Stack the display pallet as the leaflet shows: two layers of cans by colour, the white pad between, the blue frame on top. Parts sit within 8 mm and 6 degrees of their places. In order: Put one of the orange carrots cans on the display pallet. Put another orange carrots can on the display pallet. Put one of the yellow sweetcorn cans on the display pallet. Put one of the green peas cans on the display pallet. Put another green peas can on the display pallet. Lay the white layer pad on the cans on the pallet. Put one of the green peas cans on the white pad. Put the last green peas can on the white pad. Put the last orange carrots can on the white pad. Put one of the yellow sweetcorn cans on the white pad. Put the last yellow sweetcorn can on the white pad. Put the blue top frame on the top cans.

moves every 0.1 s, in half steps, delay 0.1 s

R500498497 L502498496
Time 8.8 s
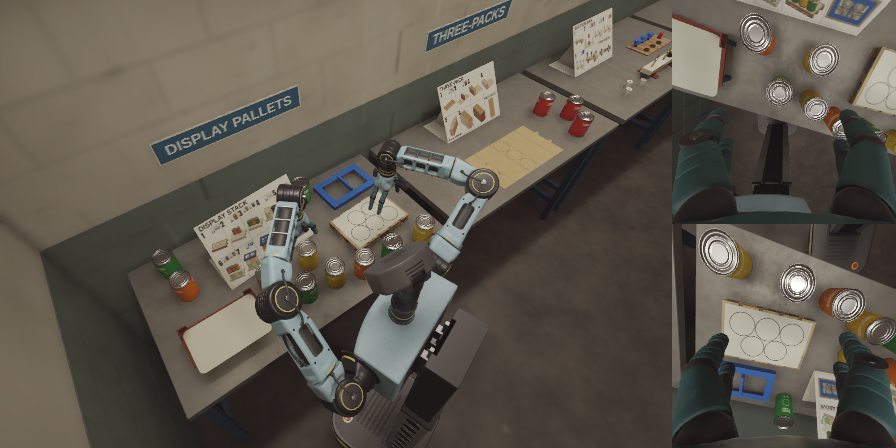C552 R540761482500600500441500419112t519434631i519566631m481566631r481434631e607709446 L464748425500600500559500581111t519566631i519434631m481434631r481566631e462707349

R500494497 L502496496
R500484497e498486501 L500486497e503488503
R502470496e498472501 L500470497e500474503
R502454496e498456501 L499454496e500456503
R502440496e498446501 L500440494e503448503
R502432496e497442500 L500432494e507444505
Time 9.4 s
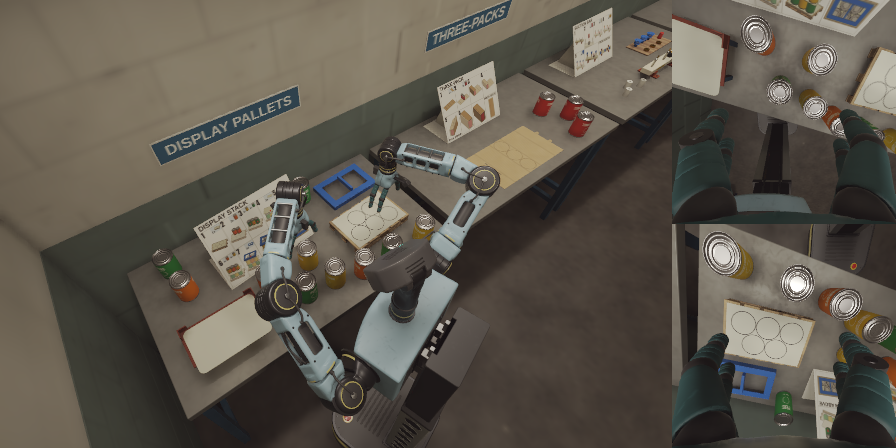C552 R540756482500600500441500419112t519434631i519566631m481566631r481434631e607703446 L464743425500600500559500581111t519566631i519434631m481434631r481566631e462701349

R500434497e497442500 L502434496e507444505
R500440497e497444503 L500440497e504446505
R500444497e497444503 L500444497e501446504
R500442497e498444501 L500442497e503446503
R500444494e498446501 L502446496e501446502
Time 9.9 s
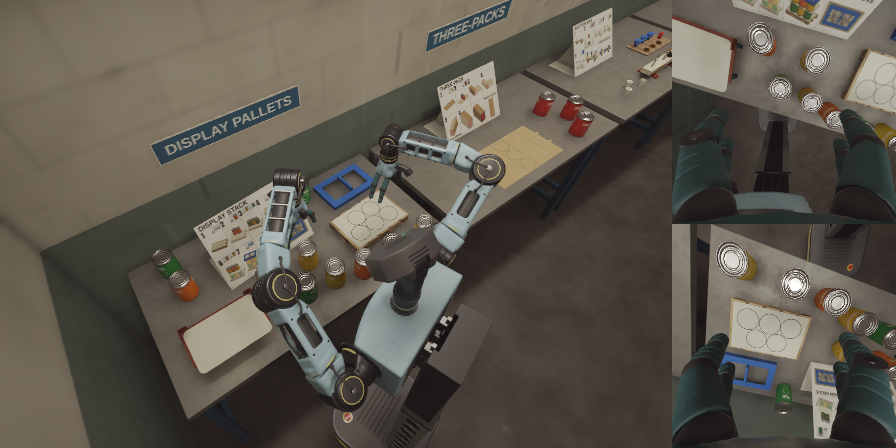C552 R540743482500600500441500419112t519434631i519566631m481566631r481434631e607691446 L464731425500600500559500581111t519566631i519434631m481434631r481566631e462690349

R500442494e498446501 L500444494e501446502
R500444494e498446501 L500444494e501446502
R500444497e498446501 L500444494e500448503
R500446497e498446501 L502446496e500448503
R500448497e500446503 L500448497e500448503
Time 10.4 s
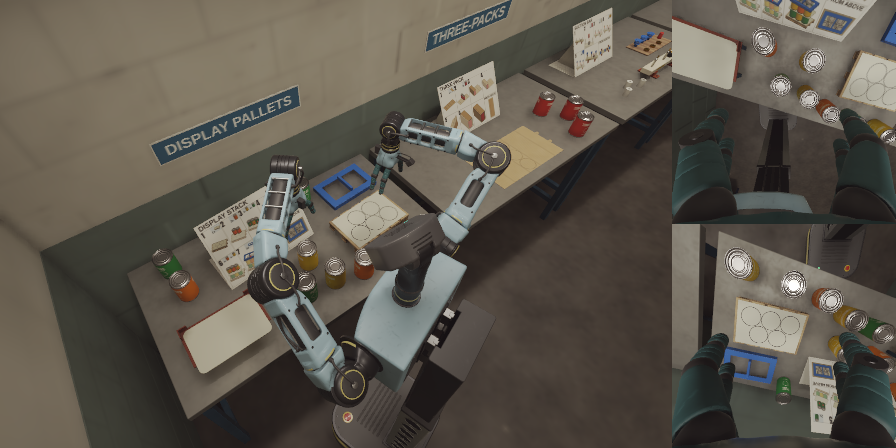C552 R540731482500600500441500419112t519434631i519566631m481566631r481434631e607680446 L464719424500600500559500581111t519566631i519434631m481434631r481566631e462678349

R502454496e500448503 L500454497e497448503
R502466496e500460503 L500468497e498460501
L502482496
hold
hold
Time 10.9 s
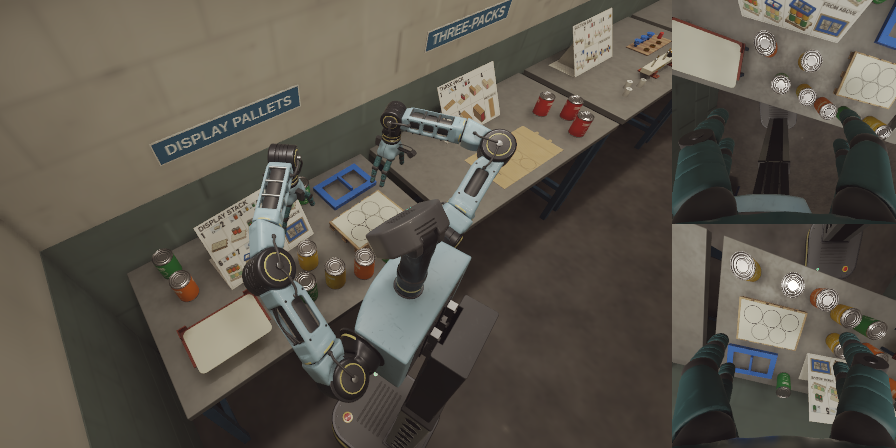C552 R540724482500600500441500419112t519434631i519566631m481566631r481434631e607672446 L464712425500600500559500581111t519566631i519434631m481434631r481566631e462671349

hold
L495504481t500492500i500508500m500508500r500492500
L488510463t500488500i500512500m500512500r500488500
L477520438t500489500i500511500m500511500r500489500
L469526419t500494501i500510502m500510502r500490502
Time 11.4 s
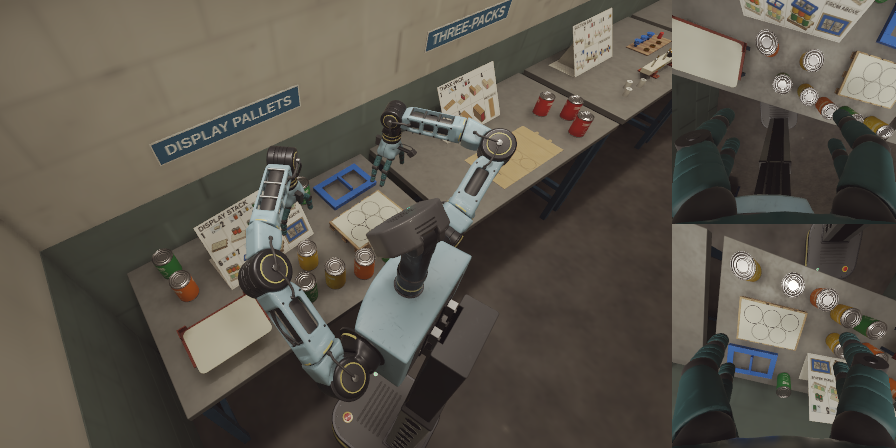C552 R540724482500600500441500419112t519434631i519566631m481566631r481434631e607672446 L463714421500600500559500581095t519555631i519444631m481444631r481556631e458670344

L460534403t500498500i500503500m500503500r500497500
L457538393t500492501i500511501m500511501r500489501
L455542384t500500499i500499499m500499499r500501499
L452544378t500494500i500509500m500509500r500491500
L450546372t500504499i500495499m500495499r500505499e455518378
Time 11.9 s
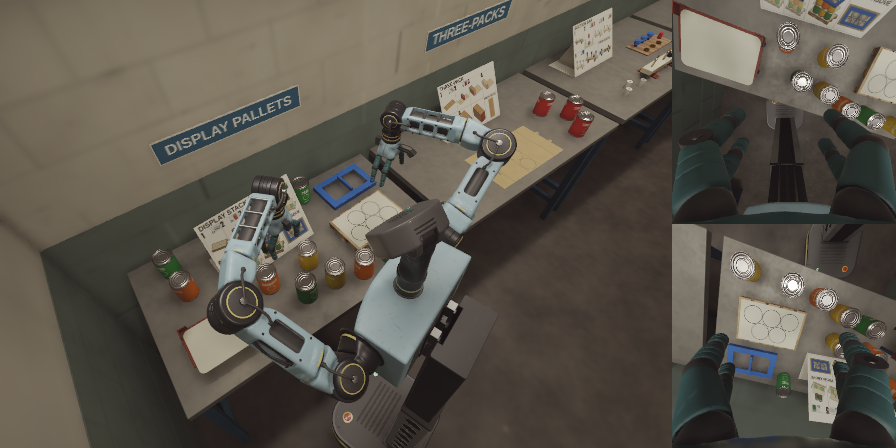C552 R540724482500600500441500419112t519434631i519566631m481566631r481434631e607673446 L454722400500600501559500581082t519550632i519451632m481451632r481549632e445671323

L449548368e464524373
L447550365e473530371
L447550365e481540372
L447550365e490548373
L448550366
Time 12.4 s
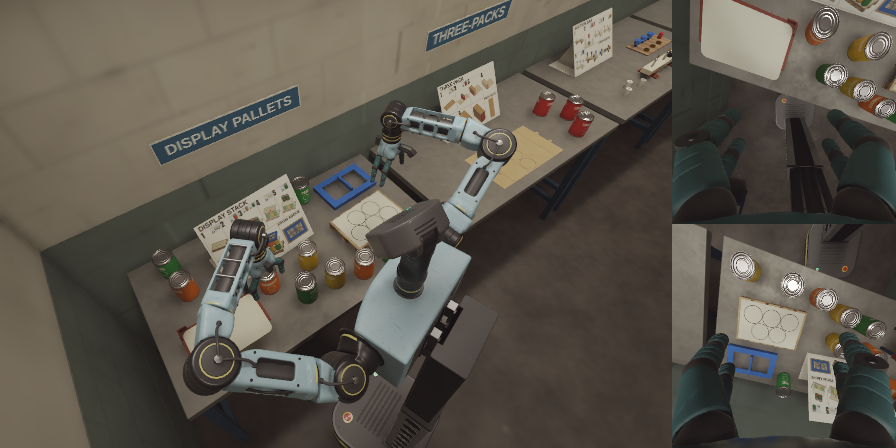C552 R540724482500600500441500419112t519434631i519566631m481566631r481434631e607673446 L443732373500600501559499581089t519553631i519447631m481447631r481553631e440677296

L448550366
L448550366
L448550366
L448550369
L454544382
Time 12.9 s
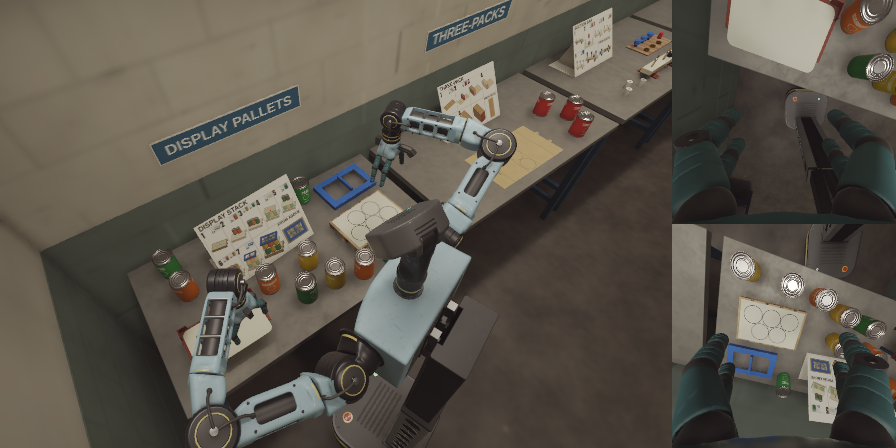C552 R539724482500600500441500419112t519434631i519566631m481566631r481434631e607673446 L432742347500600501559499581090t519553631i519447631m481447631r481553631e444693270

L462538402
L476524437
L489512468
hold
hold
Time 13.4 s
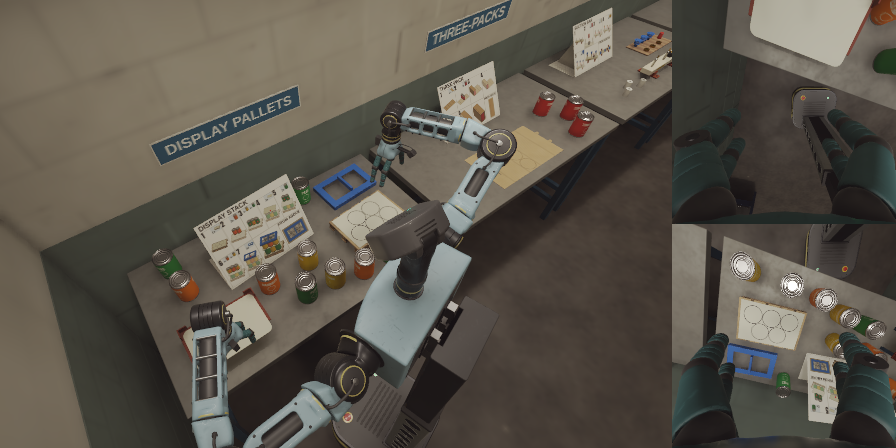C552 R539724482500600500441500419112t519434631i519566631m481566631r481434631e607672446 L427747334500600500559500581090t519553631i519447631m481447631r481553631e449701261

hold
hold
hold
hold
L502498496
hold
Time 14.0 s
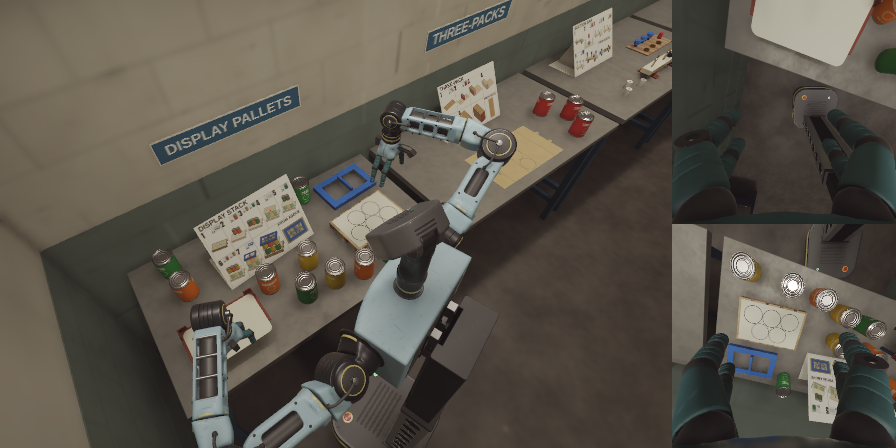C552 R539724482500600500441500419112t519434631i519566631m481566631r481434631e607672446 L427747334500600500559500581090t519553631i519447631m481447631r481553631e449701261

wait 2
R502500499
R499506498498502504500
R493518501495504512500
R484534503487506522500e515542518
R474550503482506531500e519564526
R460568502474508537500e517584536
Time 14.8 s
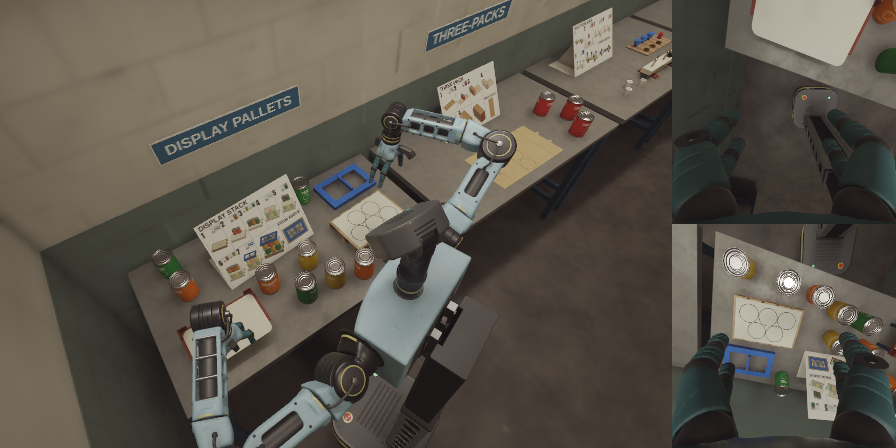C552 R537727482493600496440492421112t519434631i519566631m481566631r481434631e609678449 L427747333500600500559500581090t519553631i519447631m481447631r481553631e449701261

R445584497469506541500e513606541
R427600485465502540500e497620549
R409612469464496535500e474630556
R386622445462488529500
R361624415464478525500e421640558
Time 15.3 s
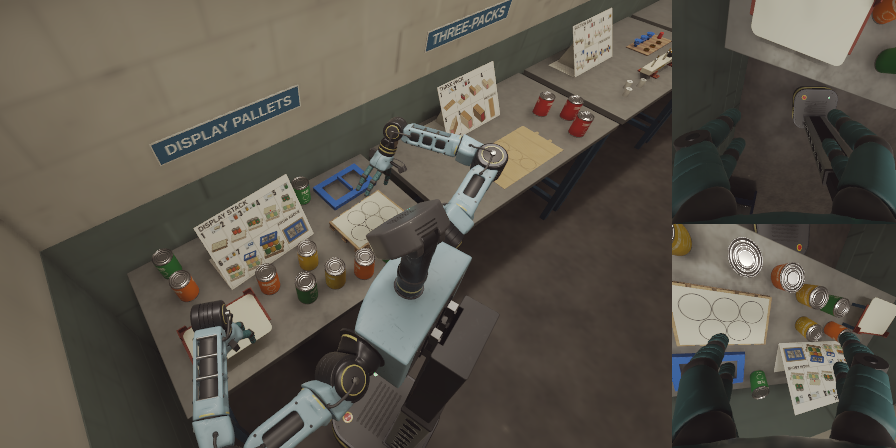C552 R524746480467591473445459428112t519434631i519566631m481566631r481434631e607702459 L427747334500600500559500581090t519553631i519447631m481447631r481553631e449701261

R339620382468468521500e389630554
R323606348476456518500e360610547
R320590317486446512500e333584538
R331576295496438508500e312556525
R350566284509434505500e301528508
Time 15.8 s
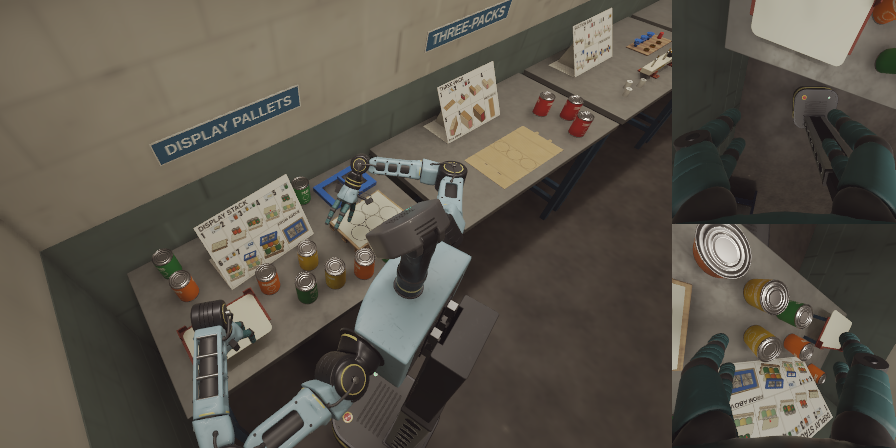C552 R490769452468578447471438427112t519434631i519566631m481566631r481434631e579724468 L427747334500600500559500581090t519553631i519447631m481447631r481553631e449701261

R378560286522430505500e299498491
R407556302534430503500e305472473
R436556327545432504500e318448457
R458556363551436504500e335434443
R475556401556440505500e359426435 L504498499
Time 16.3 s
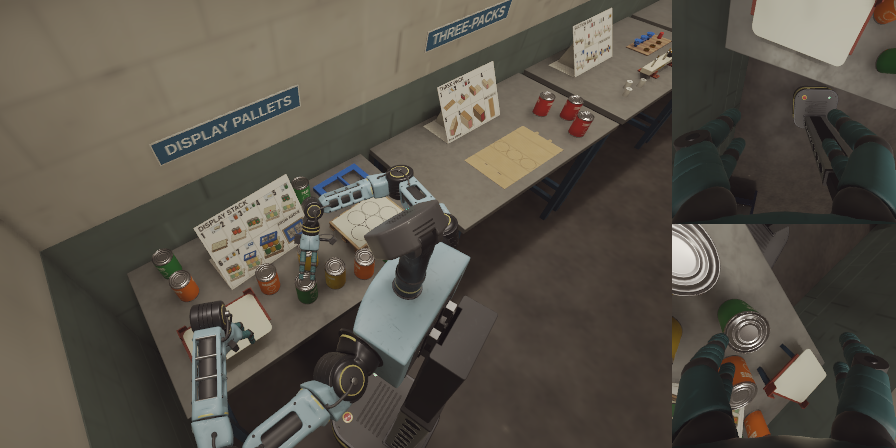C552 R468782412493588452512453412112t519434631i519566631m481566631r481434631e539720463 L427747333500600500559500581090t519553631i519447631m481447631r481553631e449701261

R484552438556446505500e380428428
R489544468555454506500e401434429
R489536491549462506500e422440432
R491526505542468507500e443446441
R493518511532476504500e457460452 Le500498500
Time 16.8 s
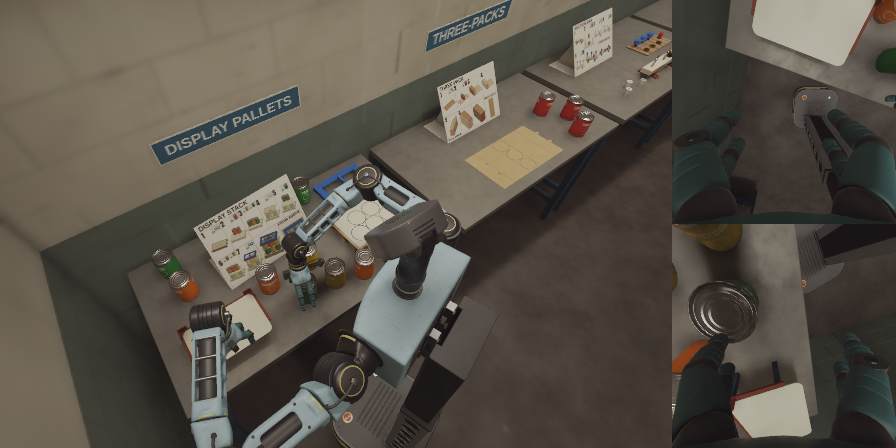C552 R464793402502599487545488411112t519434631i519566631m481566631r481434631e519706449 L427747333500600500559500581090t519553631i519447631m481447631r481553631e449701261

R496510511522484505500e472476466
R498502507513492503500
hold
hold
hold
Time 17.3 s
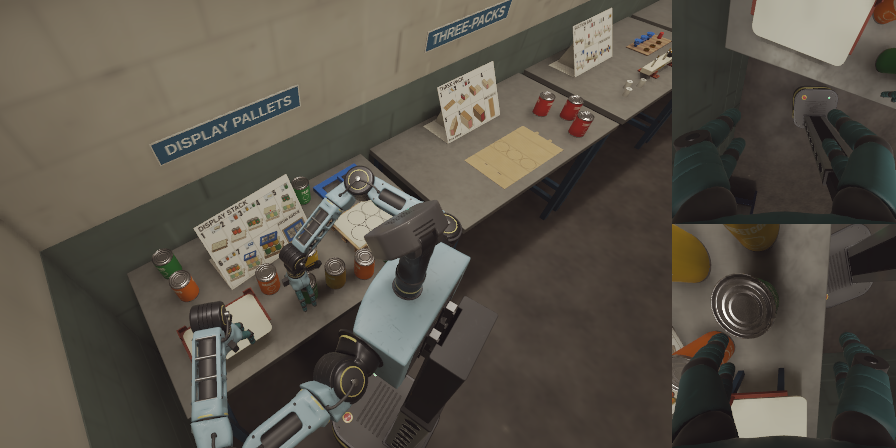C552 R463795404500600500553500415112t519434631i519566631m481566631r481434631e516703445 L427747333500600500559500581090t519553631i519447631m481447631r481553631e449701261

hold
hold
R506498500
R507498499
hold
R506498500
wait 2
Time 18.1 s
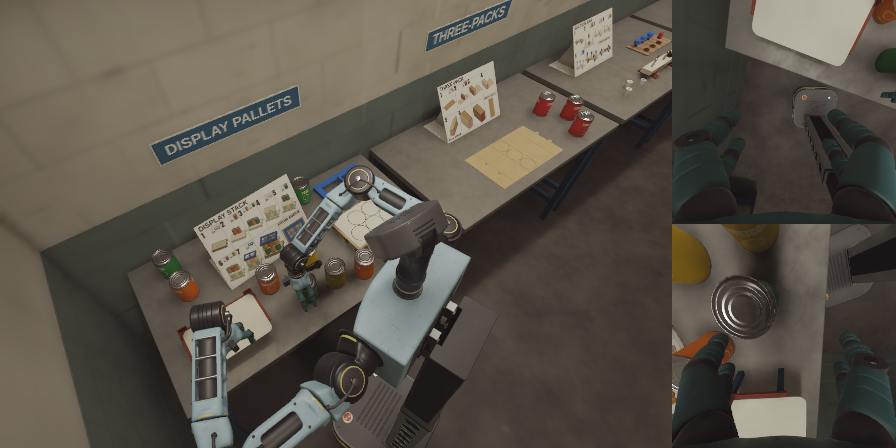C552 R463794403500600500553500415112t519434631i519566631m481566631r481434631e516703445 L427747333500600500559500581090t519553631i519447631m481447631r481553631e449701261

hold
B501501498
B508507492
B518515482
B528524471
B537532462
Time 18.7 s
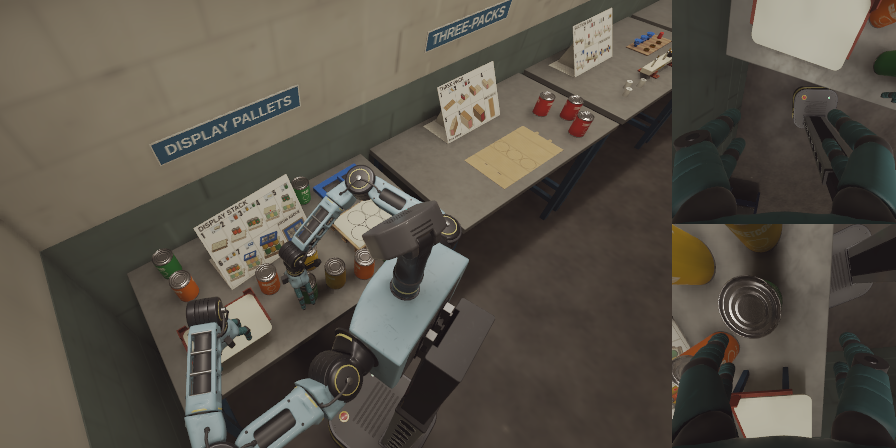C552 R459794407499600500549500413112t519434631i519566631m481566631r481434631e513703446 L420746338500600500562500578090t519553631i519447631m481447631r481553631e437701265

B544538455
B549540451
B551541449
B550540450
B545538454
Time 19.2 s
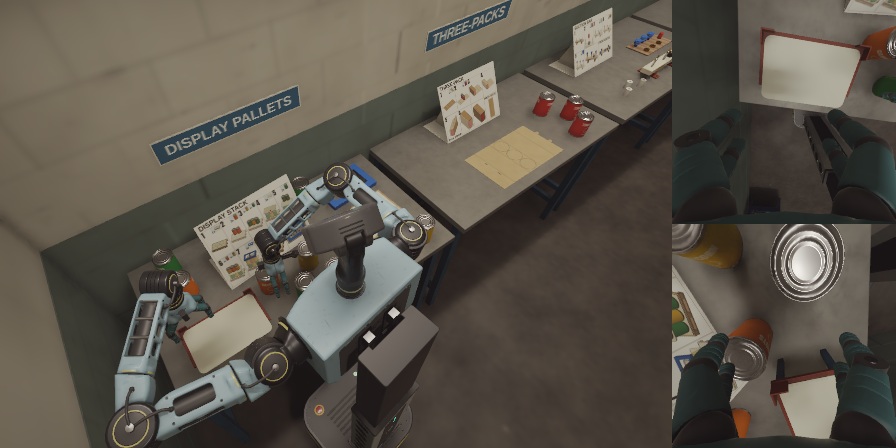C552 R437794421500600500533500406112t519434631i519566631m481566631r481434631e499703450 L387747360500600500575500566090t519553631i519447631m481447631r481553631e393701285

B539533460
B531526469
B521518479
B510509490
hold
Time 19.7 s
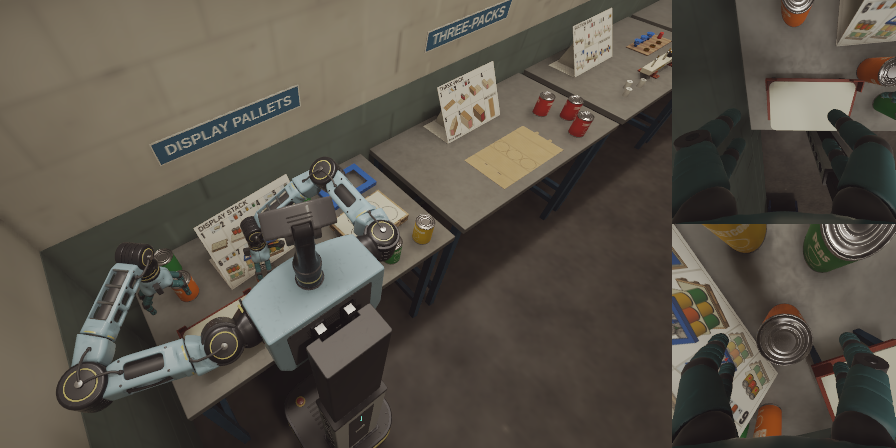C552 R427795431500600500524500403112t519434631i519566631m481566631r481434631e492702454 L370747376500600500581500559090t519553631i519447631m481447631r481553631e370701299

hold
hold
hold
hold
hold
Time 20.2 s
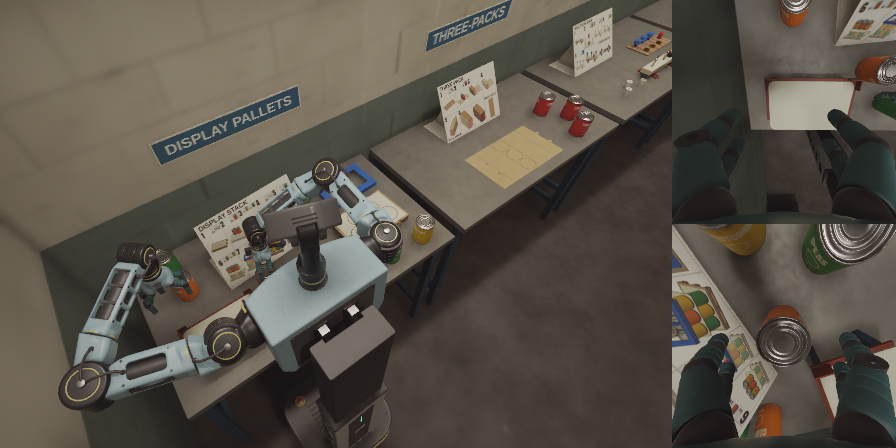C552 R428794430500600500524500403112t519434631i519566631m481566631r481434631e491703453 L371747375500600500581500559090t519553631i519447631m481447631r481553631e370701299

hold
hold
R503514495t500503500i500497500m500497500r500503500
R495532491t500512500i500488500m500488500r500512500
R492552491t500512500
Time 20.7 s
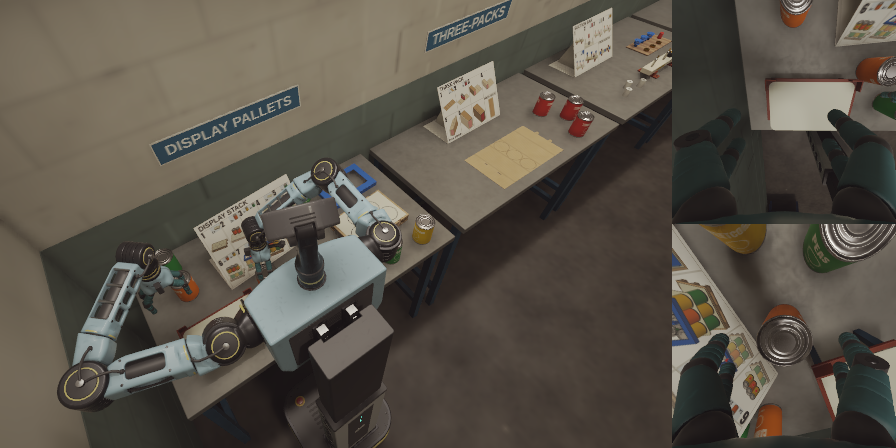C552 R428796430500600500524500403107t519439631i519562632m481562632r481438632e491704453 L372747375500600500581500559090t519553631i519447631m481447631r481553631e370701299

R494558492t500502500i500495501m500495501r500505501
R499558496t500511501i500482502m500482502r500518502
R502552496t500503501i500495501m500495501r500504501
R505536496t500513501i500482501m500482501r500518501
R504518499t500497499i500506498m500506498r500494498 L504498499
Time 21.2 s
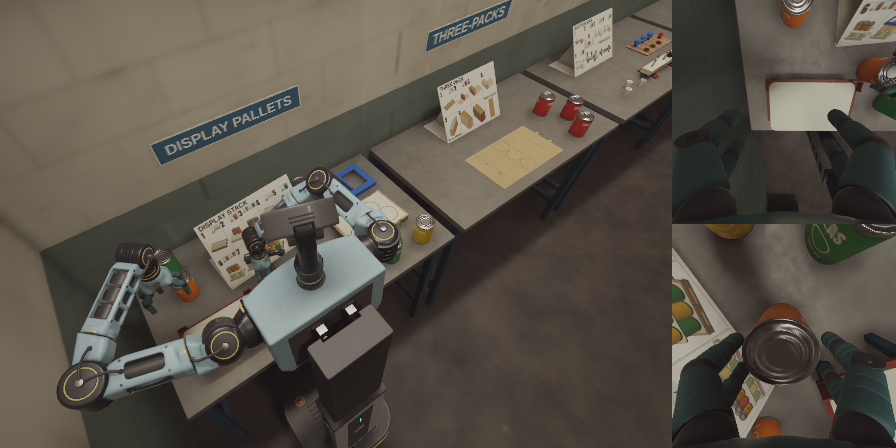C552 R426808429500600500524500403079t519451633i519546633m481546633r481453633e487711451 L371747375500600500581500559090t519553631i519447631m481447631r481553631e370701299

Rt500505499i500494499m500494499r500506499
Rt500495499i500502498m500502498r500492498
Rt500496499i500493498m500493498
Ri500491499m500491499
Ri500489499m500489499
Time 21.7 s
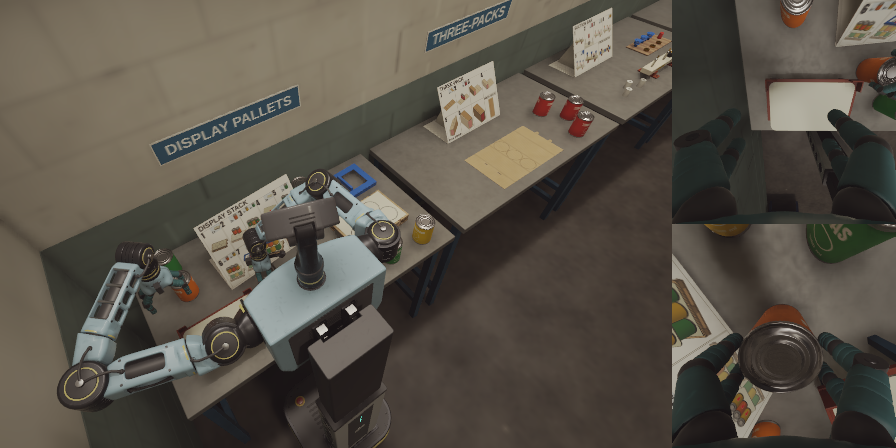C552 R426808429500600500524500403077t519448631i519541631m481540631r481448631e487711451 L371747375500600500581500559090t519553631i519447631m481447631r481553631e370701299

Rt500504501i500495500m500495500r500506501
Rt500515500i500481497m500482497r500523500
Rt500525499i500469492m500470492r500538496
Rt500527498i500463489m500465489r500540494
Ri500463488m500464488r500538494
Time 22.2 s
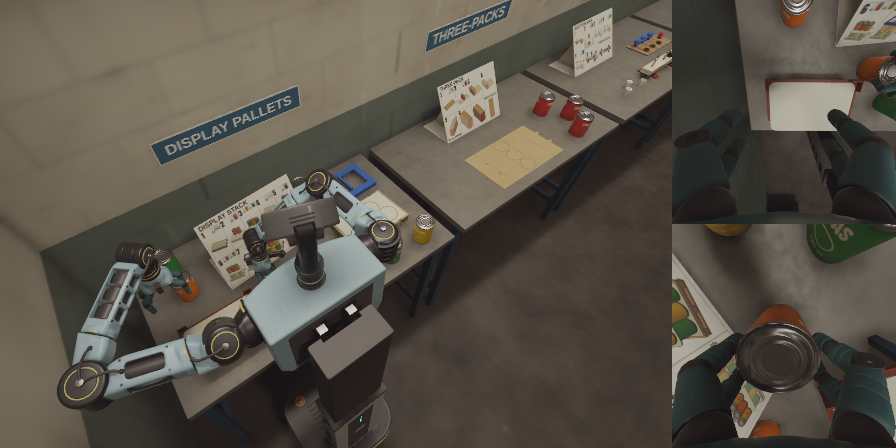C552 R426808429500600500524500403067t519453631i519536631m481535631r481454632e487711451 L371747375500600500581500559090t519553631i519447631m481447631r481553631e370701299

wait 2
R503472497
R504442499
R503404500
R507376502
R515362508
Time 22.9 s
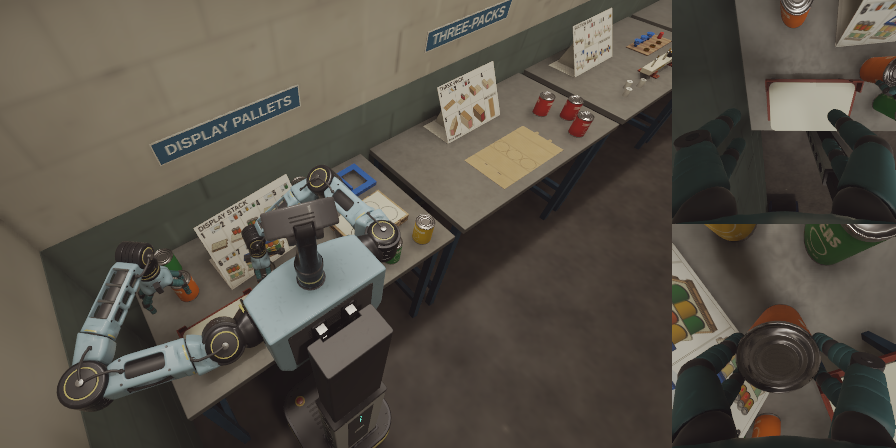C552 R426799429500600500524500403067t519453631i519536631m481535631r481454632e490704452 L371747375500600500581500559090t519553631i519447631m481447631r481553631e370701299

R528362521
R552384543
R574412563
R594448581e606466533
R604474590e608482529
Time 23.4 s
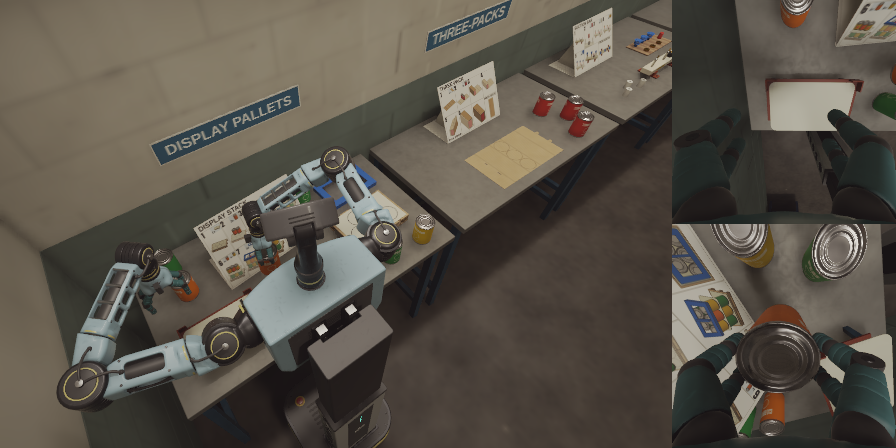C552 R434776436499600500524500403067t519453631i519536631m481535631r481454632e506692458 L371747375500600500581500559090t519553631i519447631m481447631r481553631e370701299

R608492592e609492524
R608498592e612502518
R608502592e611506511
R610504593e609514505
R610504593e605514498
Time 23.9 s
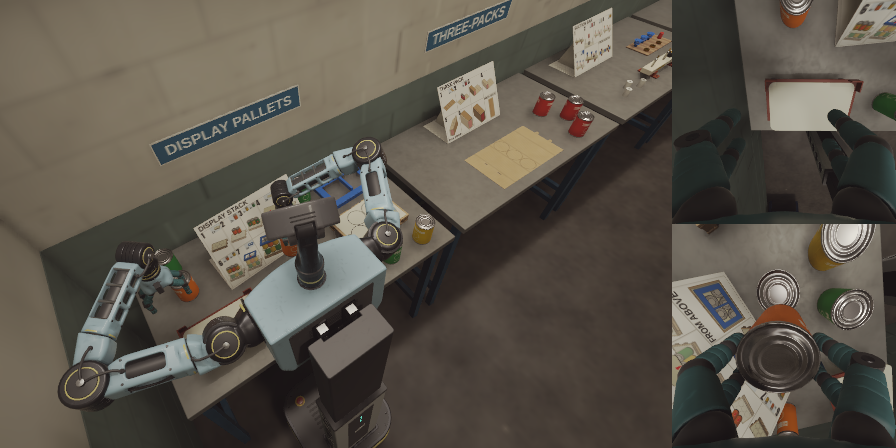C552 R456775455499600499524500403067t519453631i519536631m481535631r481454632e530692462 L371747375500600500581500559090t519553631i519447631m481447631r481553631e370701299

R610502593
R608502592e602532488
R608502592
R608502592
R610502593
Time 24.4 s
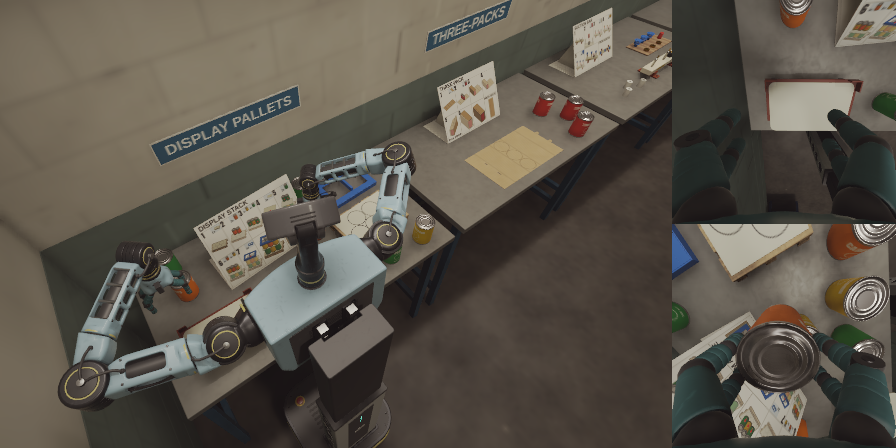C552 R477776474499600499524499403067t519453631i519536631m481535631r481454632e551698460 L371747375500600500581500559090t519553631i519447631m481447631r481553631e370701299

R608502592e566532476
R610502593
R610502593
R610502593
R608502592
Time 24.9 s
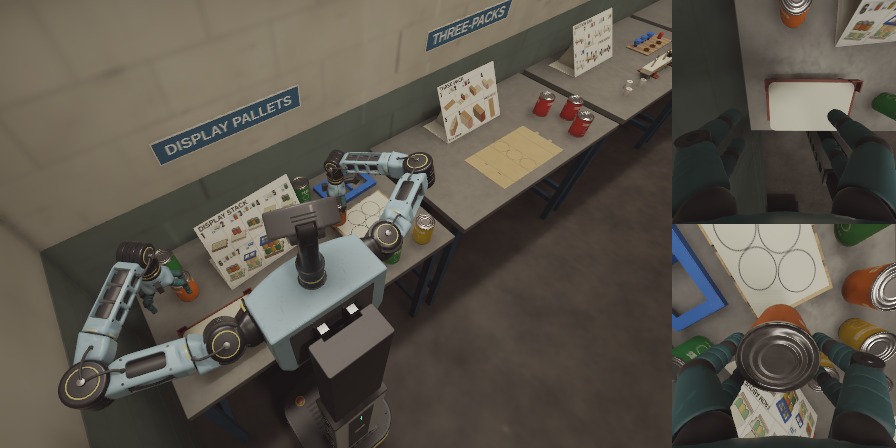C552 R499778494499600499524499403067t519453631i519536631m481535631r481454632e563703455 L372747375500600500581500559090t519553631i519447631m481447631r481553631e370701299

R608502592
R608502592
R607504590
R603518586
R594536578
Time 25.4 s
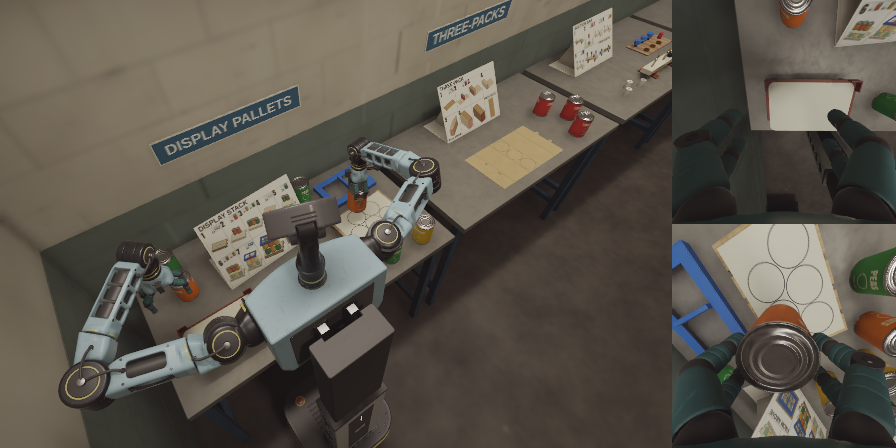C552 R520780513499600499524499403067t519453631i519536631m481535631r481454632e565706454 L372747376500600500581500559090t519553631i519447631m481447631r481553631e370701299

R570556556
R542562535e469516519
R520546515e478512514
R507522502e486506509
Ri501463488m501465488r501537494e495502504
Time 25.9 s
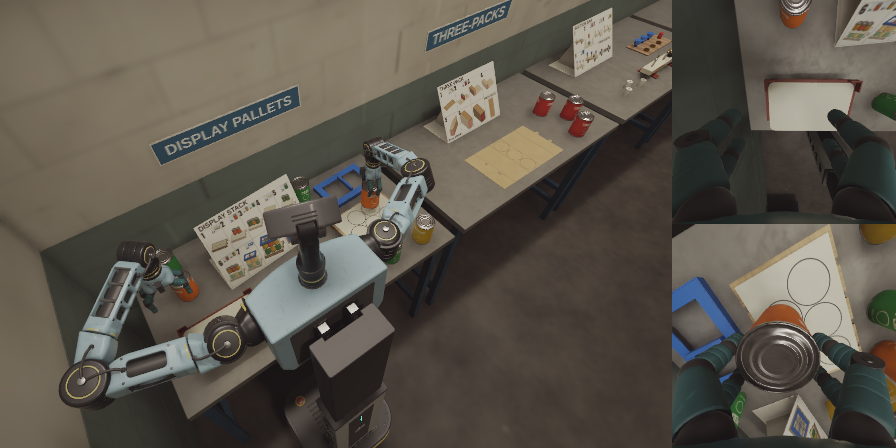C552 R531791523499600499524499403067t519453631i519536631m481535631r481454632e560709457 L372747376500600500581500559090t519553631i519447631m481447631r481553631e370701299

hold
hold
R500494497
Ri501463488m501465488r501537494
Ri501463488m501465488r501537494
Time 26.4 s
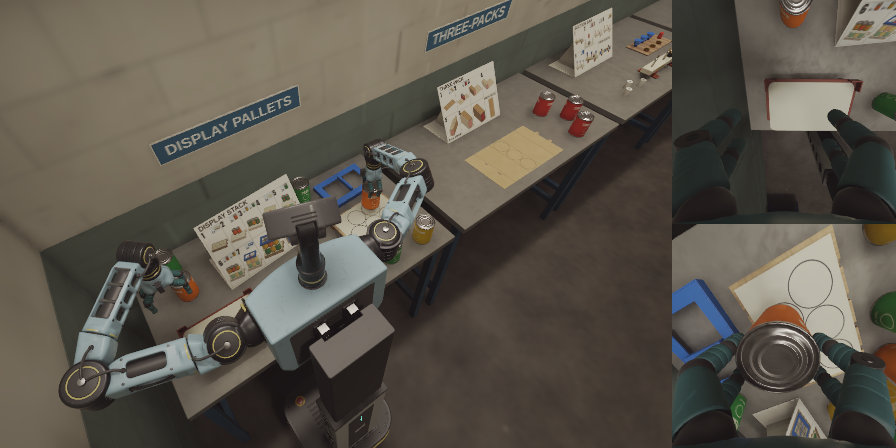C552 R531791523500600500524500403067t519453631i519536631m481535631r481454632e560709457 L372747376500600500581500559090t519553631i519447631m481447631r481553631e370701299

R496492495i501463488m501465488r501537494
Ri501463488m501465488r501537494
Ri501463488m501465488r501537494
Ri501463488m501465488r501537494
Ri501463488m501465488r501537494
Ri501463488m501465488r501537494
Ri501463488m501465488r501537494
R500500494i501463488m501465488r501537494
R501512492i501463488m501465488r501537494
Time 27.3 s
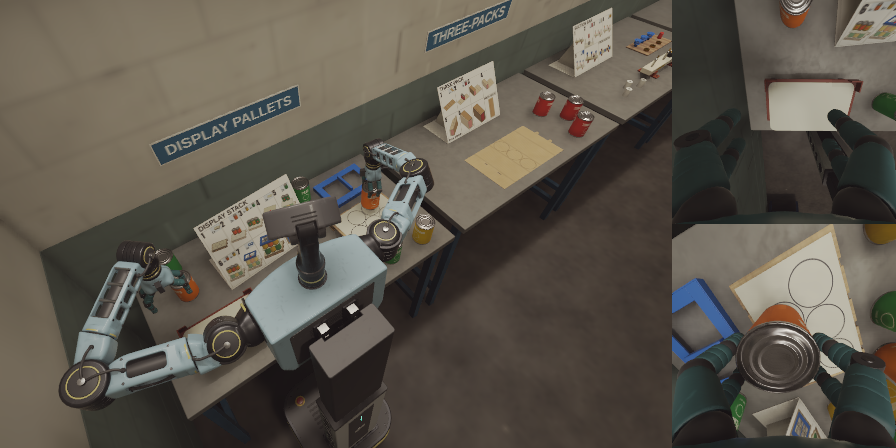C552 R531791523500600500524500403067t519453631i519536631m481535631r481454632e560709457 L372747376500600500581500559090t519553631i519447631m481447631r481553631e370701299

R501522489502498499500i501463488m501465488r502537494
R502528490t499524498i501463488m501465488r502537494
R501524492i501463488m501465488r502537494
R500516494i501463488m501465488r502537494
R499510496t499512500i501480496m501481496r501519499
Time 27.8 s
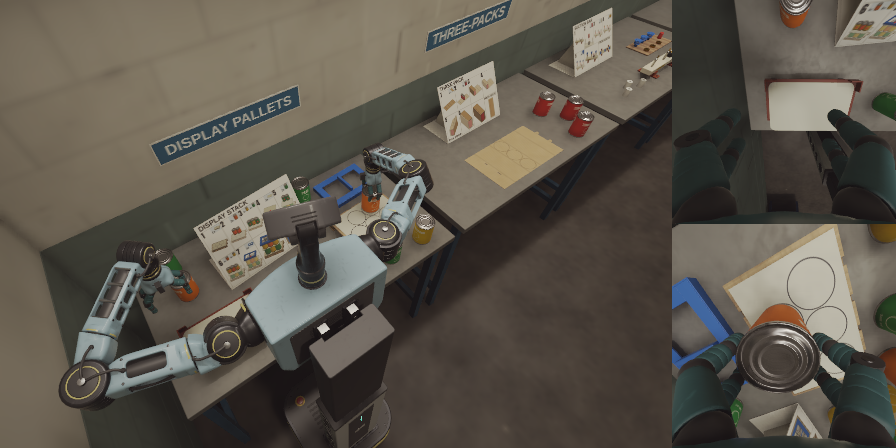C552 R531797522500600500525500403067t519453631i519536631m481535631r481454632e559711457 L372747376500600500581500559090t519553631i519447631m481447631r481553631e370701299

Rt501500500i500499500m500499500r500499500
Rt500498500i500502500m500502500r500498500
hold
R500500497
hold
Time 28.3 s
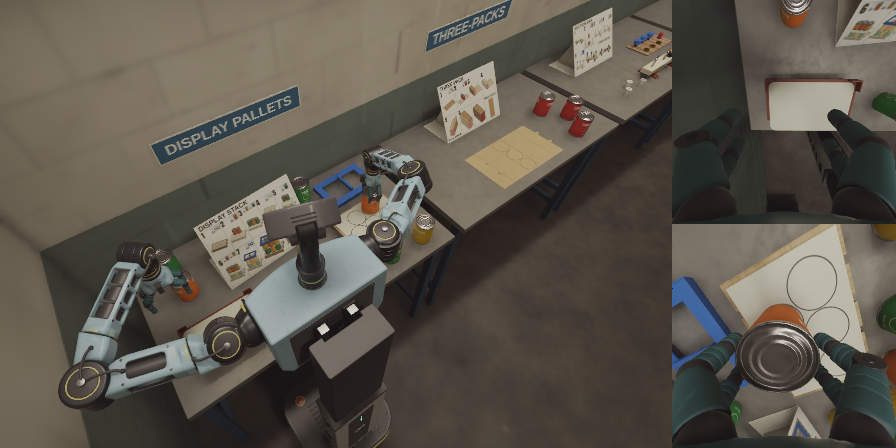C552 R531798522500600500525500403073t519450631i519539631m481537631r481451632e558711457 L372747375500600500581500559090t519553631i519447631m481447631r481553631e370701299

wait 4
R502500496
hold
hold
R502472496 L492518515500508500500
R499442493t500502501 L481540534500516500500
R489412478498502501500r500502501 L467566557500528500500
R477400457498504501500t500495501i500510500m500510500r500495501 L457582573501534502500
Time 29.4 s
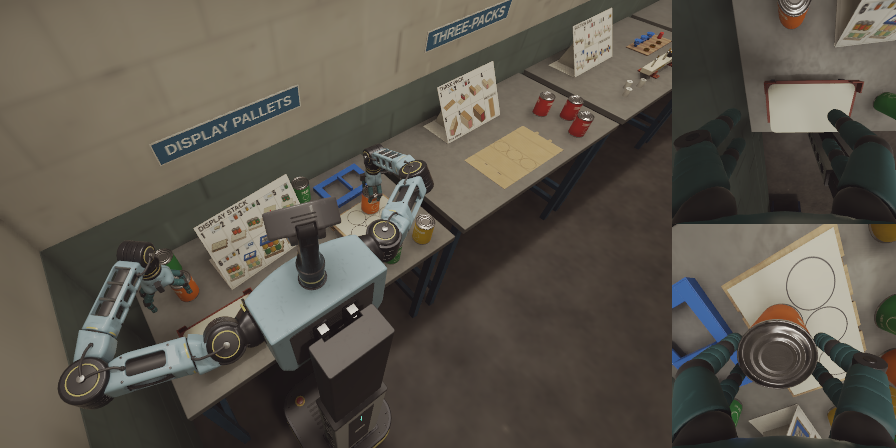C552 R531793521500600500525500403073t519450631i519539631m481537631r481451632e562709456 L370751379500600499584500554090t519553631i519447631m481447631r481553631e368699304

R463404434t500494500i500514500m500516500r500493500 L452594582501540502500
R456416419500504500500t500497499i500513500r500496499 L448598588503540500500
R448424407500504500500 L448600591504542502500e486498608
R445426400497504500500r500501499 L448598591504542502500
R443424394497504500500 L450596586504540502500
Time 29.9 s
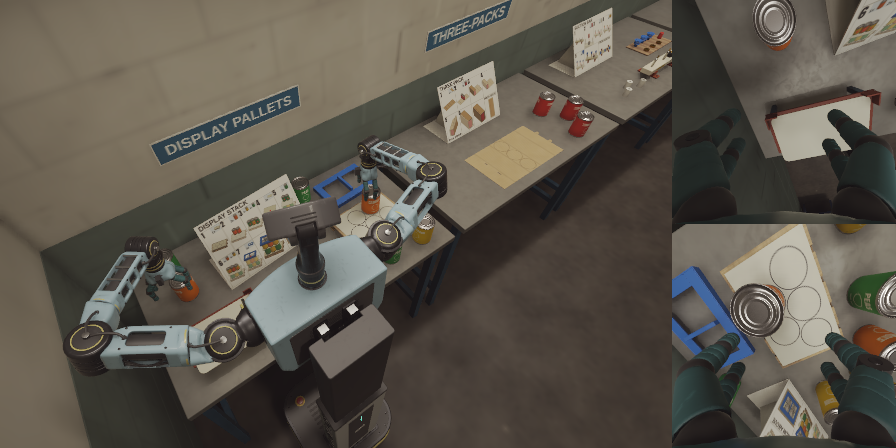C552 R523775508500600501522501402089t519446631i519552631m481552631r481447632e573706448 L360770396501600498595499530090t519553631i519447631m481447631r481553631e365697325

R440422391497504500500 L453592581504538502500
R439420390497506500500 L456584576504536502500
R439420390 L460578570505534503500
R440422388496506501500 L463572565504532502500
R442424390 L466566560503528503500
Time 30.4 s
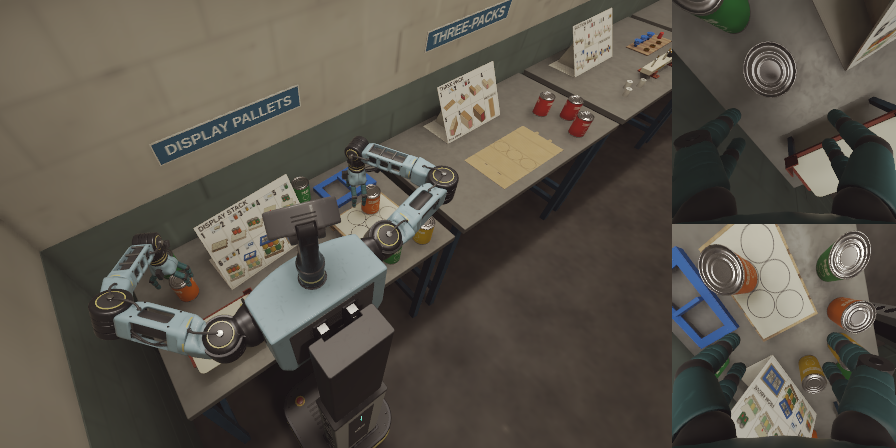C552 R511759486500600502518501402090t519447631i519553631m481553631r481447631e576706445 L350788413501600499600499504090t519553631i519447631m481447631r481553631e366706345

R449432402497504500500 L471556550503524503500
R457442418 L479544541503518503500
R473462447497502500500 L488528523504512502500
R486480470e488486507
Re493486504 L498502501
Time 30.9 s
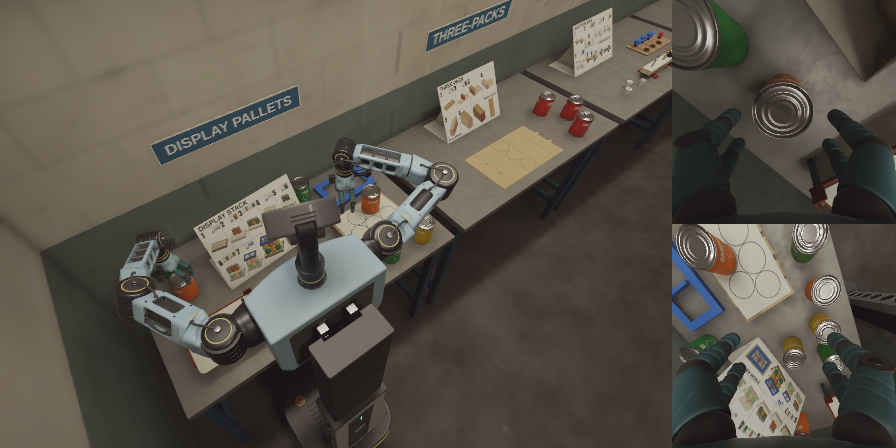C552 R502747470500600501516501401090t519447631i519553631m481553631r481447631e574703446 L345798422501600499600499490090t519553631i519447631m481447631r481553631e370713355

hold
hold
hold
hold
hold
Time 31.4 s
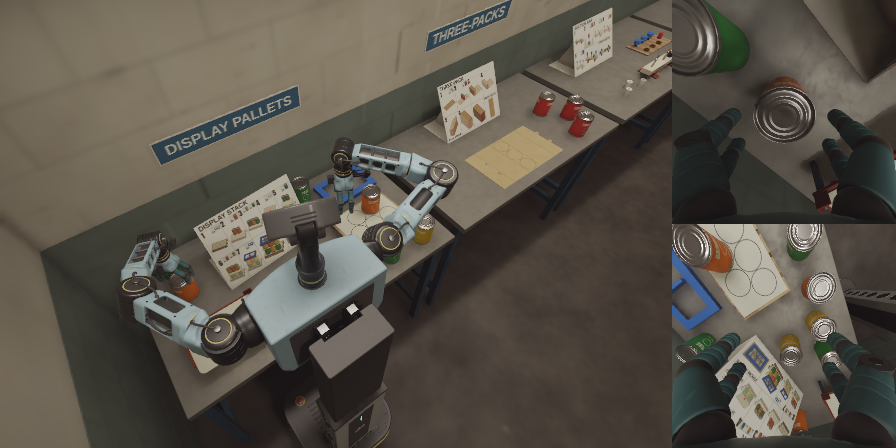C552 R501747469500600500516500401090t519447631i519553631m481553631r481447631e574702446 L345798422500600500599500490090t519553631i519447631m481447631r481553631e370713355

L500518500
L501538502
L501556502498500501500
L500556500
L502540499
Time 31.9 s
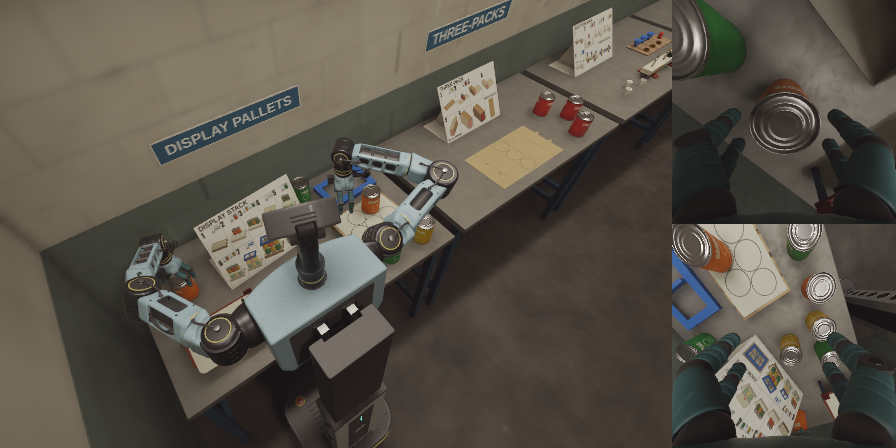C552 R501747469500600500516500401090t519447631i519553631m481553631r481447631e574702446 L345806423500600500599500490090t519553631i519447631m481447631r481553631e372718358

L500522497
hold
Lt500494500i500505500m500505500r500495500
Lt500488500i500511500m500511500r500489500
Lt500488500i500511500m500511500r500489500
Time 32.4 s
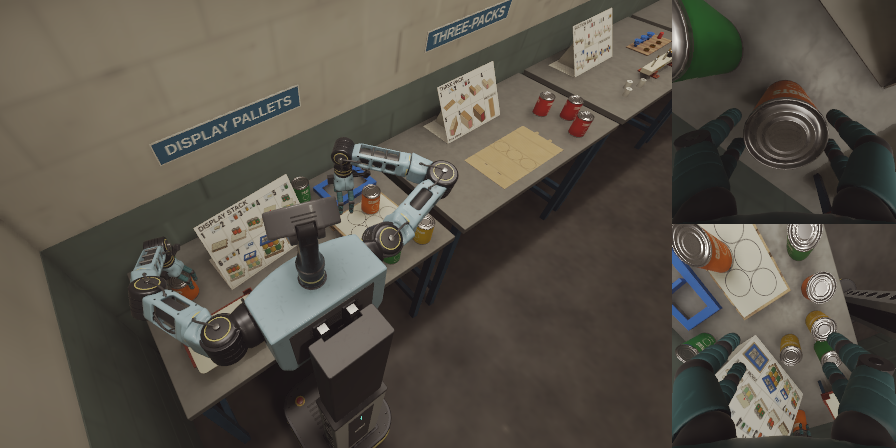C552 R501747469500600500516500401090t519447631i519553631m481553631r481447631e574702446 L345808422500600500599500490080t519548631i519451631m481451631r481549631e373720359

Lt500488500i500511500m500511500r500489500
Lt500502500i500505500m500511500r500489500
Lt500496500i500507500m500506500r500494500
Lt500485499i500523498m500521498r500480498
Lt500474496i500536493m500535493r500465493
Lt500472495i500540490m500539490r500460490
Li500540490
hold
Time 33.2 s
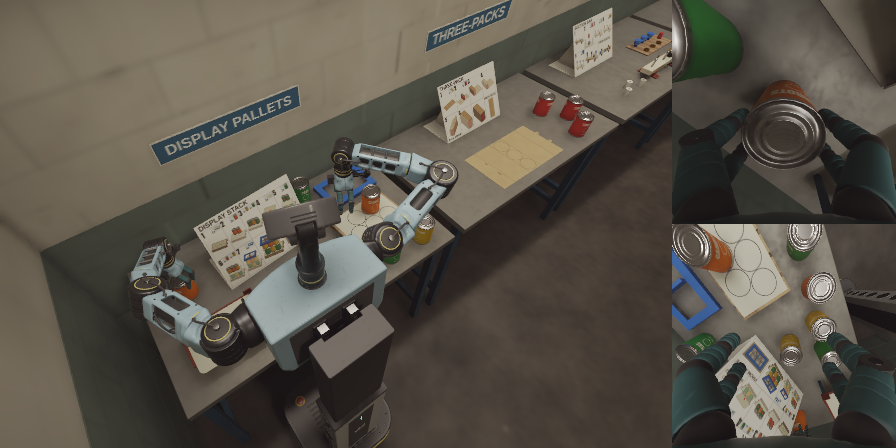C552 R501747469500600500516500401090t519447631i519553631m481553631r481447631e574702446 L345809423500600499599500490068t520542631i519457631m481459631r481541631e373720359

hold
L503470497
L509444495
L525426489502502499500
Re497500503 L544422481e476440462
Re497500503 L564430477e481442461
L577434477500502500500
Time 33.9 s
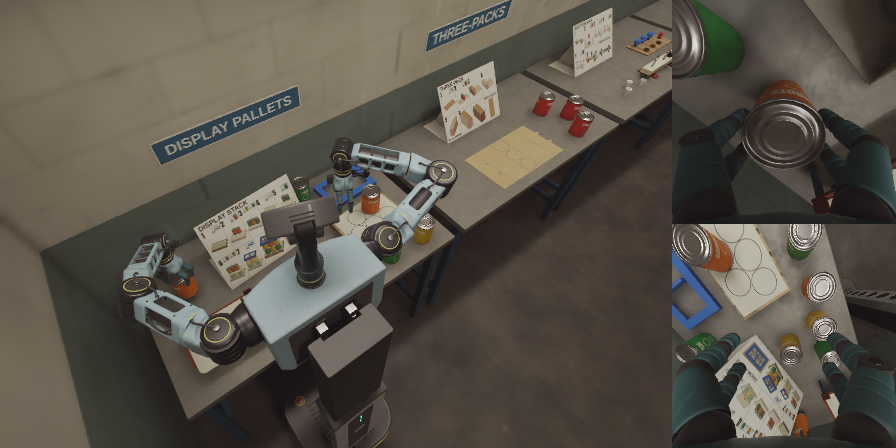C552 R501747469500600500516500401090t519447631i519553631m481553631r481447631e574702446 L349798421500600500599500489068t520541631i519457631m481459631r481541631e369710352

L590434479
L599428485499504498500
L607420494
L609412502500504497500
L608404519500504497500
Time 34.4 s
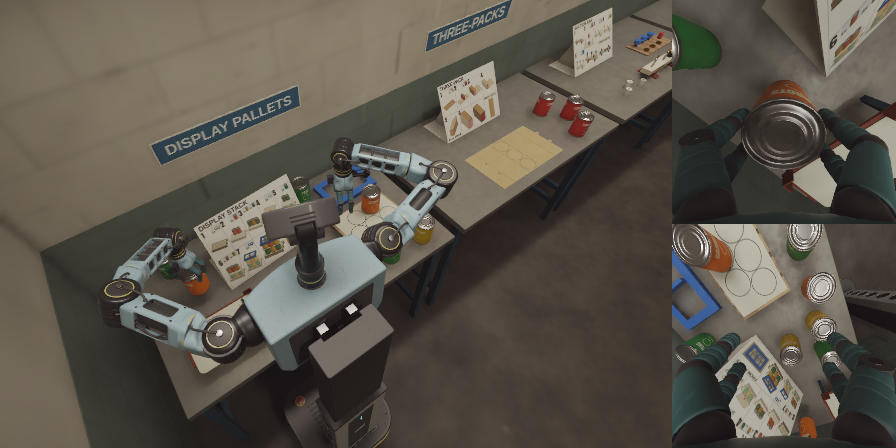C552 R501747469500600500516500401090t519447631i519553631m481553631r481447631e574702446 L368785418499600500599501487068t520541631i519457631m481459631r481541631e367700347

L602402534499504498500
L593400552499504498500e530456558
L582402567499504498500e538458567
L569402583500504500500e547464578
L559408592500504500500e555474584
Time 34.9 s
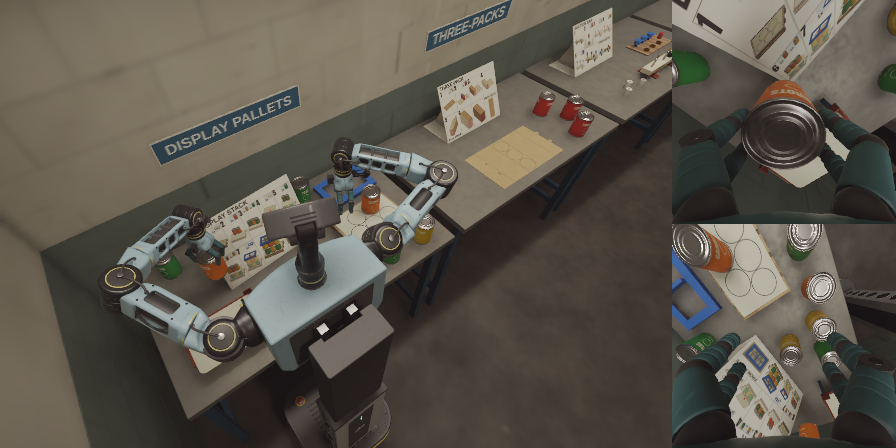C552 R501747469500600500516500401090t519447631i519553631m481553631r481447631e574702446 L387766428500600500599500484068t520541631i519457631m481459631r481541631e373691356

L544416593502504499500e559482586
L533426590502504499500
L523436583503504500500
L516446575
L511456563
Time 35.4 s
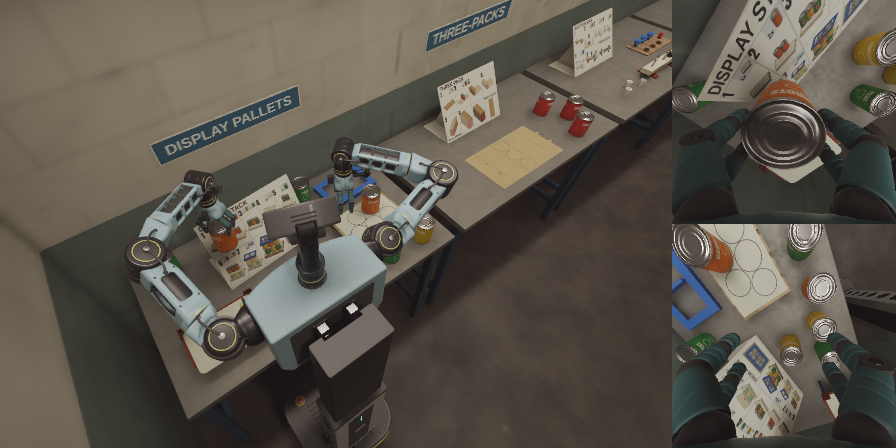C552 R501747469500600500516500401090t519447631i519553631m481553631r481447631e574702446 L395751447500600499598499481068t520541631i519457631m481459631r481540631e385689372

L506466547503502500500
L503478529i501541490m501538490r501462490
Li501541490m501538490r501462490
L500492500501500502500i501541490m501538490r501462490
Li501541490m501538490r501462490
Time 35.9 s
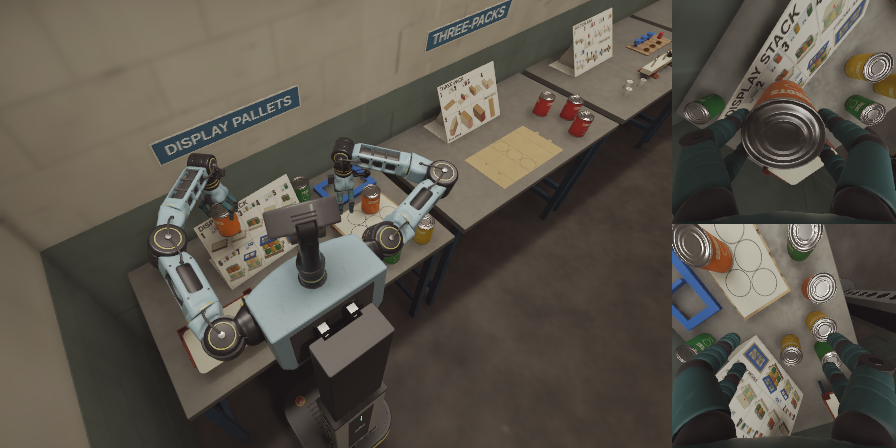C552 R502747469500600500516500401090t519447631i519553631m481553631r481447631e574702446 L396746456501600500598499480068t520541631i519457631m481459631r481541631e391690378

Li501541490m501538490r501462490
Li501541490m501538490r501462490
L500496494i501541490m501538490r501462490 B500498499
Li502541490m502538490r502462490 B499493497
Li502541490m502538490r502462490 B497484494
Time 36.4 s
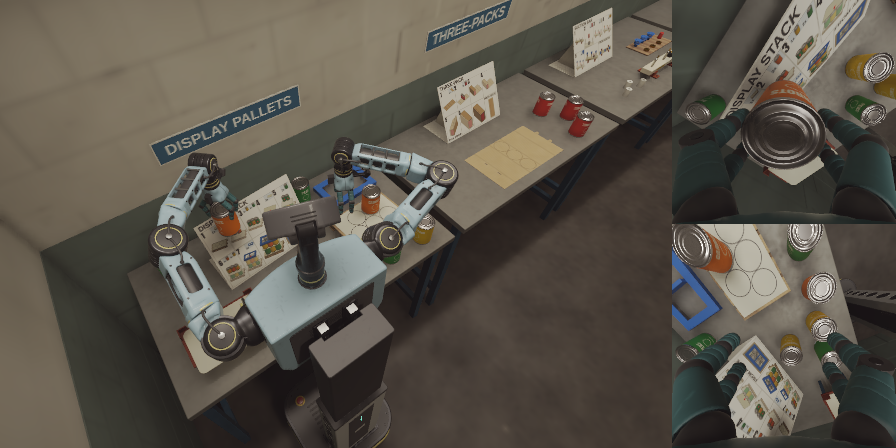C552 R502747470500600500516500401090t519447631i519553631m481553631r481447631e576702446 L396746456500600500598500480068t520541631i519457631m481459631r481540631e393690379

Li502541490m502538490r502462490 B496475490
Li502541490m502538490r502462490 B494467487
Li502541490m502538490r502462490 B493460483
Li502541490m502538490r502462490 B492453481
Li502541490m502538490r502462490 B491448479
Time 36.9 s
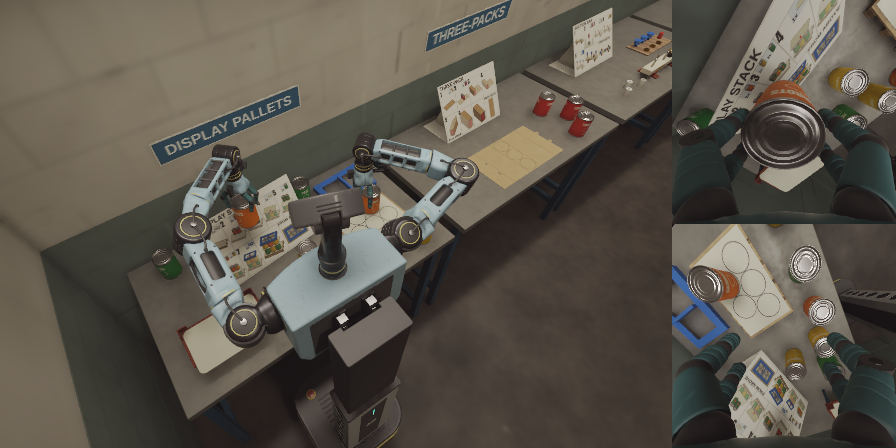C552 R525747477500600500511500401090t519447631i519553631m481553631r481447631e597702450 L419746469500600500597500475068t520541631i519457631m481459631r481540631e410690392

Li502541490m502538490r502462490 B490444477
Li502541490m502538490r502462490 B489441476
Li502541490m502538490r502462490 B489439475
Li502541490m502538490r502462490 B488438475
Li502541490m502538490r502462490 B489439475
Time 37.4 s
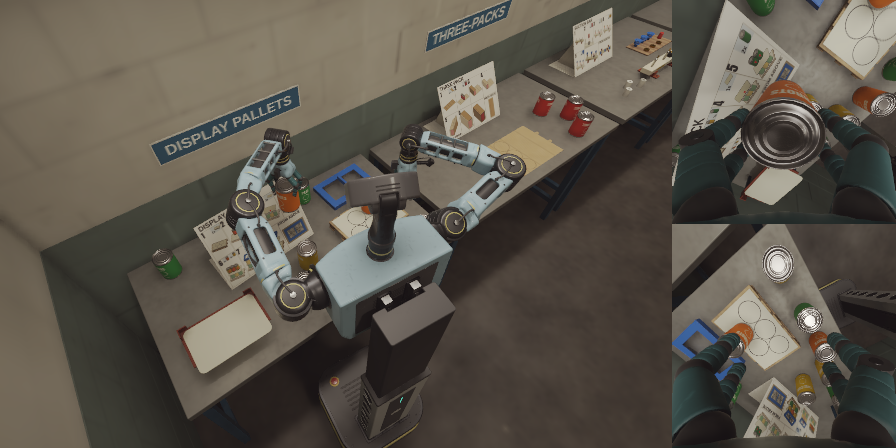C552 R569747487500600500501500400090t519447631i519553631m481553631r481447631e634702453 L462746489500600500594500466068t520541631i519457631m481459631r481540631e443690411

Li502541490m502538490r502462490 B489441476
Li502541490m502538490r502462490 B490445477
Lt498474496i502541490m502538490r502462490 B491449479
Li502541490m502538490r502462490 B492455482
Li502540490m502538490r502462490 B493461484
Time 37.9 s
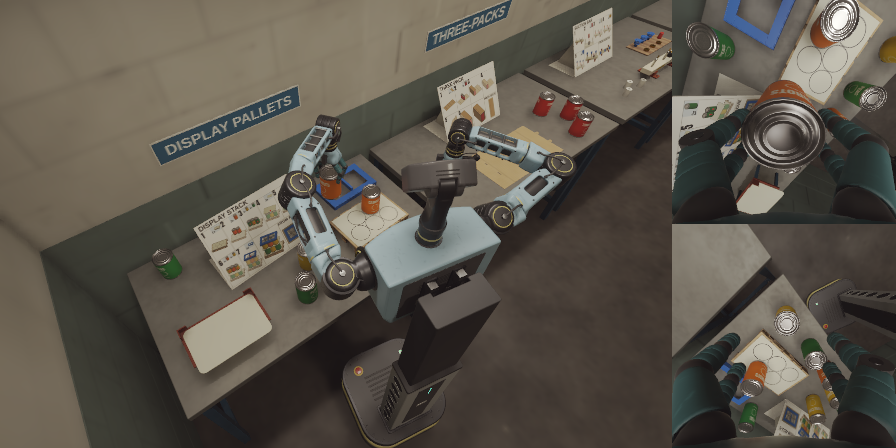C552 R601747492500600500494500400090t519447631i519553631m481553631r481447631e667702453 L495746501500600500592500460068t519542631i519457631m481459631r481540631e473690426

Li502540490m502538490r502462490 B494469487
Li502540490m502538490r502462490 B496477490
Li502540490m502538490r502462490 B498485494
Li502540490m502538490r502462490
Li502540490m502538490r502462490
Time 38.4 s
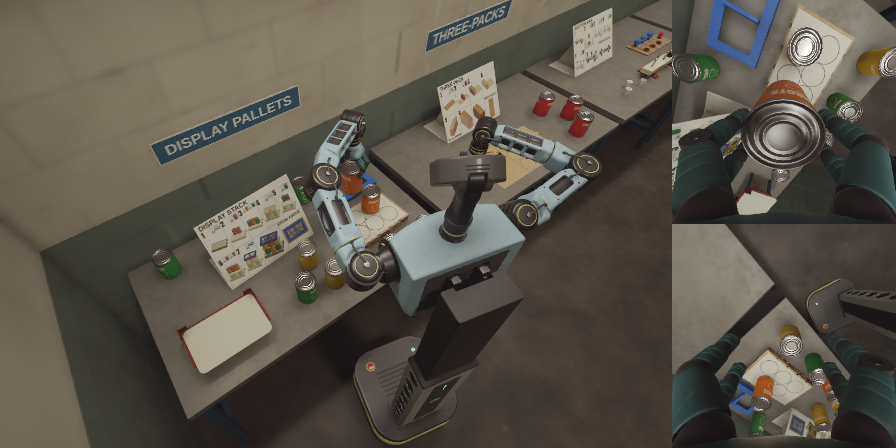C552 R616747493500600500491500400090t519447631i519553631m481553631r481447631e680702453 L510746506500600500590500457068t519542631i519457631m481459631r481540631e486690432

Li502540490m502538490r502462490
Li502540490m502538490r502462490
Li502540490m502538490r502462490
Li502540490m502538490r502462490
Li502540490m502538490r502462490
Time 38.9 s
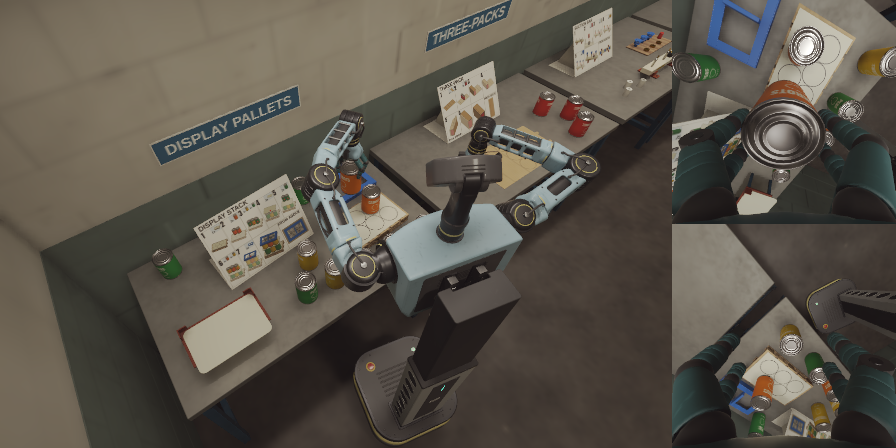C552 R615747493500600500491500400090t519447631i519553631m481553631r481447631e680702452 L509746505500600500590500457068t519542631i519457631m481459631r481540631e486690432

Li502540490m502538490r502462490
Li502540490m502538490r502462490
Li502540490m502538490r502462490
Li502540490m502538490r502462490
Li502540490m502538490r502462490
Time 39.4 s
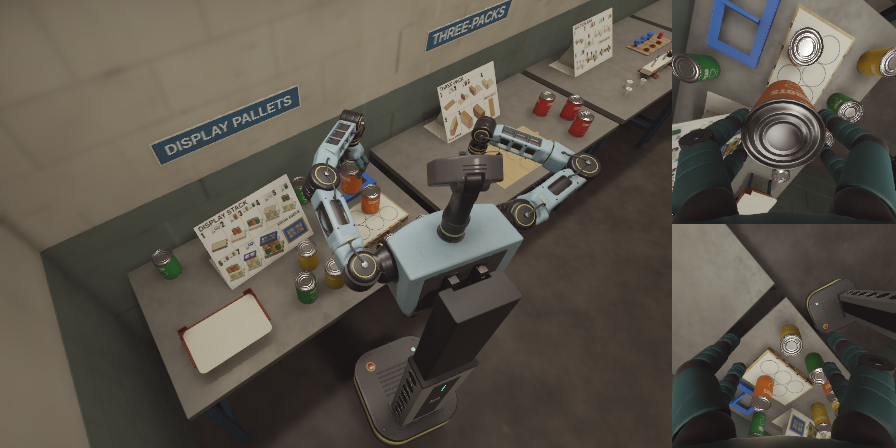C552 R615747493500600500491500400090t519447631i519553631m481553631r481447631e680702452 L509746505500600500590500457068t519542631i519457631m481459631r481540631e486690432

Li502540490m502538490r502462490
L500498494i502540490m502538490r502462490
L499520496i502540490m502538490r502462490
L499546496i502540490m502538490r502462490
L502580496i502540490m502538490r502462490
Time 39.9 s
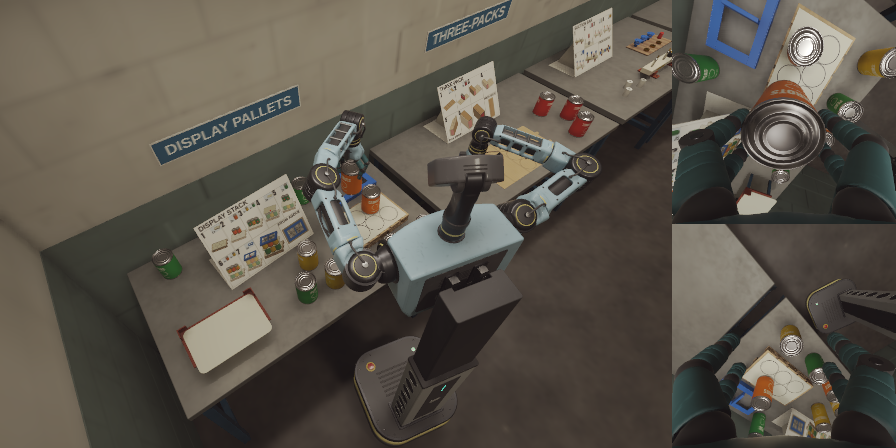C552 R615747493500600500491500400090t519447631i519553631m481553631r481447631e680702452 L509749506500600500590500457068t519542631i519457631m481459631r481540631e486691432

L503604497i502540490m502538490r502462490
L506618498i502540490m502538490r502462490
L506626498i502540490m503538490r503462490
L506626498i503540490m503538490r503462490
L505624496i503540490m503538490r503462490
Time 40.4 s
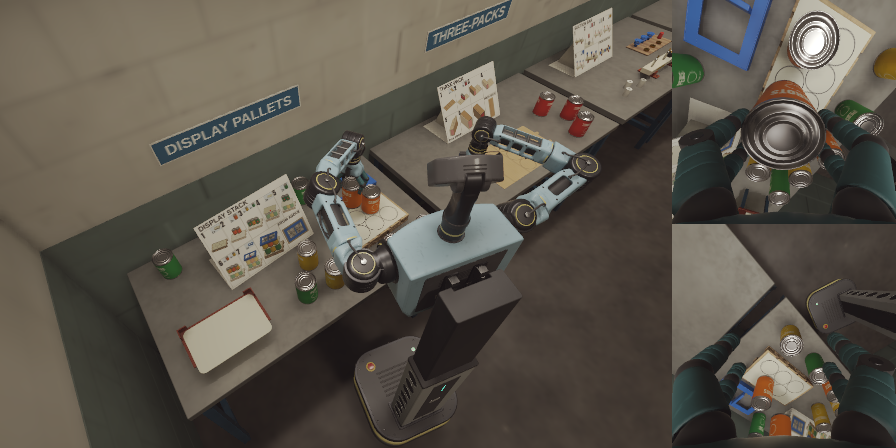C552 R615747493500600500491500400090t519447631i519553631m481553631r481447631e680702452 L510773506500600500590500457068t519542631i519457631m481459631r481540631e486703434

L505608496502502499500i503540490m503538490r503462490
L505590496i503540490m503538490r503462490
L513568503i503540490m503538490r503462490
L518552509i503540490m503538490r503462490
L523538512i503540490m503538490r503462490
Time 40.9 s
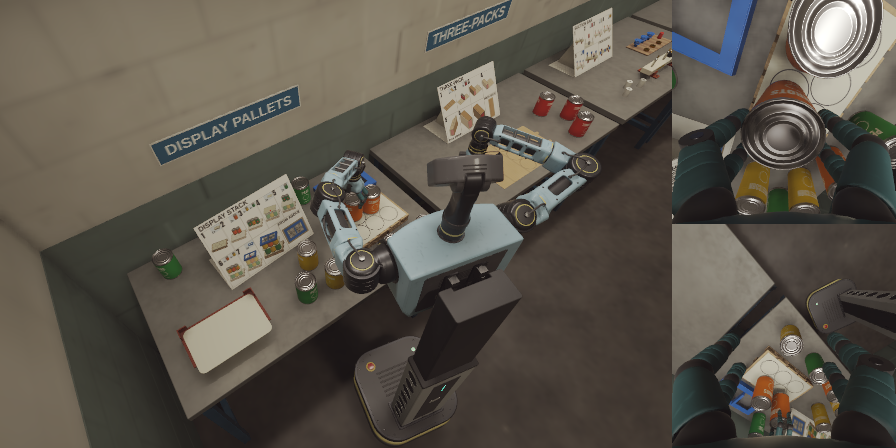C552 R615747493500600500491500400090t519447631i519553631m481553631r481447631e680702452 L512793507501600500590499456068t519542631i519457631m481459631r481540631e491714436

L522530513501500502500i503540490m503538490r503462490
L516522507i503540490m503538490r503462490
L507516502t499480498i502531494m502530494r502471494
Lt500493500i501511500m501510500r501490500
Lt500501500i500499500m500499500r500501500
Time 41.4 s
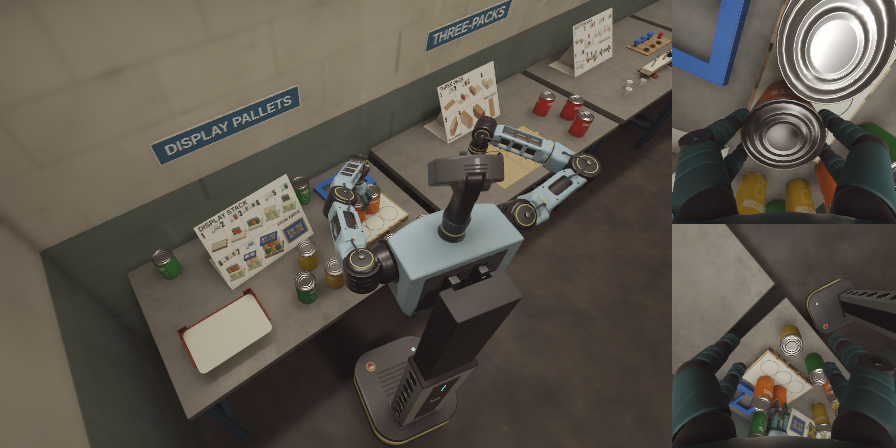C552 R615747493500600500491500400090t519447631i519553631m481553631r481447631e680702452 L515798509500600500590500456069t519542631i519457631m481459631r481541631e499719438

L499500496t500503500i500497500m500497500r500503500
Lt500503500i500497500m500497500r500503500
hold
L499500496m500498500
Lt500501500i500501500m500499500r500501500
hold
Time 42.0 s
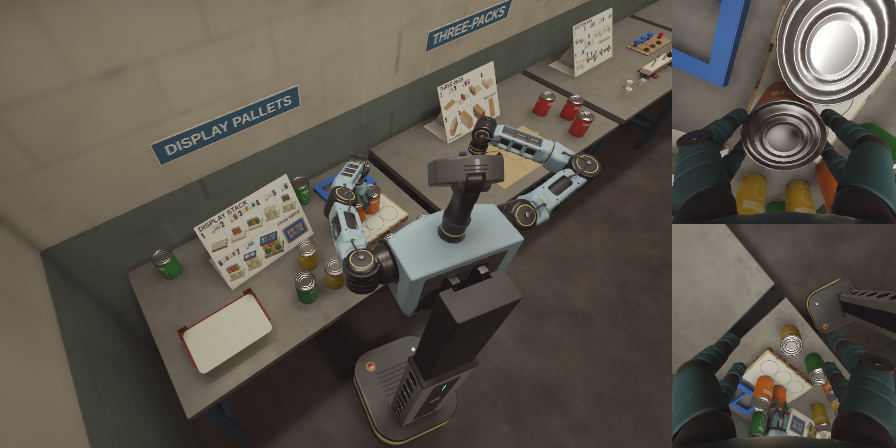C552 R615747493500600500491500400090t519447631i519553631m481553631r481447631e680702452 L515798509500600500590500456076t519546631i519454631m481455632r481545631e499720438

Li500501500r500501500
hold
hold
hold
hold
L498498494
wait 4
R486520496500502500500 L500468494
R471546493500506500500 L499442493
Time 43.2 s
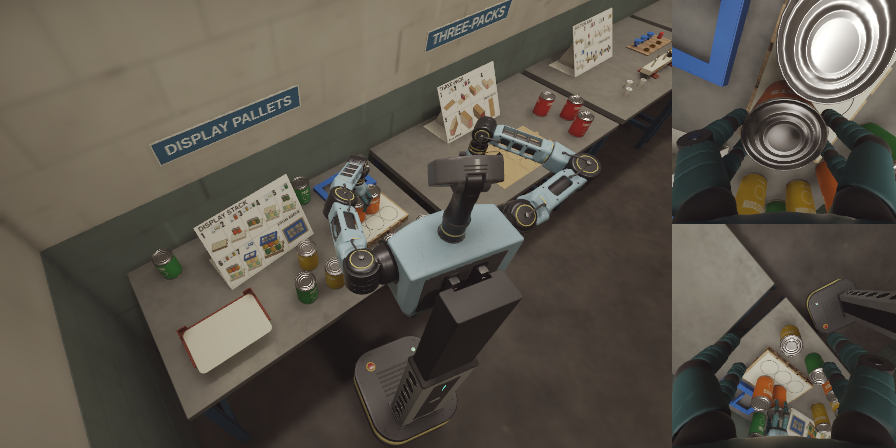C552 R615747493500600500491500400090t519447631i519553631m481553631r481447631e680702453 L515798509500600500590500456076t519546631i519454631m481455632r481545631e498719438

R453578490500508500500 L493420485
R440598488500510500500 L482420473t499506501i500493500m500493500r500507500
R433610488500512500500 L470432455499498498500t499507501i500492500m500492500r500508500
R430616488501512502500 L460444440t500505500e418440464
R429618487501512502500e439500561 L455454428499496498500i500497499e417440457
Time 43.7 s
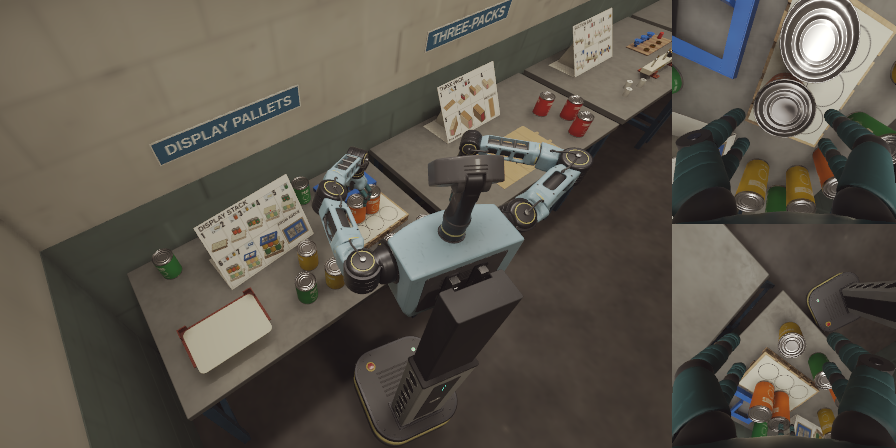C552 R605765492501600499484500401090t519447631i519553631m481553631r481447631e673702461 L512784505500600501590501457087t518552632i519449632m481449632r481551632e485707434

R430620485501512502500 L452458421e418444449
R432618487501514502500 L445456413
R432616487503514503500 L440454407497498500500
R439602489503512503500 L434448399497496500500
R448584488503508503500 L429446390
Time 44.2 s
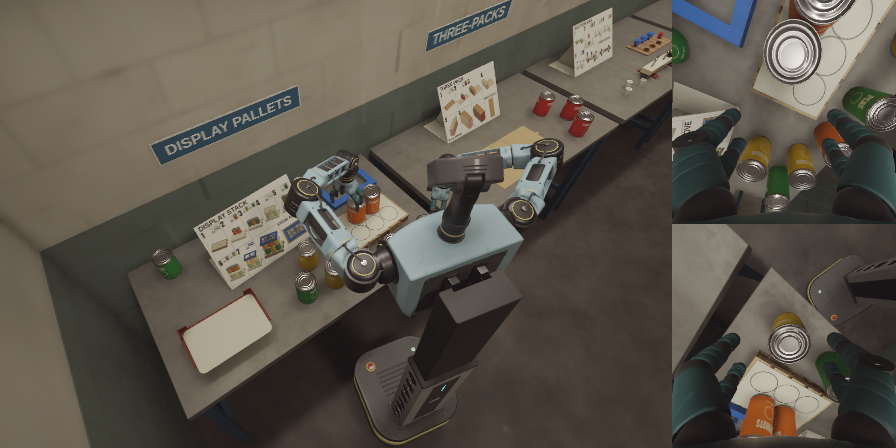C552 R591789490501600499475500403090t519447631i519553631m481553631r481447631e657705474 L502775489500600501591501458089t519553631i519447631m481447632r481553632e467696421

R467552491 L426442384497496500500
R484526493 L425440383497496500500
R496508495501502502500 L427440381
L427440381497496500500
L427440381e453500370
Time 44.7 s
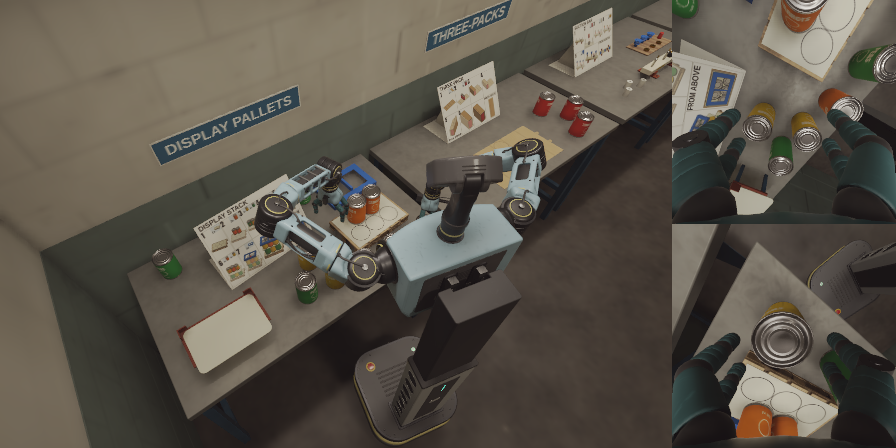C552 R586798489500600500473500404090t519447631i519553631m481553631r481447631e653707476 L487763466500600502592501461089t519553631i519447631m481447632r481553632e451691396

L425442383497496500500
L425442383496496501500
L426444384496496501500
L434448396496496501500
L446458414
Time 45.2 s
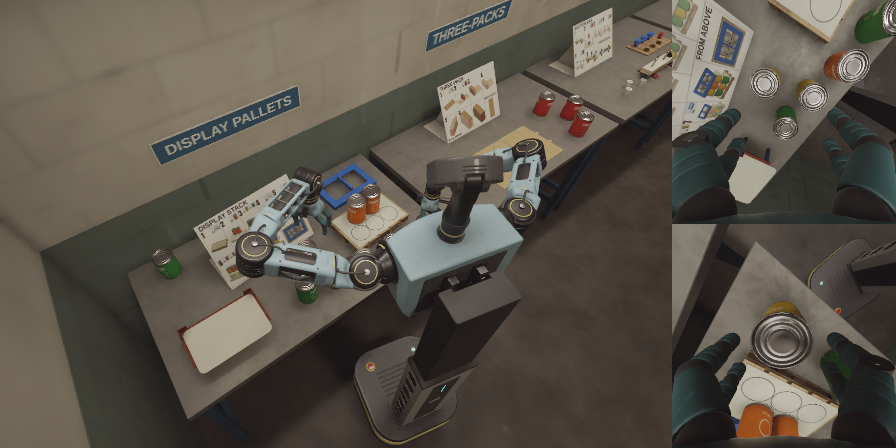C552 R586798489500600500472500404090t519447631i519553631m481553631r481447631e653707476 L472751443500600502593501463089t519553631i519447631m481447632r481553632e445697367

L467472445
hold
hold
hold
hold
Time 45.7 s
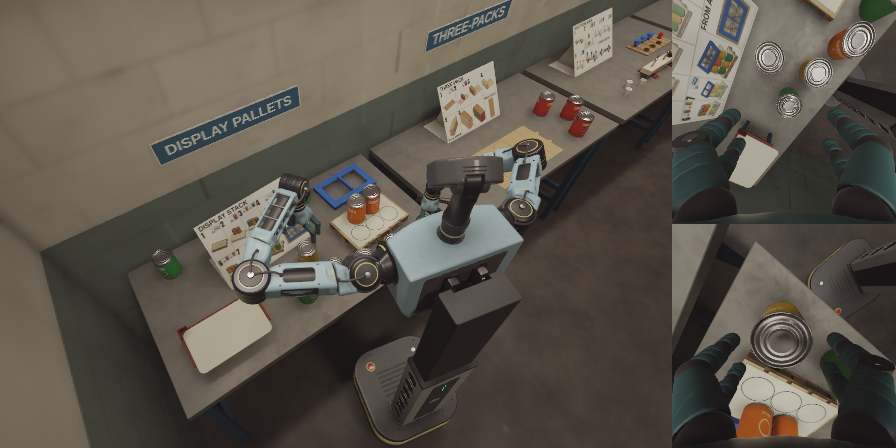C552 R586798489500600500472500404090t519447631i519553631m481553631r481447631e652707477 L466747434500600501593500464089t519553631i519447631m481447632r481553632e445701360

hold
hold
hold
R503498500
L503500500
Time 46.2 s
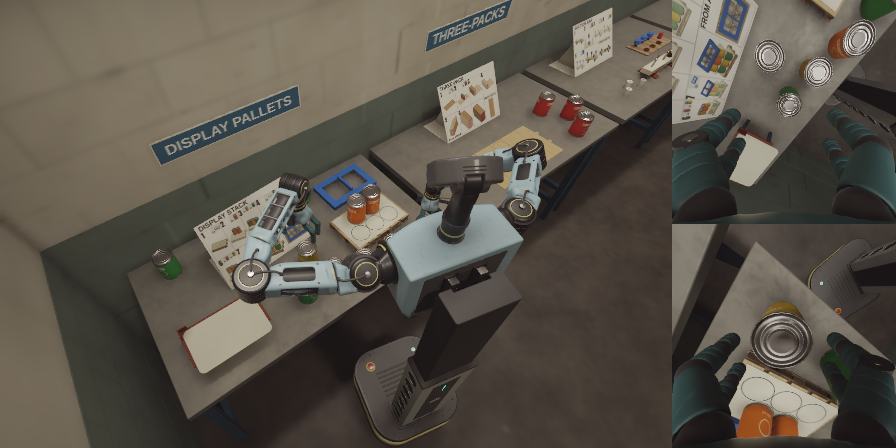C552 R586798489500600500472500404090t519447631i519553631m481553631r481447631e652707476 L466747434500600500593500464089t519553631i519447631m481447632r481553632e445701360

hold
hold
hold
R503518500
R504540502
R504556502
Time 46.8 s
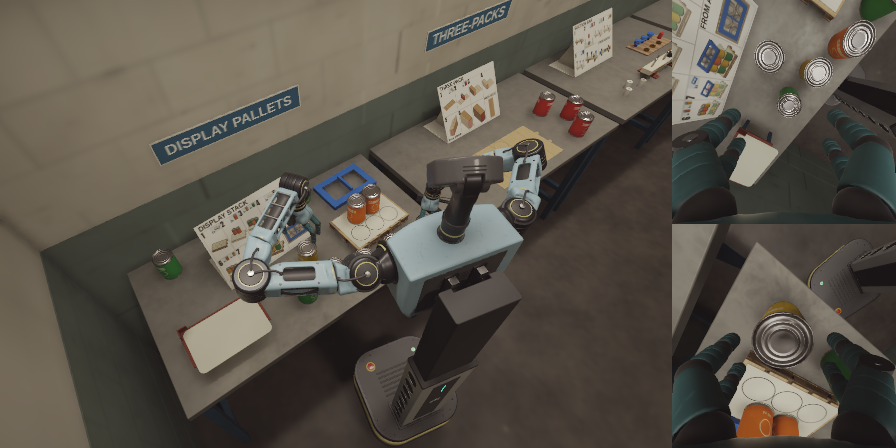C552 R586799489500600500472500404090t519447631i519553631m481553631r481447631e652708477 L466747434500600500593500464089t519553631i519447631m481447632r481553632e445701361

R501558502 L502498499
R502542499
hold
hold
Rt500506500i500494500m500493500r500506500
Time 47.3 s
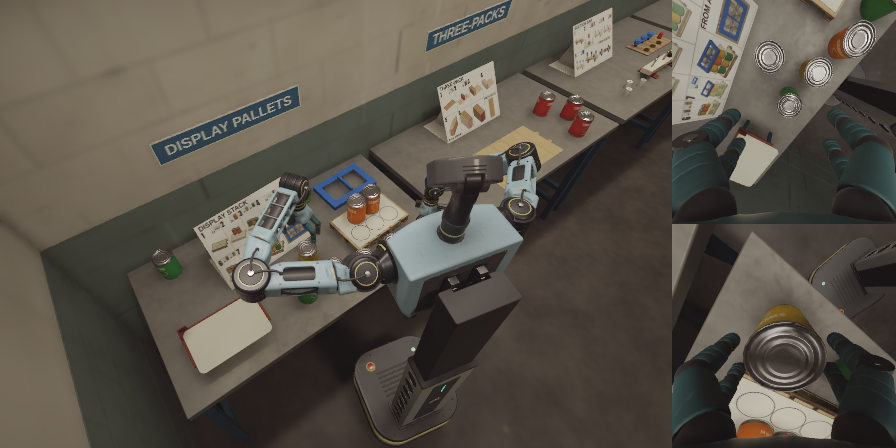C552 R586808489500600500472500404090t519447631i519553631m481553631r481447631e650712478 L466747434500600500593500464089t519553631i519447631m481447632r481553632e445701361

Rt500512500i500488500m500487500r500512500
Rt500512500i500488500m500487500r500512500
Rt500512500i500488500m500488500r500512500
Rt499500500i500501500m500500501r500512500
Rt500505500i500491500m500491500r500508500
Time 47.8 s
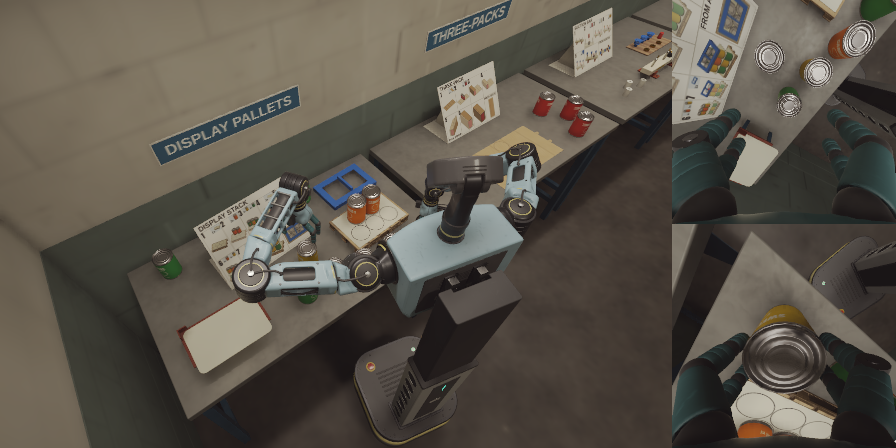C552 R586808489500600500472500404072t519457631i519545631m481544631r481459631e650712478 L466747434500600500593500464089t519553631i519447631m481447632r481553632e445701361

Rt500516499i500475497m500475497r500522497
Rt500525496i500460492m500460491r500535492
Rt500527495i500458490m500458489r500539490
hold
Rt499526495
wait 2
R500474500500504500500e503482500
R491450502500508500500
R458432506500520500500
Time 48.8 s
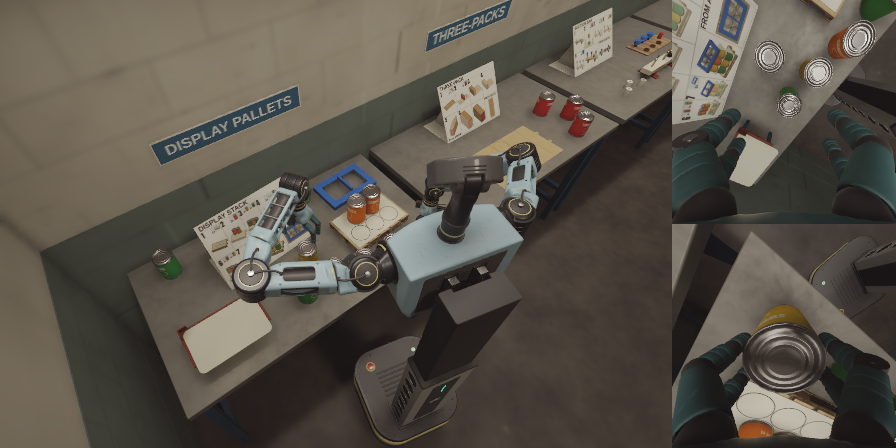C552 R586807489500600500471500404067t519459631i519542631m481541631r481460631e650710478 L466747434500600500593500464089t519553631i519447631m481447632r481553632e445701361

R424428512500530500500
R391438516500540500500
R375448519500542500500
R369456521500544500500
R369460521501544502500
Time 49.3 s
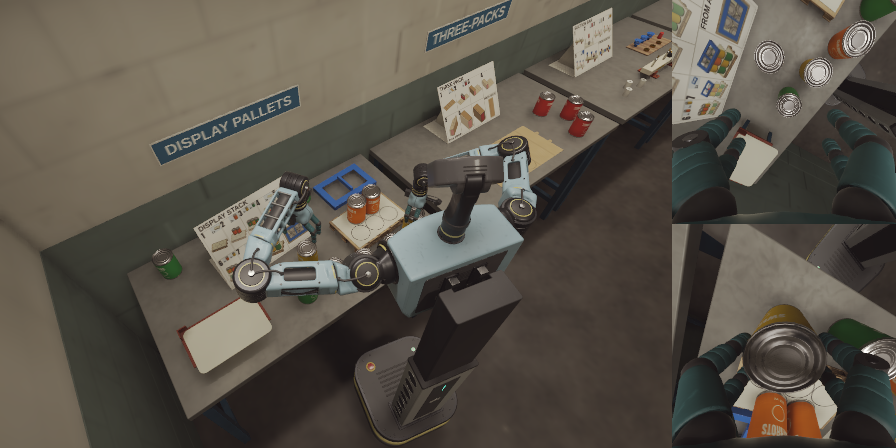C552 R568795493501600499450500414067t519459631i519542631m481541631r481460631e634708482 L466747434500600500593500464089t519553631i519447631m481447632r481553632e445701361

R369460521501544502500
R375464519501542502500
R395480515501538502500
R419502513501530502500
R448520515503520503500
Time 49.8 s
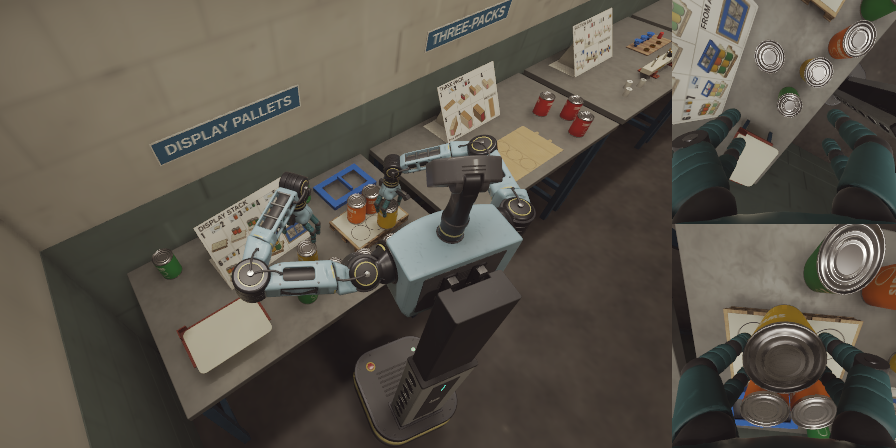C552 R543789497501600499426500432067t519460631i519542631m481541631r481460631e612710482 L466747434500600500593500464089t519553631i519447631m481447632r481553632e445701361

R467530523
R479532525
R485532526
R493524516
R498518510t499520497i500468494m500468493r500530494
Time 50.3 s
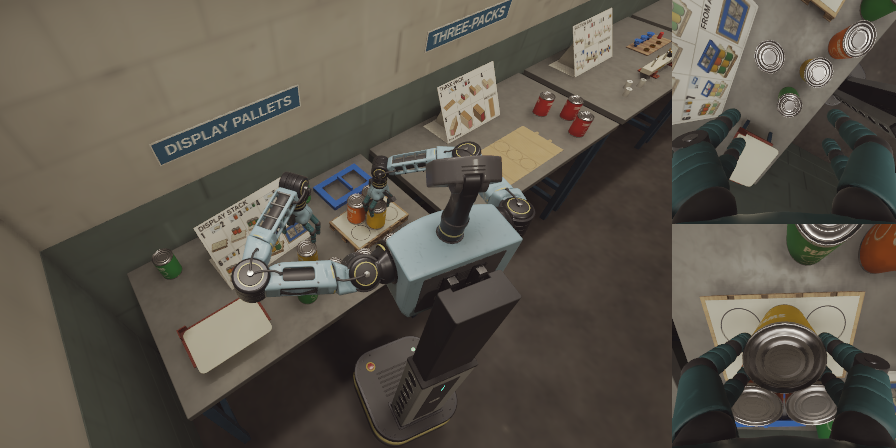C552 R535796502500600499422500437067t519459631i519542631m481541631r481460631e604715480 L466747434500600500593500464089t519553631i519447631m481447632r481553632e445701361

R503510503t500507499i500489499m500489499r500510499
Rt500499500i500501500m500501500r500499500
Rt500497500i500503500m500503500r500497500
R504500499t500496500i500504500m500504500r500496500
hold
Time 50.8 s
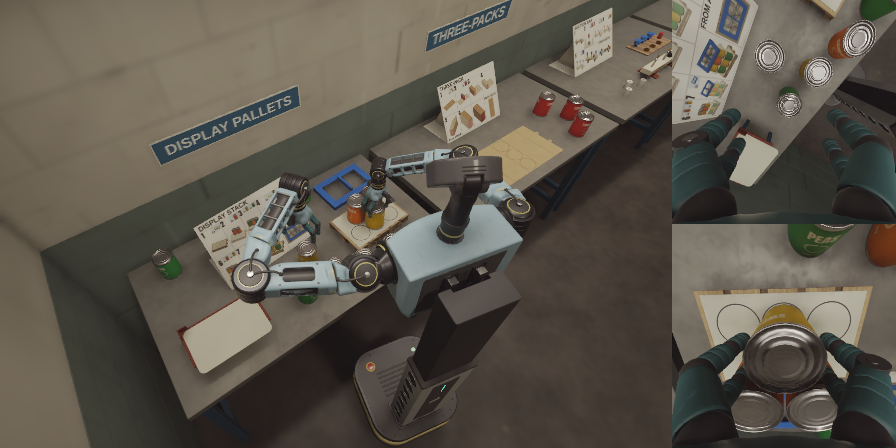C552 R535798503500600500422500437073t519457631i519545631m481544631r481457631e604716480 L466747434500600500593500464089t519553631i519447631m481447632r481553632e445701361

hold
Rt500499500i500499500
Rr500499500
hold
Rt499500500
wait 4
R504498499
hold
hold
R504472499
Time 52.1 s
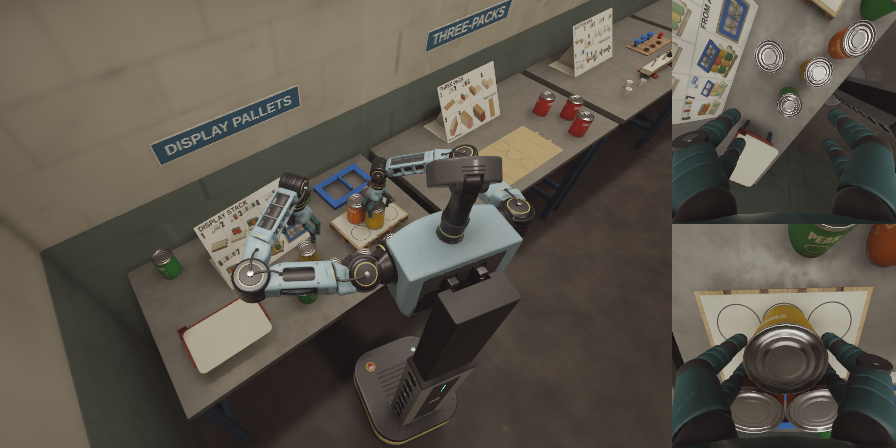C552 R535798503500600500422500437076t518454631i519546631m481546631r481455631e604716480 L466747434500600500593500464089t519553631i519447631m481447632r481553632e445701361

R505446496500498500500
R510430478500484500500e518454509
R520436455499470498500t500494500i500505500m500505500r500494500
R529460429499458498500t500493500i500507500m500507500r500492500
R536486412499452498500
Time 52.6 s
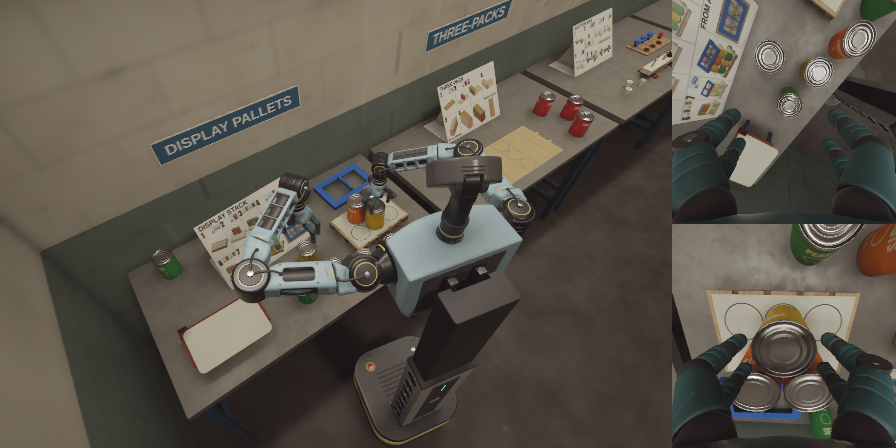C552 R537788499500600501429500430081t518451631i519548631m481548631r481452631e609708482 L466747434500600500593500464089t519553631i519447631m481447632r481553632e445701361

R540504401500450500500
R542512397499450498500
R542512397499450498500
R542514397499450498500
R539522400497450500500
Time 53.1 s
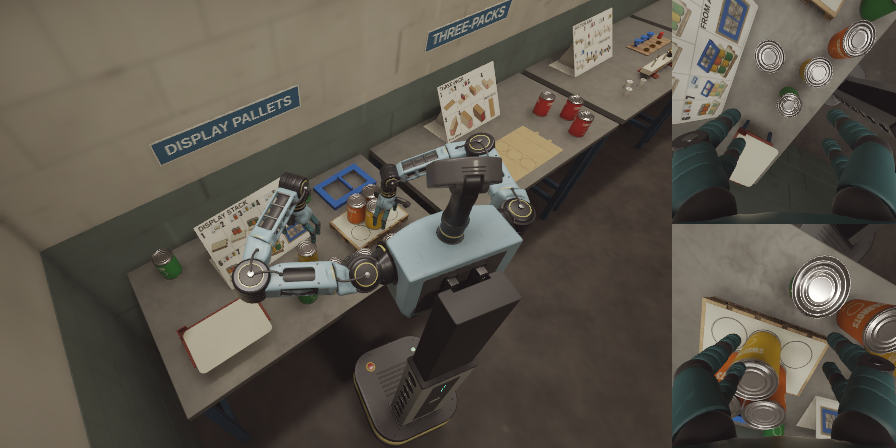C552 R544789479500600501457501410089t518447631i519553631m481553631r481447631e616706483 L466747434500600500593500464089t519553631i519447631m481447632r481553632e445701361

R537534407497452500500
R529546429497456500500
R520550455499464498500
R510538478499476498500
R505522491
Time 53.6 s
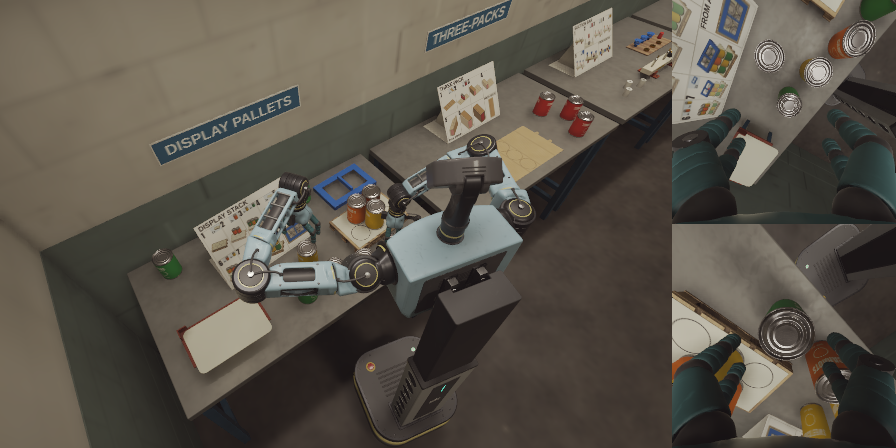C552 R550796464500600501487501401089t518447631i519553631m481553631r481447631e616709483 L466747434500600500593500464089t519553631i519447631m481447632r481553632e445701361

hold
hold
hold
R504518502
R507538505
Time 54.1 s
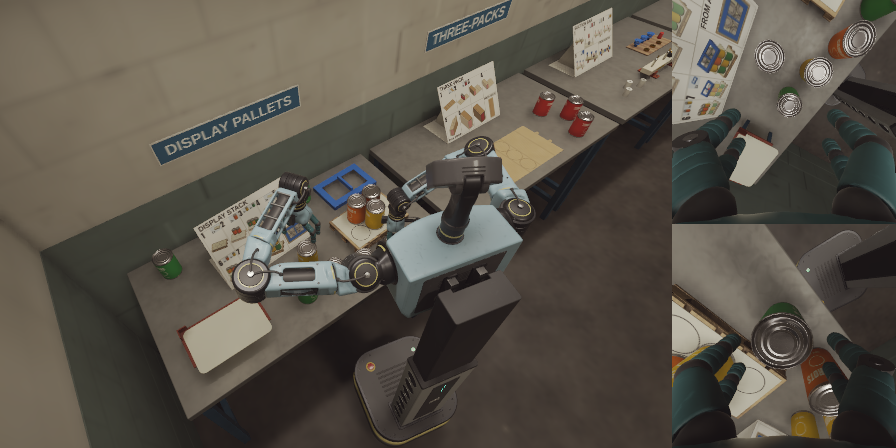C552 R550799464500600500490500401089t518447631i519553631m481553631r481447631e616710483 L466747434500600500593500464089t519553631i519447631m481447632r481553632e445701361

R507556505e490528498
R505558503e490526498
R503542500
hold
hold
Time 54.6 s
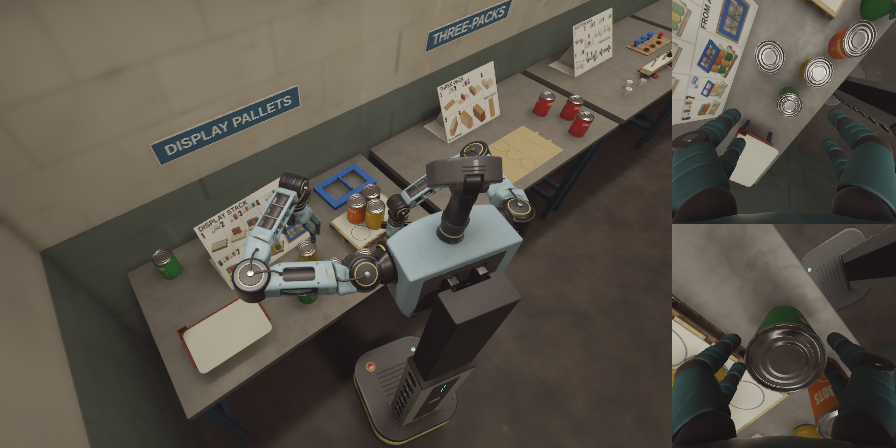C552 R550808465501600500490500401089t518447631i519553631m481553631r481447631e614715482 L466747434500600500593500464089t519553631i519447631m481447632r481553632e445701361

Rt500507500i500494500m500494500r500505500
Rt500513500i500488500m500488500r500511500
Rt500513500i500488500r500511500
Rt500513500i500488500m500489500r500511500
Rt500500501i500501500m500501500r500511500
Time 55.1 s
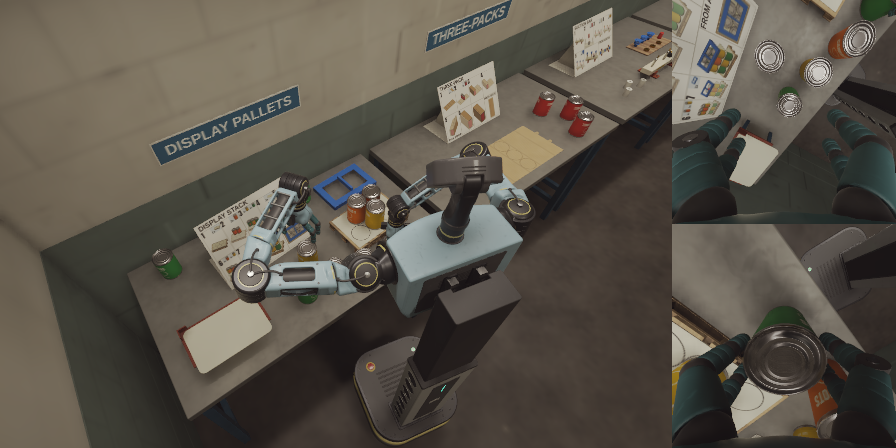C552 R550808465500600500490500401070t518458631i519544631m481545631r481458631e614715482 L466747434500600500593500464089t519553631i519447631m481447632r481553632e445701361

Rt500501500i500498500m500498500r500501500
Rt500511499i500483499m500483499r500514499
Rt500522497i500467495m500467495r500529495
Rt500528494i500458490m500457490r500539490
Rm500459490
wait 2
R504474499
R508452504501498502500
R526436528501494502500
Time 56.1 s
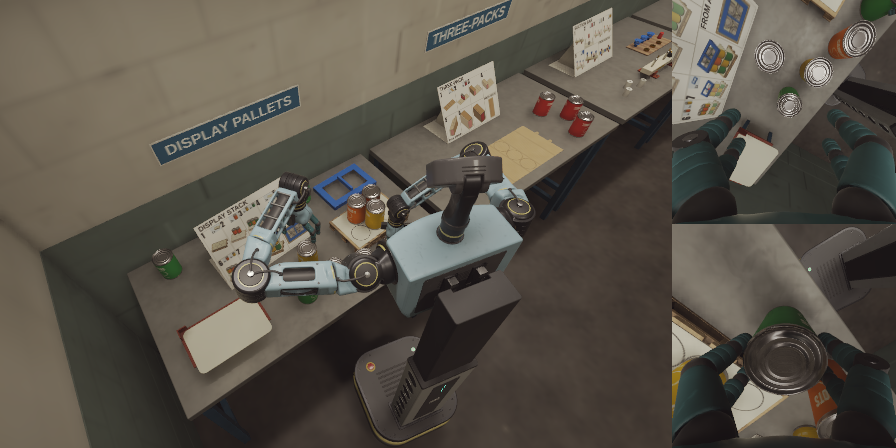C552 R550807465500600500490500401066t519460631i519542631m481543631r481460631e615713483 L466747434500600500593500464089t519553631i519447631m481447632r481553632e445701361

R546434555500490500500
R561446579500486500500
R563456591500486500500
R554466598500486500500
R541468602500488500500e540480495
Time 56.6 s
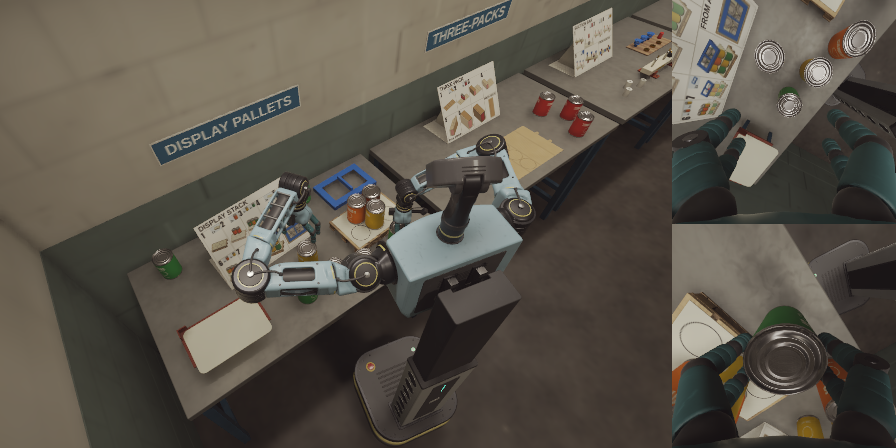C552 R560796478500600500498500400066t519460631i519542631m481543631r481460631e629707483 L466747434500600500593500464089t519553631i519447631m481447632r481553632e445701361

R525470604500488500500
R512470605502488499500
R499470605502486499500
R487470602503486500500
R476472599501488502500
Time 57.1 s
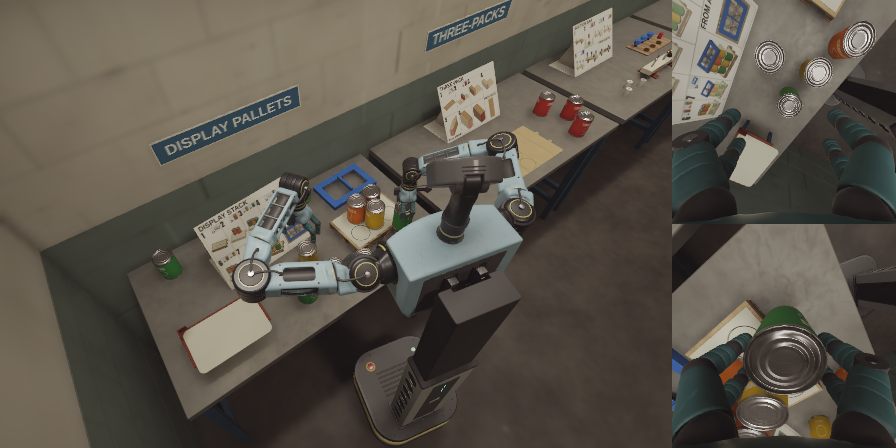C552 R563791500500600499507499400066t519460631i519542631m481543631r481460631e631705483 L466747434500600500593500464089t519553631i519447631m481447632r481553632e445701361

R469476591503488500500
R471492571503490500500
R476512549503492500500
R477526525
R474534509
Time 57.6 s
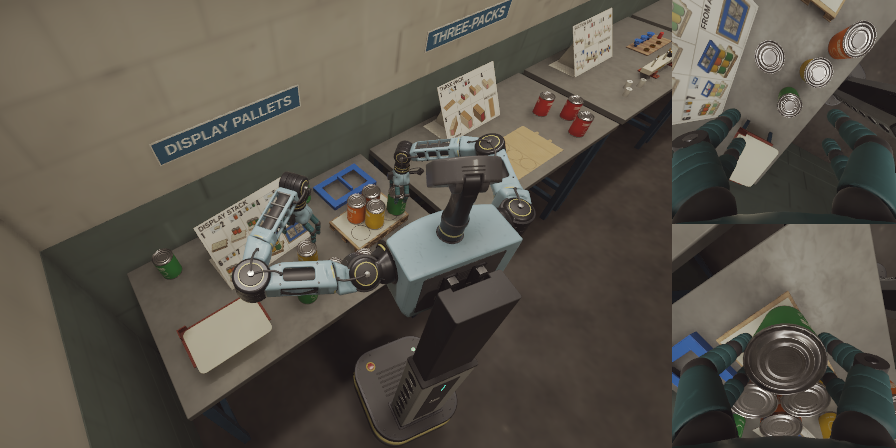C552 R557790516500600499515499401066t519460631i519542631m481543631r481460631e621709483 L466747434500600500593500464089t519553631i519447631m481447632r481553632e445701361

R470534499
R471532493
R481522493
R491518495t500520497i500468494m500468494r500529494
Rt500507500i500489500m500489500r500510500
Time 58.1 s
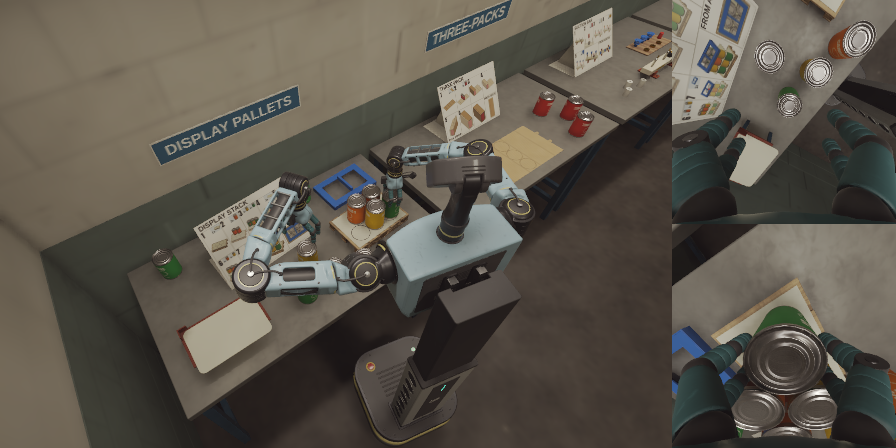C552 R552797516500600500515500401066t519460631i519542631m481543631r481460631e615714483 L466747434500600500593500464089t519553631i519447631m481447632r481553632e445701361

Rt500499500i500501500m500501500r500499500
Rt500497500i500503500m500503500r500497500
Rt500496500i500504500m500504500r500496500
hold
hold
Rt500498500i500499500m500499500
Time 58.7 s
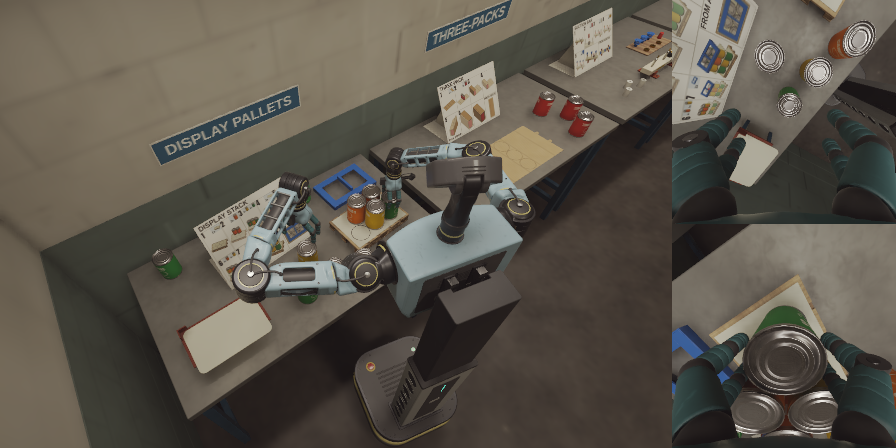C552 R552798516500600500515500401076t519454631i519546631m481547631r481455631e615714483 L466747434500600500593500464089t519553631i519447631m481447632r481553632e445701361

Ri500499500
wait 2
R503476497
R503452497500498500500
R505432491500486500500
R510428481500474500500t499494501i500506500m500506500r500493500
R516442463500464500500t499493501i500507500m500507500r500492500
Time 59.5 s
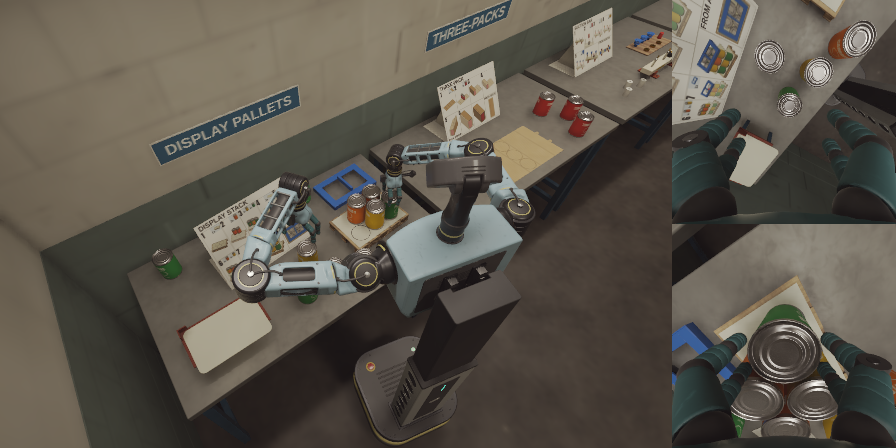C552 R552791516500600500519500402077t519454631i519546631m481546631r481455631e618709483 L466747434500600500593500464089t519553631i519447631m481447632r481553632e445701361

R523460447500458500500t500495500
R527476436500456500500e541470499
R527484433497456500500e540476498
R525490440497460500500
R521494451497468500500
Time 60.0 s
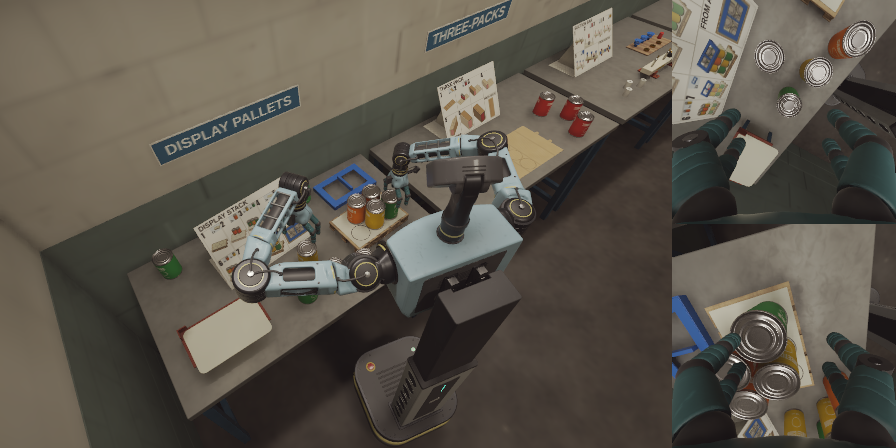C552 R556784505499600501546501411089t519447631i519553631m481553631r481447632e626703483 L466747434500600500593500464089t519553631i519447631m481447632r481553632e445701361

R514496467499480498500
R509498482499490498500
hold
hold
hold
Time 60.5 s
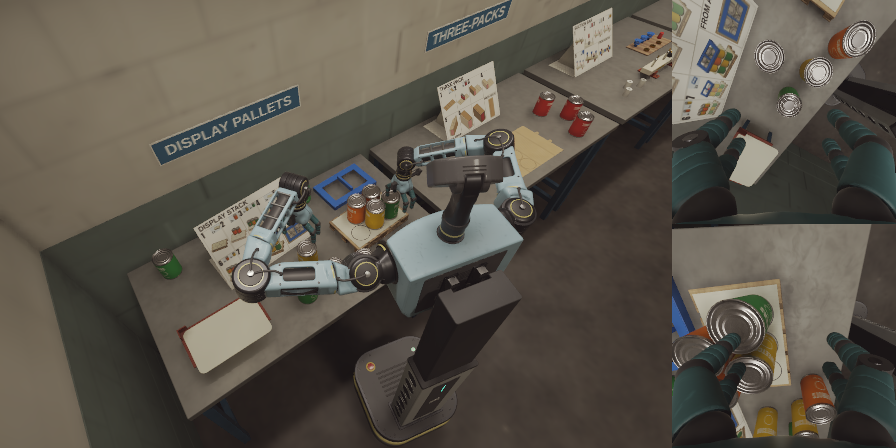C552 R558783500500600500557500418089t519447631i519553631m481553631r481447632e629703483 L466747434500600500593500464089t519553631i519447631m481447632r481553632e445701361

B500501501
B498506507
B493515519
B488526533
B483537546
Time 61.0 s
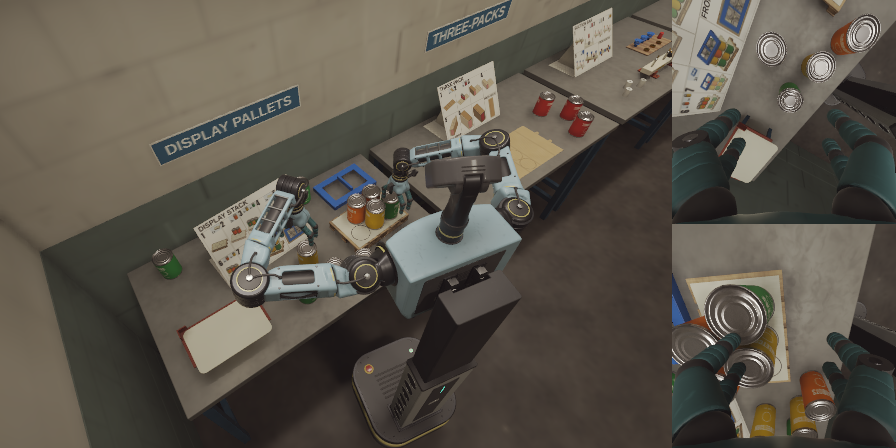C552 R549784496499600499560500420089t519447631i519553631m481553631r481447632e619702481 L461747426499600499595501469089t519553631i519447631m481447632r481553632e442701350

B479546557
B475552566
B473556571
B472558574
B472557574
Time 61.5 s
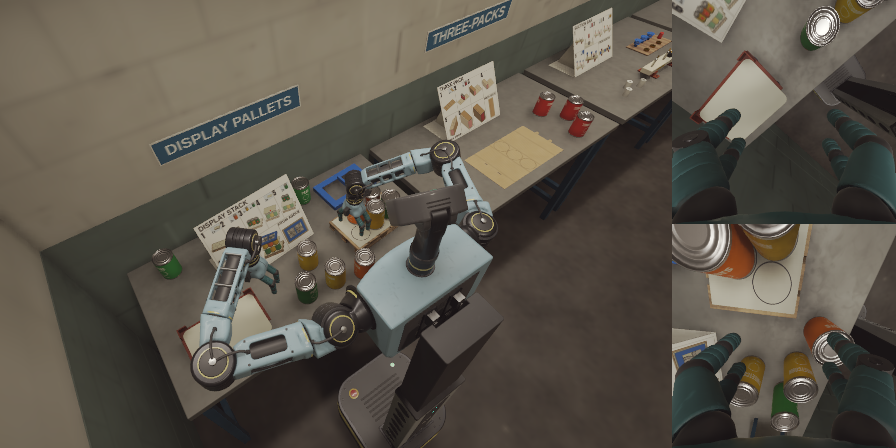C552 R502783462500600500577500437089t519447631i519553631m481553631r481447632e575702466 L432747373500600500600500492089t519553631i519447631m481447632r481553632e433701297

B473555571
B476550564
B480544555
B484535545
B488525532
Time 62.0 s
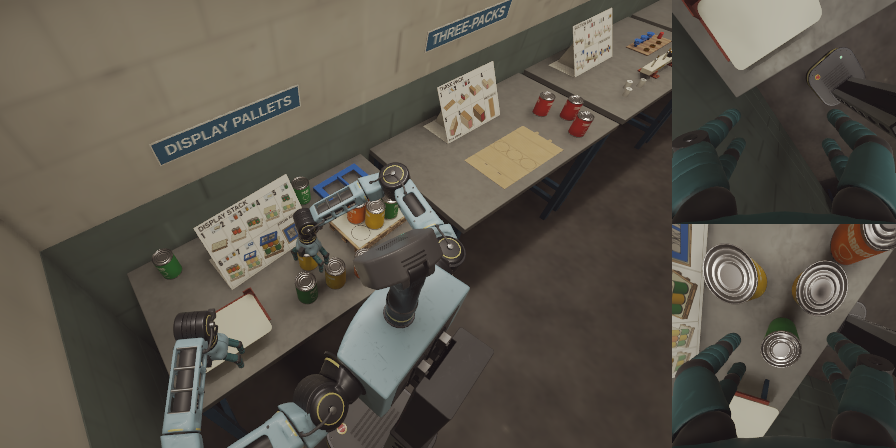C552 R467783423500600500589500455089t519447631i519553631m481553631r481447632e538703443 L418747321500600500599500513089t519553631i519447631m481447632r481553632e436700248

B494514518
hold
hold
hold
hold
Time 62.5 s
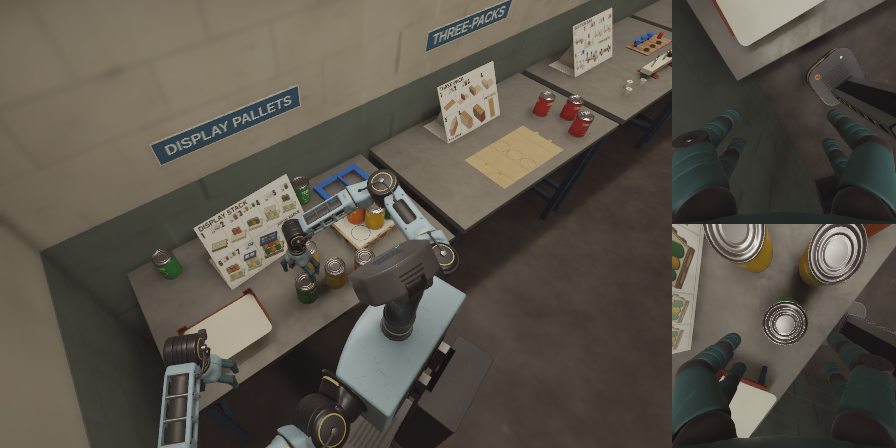C552 R464784419500600500591500458089t519447631i519553631m481553631r481447632e533703439 L418747316500600500599500516089t519553631i519447631m481447632r481553632e437700241

hold
hold
hold
hold
hold
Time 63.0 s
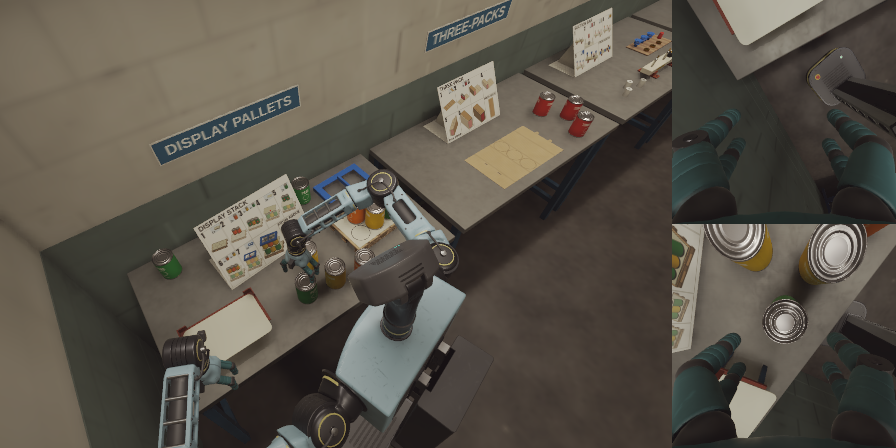C552 R463783418500600500591500458089t519447631i519553631m481553631r481447632e533703439 L418747314500600500599500517089t519553631i519447631m481447632r481553632e437701241

hold
hold
R503498497
hold
R503510500
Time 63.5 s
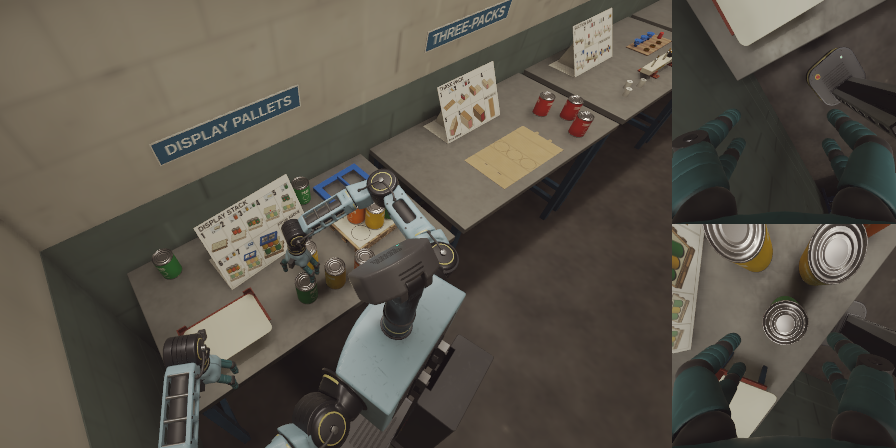C552 R463783418500600500591500458089t519447631i519553631m481553631r481447632e533703439 L418747315500600500599500516089t519553631i519447631m481447632r481553632e437701241

R505530503
R508556506500502500500
R511580507
R509590505
R510588502
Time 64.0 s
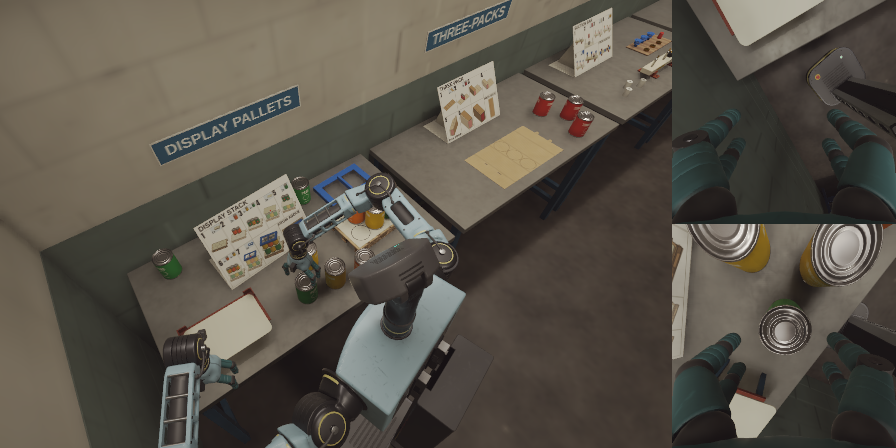C552 R464795419501600500590499457089t519447631i519553631m481553631r481447632e531708439 L418747315500600500599500516089t519553631i519447631m481447632r481553632e437701241

R507578502501502502500
R506568500
R506552500
hold
R503512500
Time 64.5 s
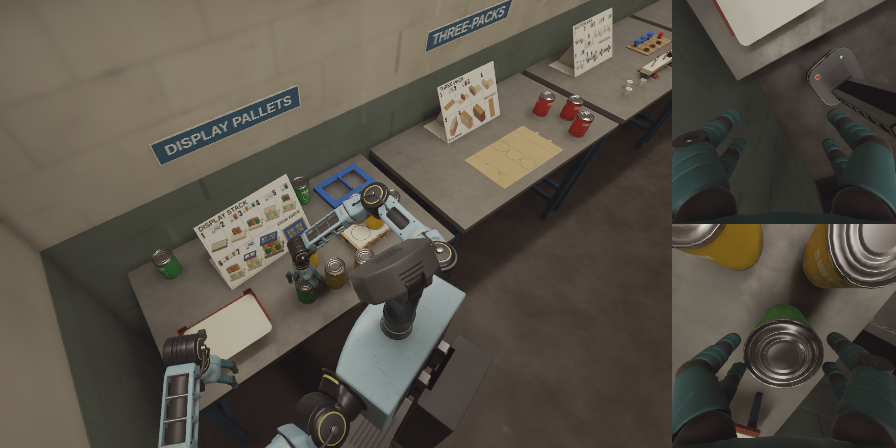C552 R465808419500600500590500456089t519447631i519553631m481553631r481447632e529715437 L418747315500600500599500516089t519553631i519447631m481447632r481553632e437701241

hold
Rt500512500i500489500m500489500r500511500
hold
Rt500512500i500489500m500489500r500510500
Rt500499500i500489500m500489500r500510500
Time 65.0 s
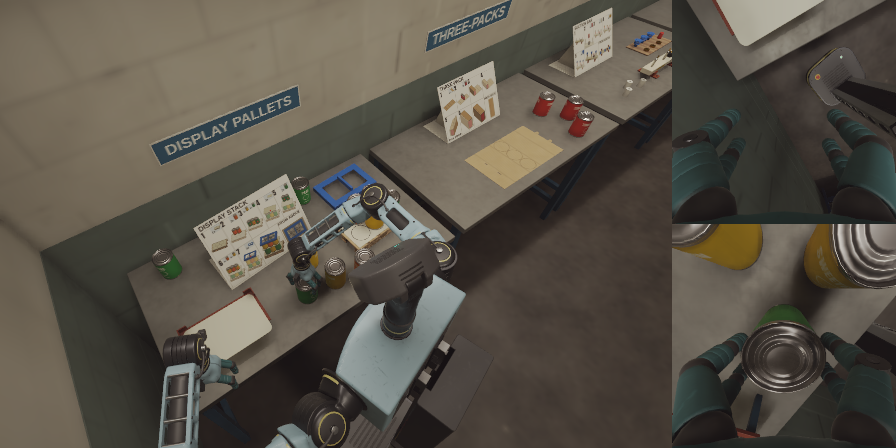C552 R465808419500600500590500456072t519457631i519544631m481543631r481457632e529715437 L418747315500600500599500516089t519553631i519447631m481447632r481553632e437701241

Ri500501500m500489500r500511500
Rt500505500i500495500m500495500r500505500
Rt500517499i500480498m500482498r500520498
Rt500527496i500464493m500467492r500535492
Rt499528495i500460490m500461489r500540489
Rt499527495i500460490
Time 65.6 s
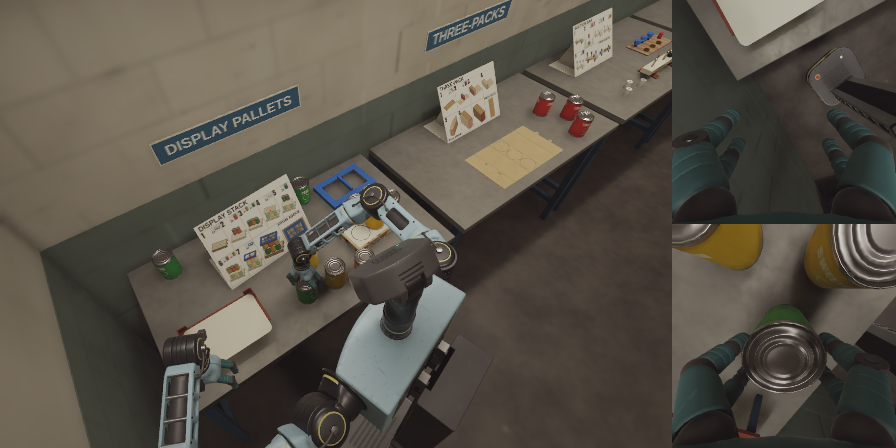C552 R465808419500600500590500456068t519458631i519542631m481540631r481460631e529715437 L418747315500600500599500516089t519553631i519447631m481447632r481553632e437701241

Rm500461489r500538490
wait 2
R504472499
R503440500
R503400500498498501500
R504370502e524438513
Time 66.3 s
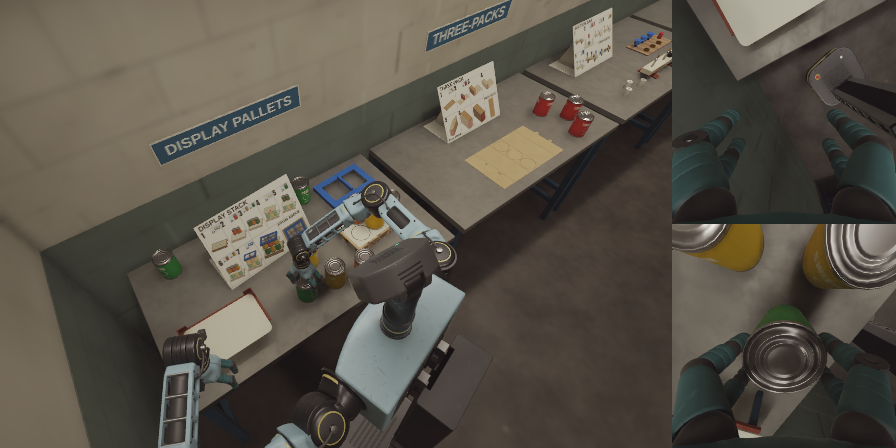C552 R465802419500600500590500456067t519459631i519542631m481540631r481460631e531712439 L417747315500600500599500516089t519553631i519447631m481447632r481553632e437701241

R513358513500496500500e537430516
R526360528e548434517
R547386552500496500500e568450522
R566414575e582466523
R583448595499496498500e595482522
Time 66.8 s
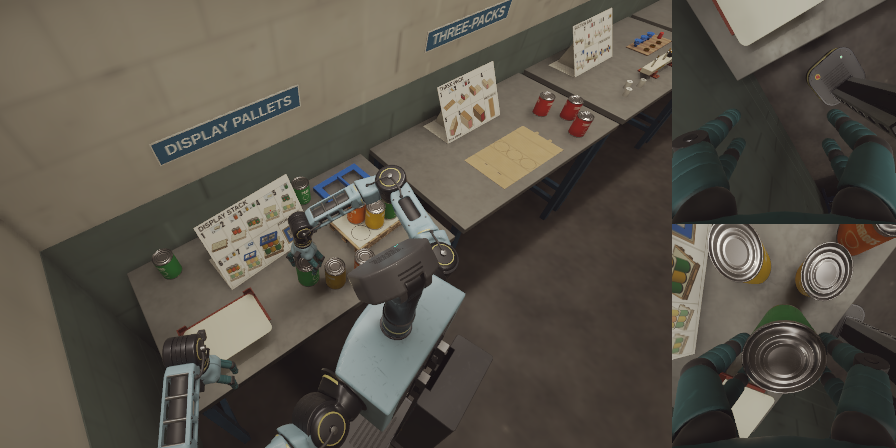C552 R471777426499600500591501458067t519459631i519542631m481540631r481460631e543700443 L417747315500600500599500516089t519553631i519447631m481447632r481553632e437701241

R592474606
R595490611
R594496612502498499500
R593500610502496499500
R594500609
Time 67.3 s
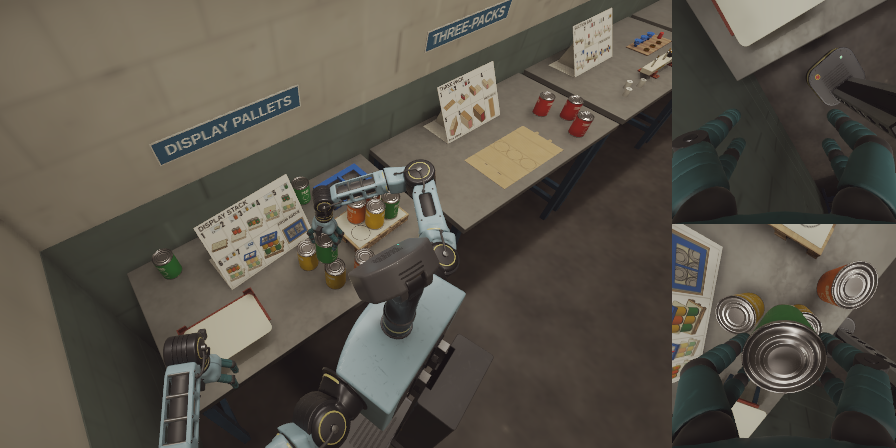C552 R489775449500600499592500460067t519459631i519542631m481540631r481460631e564701446 L418747315500600500599500516089t519553631i519447631m481447632r481553632e437701241

R595500611502496499500
R595500611e565510493
R595504611e558508491
R593510608502498499500e543510492
R585532598502496499500e527516495
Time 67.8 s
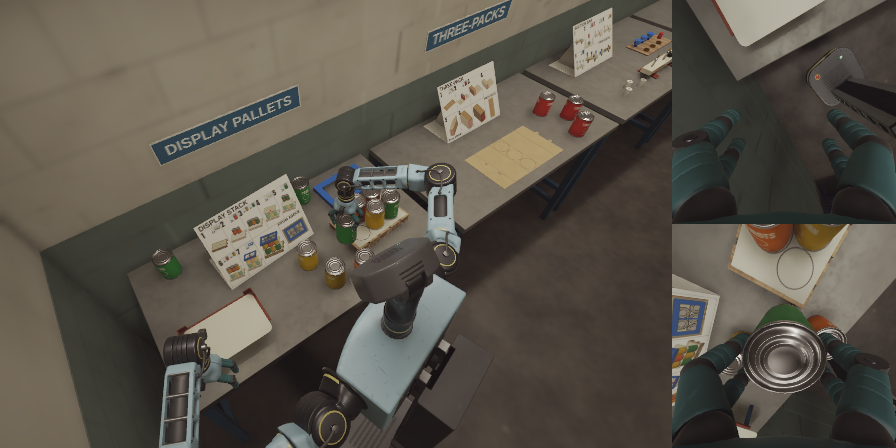C552 R507776471500600499593500462067t519459631i519542631m481540631r481460631e578704445 L418747315500600500599500516089t519553631i519447631m481447632r481553632e437701241

R574558585e512518498
R550574557
R531576534503498500500
R516566523
R512552521
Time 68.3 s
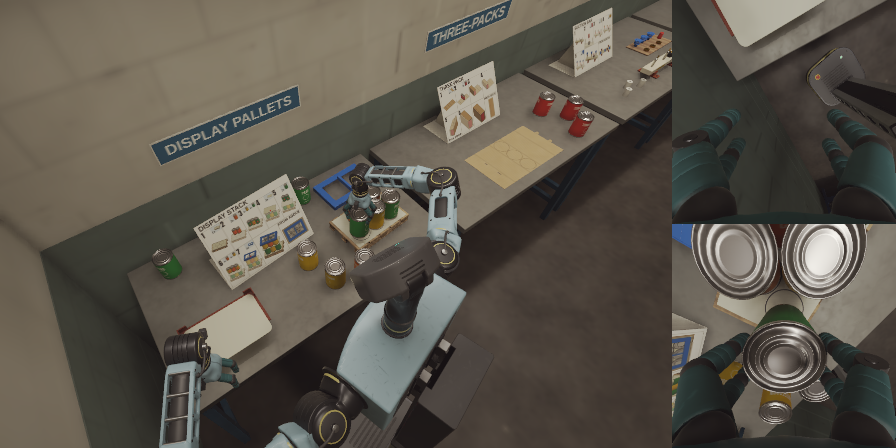C552 R518790484500600499593499464067t519459631i519542631m481540631r481460631e578708445 L418747315500600500599500516089t519553631i519447631m481447632r481553632e437701241

R509538524
R511530522
R507520515
R504516507t499520497i500469494m500470494r500529494
Rt500507499i500489499m500489499r500510499
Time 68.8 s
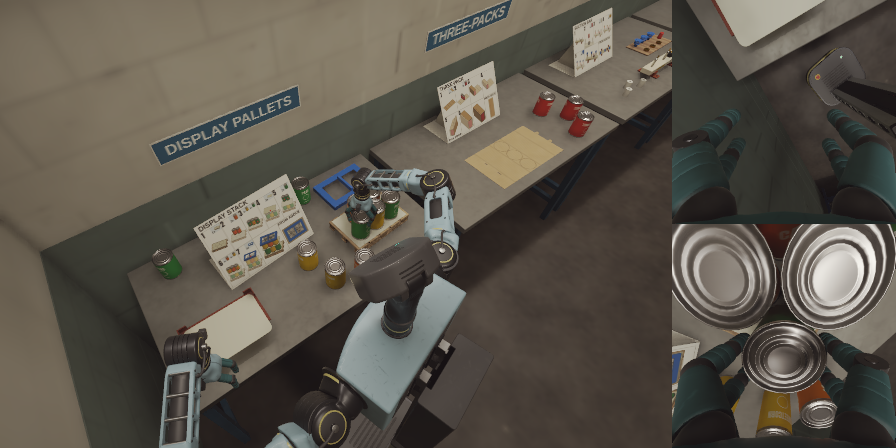C552 R519798488500600500593500464068t519459631i519542631m481540631r481460631e574710445 L418747315500600500599500516089t519553631i519447631m481447632r481553632e437701241

Rt500499500i500501500m500501500r500499500
Rt500497500i500503500m500503500r500497500
Rt500496500i500504500m500504500r500496500
hold
R502500499
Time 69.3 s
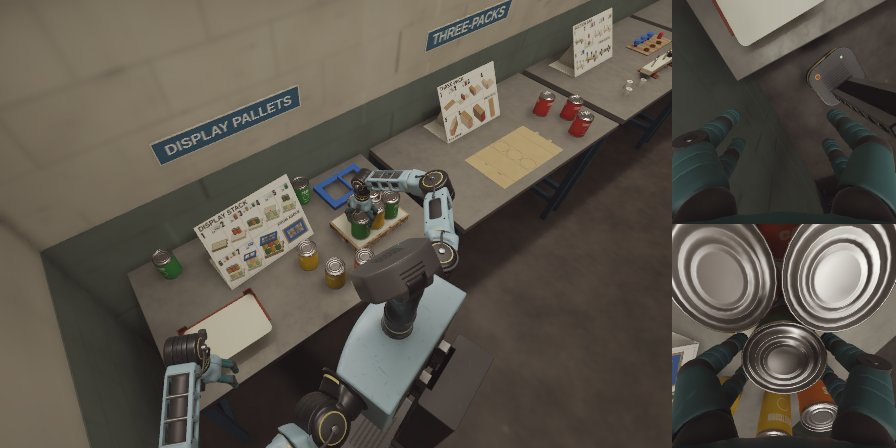C552 R519798489500600500593500464077t519454630i519547631m481545631r481456631e574710445 L418747315500600500599500516089t519553631i519447631m481447632r481553632e437701241

Ri500499500r500498500
Ri500499500m500501500
Rt499500501
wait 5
R500498497
R499498496
hold
hold
hold
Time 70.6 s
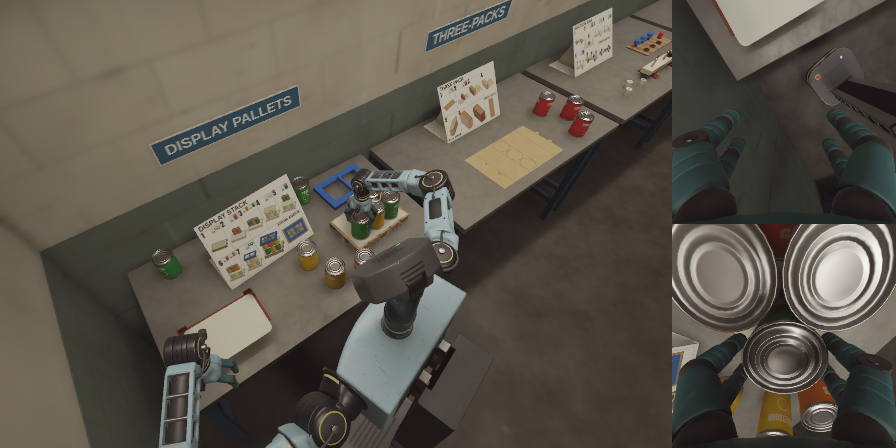C552 R519798488500600500593500464077t518454631i519546631m481546631r481454631e574710445 L418747315500600500599500516089t519553631i519447631m481447632r481553632e437701241

R503470497 Lt500494500i500507500m500504499r500495499
R502442493 Lt500488500i500513500m500510499r500489499
R501410476 Lt500488500i500513501m500511500r500489500
R498396454t500494500i500507500m500507500r500493500 Lt500488500i500513500m500512500r500488500
R498392426t500493500 Lt500488500i500512500m500512500r500488500
R497398406m500506500r500494500 Lt500488500i500512500m500512500r500488500
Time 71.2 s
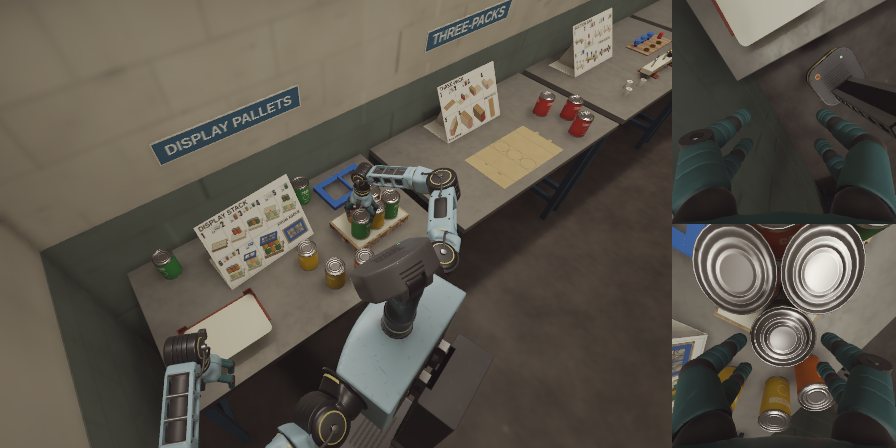C552 R519784484500600501593501464082t518451631i519549631m481549631r481451631e582707444 L418747315500600500599500516060t519538631i519462631m481459631r481540631e437701241

R495404392 Lt500488500i500512500m500512500r500488500
R494408387i500501500 Lt500488500i500512500m500512500r500488500
R496408386 Lt500492500i500512500m500512500r500488500
R496408386 Lt500495500i500505500m500507500r500495500
R496408386 Lt500497500i500505500m500506500r500495500
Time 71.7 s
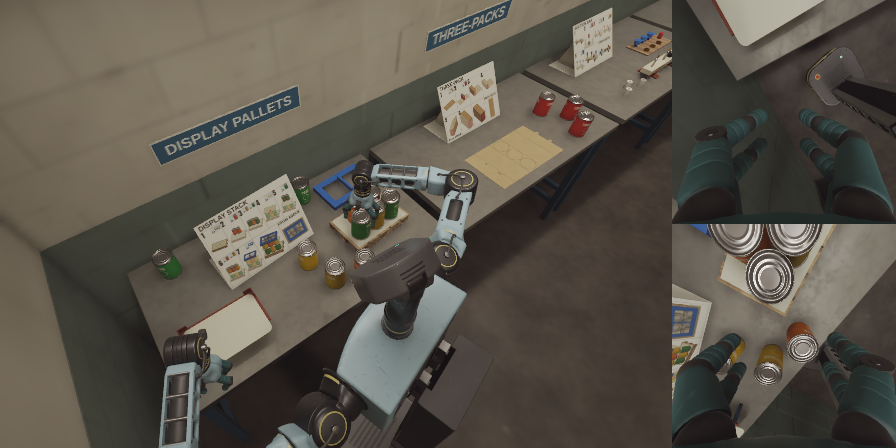C552 R517765463499600501593501464090t518447631i519553631m481553631r481448631e592705440 L418747315500600500599500517026t519521631i519479631m481477631r481523631e437701241

R496410389 Lt500498499i500503499m500503499r500497499
R497420400 Lt500493498i500511497m500510497r500489497
R499436418 Lt500498499i500503499m500504499r500497499
R499458446 Lt500495499i500508498m500508498r500492498
Lt500503501i500496501m500497501r500502501
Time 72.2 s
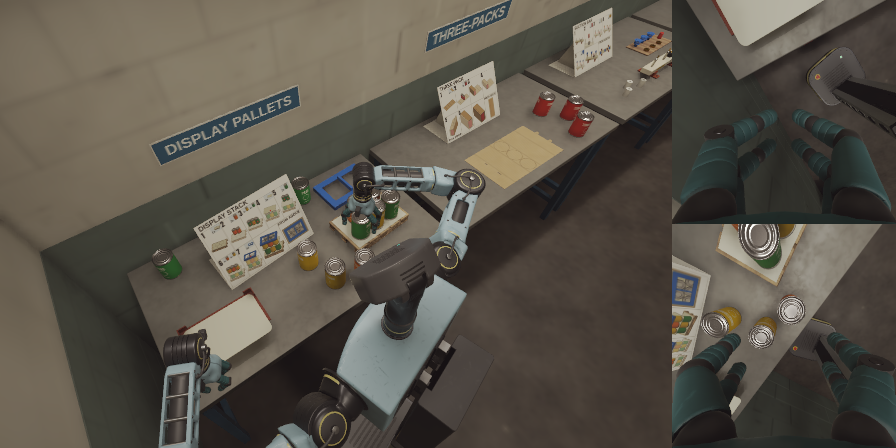C552 R516749443500600501593501464090t518447631i519553631m481553631r481447631e592703439 L418747315500600500599500516013t519515630i519486630m481485630r481516630e437700241

R501492489
R502498496497500500500 Lr500504502
Li500497501m500498501
hold
L502500499
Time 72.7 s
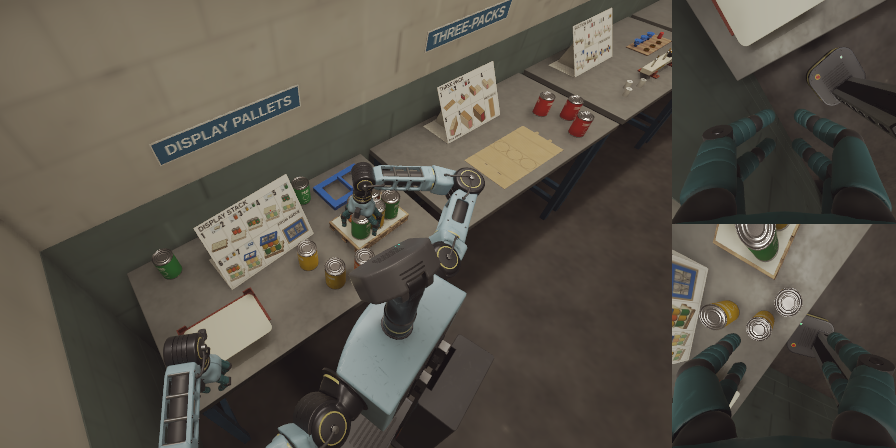C552 R516747441500600500593500464090t518447631i519553631m481553631r481447631e592703440 L418747315500600500599500516019t519518631i519482631m481482631r481518631e437701241

L503504503502500499500
L506510513506500498500
R502500499 L511518525509500495500
L517526538515502493500
L522536552519502489500e487510513
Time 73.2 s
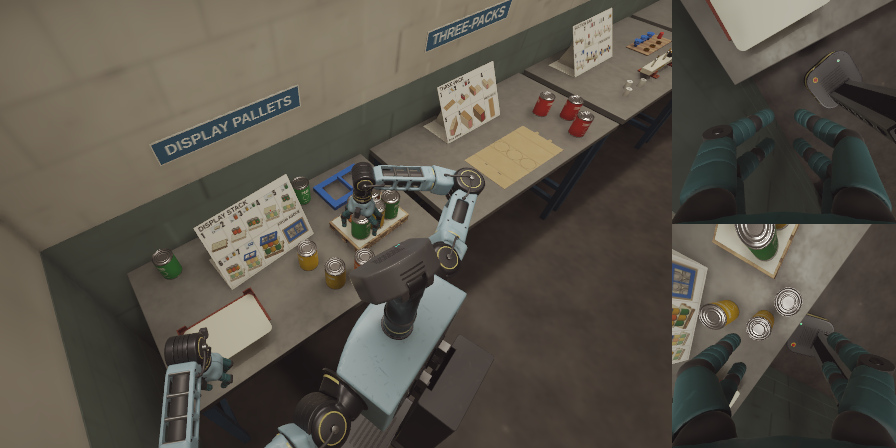C552 R516747441500600500593500464090t518447631i519553631m481553631r481447631e592703440 L419750319502600504599497516020t519518631i519482631m481482631r481518631e436700242

L530544564525500487500e486516517
L536550574531498481500e484524518
L545554585536498478500e484524518
Re500492500 L553556594541496474500e485528523
L561556600545492470500e482534523
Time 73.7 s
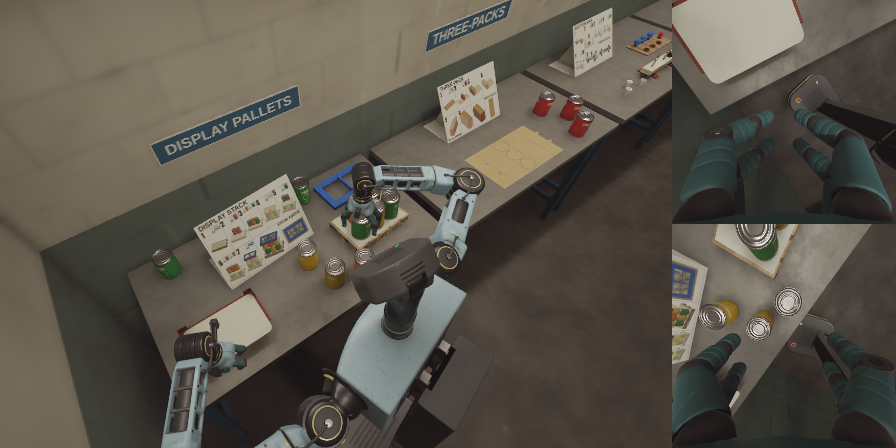C552 R516747441500600500593500464090t518447631i519553631m481553631r481447631e592703440 L426760335515596524597481515020t519518631i519482631m481482631r481518631e433704247

Re500492500 L570554606549486465500e485544523
L574550607550480460500e488552520
L576544606552474456500e491562523
L572536601554468452500e497568515
L565528597554462449500e503574510
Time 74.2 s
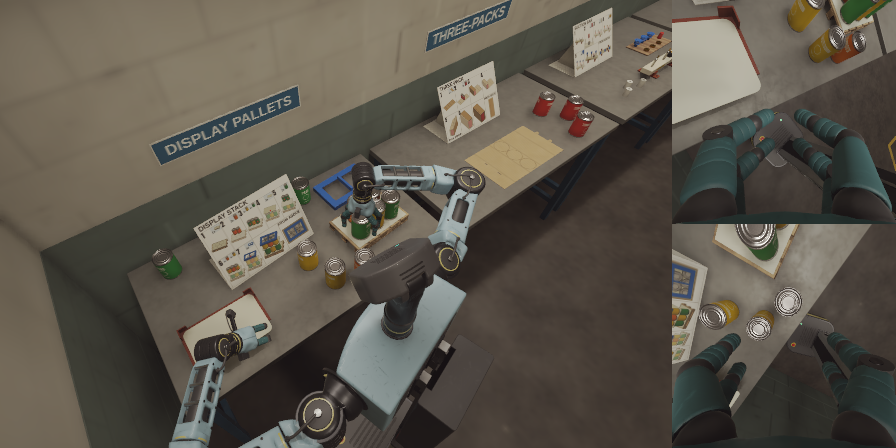C552 R516747441500600500593500464090t518447631i519553631m481553631r481447631e592702439 L441770358533576556586451516020t519518631i519482631m481482631r481518631e430714252

L555522587553454448500e512582505
L539520574550446448500e520584499
L522520560547438447500e529584494
L502522543543432448500e537582488
L485526523537428448500
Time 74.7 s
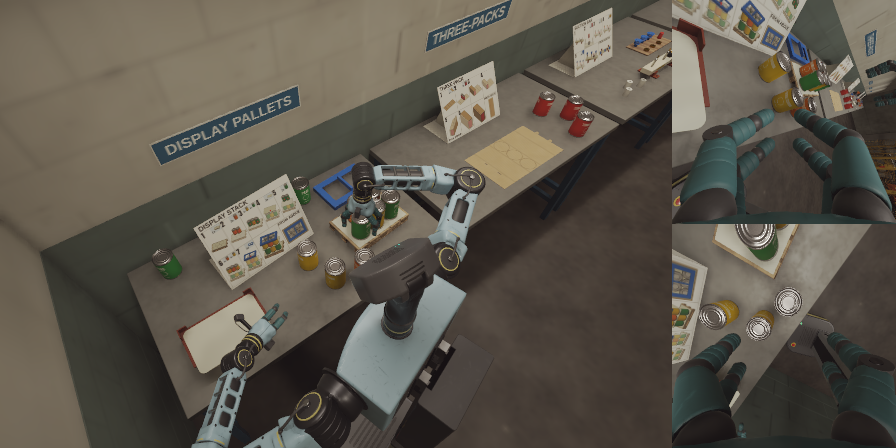C552 R516747441500600500593500464090t518447631i519553631m481553631r481447631e592702439 L449773374527539588555418520020t519518631i519482631m481482631r481518631e434731252

L469534503530426452500
L457544483525424455500e556566474
L450552466519424461500e561560470
L449560449514424464500e565554466
L449564433507426468500e563542466
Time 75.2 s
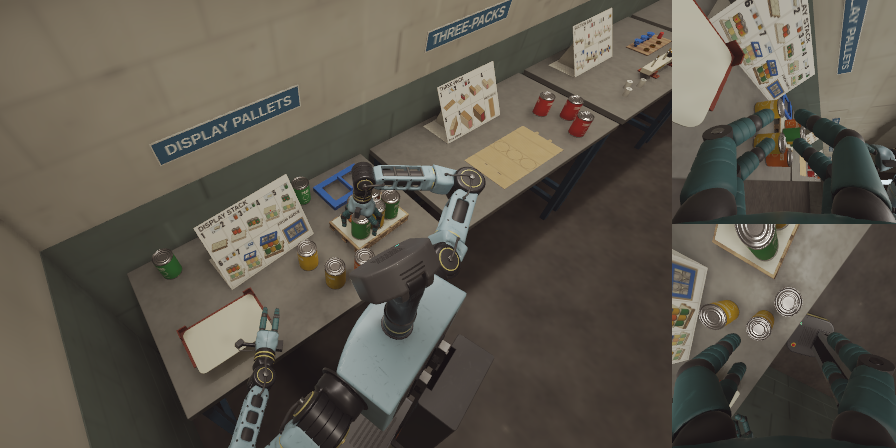C552 R516747441500600500593500464090t518447631i519553631m481553631r481447631e592702439 L440781372488520597515404522020t519518631i519482631m481482631r481518631e444743247

L454566424504432473500e560532468
L459564420499438477500e555526469
L466558422497446481500e549520474
L474550428496454485500e542514478
L480538439495464491500e533510483
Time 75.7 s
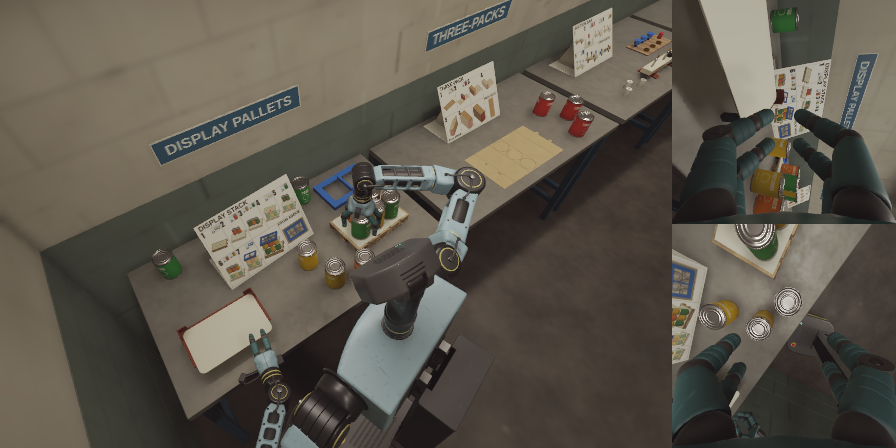C552 R516747441500600500593500464090t518447631i519553631m481553631r481447631e592702440 L431794357453525585489403522020t519518631i519482631m481482631r481518631e455748241

L487528453496472493500
L493518470
L497508484499490498500
hold
hold
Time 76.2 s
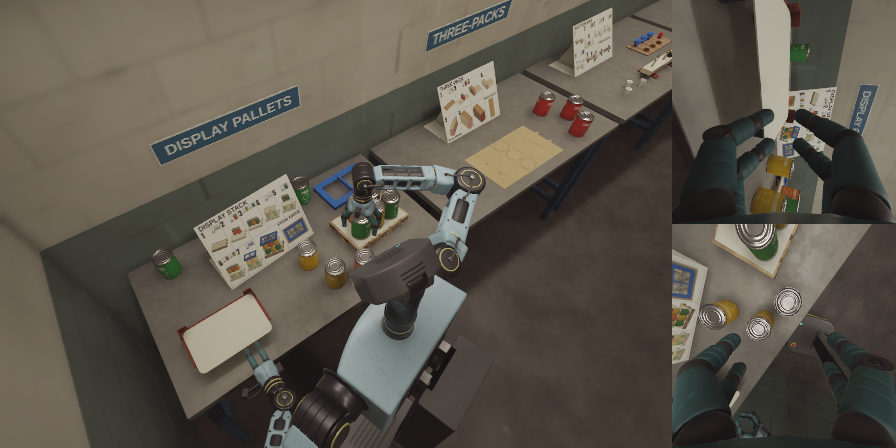C552 R516747441500600500593500464090t518447631i519553631m481553631r481447631e592702440 L429798351444528578484404522020t519518631i519482631m481482631r481518631e458749239

hold
L495518507
L489536517
L482556528
L477564535
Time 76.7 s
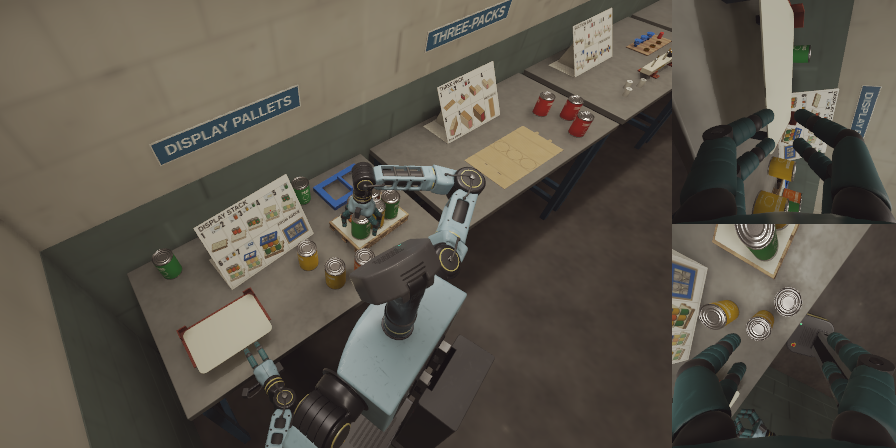C552 R516747441500600500593500464090t518447631i519553631m481553631r481447631e592702440 L427802353443528578484404522020t519518631i519482631m481482631r481518631e460753242

L476556536
L474542535
L477524532
L478512529
L485504520
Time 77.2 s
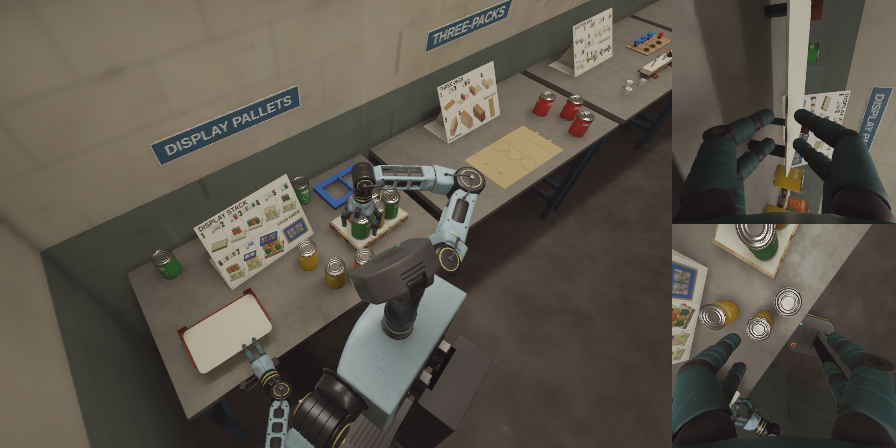C552 R516747441500600500593500464090t518447631i519553631m481553631r481447631e592702440 L422811361443527578484404522020t519518631i519482631m481482631r481518631e461761250

hold
hold
Lt500496500i500505500m500505500r500494500
hold
L499500498t500496500m500505500r500494500
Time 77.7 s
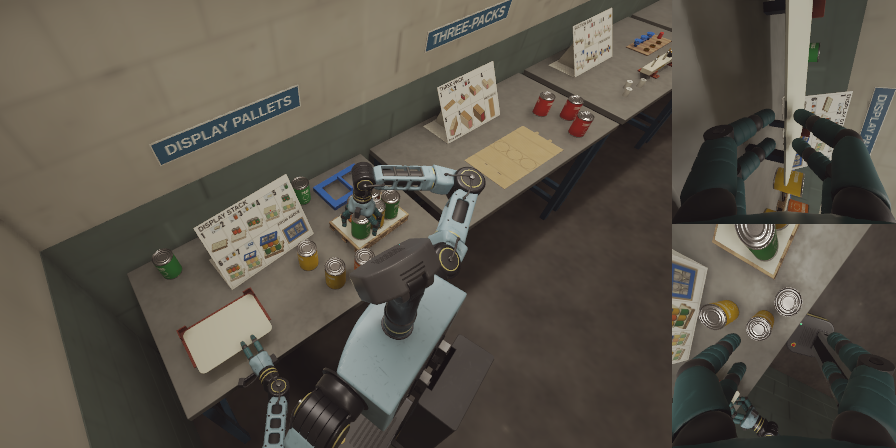C552 R516747441500600500593500464090t518447631i519553631m481553631r481447631e592702440 L421811362443528578484404522014t519515631i519485631m481485631r481514631e461761252

Lt500496500i500505500m500505500r500494500
Lt500496500i500505500m500505500r500494500
Lt500496500i500505500m500505500r500500499
Lt500496500i500505500m500505500
Lt500496500i500505500m500505500
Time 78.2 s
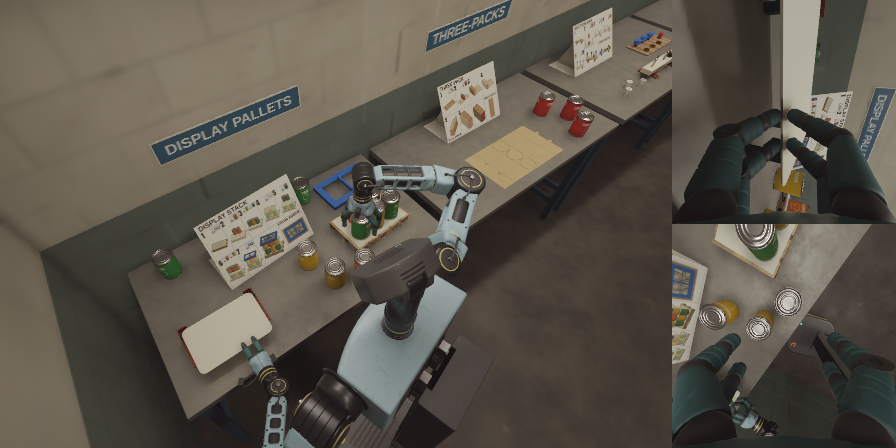C552 R516747441500600500593500464090t518447631i519553631m481553631r481447631e592702440 L420811362443528578484404522002t519510631i519491631m481492631r481511631e461761252

Lt500499500i500501500m500501500r500498500
Lt500491495i500513493m500513493r500484494
Lt500482490i500525484m500525484r500473485
Lt500477486i500532477m500532477r500467478
Lt500479488r500469479
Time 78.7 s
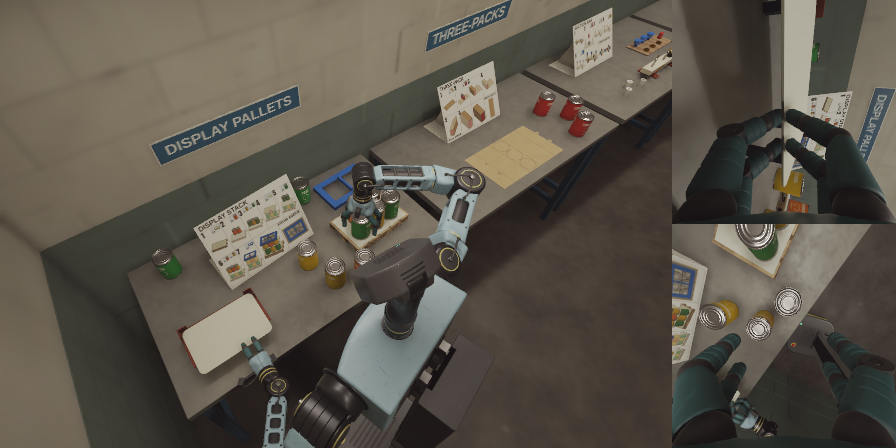C552 R516747441500600500593500464090t518447631i519553631m481553631r481447631e592702440 L420811362443527578484404522000t519508630i519494630m481494630r481508630e460761252

hold
hold
L503484497i500530478
L503464497
L502434496
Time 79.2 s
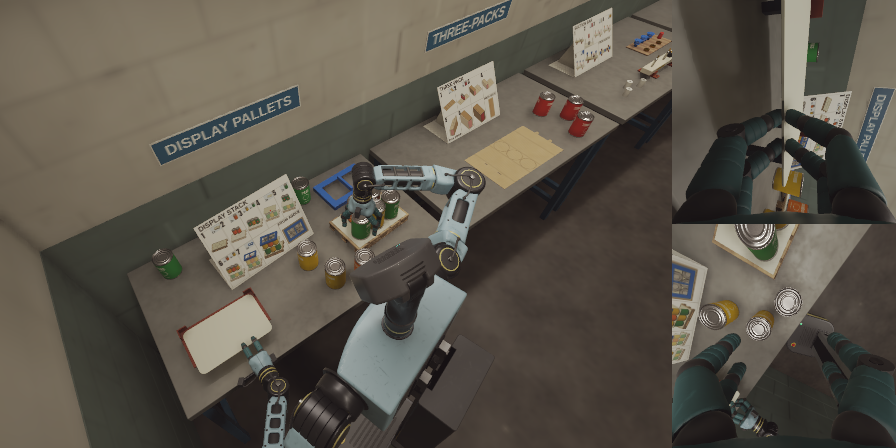C552 R516747441500600500593500464090t518447631i519553631m481553631r481447631e592702440 L420809362443528578484404522000t519507630i519494630m481495630r481508630e460761251

L500412497
L502400499
L500398500501496502500
L494408505501484502500
L484422509501470502500
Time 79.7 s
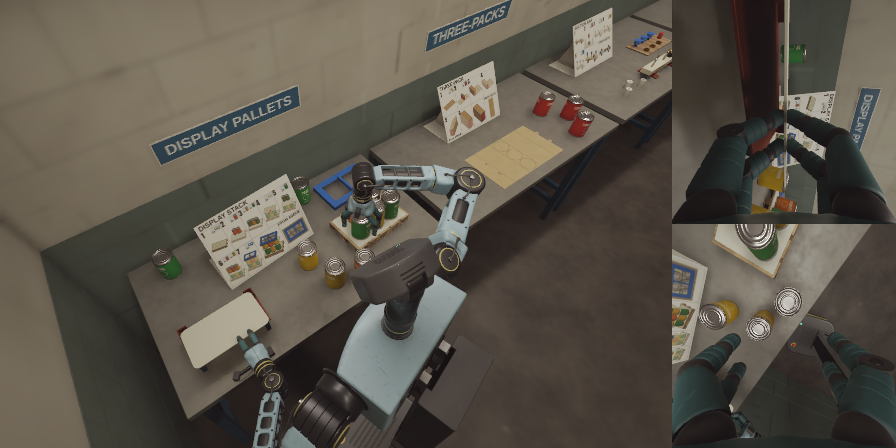C552 R516747441500600500593500464090t518447631i519553631m481553631r481447631e592702440 L420790362441528576483404522000t519508630i519495629m481495630r481508630e454753247

L468440514500460500500i500529480m500529479
L454452517500456500500
L444462521500454500500
L441466520501454502500
L440468522501454502500
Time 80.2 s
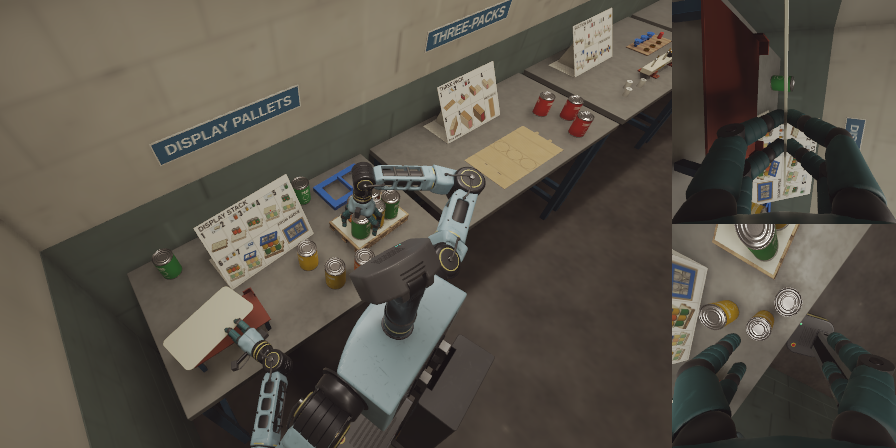C552 R516747441500600500593500464090t518447631i519553631m481553631r481447631e592702440 L410780366422528555477404516000t519508630i519495629m481495630r481508630e454761259

L441468520501454502500
L449472520500460500500
L460476515500466500500
L475484508
hold
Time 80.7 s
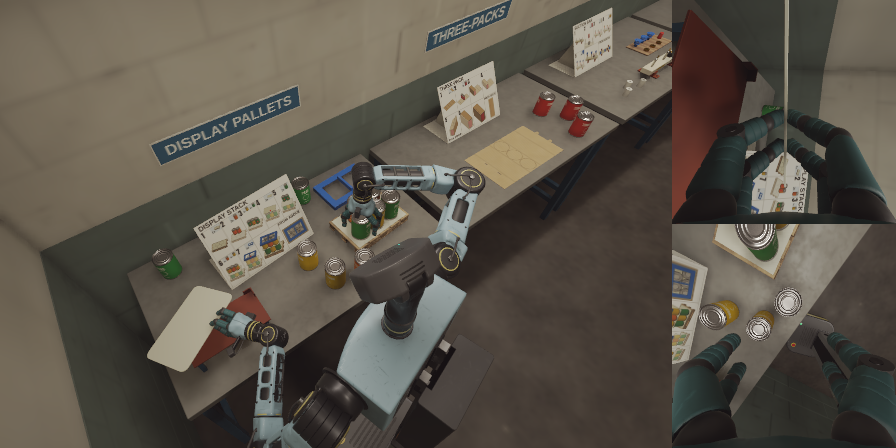C552 R516747441500600500593500464090t518447631i519553631m481553631r481447631e592702439 L400775369410528533474404510000t519508630i519495629m481495630r481508630e455767275

L496498498
hold
hold
hold
hold
L500498497
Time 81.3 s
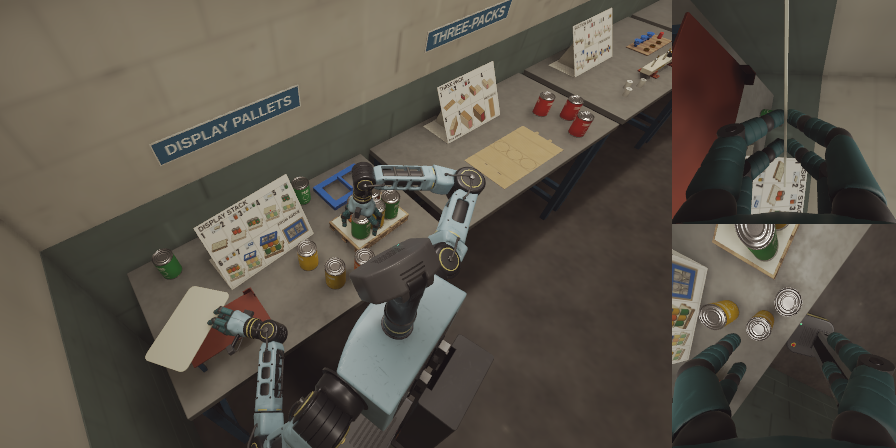C552 R516747441500600500593500464090t518447631i519553631m481553631r481447631e592702439 L400775369409528532474404509000t519508630i519495629m481495630r481508630e455767276

L497498497
hold
Li500528480m500528480r500469478
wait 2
B500498499
B499494496
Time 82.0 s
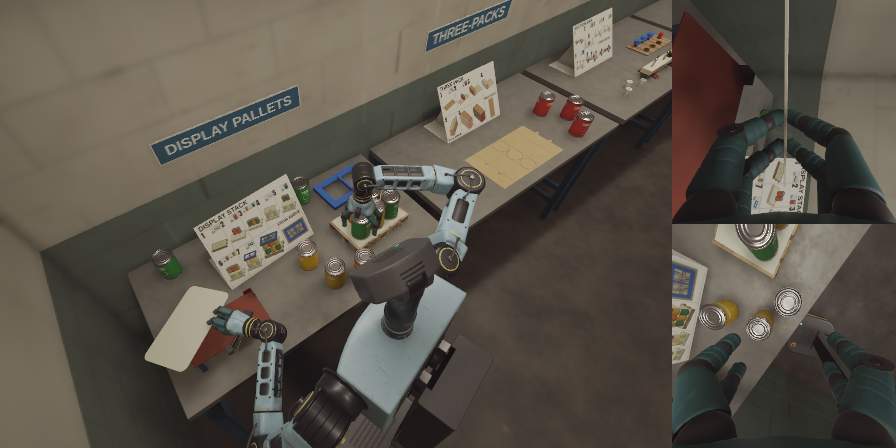C552 R516747441500600500593500464090t518447631i519553631m481553631r481447631e592702440 L399775369409528532474404509000t519508630i519495629m481495630r481508630e455767276

B498487492
B498479488
B497472484
B496465479
B494459475
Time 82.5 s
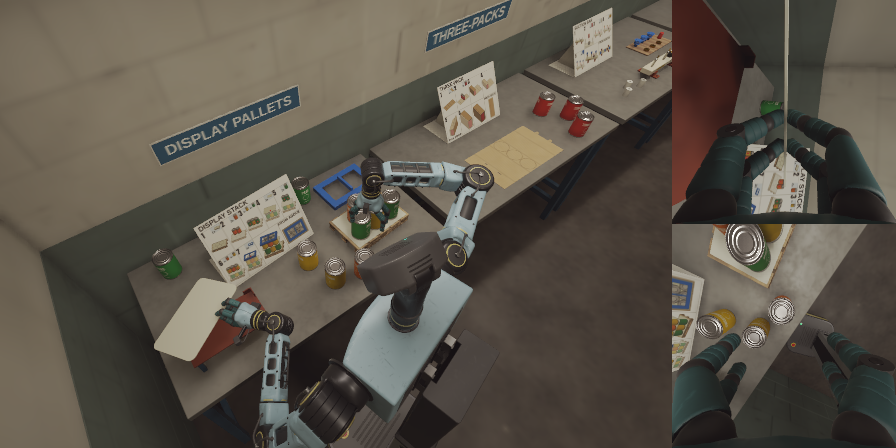C552 R527747448500600500592500460090t518447631i519553631m481553631r481447631e606702445 L408775381411528536474404510000t519508630i519495629m481495630r481508630e461767288

B494453472
B493449470
B492444467
B491440464
B491437462
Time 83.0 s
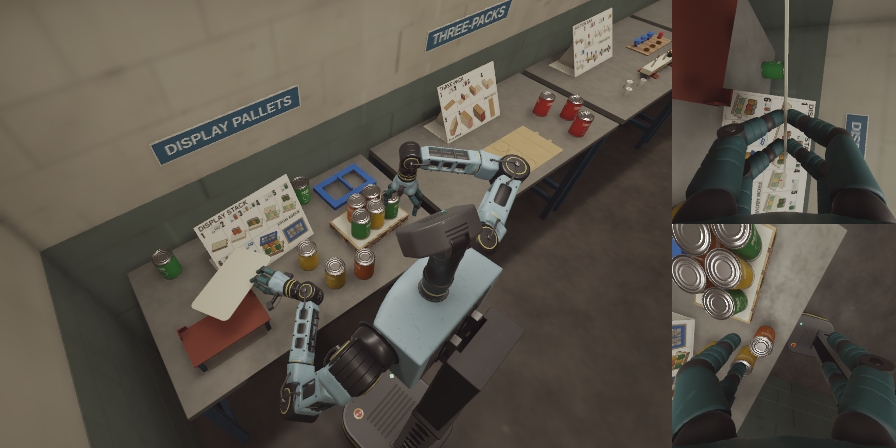C552 R561747467500600500587500451090t518447631i519553631m481553631r481447631e640702455 L434775413415528545475404513000t519508630i519495629m481495630r481508630e478767316

L504498499 B491436461
B490434461
B490433460
B490433460
B491435461
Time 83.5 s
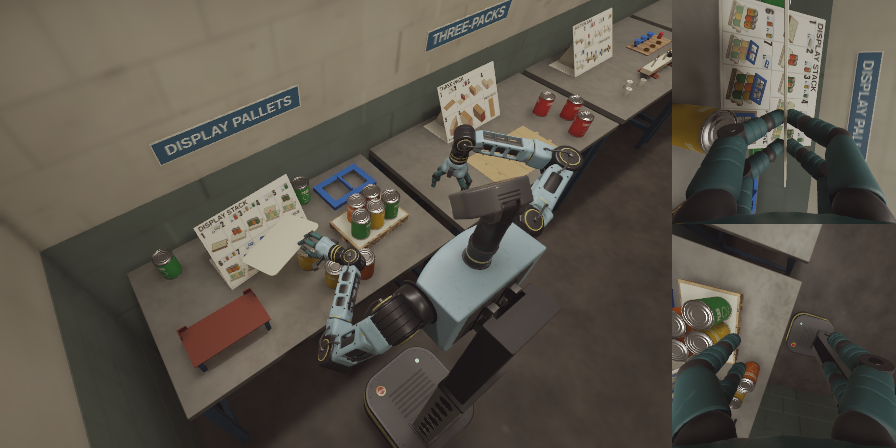C552 R607747485500600500579500439090t518447631i519553631m481553631r481447631e684702463 L474775450422528556478404516000t519508630i519495629m481495630r481508630e504767347

B491437462
B491440464
B492443466
B493447469
B493452471
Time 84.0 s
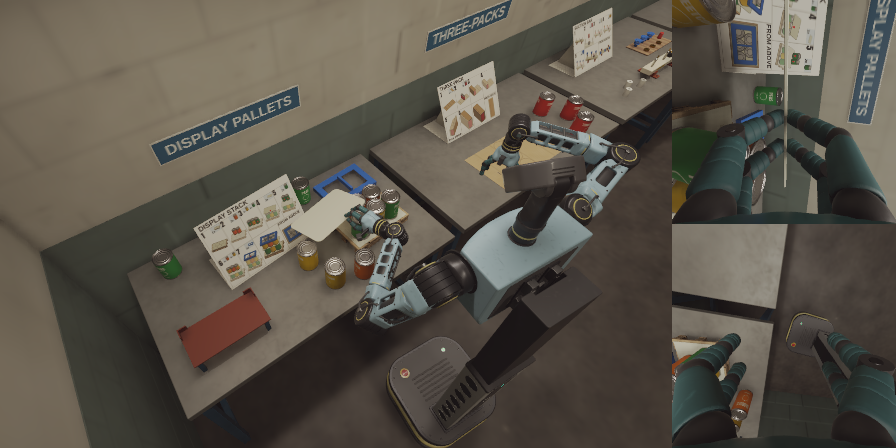C552 R652747497500600500571500429090t518447631i519553631m481553631r481447631e724702464 L516775479430528566480404519000t519508630i519495629m481495630r481508630e531767372

B494458475
Li500528481m500528481r500468477 B495464479
B497471483
B497478486
B498485490
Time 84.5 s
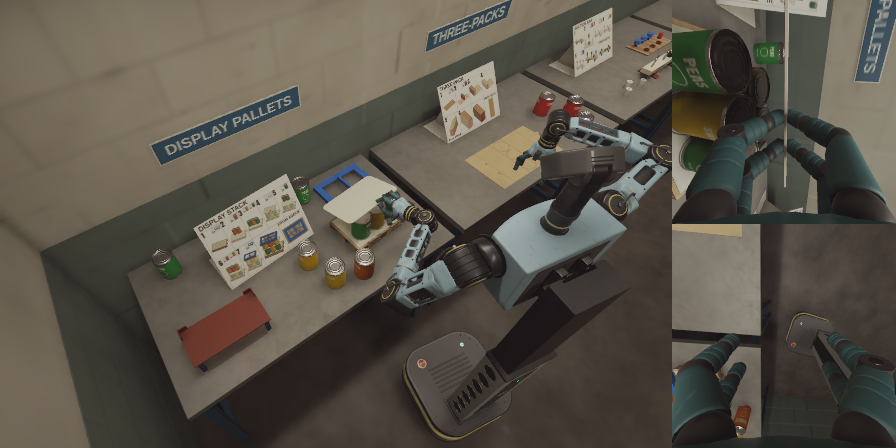C552 R680747500500600500565500424090t518447631i519553631m481553631r481447631e746702463 L543775494436528571482404521000t519508630i519495629m481495630r481508630e547767385

B499492495
hold
hold
hold
hold
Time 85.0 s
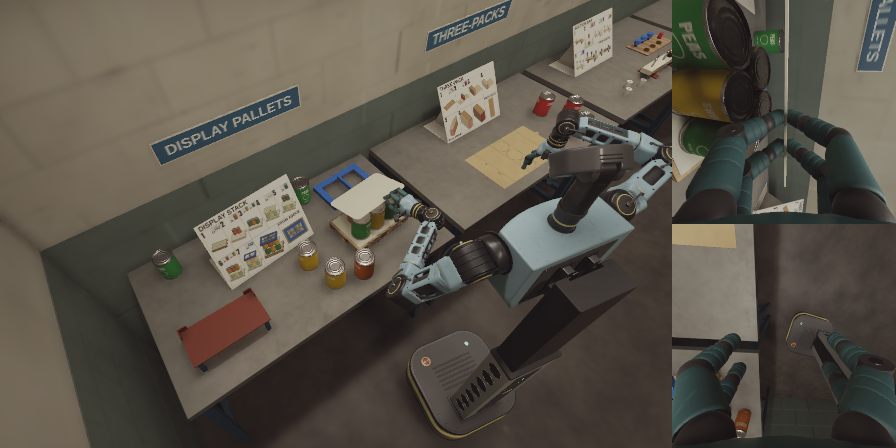C552 R683747501500600500564500423090t518447631i519553631m481553631r481447631e749702462 L546775496437528572482404521000t519508630i519495629m481495630r481508630e549767386

hold
L513504503500502500500
L522512508
L530520511500504500500
L532524513
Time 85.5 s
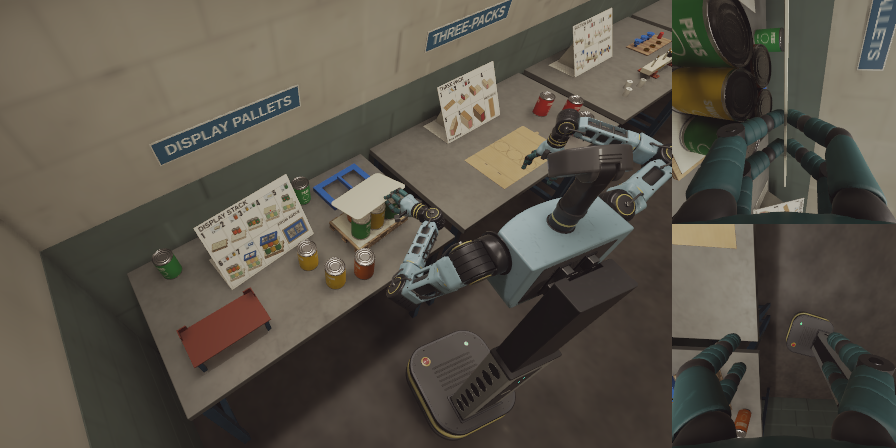C552 R684747501500600500564500423090t518447631i519553631m481553631r481447631e749702462 L549776497437528573482404521000t519508630i519495629m481495630r481508630e551768388

L523534509500504500500
L512546505
L503558500
L500564497
L499558498
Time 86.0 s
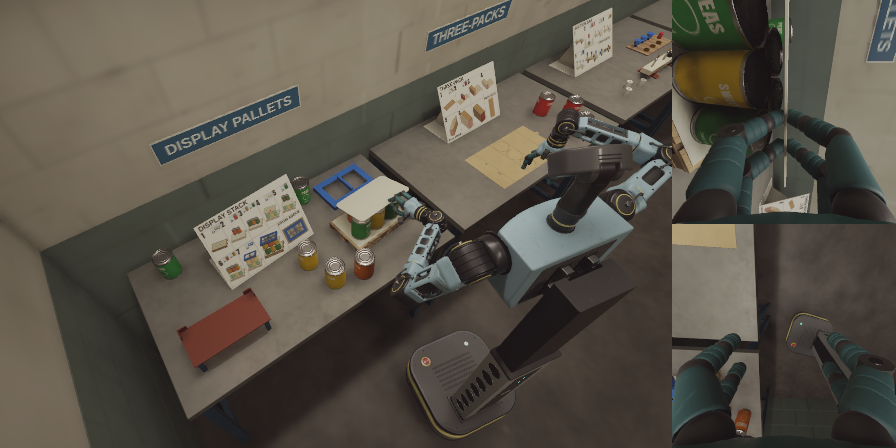C552 R684747501500600500564500423090t518447631i519553631m481553631r481447631e749702462 L552785499438528574482404522000t519508630i519495629m481495630r481508630e554769388

L496548501
L494538502
L494532502
L496522501
hold
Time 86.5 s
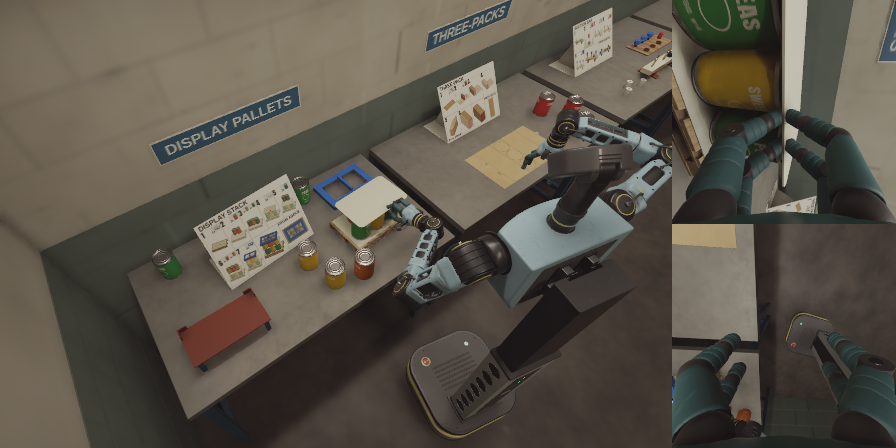C552 R684747501500600500564500423090t518447631i519553631m481553631r481447631e749702462 L552794499439527574483404521000t519507629i519494630m481494630r481507630e555770389

hold
hold
hold
L499500498500500500500
hold
hold
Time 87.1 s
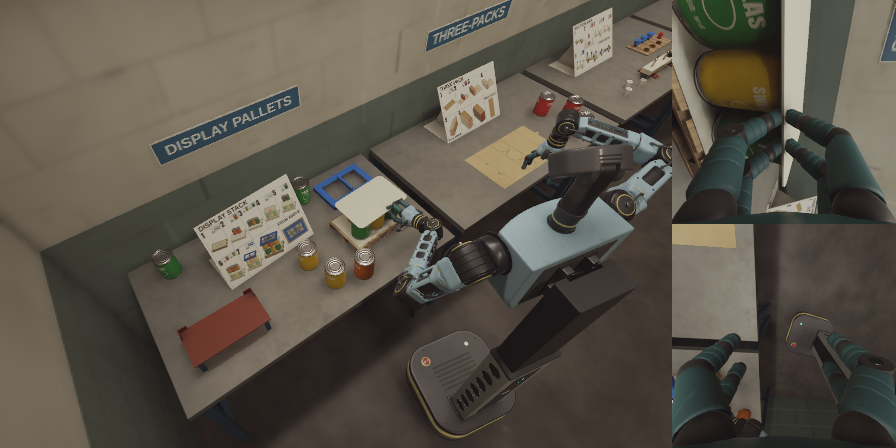C552 R684747501500600500564500423090t518447631i519553631m481553631r481447631e749702462 L552795500439527574483404521000t519507629i519494630m481495630r481507630e555770389

hold
L499500498500500500500
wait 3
Lt500481489i500528481m500528481r500470479
Lt500491495i500514492m500515492r500484491
Lt500501500i500499500m500499500r500501500
Lt500502500i500498500m500498500r500502500
Lt500504500i500496500m500496500r500504500
Lt500506500i500492500m500492500r500505500
Lt500507501m500492500r500507500
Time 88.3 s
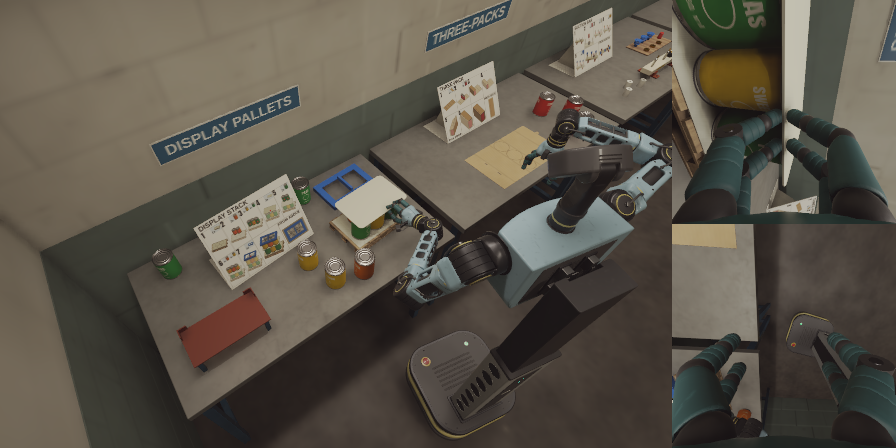C552 R684747501500600500564500423090t518447631i519553631m481553631r481447631e749702462 L552795500439527574483404521004t519511630i519491630m481491630r481511630e555770389

Lt500504501r500504501
hold
L507498486
L518500475499500498500
L527490464
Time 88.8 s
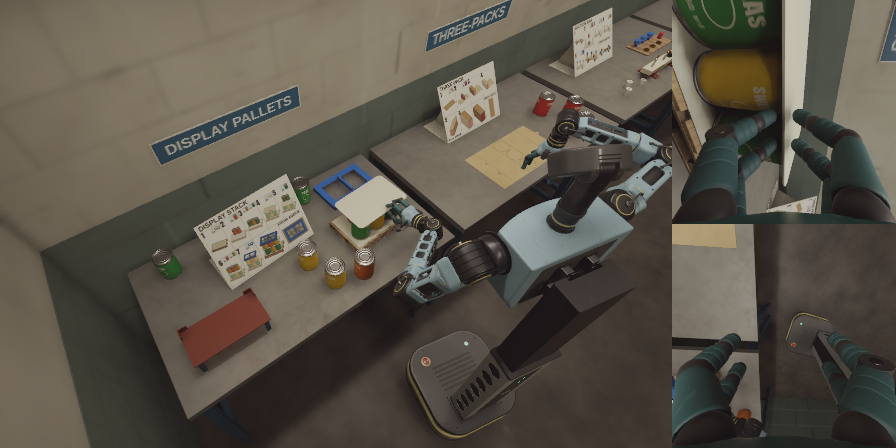C552 R684747501500600500564500423090t518447631i519553631m481553631r481447631e749702462 L552795499439527574483404521015t519516631i519485631m481484631r481516631e555770388

L531474459
L531444459
L529420460t500502500i500497500m500498500r500502500
L526412465t500514500i500485500m500486500r500514500
L521418472t500516500i500483500m500483500r500517500
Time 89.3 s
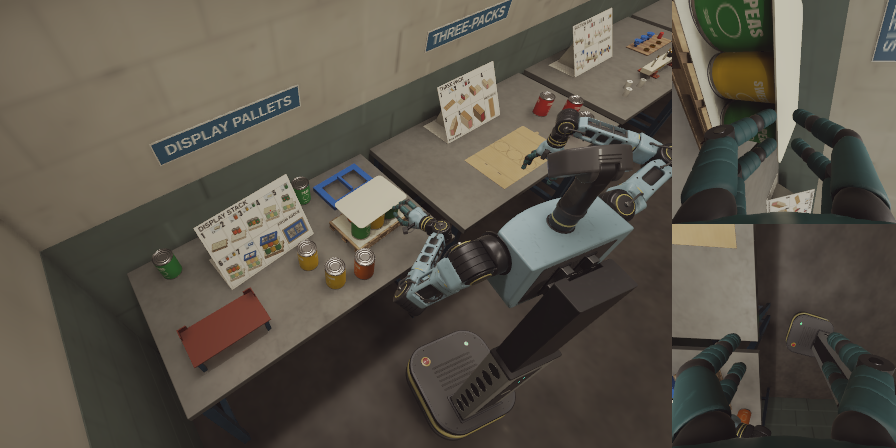C552 R684747501500600500564500423090t518447631i519553631m481553631r481447631e749702462 L558786491439528574482404522018t519518631i519483631m481483631r481517631e555770383

L515442480t500513500i500486500m500486500
L505466488
L502486493
hold
hold
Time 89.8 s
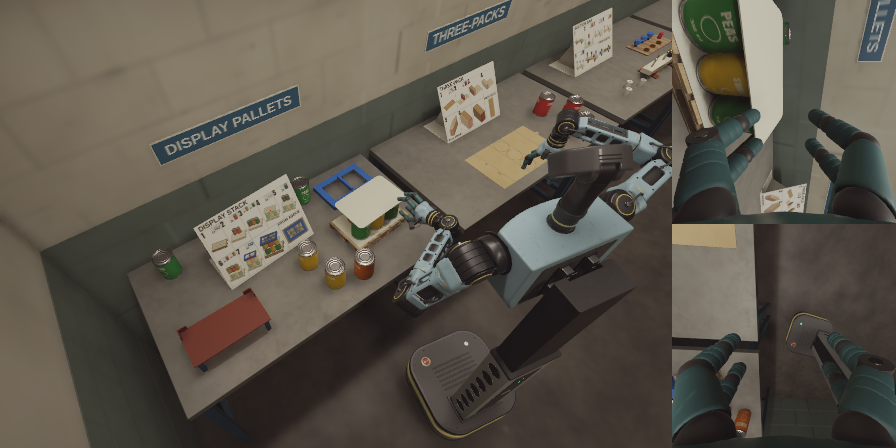C552 R684747501500600500564500423090t518447631i519553631m481553631r481447631e749702462 L561776488439528574482404522049t519533631i519467631m481467631r481533631e554770383

hold
L499500498
L503502503497502497500e495496509
L506508513496504493500e485490520
L511514522491508486500e473482533
L511520532486512480500e460472546
L512526537479514475500e451460557
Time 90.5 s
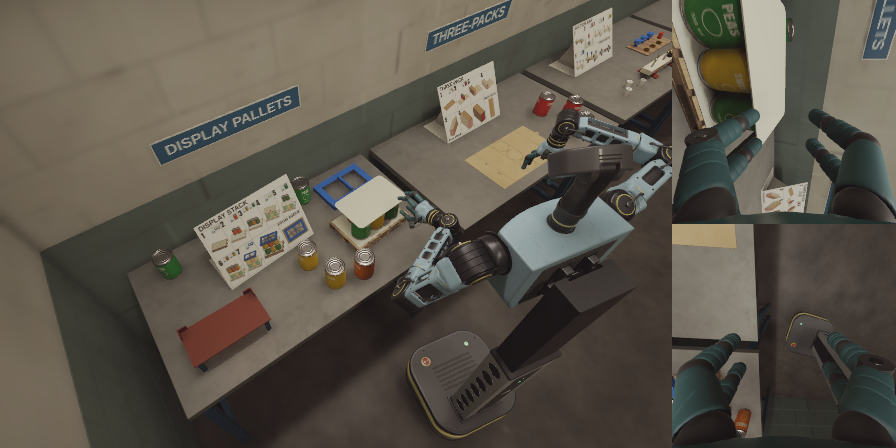C552 R684747501500600500564500423090t518447631i519553631m481553631r481447631e749702462 L562778491442532575479405525050t519533631i519467631m481467631r481533631e551768388

L508530538473514473500e442444567
L499532533466510471500e435428572
L485530523460506468500e431412573
L466524510455498468500e427398569
L446514495450488466500e429384562
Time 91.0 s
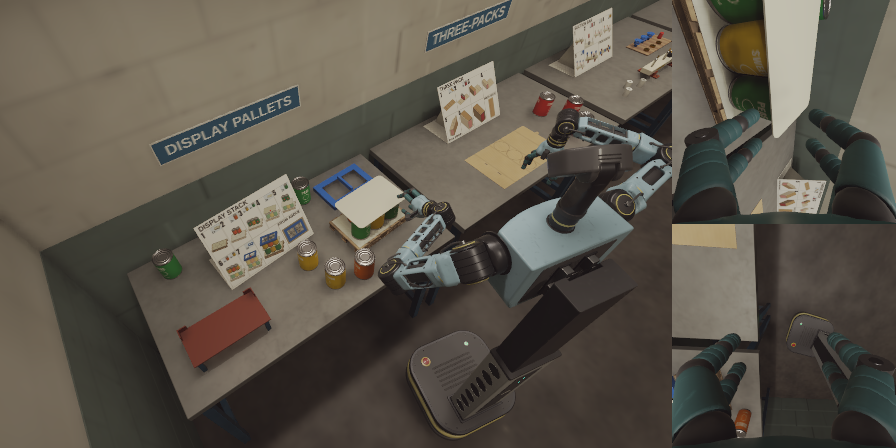C552 R684747501500600500564500423090t518447631i519553631m481553631r481447631e749702462 L563785498455557569464418545050t519533631i519467631m481467631r481533631e539754401

L430498478448478466500e432372552
L417480463446468464500e438364539
L414458450448460463500e445360525
L417438442452452459500e454362510
L428422435458448457500e463368500
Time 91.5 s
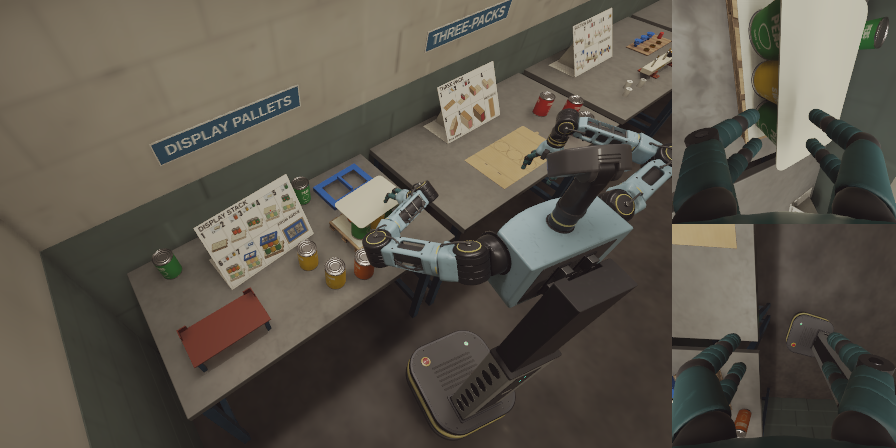C552 R684747501500600500564500423090t518447631i519553631m481553631r481447631e749702462 L549784492463586536438448559050t519533631i519467631m481467631r481533631e526727408

L442412434464446454500e470378486
L459406438470448455500e478396480
Re497496503 L472406445477452457500e485410476
L483412454482458460500e489428475
L492424462487466466500e495440481
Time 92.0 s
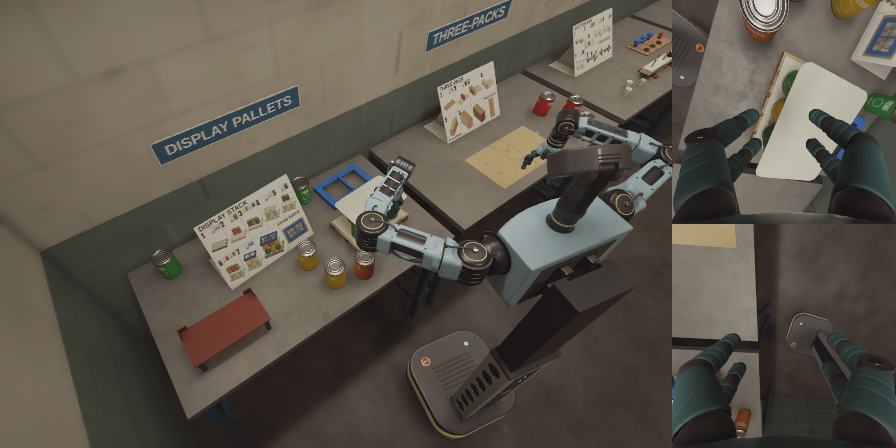C552 R684747501500600500564500423090t518447631i519553631m481553631r481447631e749702462 L539767480484599507410483539050t519533631i519467631m481467631r481533631e521706404

L497438471490474472500e497456484
L500458482495482481500e499470490
L501476489495490488500
hold
hold
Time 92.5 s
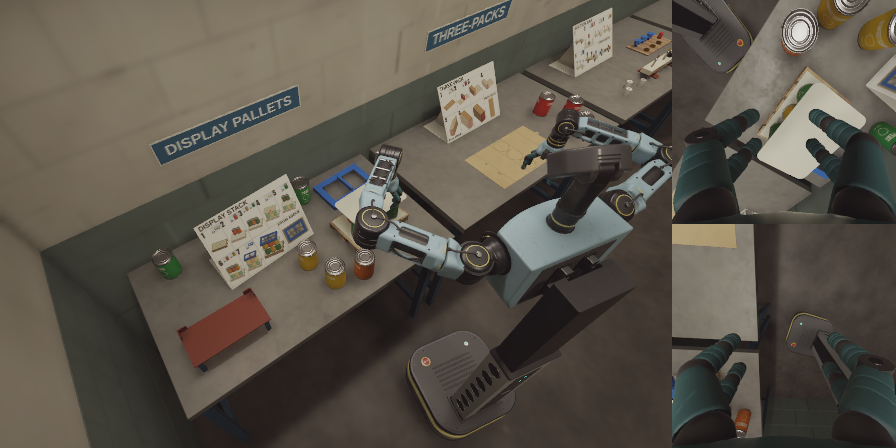C552 R684747501500600500564500423090t518447631i519553631m481553631r481447631e749702462 L539757475500600500403500525050t519533631i519467631m481467631r481533631e520700401

L500498497500500500500
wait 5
L502500496
hold
hold
hold
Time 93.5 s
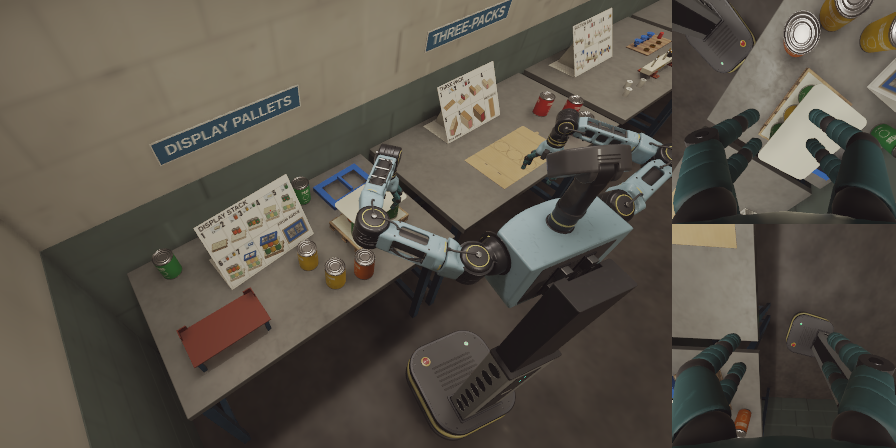C552 R684747501500600500564500423090t518447631i519553631m481553631r481447631e749702462 L539757475500600500403500525050t519533631i519467631m481467631r481533631e520700401

hold
B501502500
B503507501
B507513503
B510519504
B513525506
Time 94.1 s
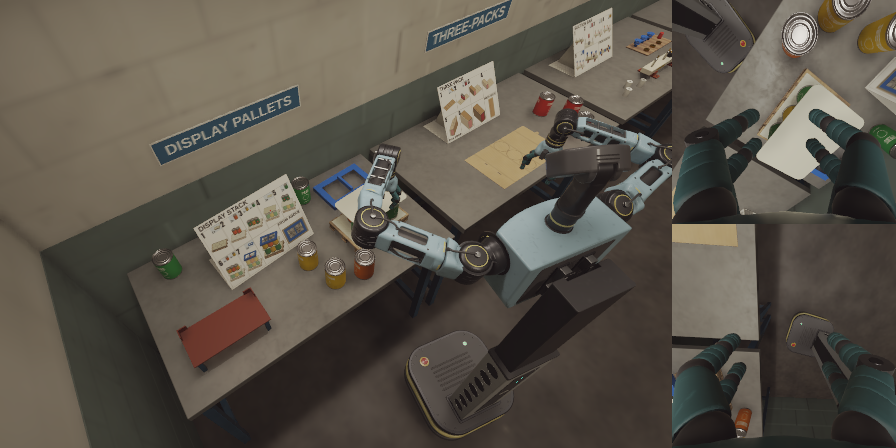C552 R680747501499600500564500423090t518447631i519553631m481553631r481447631e743702463 L536757475500600500403500524050t519533631i519467631m481467631r481533631e515700400

B516531507
B519537508
B521542508
B523547509
B526551510
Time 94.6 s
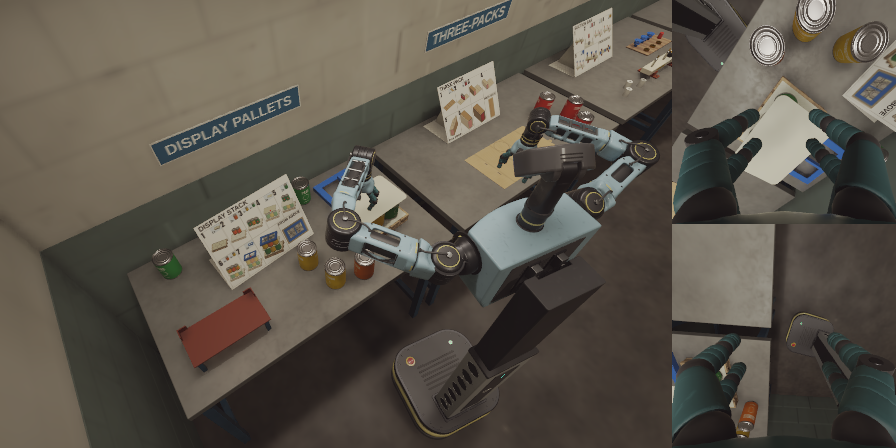C552 R656747503500600500566500425090t518447631i519553631m481553631r481447631e719702467 L512757473500600500402500522050t519533631i519467631m481467631r481533631e492700398

B528555511
B529558512
L499500498 B530561513
B532564514
B533567514
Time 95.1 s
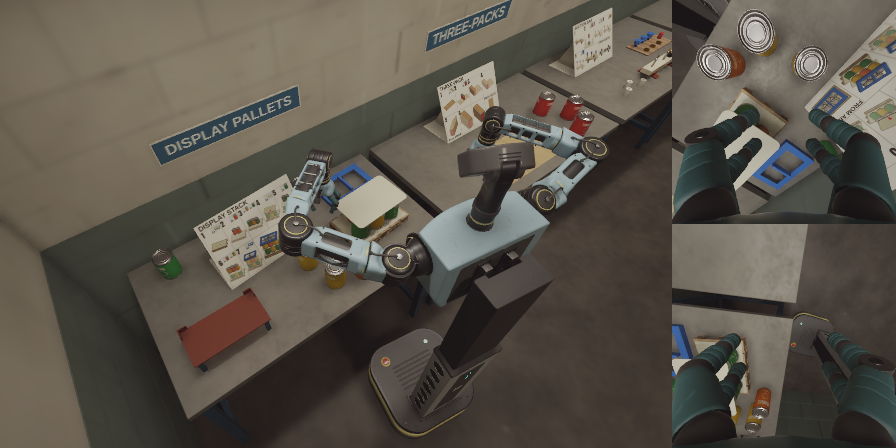C552 R618747506500600500569500428090t518447631i519553631m481553631r481447631e681702473 L475757470500600500402500518050t519533631i519467631m481467631r481533631e458700393

B534568514
B534568514
B535569514
B535569514
B534568514
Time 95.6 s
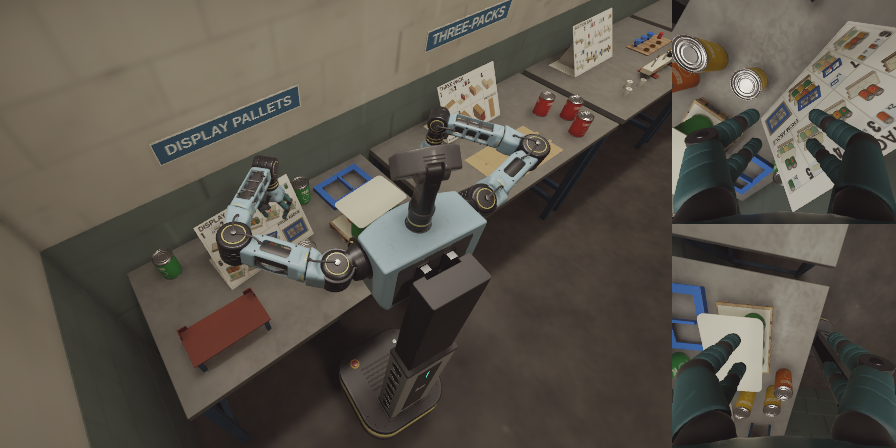C552 R572747506500600500573500431090t518447631i519553631m481553631r481447631e637702476 L432757463500600500401500513050t519533631i519467631m481467631r481533631e418700386

B533566514
B532565514
B531562513
B530559512
B528556511
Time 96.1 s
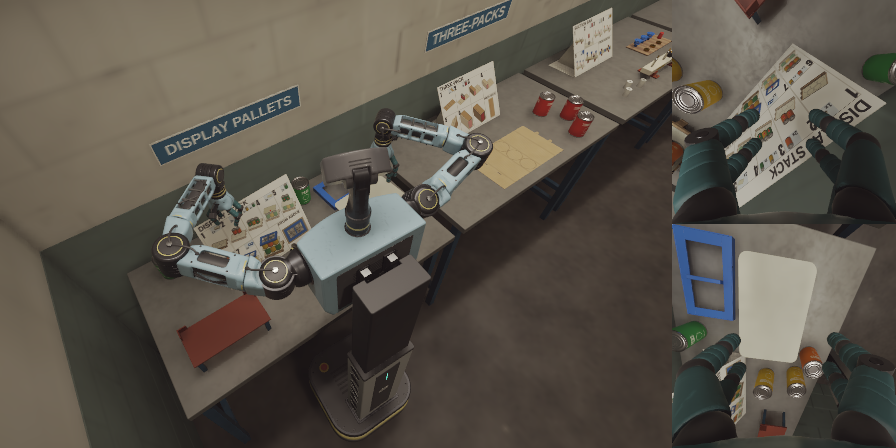C552 R528747505500600500576500435090t518447631i519553631m481553631r481447631e596702478 L390757455500600500400500508050t519533631i519467631m481467631r481533631e382700377

B526552511
B524548510
B522543509
B519538508
B516532507
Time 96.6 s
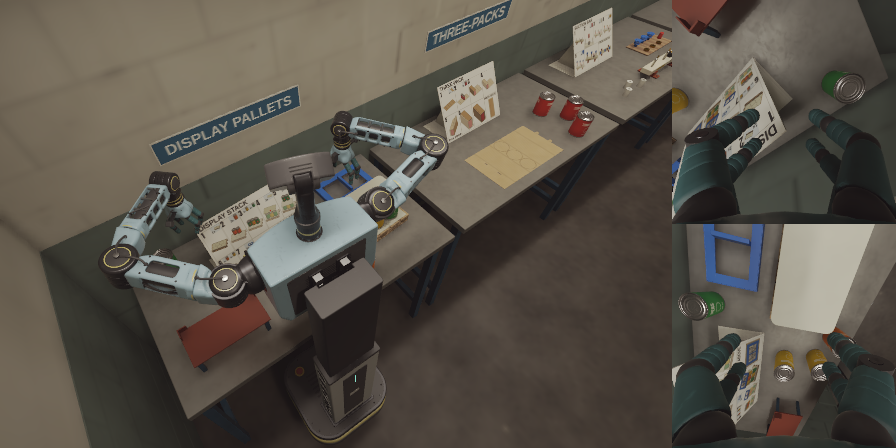C552 R493747502500600500579500438090t518447631i519553631m481553631r481447631e566702478 L357757446500600500400500504050t519533631i519467631m481467631r481533631e355700370

B514526505
B511520504
B507515503
B504509502
hold
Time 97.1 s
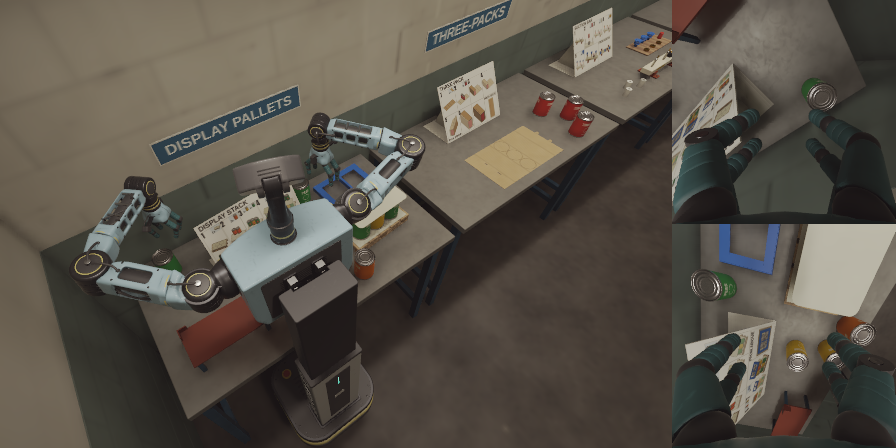C552 R481747501500600500579500439090t518447631i519553631m481553631r481447631e554703477 L346757443500600500400500502050t519533631i519467631m481467631r481533631e344700366

hold
hold
hold
L499500498
hold
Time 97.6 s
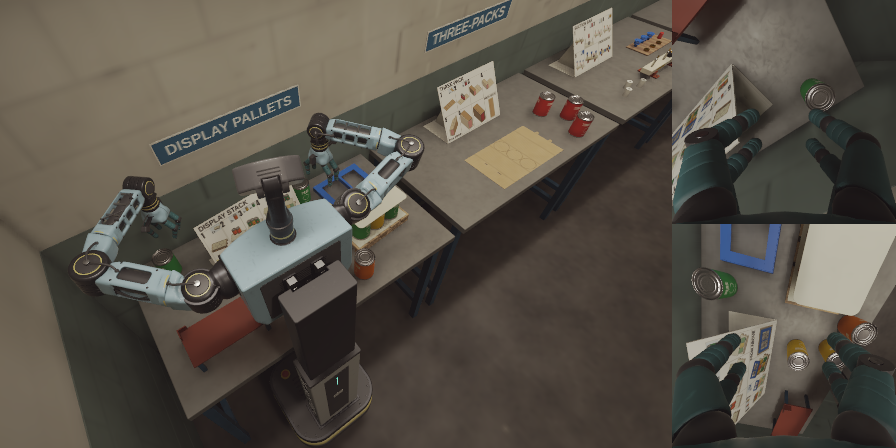C552 R481747501500600500579500439090t518447631i519553631m481553631r481447631e554702478 L346757443500600500400500502050t519533631i519467631m481467631r481533631e344700367

hold
hold
hold
hold
hold
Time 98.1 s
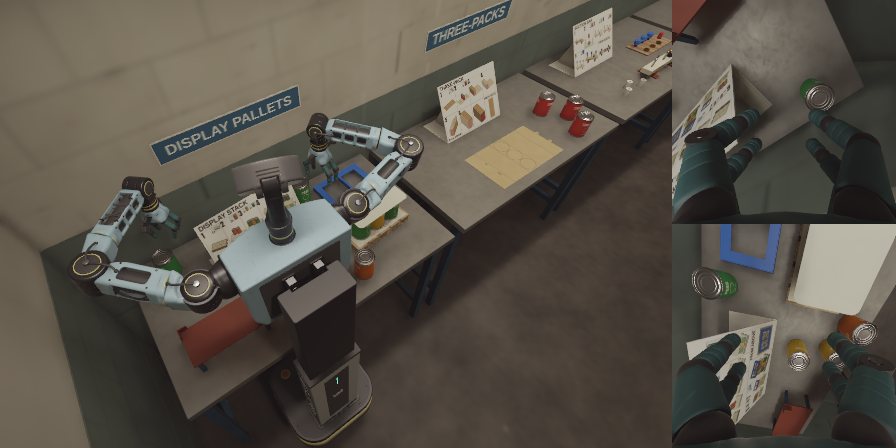C552 R481747501500600500579500439090t518447631i519553631m481553631r481447631e554702478 L346757443500600500400500502050t519533631i519467631m481467631r481533631e344700366

hold
L486522499t500504500i500496500m500496500r500504500
L473546502t500516500i500484500m500484500r500516500
L454578505t500519500i500481500m500481500r500519500
L440600506
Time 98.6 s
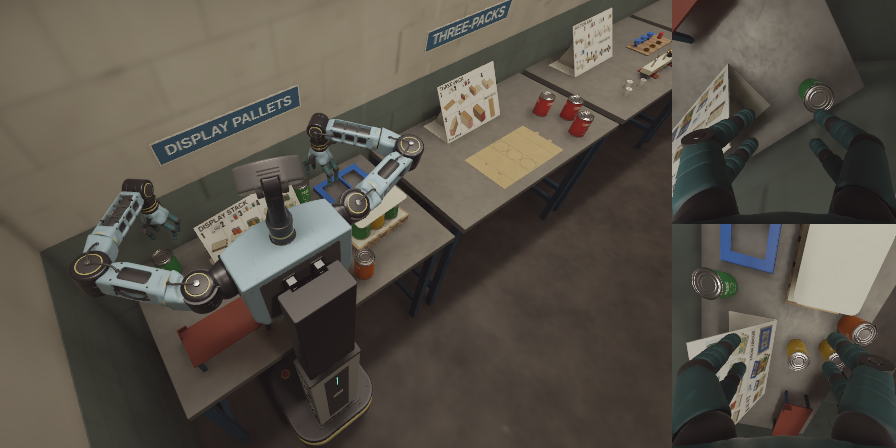C552 R481747501500600500579500439090t518447631i519553631m481553631r481447631e554702478 L342763444500600500400500502075t519546631i519455631m481455631r481545631e344703367

L431614508
L428618508e504542533
L427620506
L430616507
L437604506503498503500
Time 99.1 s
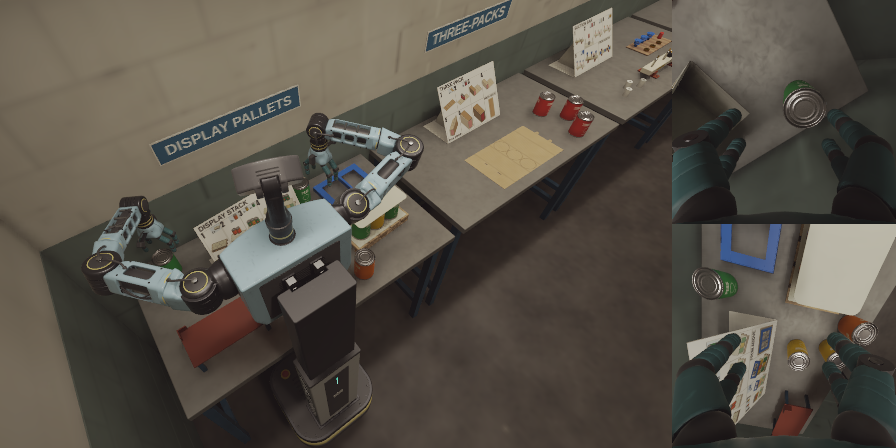C552 R481747501500600500579500439090t518447631i519553631m481553631r481447631e554703478 L328787446501600499400501502089t519553631i519448631m481448631r481552631e345712374

L449584504
L467554501
hold
hold
hold
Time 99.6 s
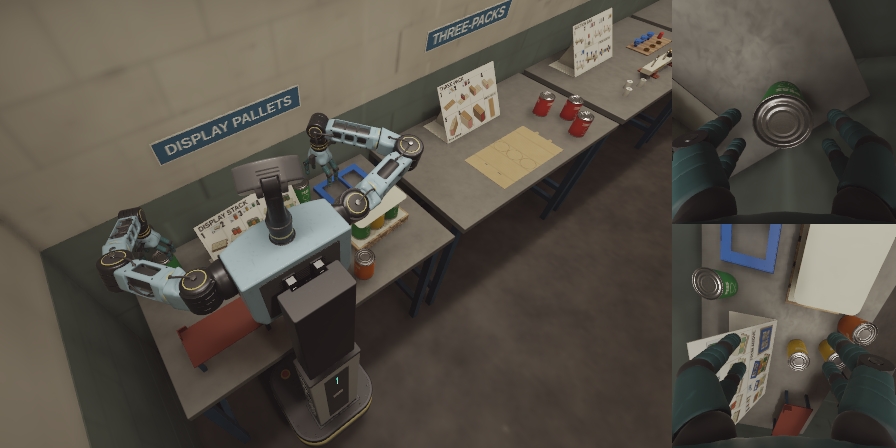C552 R481747501500600500579500439090t518447631i519553631m481553631r481447631e554703478 L321798447500600500400500502089t519553631i519448631m481448631r481553631e347718379

hold
hold
L501518504
L501538507
L501556507
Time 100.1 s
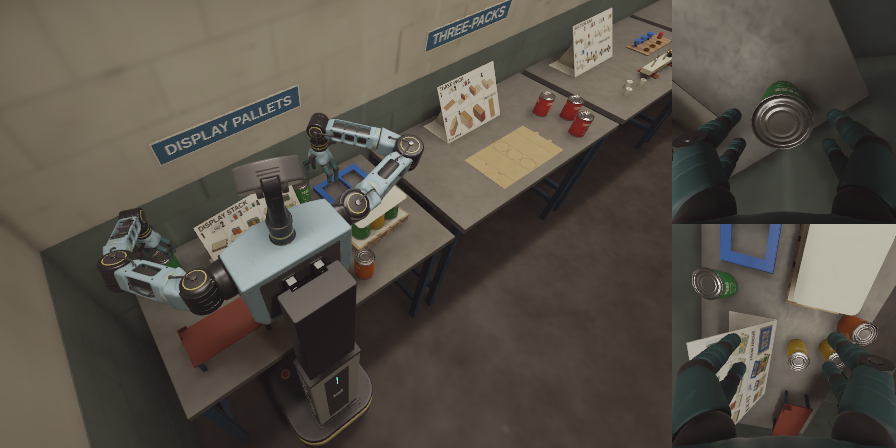C552 R481747501500600500579500439090t518447631i519553631m481553631r481447631e554703478 L321801448500600500400500502089t519553631i519448631m481448631r481553631e348719380

L501558504
L501542502
hold
hold
Lt500493500i500507500m500507500r500494500
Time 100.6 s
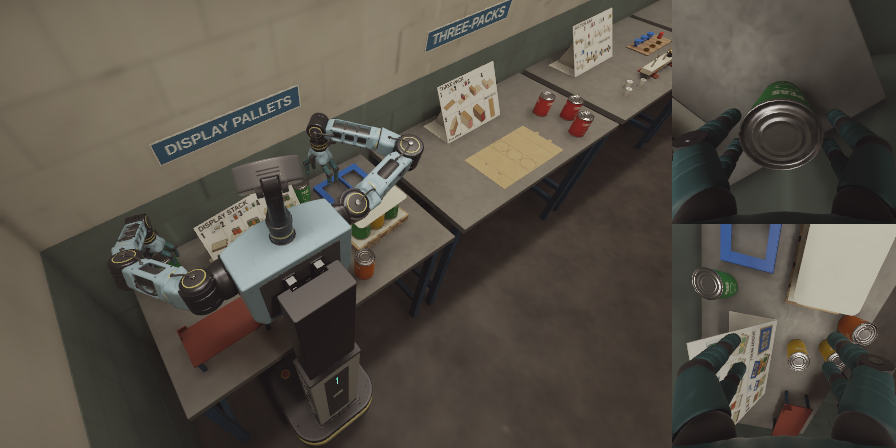C552 R481747501500600500579500439090t518447631i519553631m481553631r481447631e554703478 L321809448500600500400500502089t519553631i519448631m481448631r481553631e350724383

Lt500487500i500513500m500513500r500488500
Lt500487500i500513500m500513500r500488500
Lt500488500i500513500m500513500r500488500
Lt499500500i500499500m500499500r500488500
Lt500495500i500509500m500509500r500493500
Lt500484498i500525497m500525497r500478497
Lt500475495i500540491m500540491r500465491
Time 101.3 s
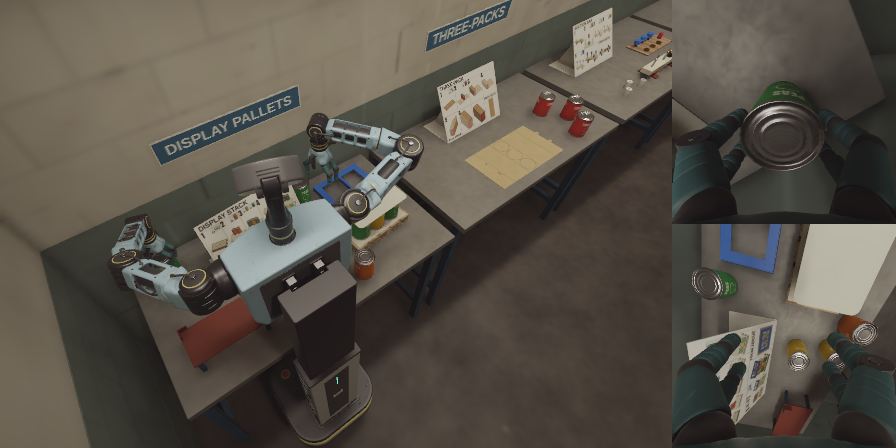C552 R481747501500600500579500439090t518447631i519553631m481553631r481447631e554703478 L321809448500600500400500501067t519540631i519457631m481458631r481540631e350724383

Lt500473494i500543489m500542489r500461489
hold
Lt499474495r500462490
hold
Lm500542489
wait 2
L503472495
L506446492e487466485
L519430482
L533428467
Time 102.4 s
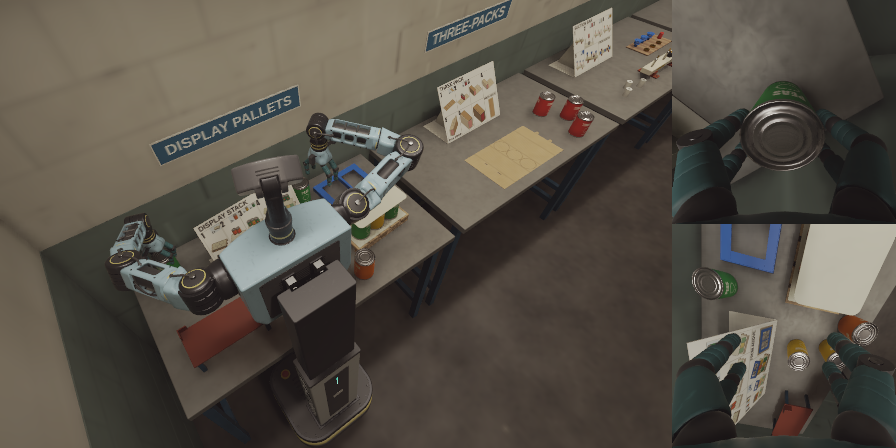C552 R481747501500600500579500439090t518447631i519553631m481553631r481447631e554702478 L321805448500600500400500502066t519539630i519457631m481458631r481539631e348720380

L547440453
L553446448
L560452444
L565452443
L572448442
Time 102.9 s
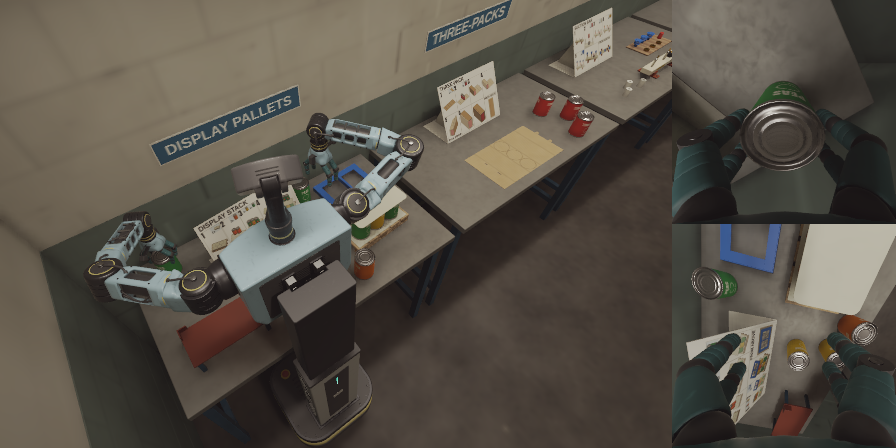C552 R481747500500600500579500439090t518447631i519553631m481553631r481447631e554702478 L331794439499600501400499501066t519539630i519457631m481458631r481539631e344713365

L580444440
L587434442e498474439
Re498496501 L596428446e502474446
L600420455499502498500e503474461
L607414465
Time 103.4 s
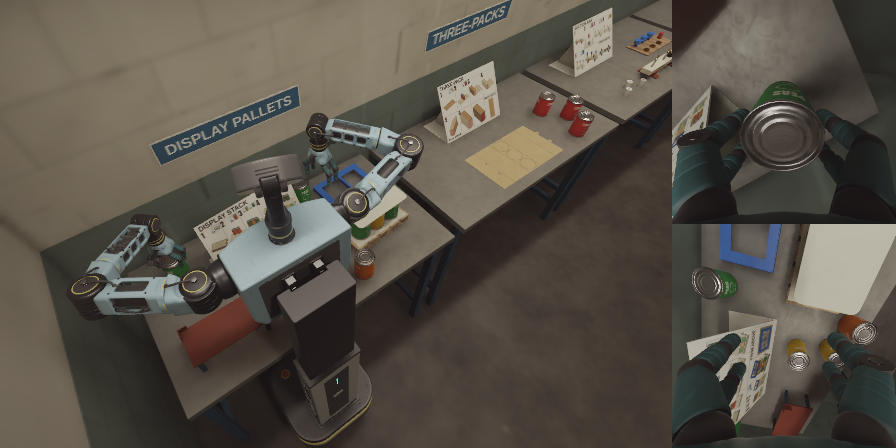C552 R481747500500600500579500439090t518447631i519553631m481553631r481447631e554702478 L347782428499600501400499501066t519539630i519457631m481458631r481539631e343708352

L608408480
L610404497
L606404518
L600404536
L592406556e507454596
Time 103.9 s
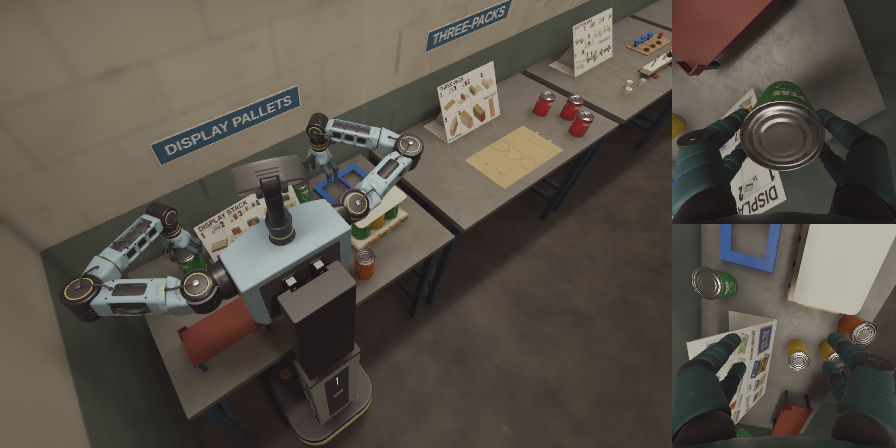C552 R481747500500600500579500439090t518447631i519553631m481553631r481447631e554702478 L369764426499600501400499502066t519539630i519457631m481458631r481539631e343703356

L584408573e515450608
L578412586e524448616
L570416596e532456616
L562420602e542460616
L555426606e550462609
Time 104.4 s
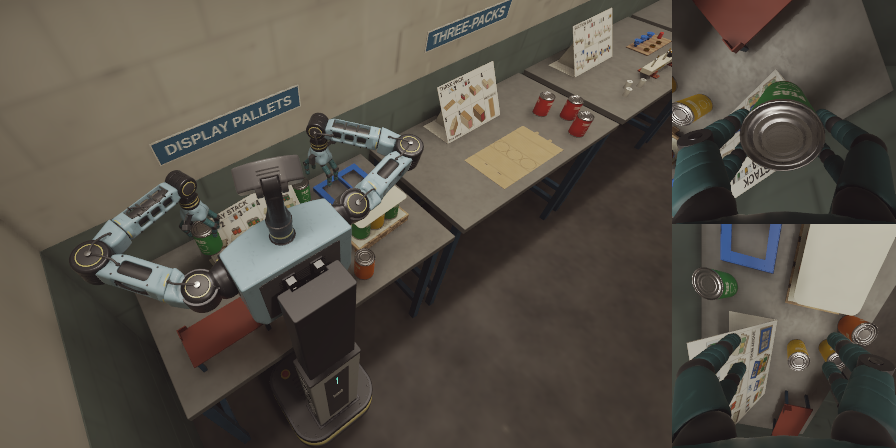C552 R481747501500600500579500439090t518447631i519553631m481553631r481447631e554702478 L385746443499600499400499502066t519539630i519457631m481458631r481539631e348693379

L547432606e558466603
L539438603e561472595
L532448588e557478577
L524460569e547486560
L513476541e531492537
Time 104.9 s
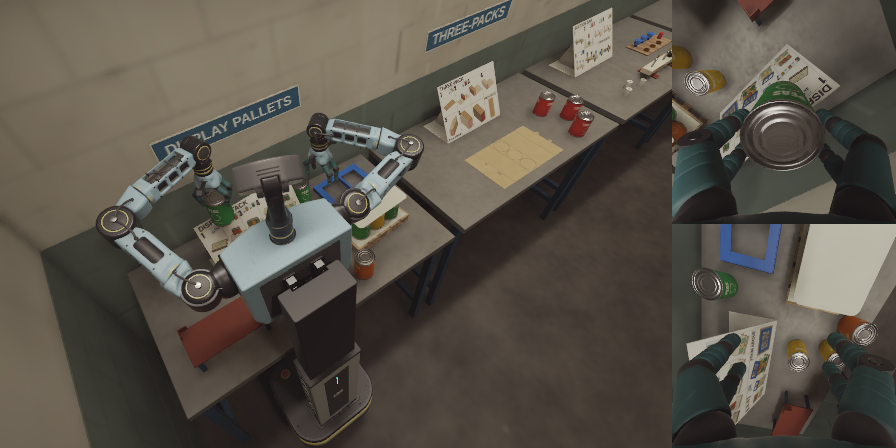C552 R481747501500600500579500439090t518447631i519553631m481553631r481447631e554702478 L393734464500600499400500502066t519539630i519457631m481458631r481539631e360687397

L504486517e515498518
Le504500505
hold
hold
hold
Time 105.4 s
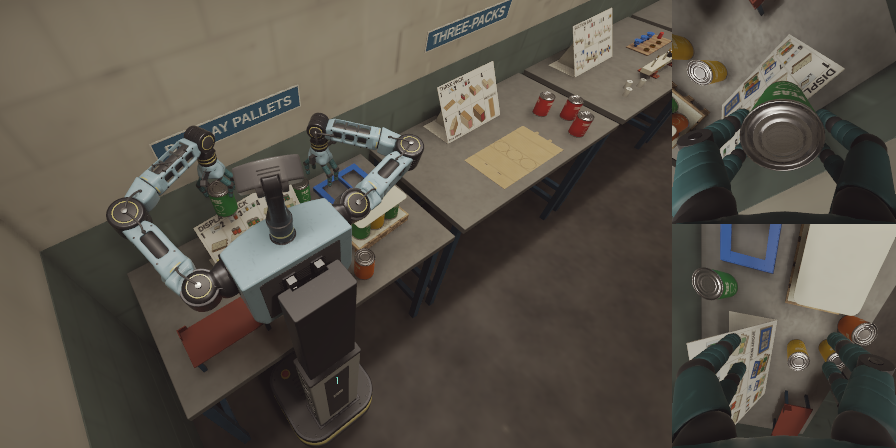C552 R481747501500600500579500439090t518447631i519553631m481553631r481447631e554702478 L394732468500600500400500502066t519539630i519457631m481458631r481539631e361687399

B500498499
B500493494
B499484487
B499476480
B498467474
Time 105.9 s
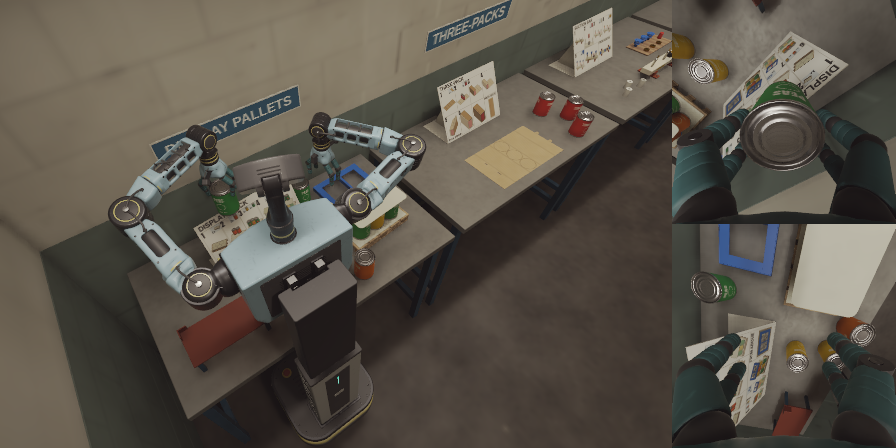C552 R486747502500600500578500437090t518447631i519553631m481553631r481447631e562702478 L399732472500600500400500505066t519539630i519457631m481458631r481539631e367687406

B498460469
B497454463
B497449459
B496444455
B496440453
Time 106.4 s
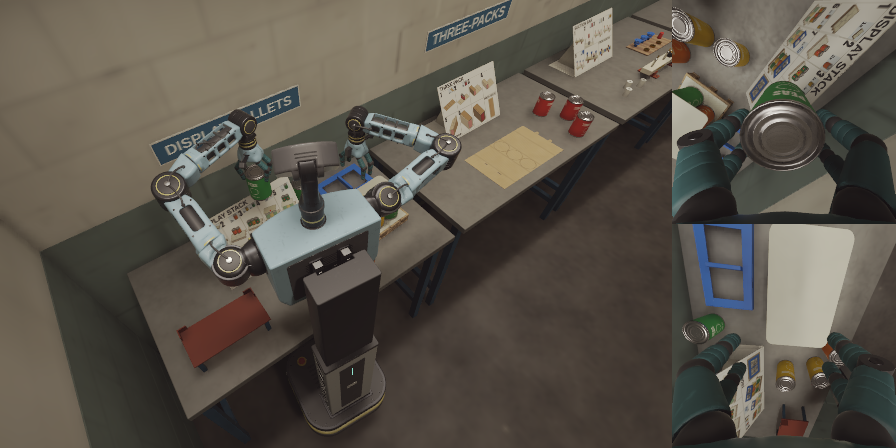C552 R522747511500600500569500428090t518447631i519553631m481553631r481447631e595702477 L432732492500600500401500517066t519539630i519457631m481458631r481539631e393687432

B495438450
B495438450
B496438450
B496440451
B496442453
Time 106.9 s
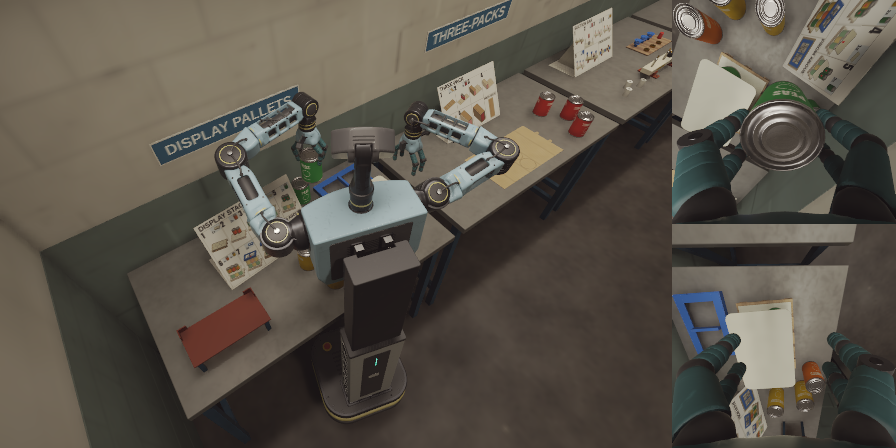C552 R574747515500600500556500417090t518447631i519553631m481553631r481447631e639702468 L481732512500600500406500534066t519539630i519457631m481458631r481539631e431687460

B496447457
B497451462
B497458466
B498464471
B499472477
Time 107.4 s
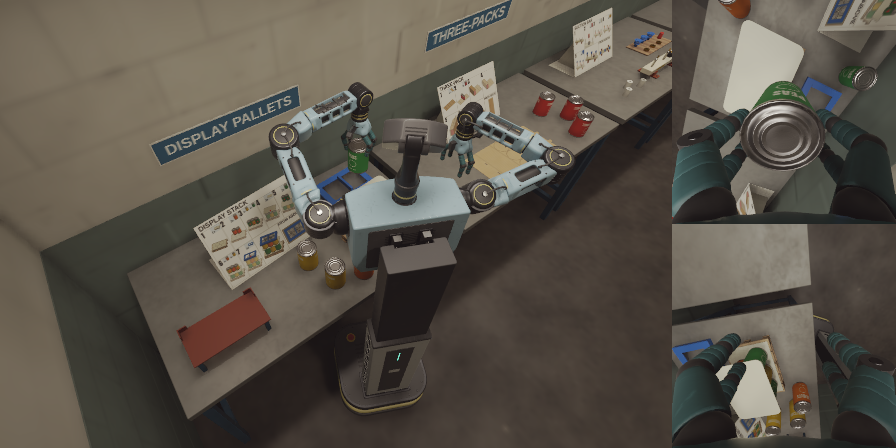C552 R614747512500600500543500410090t518447631i519553631m481553631r481447631e670702457 L523732522500600500412500547066t519539630i519457631m481458631r481539631e463687476

B500480484
B500489491
hold
hold
hold
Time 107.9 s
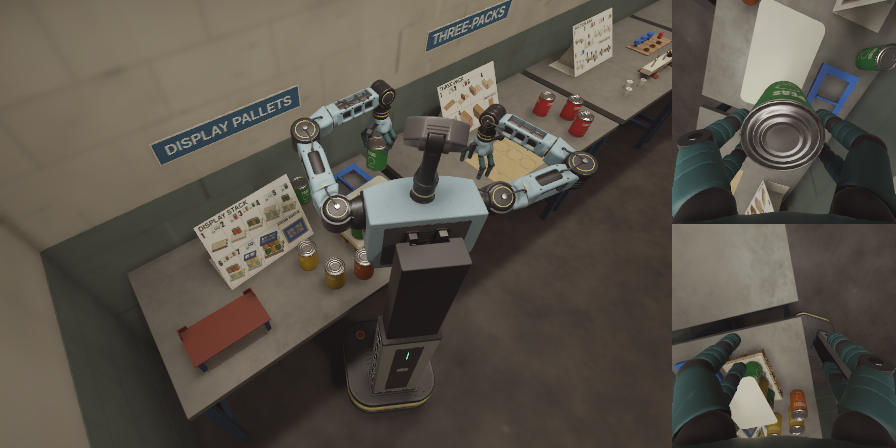C552 R625747510500600500539500408090t518447631i519553631m481553631r481447631e677702454 L534732524500600500414500551066t519539630i519457631m481458631r481539631e471687480

hold
hold
hold
hold
hold
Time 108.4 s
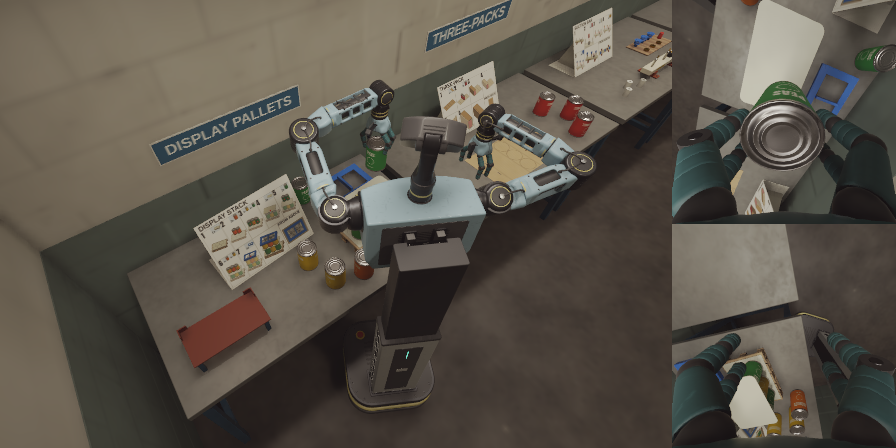C552 R626747510500600500539500408090t518447631i519553631m481553631r481447631e677702454 L534732524500600500414500551066t519539630i519457631m481458631r481539631e471687480

hold
hold
hold
hold
L496524495
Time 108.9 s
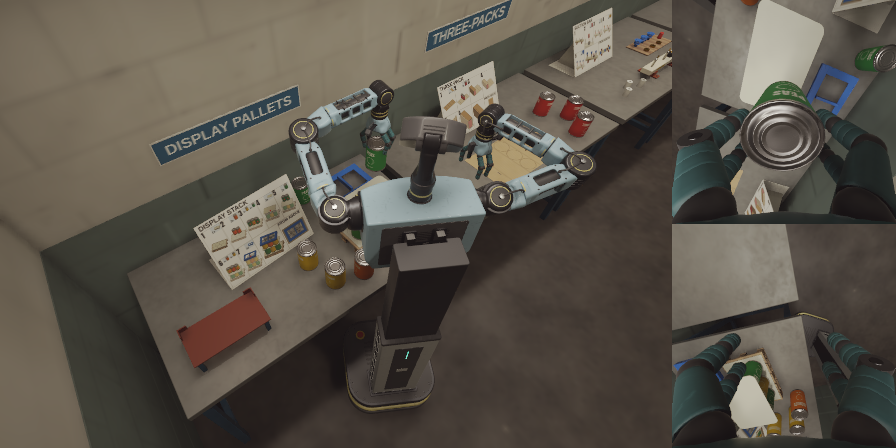C552 R625747510500600500539500408090t518447631i519553631m481553631r481447631e677702454 L534732524500600500414500551066t519539630i519457631m481458631r481539631e471687480

L493556495
L488596495
L488620495e482552507
L488630495e484554506
L491626492e488550505
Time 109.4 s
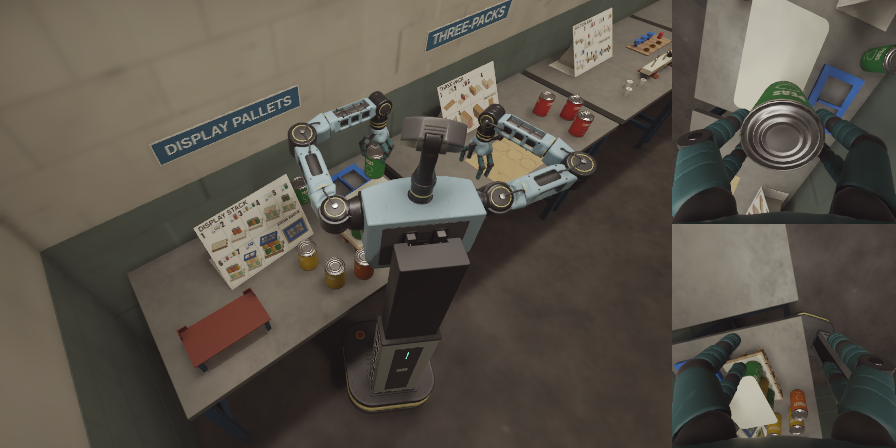C552 R625747510500600500539500408090t518447631i519553631m481553631r481447631e677702454 L532748524500600500414500551066t519539630i519457631m481458631r481539631e468695481

L492608494e494548505
L495586494e500542506
L496556495e500526503
L498534494t500481497i500532494m500532494r500471494
Lt500493500i500511500m500511500r500490500
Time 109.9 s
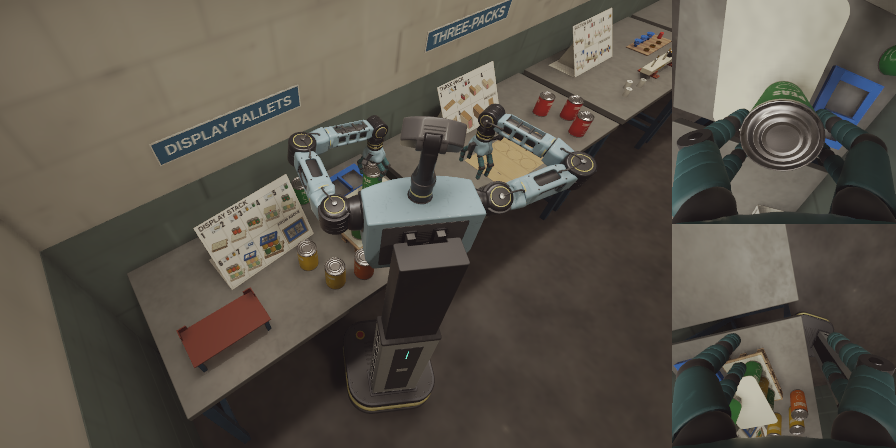C552 R625747510500600500539500408090t518447631i519553631m481553631r481447631e677702454 L531769523500600500414500551066t519539630i519457631m481458631r481539631e468703482

Lt500501500i500499500m500499500r500501500
L497500497500502500500t500503500i500497500m500497500r500503500
Lt500504500i500495500m500495500r500504500
Lt499505500i500495500m500495500r500505500
Li500498500m500497500
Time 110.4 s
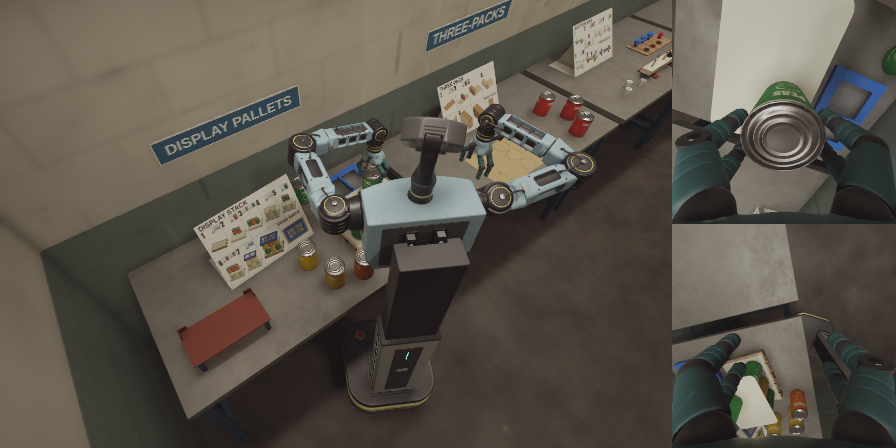C552 R625747510500600500539500408090t518447631i519553631m481553631r481447631e677702454 L531770523500600500414500552074t519544631i519453631m481454631r481544631e467703482

Lt499502500i500501500m500501500r500502500
hold
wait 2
L499472498
L497442497500498500500
L492404499500494500500
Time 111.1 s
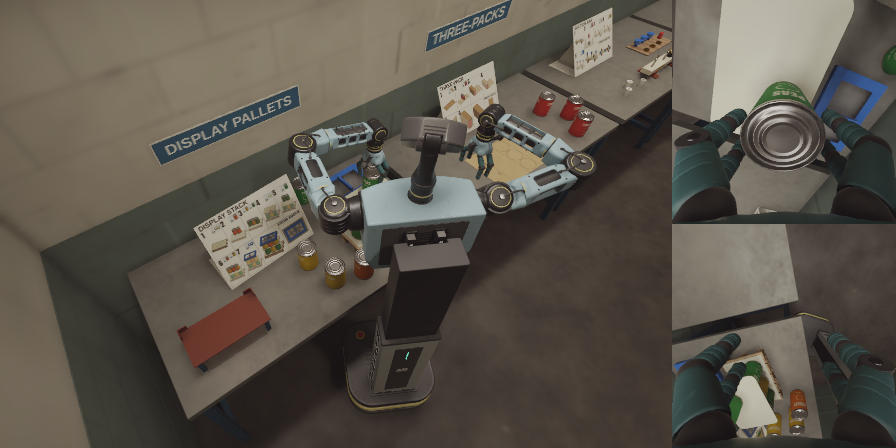C552 R625747510500600500539500408090t518447631i519553631m481553631r481447631e677702454 L531768523500600500414500552077t518547631i519453631m481454631r481546631e467702482

L477386501500488500500t500505500i500495500m500494500r500505500e490452488
L443410513500482500500t500506501i500494500m500493500r500507500e473462481
L410452523500480500500e453482472
L385508531500480500500e443508469
L378546532500480500500e444524471
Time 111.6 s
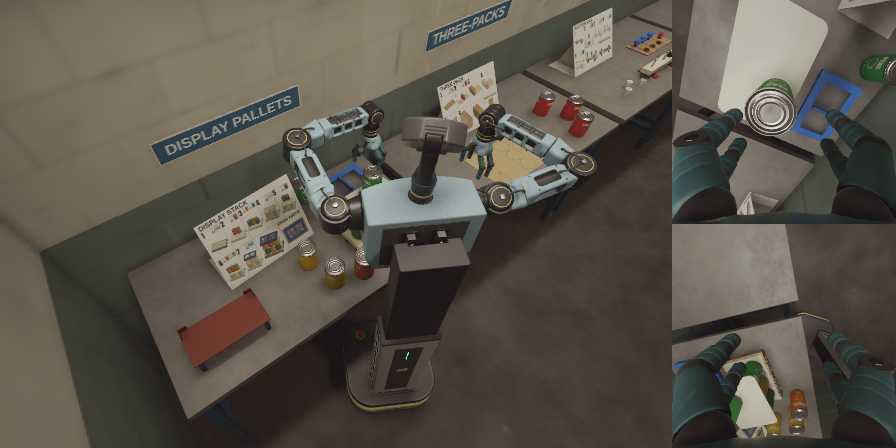C552 R625747510500600500539500408090t518447631i519553631m481553631r481447631e677702454 L522751526500600500410500543088t518553631i519448631m481448631r481552631e460696477

L378570532500480500500i500499500e447536471
L382578531500480500500e454538473
L385580531500480500500e462538477
L385580531501480502500e470534480
L382580531501480502500
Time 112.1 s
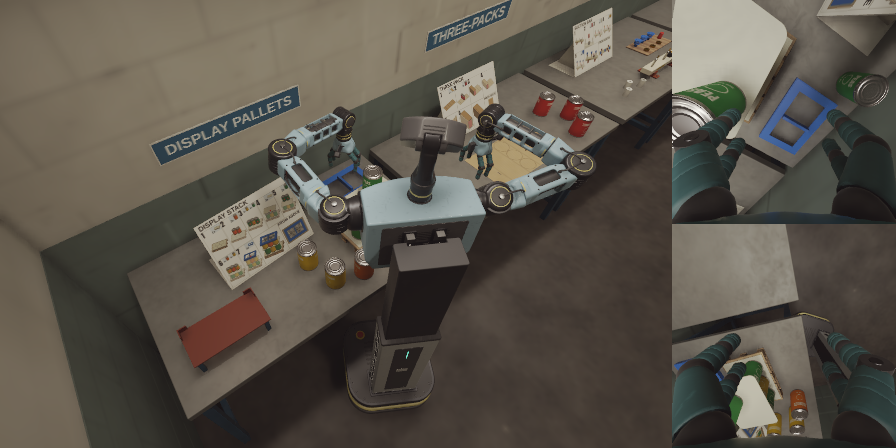C552 R625747510500600500539500408090t518447631i519553631m481553631r481447631e677702454 L498766533501600500405501530089t518553631i519447631m481447631r481553631e451703472

L382580531501480502500
L382580531501480502500
L384580532501480502500
L385578531501480502500
L389576530501480502500
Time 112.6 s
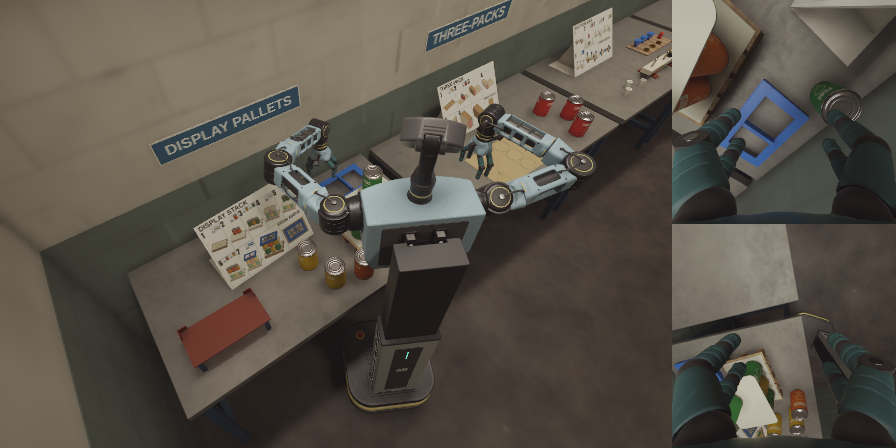C552 R625747510500600500539500408090t518447631i519553631m481553631r481447631e677702454 L474782540501600499401501516089t518553632i519447631m481447631r481553631e448711470

L395570528501480502500
L405564527503482503500
L421552522503486503500
L443540516504490502500
L465524508
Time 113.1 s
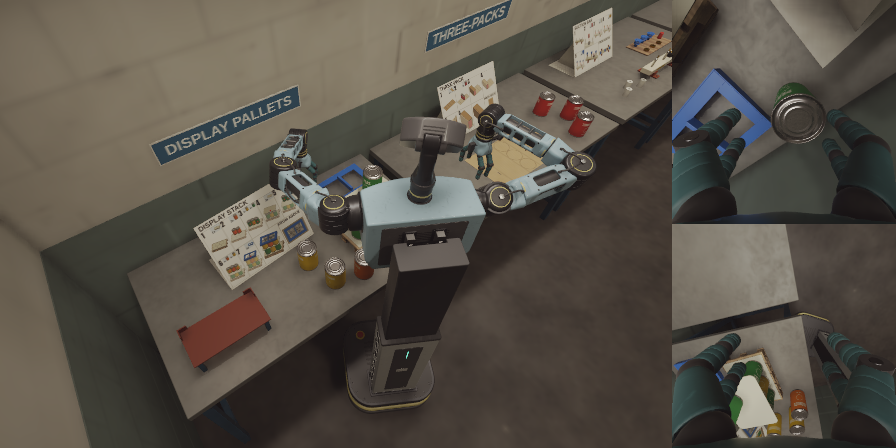C552 R625747510500600500539500408090t518447631i519553631m481553631r481447631e677702454 L454796546500600499400500503089t518553632i519447631m481447631r481553631e453719473

hold
hold
hold
hold
hold
L504518502
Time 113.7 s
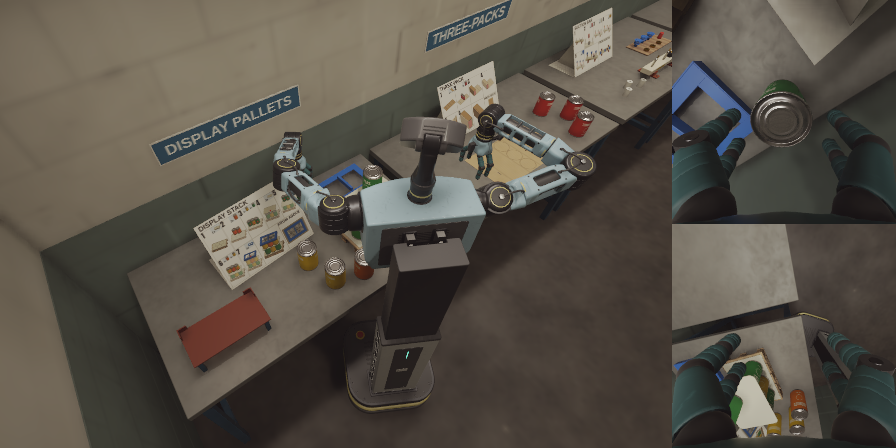C552 R625747510500600500539500408090t518447631i519553631m481553631r481447631e677702454 L451798547500600500400500502089t518553632i519447631m481447631r481553631e454721473

L505536503
L505554503
L503556500
L502542499500500500500
hold
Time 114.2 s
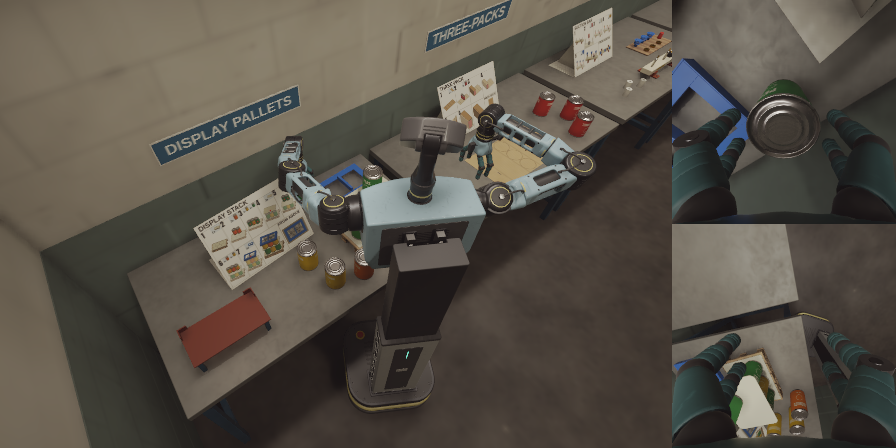C552 R625747510500600500539500408090t518447631i519553631m481553631r481447631e677702454 L452807548500600500400500502089t518553632i519447631m481447631r481553631e460726476

hold
Lt500495500i500506500m500506500r500495500
Lt500489500i500512500m500512500r500488500
Lt500489500i500512500m500512500
Lt500489500i500512500m500512500r500489500
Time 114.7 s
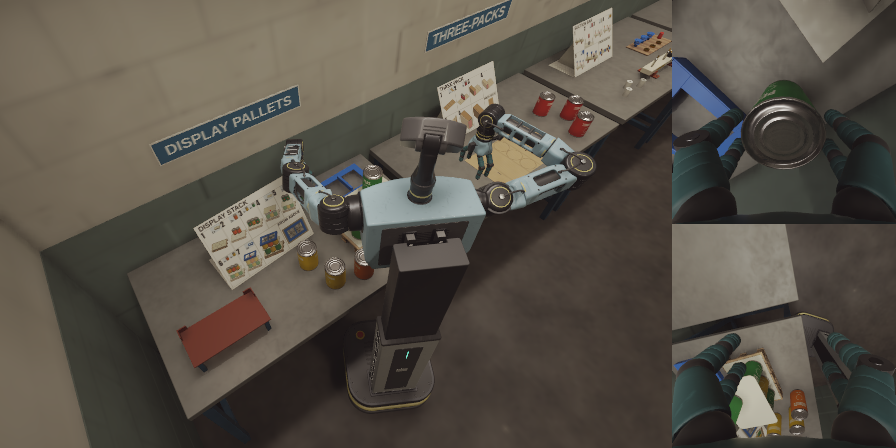C552 R625747510500600500539500408090t518447631i519553631m481553631r481447631e677702454 L452809548500600500400500502075t518545632i519454631m481454631r481546631e460727476

Lt500502500i500499500m500512500r500489500
Lt500497500i500507500m500506500r500494500
Lt500486499i500523498m500521498r500480498
Lt500475496i500537492m500535492r500466492
Lt500473495i500541490m500540489r500460489
hold
Li500541490
Lr500462490
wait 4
L502496496
hold
hold
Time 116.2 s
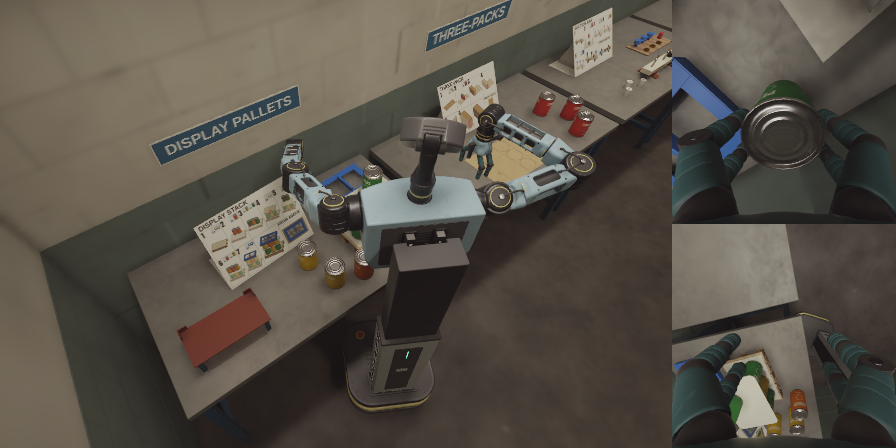C552 R625747510500600500539500408090t518447631i519553631m481553631r481447631e677702454 L452809548500600500400500502068t519541631i519458631m481460631r481540631e460727476

hold
L502474493e490480501
L504452492500502500500e476466496
L513434487500506500500
L523426478500510500500
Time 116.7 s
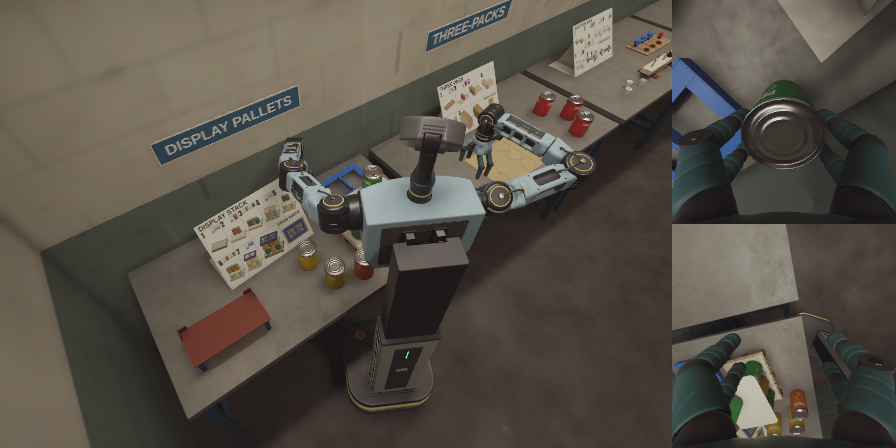C552 R625747510500600500539500408090t518447631i519553631m481553631r481447631e677702454 L452804548500600500400500503068t519541631i519458631m481460631r481540631e456722475

L537430469500512500500
L546434464500512500500
L556438458500514500500
L565436453499514498500
L571432448499516498500
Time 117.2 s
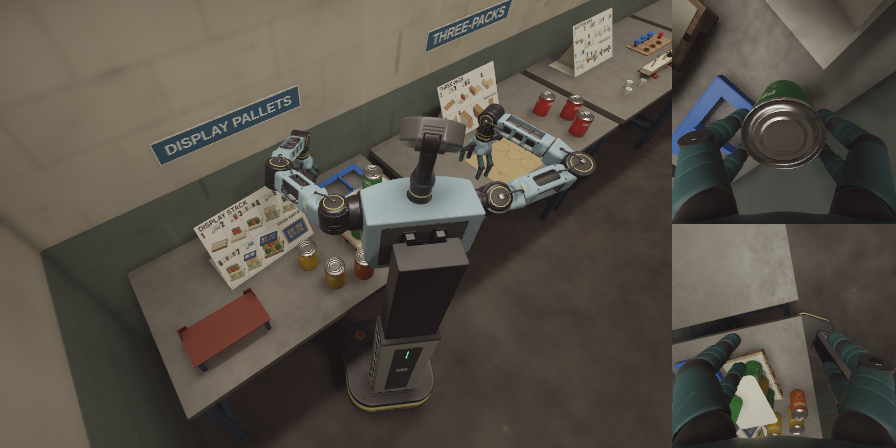C552 R625747510500600500539500408090t518447631i519553631m481553631r481447631e677702454 L461791541499600501401499512068t519541631i519458631m481460631r481540631e447714468

L577426443499518498500
Re498498504 L585420439499520498500e480462480
L591416434499520498500e485458482
L594412432499522498500
L596412430497522500500
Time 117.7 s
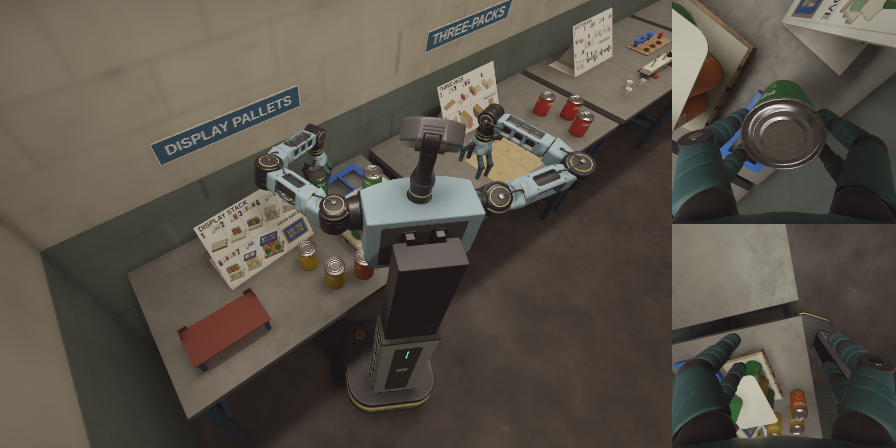C552 R625747510500600500539500408090t518447631i519553631m481553631r481447631e677702454 L478776529500600501403500525068t519541631i519457631m481460631r481540631e441706462

L596410430497522500500
L596412430497522500500
L596412430499522498500
L597416429499522498500
L598438431499522498500
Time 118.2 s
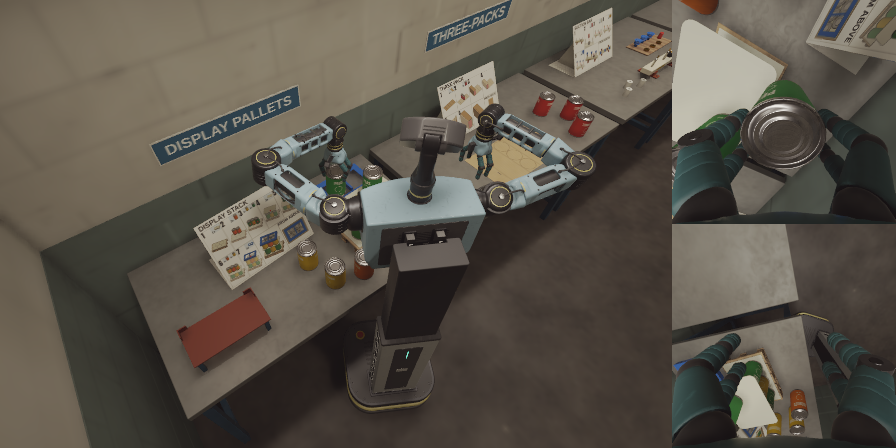C552 R625747510500600500539500408090t518447631i519553631m481553631r481447631e677702454 L498759515500600501408499539067t519541631i519458631m481460631r481540631e442700462

L594468432499522498500e527480527
L571512448497520500500e525494526
L547542469499516498500e518510521
L529556491499510498500e519520523
L525550508e521522525
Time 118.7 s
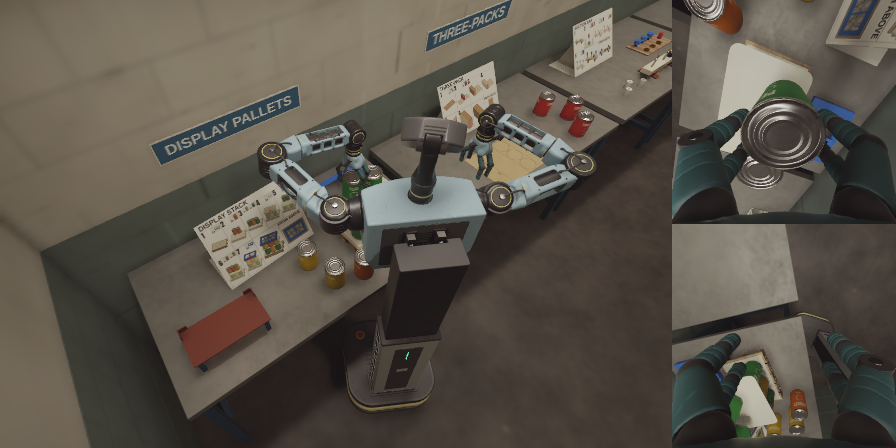C552 R625747510500600500539500408090t518447631i519553631m481553631r481447631e677702454 L512761506500600500414500550068t519541631i519457631m481460631r481540631e446700467

L525540518e526516528
L524532519e527512527
L517522511
L509516505t499481498i501532494m501530494r501470494
Lt500493500i500511500m500511500r500490500
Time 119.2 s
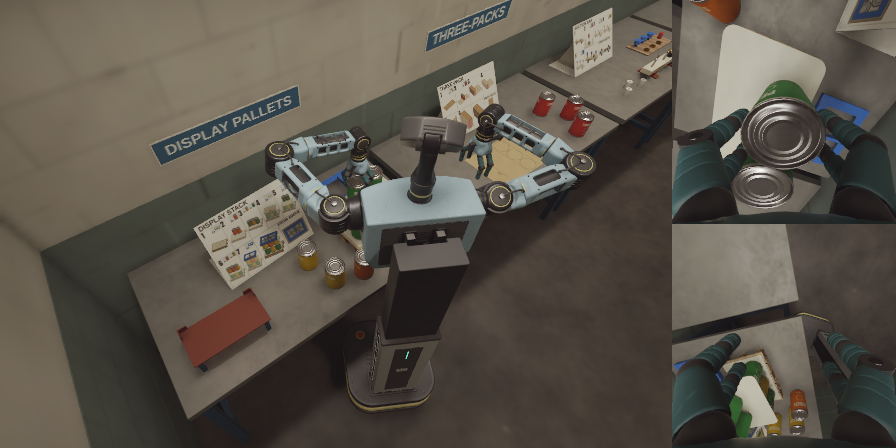C552 R625747510500600500539500408090t518447631i519553631m481553631r481447631e677702454 L516769510500600499414500551068t519542631i519457631m481459631r481540631e451702471

L499502496t500501500i500499500m500499500r500501500
Lt500503500i500497500m500497500r500503500
Lt500504500i500496500m500496500r500504500
hold
Li500499500
Lr500502500
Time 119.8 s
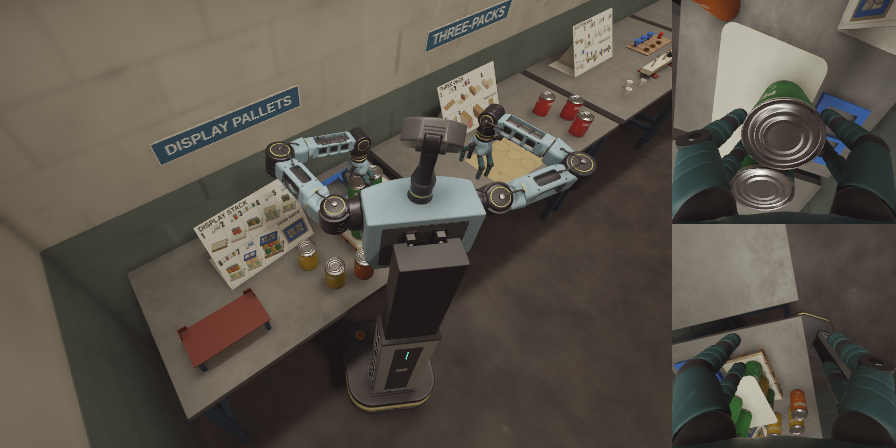C552 R625747510500600500539500408090t518447631i519553631m481553631r481447631e677702454 L516769510500600500414500551077t519547631i519453631m481455631r481546631e450702471

Li500501500
hold
Lt500499500
hold
hold
hold
L499500498
L497500500
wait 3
R484510493500506500500 L497476497
R467524489500512500500 L495452497
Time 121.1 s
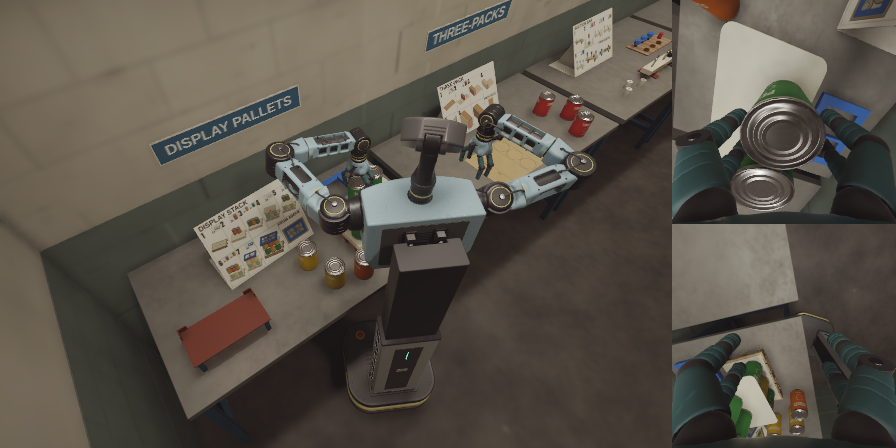C552 R625747510500600500539500408090t518447631i519553631m481553631r481447631e677702454 L516769510500600500414500551076t519546631i519454631m481455631r481546631e450702471

R446540485500520500500 L478428490500502500500
R432550481500524500500 L456420482500504500500t500506500i500494500m500493500r500506500
R424556481500528500500 L426432471500506500500t500507500i500493500m500492500r500507500
R421560477500528500500 L401452463e437488425
R420560479501528502500 L384468459498506501500
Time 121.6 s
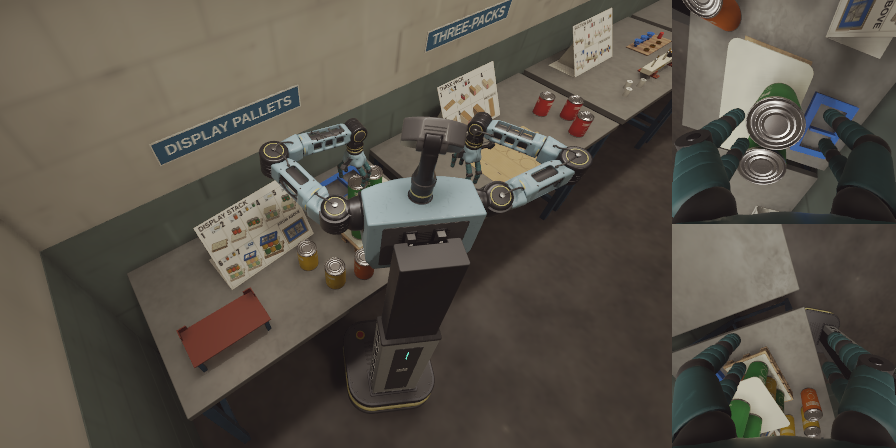C552 R614756507500600500525499403090t518447631i519553631m481553631r481447631e674700462 L509756507500600500415500553086t519551631i519449631m481449632r481551631e443698463

R421560477501528502500 L379476455498506501500
R422558479501528502500e461486562 L378476454498506501500
R425558479501528502500e455490564 L378476454498506501500
R425558479501528502500e449494566 L379476455498506501500
R425560479501530502500e440500569 L383478454
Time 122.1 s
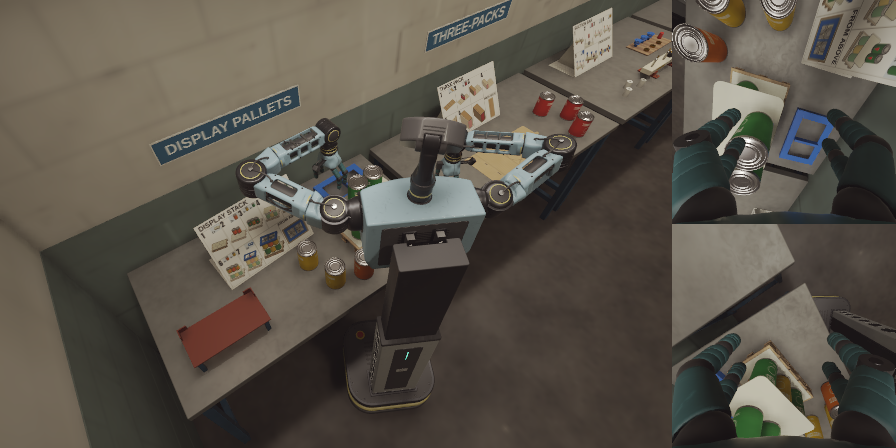C552 R598769503501600500505500400090t518447631i519553631m481553631r481447631e665698475 L484751499501600501417500556089t519553631i519447631m481447632r481553631e430701441

R424560478500530503500e434504568 L398480460498504501500
R425560479500528503500 L416484466
R433552483500524503500 L448490478
R446542485501520502500 L474496488500502503500
R465528490501514502500
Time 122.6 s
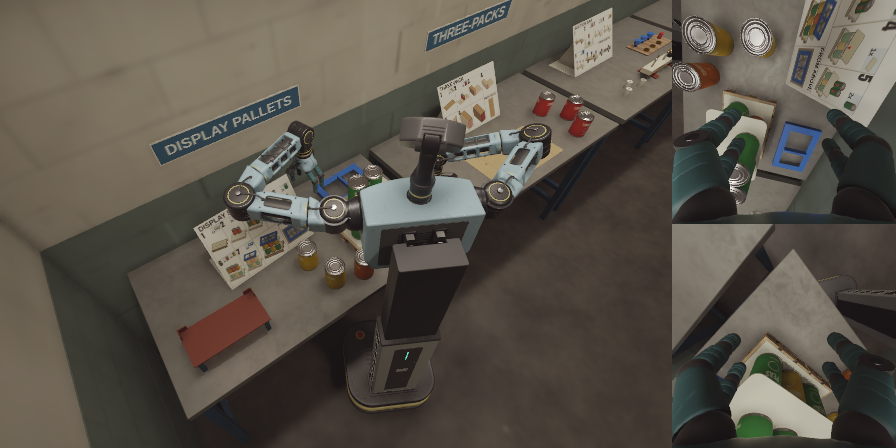C552 R583781500501600500486500401090t518447631i519553631m481553631r481447631e652700487 L466747492501600500419500558089t519553631i519447631m481447632r481553631e427704427

L500498497
L503498497498500501500
hold
hold
hold
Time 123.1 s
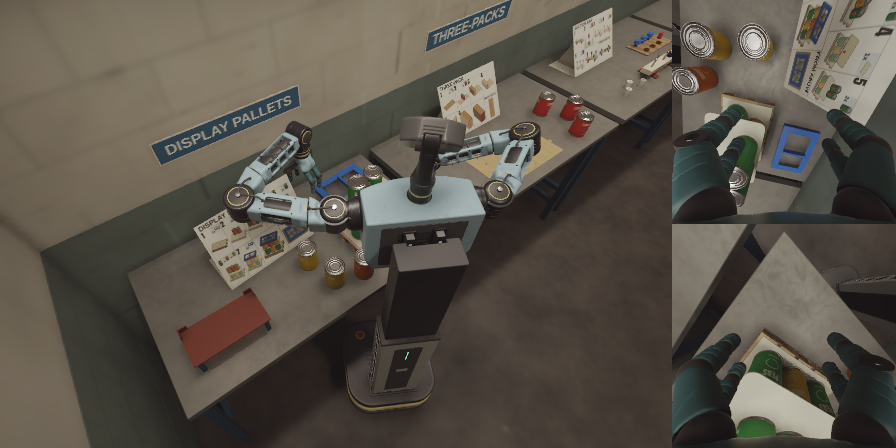C552 R580783499500600500481500402090t518447631i519553631m481553631r481447631e650701489 L466747492500600500419500559089t519553631i519447631m481447632r481553631e427704427

hold
hold
R503500500
R504500499 L504498499
hold
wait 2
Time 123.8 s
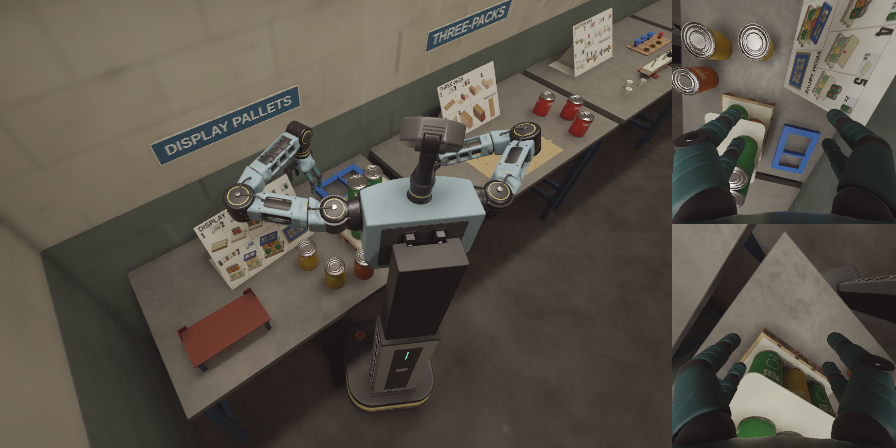C552 R580783499500600500481500402090t518447631i519553631m481553631r481447631e650701489 L466747492500600500419500559089t519553631i519447631m481447632r481553631e427704428

hold
B499500501
B495503508
B487508520
B478514536
L493498488 B469518550
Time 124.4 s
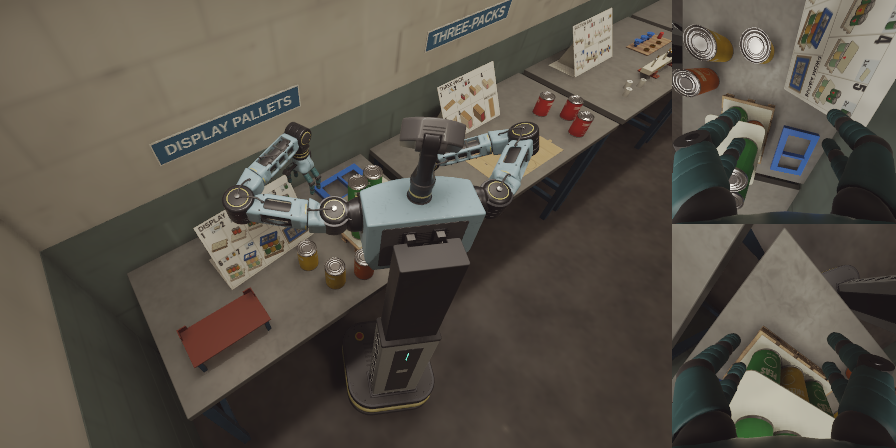C552 R576784497500600500485499401090t518447631i519553631m481553631r481447631e644701488 L462747487499600499417500556089t519553631i519447631m481447632r481553631e424704416

B461522562
B455525570
B452526575
B451526576
B453526574
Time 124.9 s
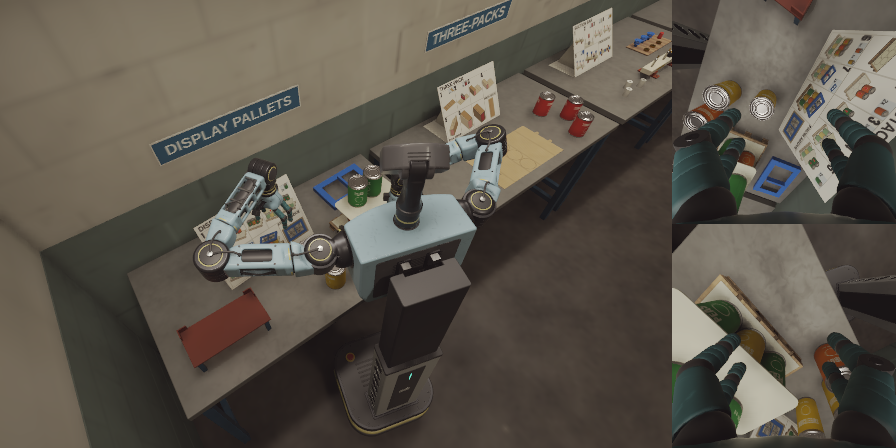C552 R545783475500600500509500400090t518447631i519553631m481553631r481447631e613701483 L437747437500600500406500535089t519553631i519447631m481447632r481553631e417704358

B456525569
B462522561
B469518550
B477513536
B487507521
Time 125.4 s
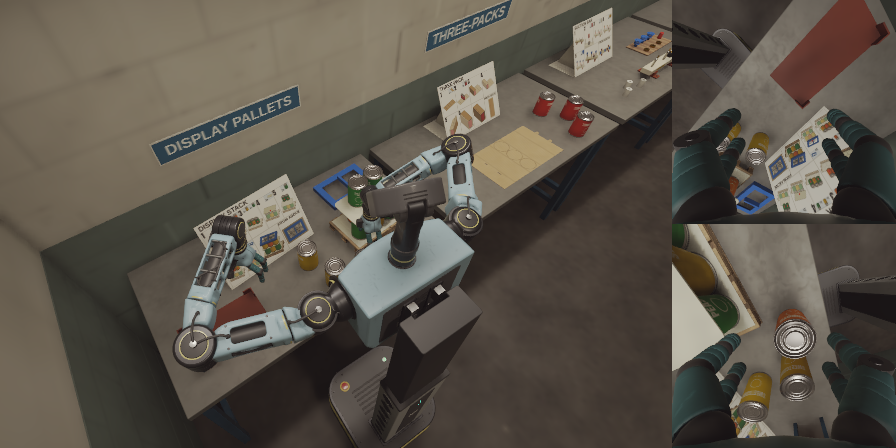C552 R523783449500600501530500405090t518447631i519553631m481553631r481447631e589701474 L426747389500600500401500513089t519553631i519447631m481447632r481553631e423704313

hold
hold
hold
hold
hold
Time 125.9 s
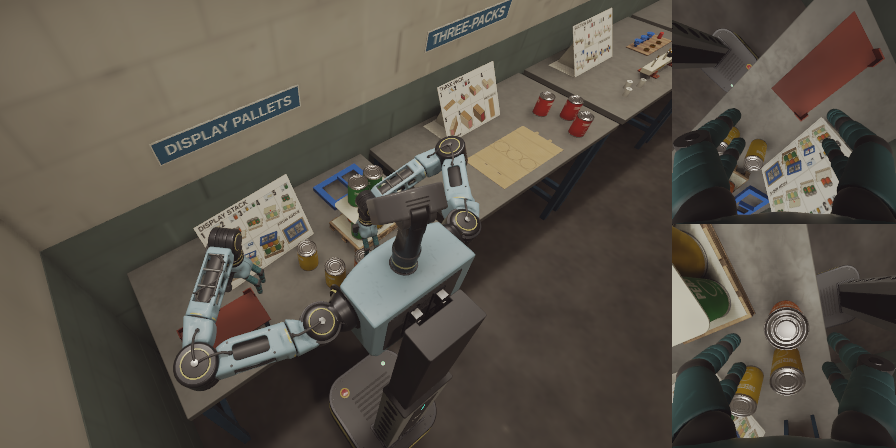C552 R521784448500600500532500405090t518447631i519553631m481553631r481447631e588701473 L426747386500600499401500511089t519553631i519447631m481447632r481553631e423704310

hold
hold
hold
hold
R503520500
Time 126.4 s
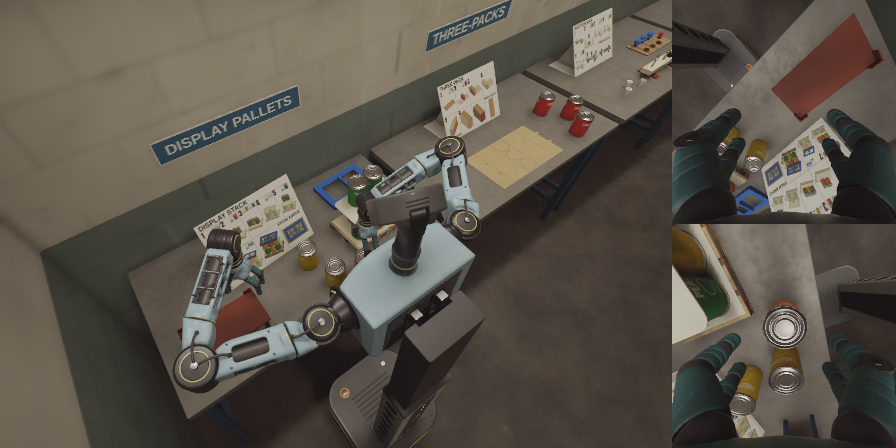C552 R521783447500600500532500405090t518447631i519553631m481553631r481447631e588701473 L425747385500600500401500511089t519553631i519447631m481447632r481553631e423704310

R502542496
R502570493
R502588493
R502592496
R503586497
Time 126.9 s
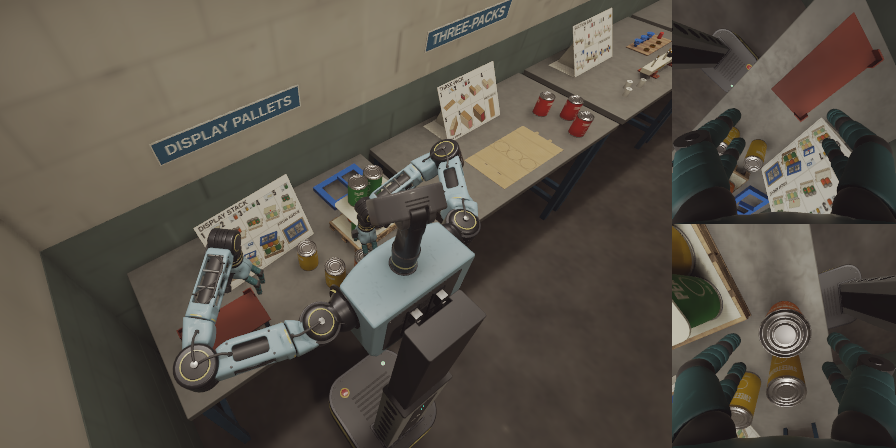C552 R521795446501600500532500405090t518447631i519553631m481553631r481447631e584707474 L425747385500600500401500511089t519553631i519447631m481447632r481553631e423704309

R503574497e476534499
R503562497
R504540499
hold
hold
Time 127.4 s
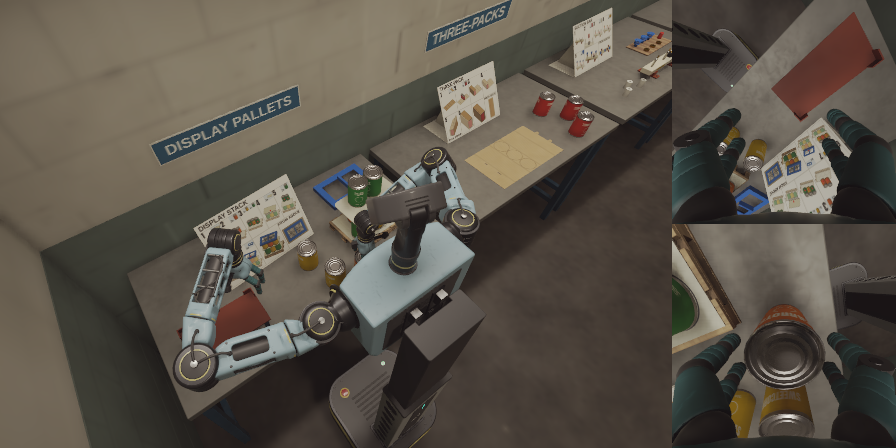C552 R521808446501600500532500405090t518447631i519553631m481553631r481447631e580713474 L425747385500600500401500511089t519553631i519447631m481447632r481553631e424704309

Rt500505500i500494500m500495500r500505500
R502500499t500511500i500488500m500489500r500511500
Rt500511500i500488500m500489500
Rt500511500i500488500m500489500r500511500
Rt500502500i500501500m500495500r500511500
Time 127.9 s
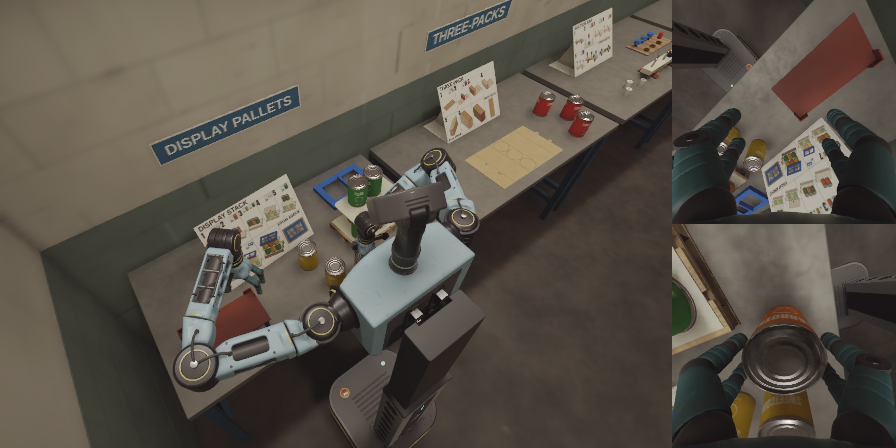C552 R521809446500600500532500405072t518456631i519544631m481544631r481456631e580713474 L425747385500600500401500511089t519553631i519447631m481447632r481553631e424704309

Rt500504500i500493500m500494500r500505500
Rt500514499i500477498m500478498r500520498
Rt500524496i500461492m500463492r500534492
Rt500527495i500458490m500459490r500539490
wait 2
R502474499500504500500
R502444499500510500500
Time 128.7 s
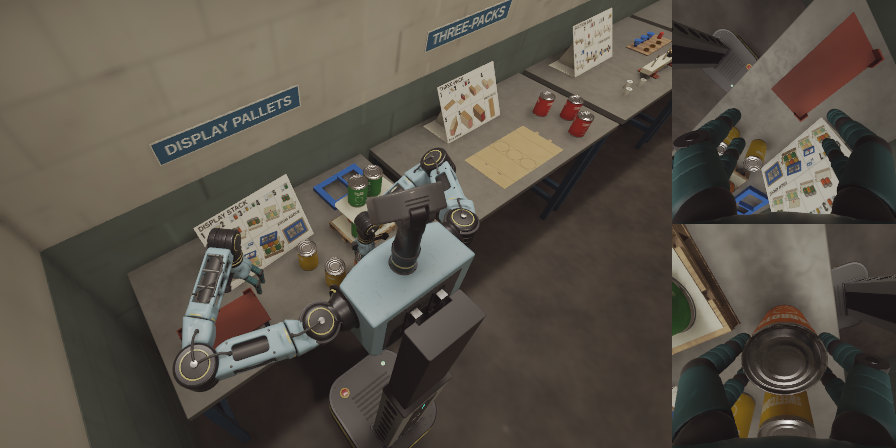C552 R521809446500600500533500405068t519459631i519543631m481542631r481460631e580713474 L425747385500600500401500511089t519553631i519447631m481447632r481553631e424704309

R503408500501524502500
R504382502500536500500
R507370512500544500500e546440495
R512368524500546500500
R516376541500548500500
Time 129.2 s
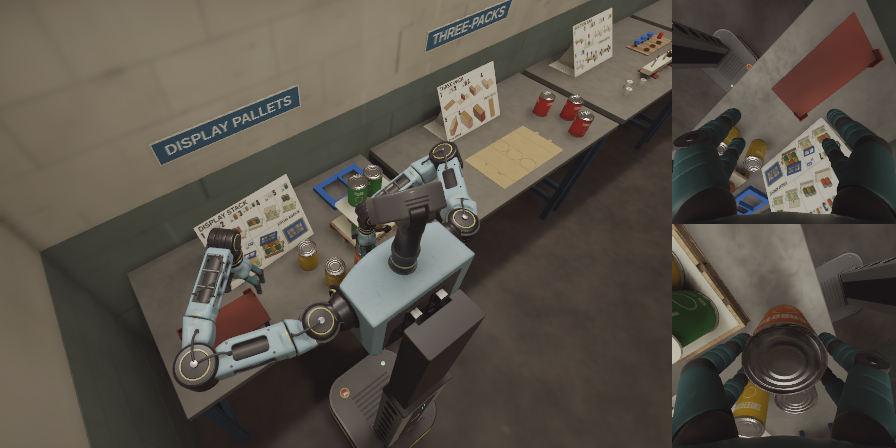C552 R522789448500600500513500401068t519459631i519543631m481542631r481460631e589703473 L425747385500600500401500511089t519553631i519447631m481447632r481553631e424704309

R523386559500548500500
R529398575500548500500
R533410590500548500500
R537418597499550498500
R538422601500550497500
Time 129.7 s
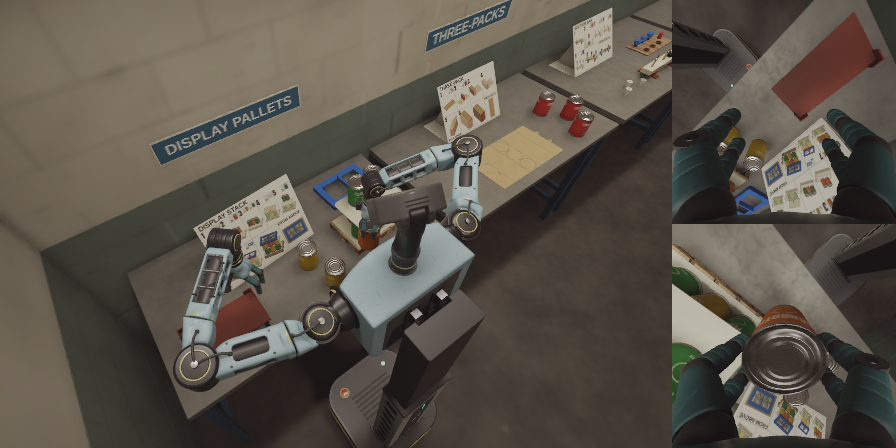C552 R526768461499600500479500402068t519459631i519543631m481542631r481460631e603698470 L426747385500600500401500511089t519553631i519447631m481447632r481553631e424704309

R538424604502550499500e538482483
R538426604502548499500
R540430607502548499500
R540442607502548499500
R538478601502548499500
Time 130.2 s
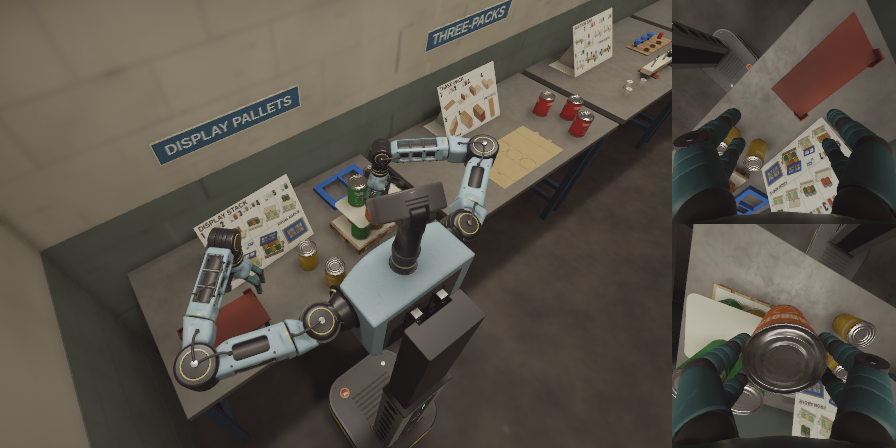C552 R534754483500600499447499415068t519459631i519543631m481542631r481460631e609695467 L426747385500600500401500511089t519553631i519447631m481447632r481553631e424704309

R533520590502548499500
R524552563502544499500
R514566538503536500500
R501562526503522500500
R490550522
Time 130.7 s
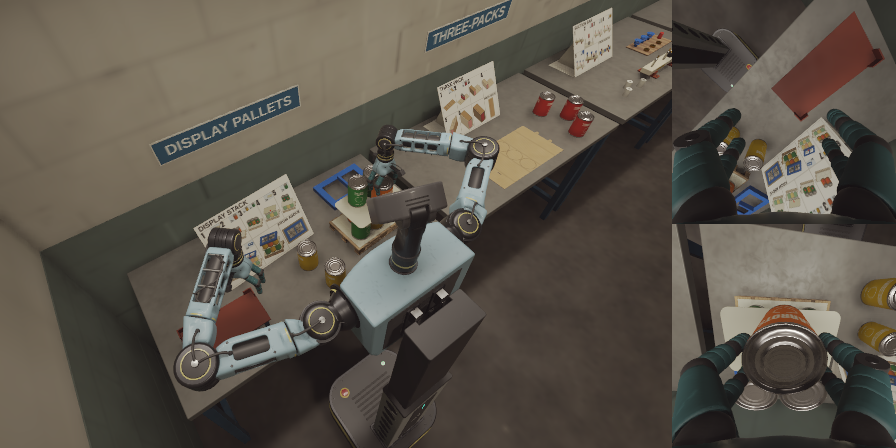C552 R539760498500600499424500435068t519459631i519543631m481542631r481460631e609698468 L426747385500600500401500511089t519553631i519447631m481447632r481553631e424704309

R482538525
R481532521
R486524514
R492518506t500519497i501468494m501470494r501529494
Rt500507500i500489500m500489500r500510500
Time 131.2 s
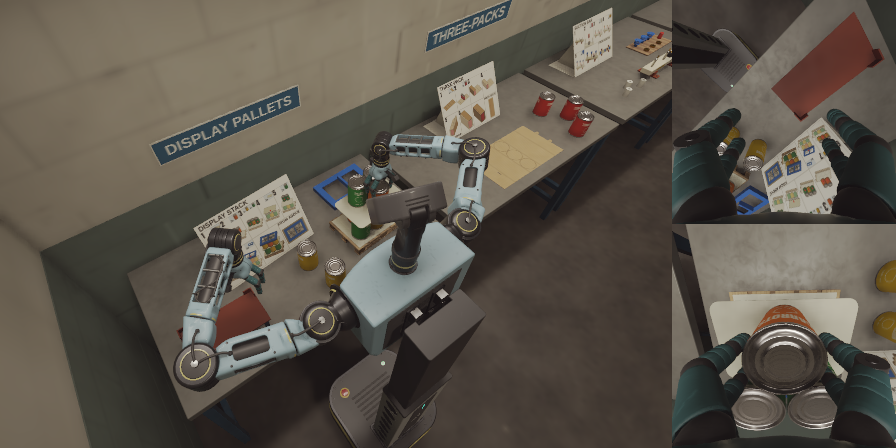C552 R536769503500600500423500437068t519459631i519543631m481542631r481460631e604700470 L425747385500600500401500511089t519553631i519447631m481447632r481553631e424704309

Rt500499500i500501500m500501500r500499500
R503500497t500497500i500503500m500503500r500497500
Rt500497500i500503500m500503500r500497500
hold
R502500499500502500500i500502500
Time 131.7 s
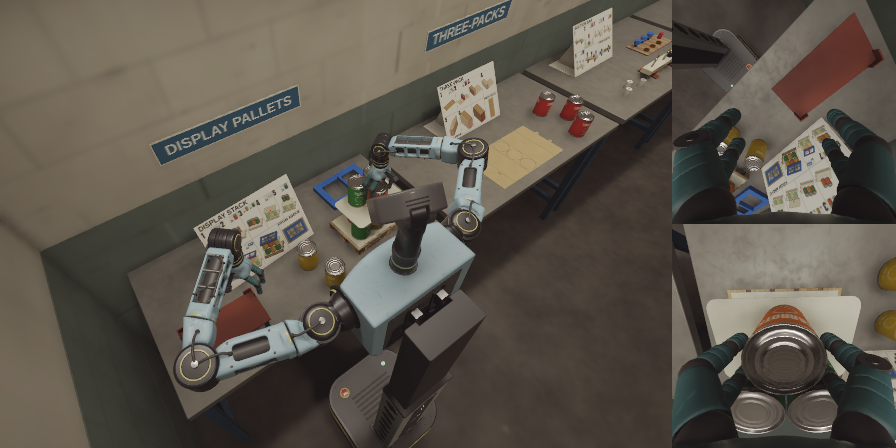C552 R536770503500600500423500437075t519455631i519546631m481545631r481456631e604700470 L426747385500600500401500511089t519553631i519447631m481447632r481553631e424704309

Ri500499500r500498500
Ri500499500
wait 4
R502498496
hold
hold
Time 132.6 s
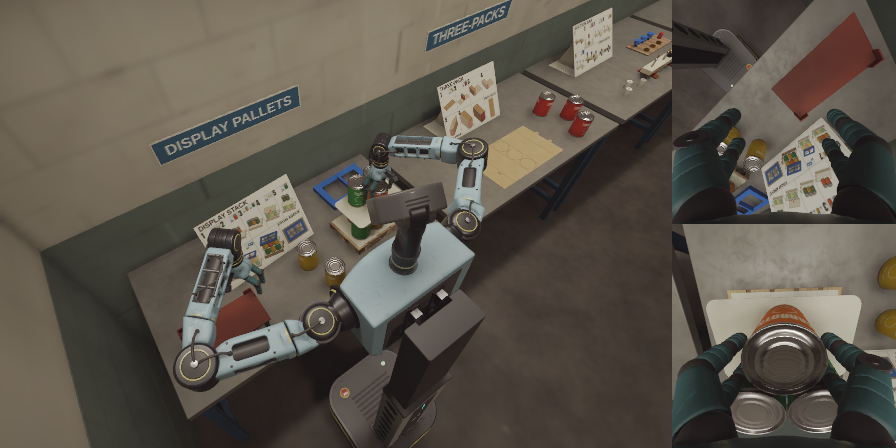C552 R535770503500600500422500437076t519454631i519546631m481545632r481454632e604700470 L426747385500600500401500511089t519553631i519447631m481447632r481553631e424704309

hold
R502470499e499486498
R500438497e502476496
R497402490e500466494
R488386476500498500500t499494500i500506500m500506500r500494500e498464494
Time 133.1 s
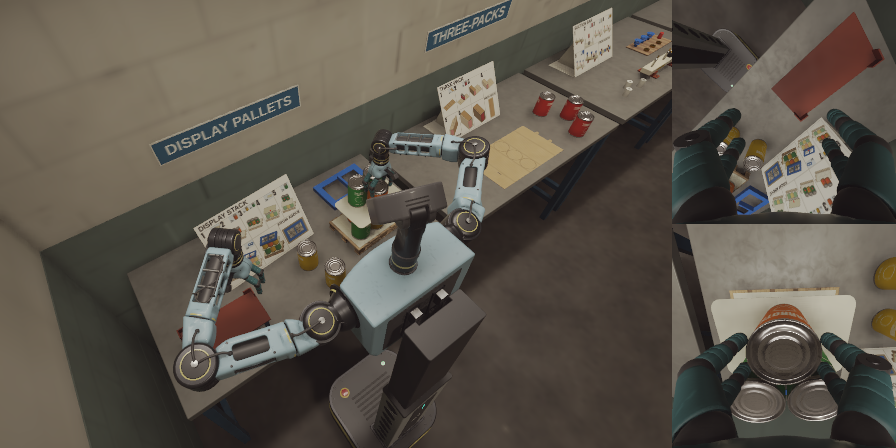C552 R535762502500600500422500437075t519454631i519546631m481545632r481454632e604697469 L426747385500600500401500511089t519553631i519447631m481447632r481553631e424704309

R469414445500488500500t499493500i500507500m500508500r500493500e487468497
R451460416499474498500
R438516398499464498500t500497500
R434554396499458498500
R435576395498456501500
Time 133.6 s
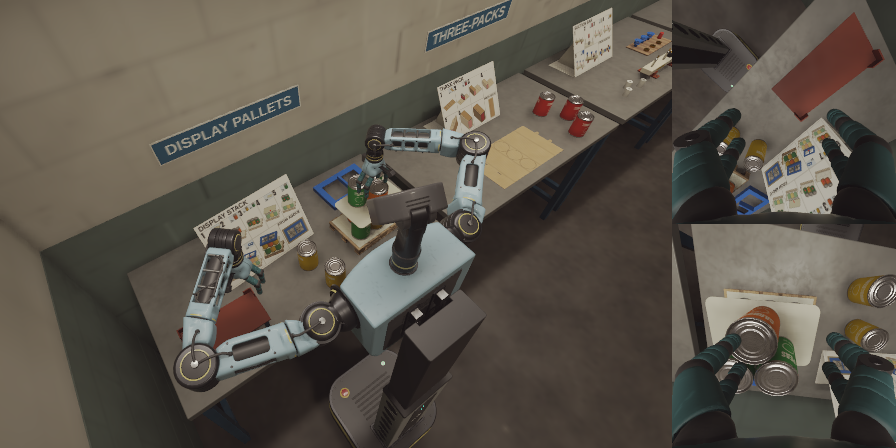C552 R526755487501600501434501425089t518447631i519553631m481553632r481448632e600694470 L426747385500600500401500511089t519553631i519447631m481447632r481553631e423704310

R435584395498454501500
R437586394498454501500
R437586394498454501500
R437586394498454501500e415524511
R437586394498454501500e409524506
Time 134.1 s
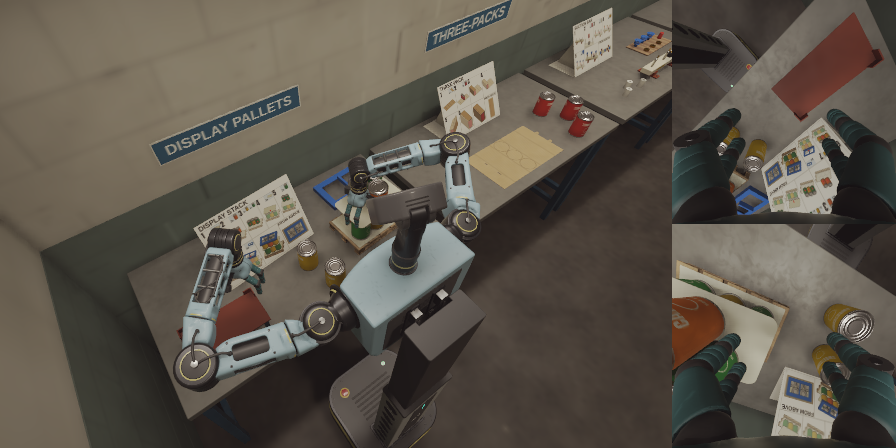C552 R512772467501600501461501408090t518447631i519553631m481553632r481448632e586698473 L426747385500600500401500511089t519553631i519447631m481447632r481553631e424704310

R437586394498454501500e398528500
R437586394500454503500
R437586394500454503500
R439584397498456504500
R446576407497460503500
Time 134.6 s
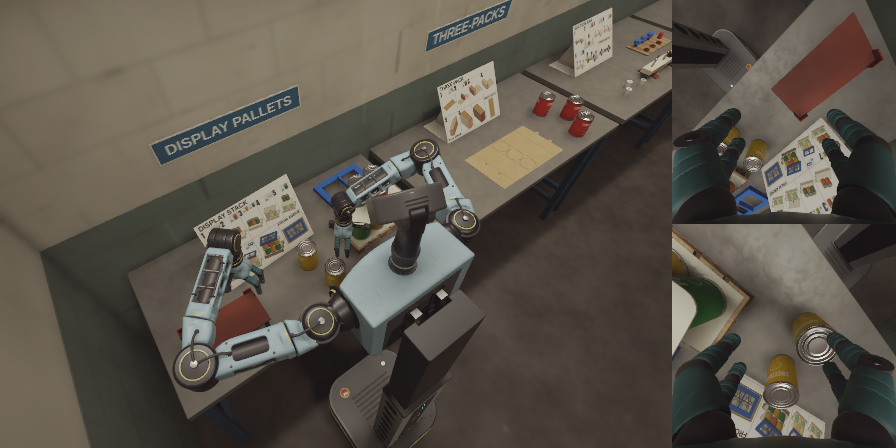C552 R499790445501600501492501400090t518447631i519553631m481553632r481448632e564705471 L425747385500600500401500511089t519553631i519447631m481447632r481553631e424704309

R456562422498468501500
R472540448500478503500
hold
hold
hold
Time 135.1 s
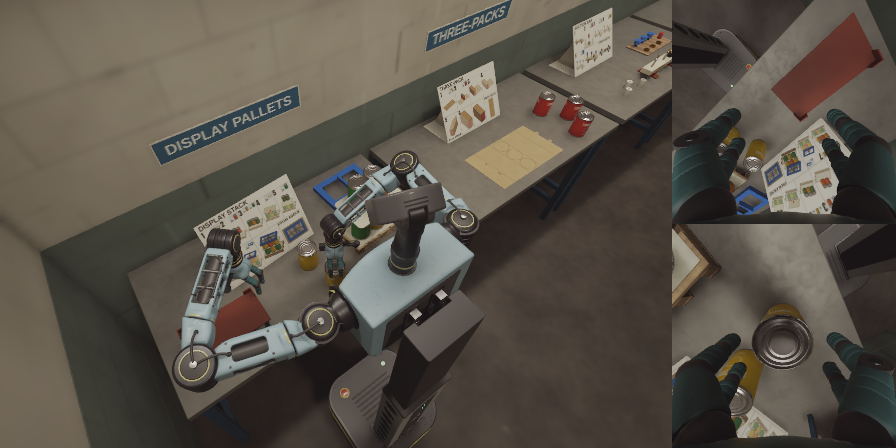C552 R493798435500600500507500400090t518447631i519553631m481553632r481448632e554710468 L425747385500600500401500511089t519553631i519447631m481447632r481553631e423704310

R503500500
hold
R500510500
R498530501
R498548504
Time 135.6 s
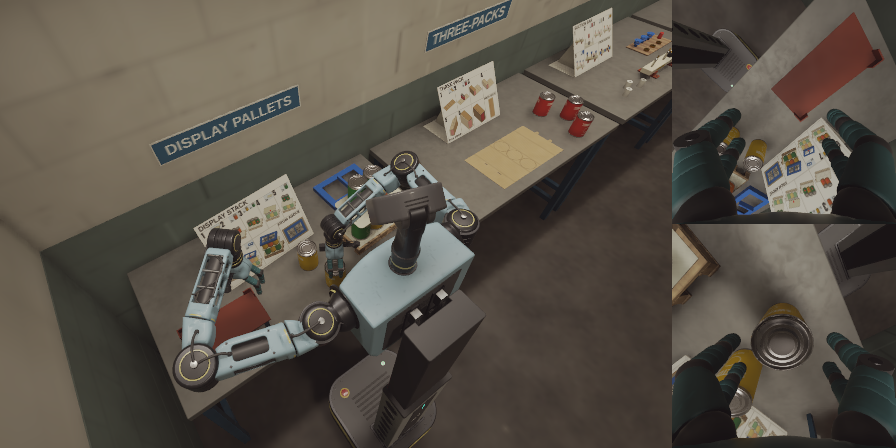C552 R492800435500600500507500400090t518447631i519553631m481553632r481448632e554711467 L425747385500600500401500511089t519553631i519447631m481447632r481553631e424704309

R500558503
R501550502
R504532499
hold
hold
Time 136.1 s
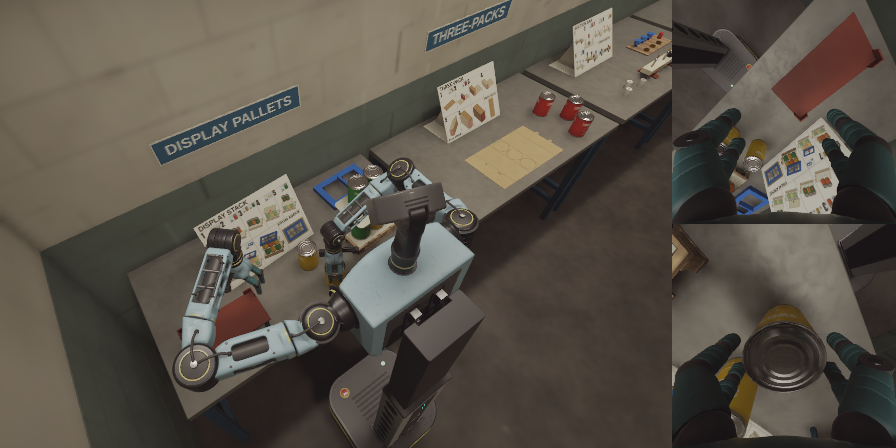C552 R492809436500600500507500400090t518447631i519553631m481553632r481448632e552716466 L425747385500600500401500511089t519553631i519447631m481447632r481553631e423704309

Rt500512500i500489500m500490500r500510500
hold
Rt500512500i500489500m500490500r500510500
Rt500502500i500489499m500490499r500510499
Rt500499500i500501500m500489500r500511500
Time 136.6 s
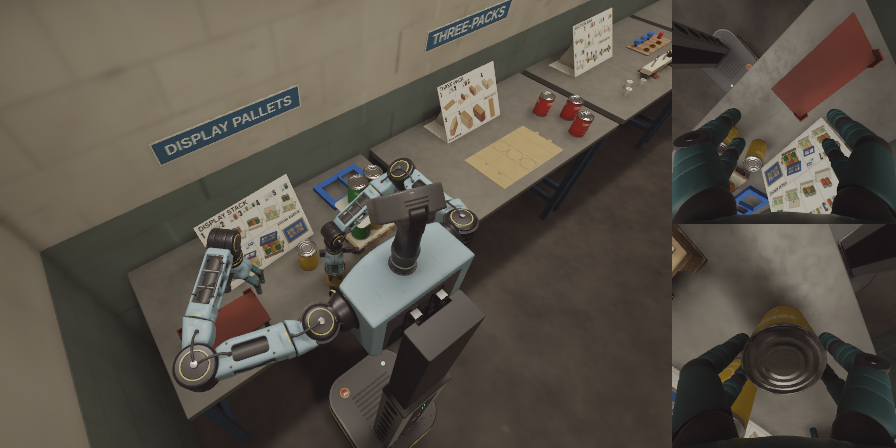C552 R492809436500600500507500400070t518457631i519543631m481542631r481458631e552717466 L425747385500600500401500511089t519553631i519447631m481447632r481553631e424704309

R502498499t500505500i500493500m500495500r500505500
Rt500517499i500478498m500481498r500520498
Rt500527496i500463492m500466493r500535492
Rt500528495i500459490m500461491r500539490
Rm500461490
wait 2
R504470499
R513444503500500500500e513462510
R540418511
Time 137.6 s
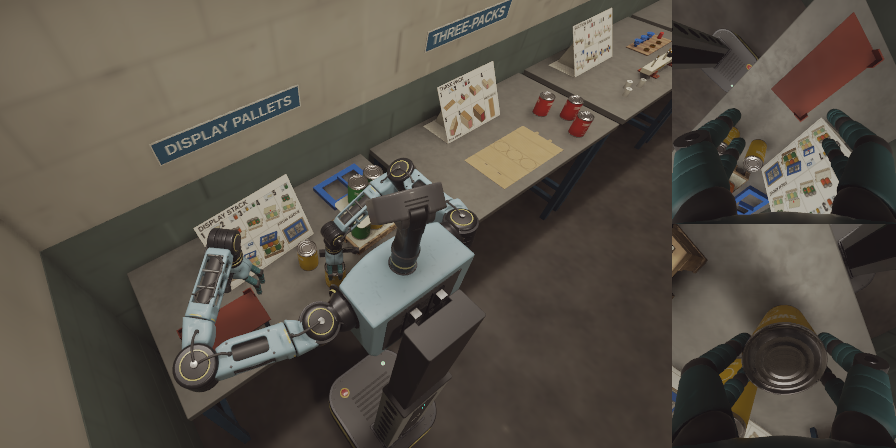C552 R492807436500600500507500400067t519459631i519542631m481541631r481460631e553715467 L425747385500600500401500511089t519553631i519447631m481447632r481553631e424704309

R575406518
R603406526500498500500
R618410532
R620416538
R618416542499498498500
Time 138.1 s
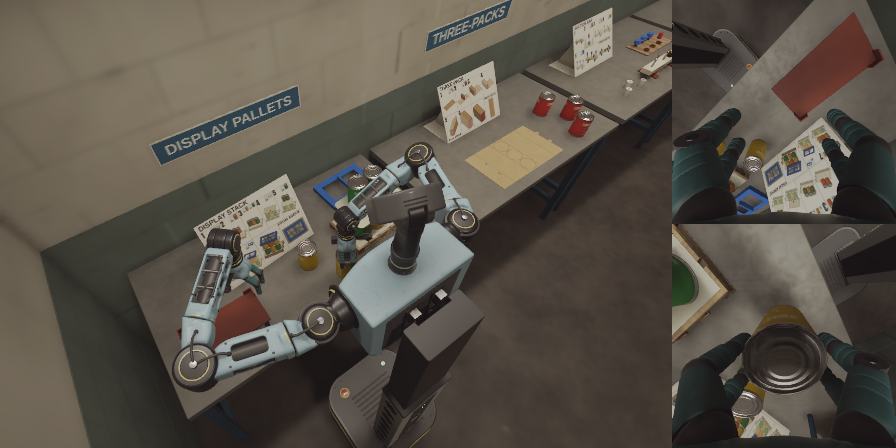C552 R508789440499600500508500400066t519459631i519542631m481541631r481460631e574702473 L426747385500600500401500511089t519553631i519447631m481447632r481553631e424704309

R612416547
R609414552500498497500e649472479
R604414559500498497500e646480466
R599412565e637490455
R592410572500498497500e625502450
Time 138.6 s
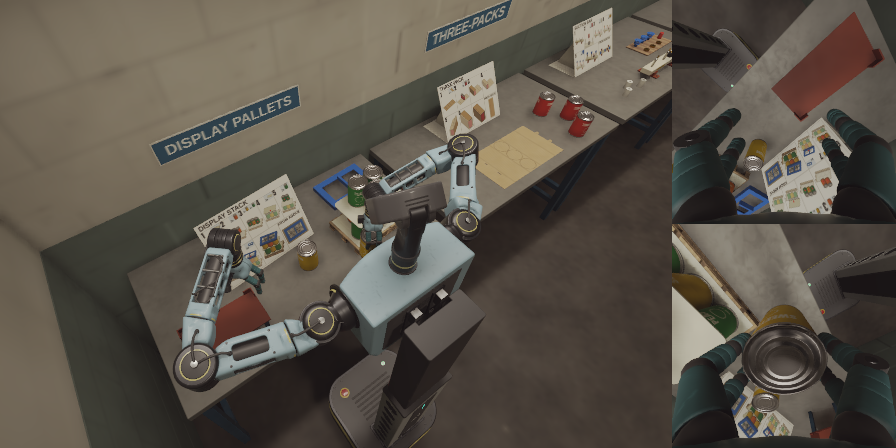C552 R530772451499600500509500400066t519459631i519542631m481541631r481460631e606697469 L425747385500600500401500511089t519553631i519447631m481447632r481553631e424704309

R586410577500498497500e611512449
R579410585e585512452
R571410591500498497500
R561408598
R555408603500498497500
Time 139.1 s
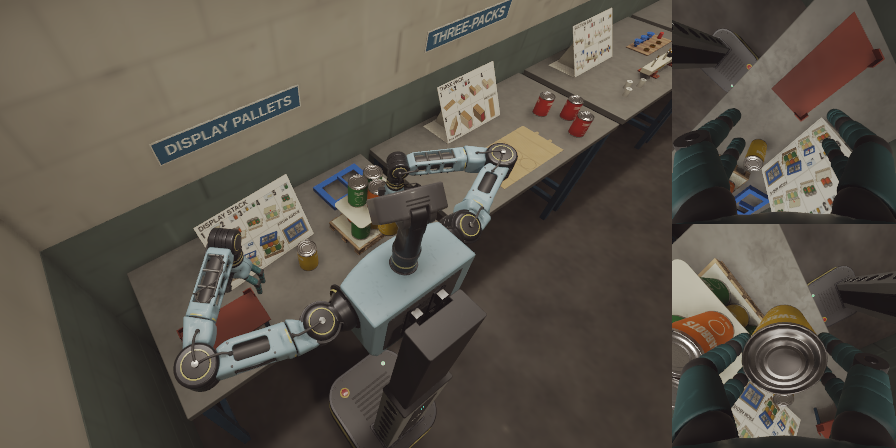C552 R547755468499600500511500401066t519459631i519542631m481541631r481460631e624700459 L426747385500600500401500511089t519553631i519447631m481447632r481553631e424704310

R547410606502498499500
R540412610502498499500
R531416612502498499500
R524418610502498499500
R516424606
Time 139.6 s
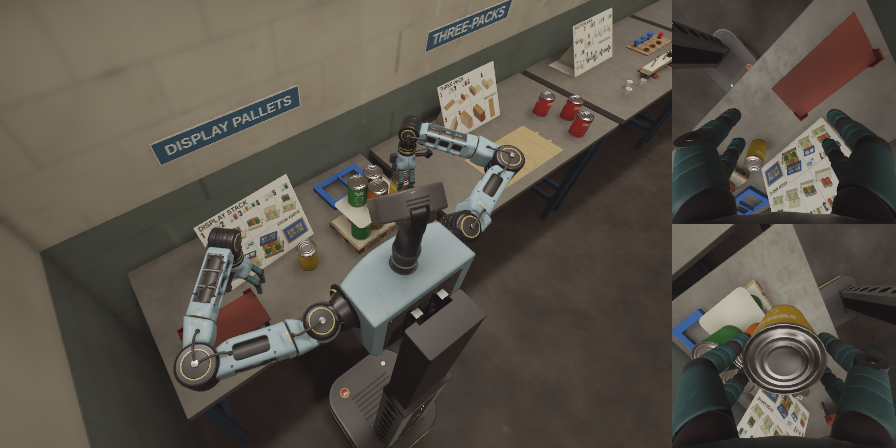C552 R555738491500600499512499401066t519459631i519542631m481541631r481460631e623697460 L426747385500600500401500511089t519553631i519447631m481447632r481553631e424704309

R512434605502498499500
R509466604
R507504601503498500500e451480523
R505558574504498499500e470502517
R505600543e491520511
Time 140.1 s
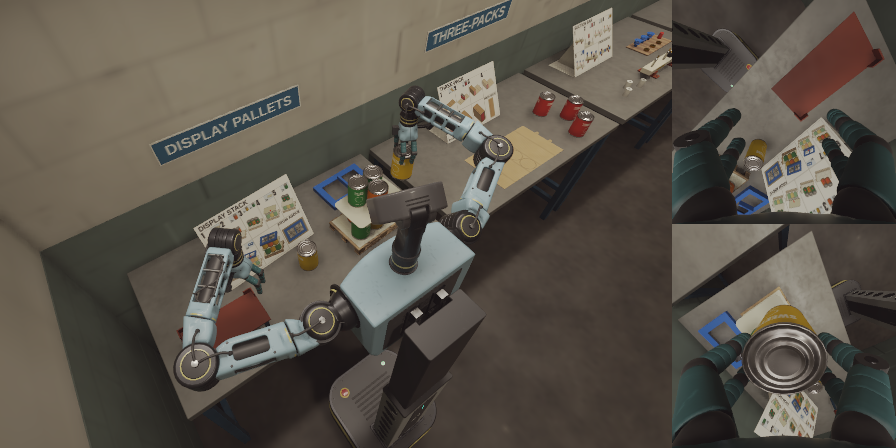C552 R557731513500600498514498401066t519459631i519542631m481541631r481460631e613692464 L426747385500600500401500511089t519553631i519447631m481447632r481553631e424704309

R504628515504498499500e505536506
R504636502503498500500e508538504
R502622496e504534505
R499602496e497522505
R488576495
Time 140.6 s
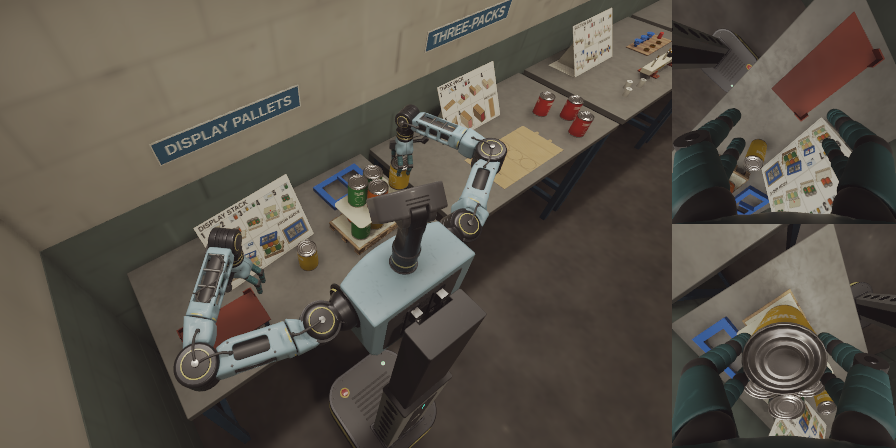C552 R557756517500600500515500401066t519459631i519542631m481541631r481460631e614699465 L426747385500600500401500511089t519553631i519447631m481447632r481553631e424704309

R476556494
R470540492
R468530490
R478520492i501459489m501461490r501537490
R489516493t499520497i501469494m501470494r501529494
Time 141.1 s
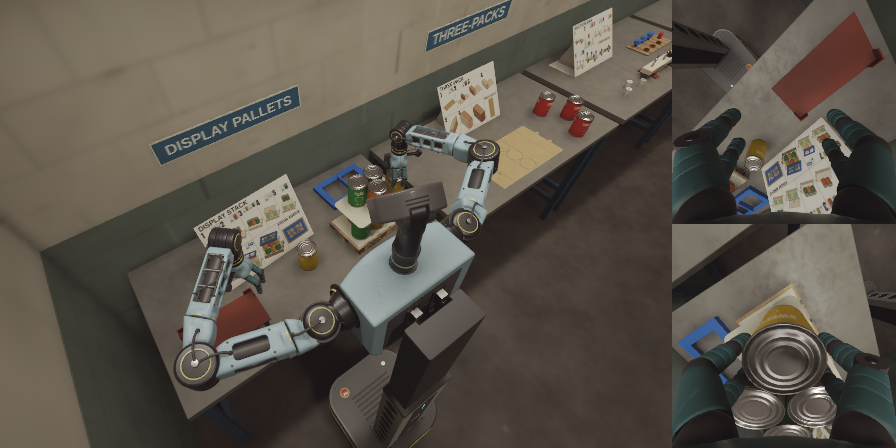C552 R552768516500600500515500401066t519459631i519542631m481541631r481460631e610700467 L426747385500600500401500511089t519553631i519447631m481447632r481553631e424704309

Rt500507500i500489500m500490500r500510500
R502502496t500499500i500501500m500501500r500499500
Rt500497500i500503500m500503500r500497500
Rt500496500i500504500m500504500r500496500
hold
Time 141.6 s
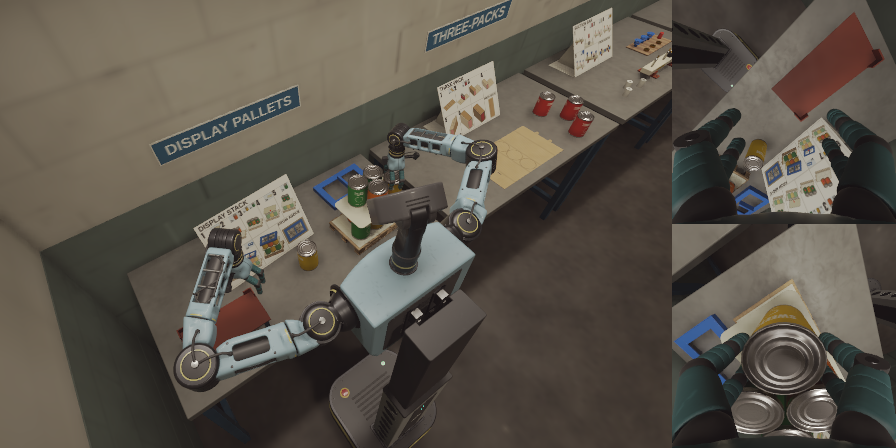C552 R551770516500600500515500401072t519456631i519544631m481544631r481457631e610701468 L426747385500600500401500511089t519553631i519447631m481447632r481553631e424704309

Ri500501500
hold
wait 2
R502472499
R502444499500498500500
R500406497500490500500
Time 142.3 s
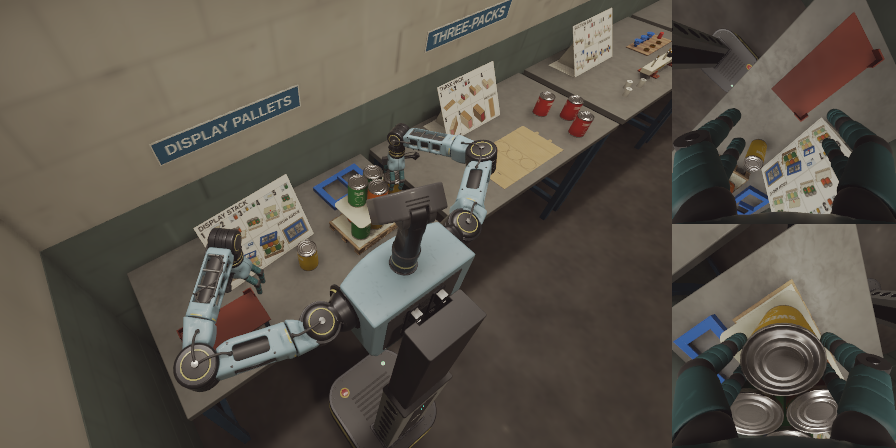C552 R552768516500600500515500401076t519454631i519546631m481546631r481455631e610700467 L426747385500600500401500511089t519553631i519447631m481447632r481553631e423704309

R498384494500484500500t499494500i500506500m500506500r500493500
R487372487500478500500t499493500i500507500m500507500r500492500
R471378478500474500500
R441414458499472498500e465462505
R416460440499472498500
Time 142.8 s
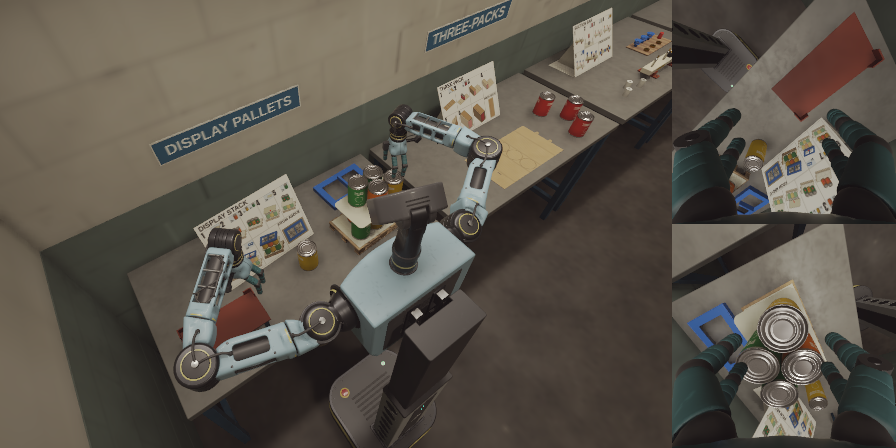C552 R549745514499600500528500404088t518448631i519552631m481552632r481448632e609694467 L426747385500600500401500511089t519553631i519447631m481447632r481553631e424704310

R400508430499474498500
R396538428500474500500
R397554427498474501500
R399560426498472501500
R399562426500472503500e425502516
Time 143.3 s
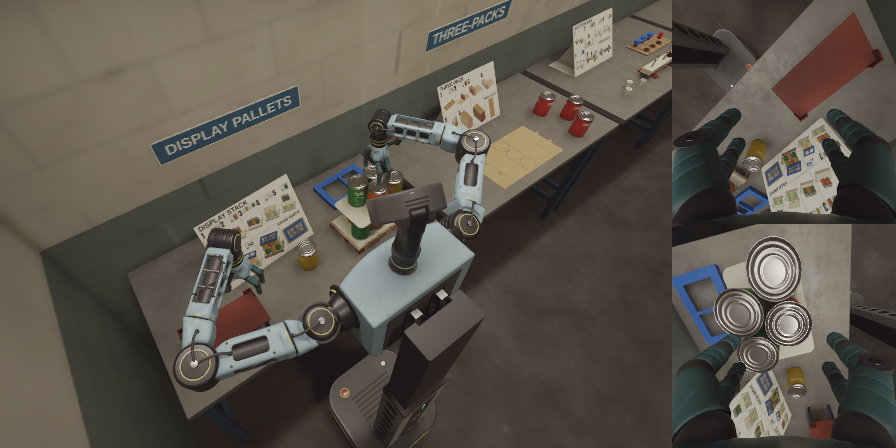C552 R529748500501600500545500411089t518447631i519553631m481553632r481447632e597692470 L425747385500600500401500511089t519553631i519447631m481447632r481553631e423704310

R397562427500472503500
R397562427500474503500
R399562426500474503500
R399562426500474503500
R398562429500472503500
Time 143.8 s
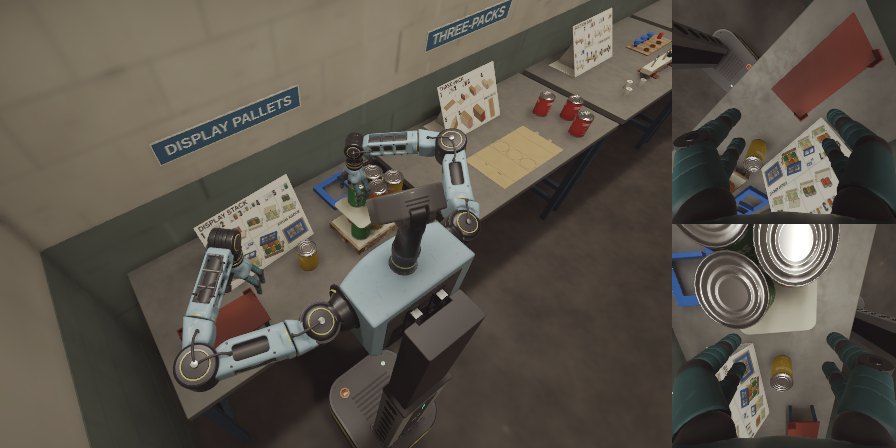C552 R507761486501600500562499421089t518447631i519553631m481553632r481447632e580694472 L425747385500600500401500511089t519553631i519447631m481447632r481553631e424704309

R398562429500472503500
R398562429500472503500
R397562427500474503500
R397562427500474503500
R398562429501474502500
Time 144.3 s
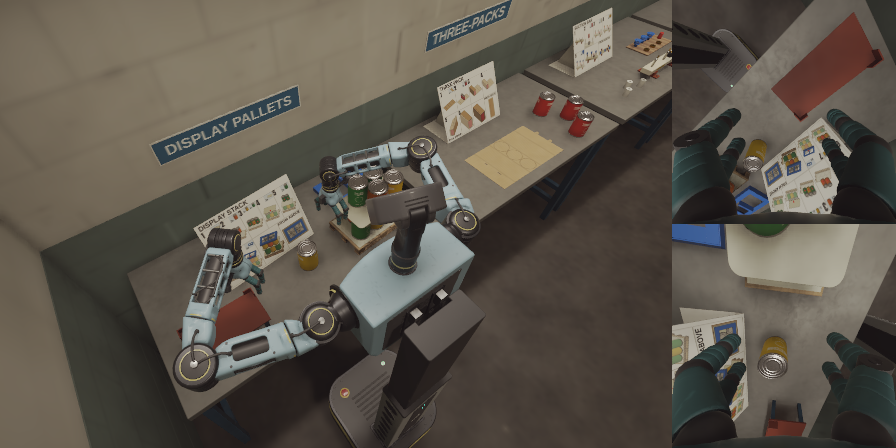C552 R486773472501600499576499435089t518447631i519553631m481553632r481447632e558701469 L425747385500600500401500511089t519553631i519447631m481447632r481553631e424704309

R401564429501472502500
R409576435500472503500
R421588443500474503500
R445592460501478504500
R469584476503482503500
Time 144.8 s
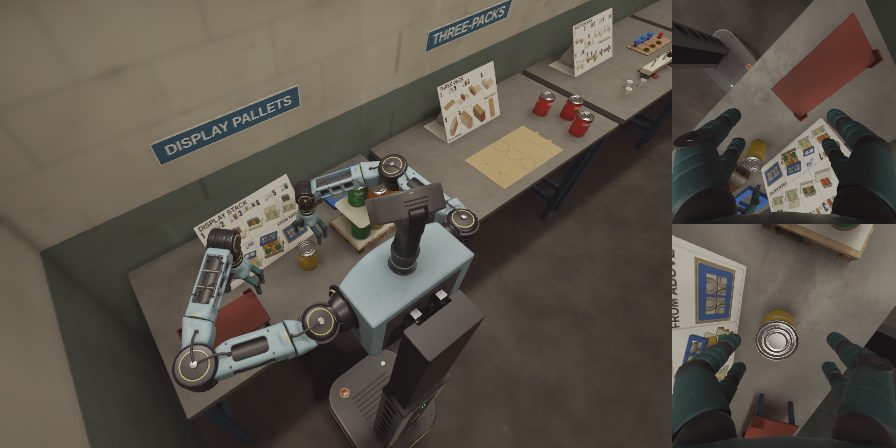C552 R467789458502600499587498450089t518447631i519553631m481553632r481447632e538712458 L425747385500600500401500511089t519553631i519447631m481447632r481553631e424704309

R488558489503488503500
hold
R503510500
hold
hold
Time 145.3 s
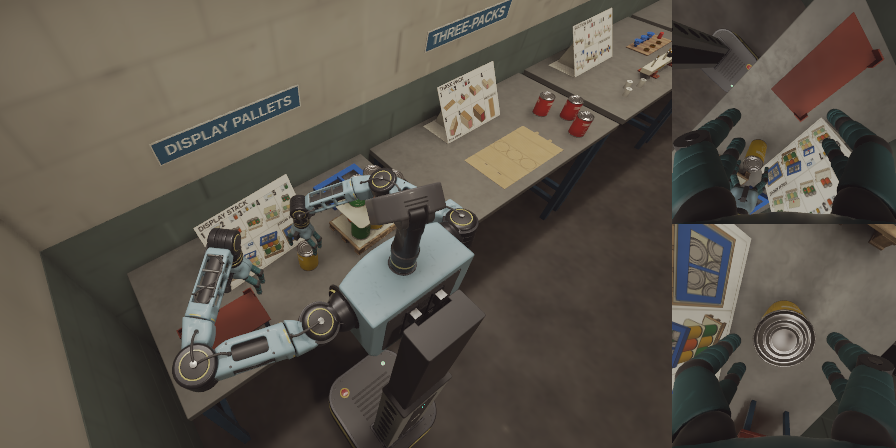C552 R464798456501600500590500456089t518447631i519553631m481553632r481447632e536717455 L425747385500600500401500511089t519553631i519447631m481447632r481553631e424704310

hold
hold
hold
R506498500
hold
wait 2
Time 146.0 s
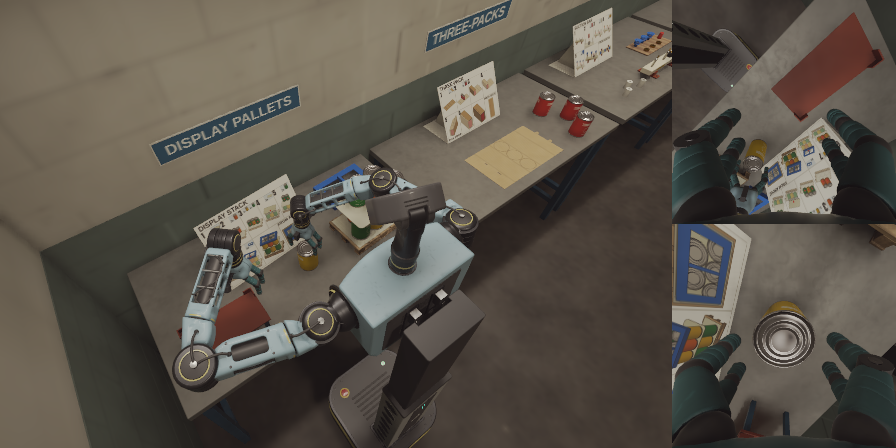C552 R464798456500600500590500456089t518447631i519553631m481553632r481447632e536717455 L425747385500600500401500511089t519553631i519447631m481447632r481553631e423704309

hold
R506520500
R507540502
R507556502
R504558502
R504542499
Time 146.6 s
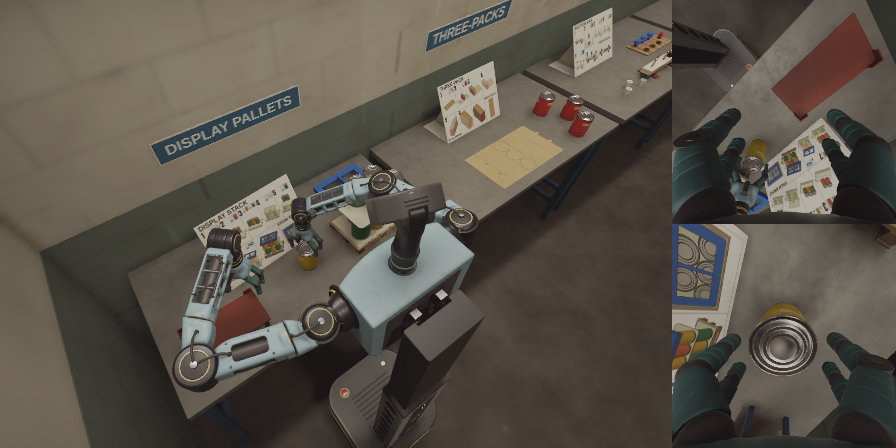C552 R464804457501600500590499456089t518447631i519553631m481553632r481447632e535721453 L425747385500600500401500511089t519553631i519447631m481447632r481553631e424704309

hold
hold
Rt500506500i500495500m500495500r500505500
Rt500512500i500489500m500489500r500511500
R503498500t500512500i500489500
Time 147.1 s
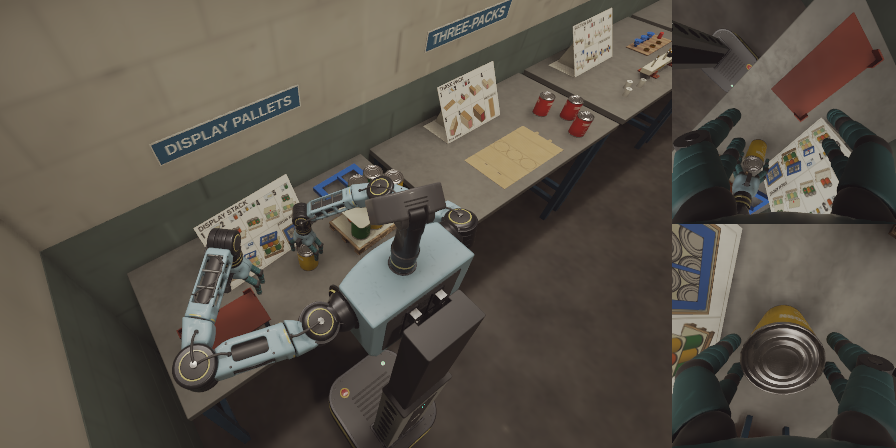C552 R464809457500600500590500456084t518450631i519551631m481551632r481449632e535723453 L425747385500600500401500511089t519553631i519447631m481447632r481553631e424704309

Rt500512500i500489500m500490500r500510500
Rt500498500i500501499m500490499r500511499
Rt500505500i500493500m500494500r500505500
Rt500515499i500477498m500479498r500519498
Rt500526496i500463493m500465493r500534493
Rt500528494i500459490m500460490r500539490
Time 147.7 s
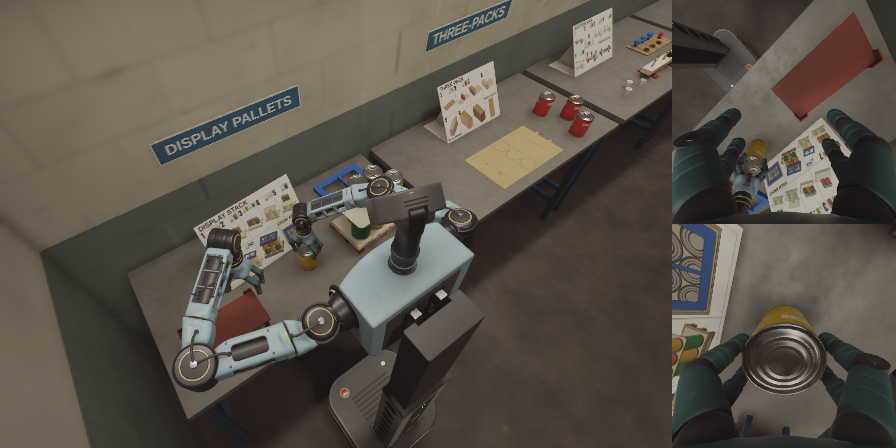C552 R464809457500600500590500456069t518458631i519543631m481542631r481459631e535723453 L425747385500600500401500511089t519553631i519447631m481447632r481553631e424704309

Rt500528495r500538491
Rt500527495
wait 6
R506472498
R510446499498498501500
R526422509e529442538
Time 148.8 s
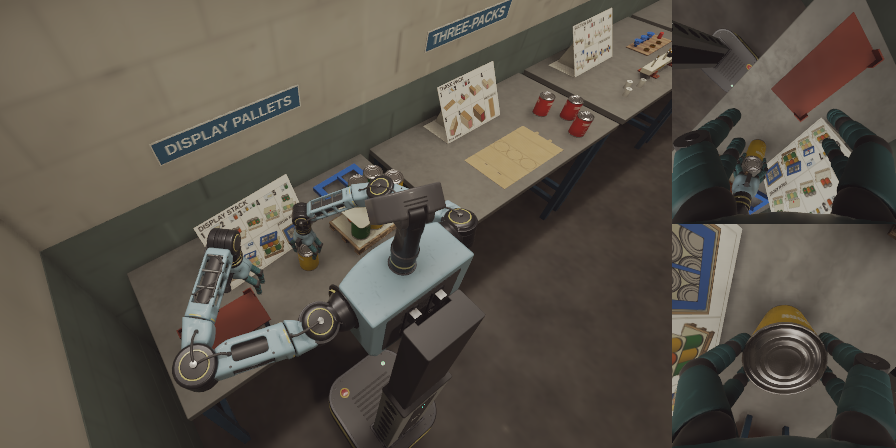C552 R465804457500600500590500457068t519459631i519543631m481542631r481460631e536721454 L425747385500600500401500511089t519553631i519447631m481447632r481553631e424704309

R546408521
R568406532500496500500
R582408538
R591410543500496500500
R595410545500496500500
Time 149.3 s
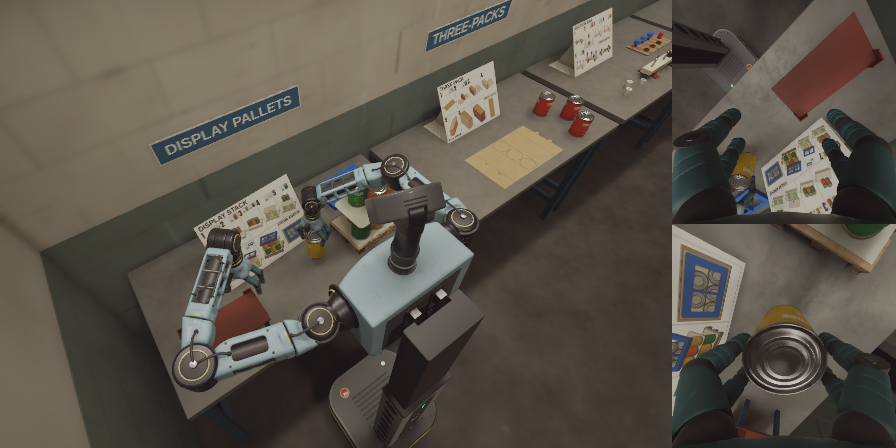C552 R477789463499600500591500458068t519459631i519543631m481542631r481460631e550707465 L425747385500600500401500511089t519553631i519447631m481447632r481553631e424704309

R597408547
R598408546499496498500
R598408546499496498500
R598410546499496498500
R597410547499496498500
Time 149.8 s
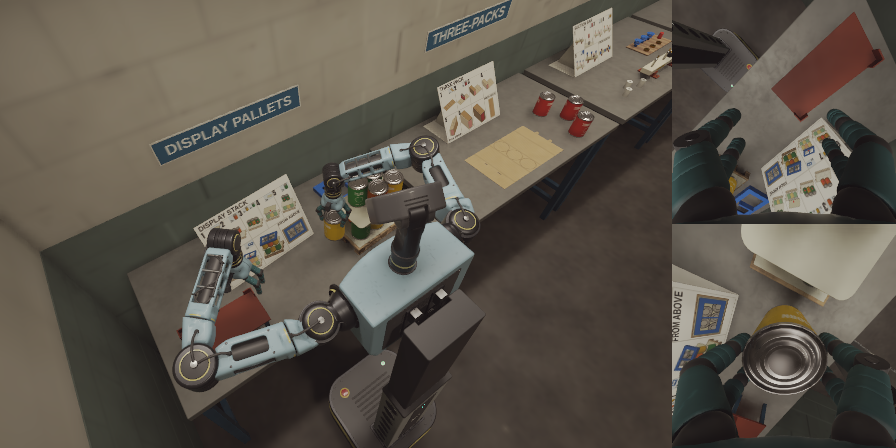C552 R496771472499600500592501461068t519459631i519543631m481542631r481460631e571697472 L425747385500600500401500511089t519553631i519447631m481447632r481553631e424704309

R597412547499496498500
R600420547500496497500
R598440546502496499500
R578482537502496499500
R552522524e537510498
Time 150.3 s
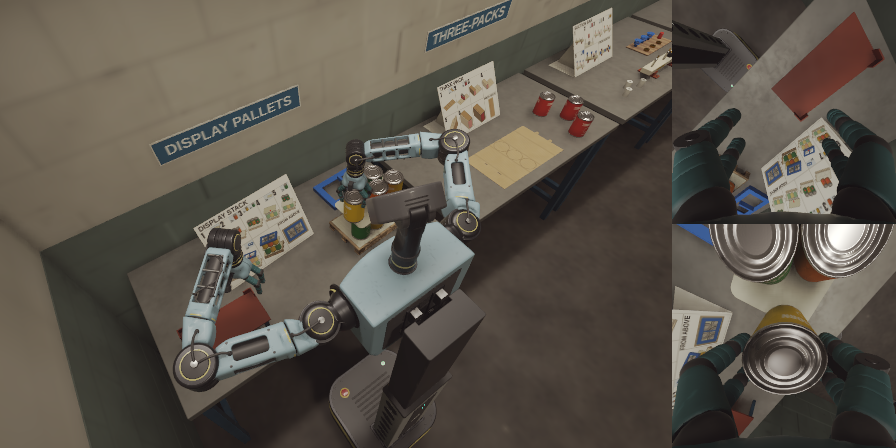C552 R515758482499600500593501463068t519459631i519543631m481542631r481460631e591694472 L426747385500600500401500511089t519553631i519447631m481447632r481553631e424704309

R528544521499498498500e511514501
R515546524e500514503
R510538528
R512532527
R511522517
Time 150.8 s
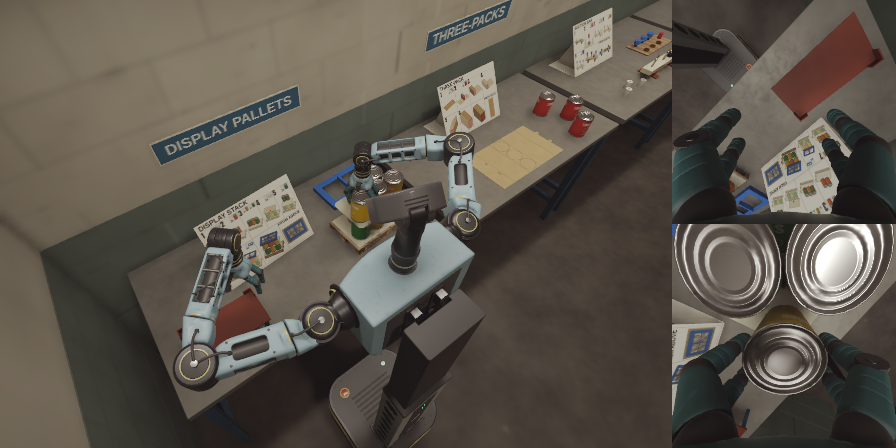C552 R519767487500600499593500464068t519459631i519543631m481542631r481460631e593697472 L425747385500600500401500511089t519553631i519447631m481447632r481553631e424704309

R508516506t499520498i501469495m501470495r501528495
Rt500507500i500489500m500489500r500510500
R502502499t500499500i500501500m500501500r500499500
Rt500497500i500503500m500503500r500497500
Rt500496500i500504500m500504500r500497500
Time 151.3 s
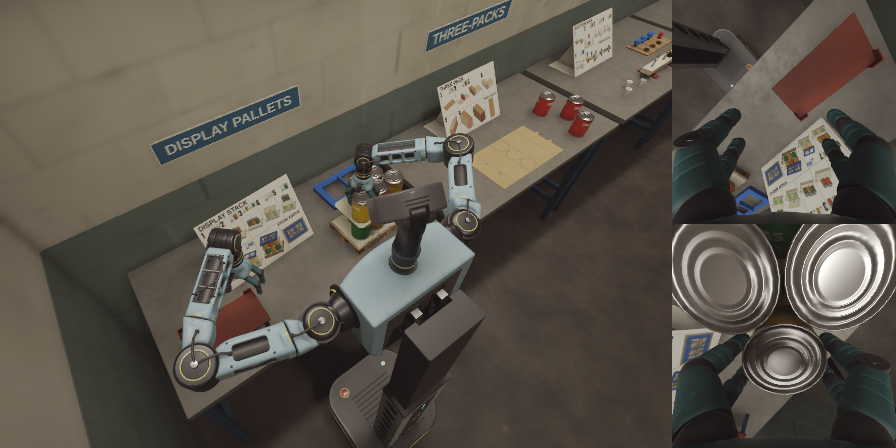C552 R519769489500600500593500464073t519456631i519545631m481544631r481457631e593698472 L426747385500600500401500511089t519553631i519447631m481447632r481553631e424704309

hold
Rr500498500
Ri500499500m500499500r500498500
Rm500499500
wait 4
R502500499
hold
hold
R502474499
R502450499500498500500
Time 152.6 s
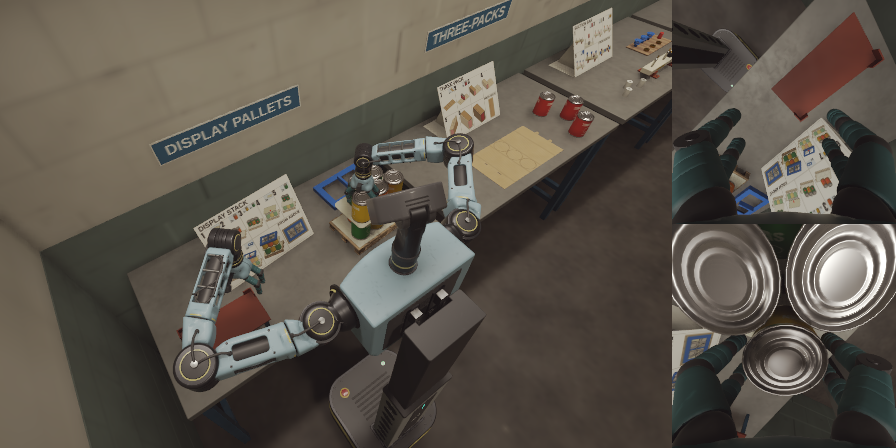C552 R519770489500600500593500464077t519454631i519547631m481546631r481454631e593698472 L426747385500600500401500511089t519553631i519447631m481447632r481553631e424704309

R500434503500486500500
R499436508500474500500t500507501i500494500m500495500r500505500
R495448522500462500500t500513501i500488500m500489500r500511500
R494464534500458500500t500512500m500489500r500511500
R490476545500456500500t500511500i500489500m500489500r500511500
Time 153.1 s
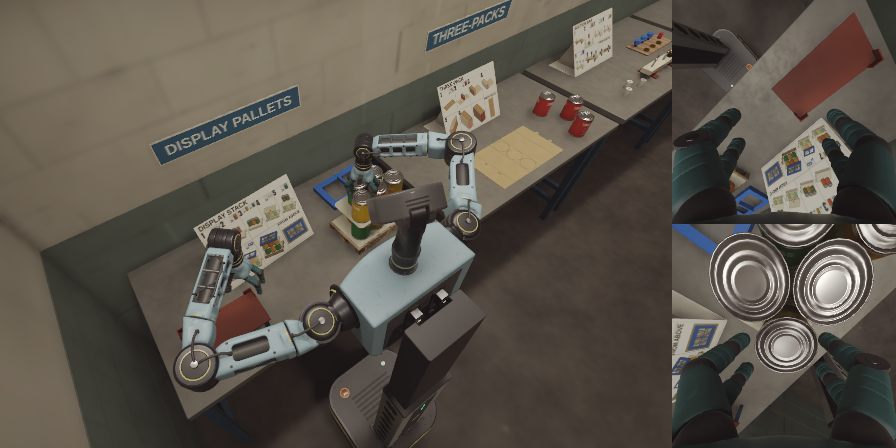C552 R519758491500600500598500478061t519462632i519539631m481540632r481461632e592695472 L426747385500600500401500511089t519553631i519447631m481447632r481553631e424704309

R490486547500458500500t500512500i500488500m500488500r500512500
R489490549501458502500t500505500i500489500m500489500r500511500
R490490547501458502500t500505500i500495500m500494500r500506500
R490490547503458500500t500503499i500498499m500498499r500502499
R490490547503458500500t500507498i500494498m500493498r500507498
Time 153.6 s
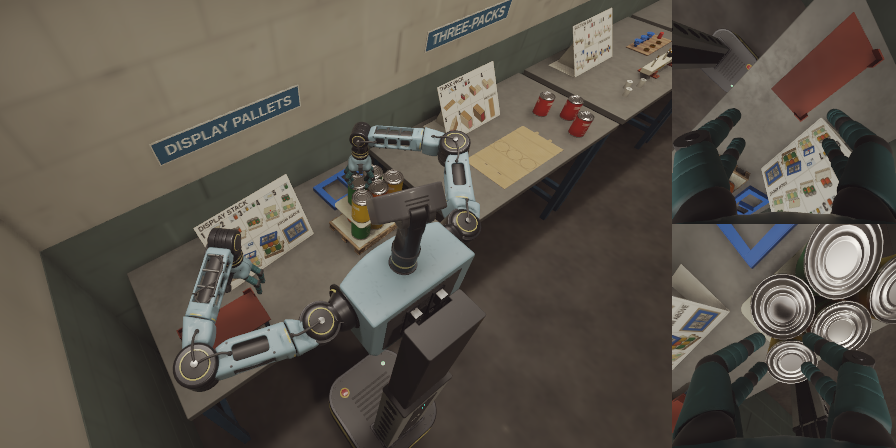C552 R516755501500600499600500509036t519474631i519527631m481526632r481474632e587695472 L425747385500600500401500511089t519553631i519447631m481447632r481553631e424704309

R490492547503460500500t500501500i500498500m500498500r500502500
R489492546501460502500m500499500r500501500
R492492540501466502500
R493494532501472502500
R498496520501482502500
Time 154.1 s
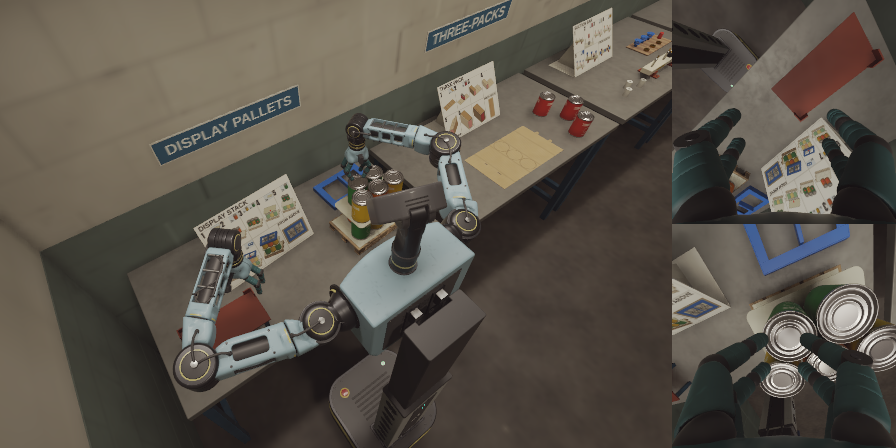C552 R513754511500600499593501536032t519476631i519524631m481524631r481476631e580696473 L425747385500600500401500511089t519553631i519447631m481447632r481553631e424704309

hold
hold
hold
hold
B501497502
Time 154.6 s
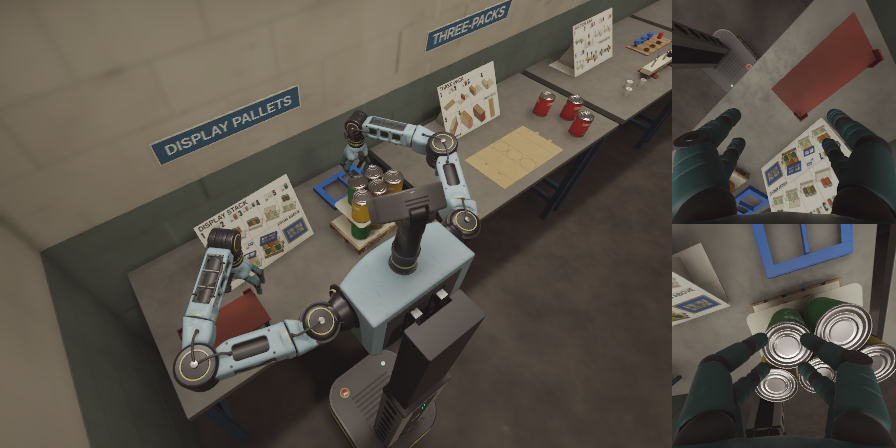C552 R513753512499600500591501541032t519476631i519525631m481524631r481476631e579696473 L426747385500600500401500511089t519553631i519447631m481447632r481553631e424704309

B504490506
B509479512
R505502503500500500500 B515468518
B519457524
B523449528
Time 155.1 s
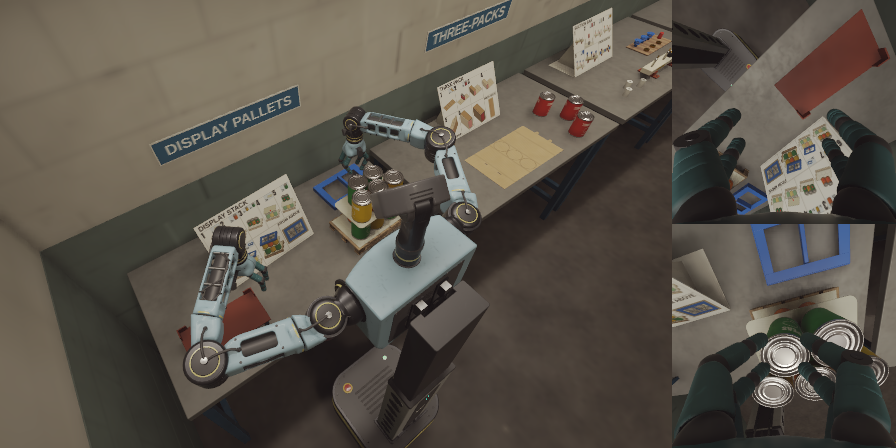C552 R512753522500600500589500546032t519476631i519525631m481524631r481476631e580697486 L430747390500600500400500506089t519553631i519447631m481447632r481553631e432704316

B526443532
B528440534
B528438536
B528439535
B527442533
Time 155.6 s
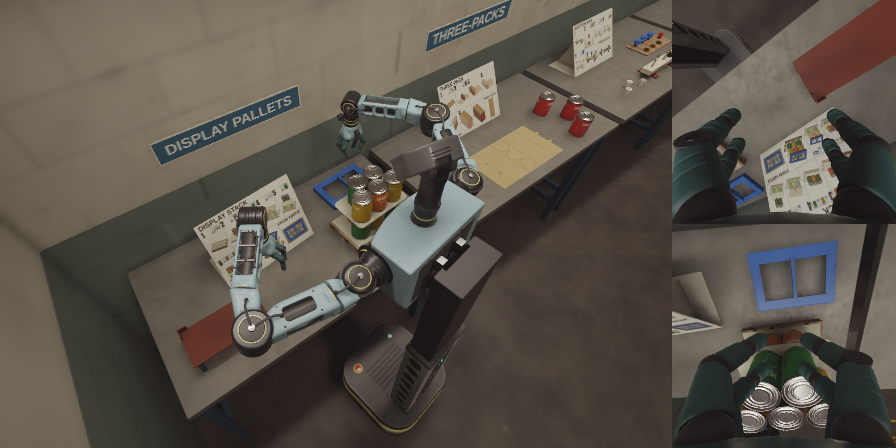C552 R508754547500600500583500556032t519476631i519525631m481524631r481476631e580696519 L443747407500600500400500494089t519553631i519447631m481447632r481553631e454704332

B524448530
B521455526
B516464520
B511474514
B506486508
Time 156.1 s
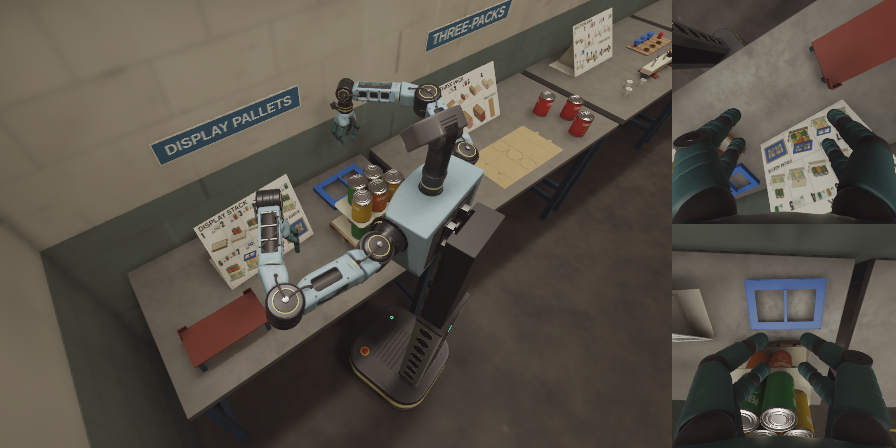C552 R503754565499600499578501563032t519476631i519525631m481524631r481476631e577696542 L451747420500600499401500485089t519553631i519447631m481447632r481553631e468704345

hold
hold
hold
hold
hold
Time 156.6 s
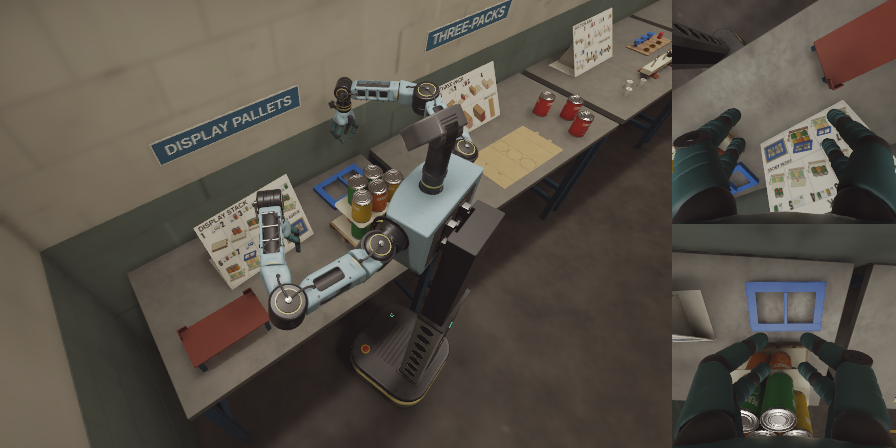C552 R502753564500600500577500563032t519476631i519525631m481524631r481476631e577696544 L451747419500600500401500485089t519553631i519447631m481447632r481553631e469704346

hold
hold
hold
hold
hold
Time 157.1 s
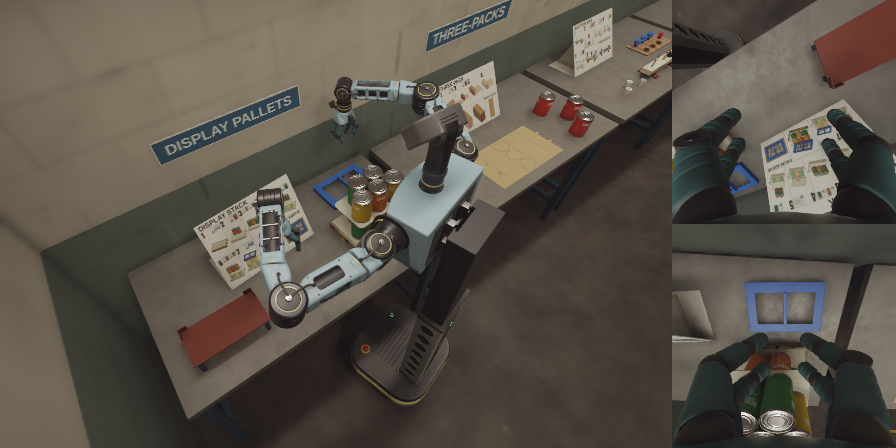C552 R503753565500600500577500563032t519476631i519525631m481524631r481476631e577696544 L451747419500600500401500485089t519553631i519447631m481447632r481553631e469704346

hold
hold
R503524500
R503550500
R503584500
R503608500
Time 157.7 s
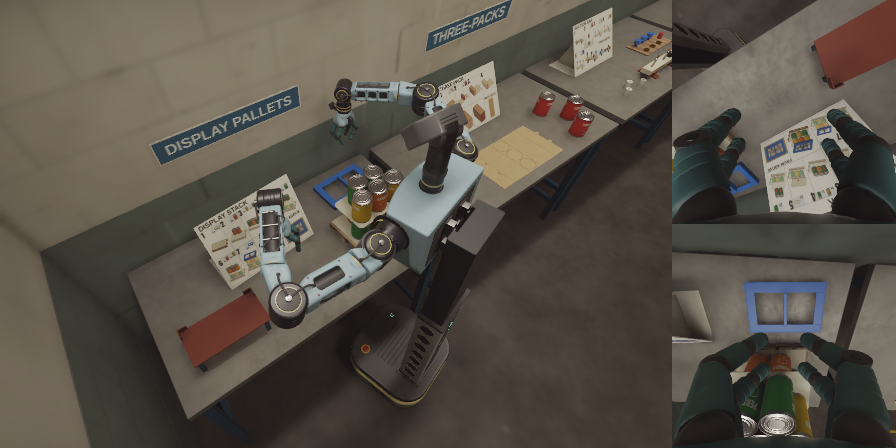C552 R502758565500600500577500563032t519476631i519525631m481524631r481476631e577699544 L451747419500600500401500485089t519553631i519447631m481447632r481553631e469704346

R503624500
R503630500
R504632499
R502632499
R502632499
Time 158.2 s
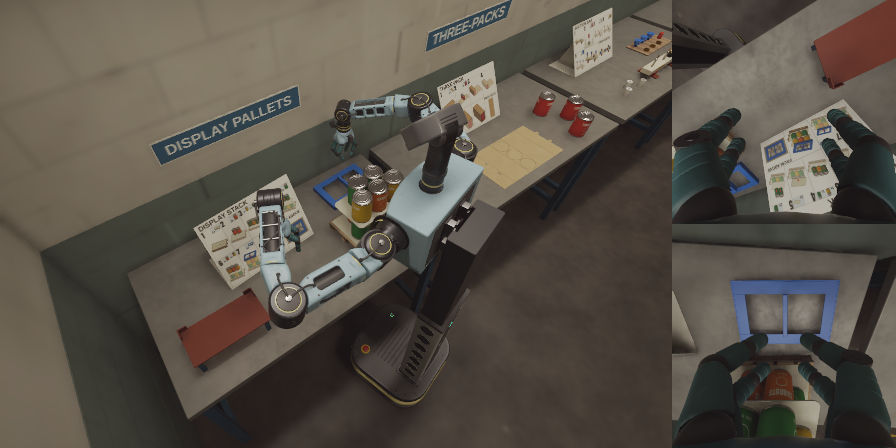C552 R502784565500600499577500563032t519476631i519525631m481524631r481476631e573711543 L451747419500600500401500485089t519553631i519447631m481447632r481553631e469704346

R502630499
R504614499
R504592499
R504558499
hold
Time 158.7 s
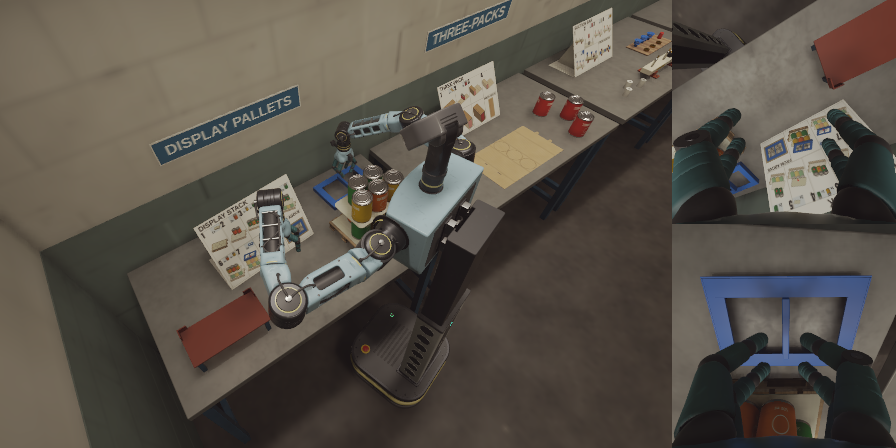C552 R502807565500600499577500563032t519476631i519525631m481524631r481476631e568722540 L451747419500600500401500485089t519553631i519447631m481447632r481553631e469704346

R502508499
hold
hold
hold
R504518499
R506538500
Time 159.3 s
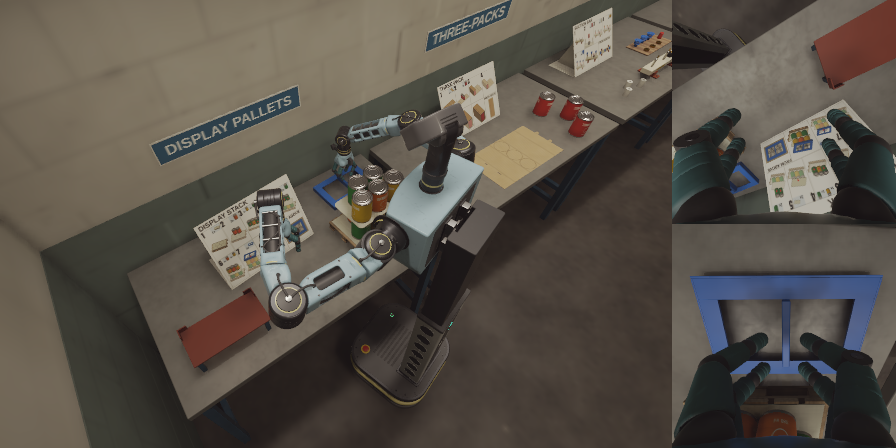C552 R502810565500600500577500563032t519476631i519525631m481524631r481476631e568723539 L451747419500600500401500485089t519553631i519447631m481447632r481553631e469704346

R507556499
R506560500
R504558499
R503550500
R503534497
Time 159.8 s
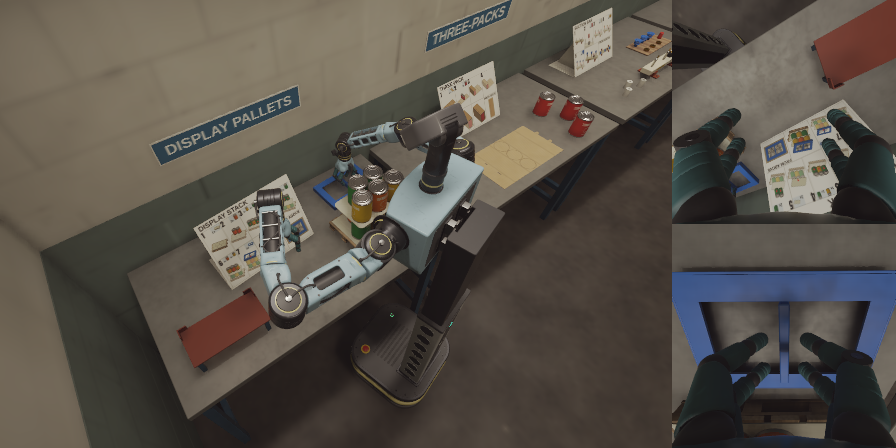C552 R503821565500600499577501563032t519476631i519525631m481524631r481476631e564731535 L451747419500600500401500485089t519553631i519447631m481447632r481553631e469704346

hold
hold
R503500500t500505500i500495500m500495500r500505500
hold
Rt500506500i500495500
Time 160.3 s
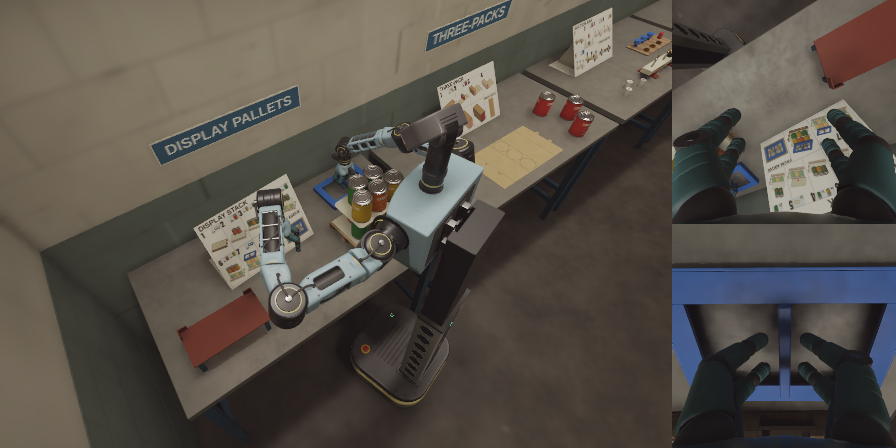C552 R503824565500600500577500563028t519478631i519523631m481522631r481478631e563732534 L451747419500600500401500485089t519553631i519447631m481447632r481553631e469704346

Rt500506500i500495500m500495500r500505500
Rt500505500i500495500m500495500r500505500
Rt500506500i500495500
Rt500506500i500495500m500495500r500505500
Rt500506500i500495500m500495500r500505500
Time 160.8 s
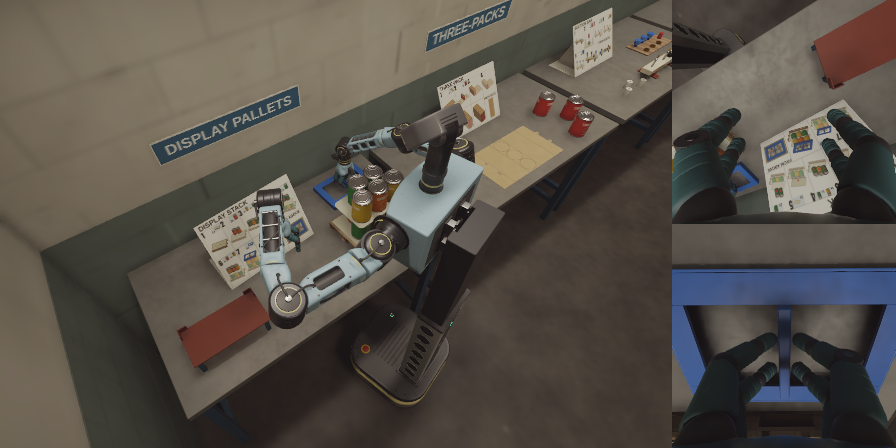C552 R503824565500600500577500563012t519487631i519515631m481515631r481485631e563732533 L451747419500600500401500485089t519553631i519447631m481447632r481553631e469704346

Rt500501500i500495500
Ri500499500m500501500r500505500
Rt500507497i500492497m500493497r500506498
Rt500516493i500479490m500480491r500519491
Rt500523487i500468480m500468481r500530481
Rt500525486i500465477m500466478r500532478
hold
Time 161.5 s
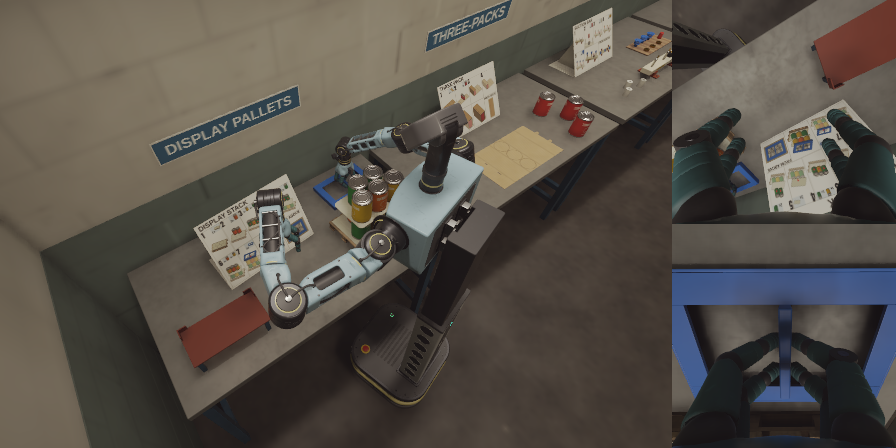C552 R503824566500600500577500563005t519491631i519512631m481512631r481490631e563732533 L451747419500600500401500485089t519553631i519447631m481447632r481553631e469704346

Rt499523487
hold
Rm500467479
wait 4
R503496497
hold
hold
hold
R503468497
R503436497
R504396499e530430542
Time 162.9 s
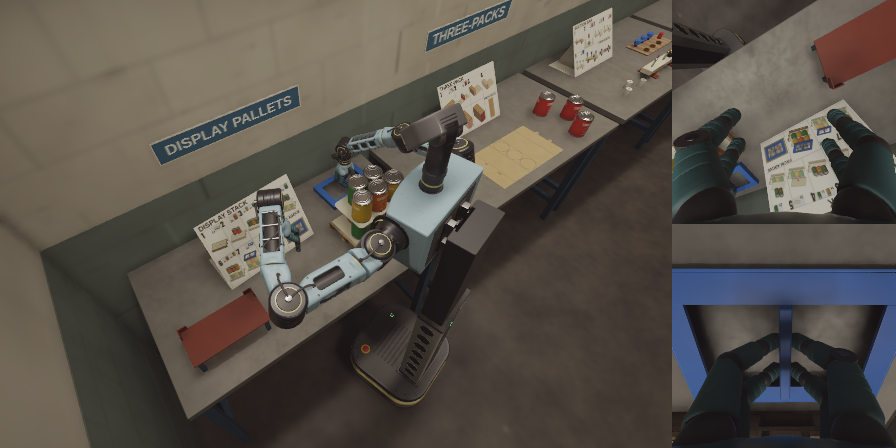C552 R503822565500600500577500563005t519491631i519512631m481512631r481490630e565729536 L451747419500600500401500485089t519553631i519447631m481447632r481553631e469704346

R506372498
R506356498
R505350496
R505348496
R505348493
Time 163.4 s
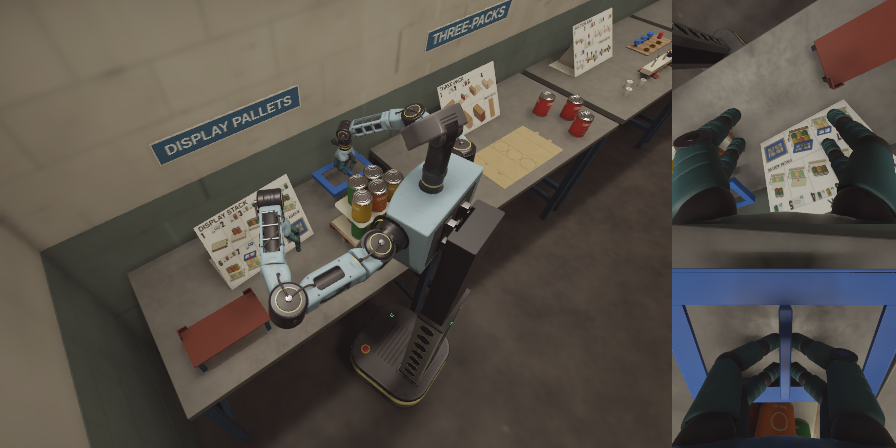C552 R503796565499600501577501563005t519491631i519512631m481512631r481490630e573713543 L451747419500600500401500485089t519553631i519447631m481447632r481553631e469704346

R510350484
R517354470
R526362450
R536372431
R545384413e549446503
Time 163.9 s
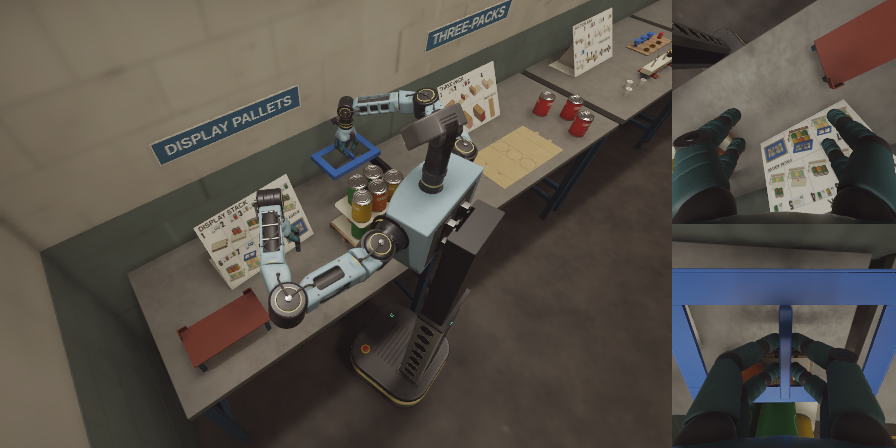C552 R505767560499600501577501563005t519491631i519512631m481512631r481490630e582700546 L451747419500600500401500485089t519553631i519447631m481447632r481553631e469704346

R550396401
R552404394
R555410391
R555410391499498496500
R556412390
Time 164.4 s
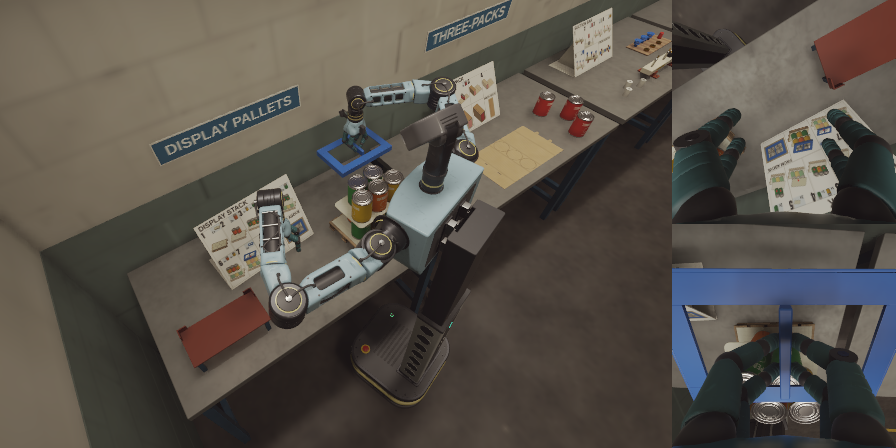C552 R515746540498600501577501563005t519491631i519512631m481512631r481490630e593692546 L451747419500600500401500485089t519553631i519447631m481447632r481553631e469704346

R555412388
R557420387e517462489
R557448387e512468490
R555488391e510480494
R543546417e504504502
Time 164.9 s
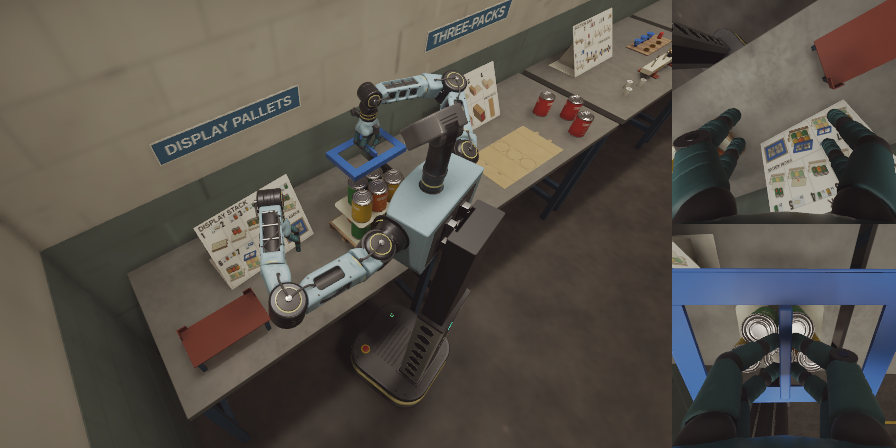C552 R527731515499600501577500564005t518491631i519512631m481512631r481490630e597685544 L451747419500600500401500485089t519553631i519447631m481447632r481553631e469704346

R527592448
R513610478t501522488i499465477r499531479
R506602492
R506568498
hold
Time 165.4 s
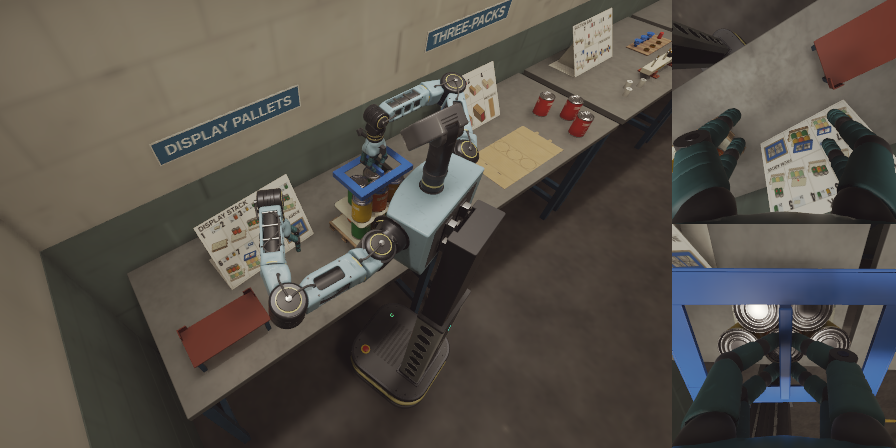C552 R530749509501600501577499564005t519491631i519512631m481512631r481490630e597691546 L451747419500600500401500485089t519553631i519447631m481447632r481553631e468704346

hold
hold
hold
hold
hold
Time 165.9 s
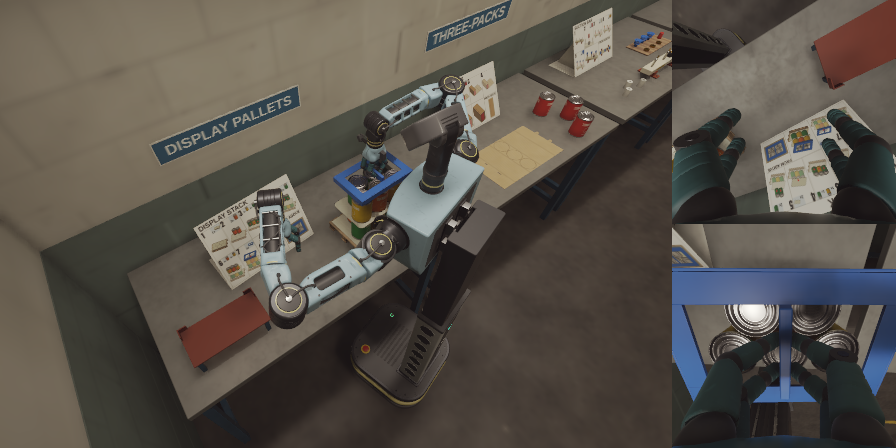C552 R530751509500600500577499564005t519491631i519512631m481512631r481490630e597692546 L451747419500600500401500485089t519553631i519447631m481447632r481553631e469704346

hold
R500500500
hold
hold
hold
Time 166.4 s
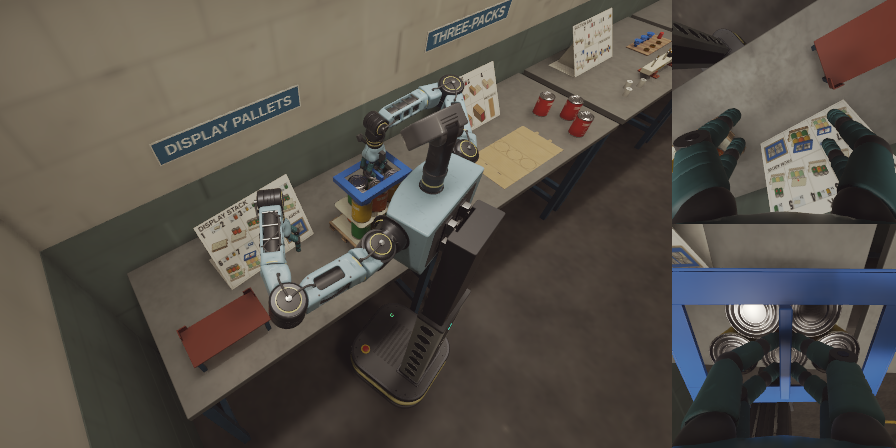C552 R530752509500600500577499564005t519491631i519512631m481512631r481490630e596692546 L451747419500600500401500485089t519553631i519447631m481447632r481553631e469704346

R500516500498498501500
R500532500
R500542500
R502540499501498502500
R502536499
R502532499
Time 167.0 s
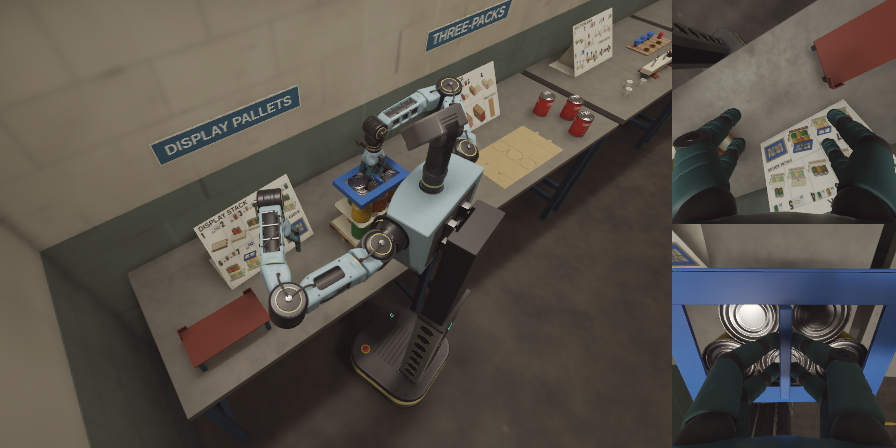C552 R529758509500600500576500565005t519491631i519512631m481512631r481490630e595695546 L451747419500600500401500485089t519553631i519447631m481447632r481553631e469704346

R504524499500500500500
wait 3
R503500500t499517492i500472484m500474485r500525485
Rt500506498i500490496m500490496r500509496
Rt500499500i500501500m500501500r500499500
Rt500497500i500503500m500503500r500497500
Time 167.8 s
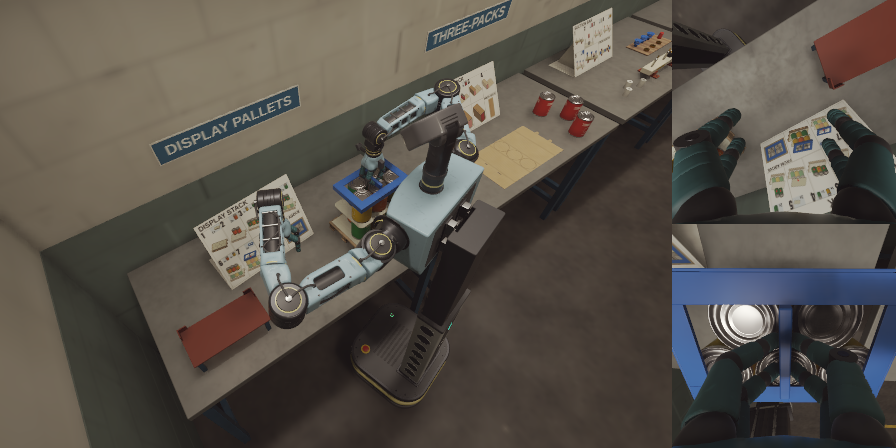C552 R529762509500600500576500565007t519490631i519513631m481512631r481489631e595696547 L451747419500600500401500485089t519553631i519447631m481447632r481553631e469704346

Rt500495500i500505500m500505500r500496500
Rt500491500i500508500m500509500r500491500
Ri500505500m500507500
Rm500503500r500495500
R502496499
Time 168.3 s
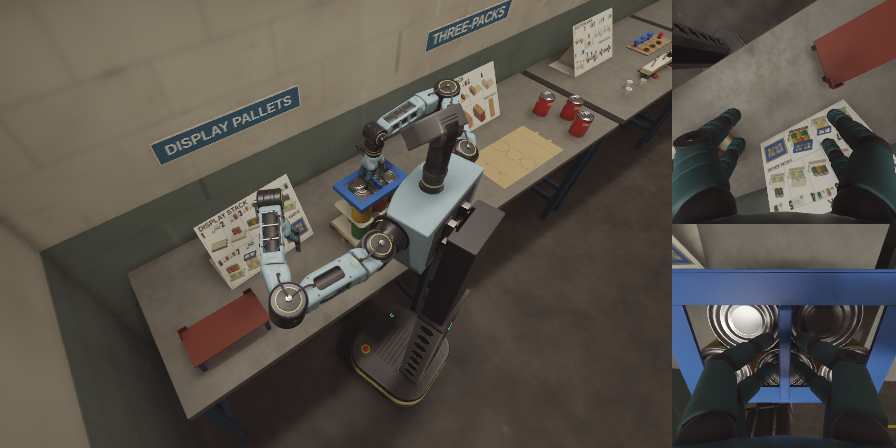C552 R529762509500600500576500565024t519480631i519520631m481521631r481481631e595696547 L451747419500600500401500485089t519553631i519447631m481447632r481553631e469704346

R502478499m500499500e500486497
R502456499e505478496
R503426497e508468494
R506406492t499494500i500506500m500506500r500494500e509464492
R518402472t499483500i500518500m500518500r500482500
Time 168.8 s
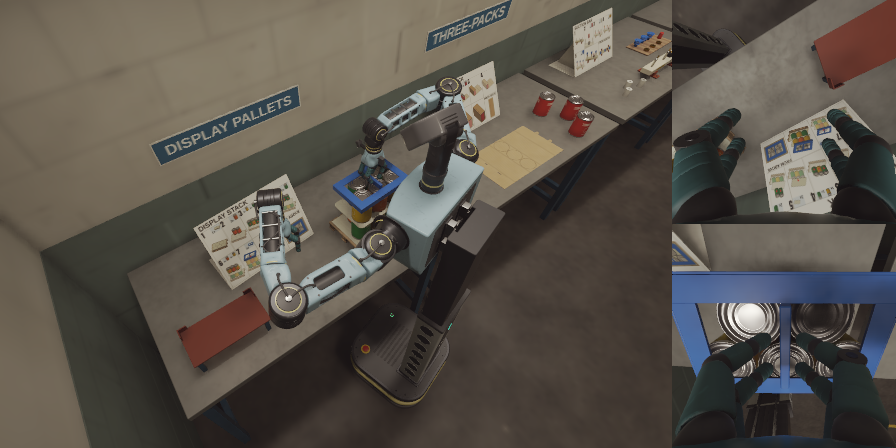C552 R529754509500600500576500565025t519479631i519521631m481520631r481480631e597692546 L451747419500600500401500485089t519553631i519447631m481447632r481553631e469704346

R529412447
R542438423
R549460409
R547476413
R539486428
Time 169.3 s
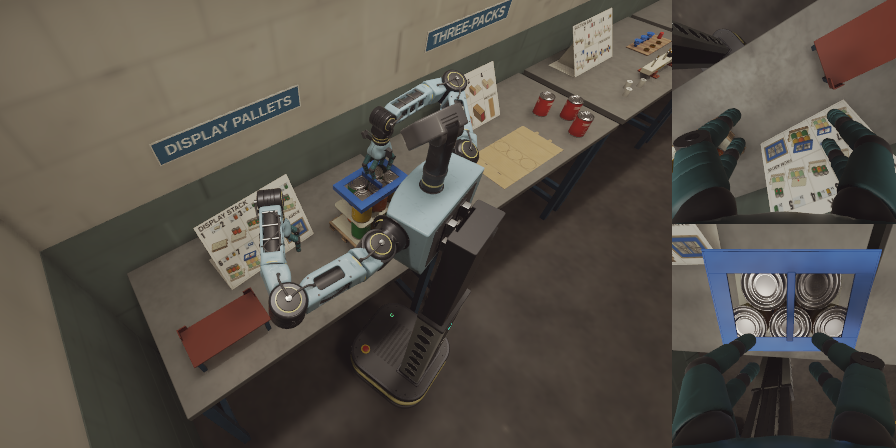C552 R535740497499600501576500565059t518463631i519538631m481537631r481463631e596685544 L451747419500600500401500485089t519553631i519447631m481447632r481553631e468704346

R527492454
hold
hold
hold
hold
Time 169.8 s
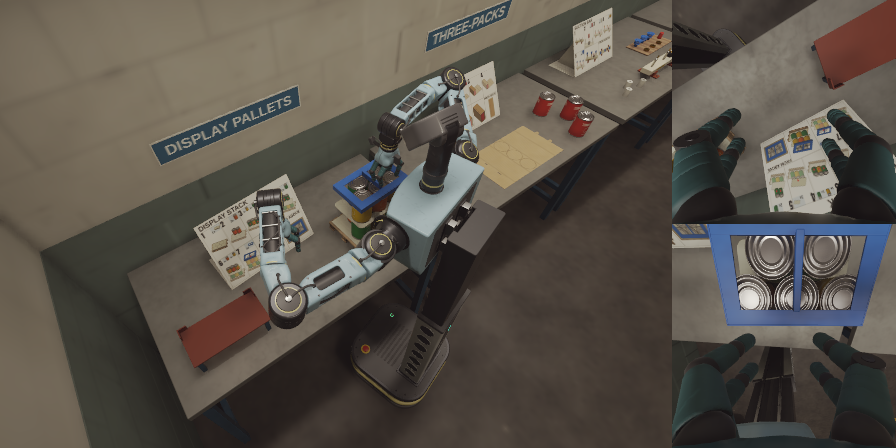C552 R539738489500600500576500565059t518463631i519538631m481538631r481462631e594683543 L451747419500600500401500485089t519553631i519447631m481447632r481553631e468704346

hold
hold
hold
R503498497
hold
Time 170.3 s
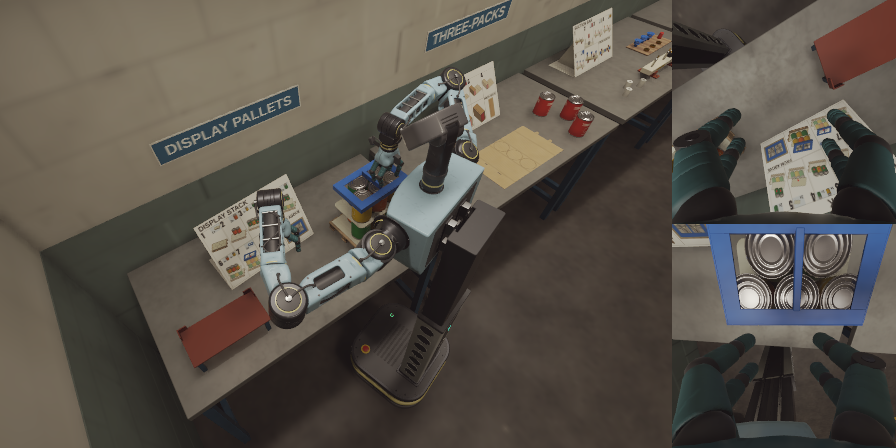C552 R539738489500600500576500565059t518463631i519538631m481538631r481462631e594683543 L451747419500600500401500485089t519553631i519447631m481447632r481553631e469704346

hold
hold
hold
hold
hold
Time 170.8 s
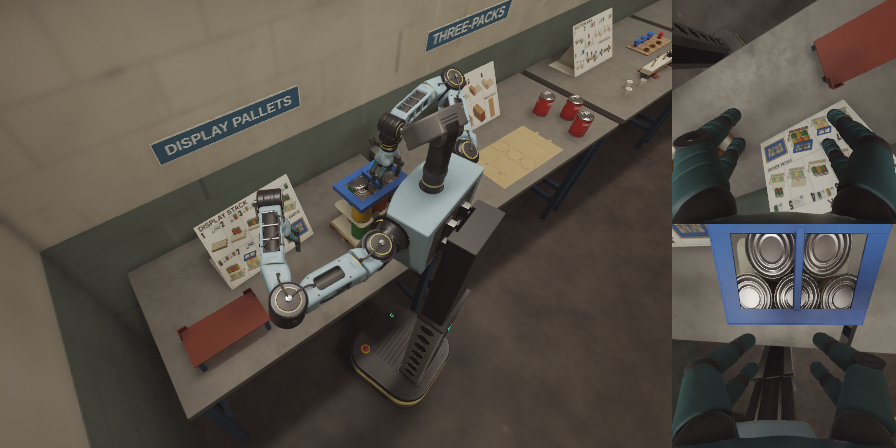C552 R539738489500600500576500565059t518463631i519538631m481538631r481462631e594683543 L451747419500600500401500485089t519553631i519447631m481447632r481553631e468704346

done
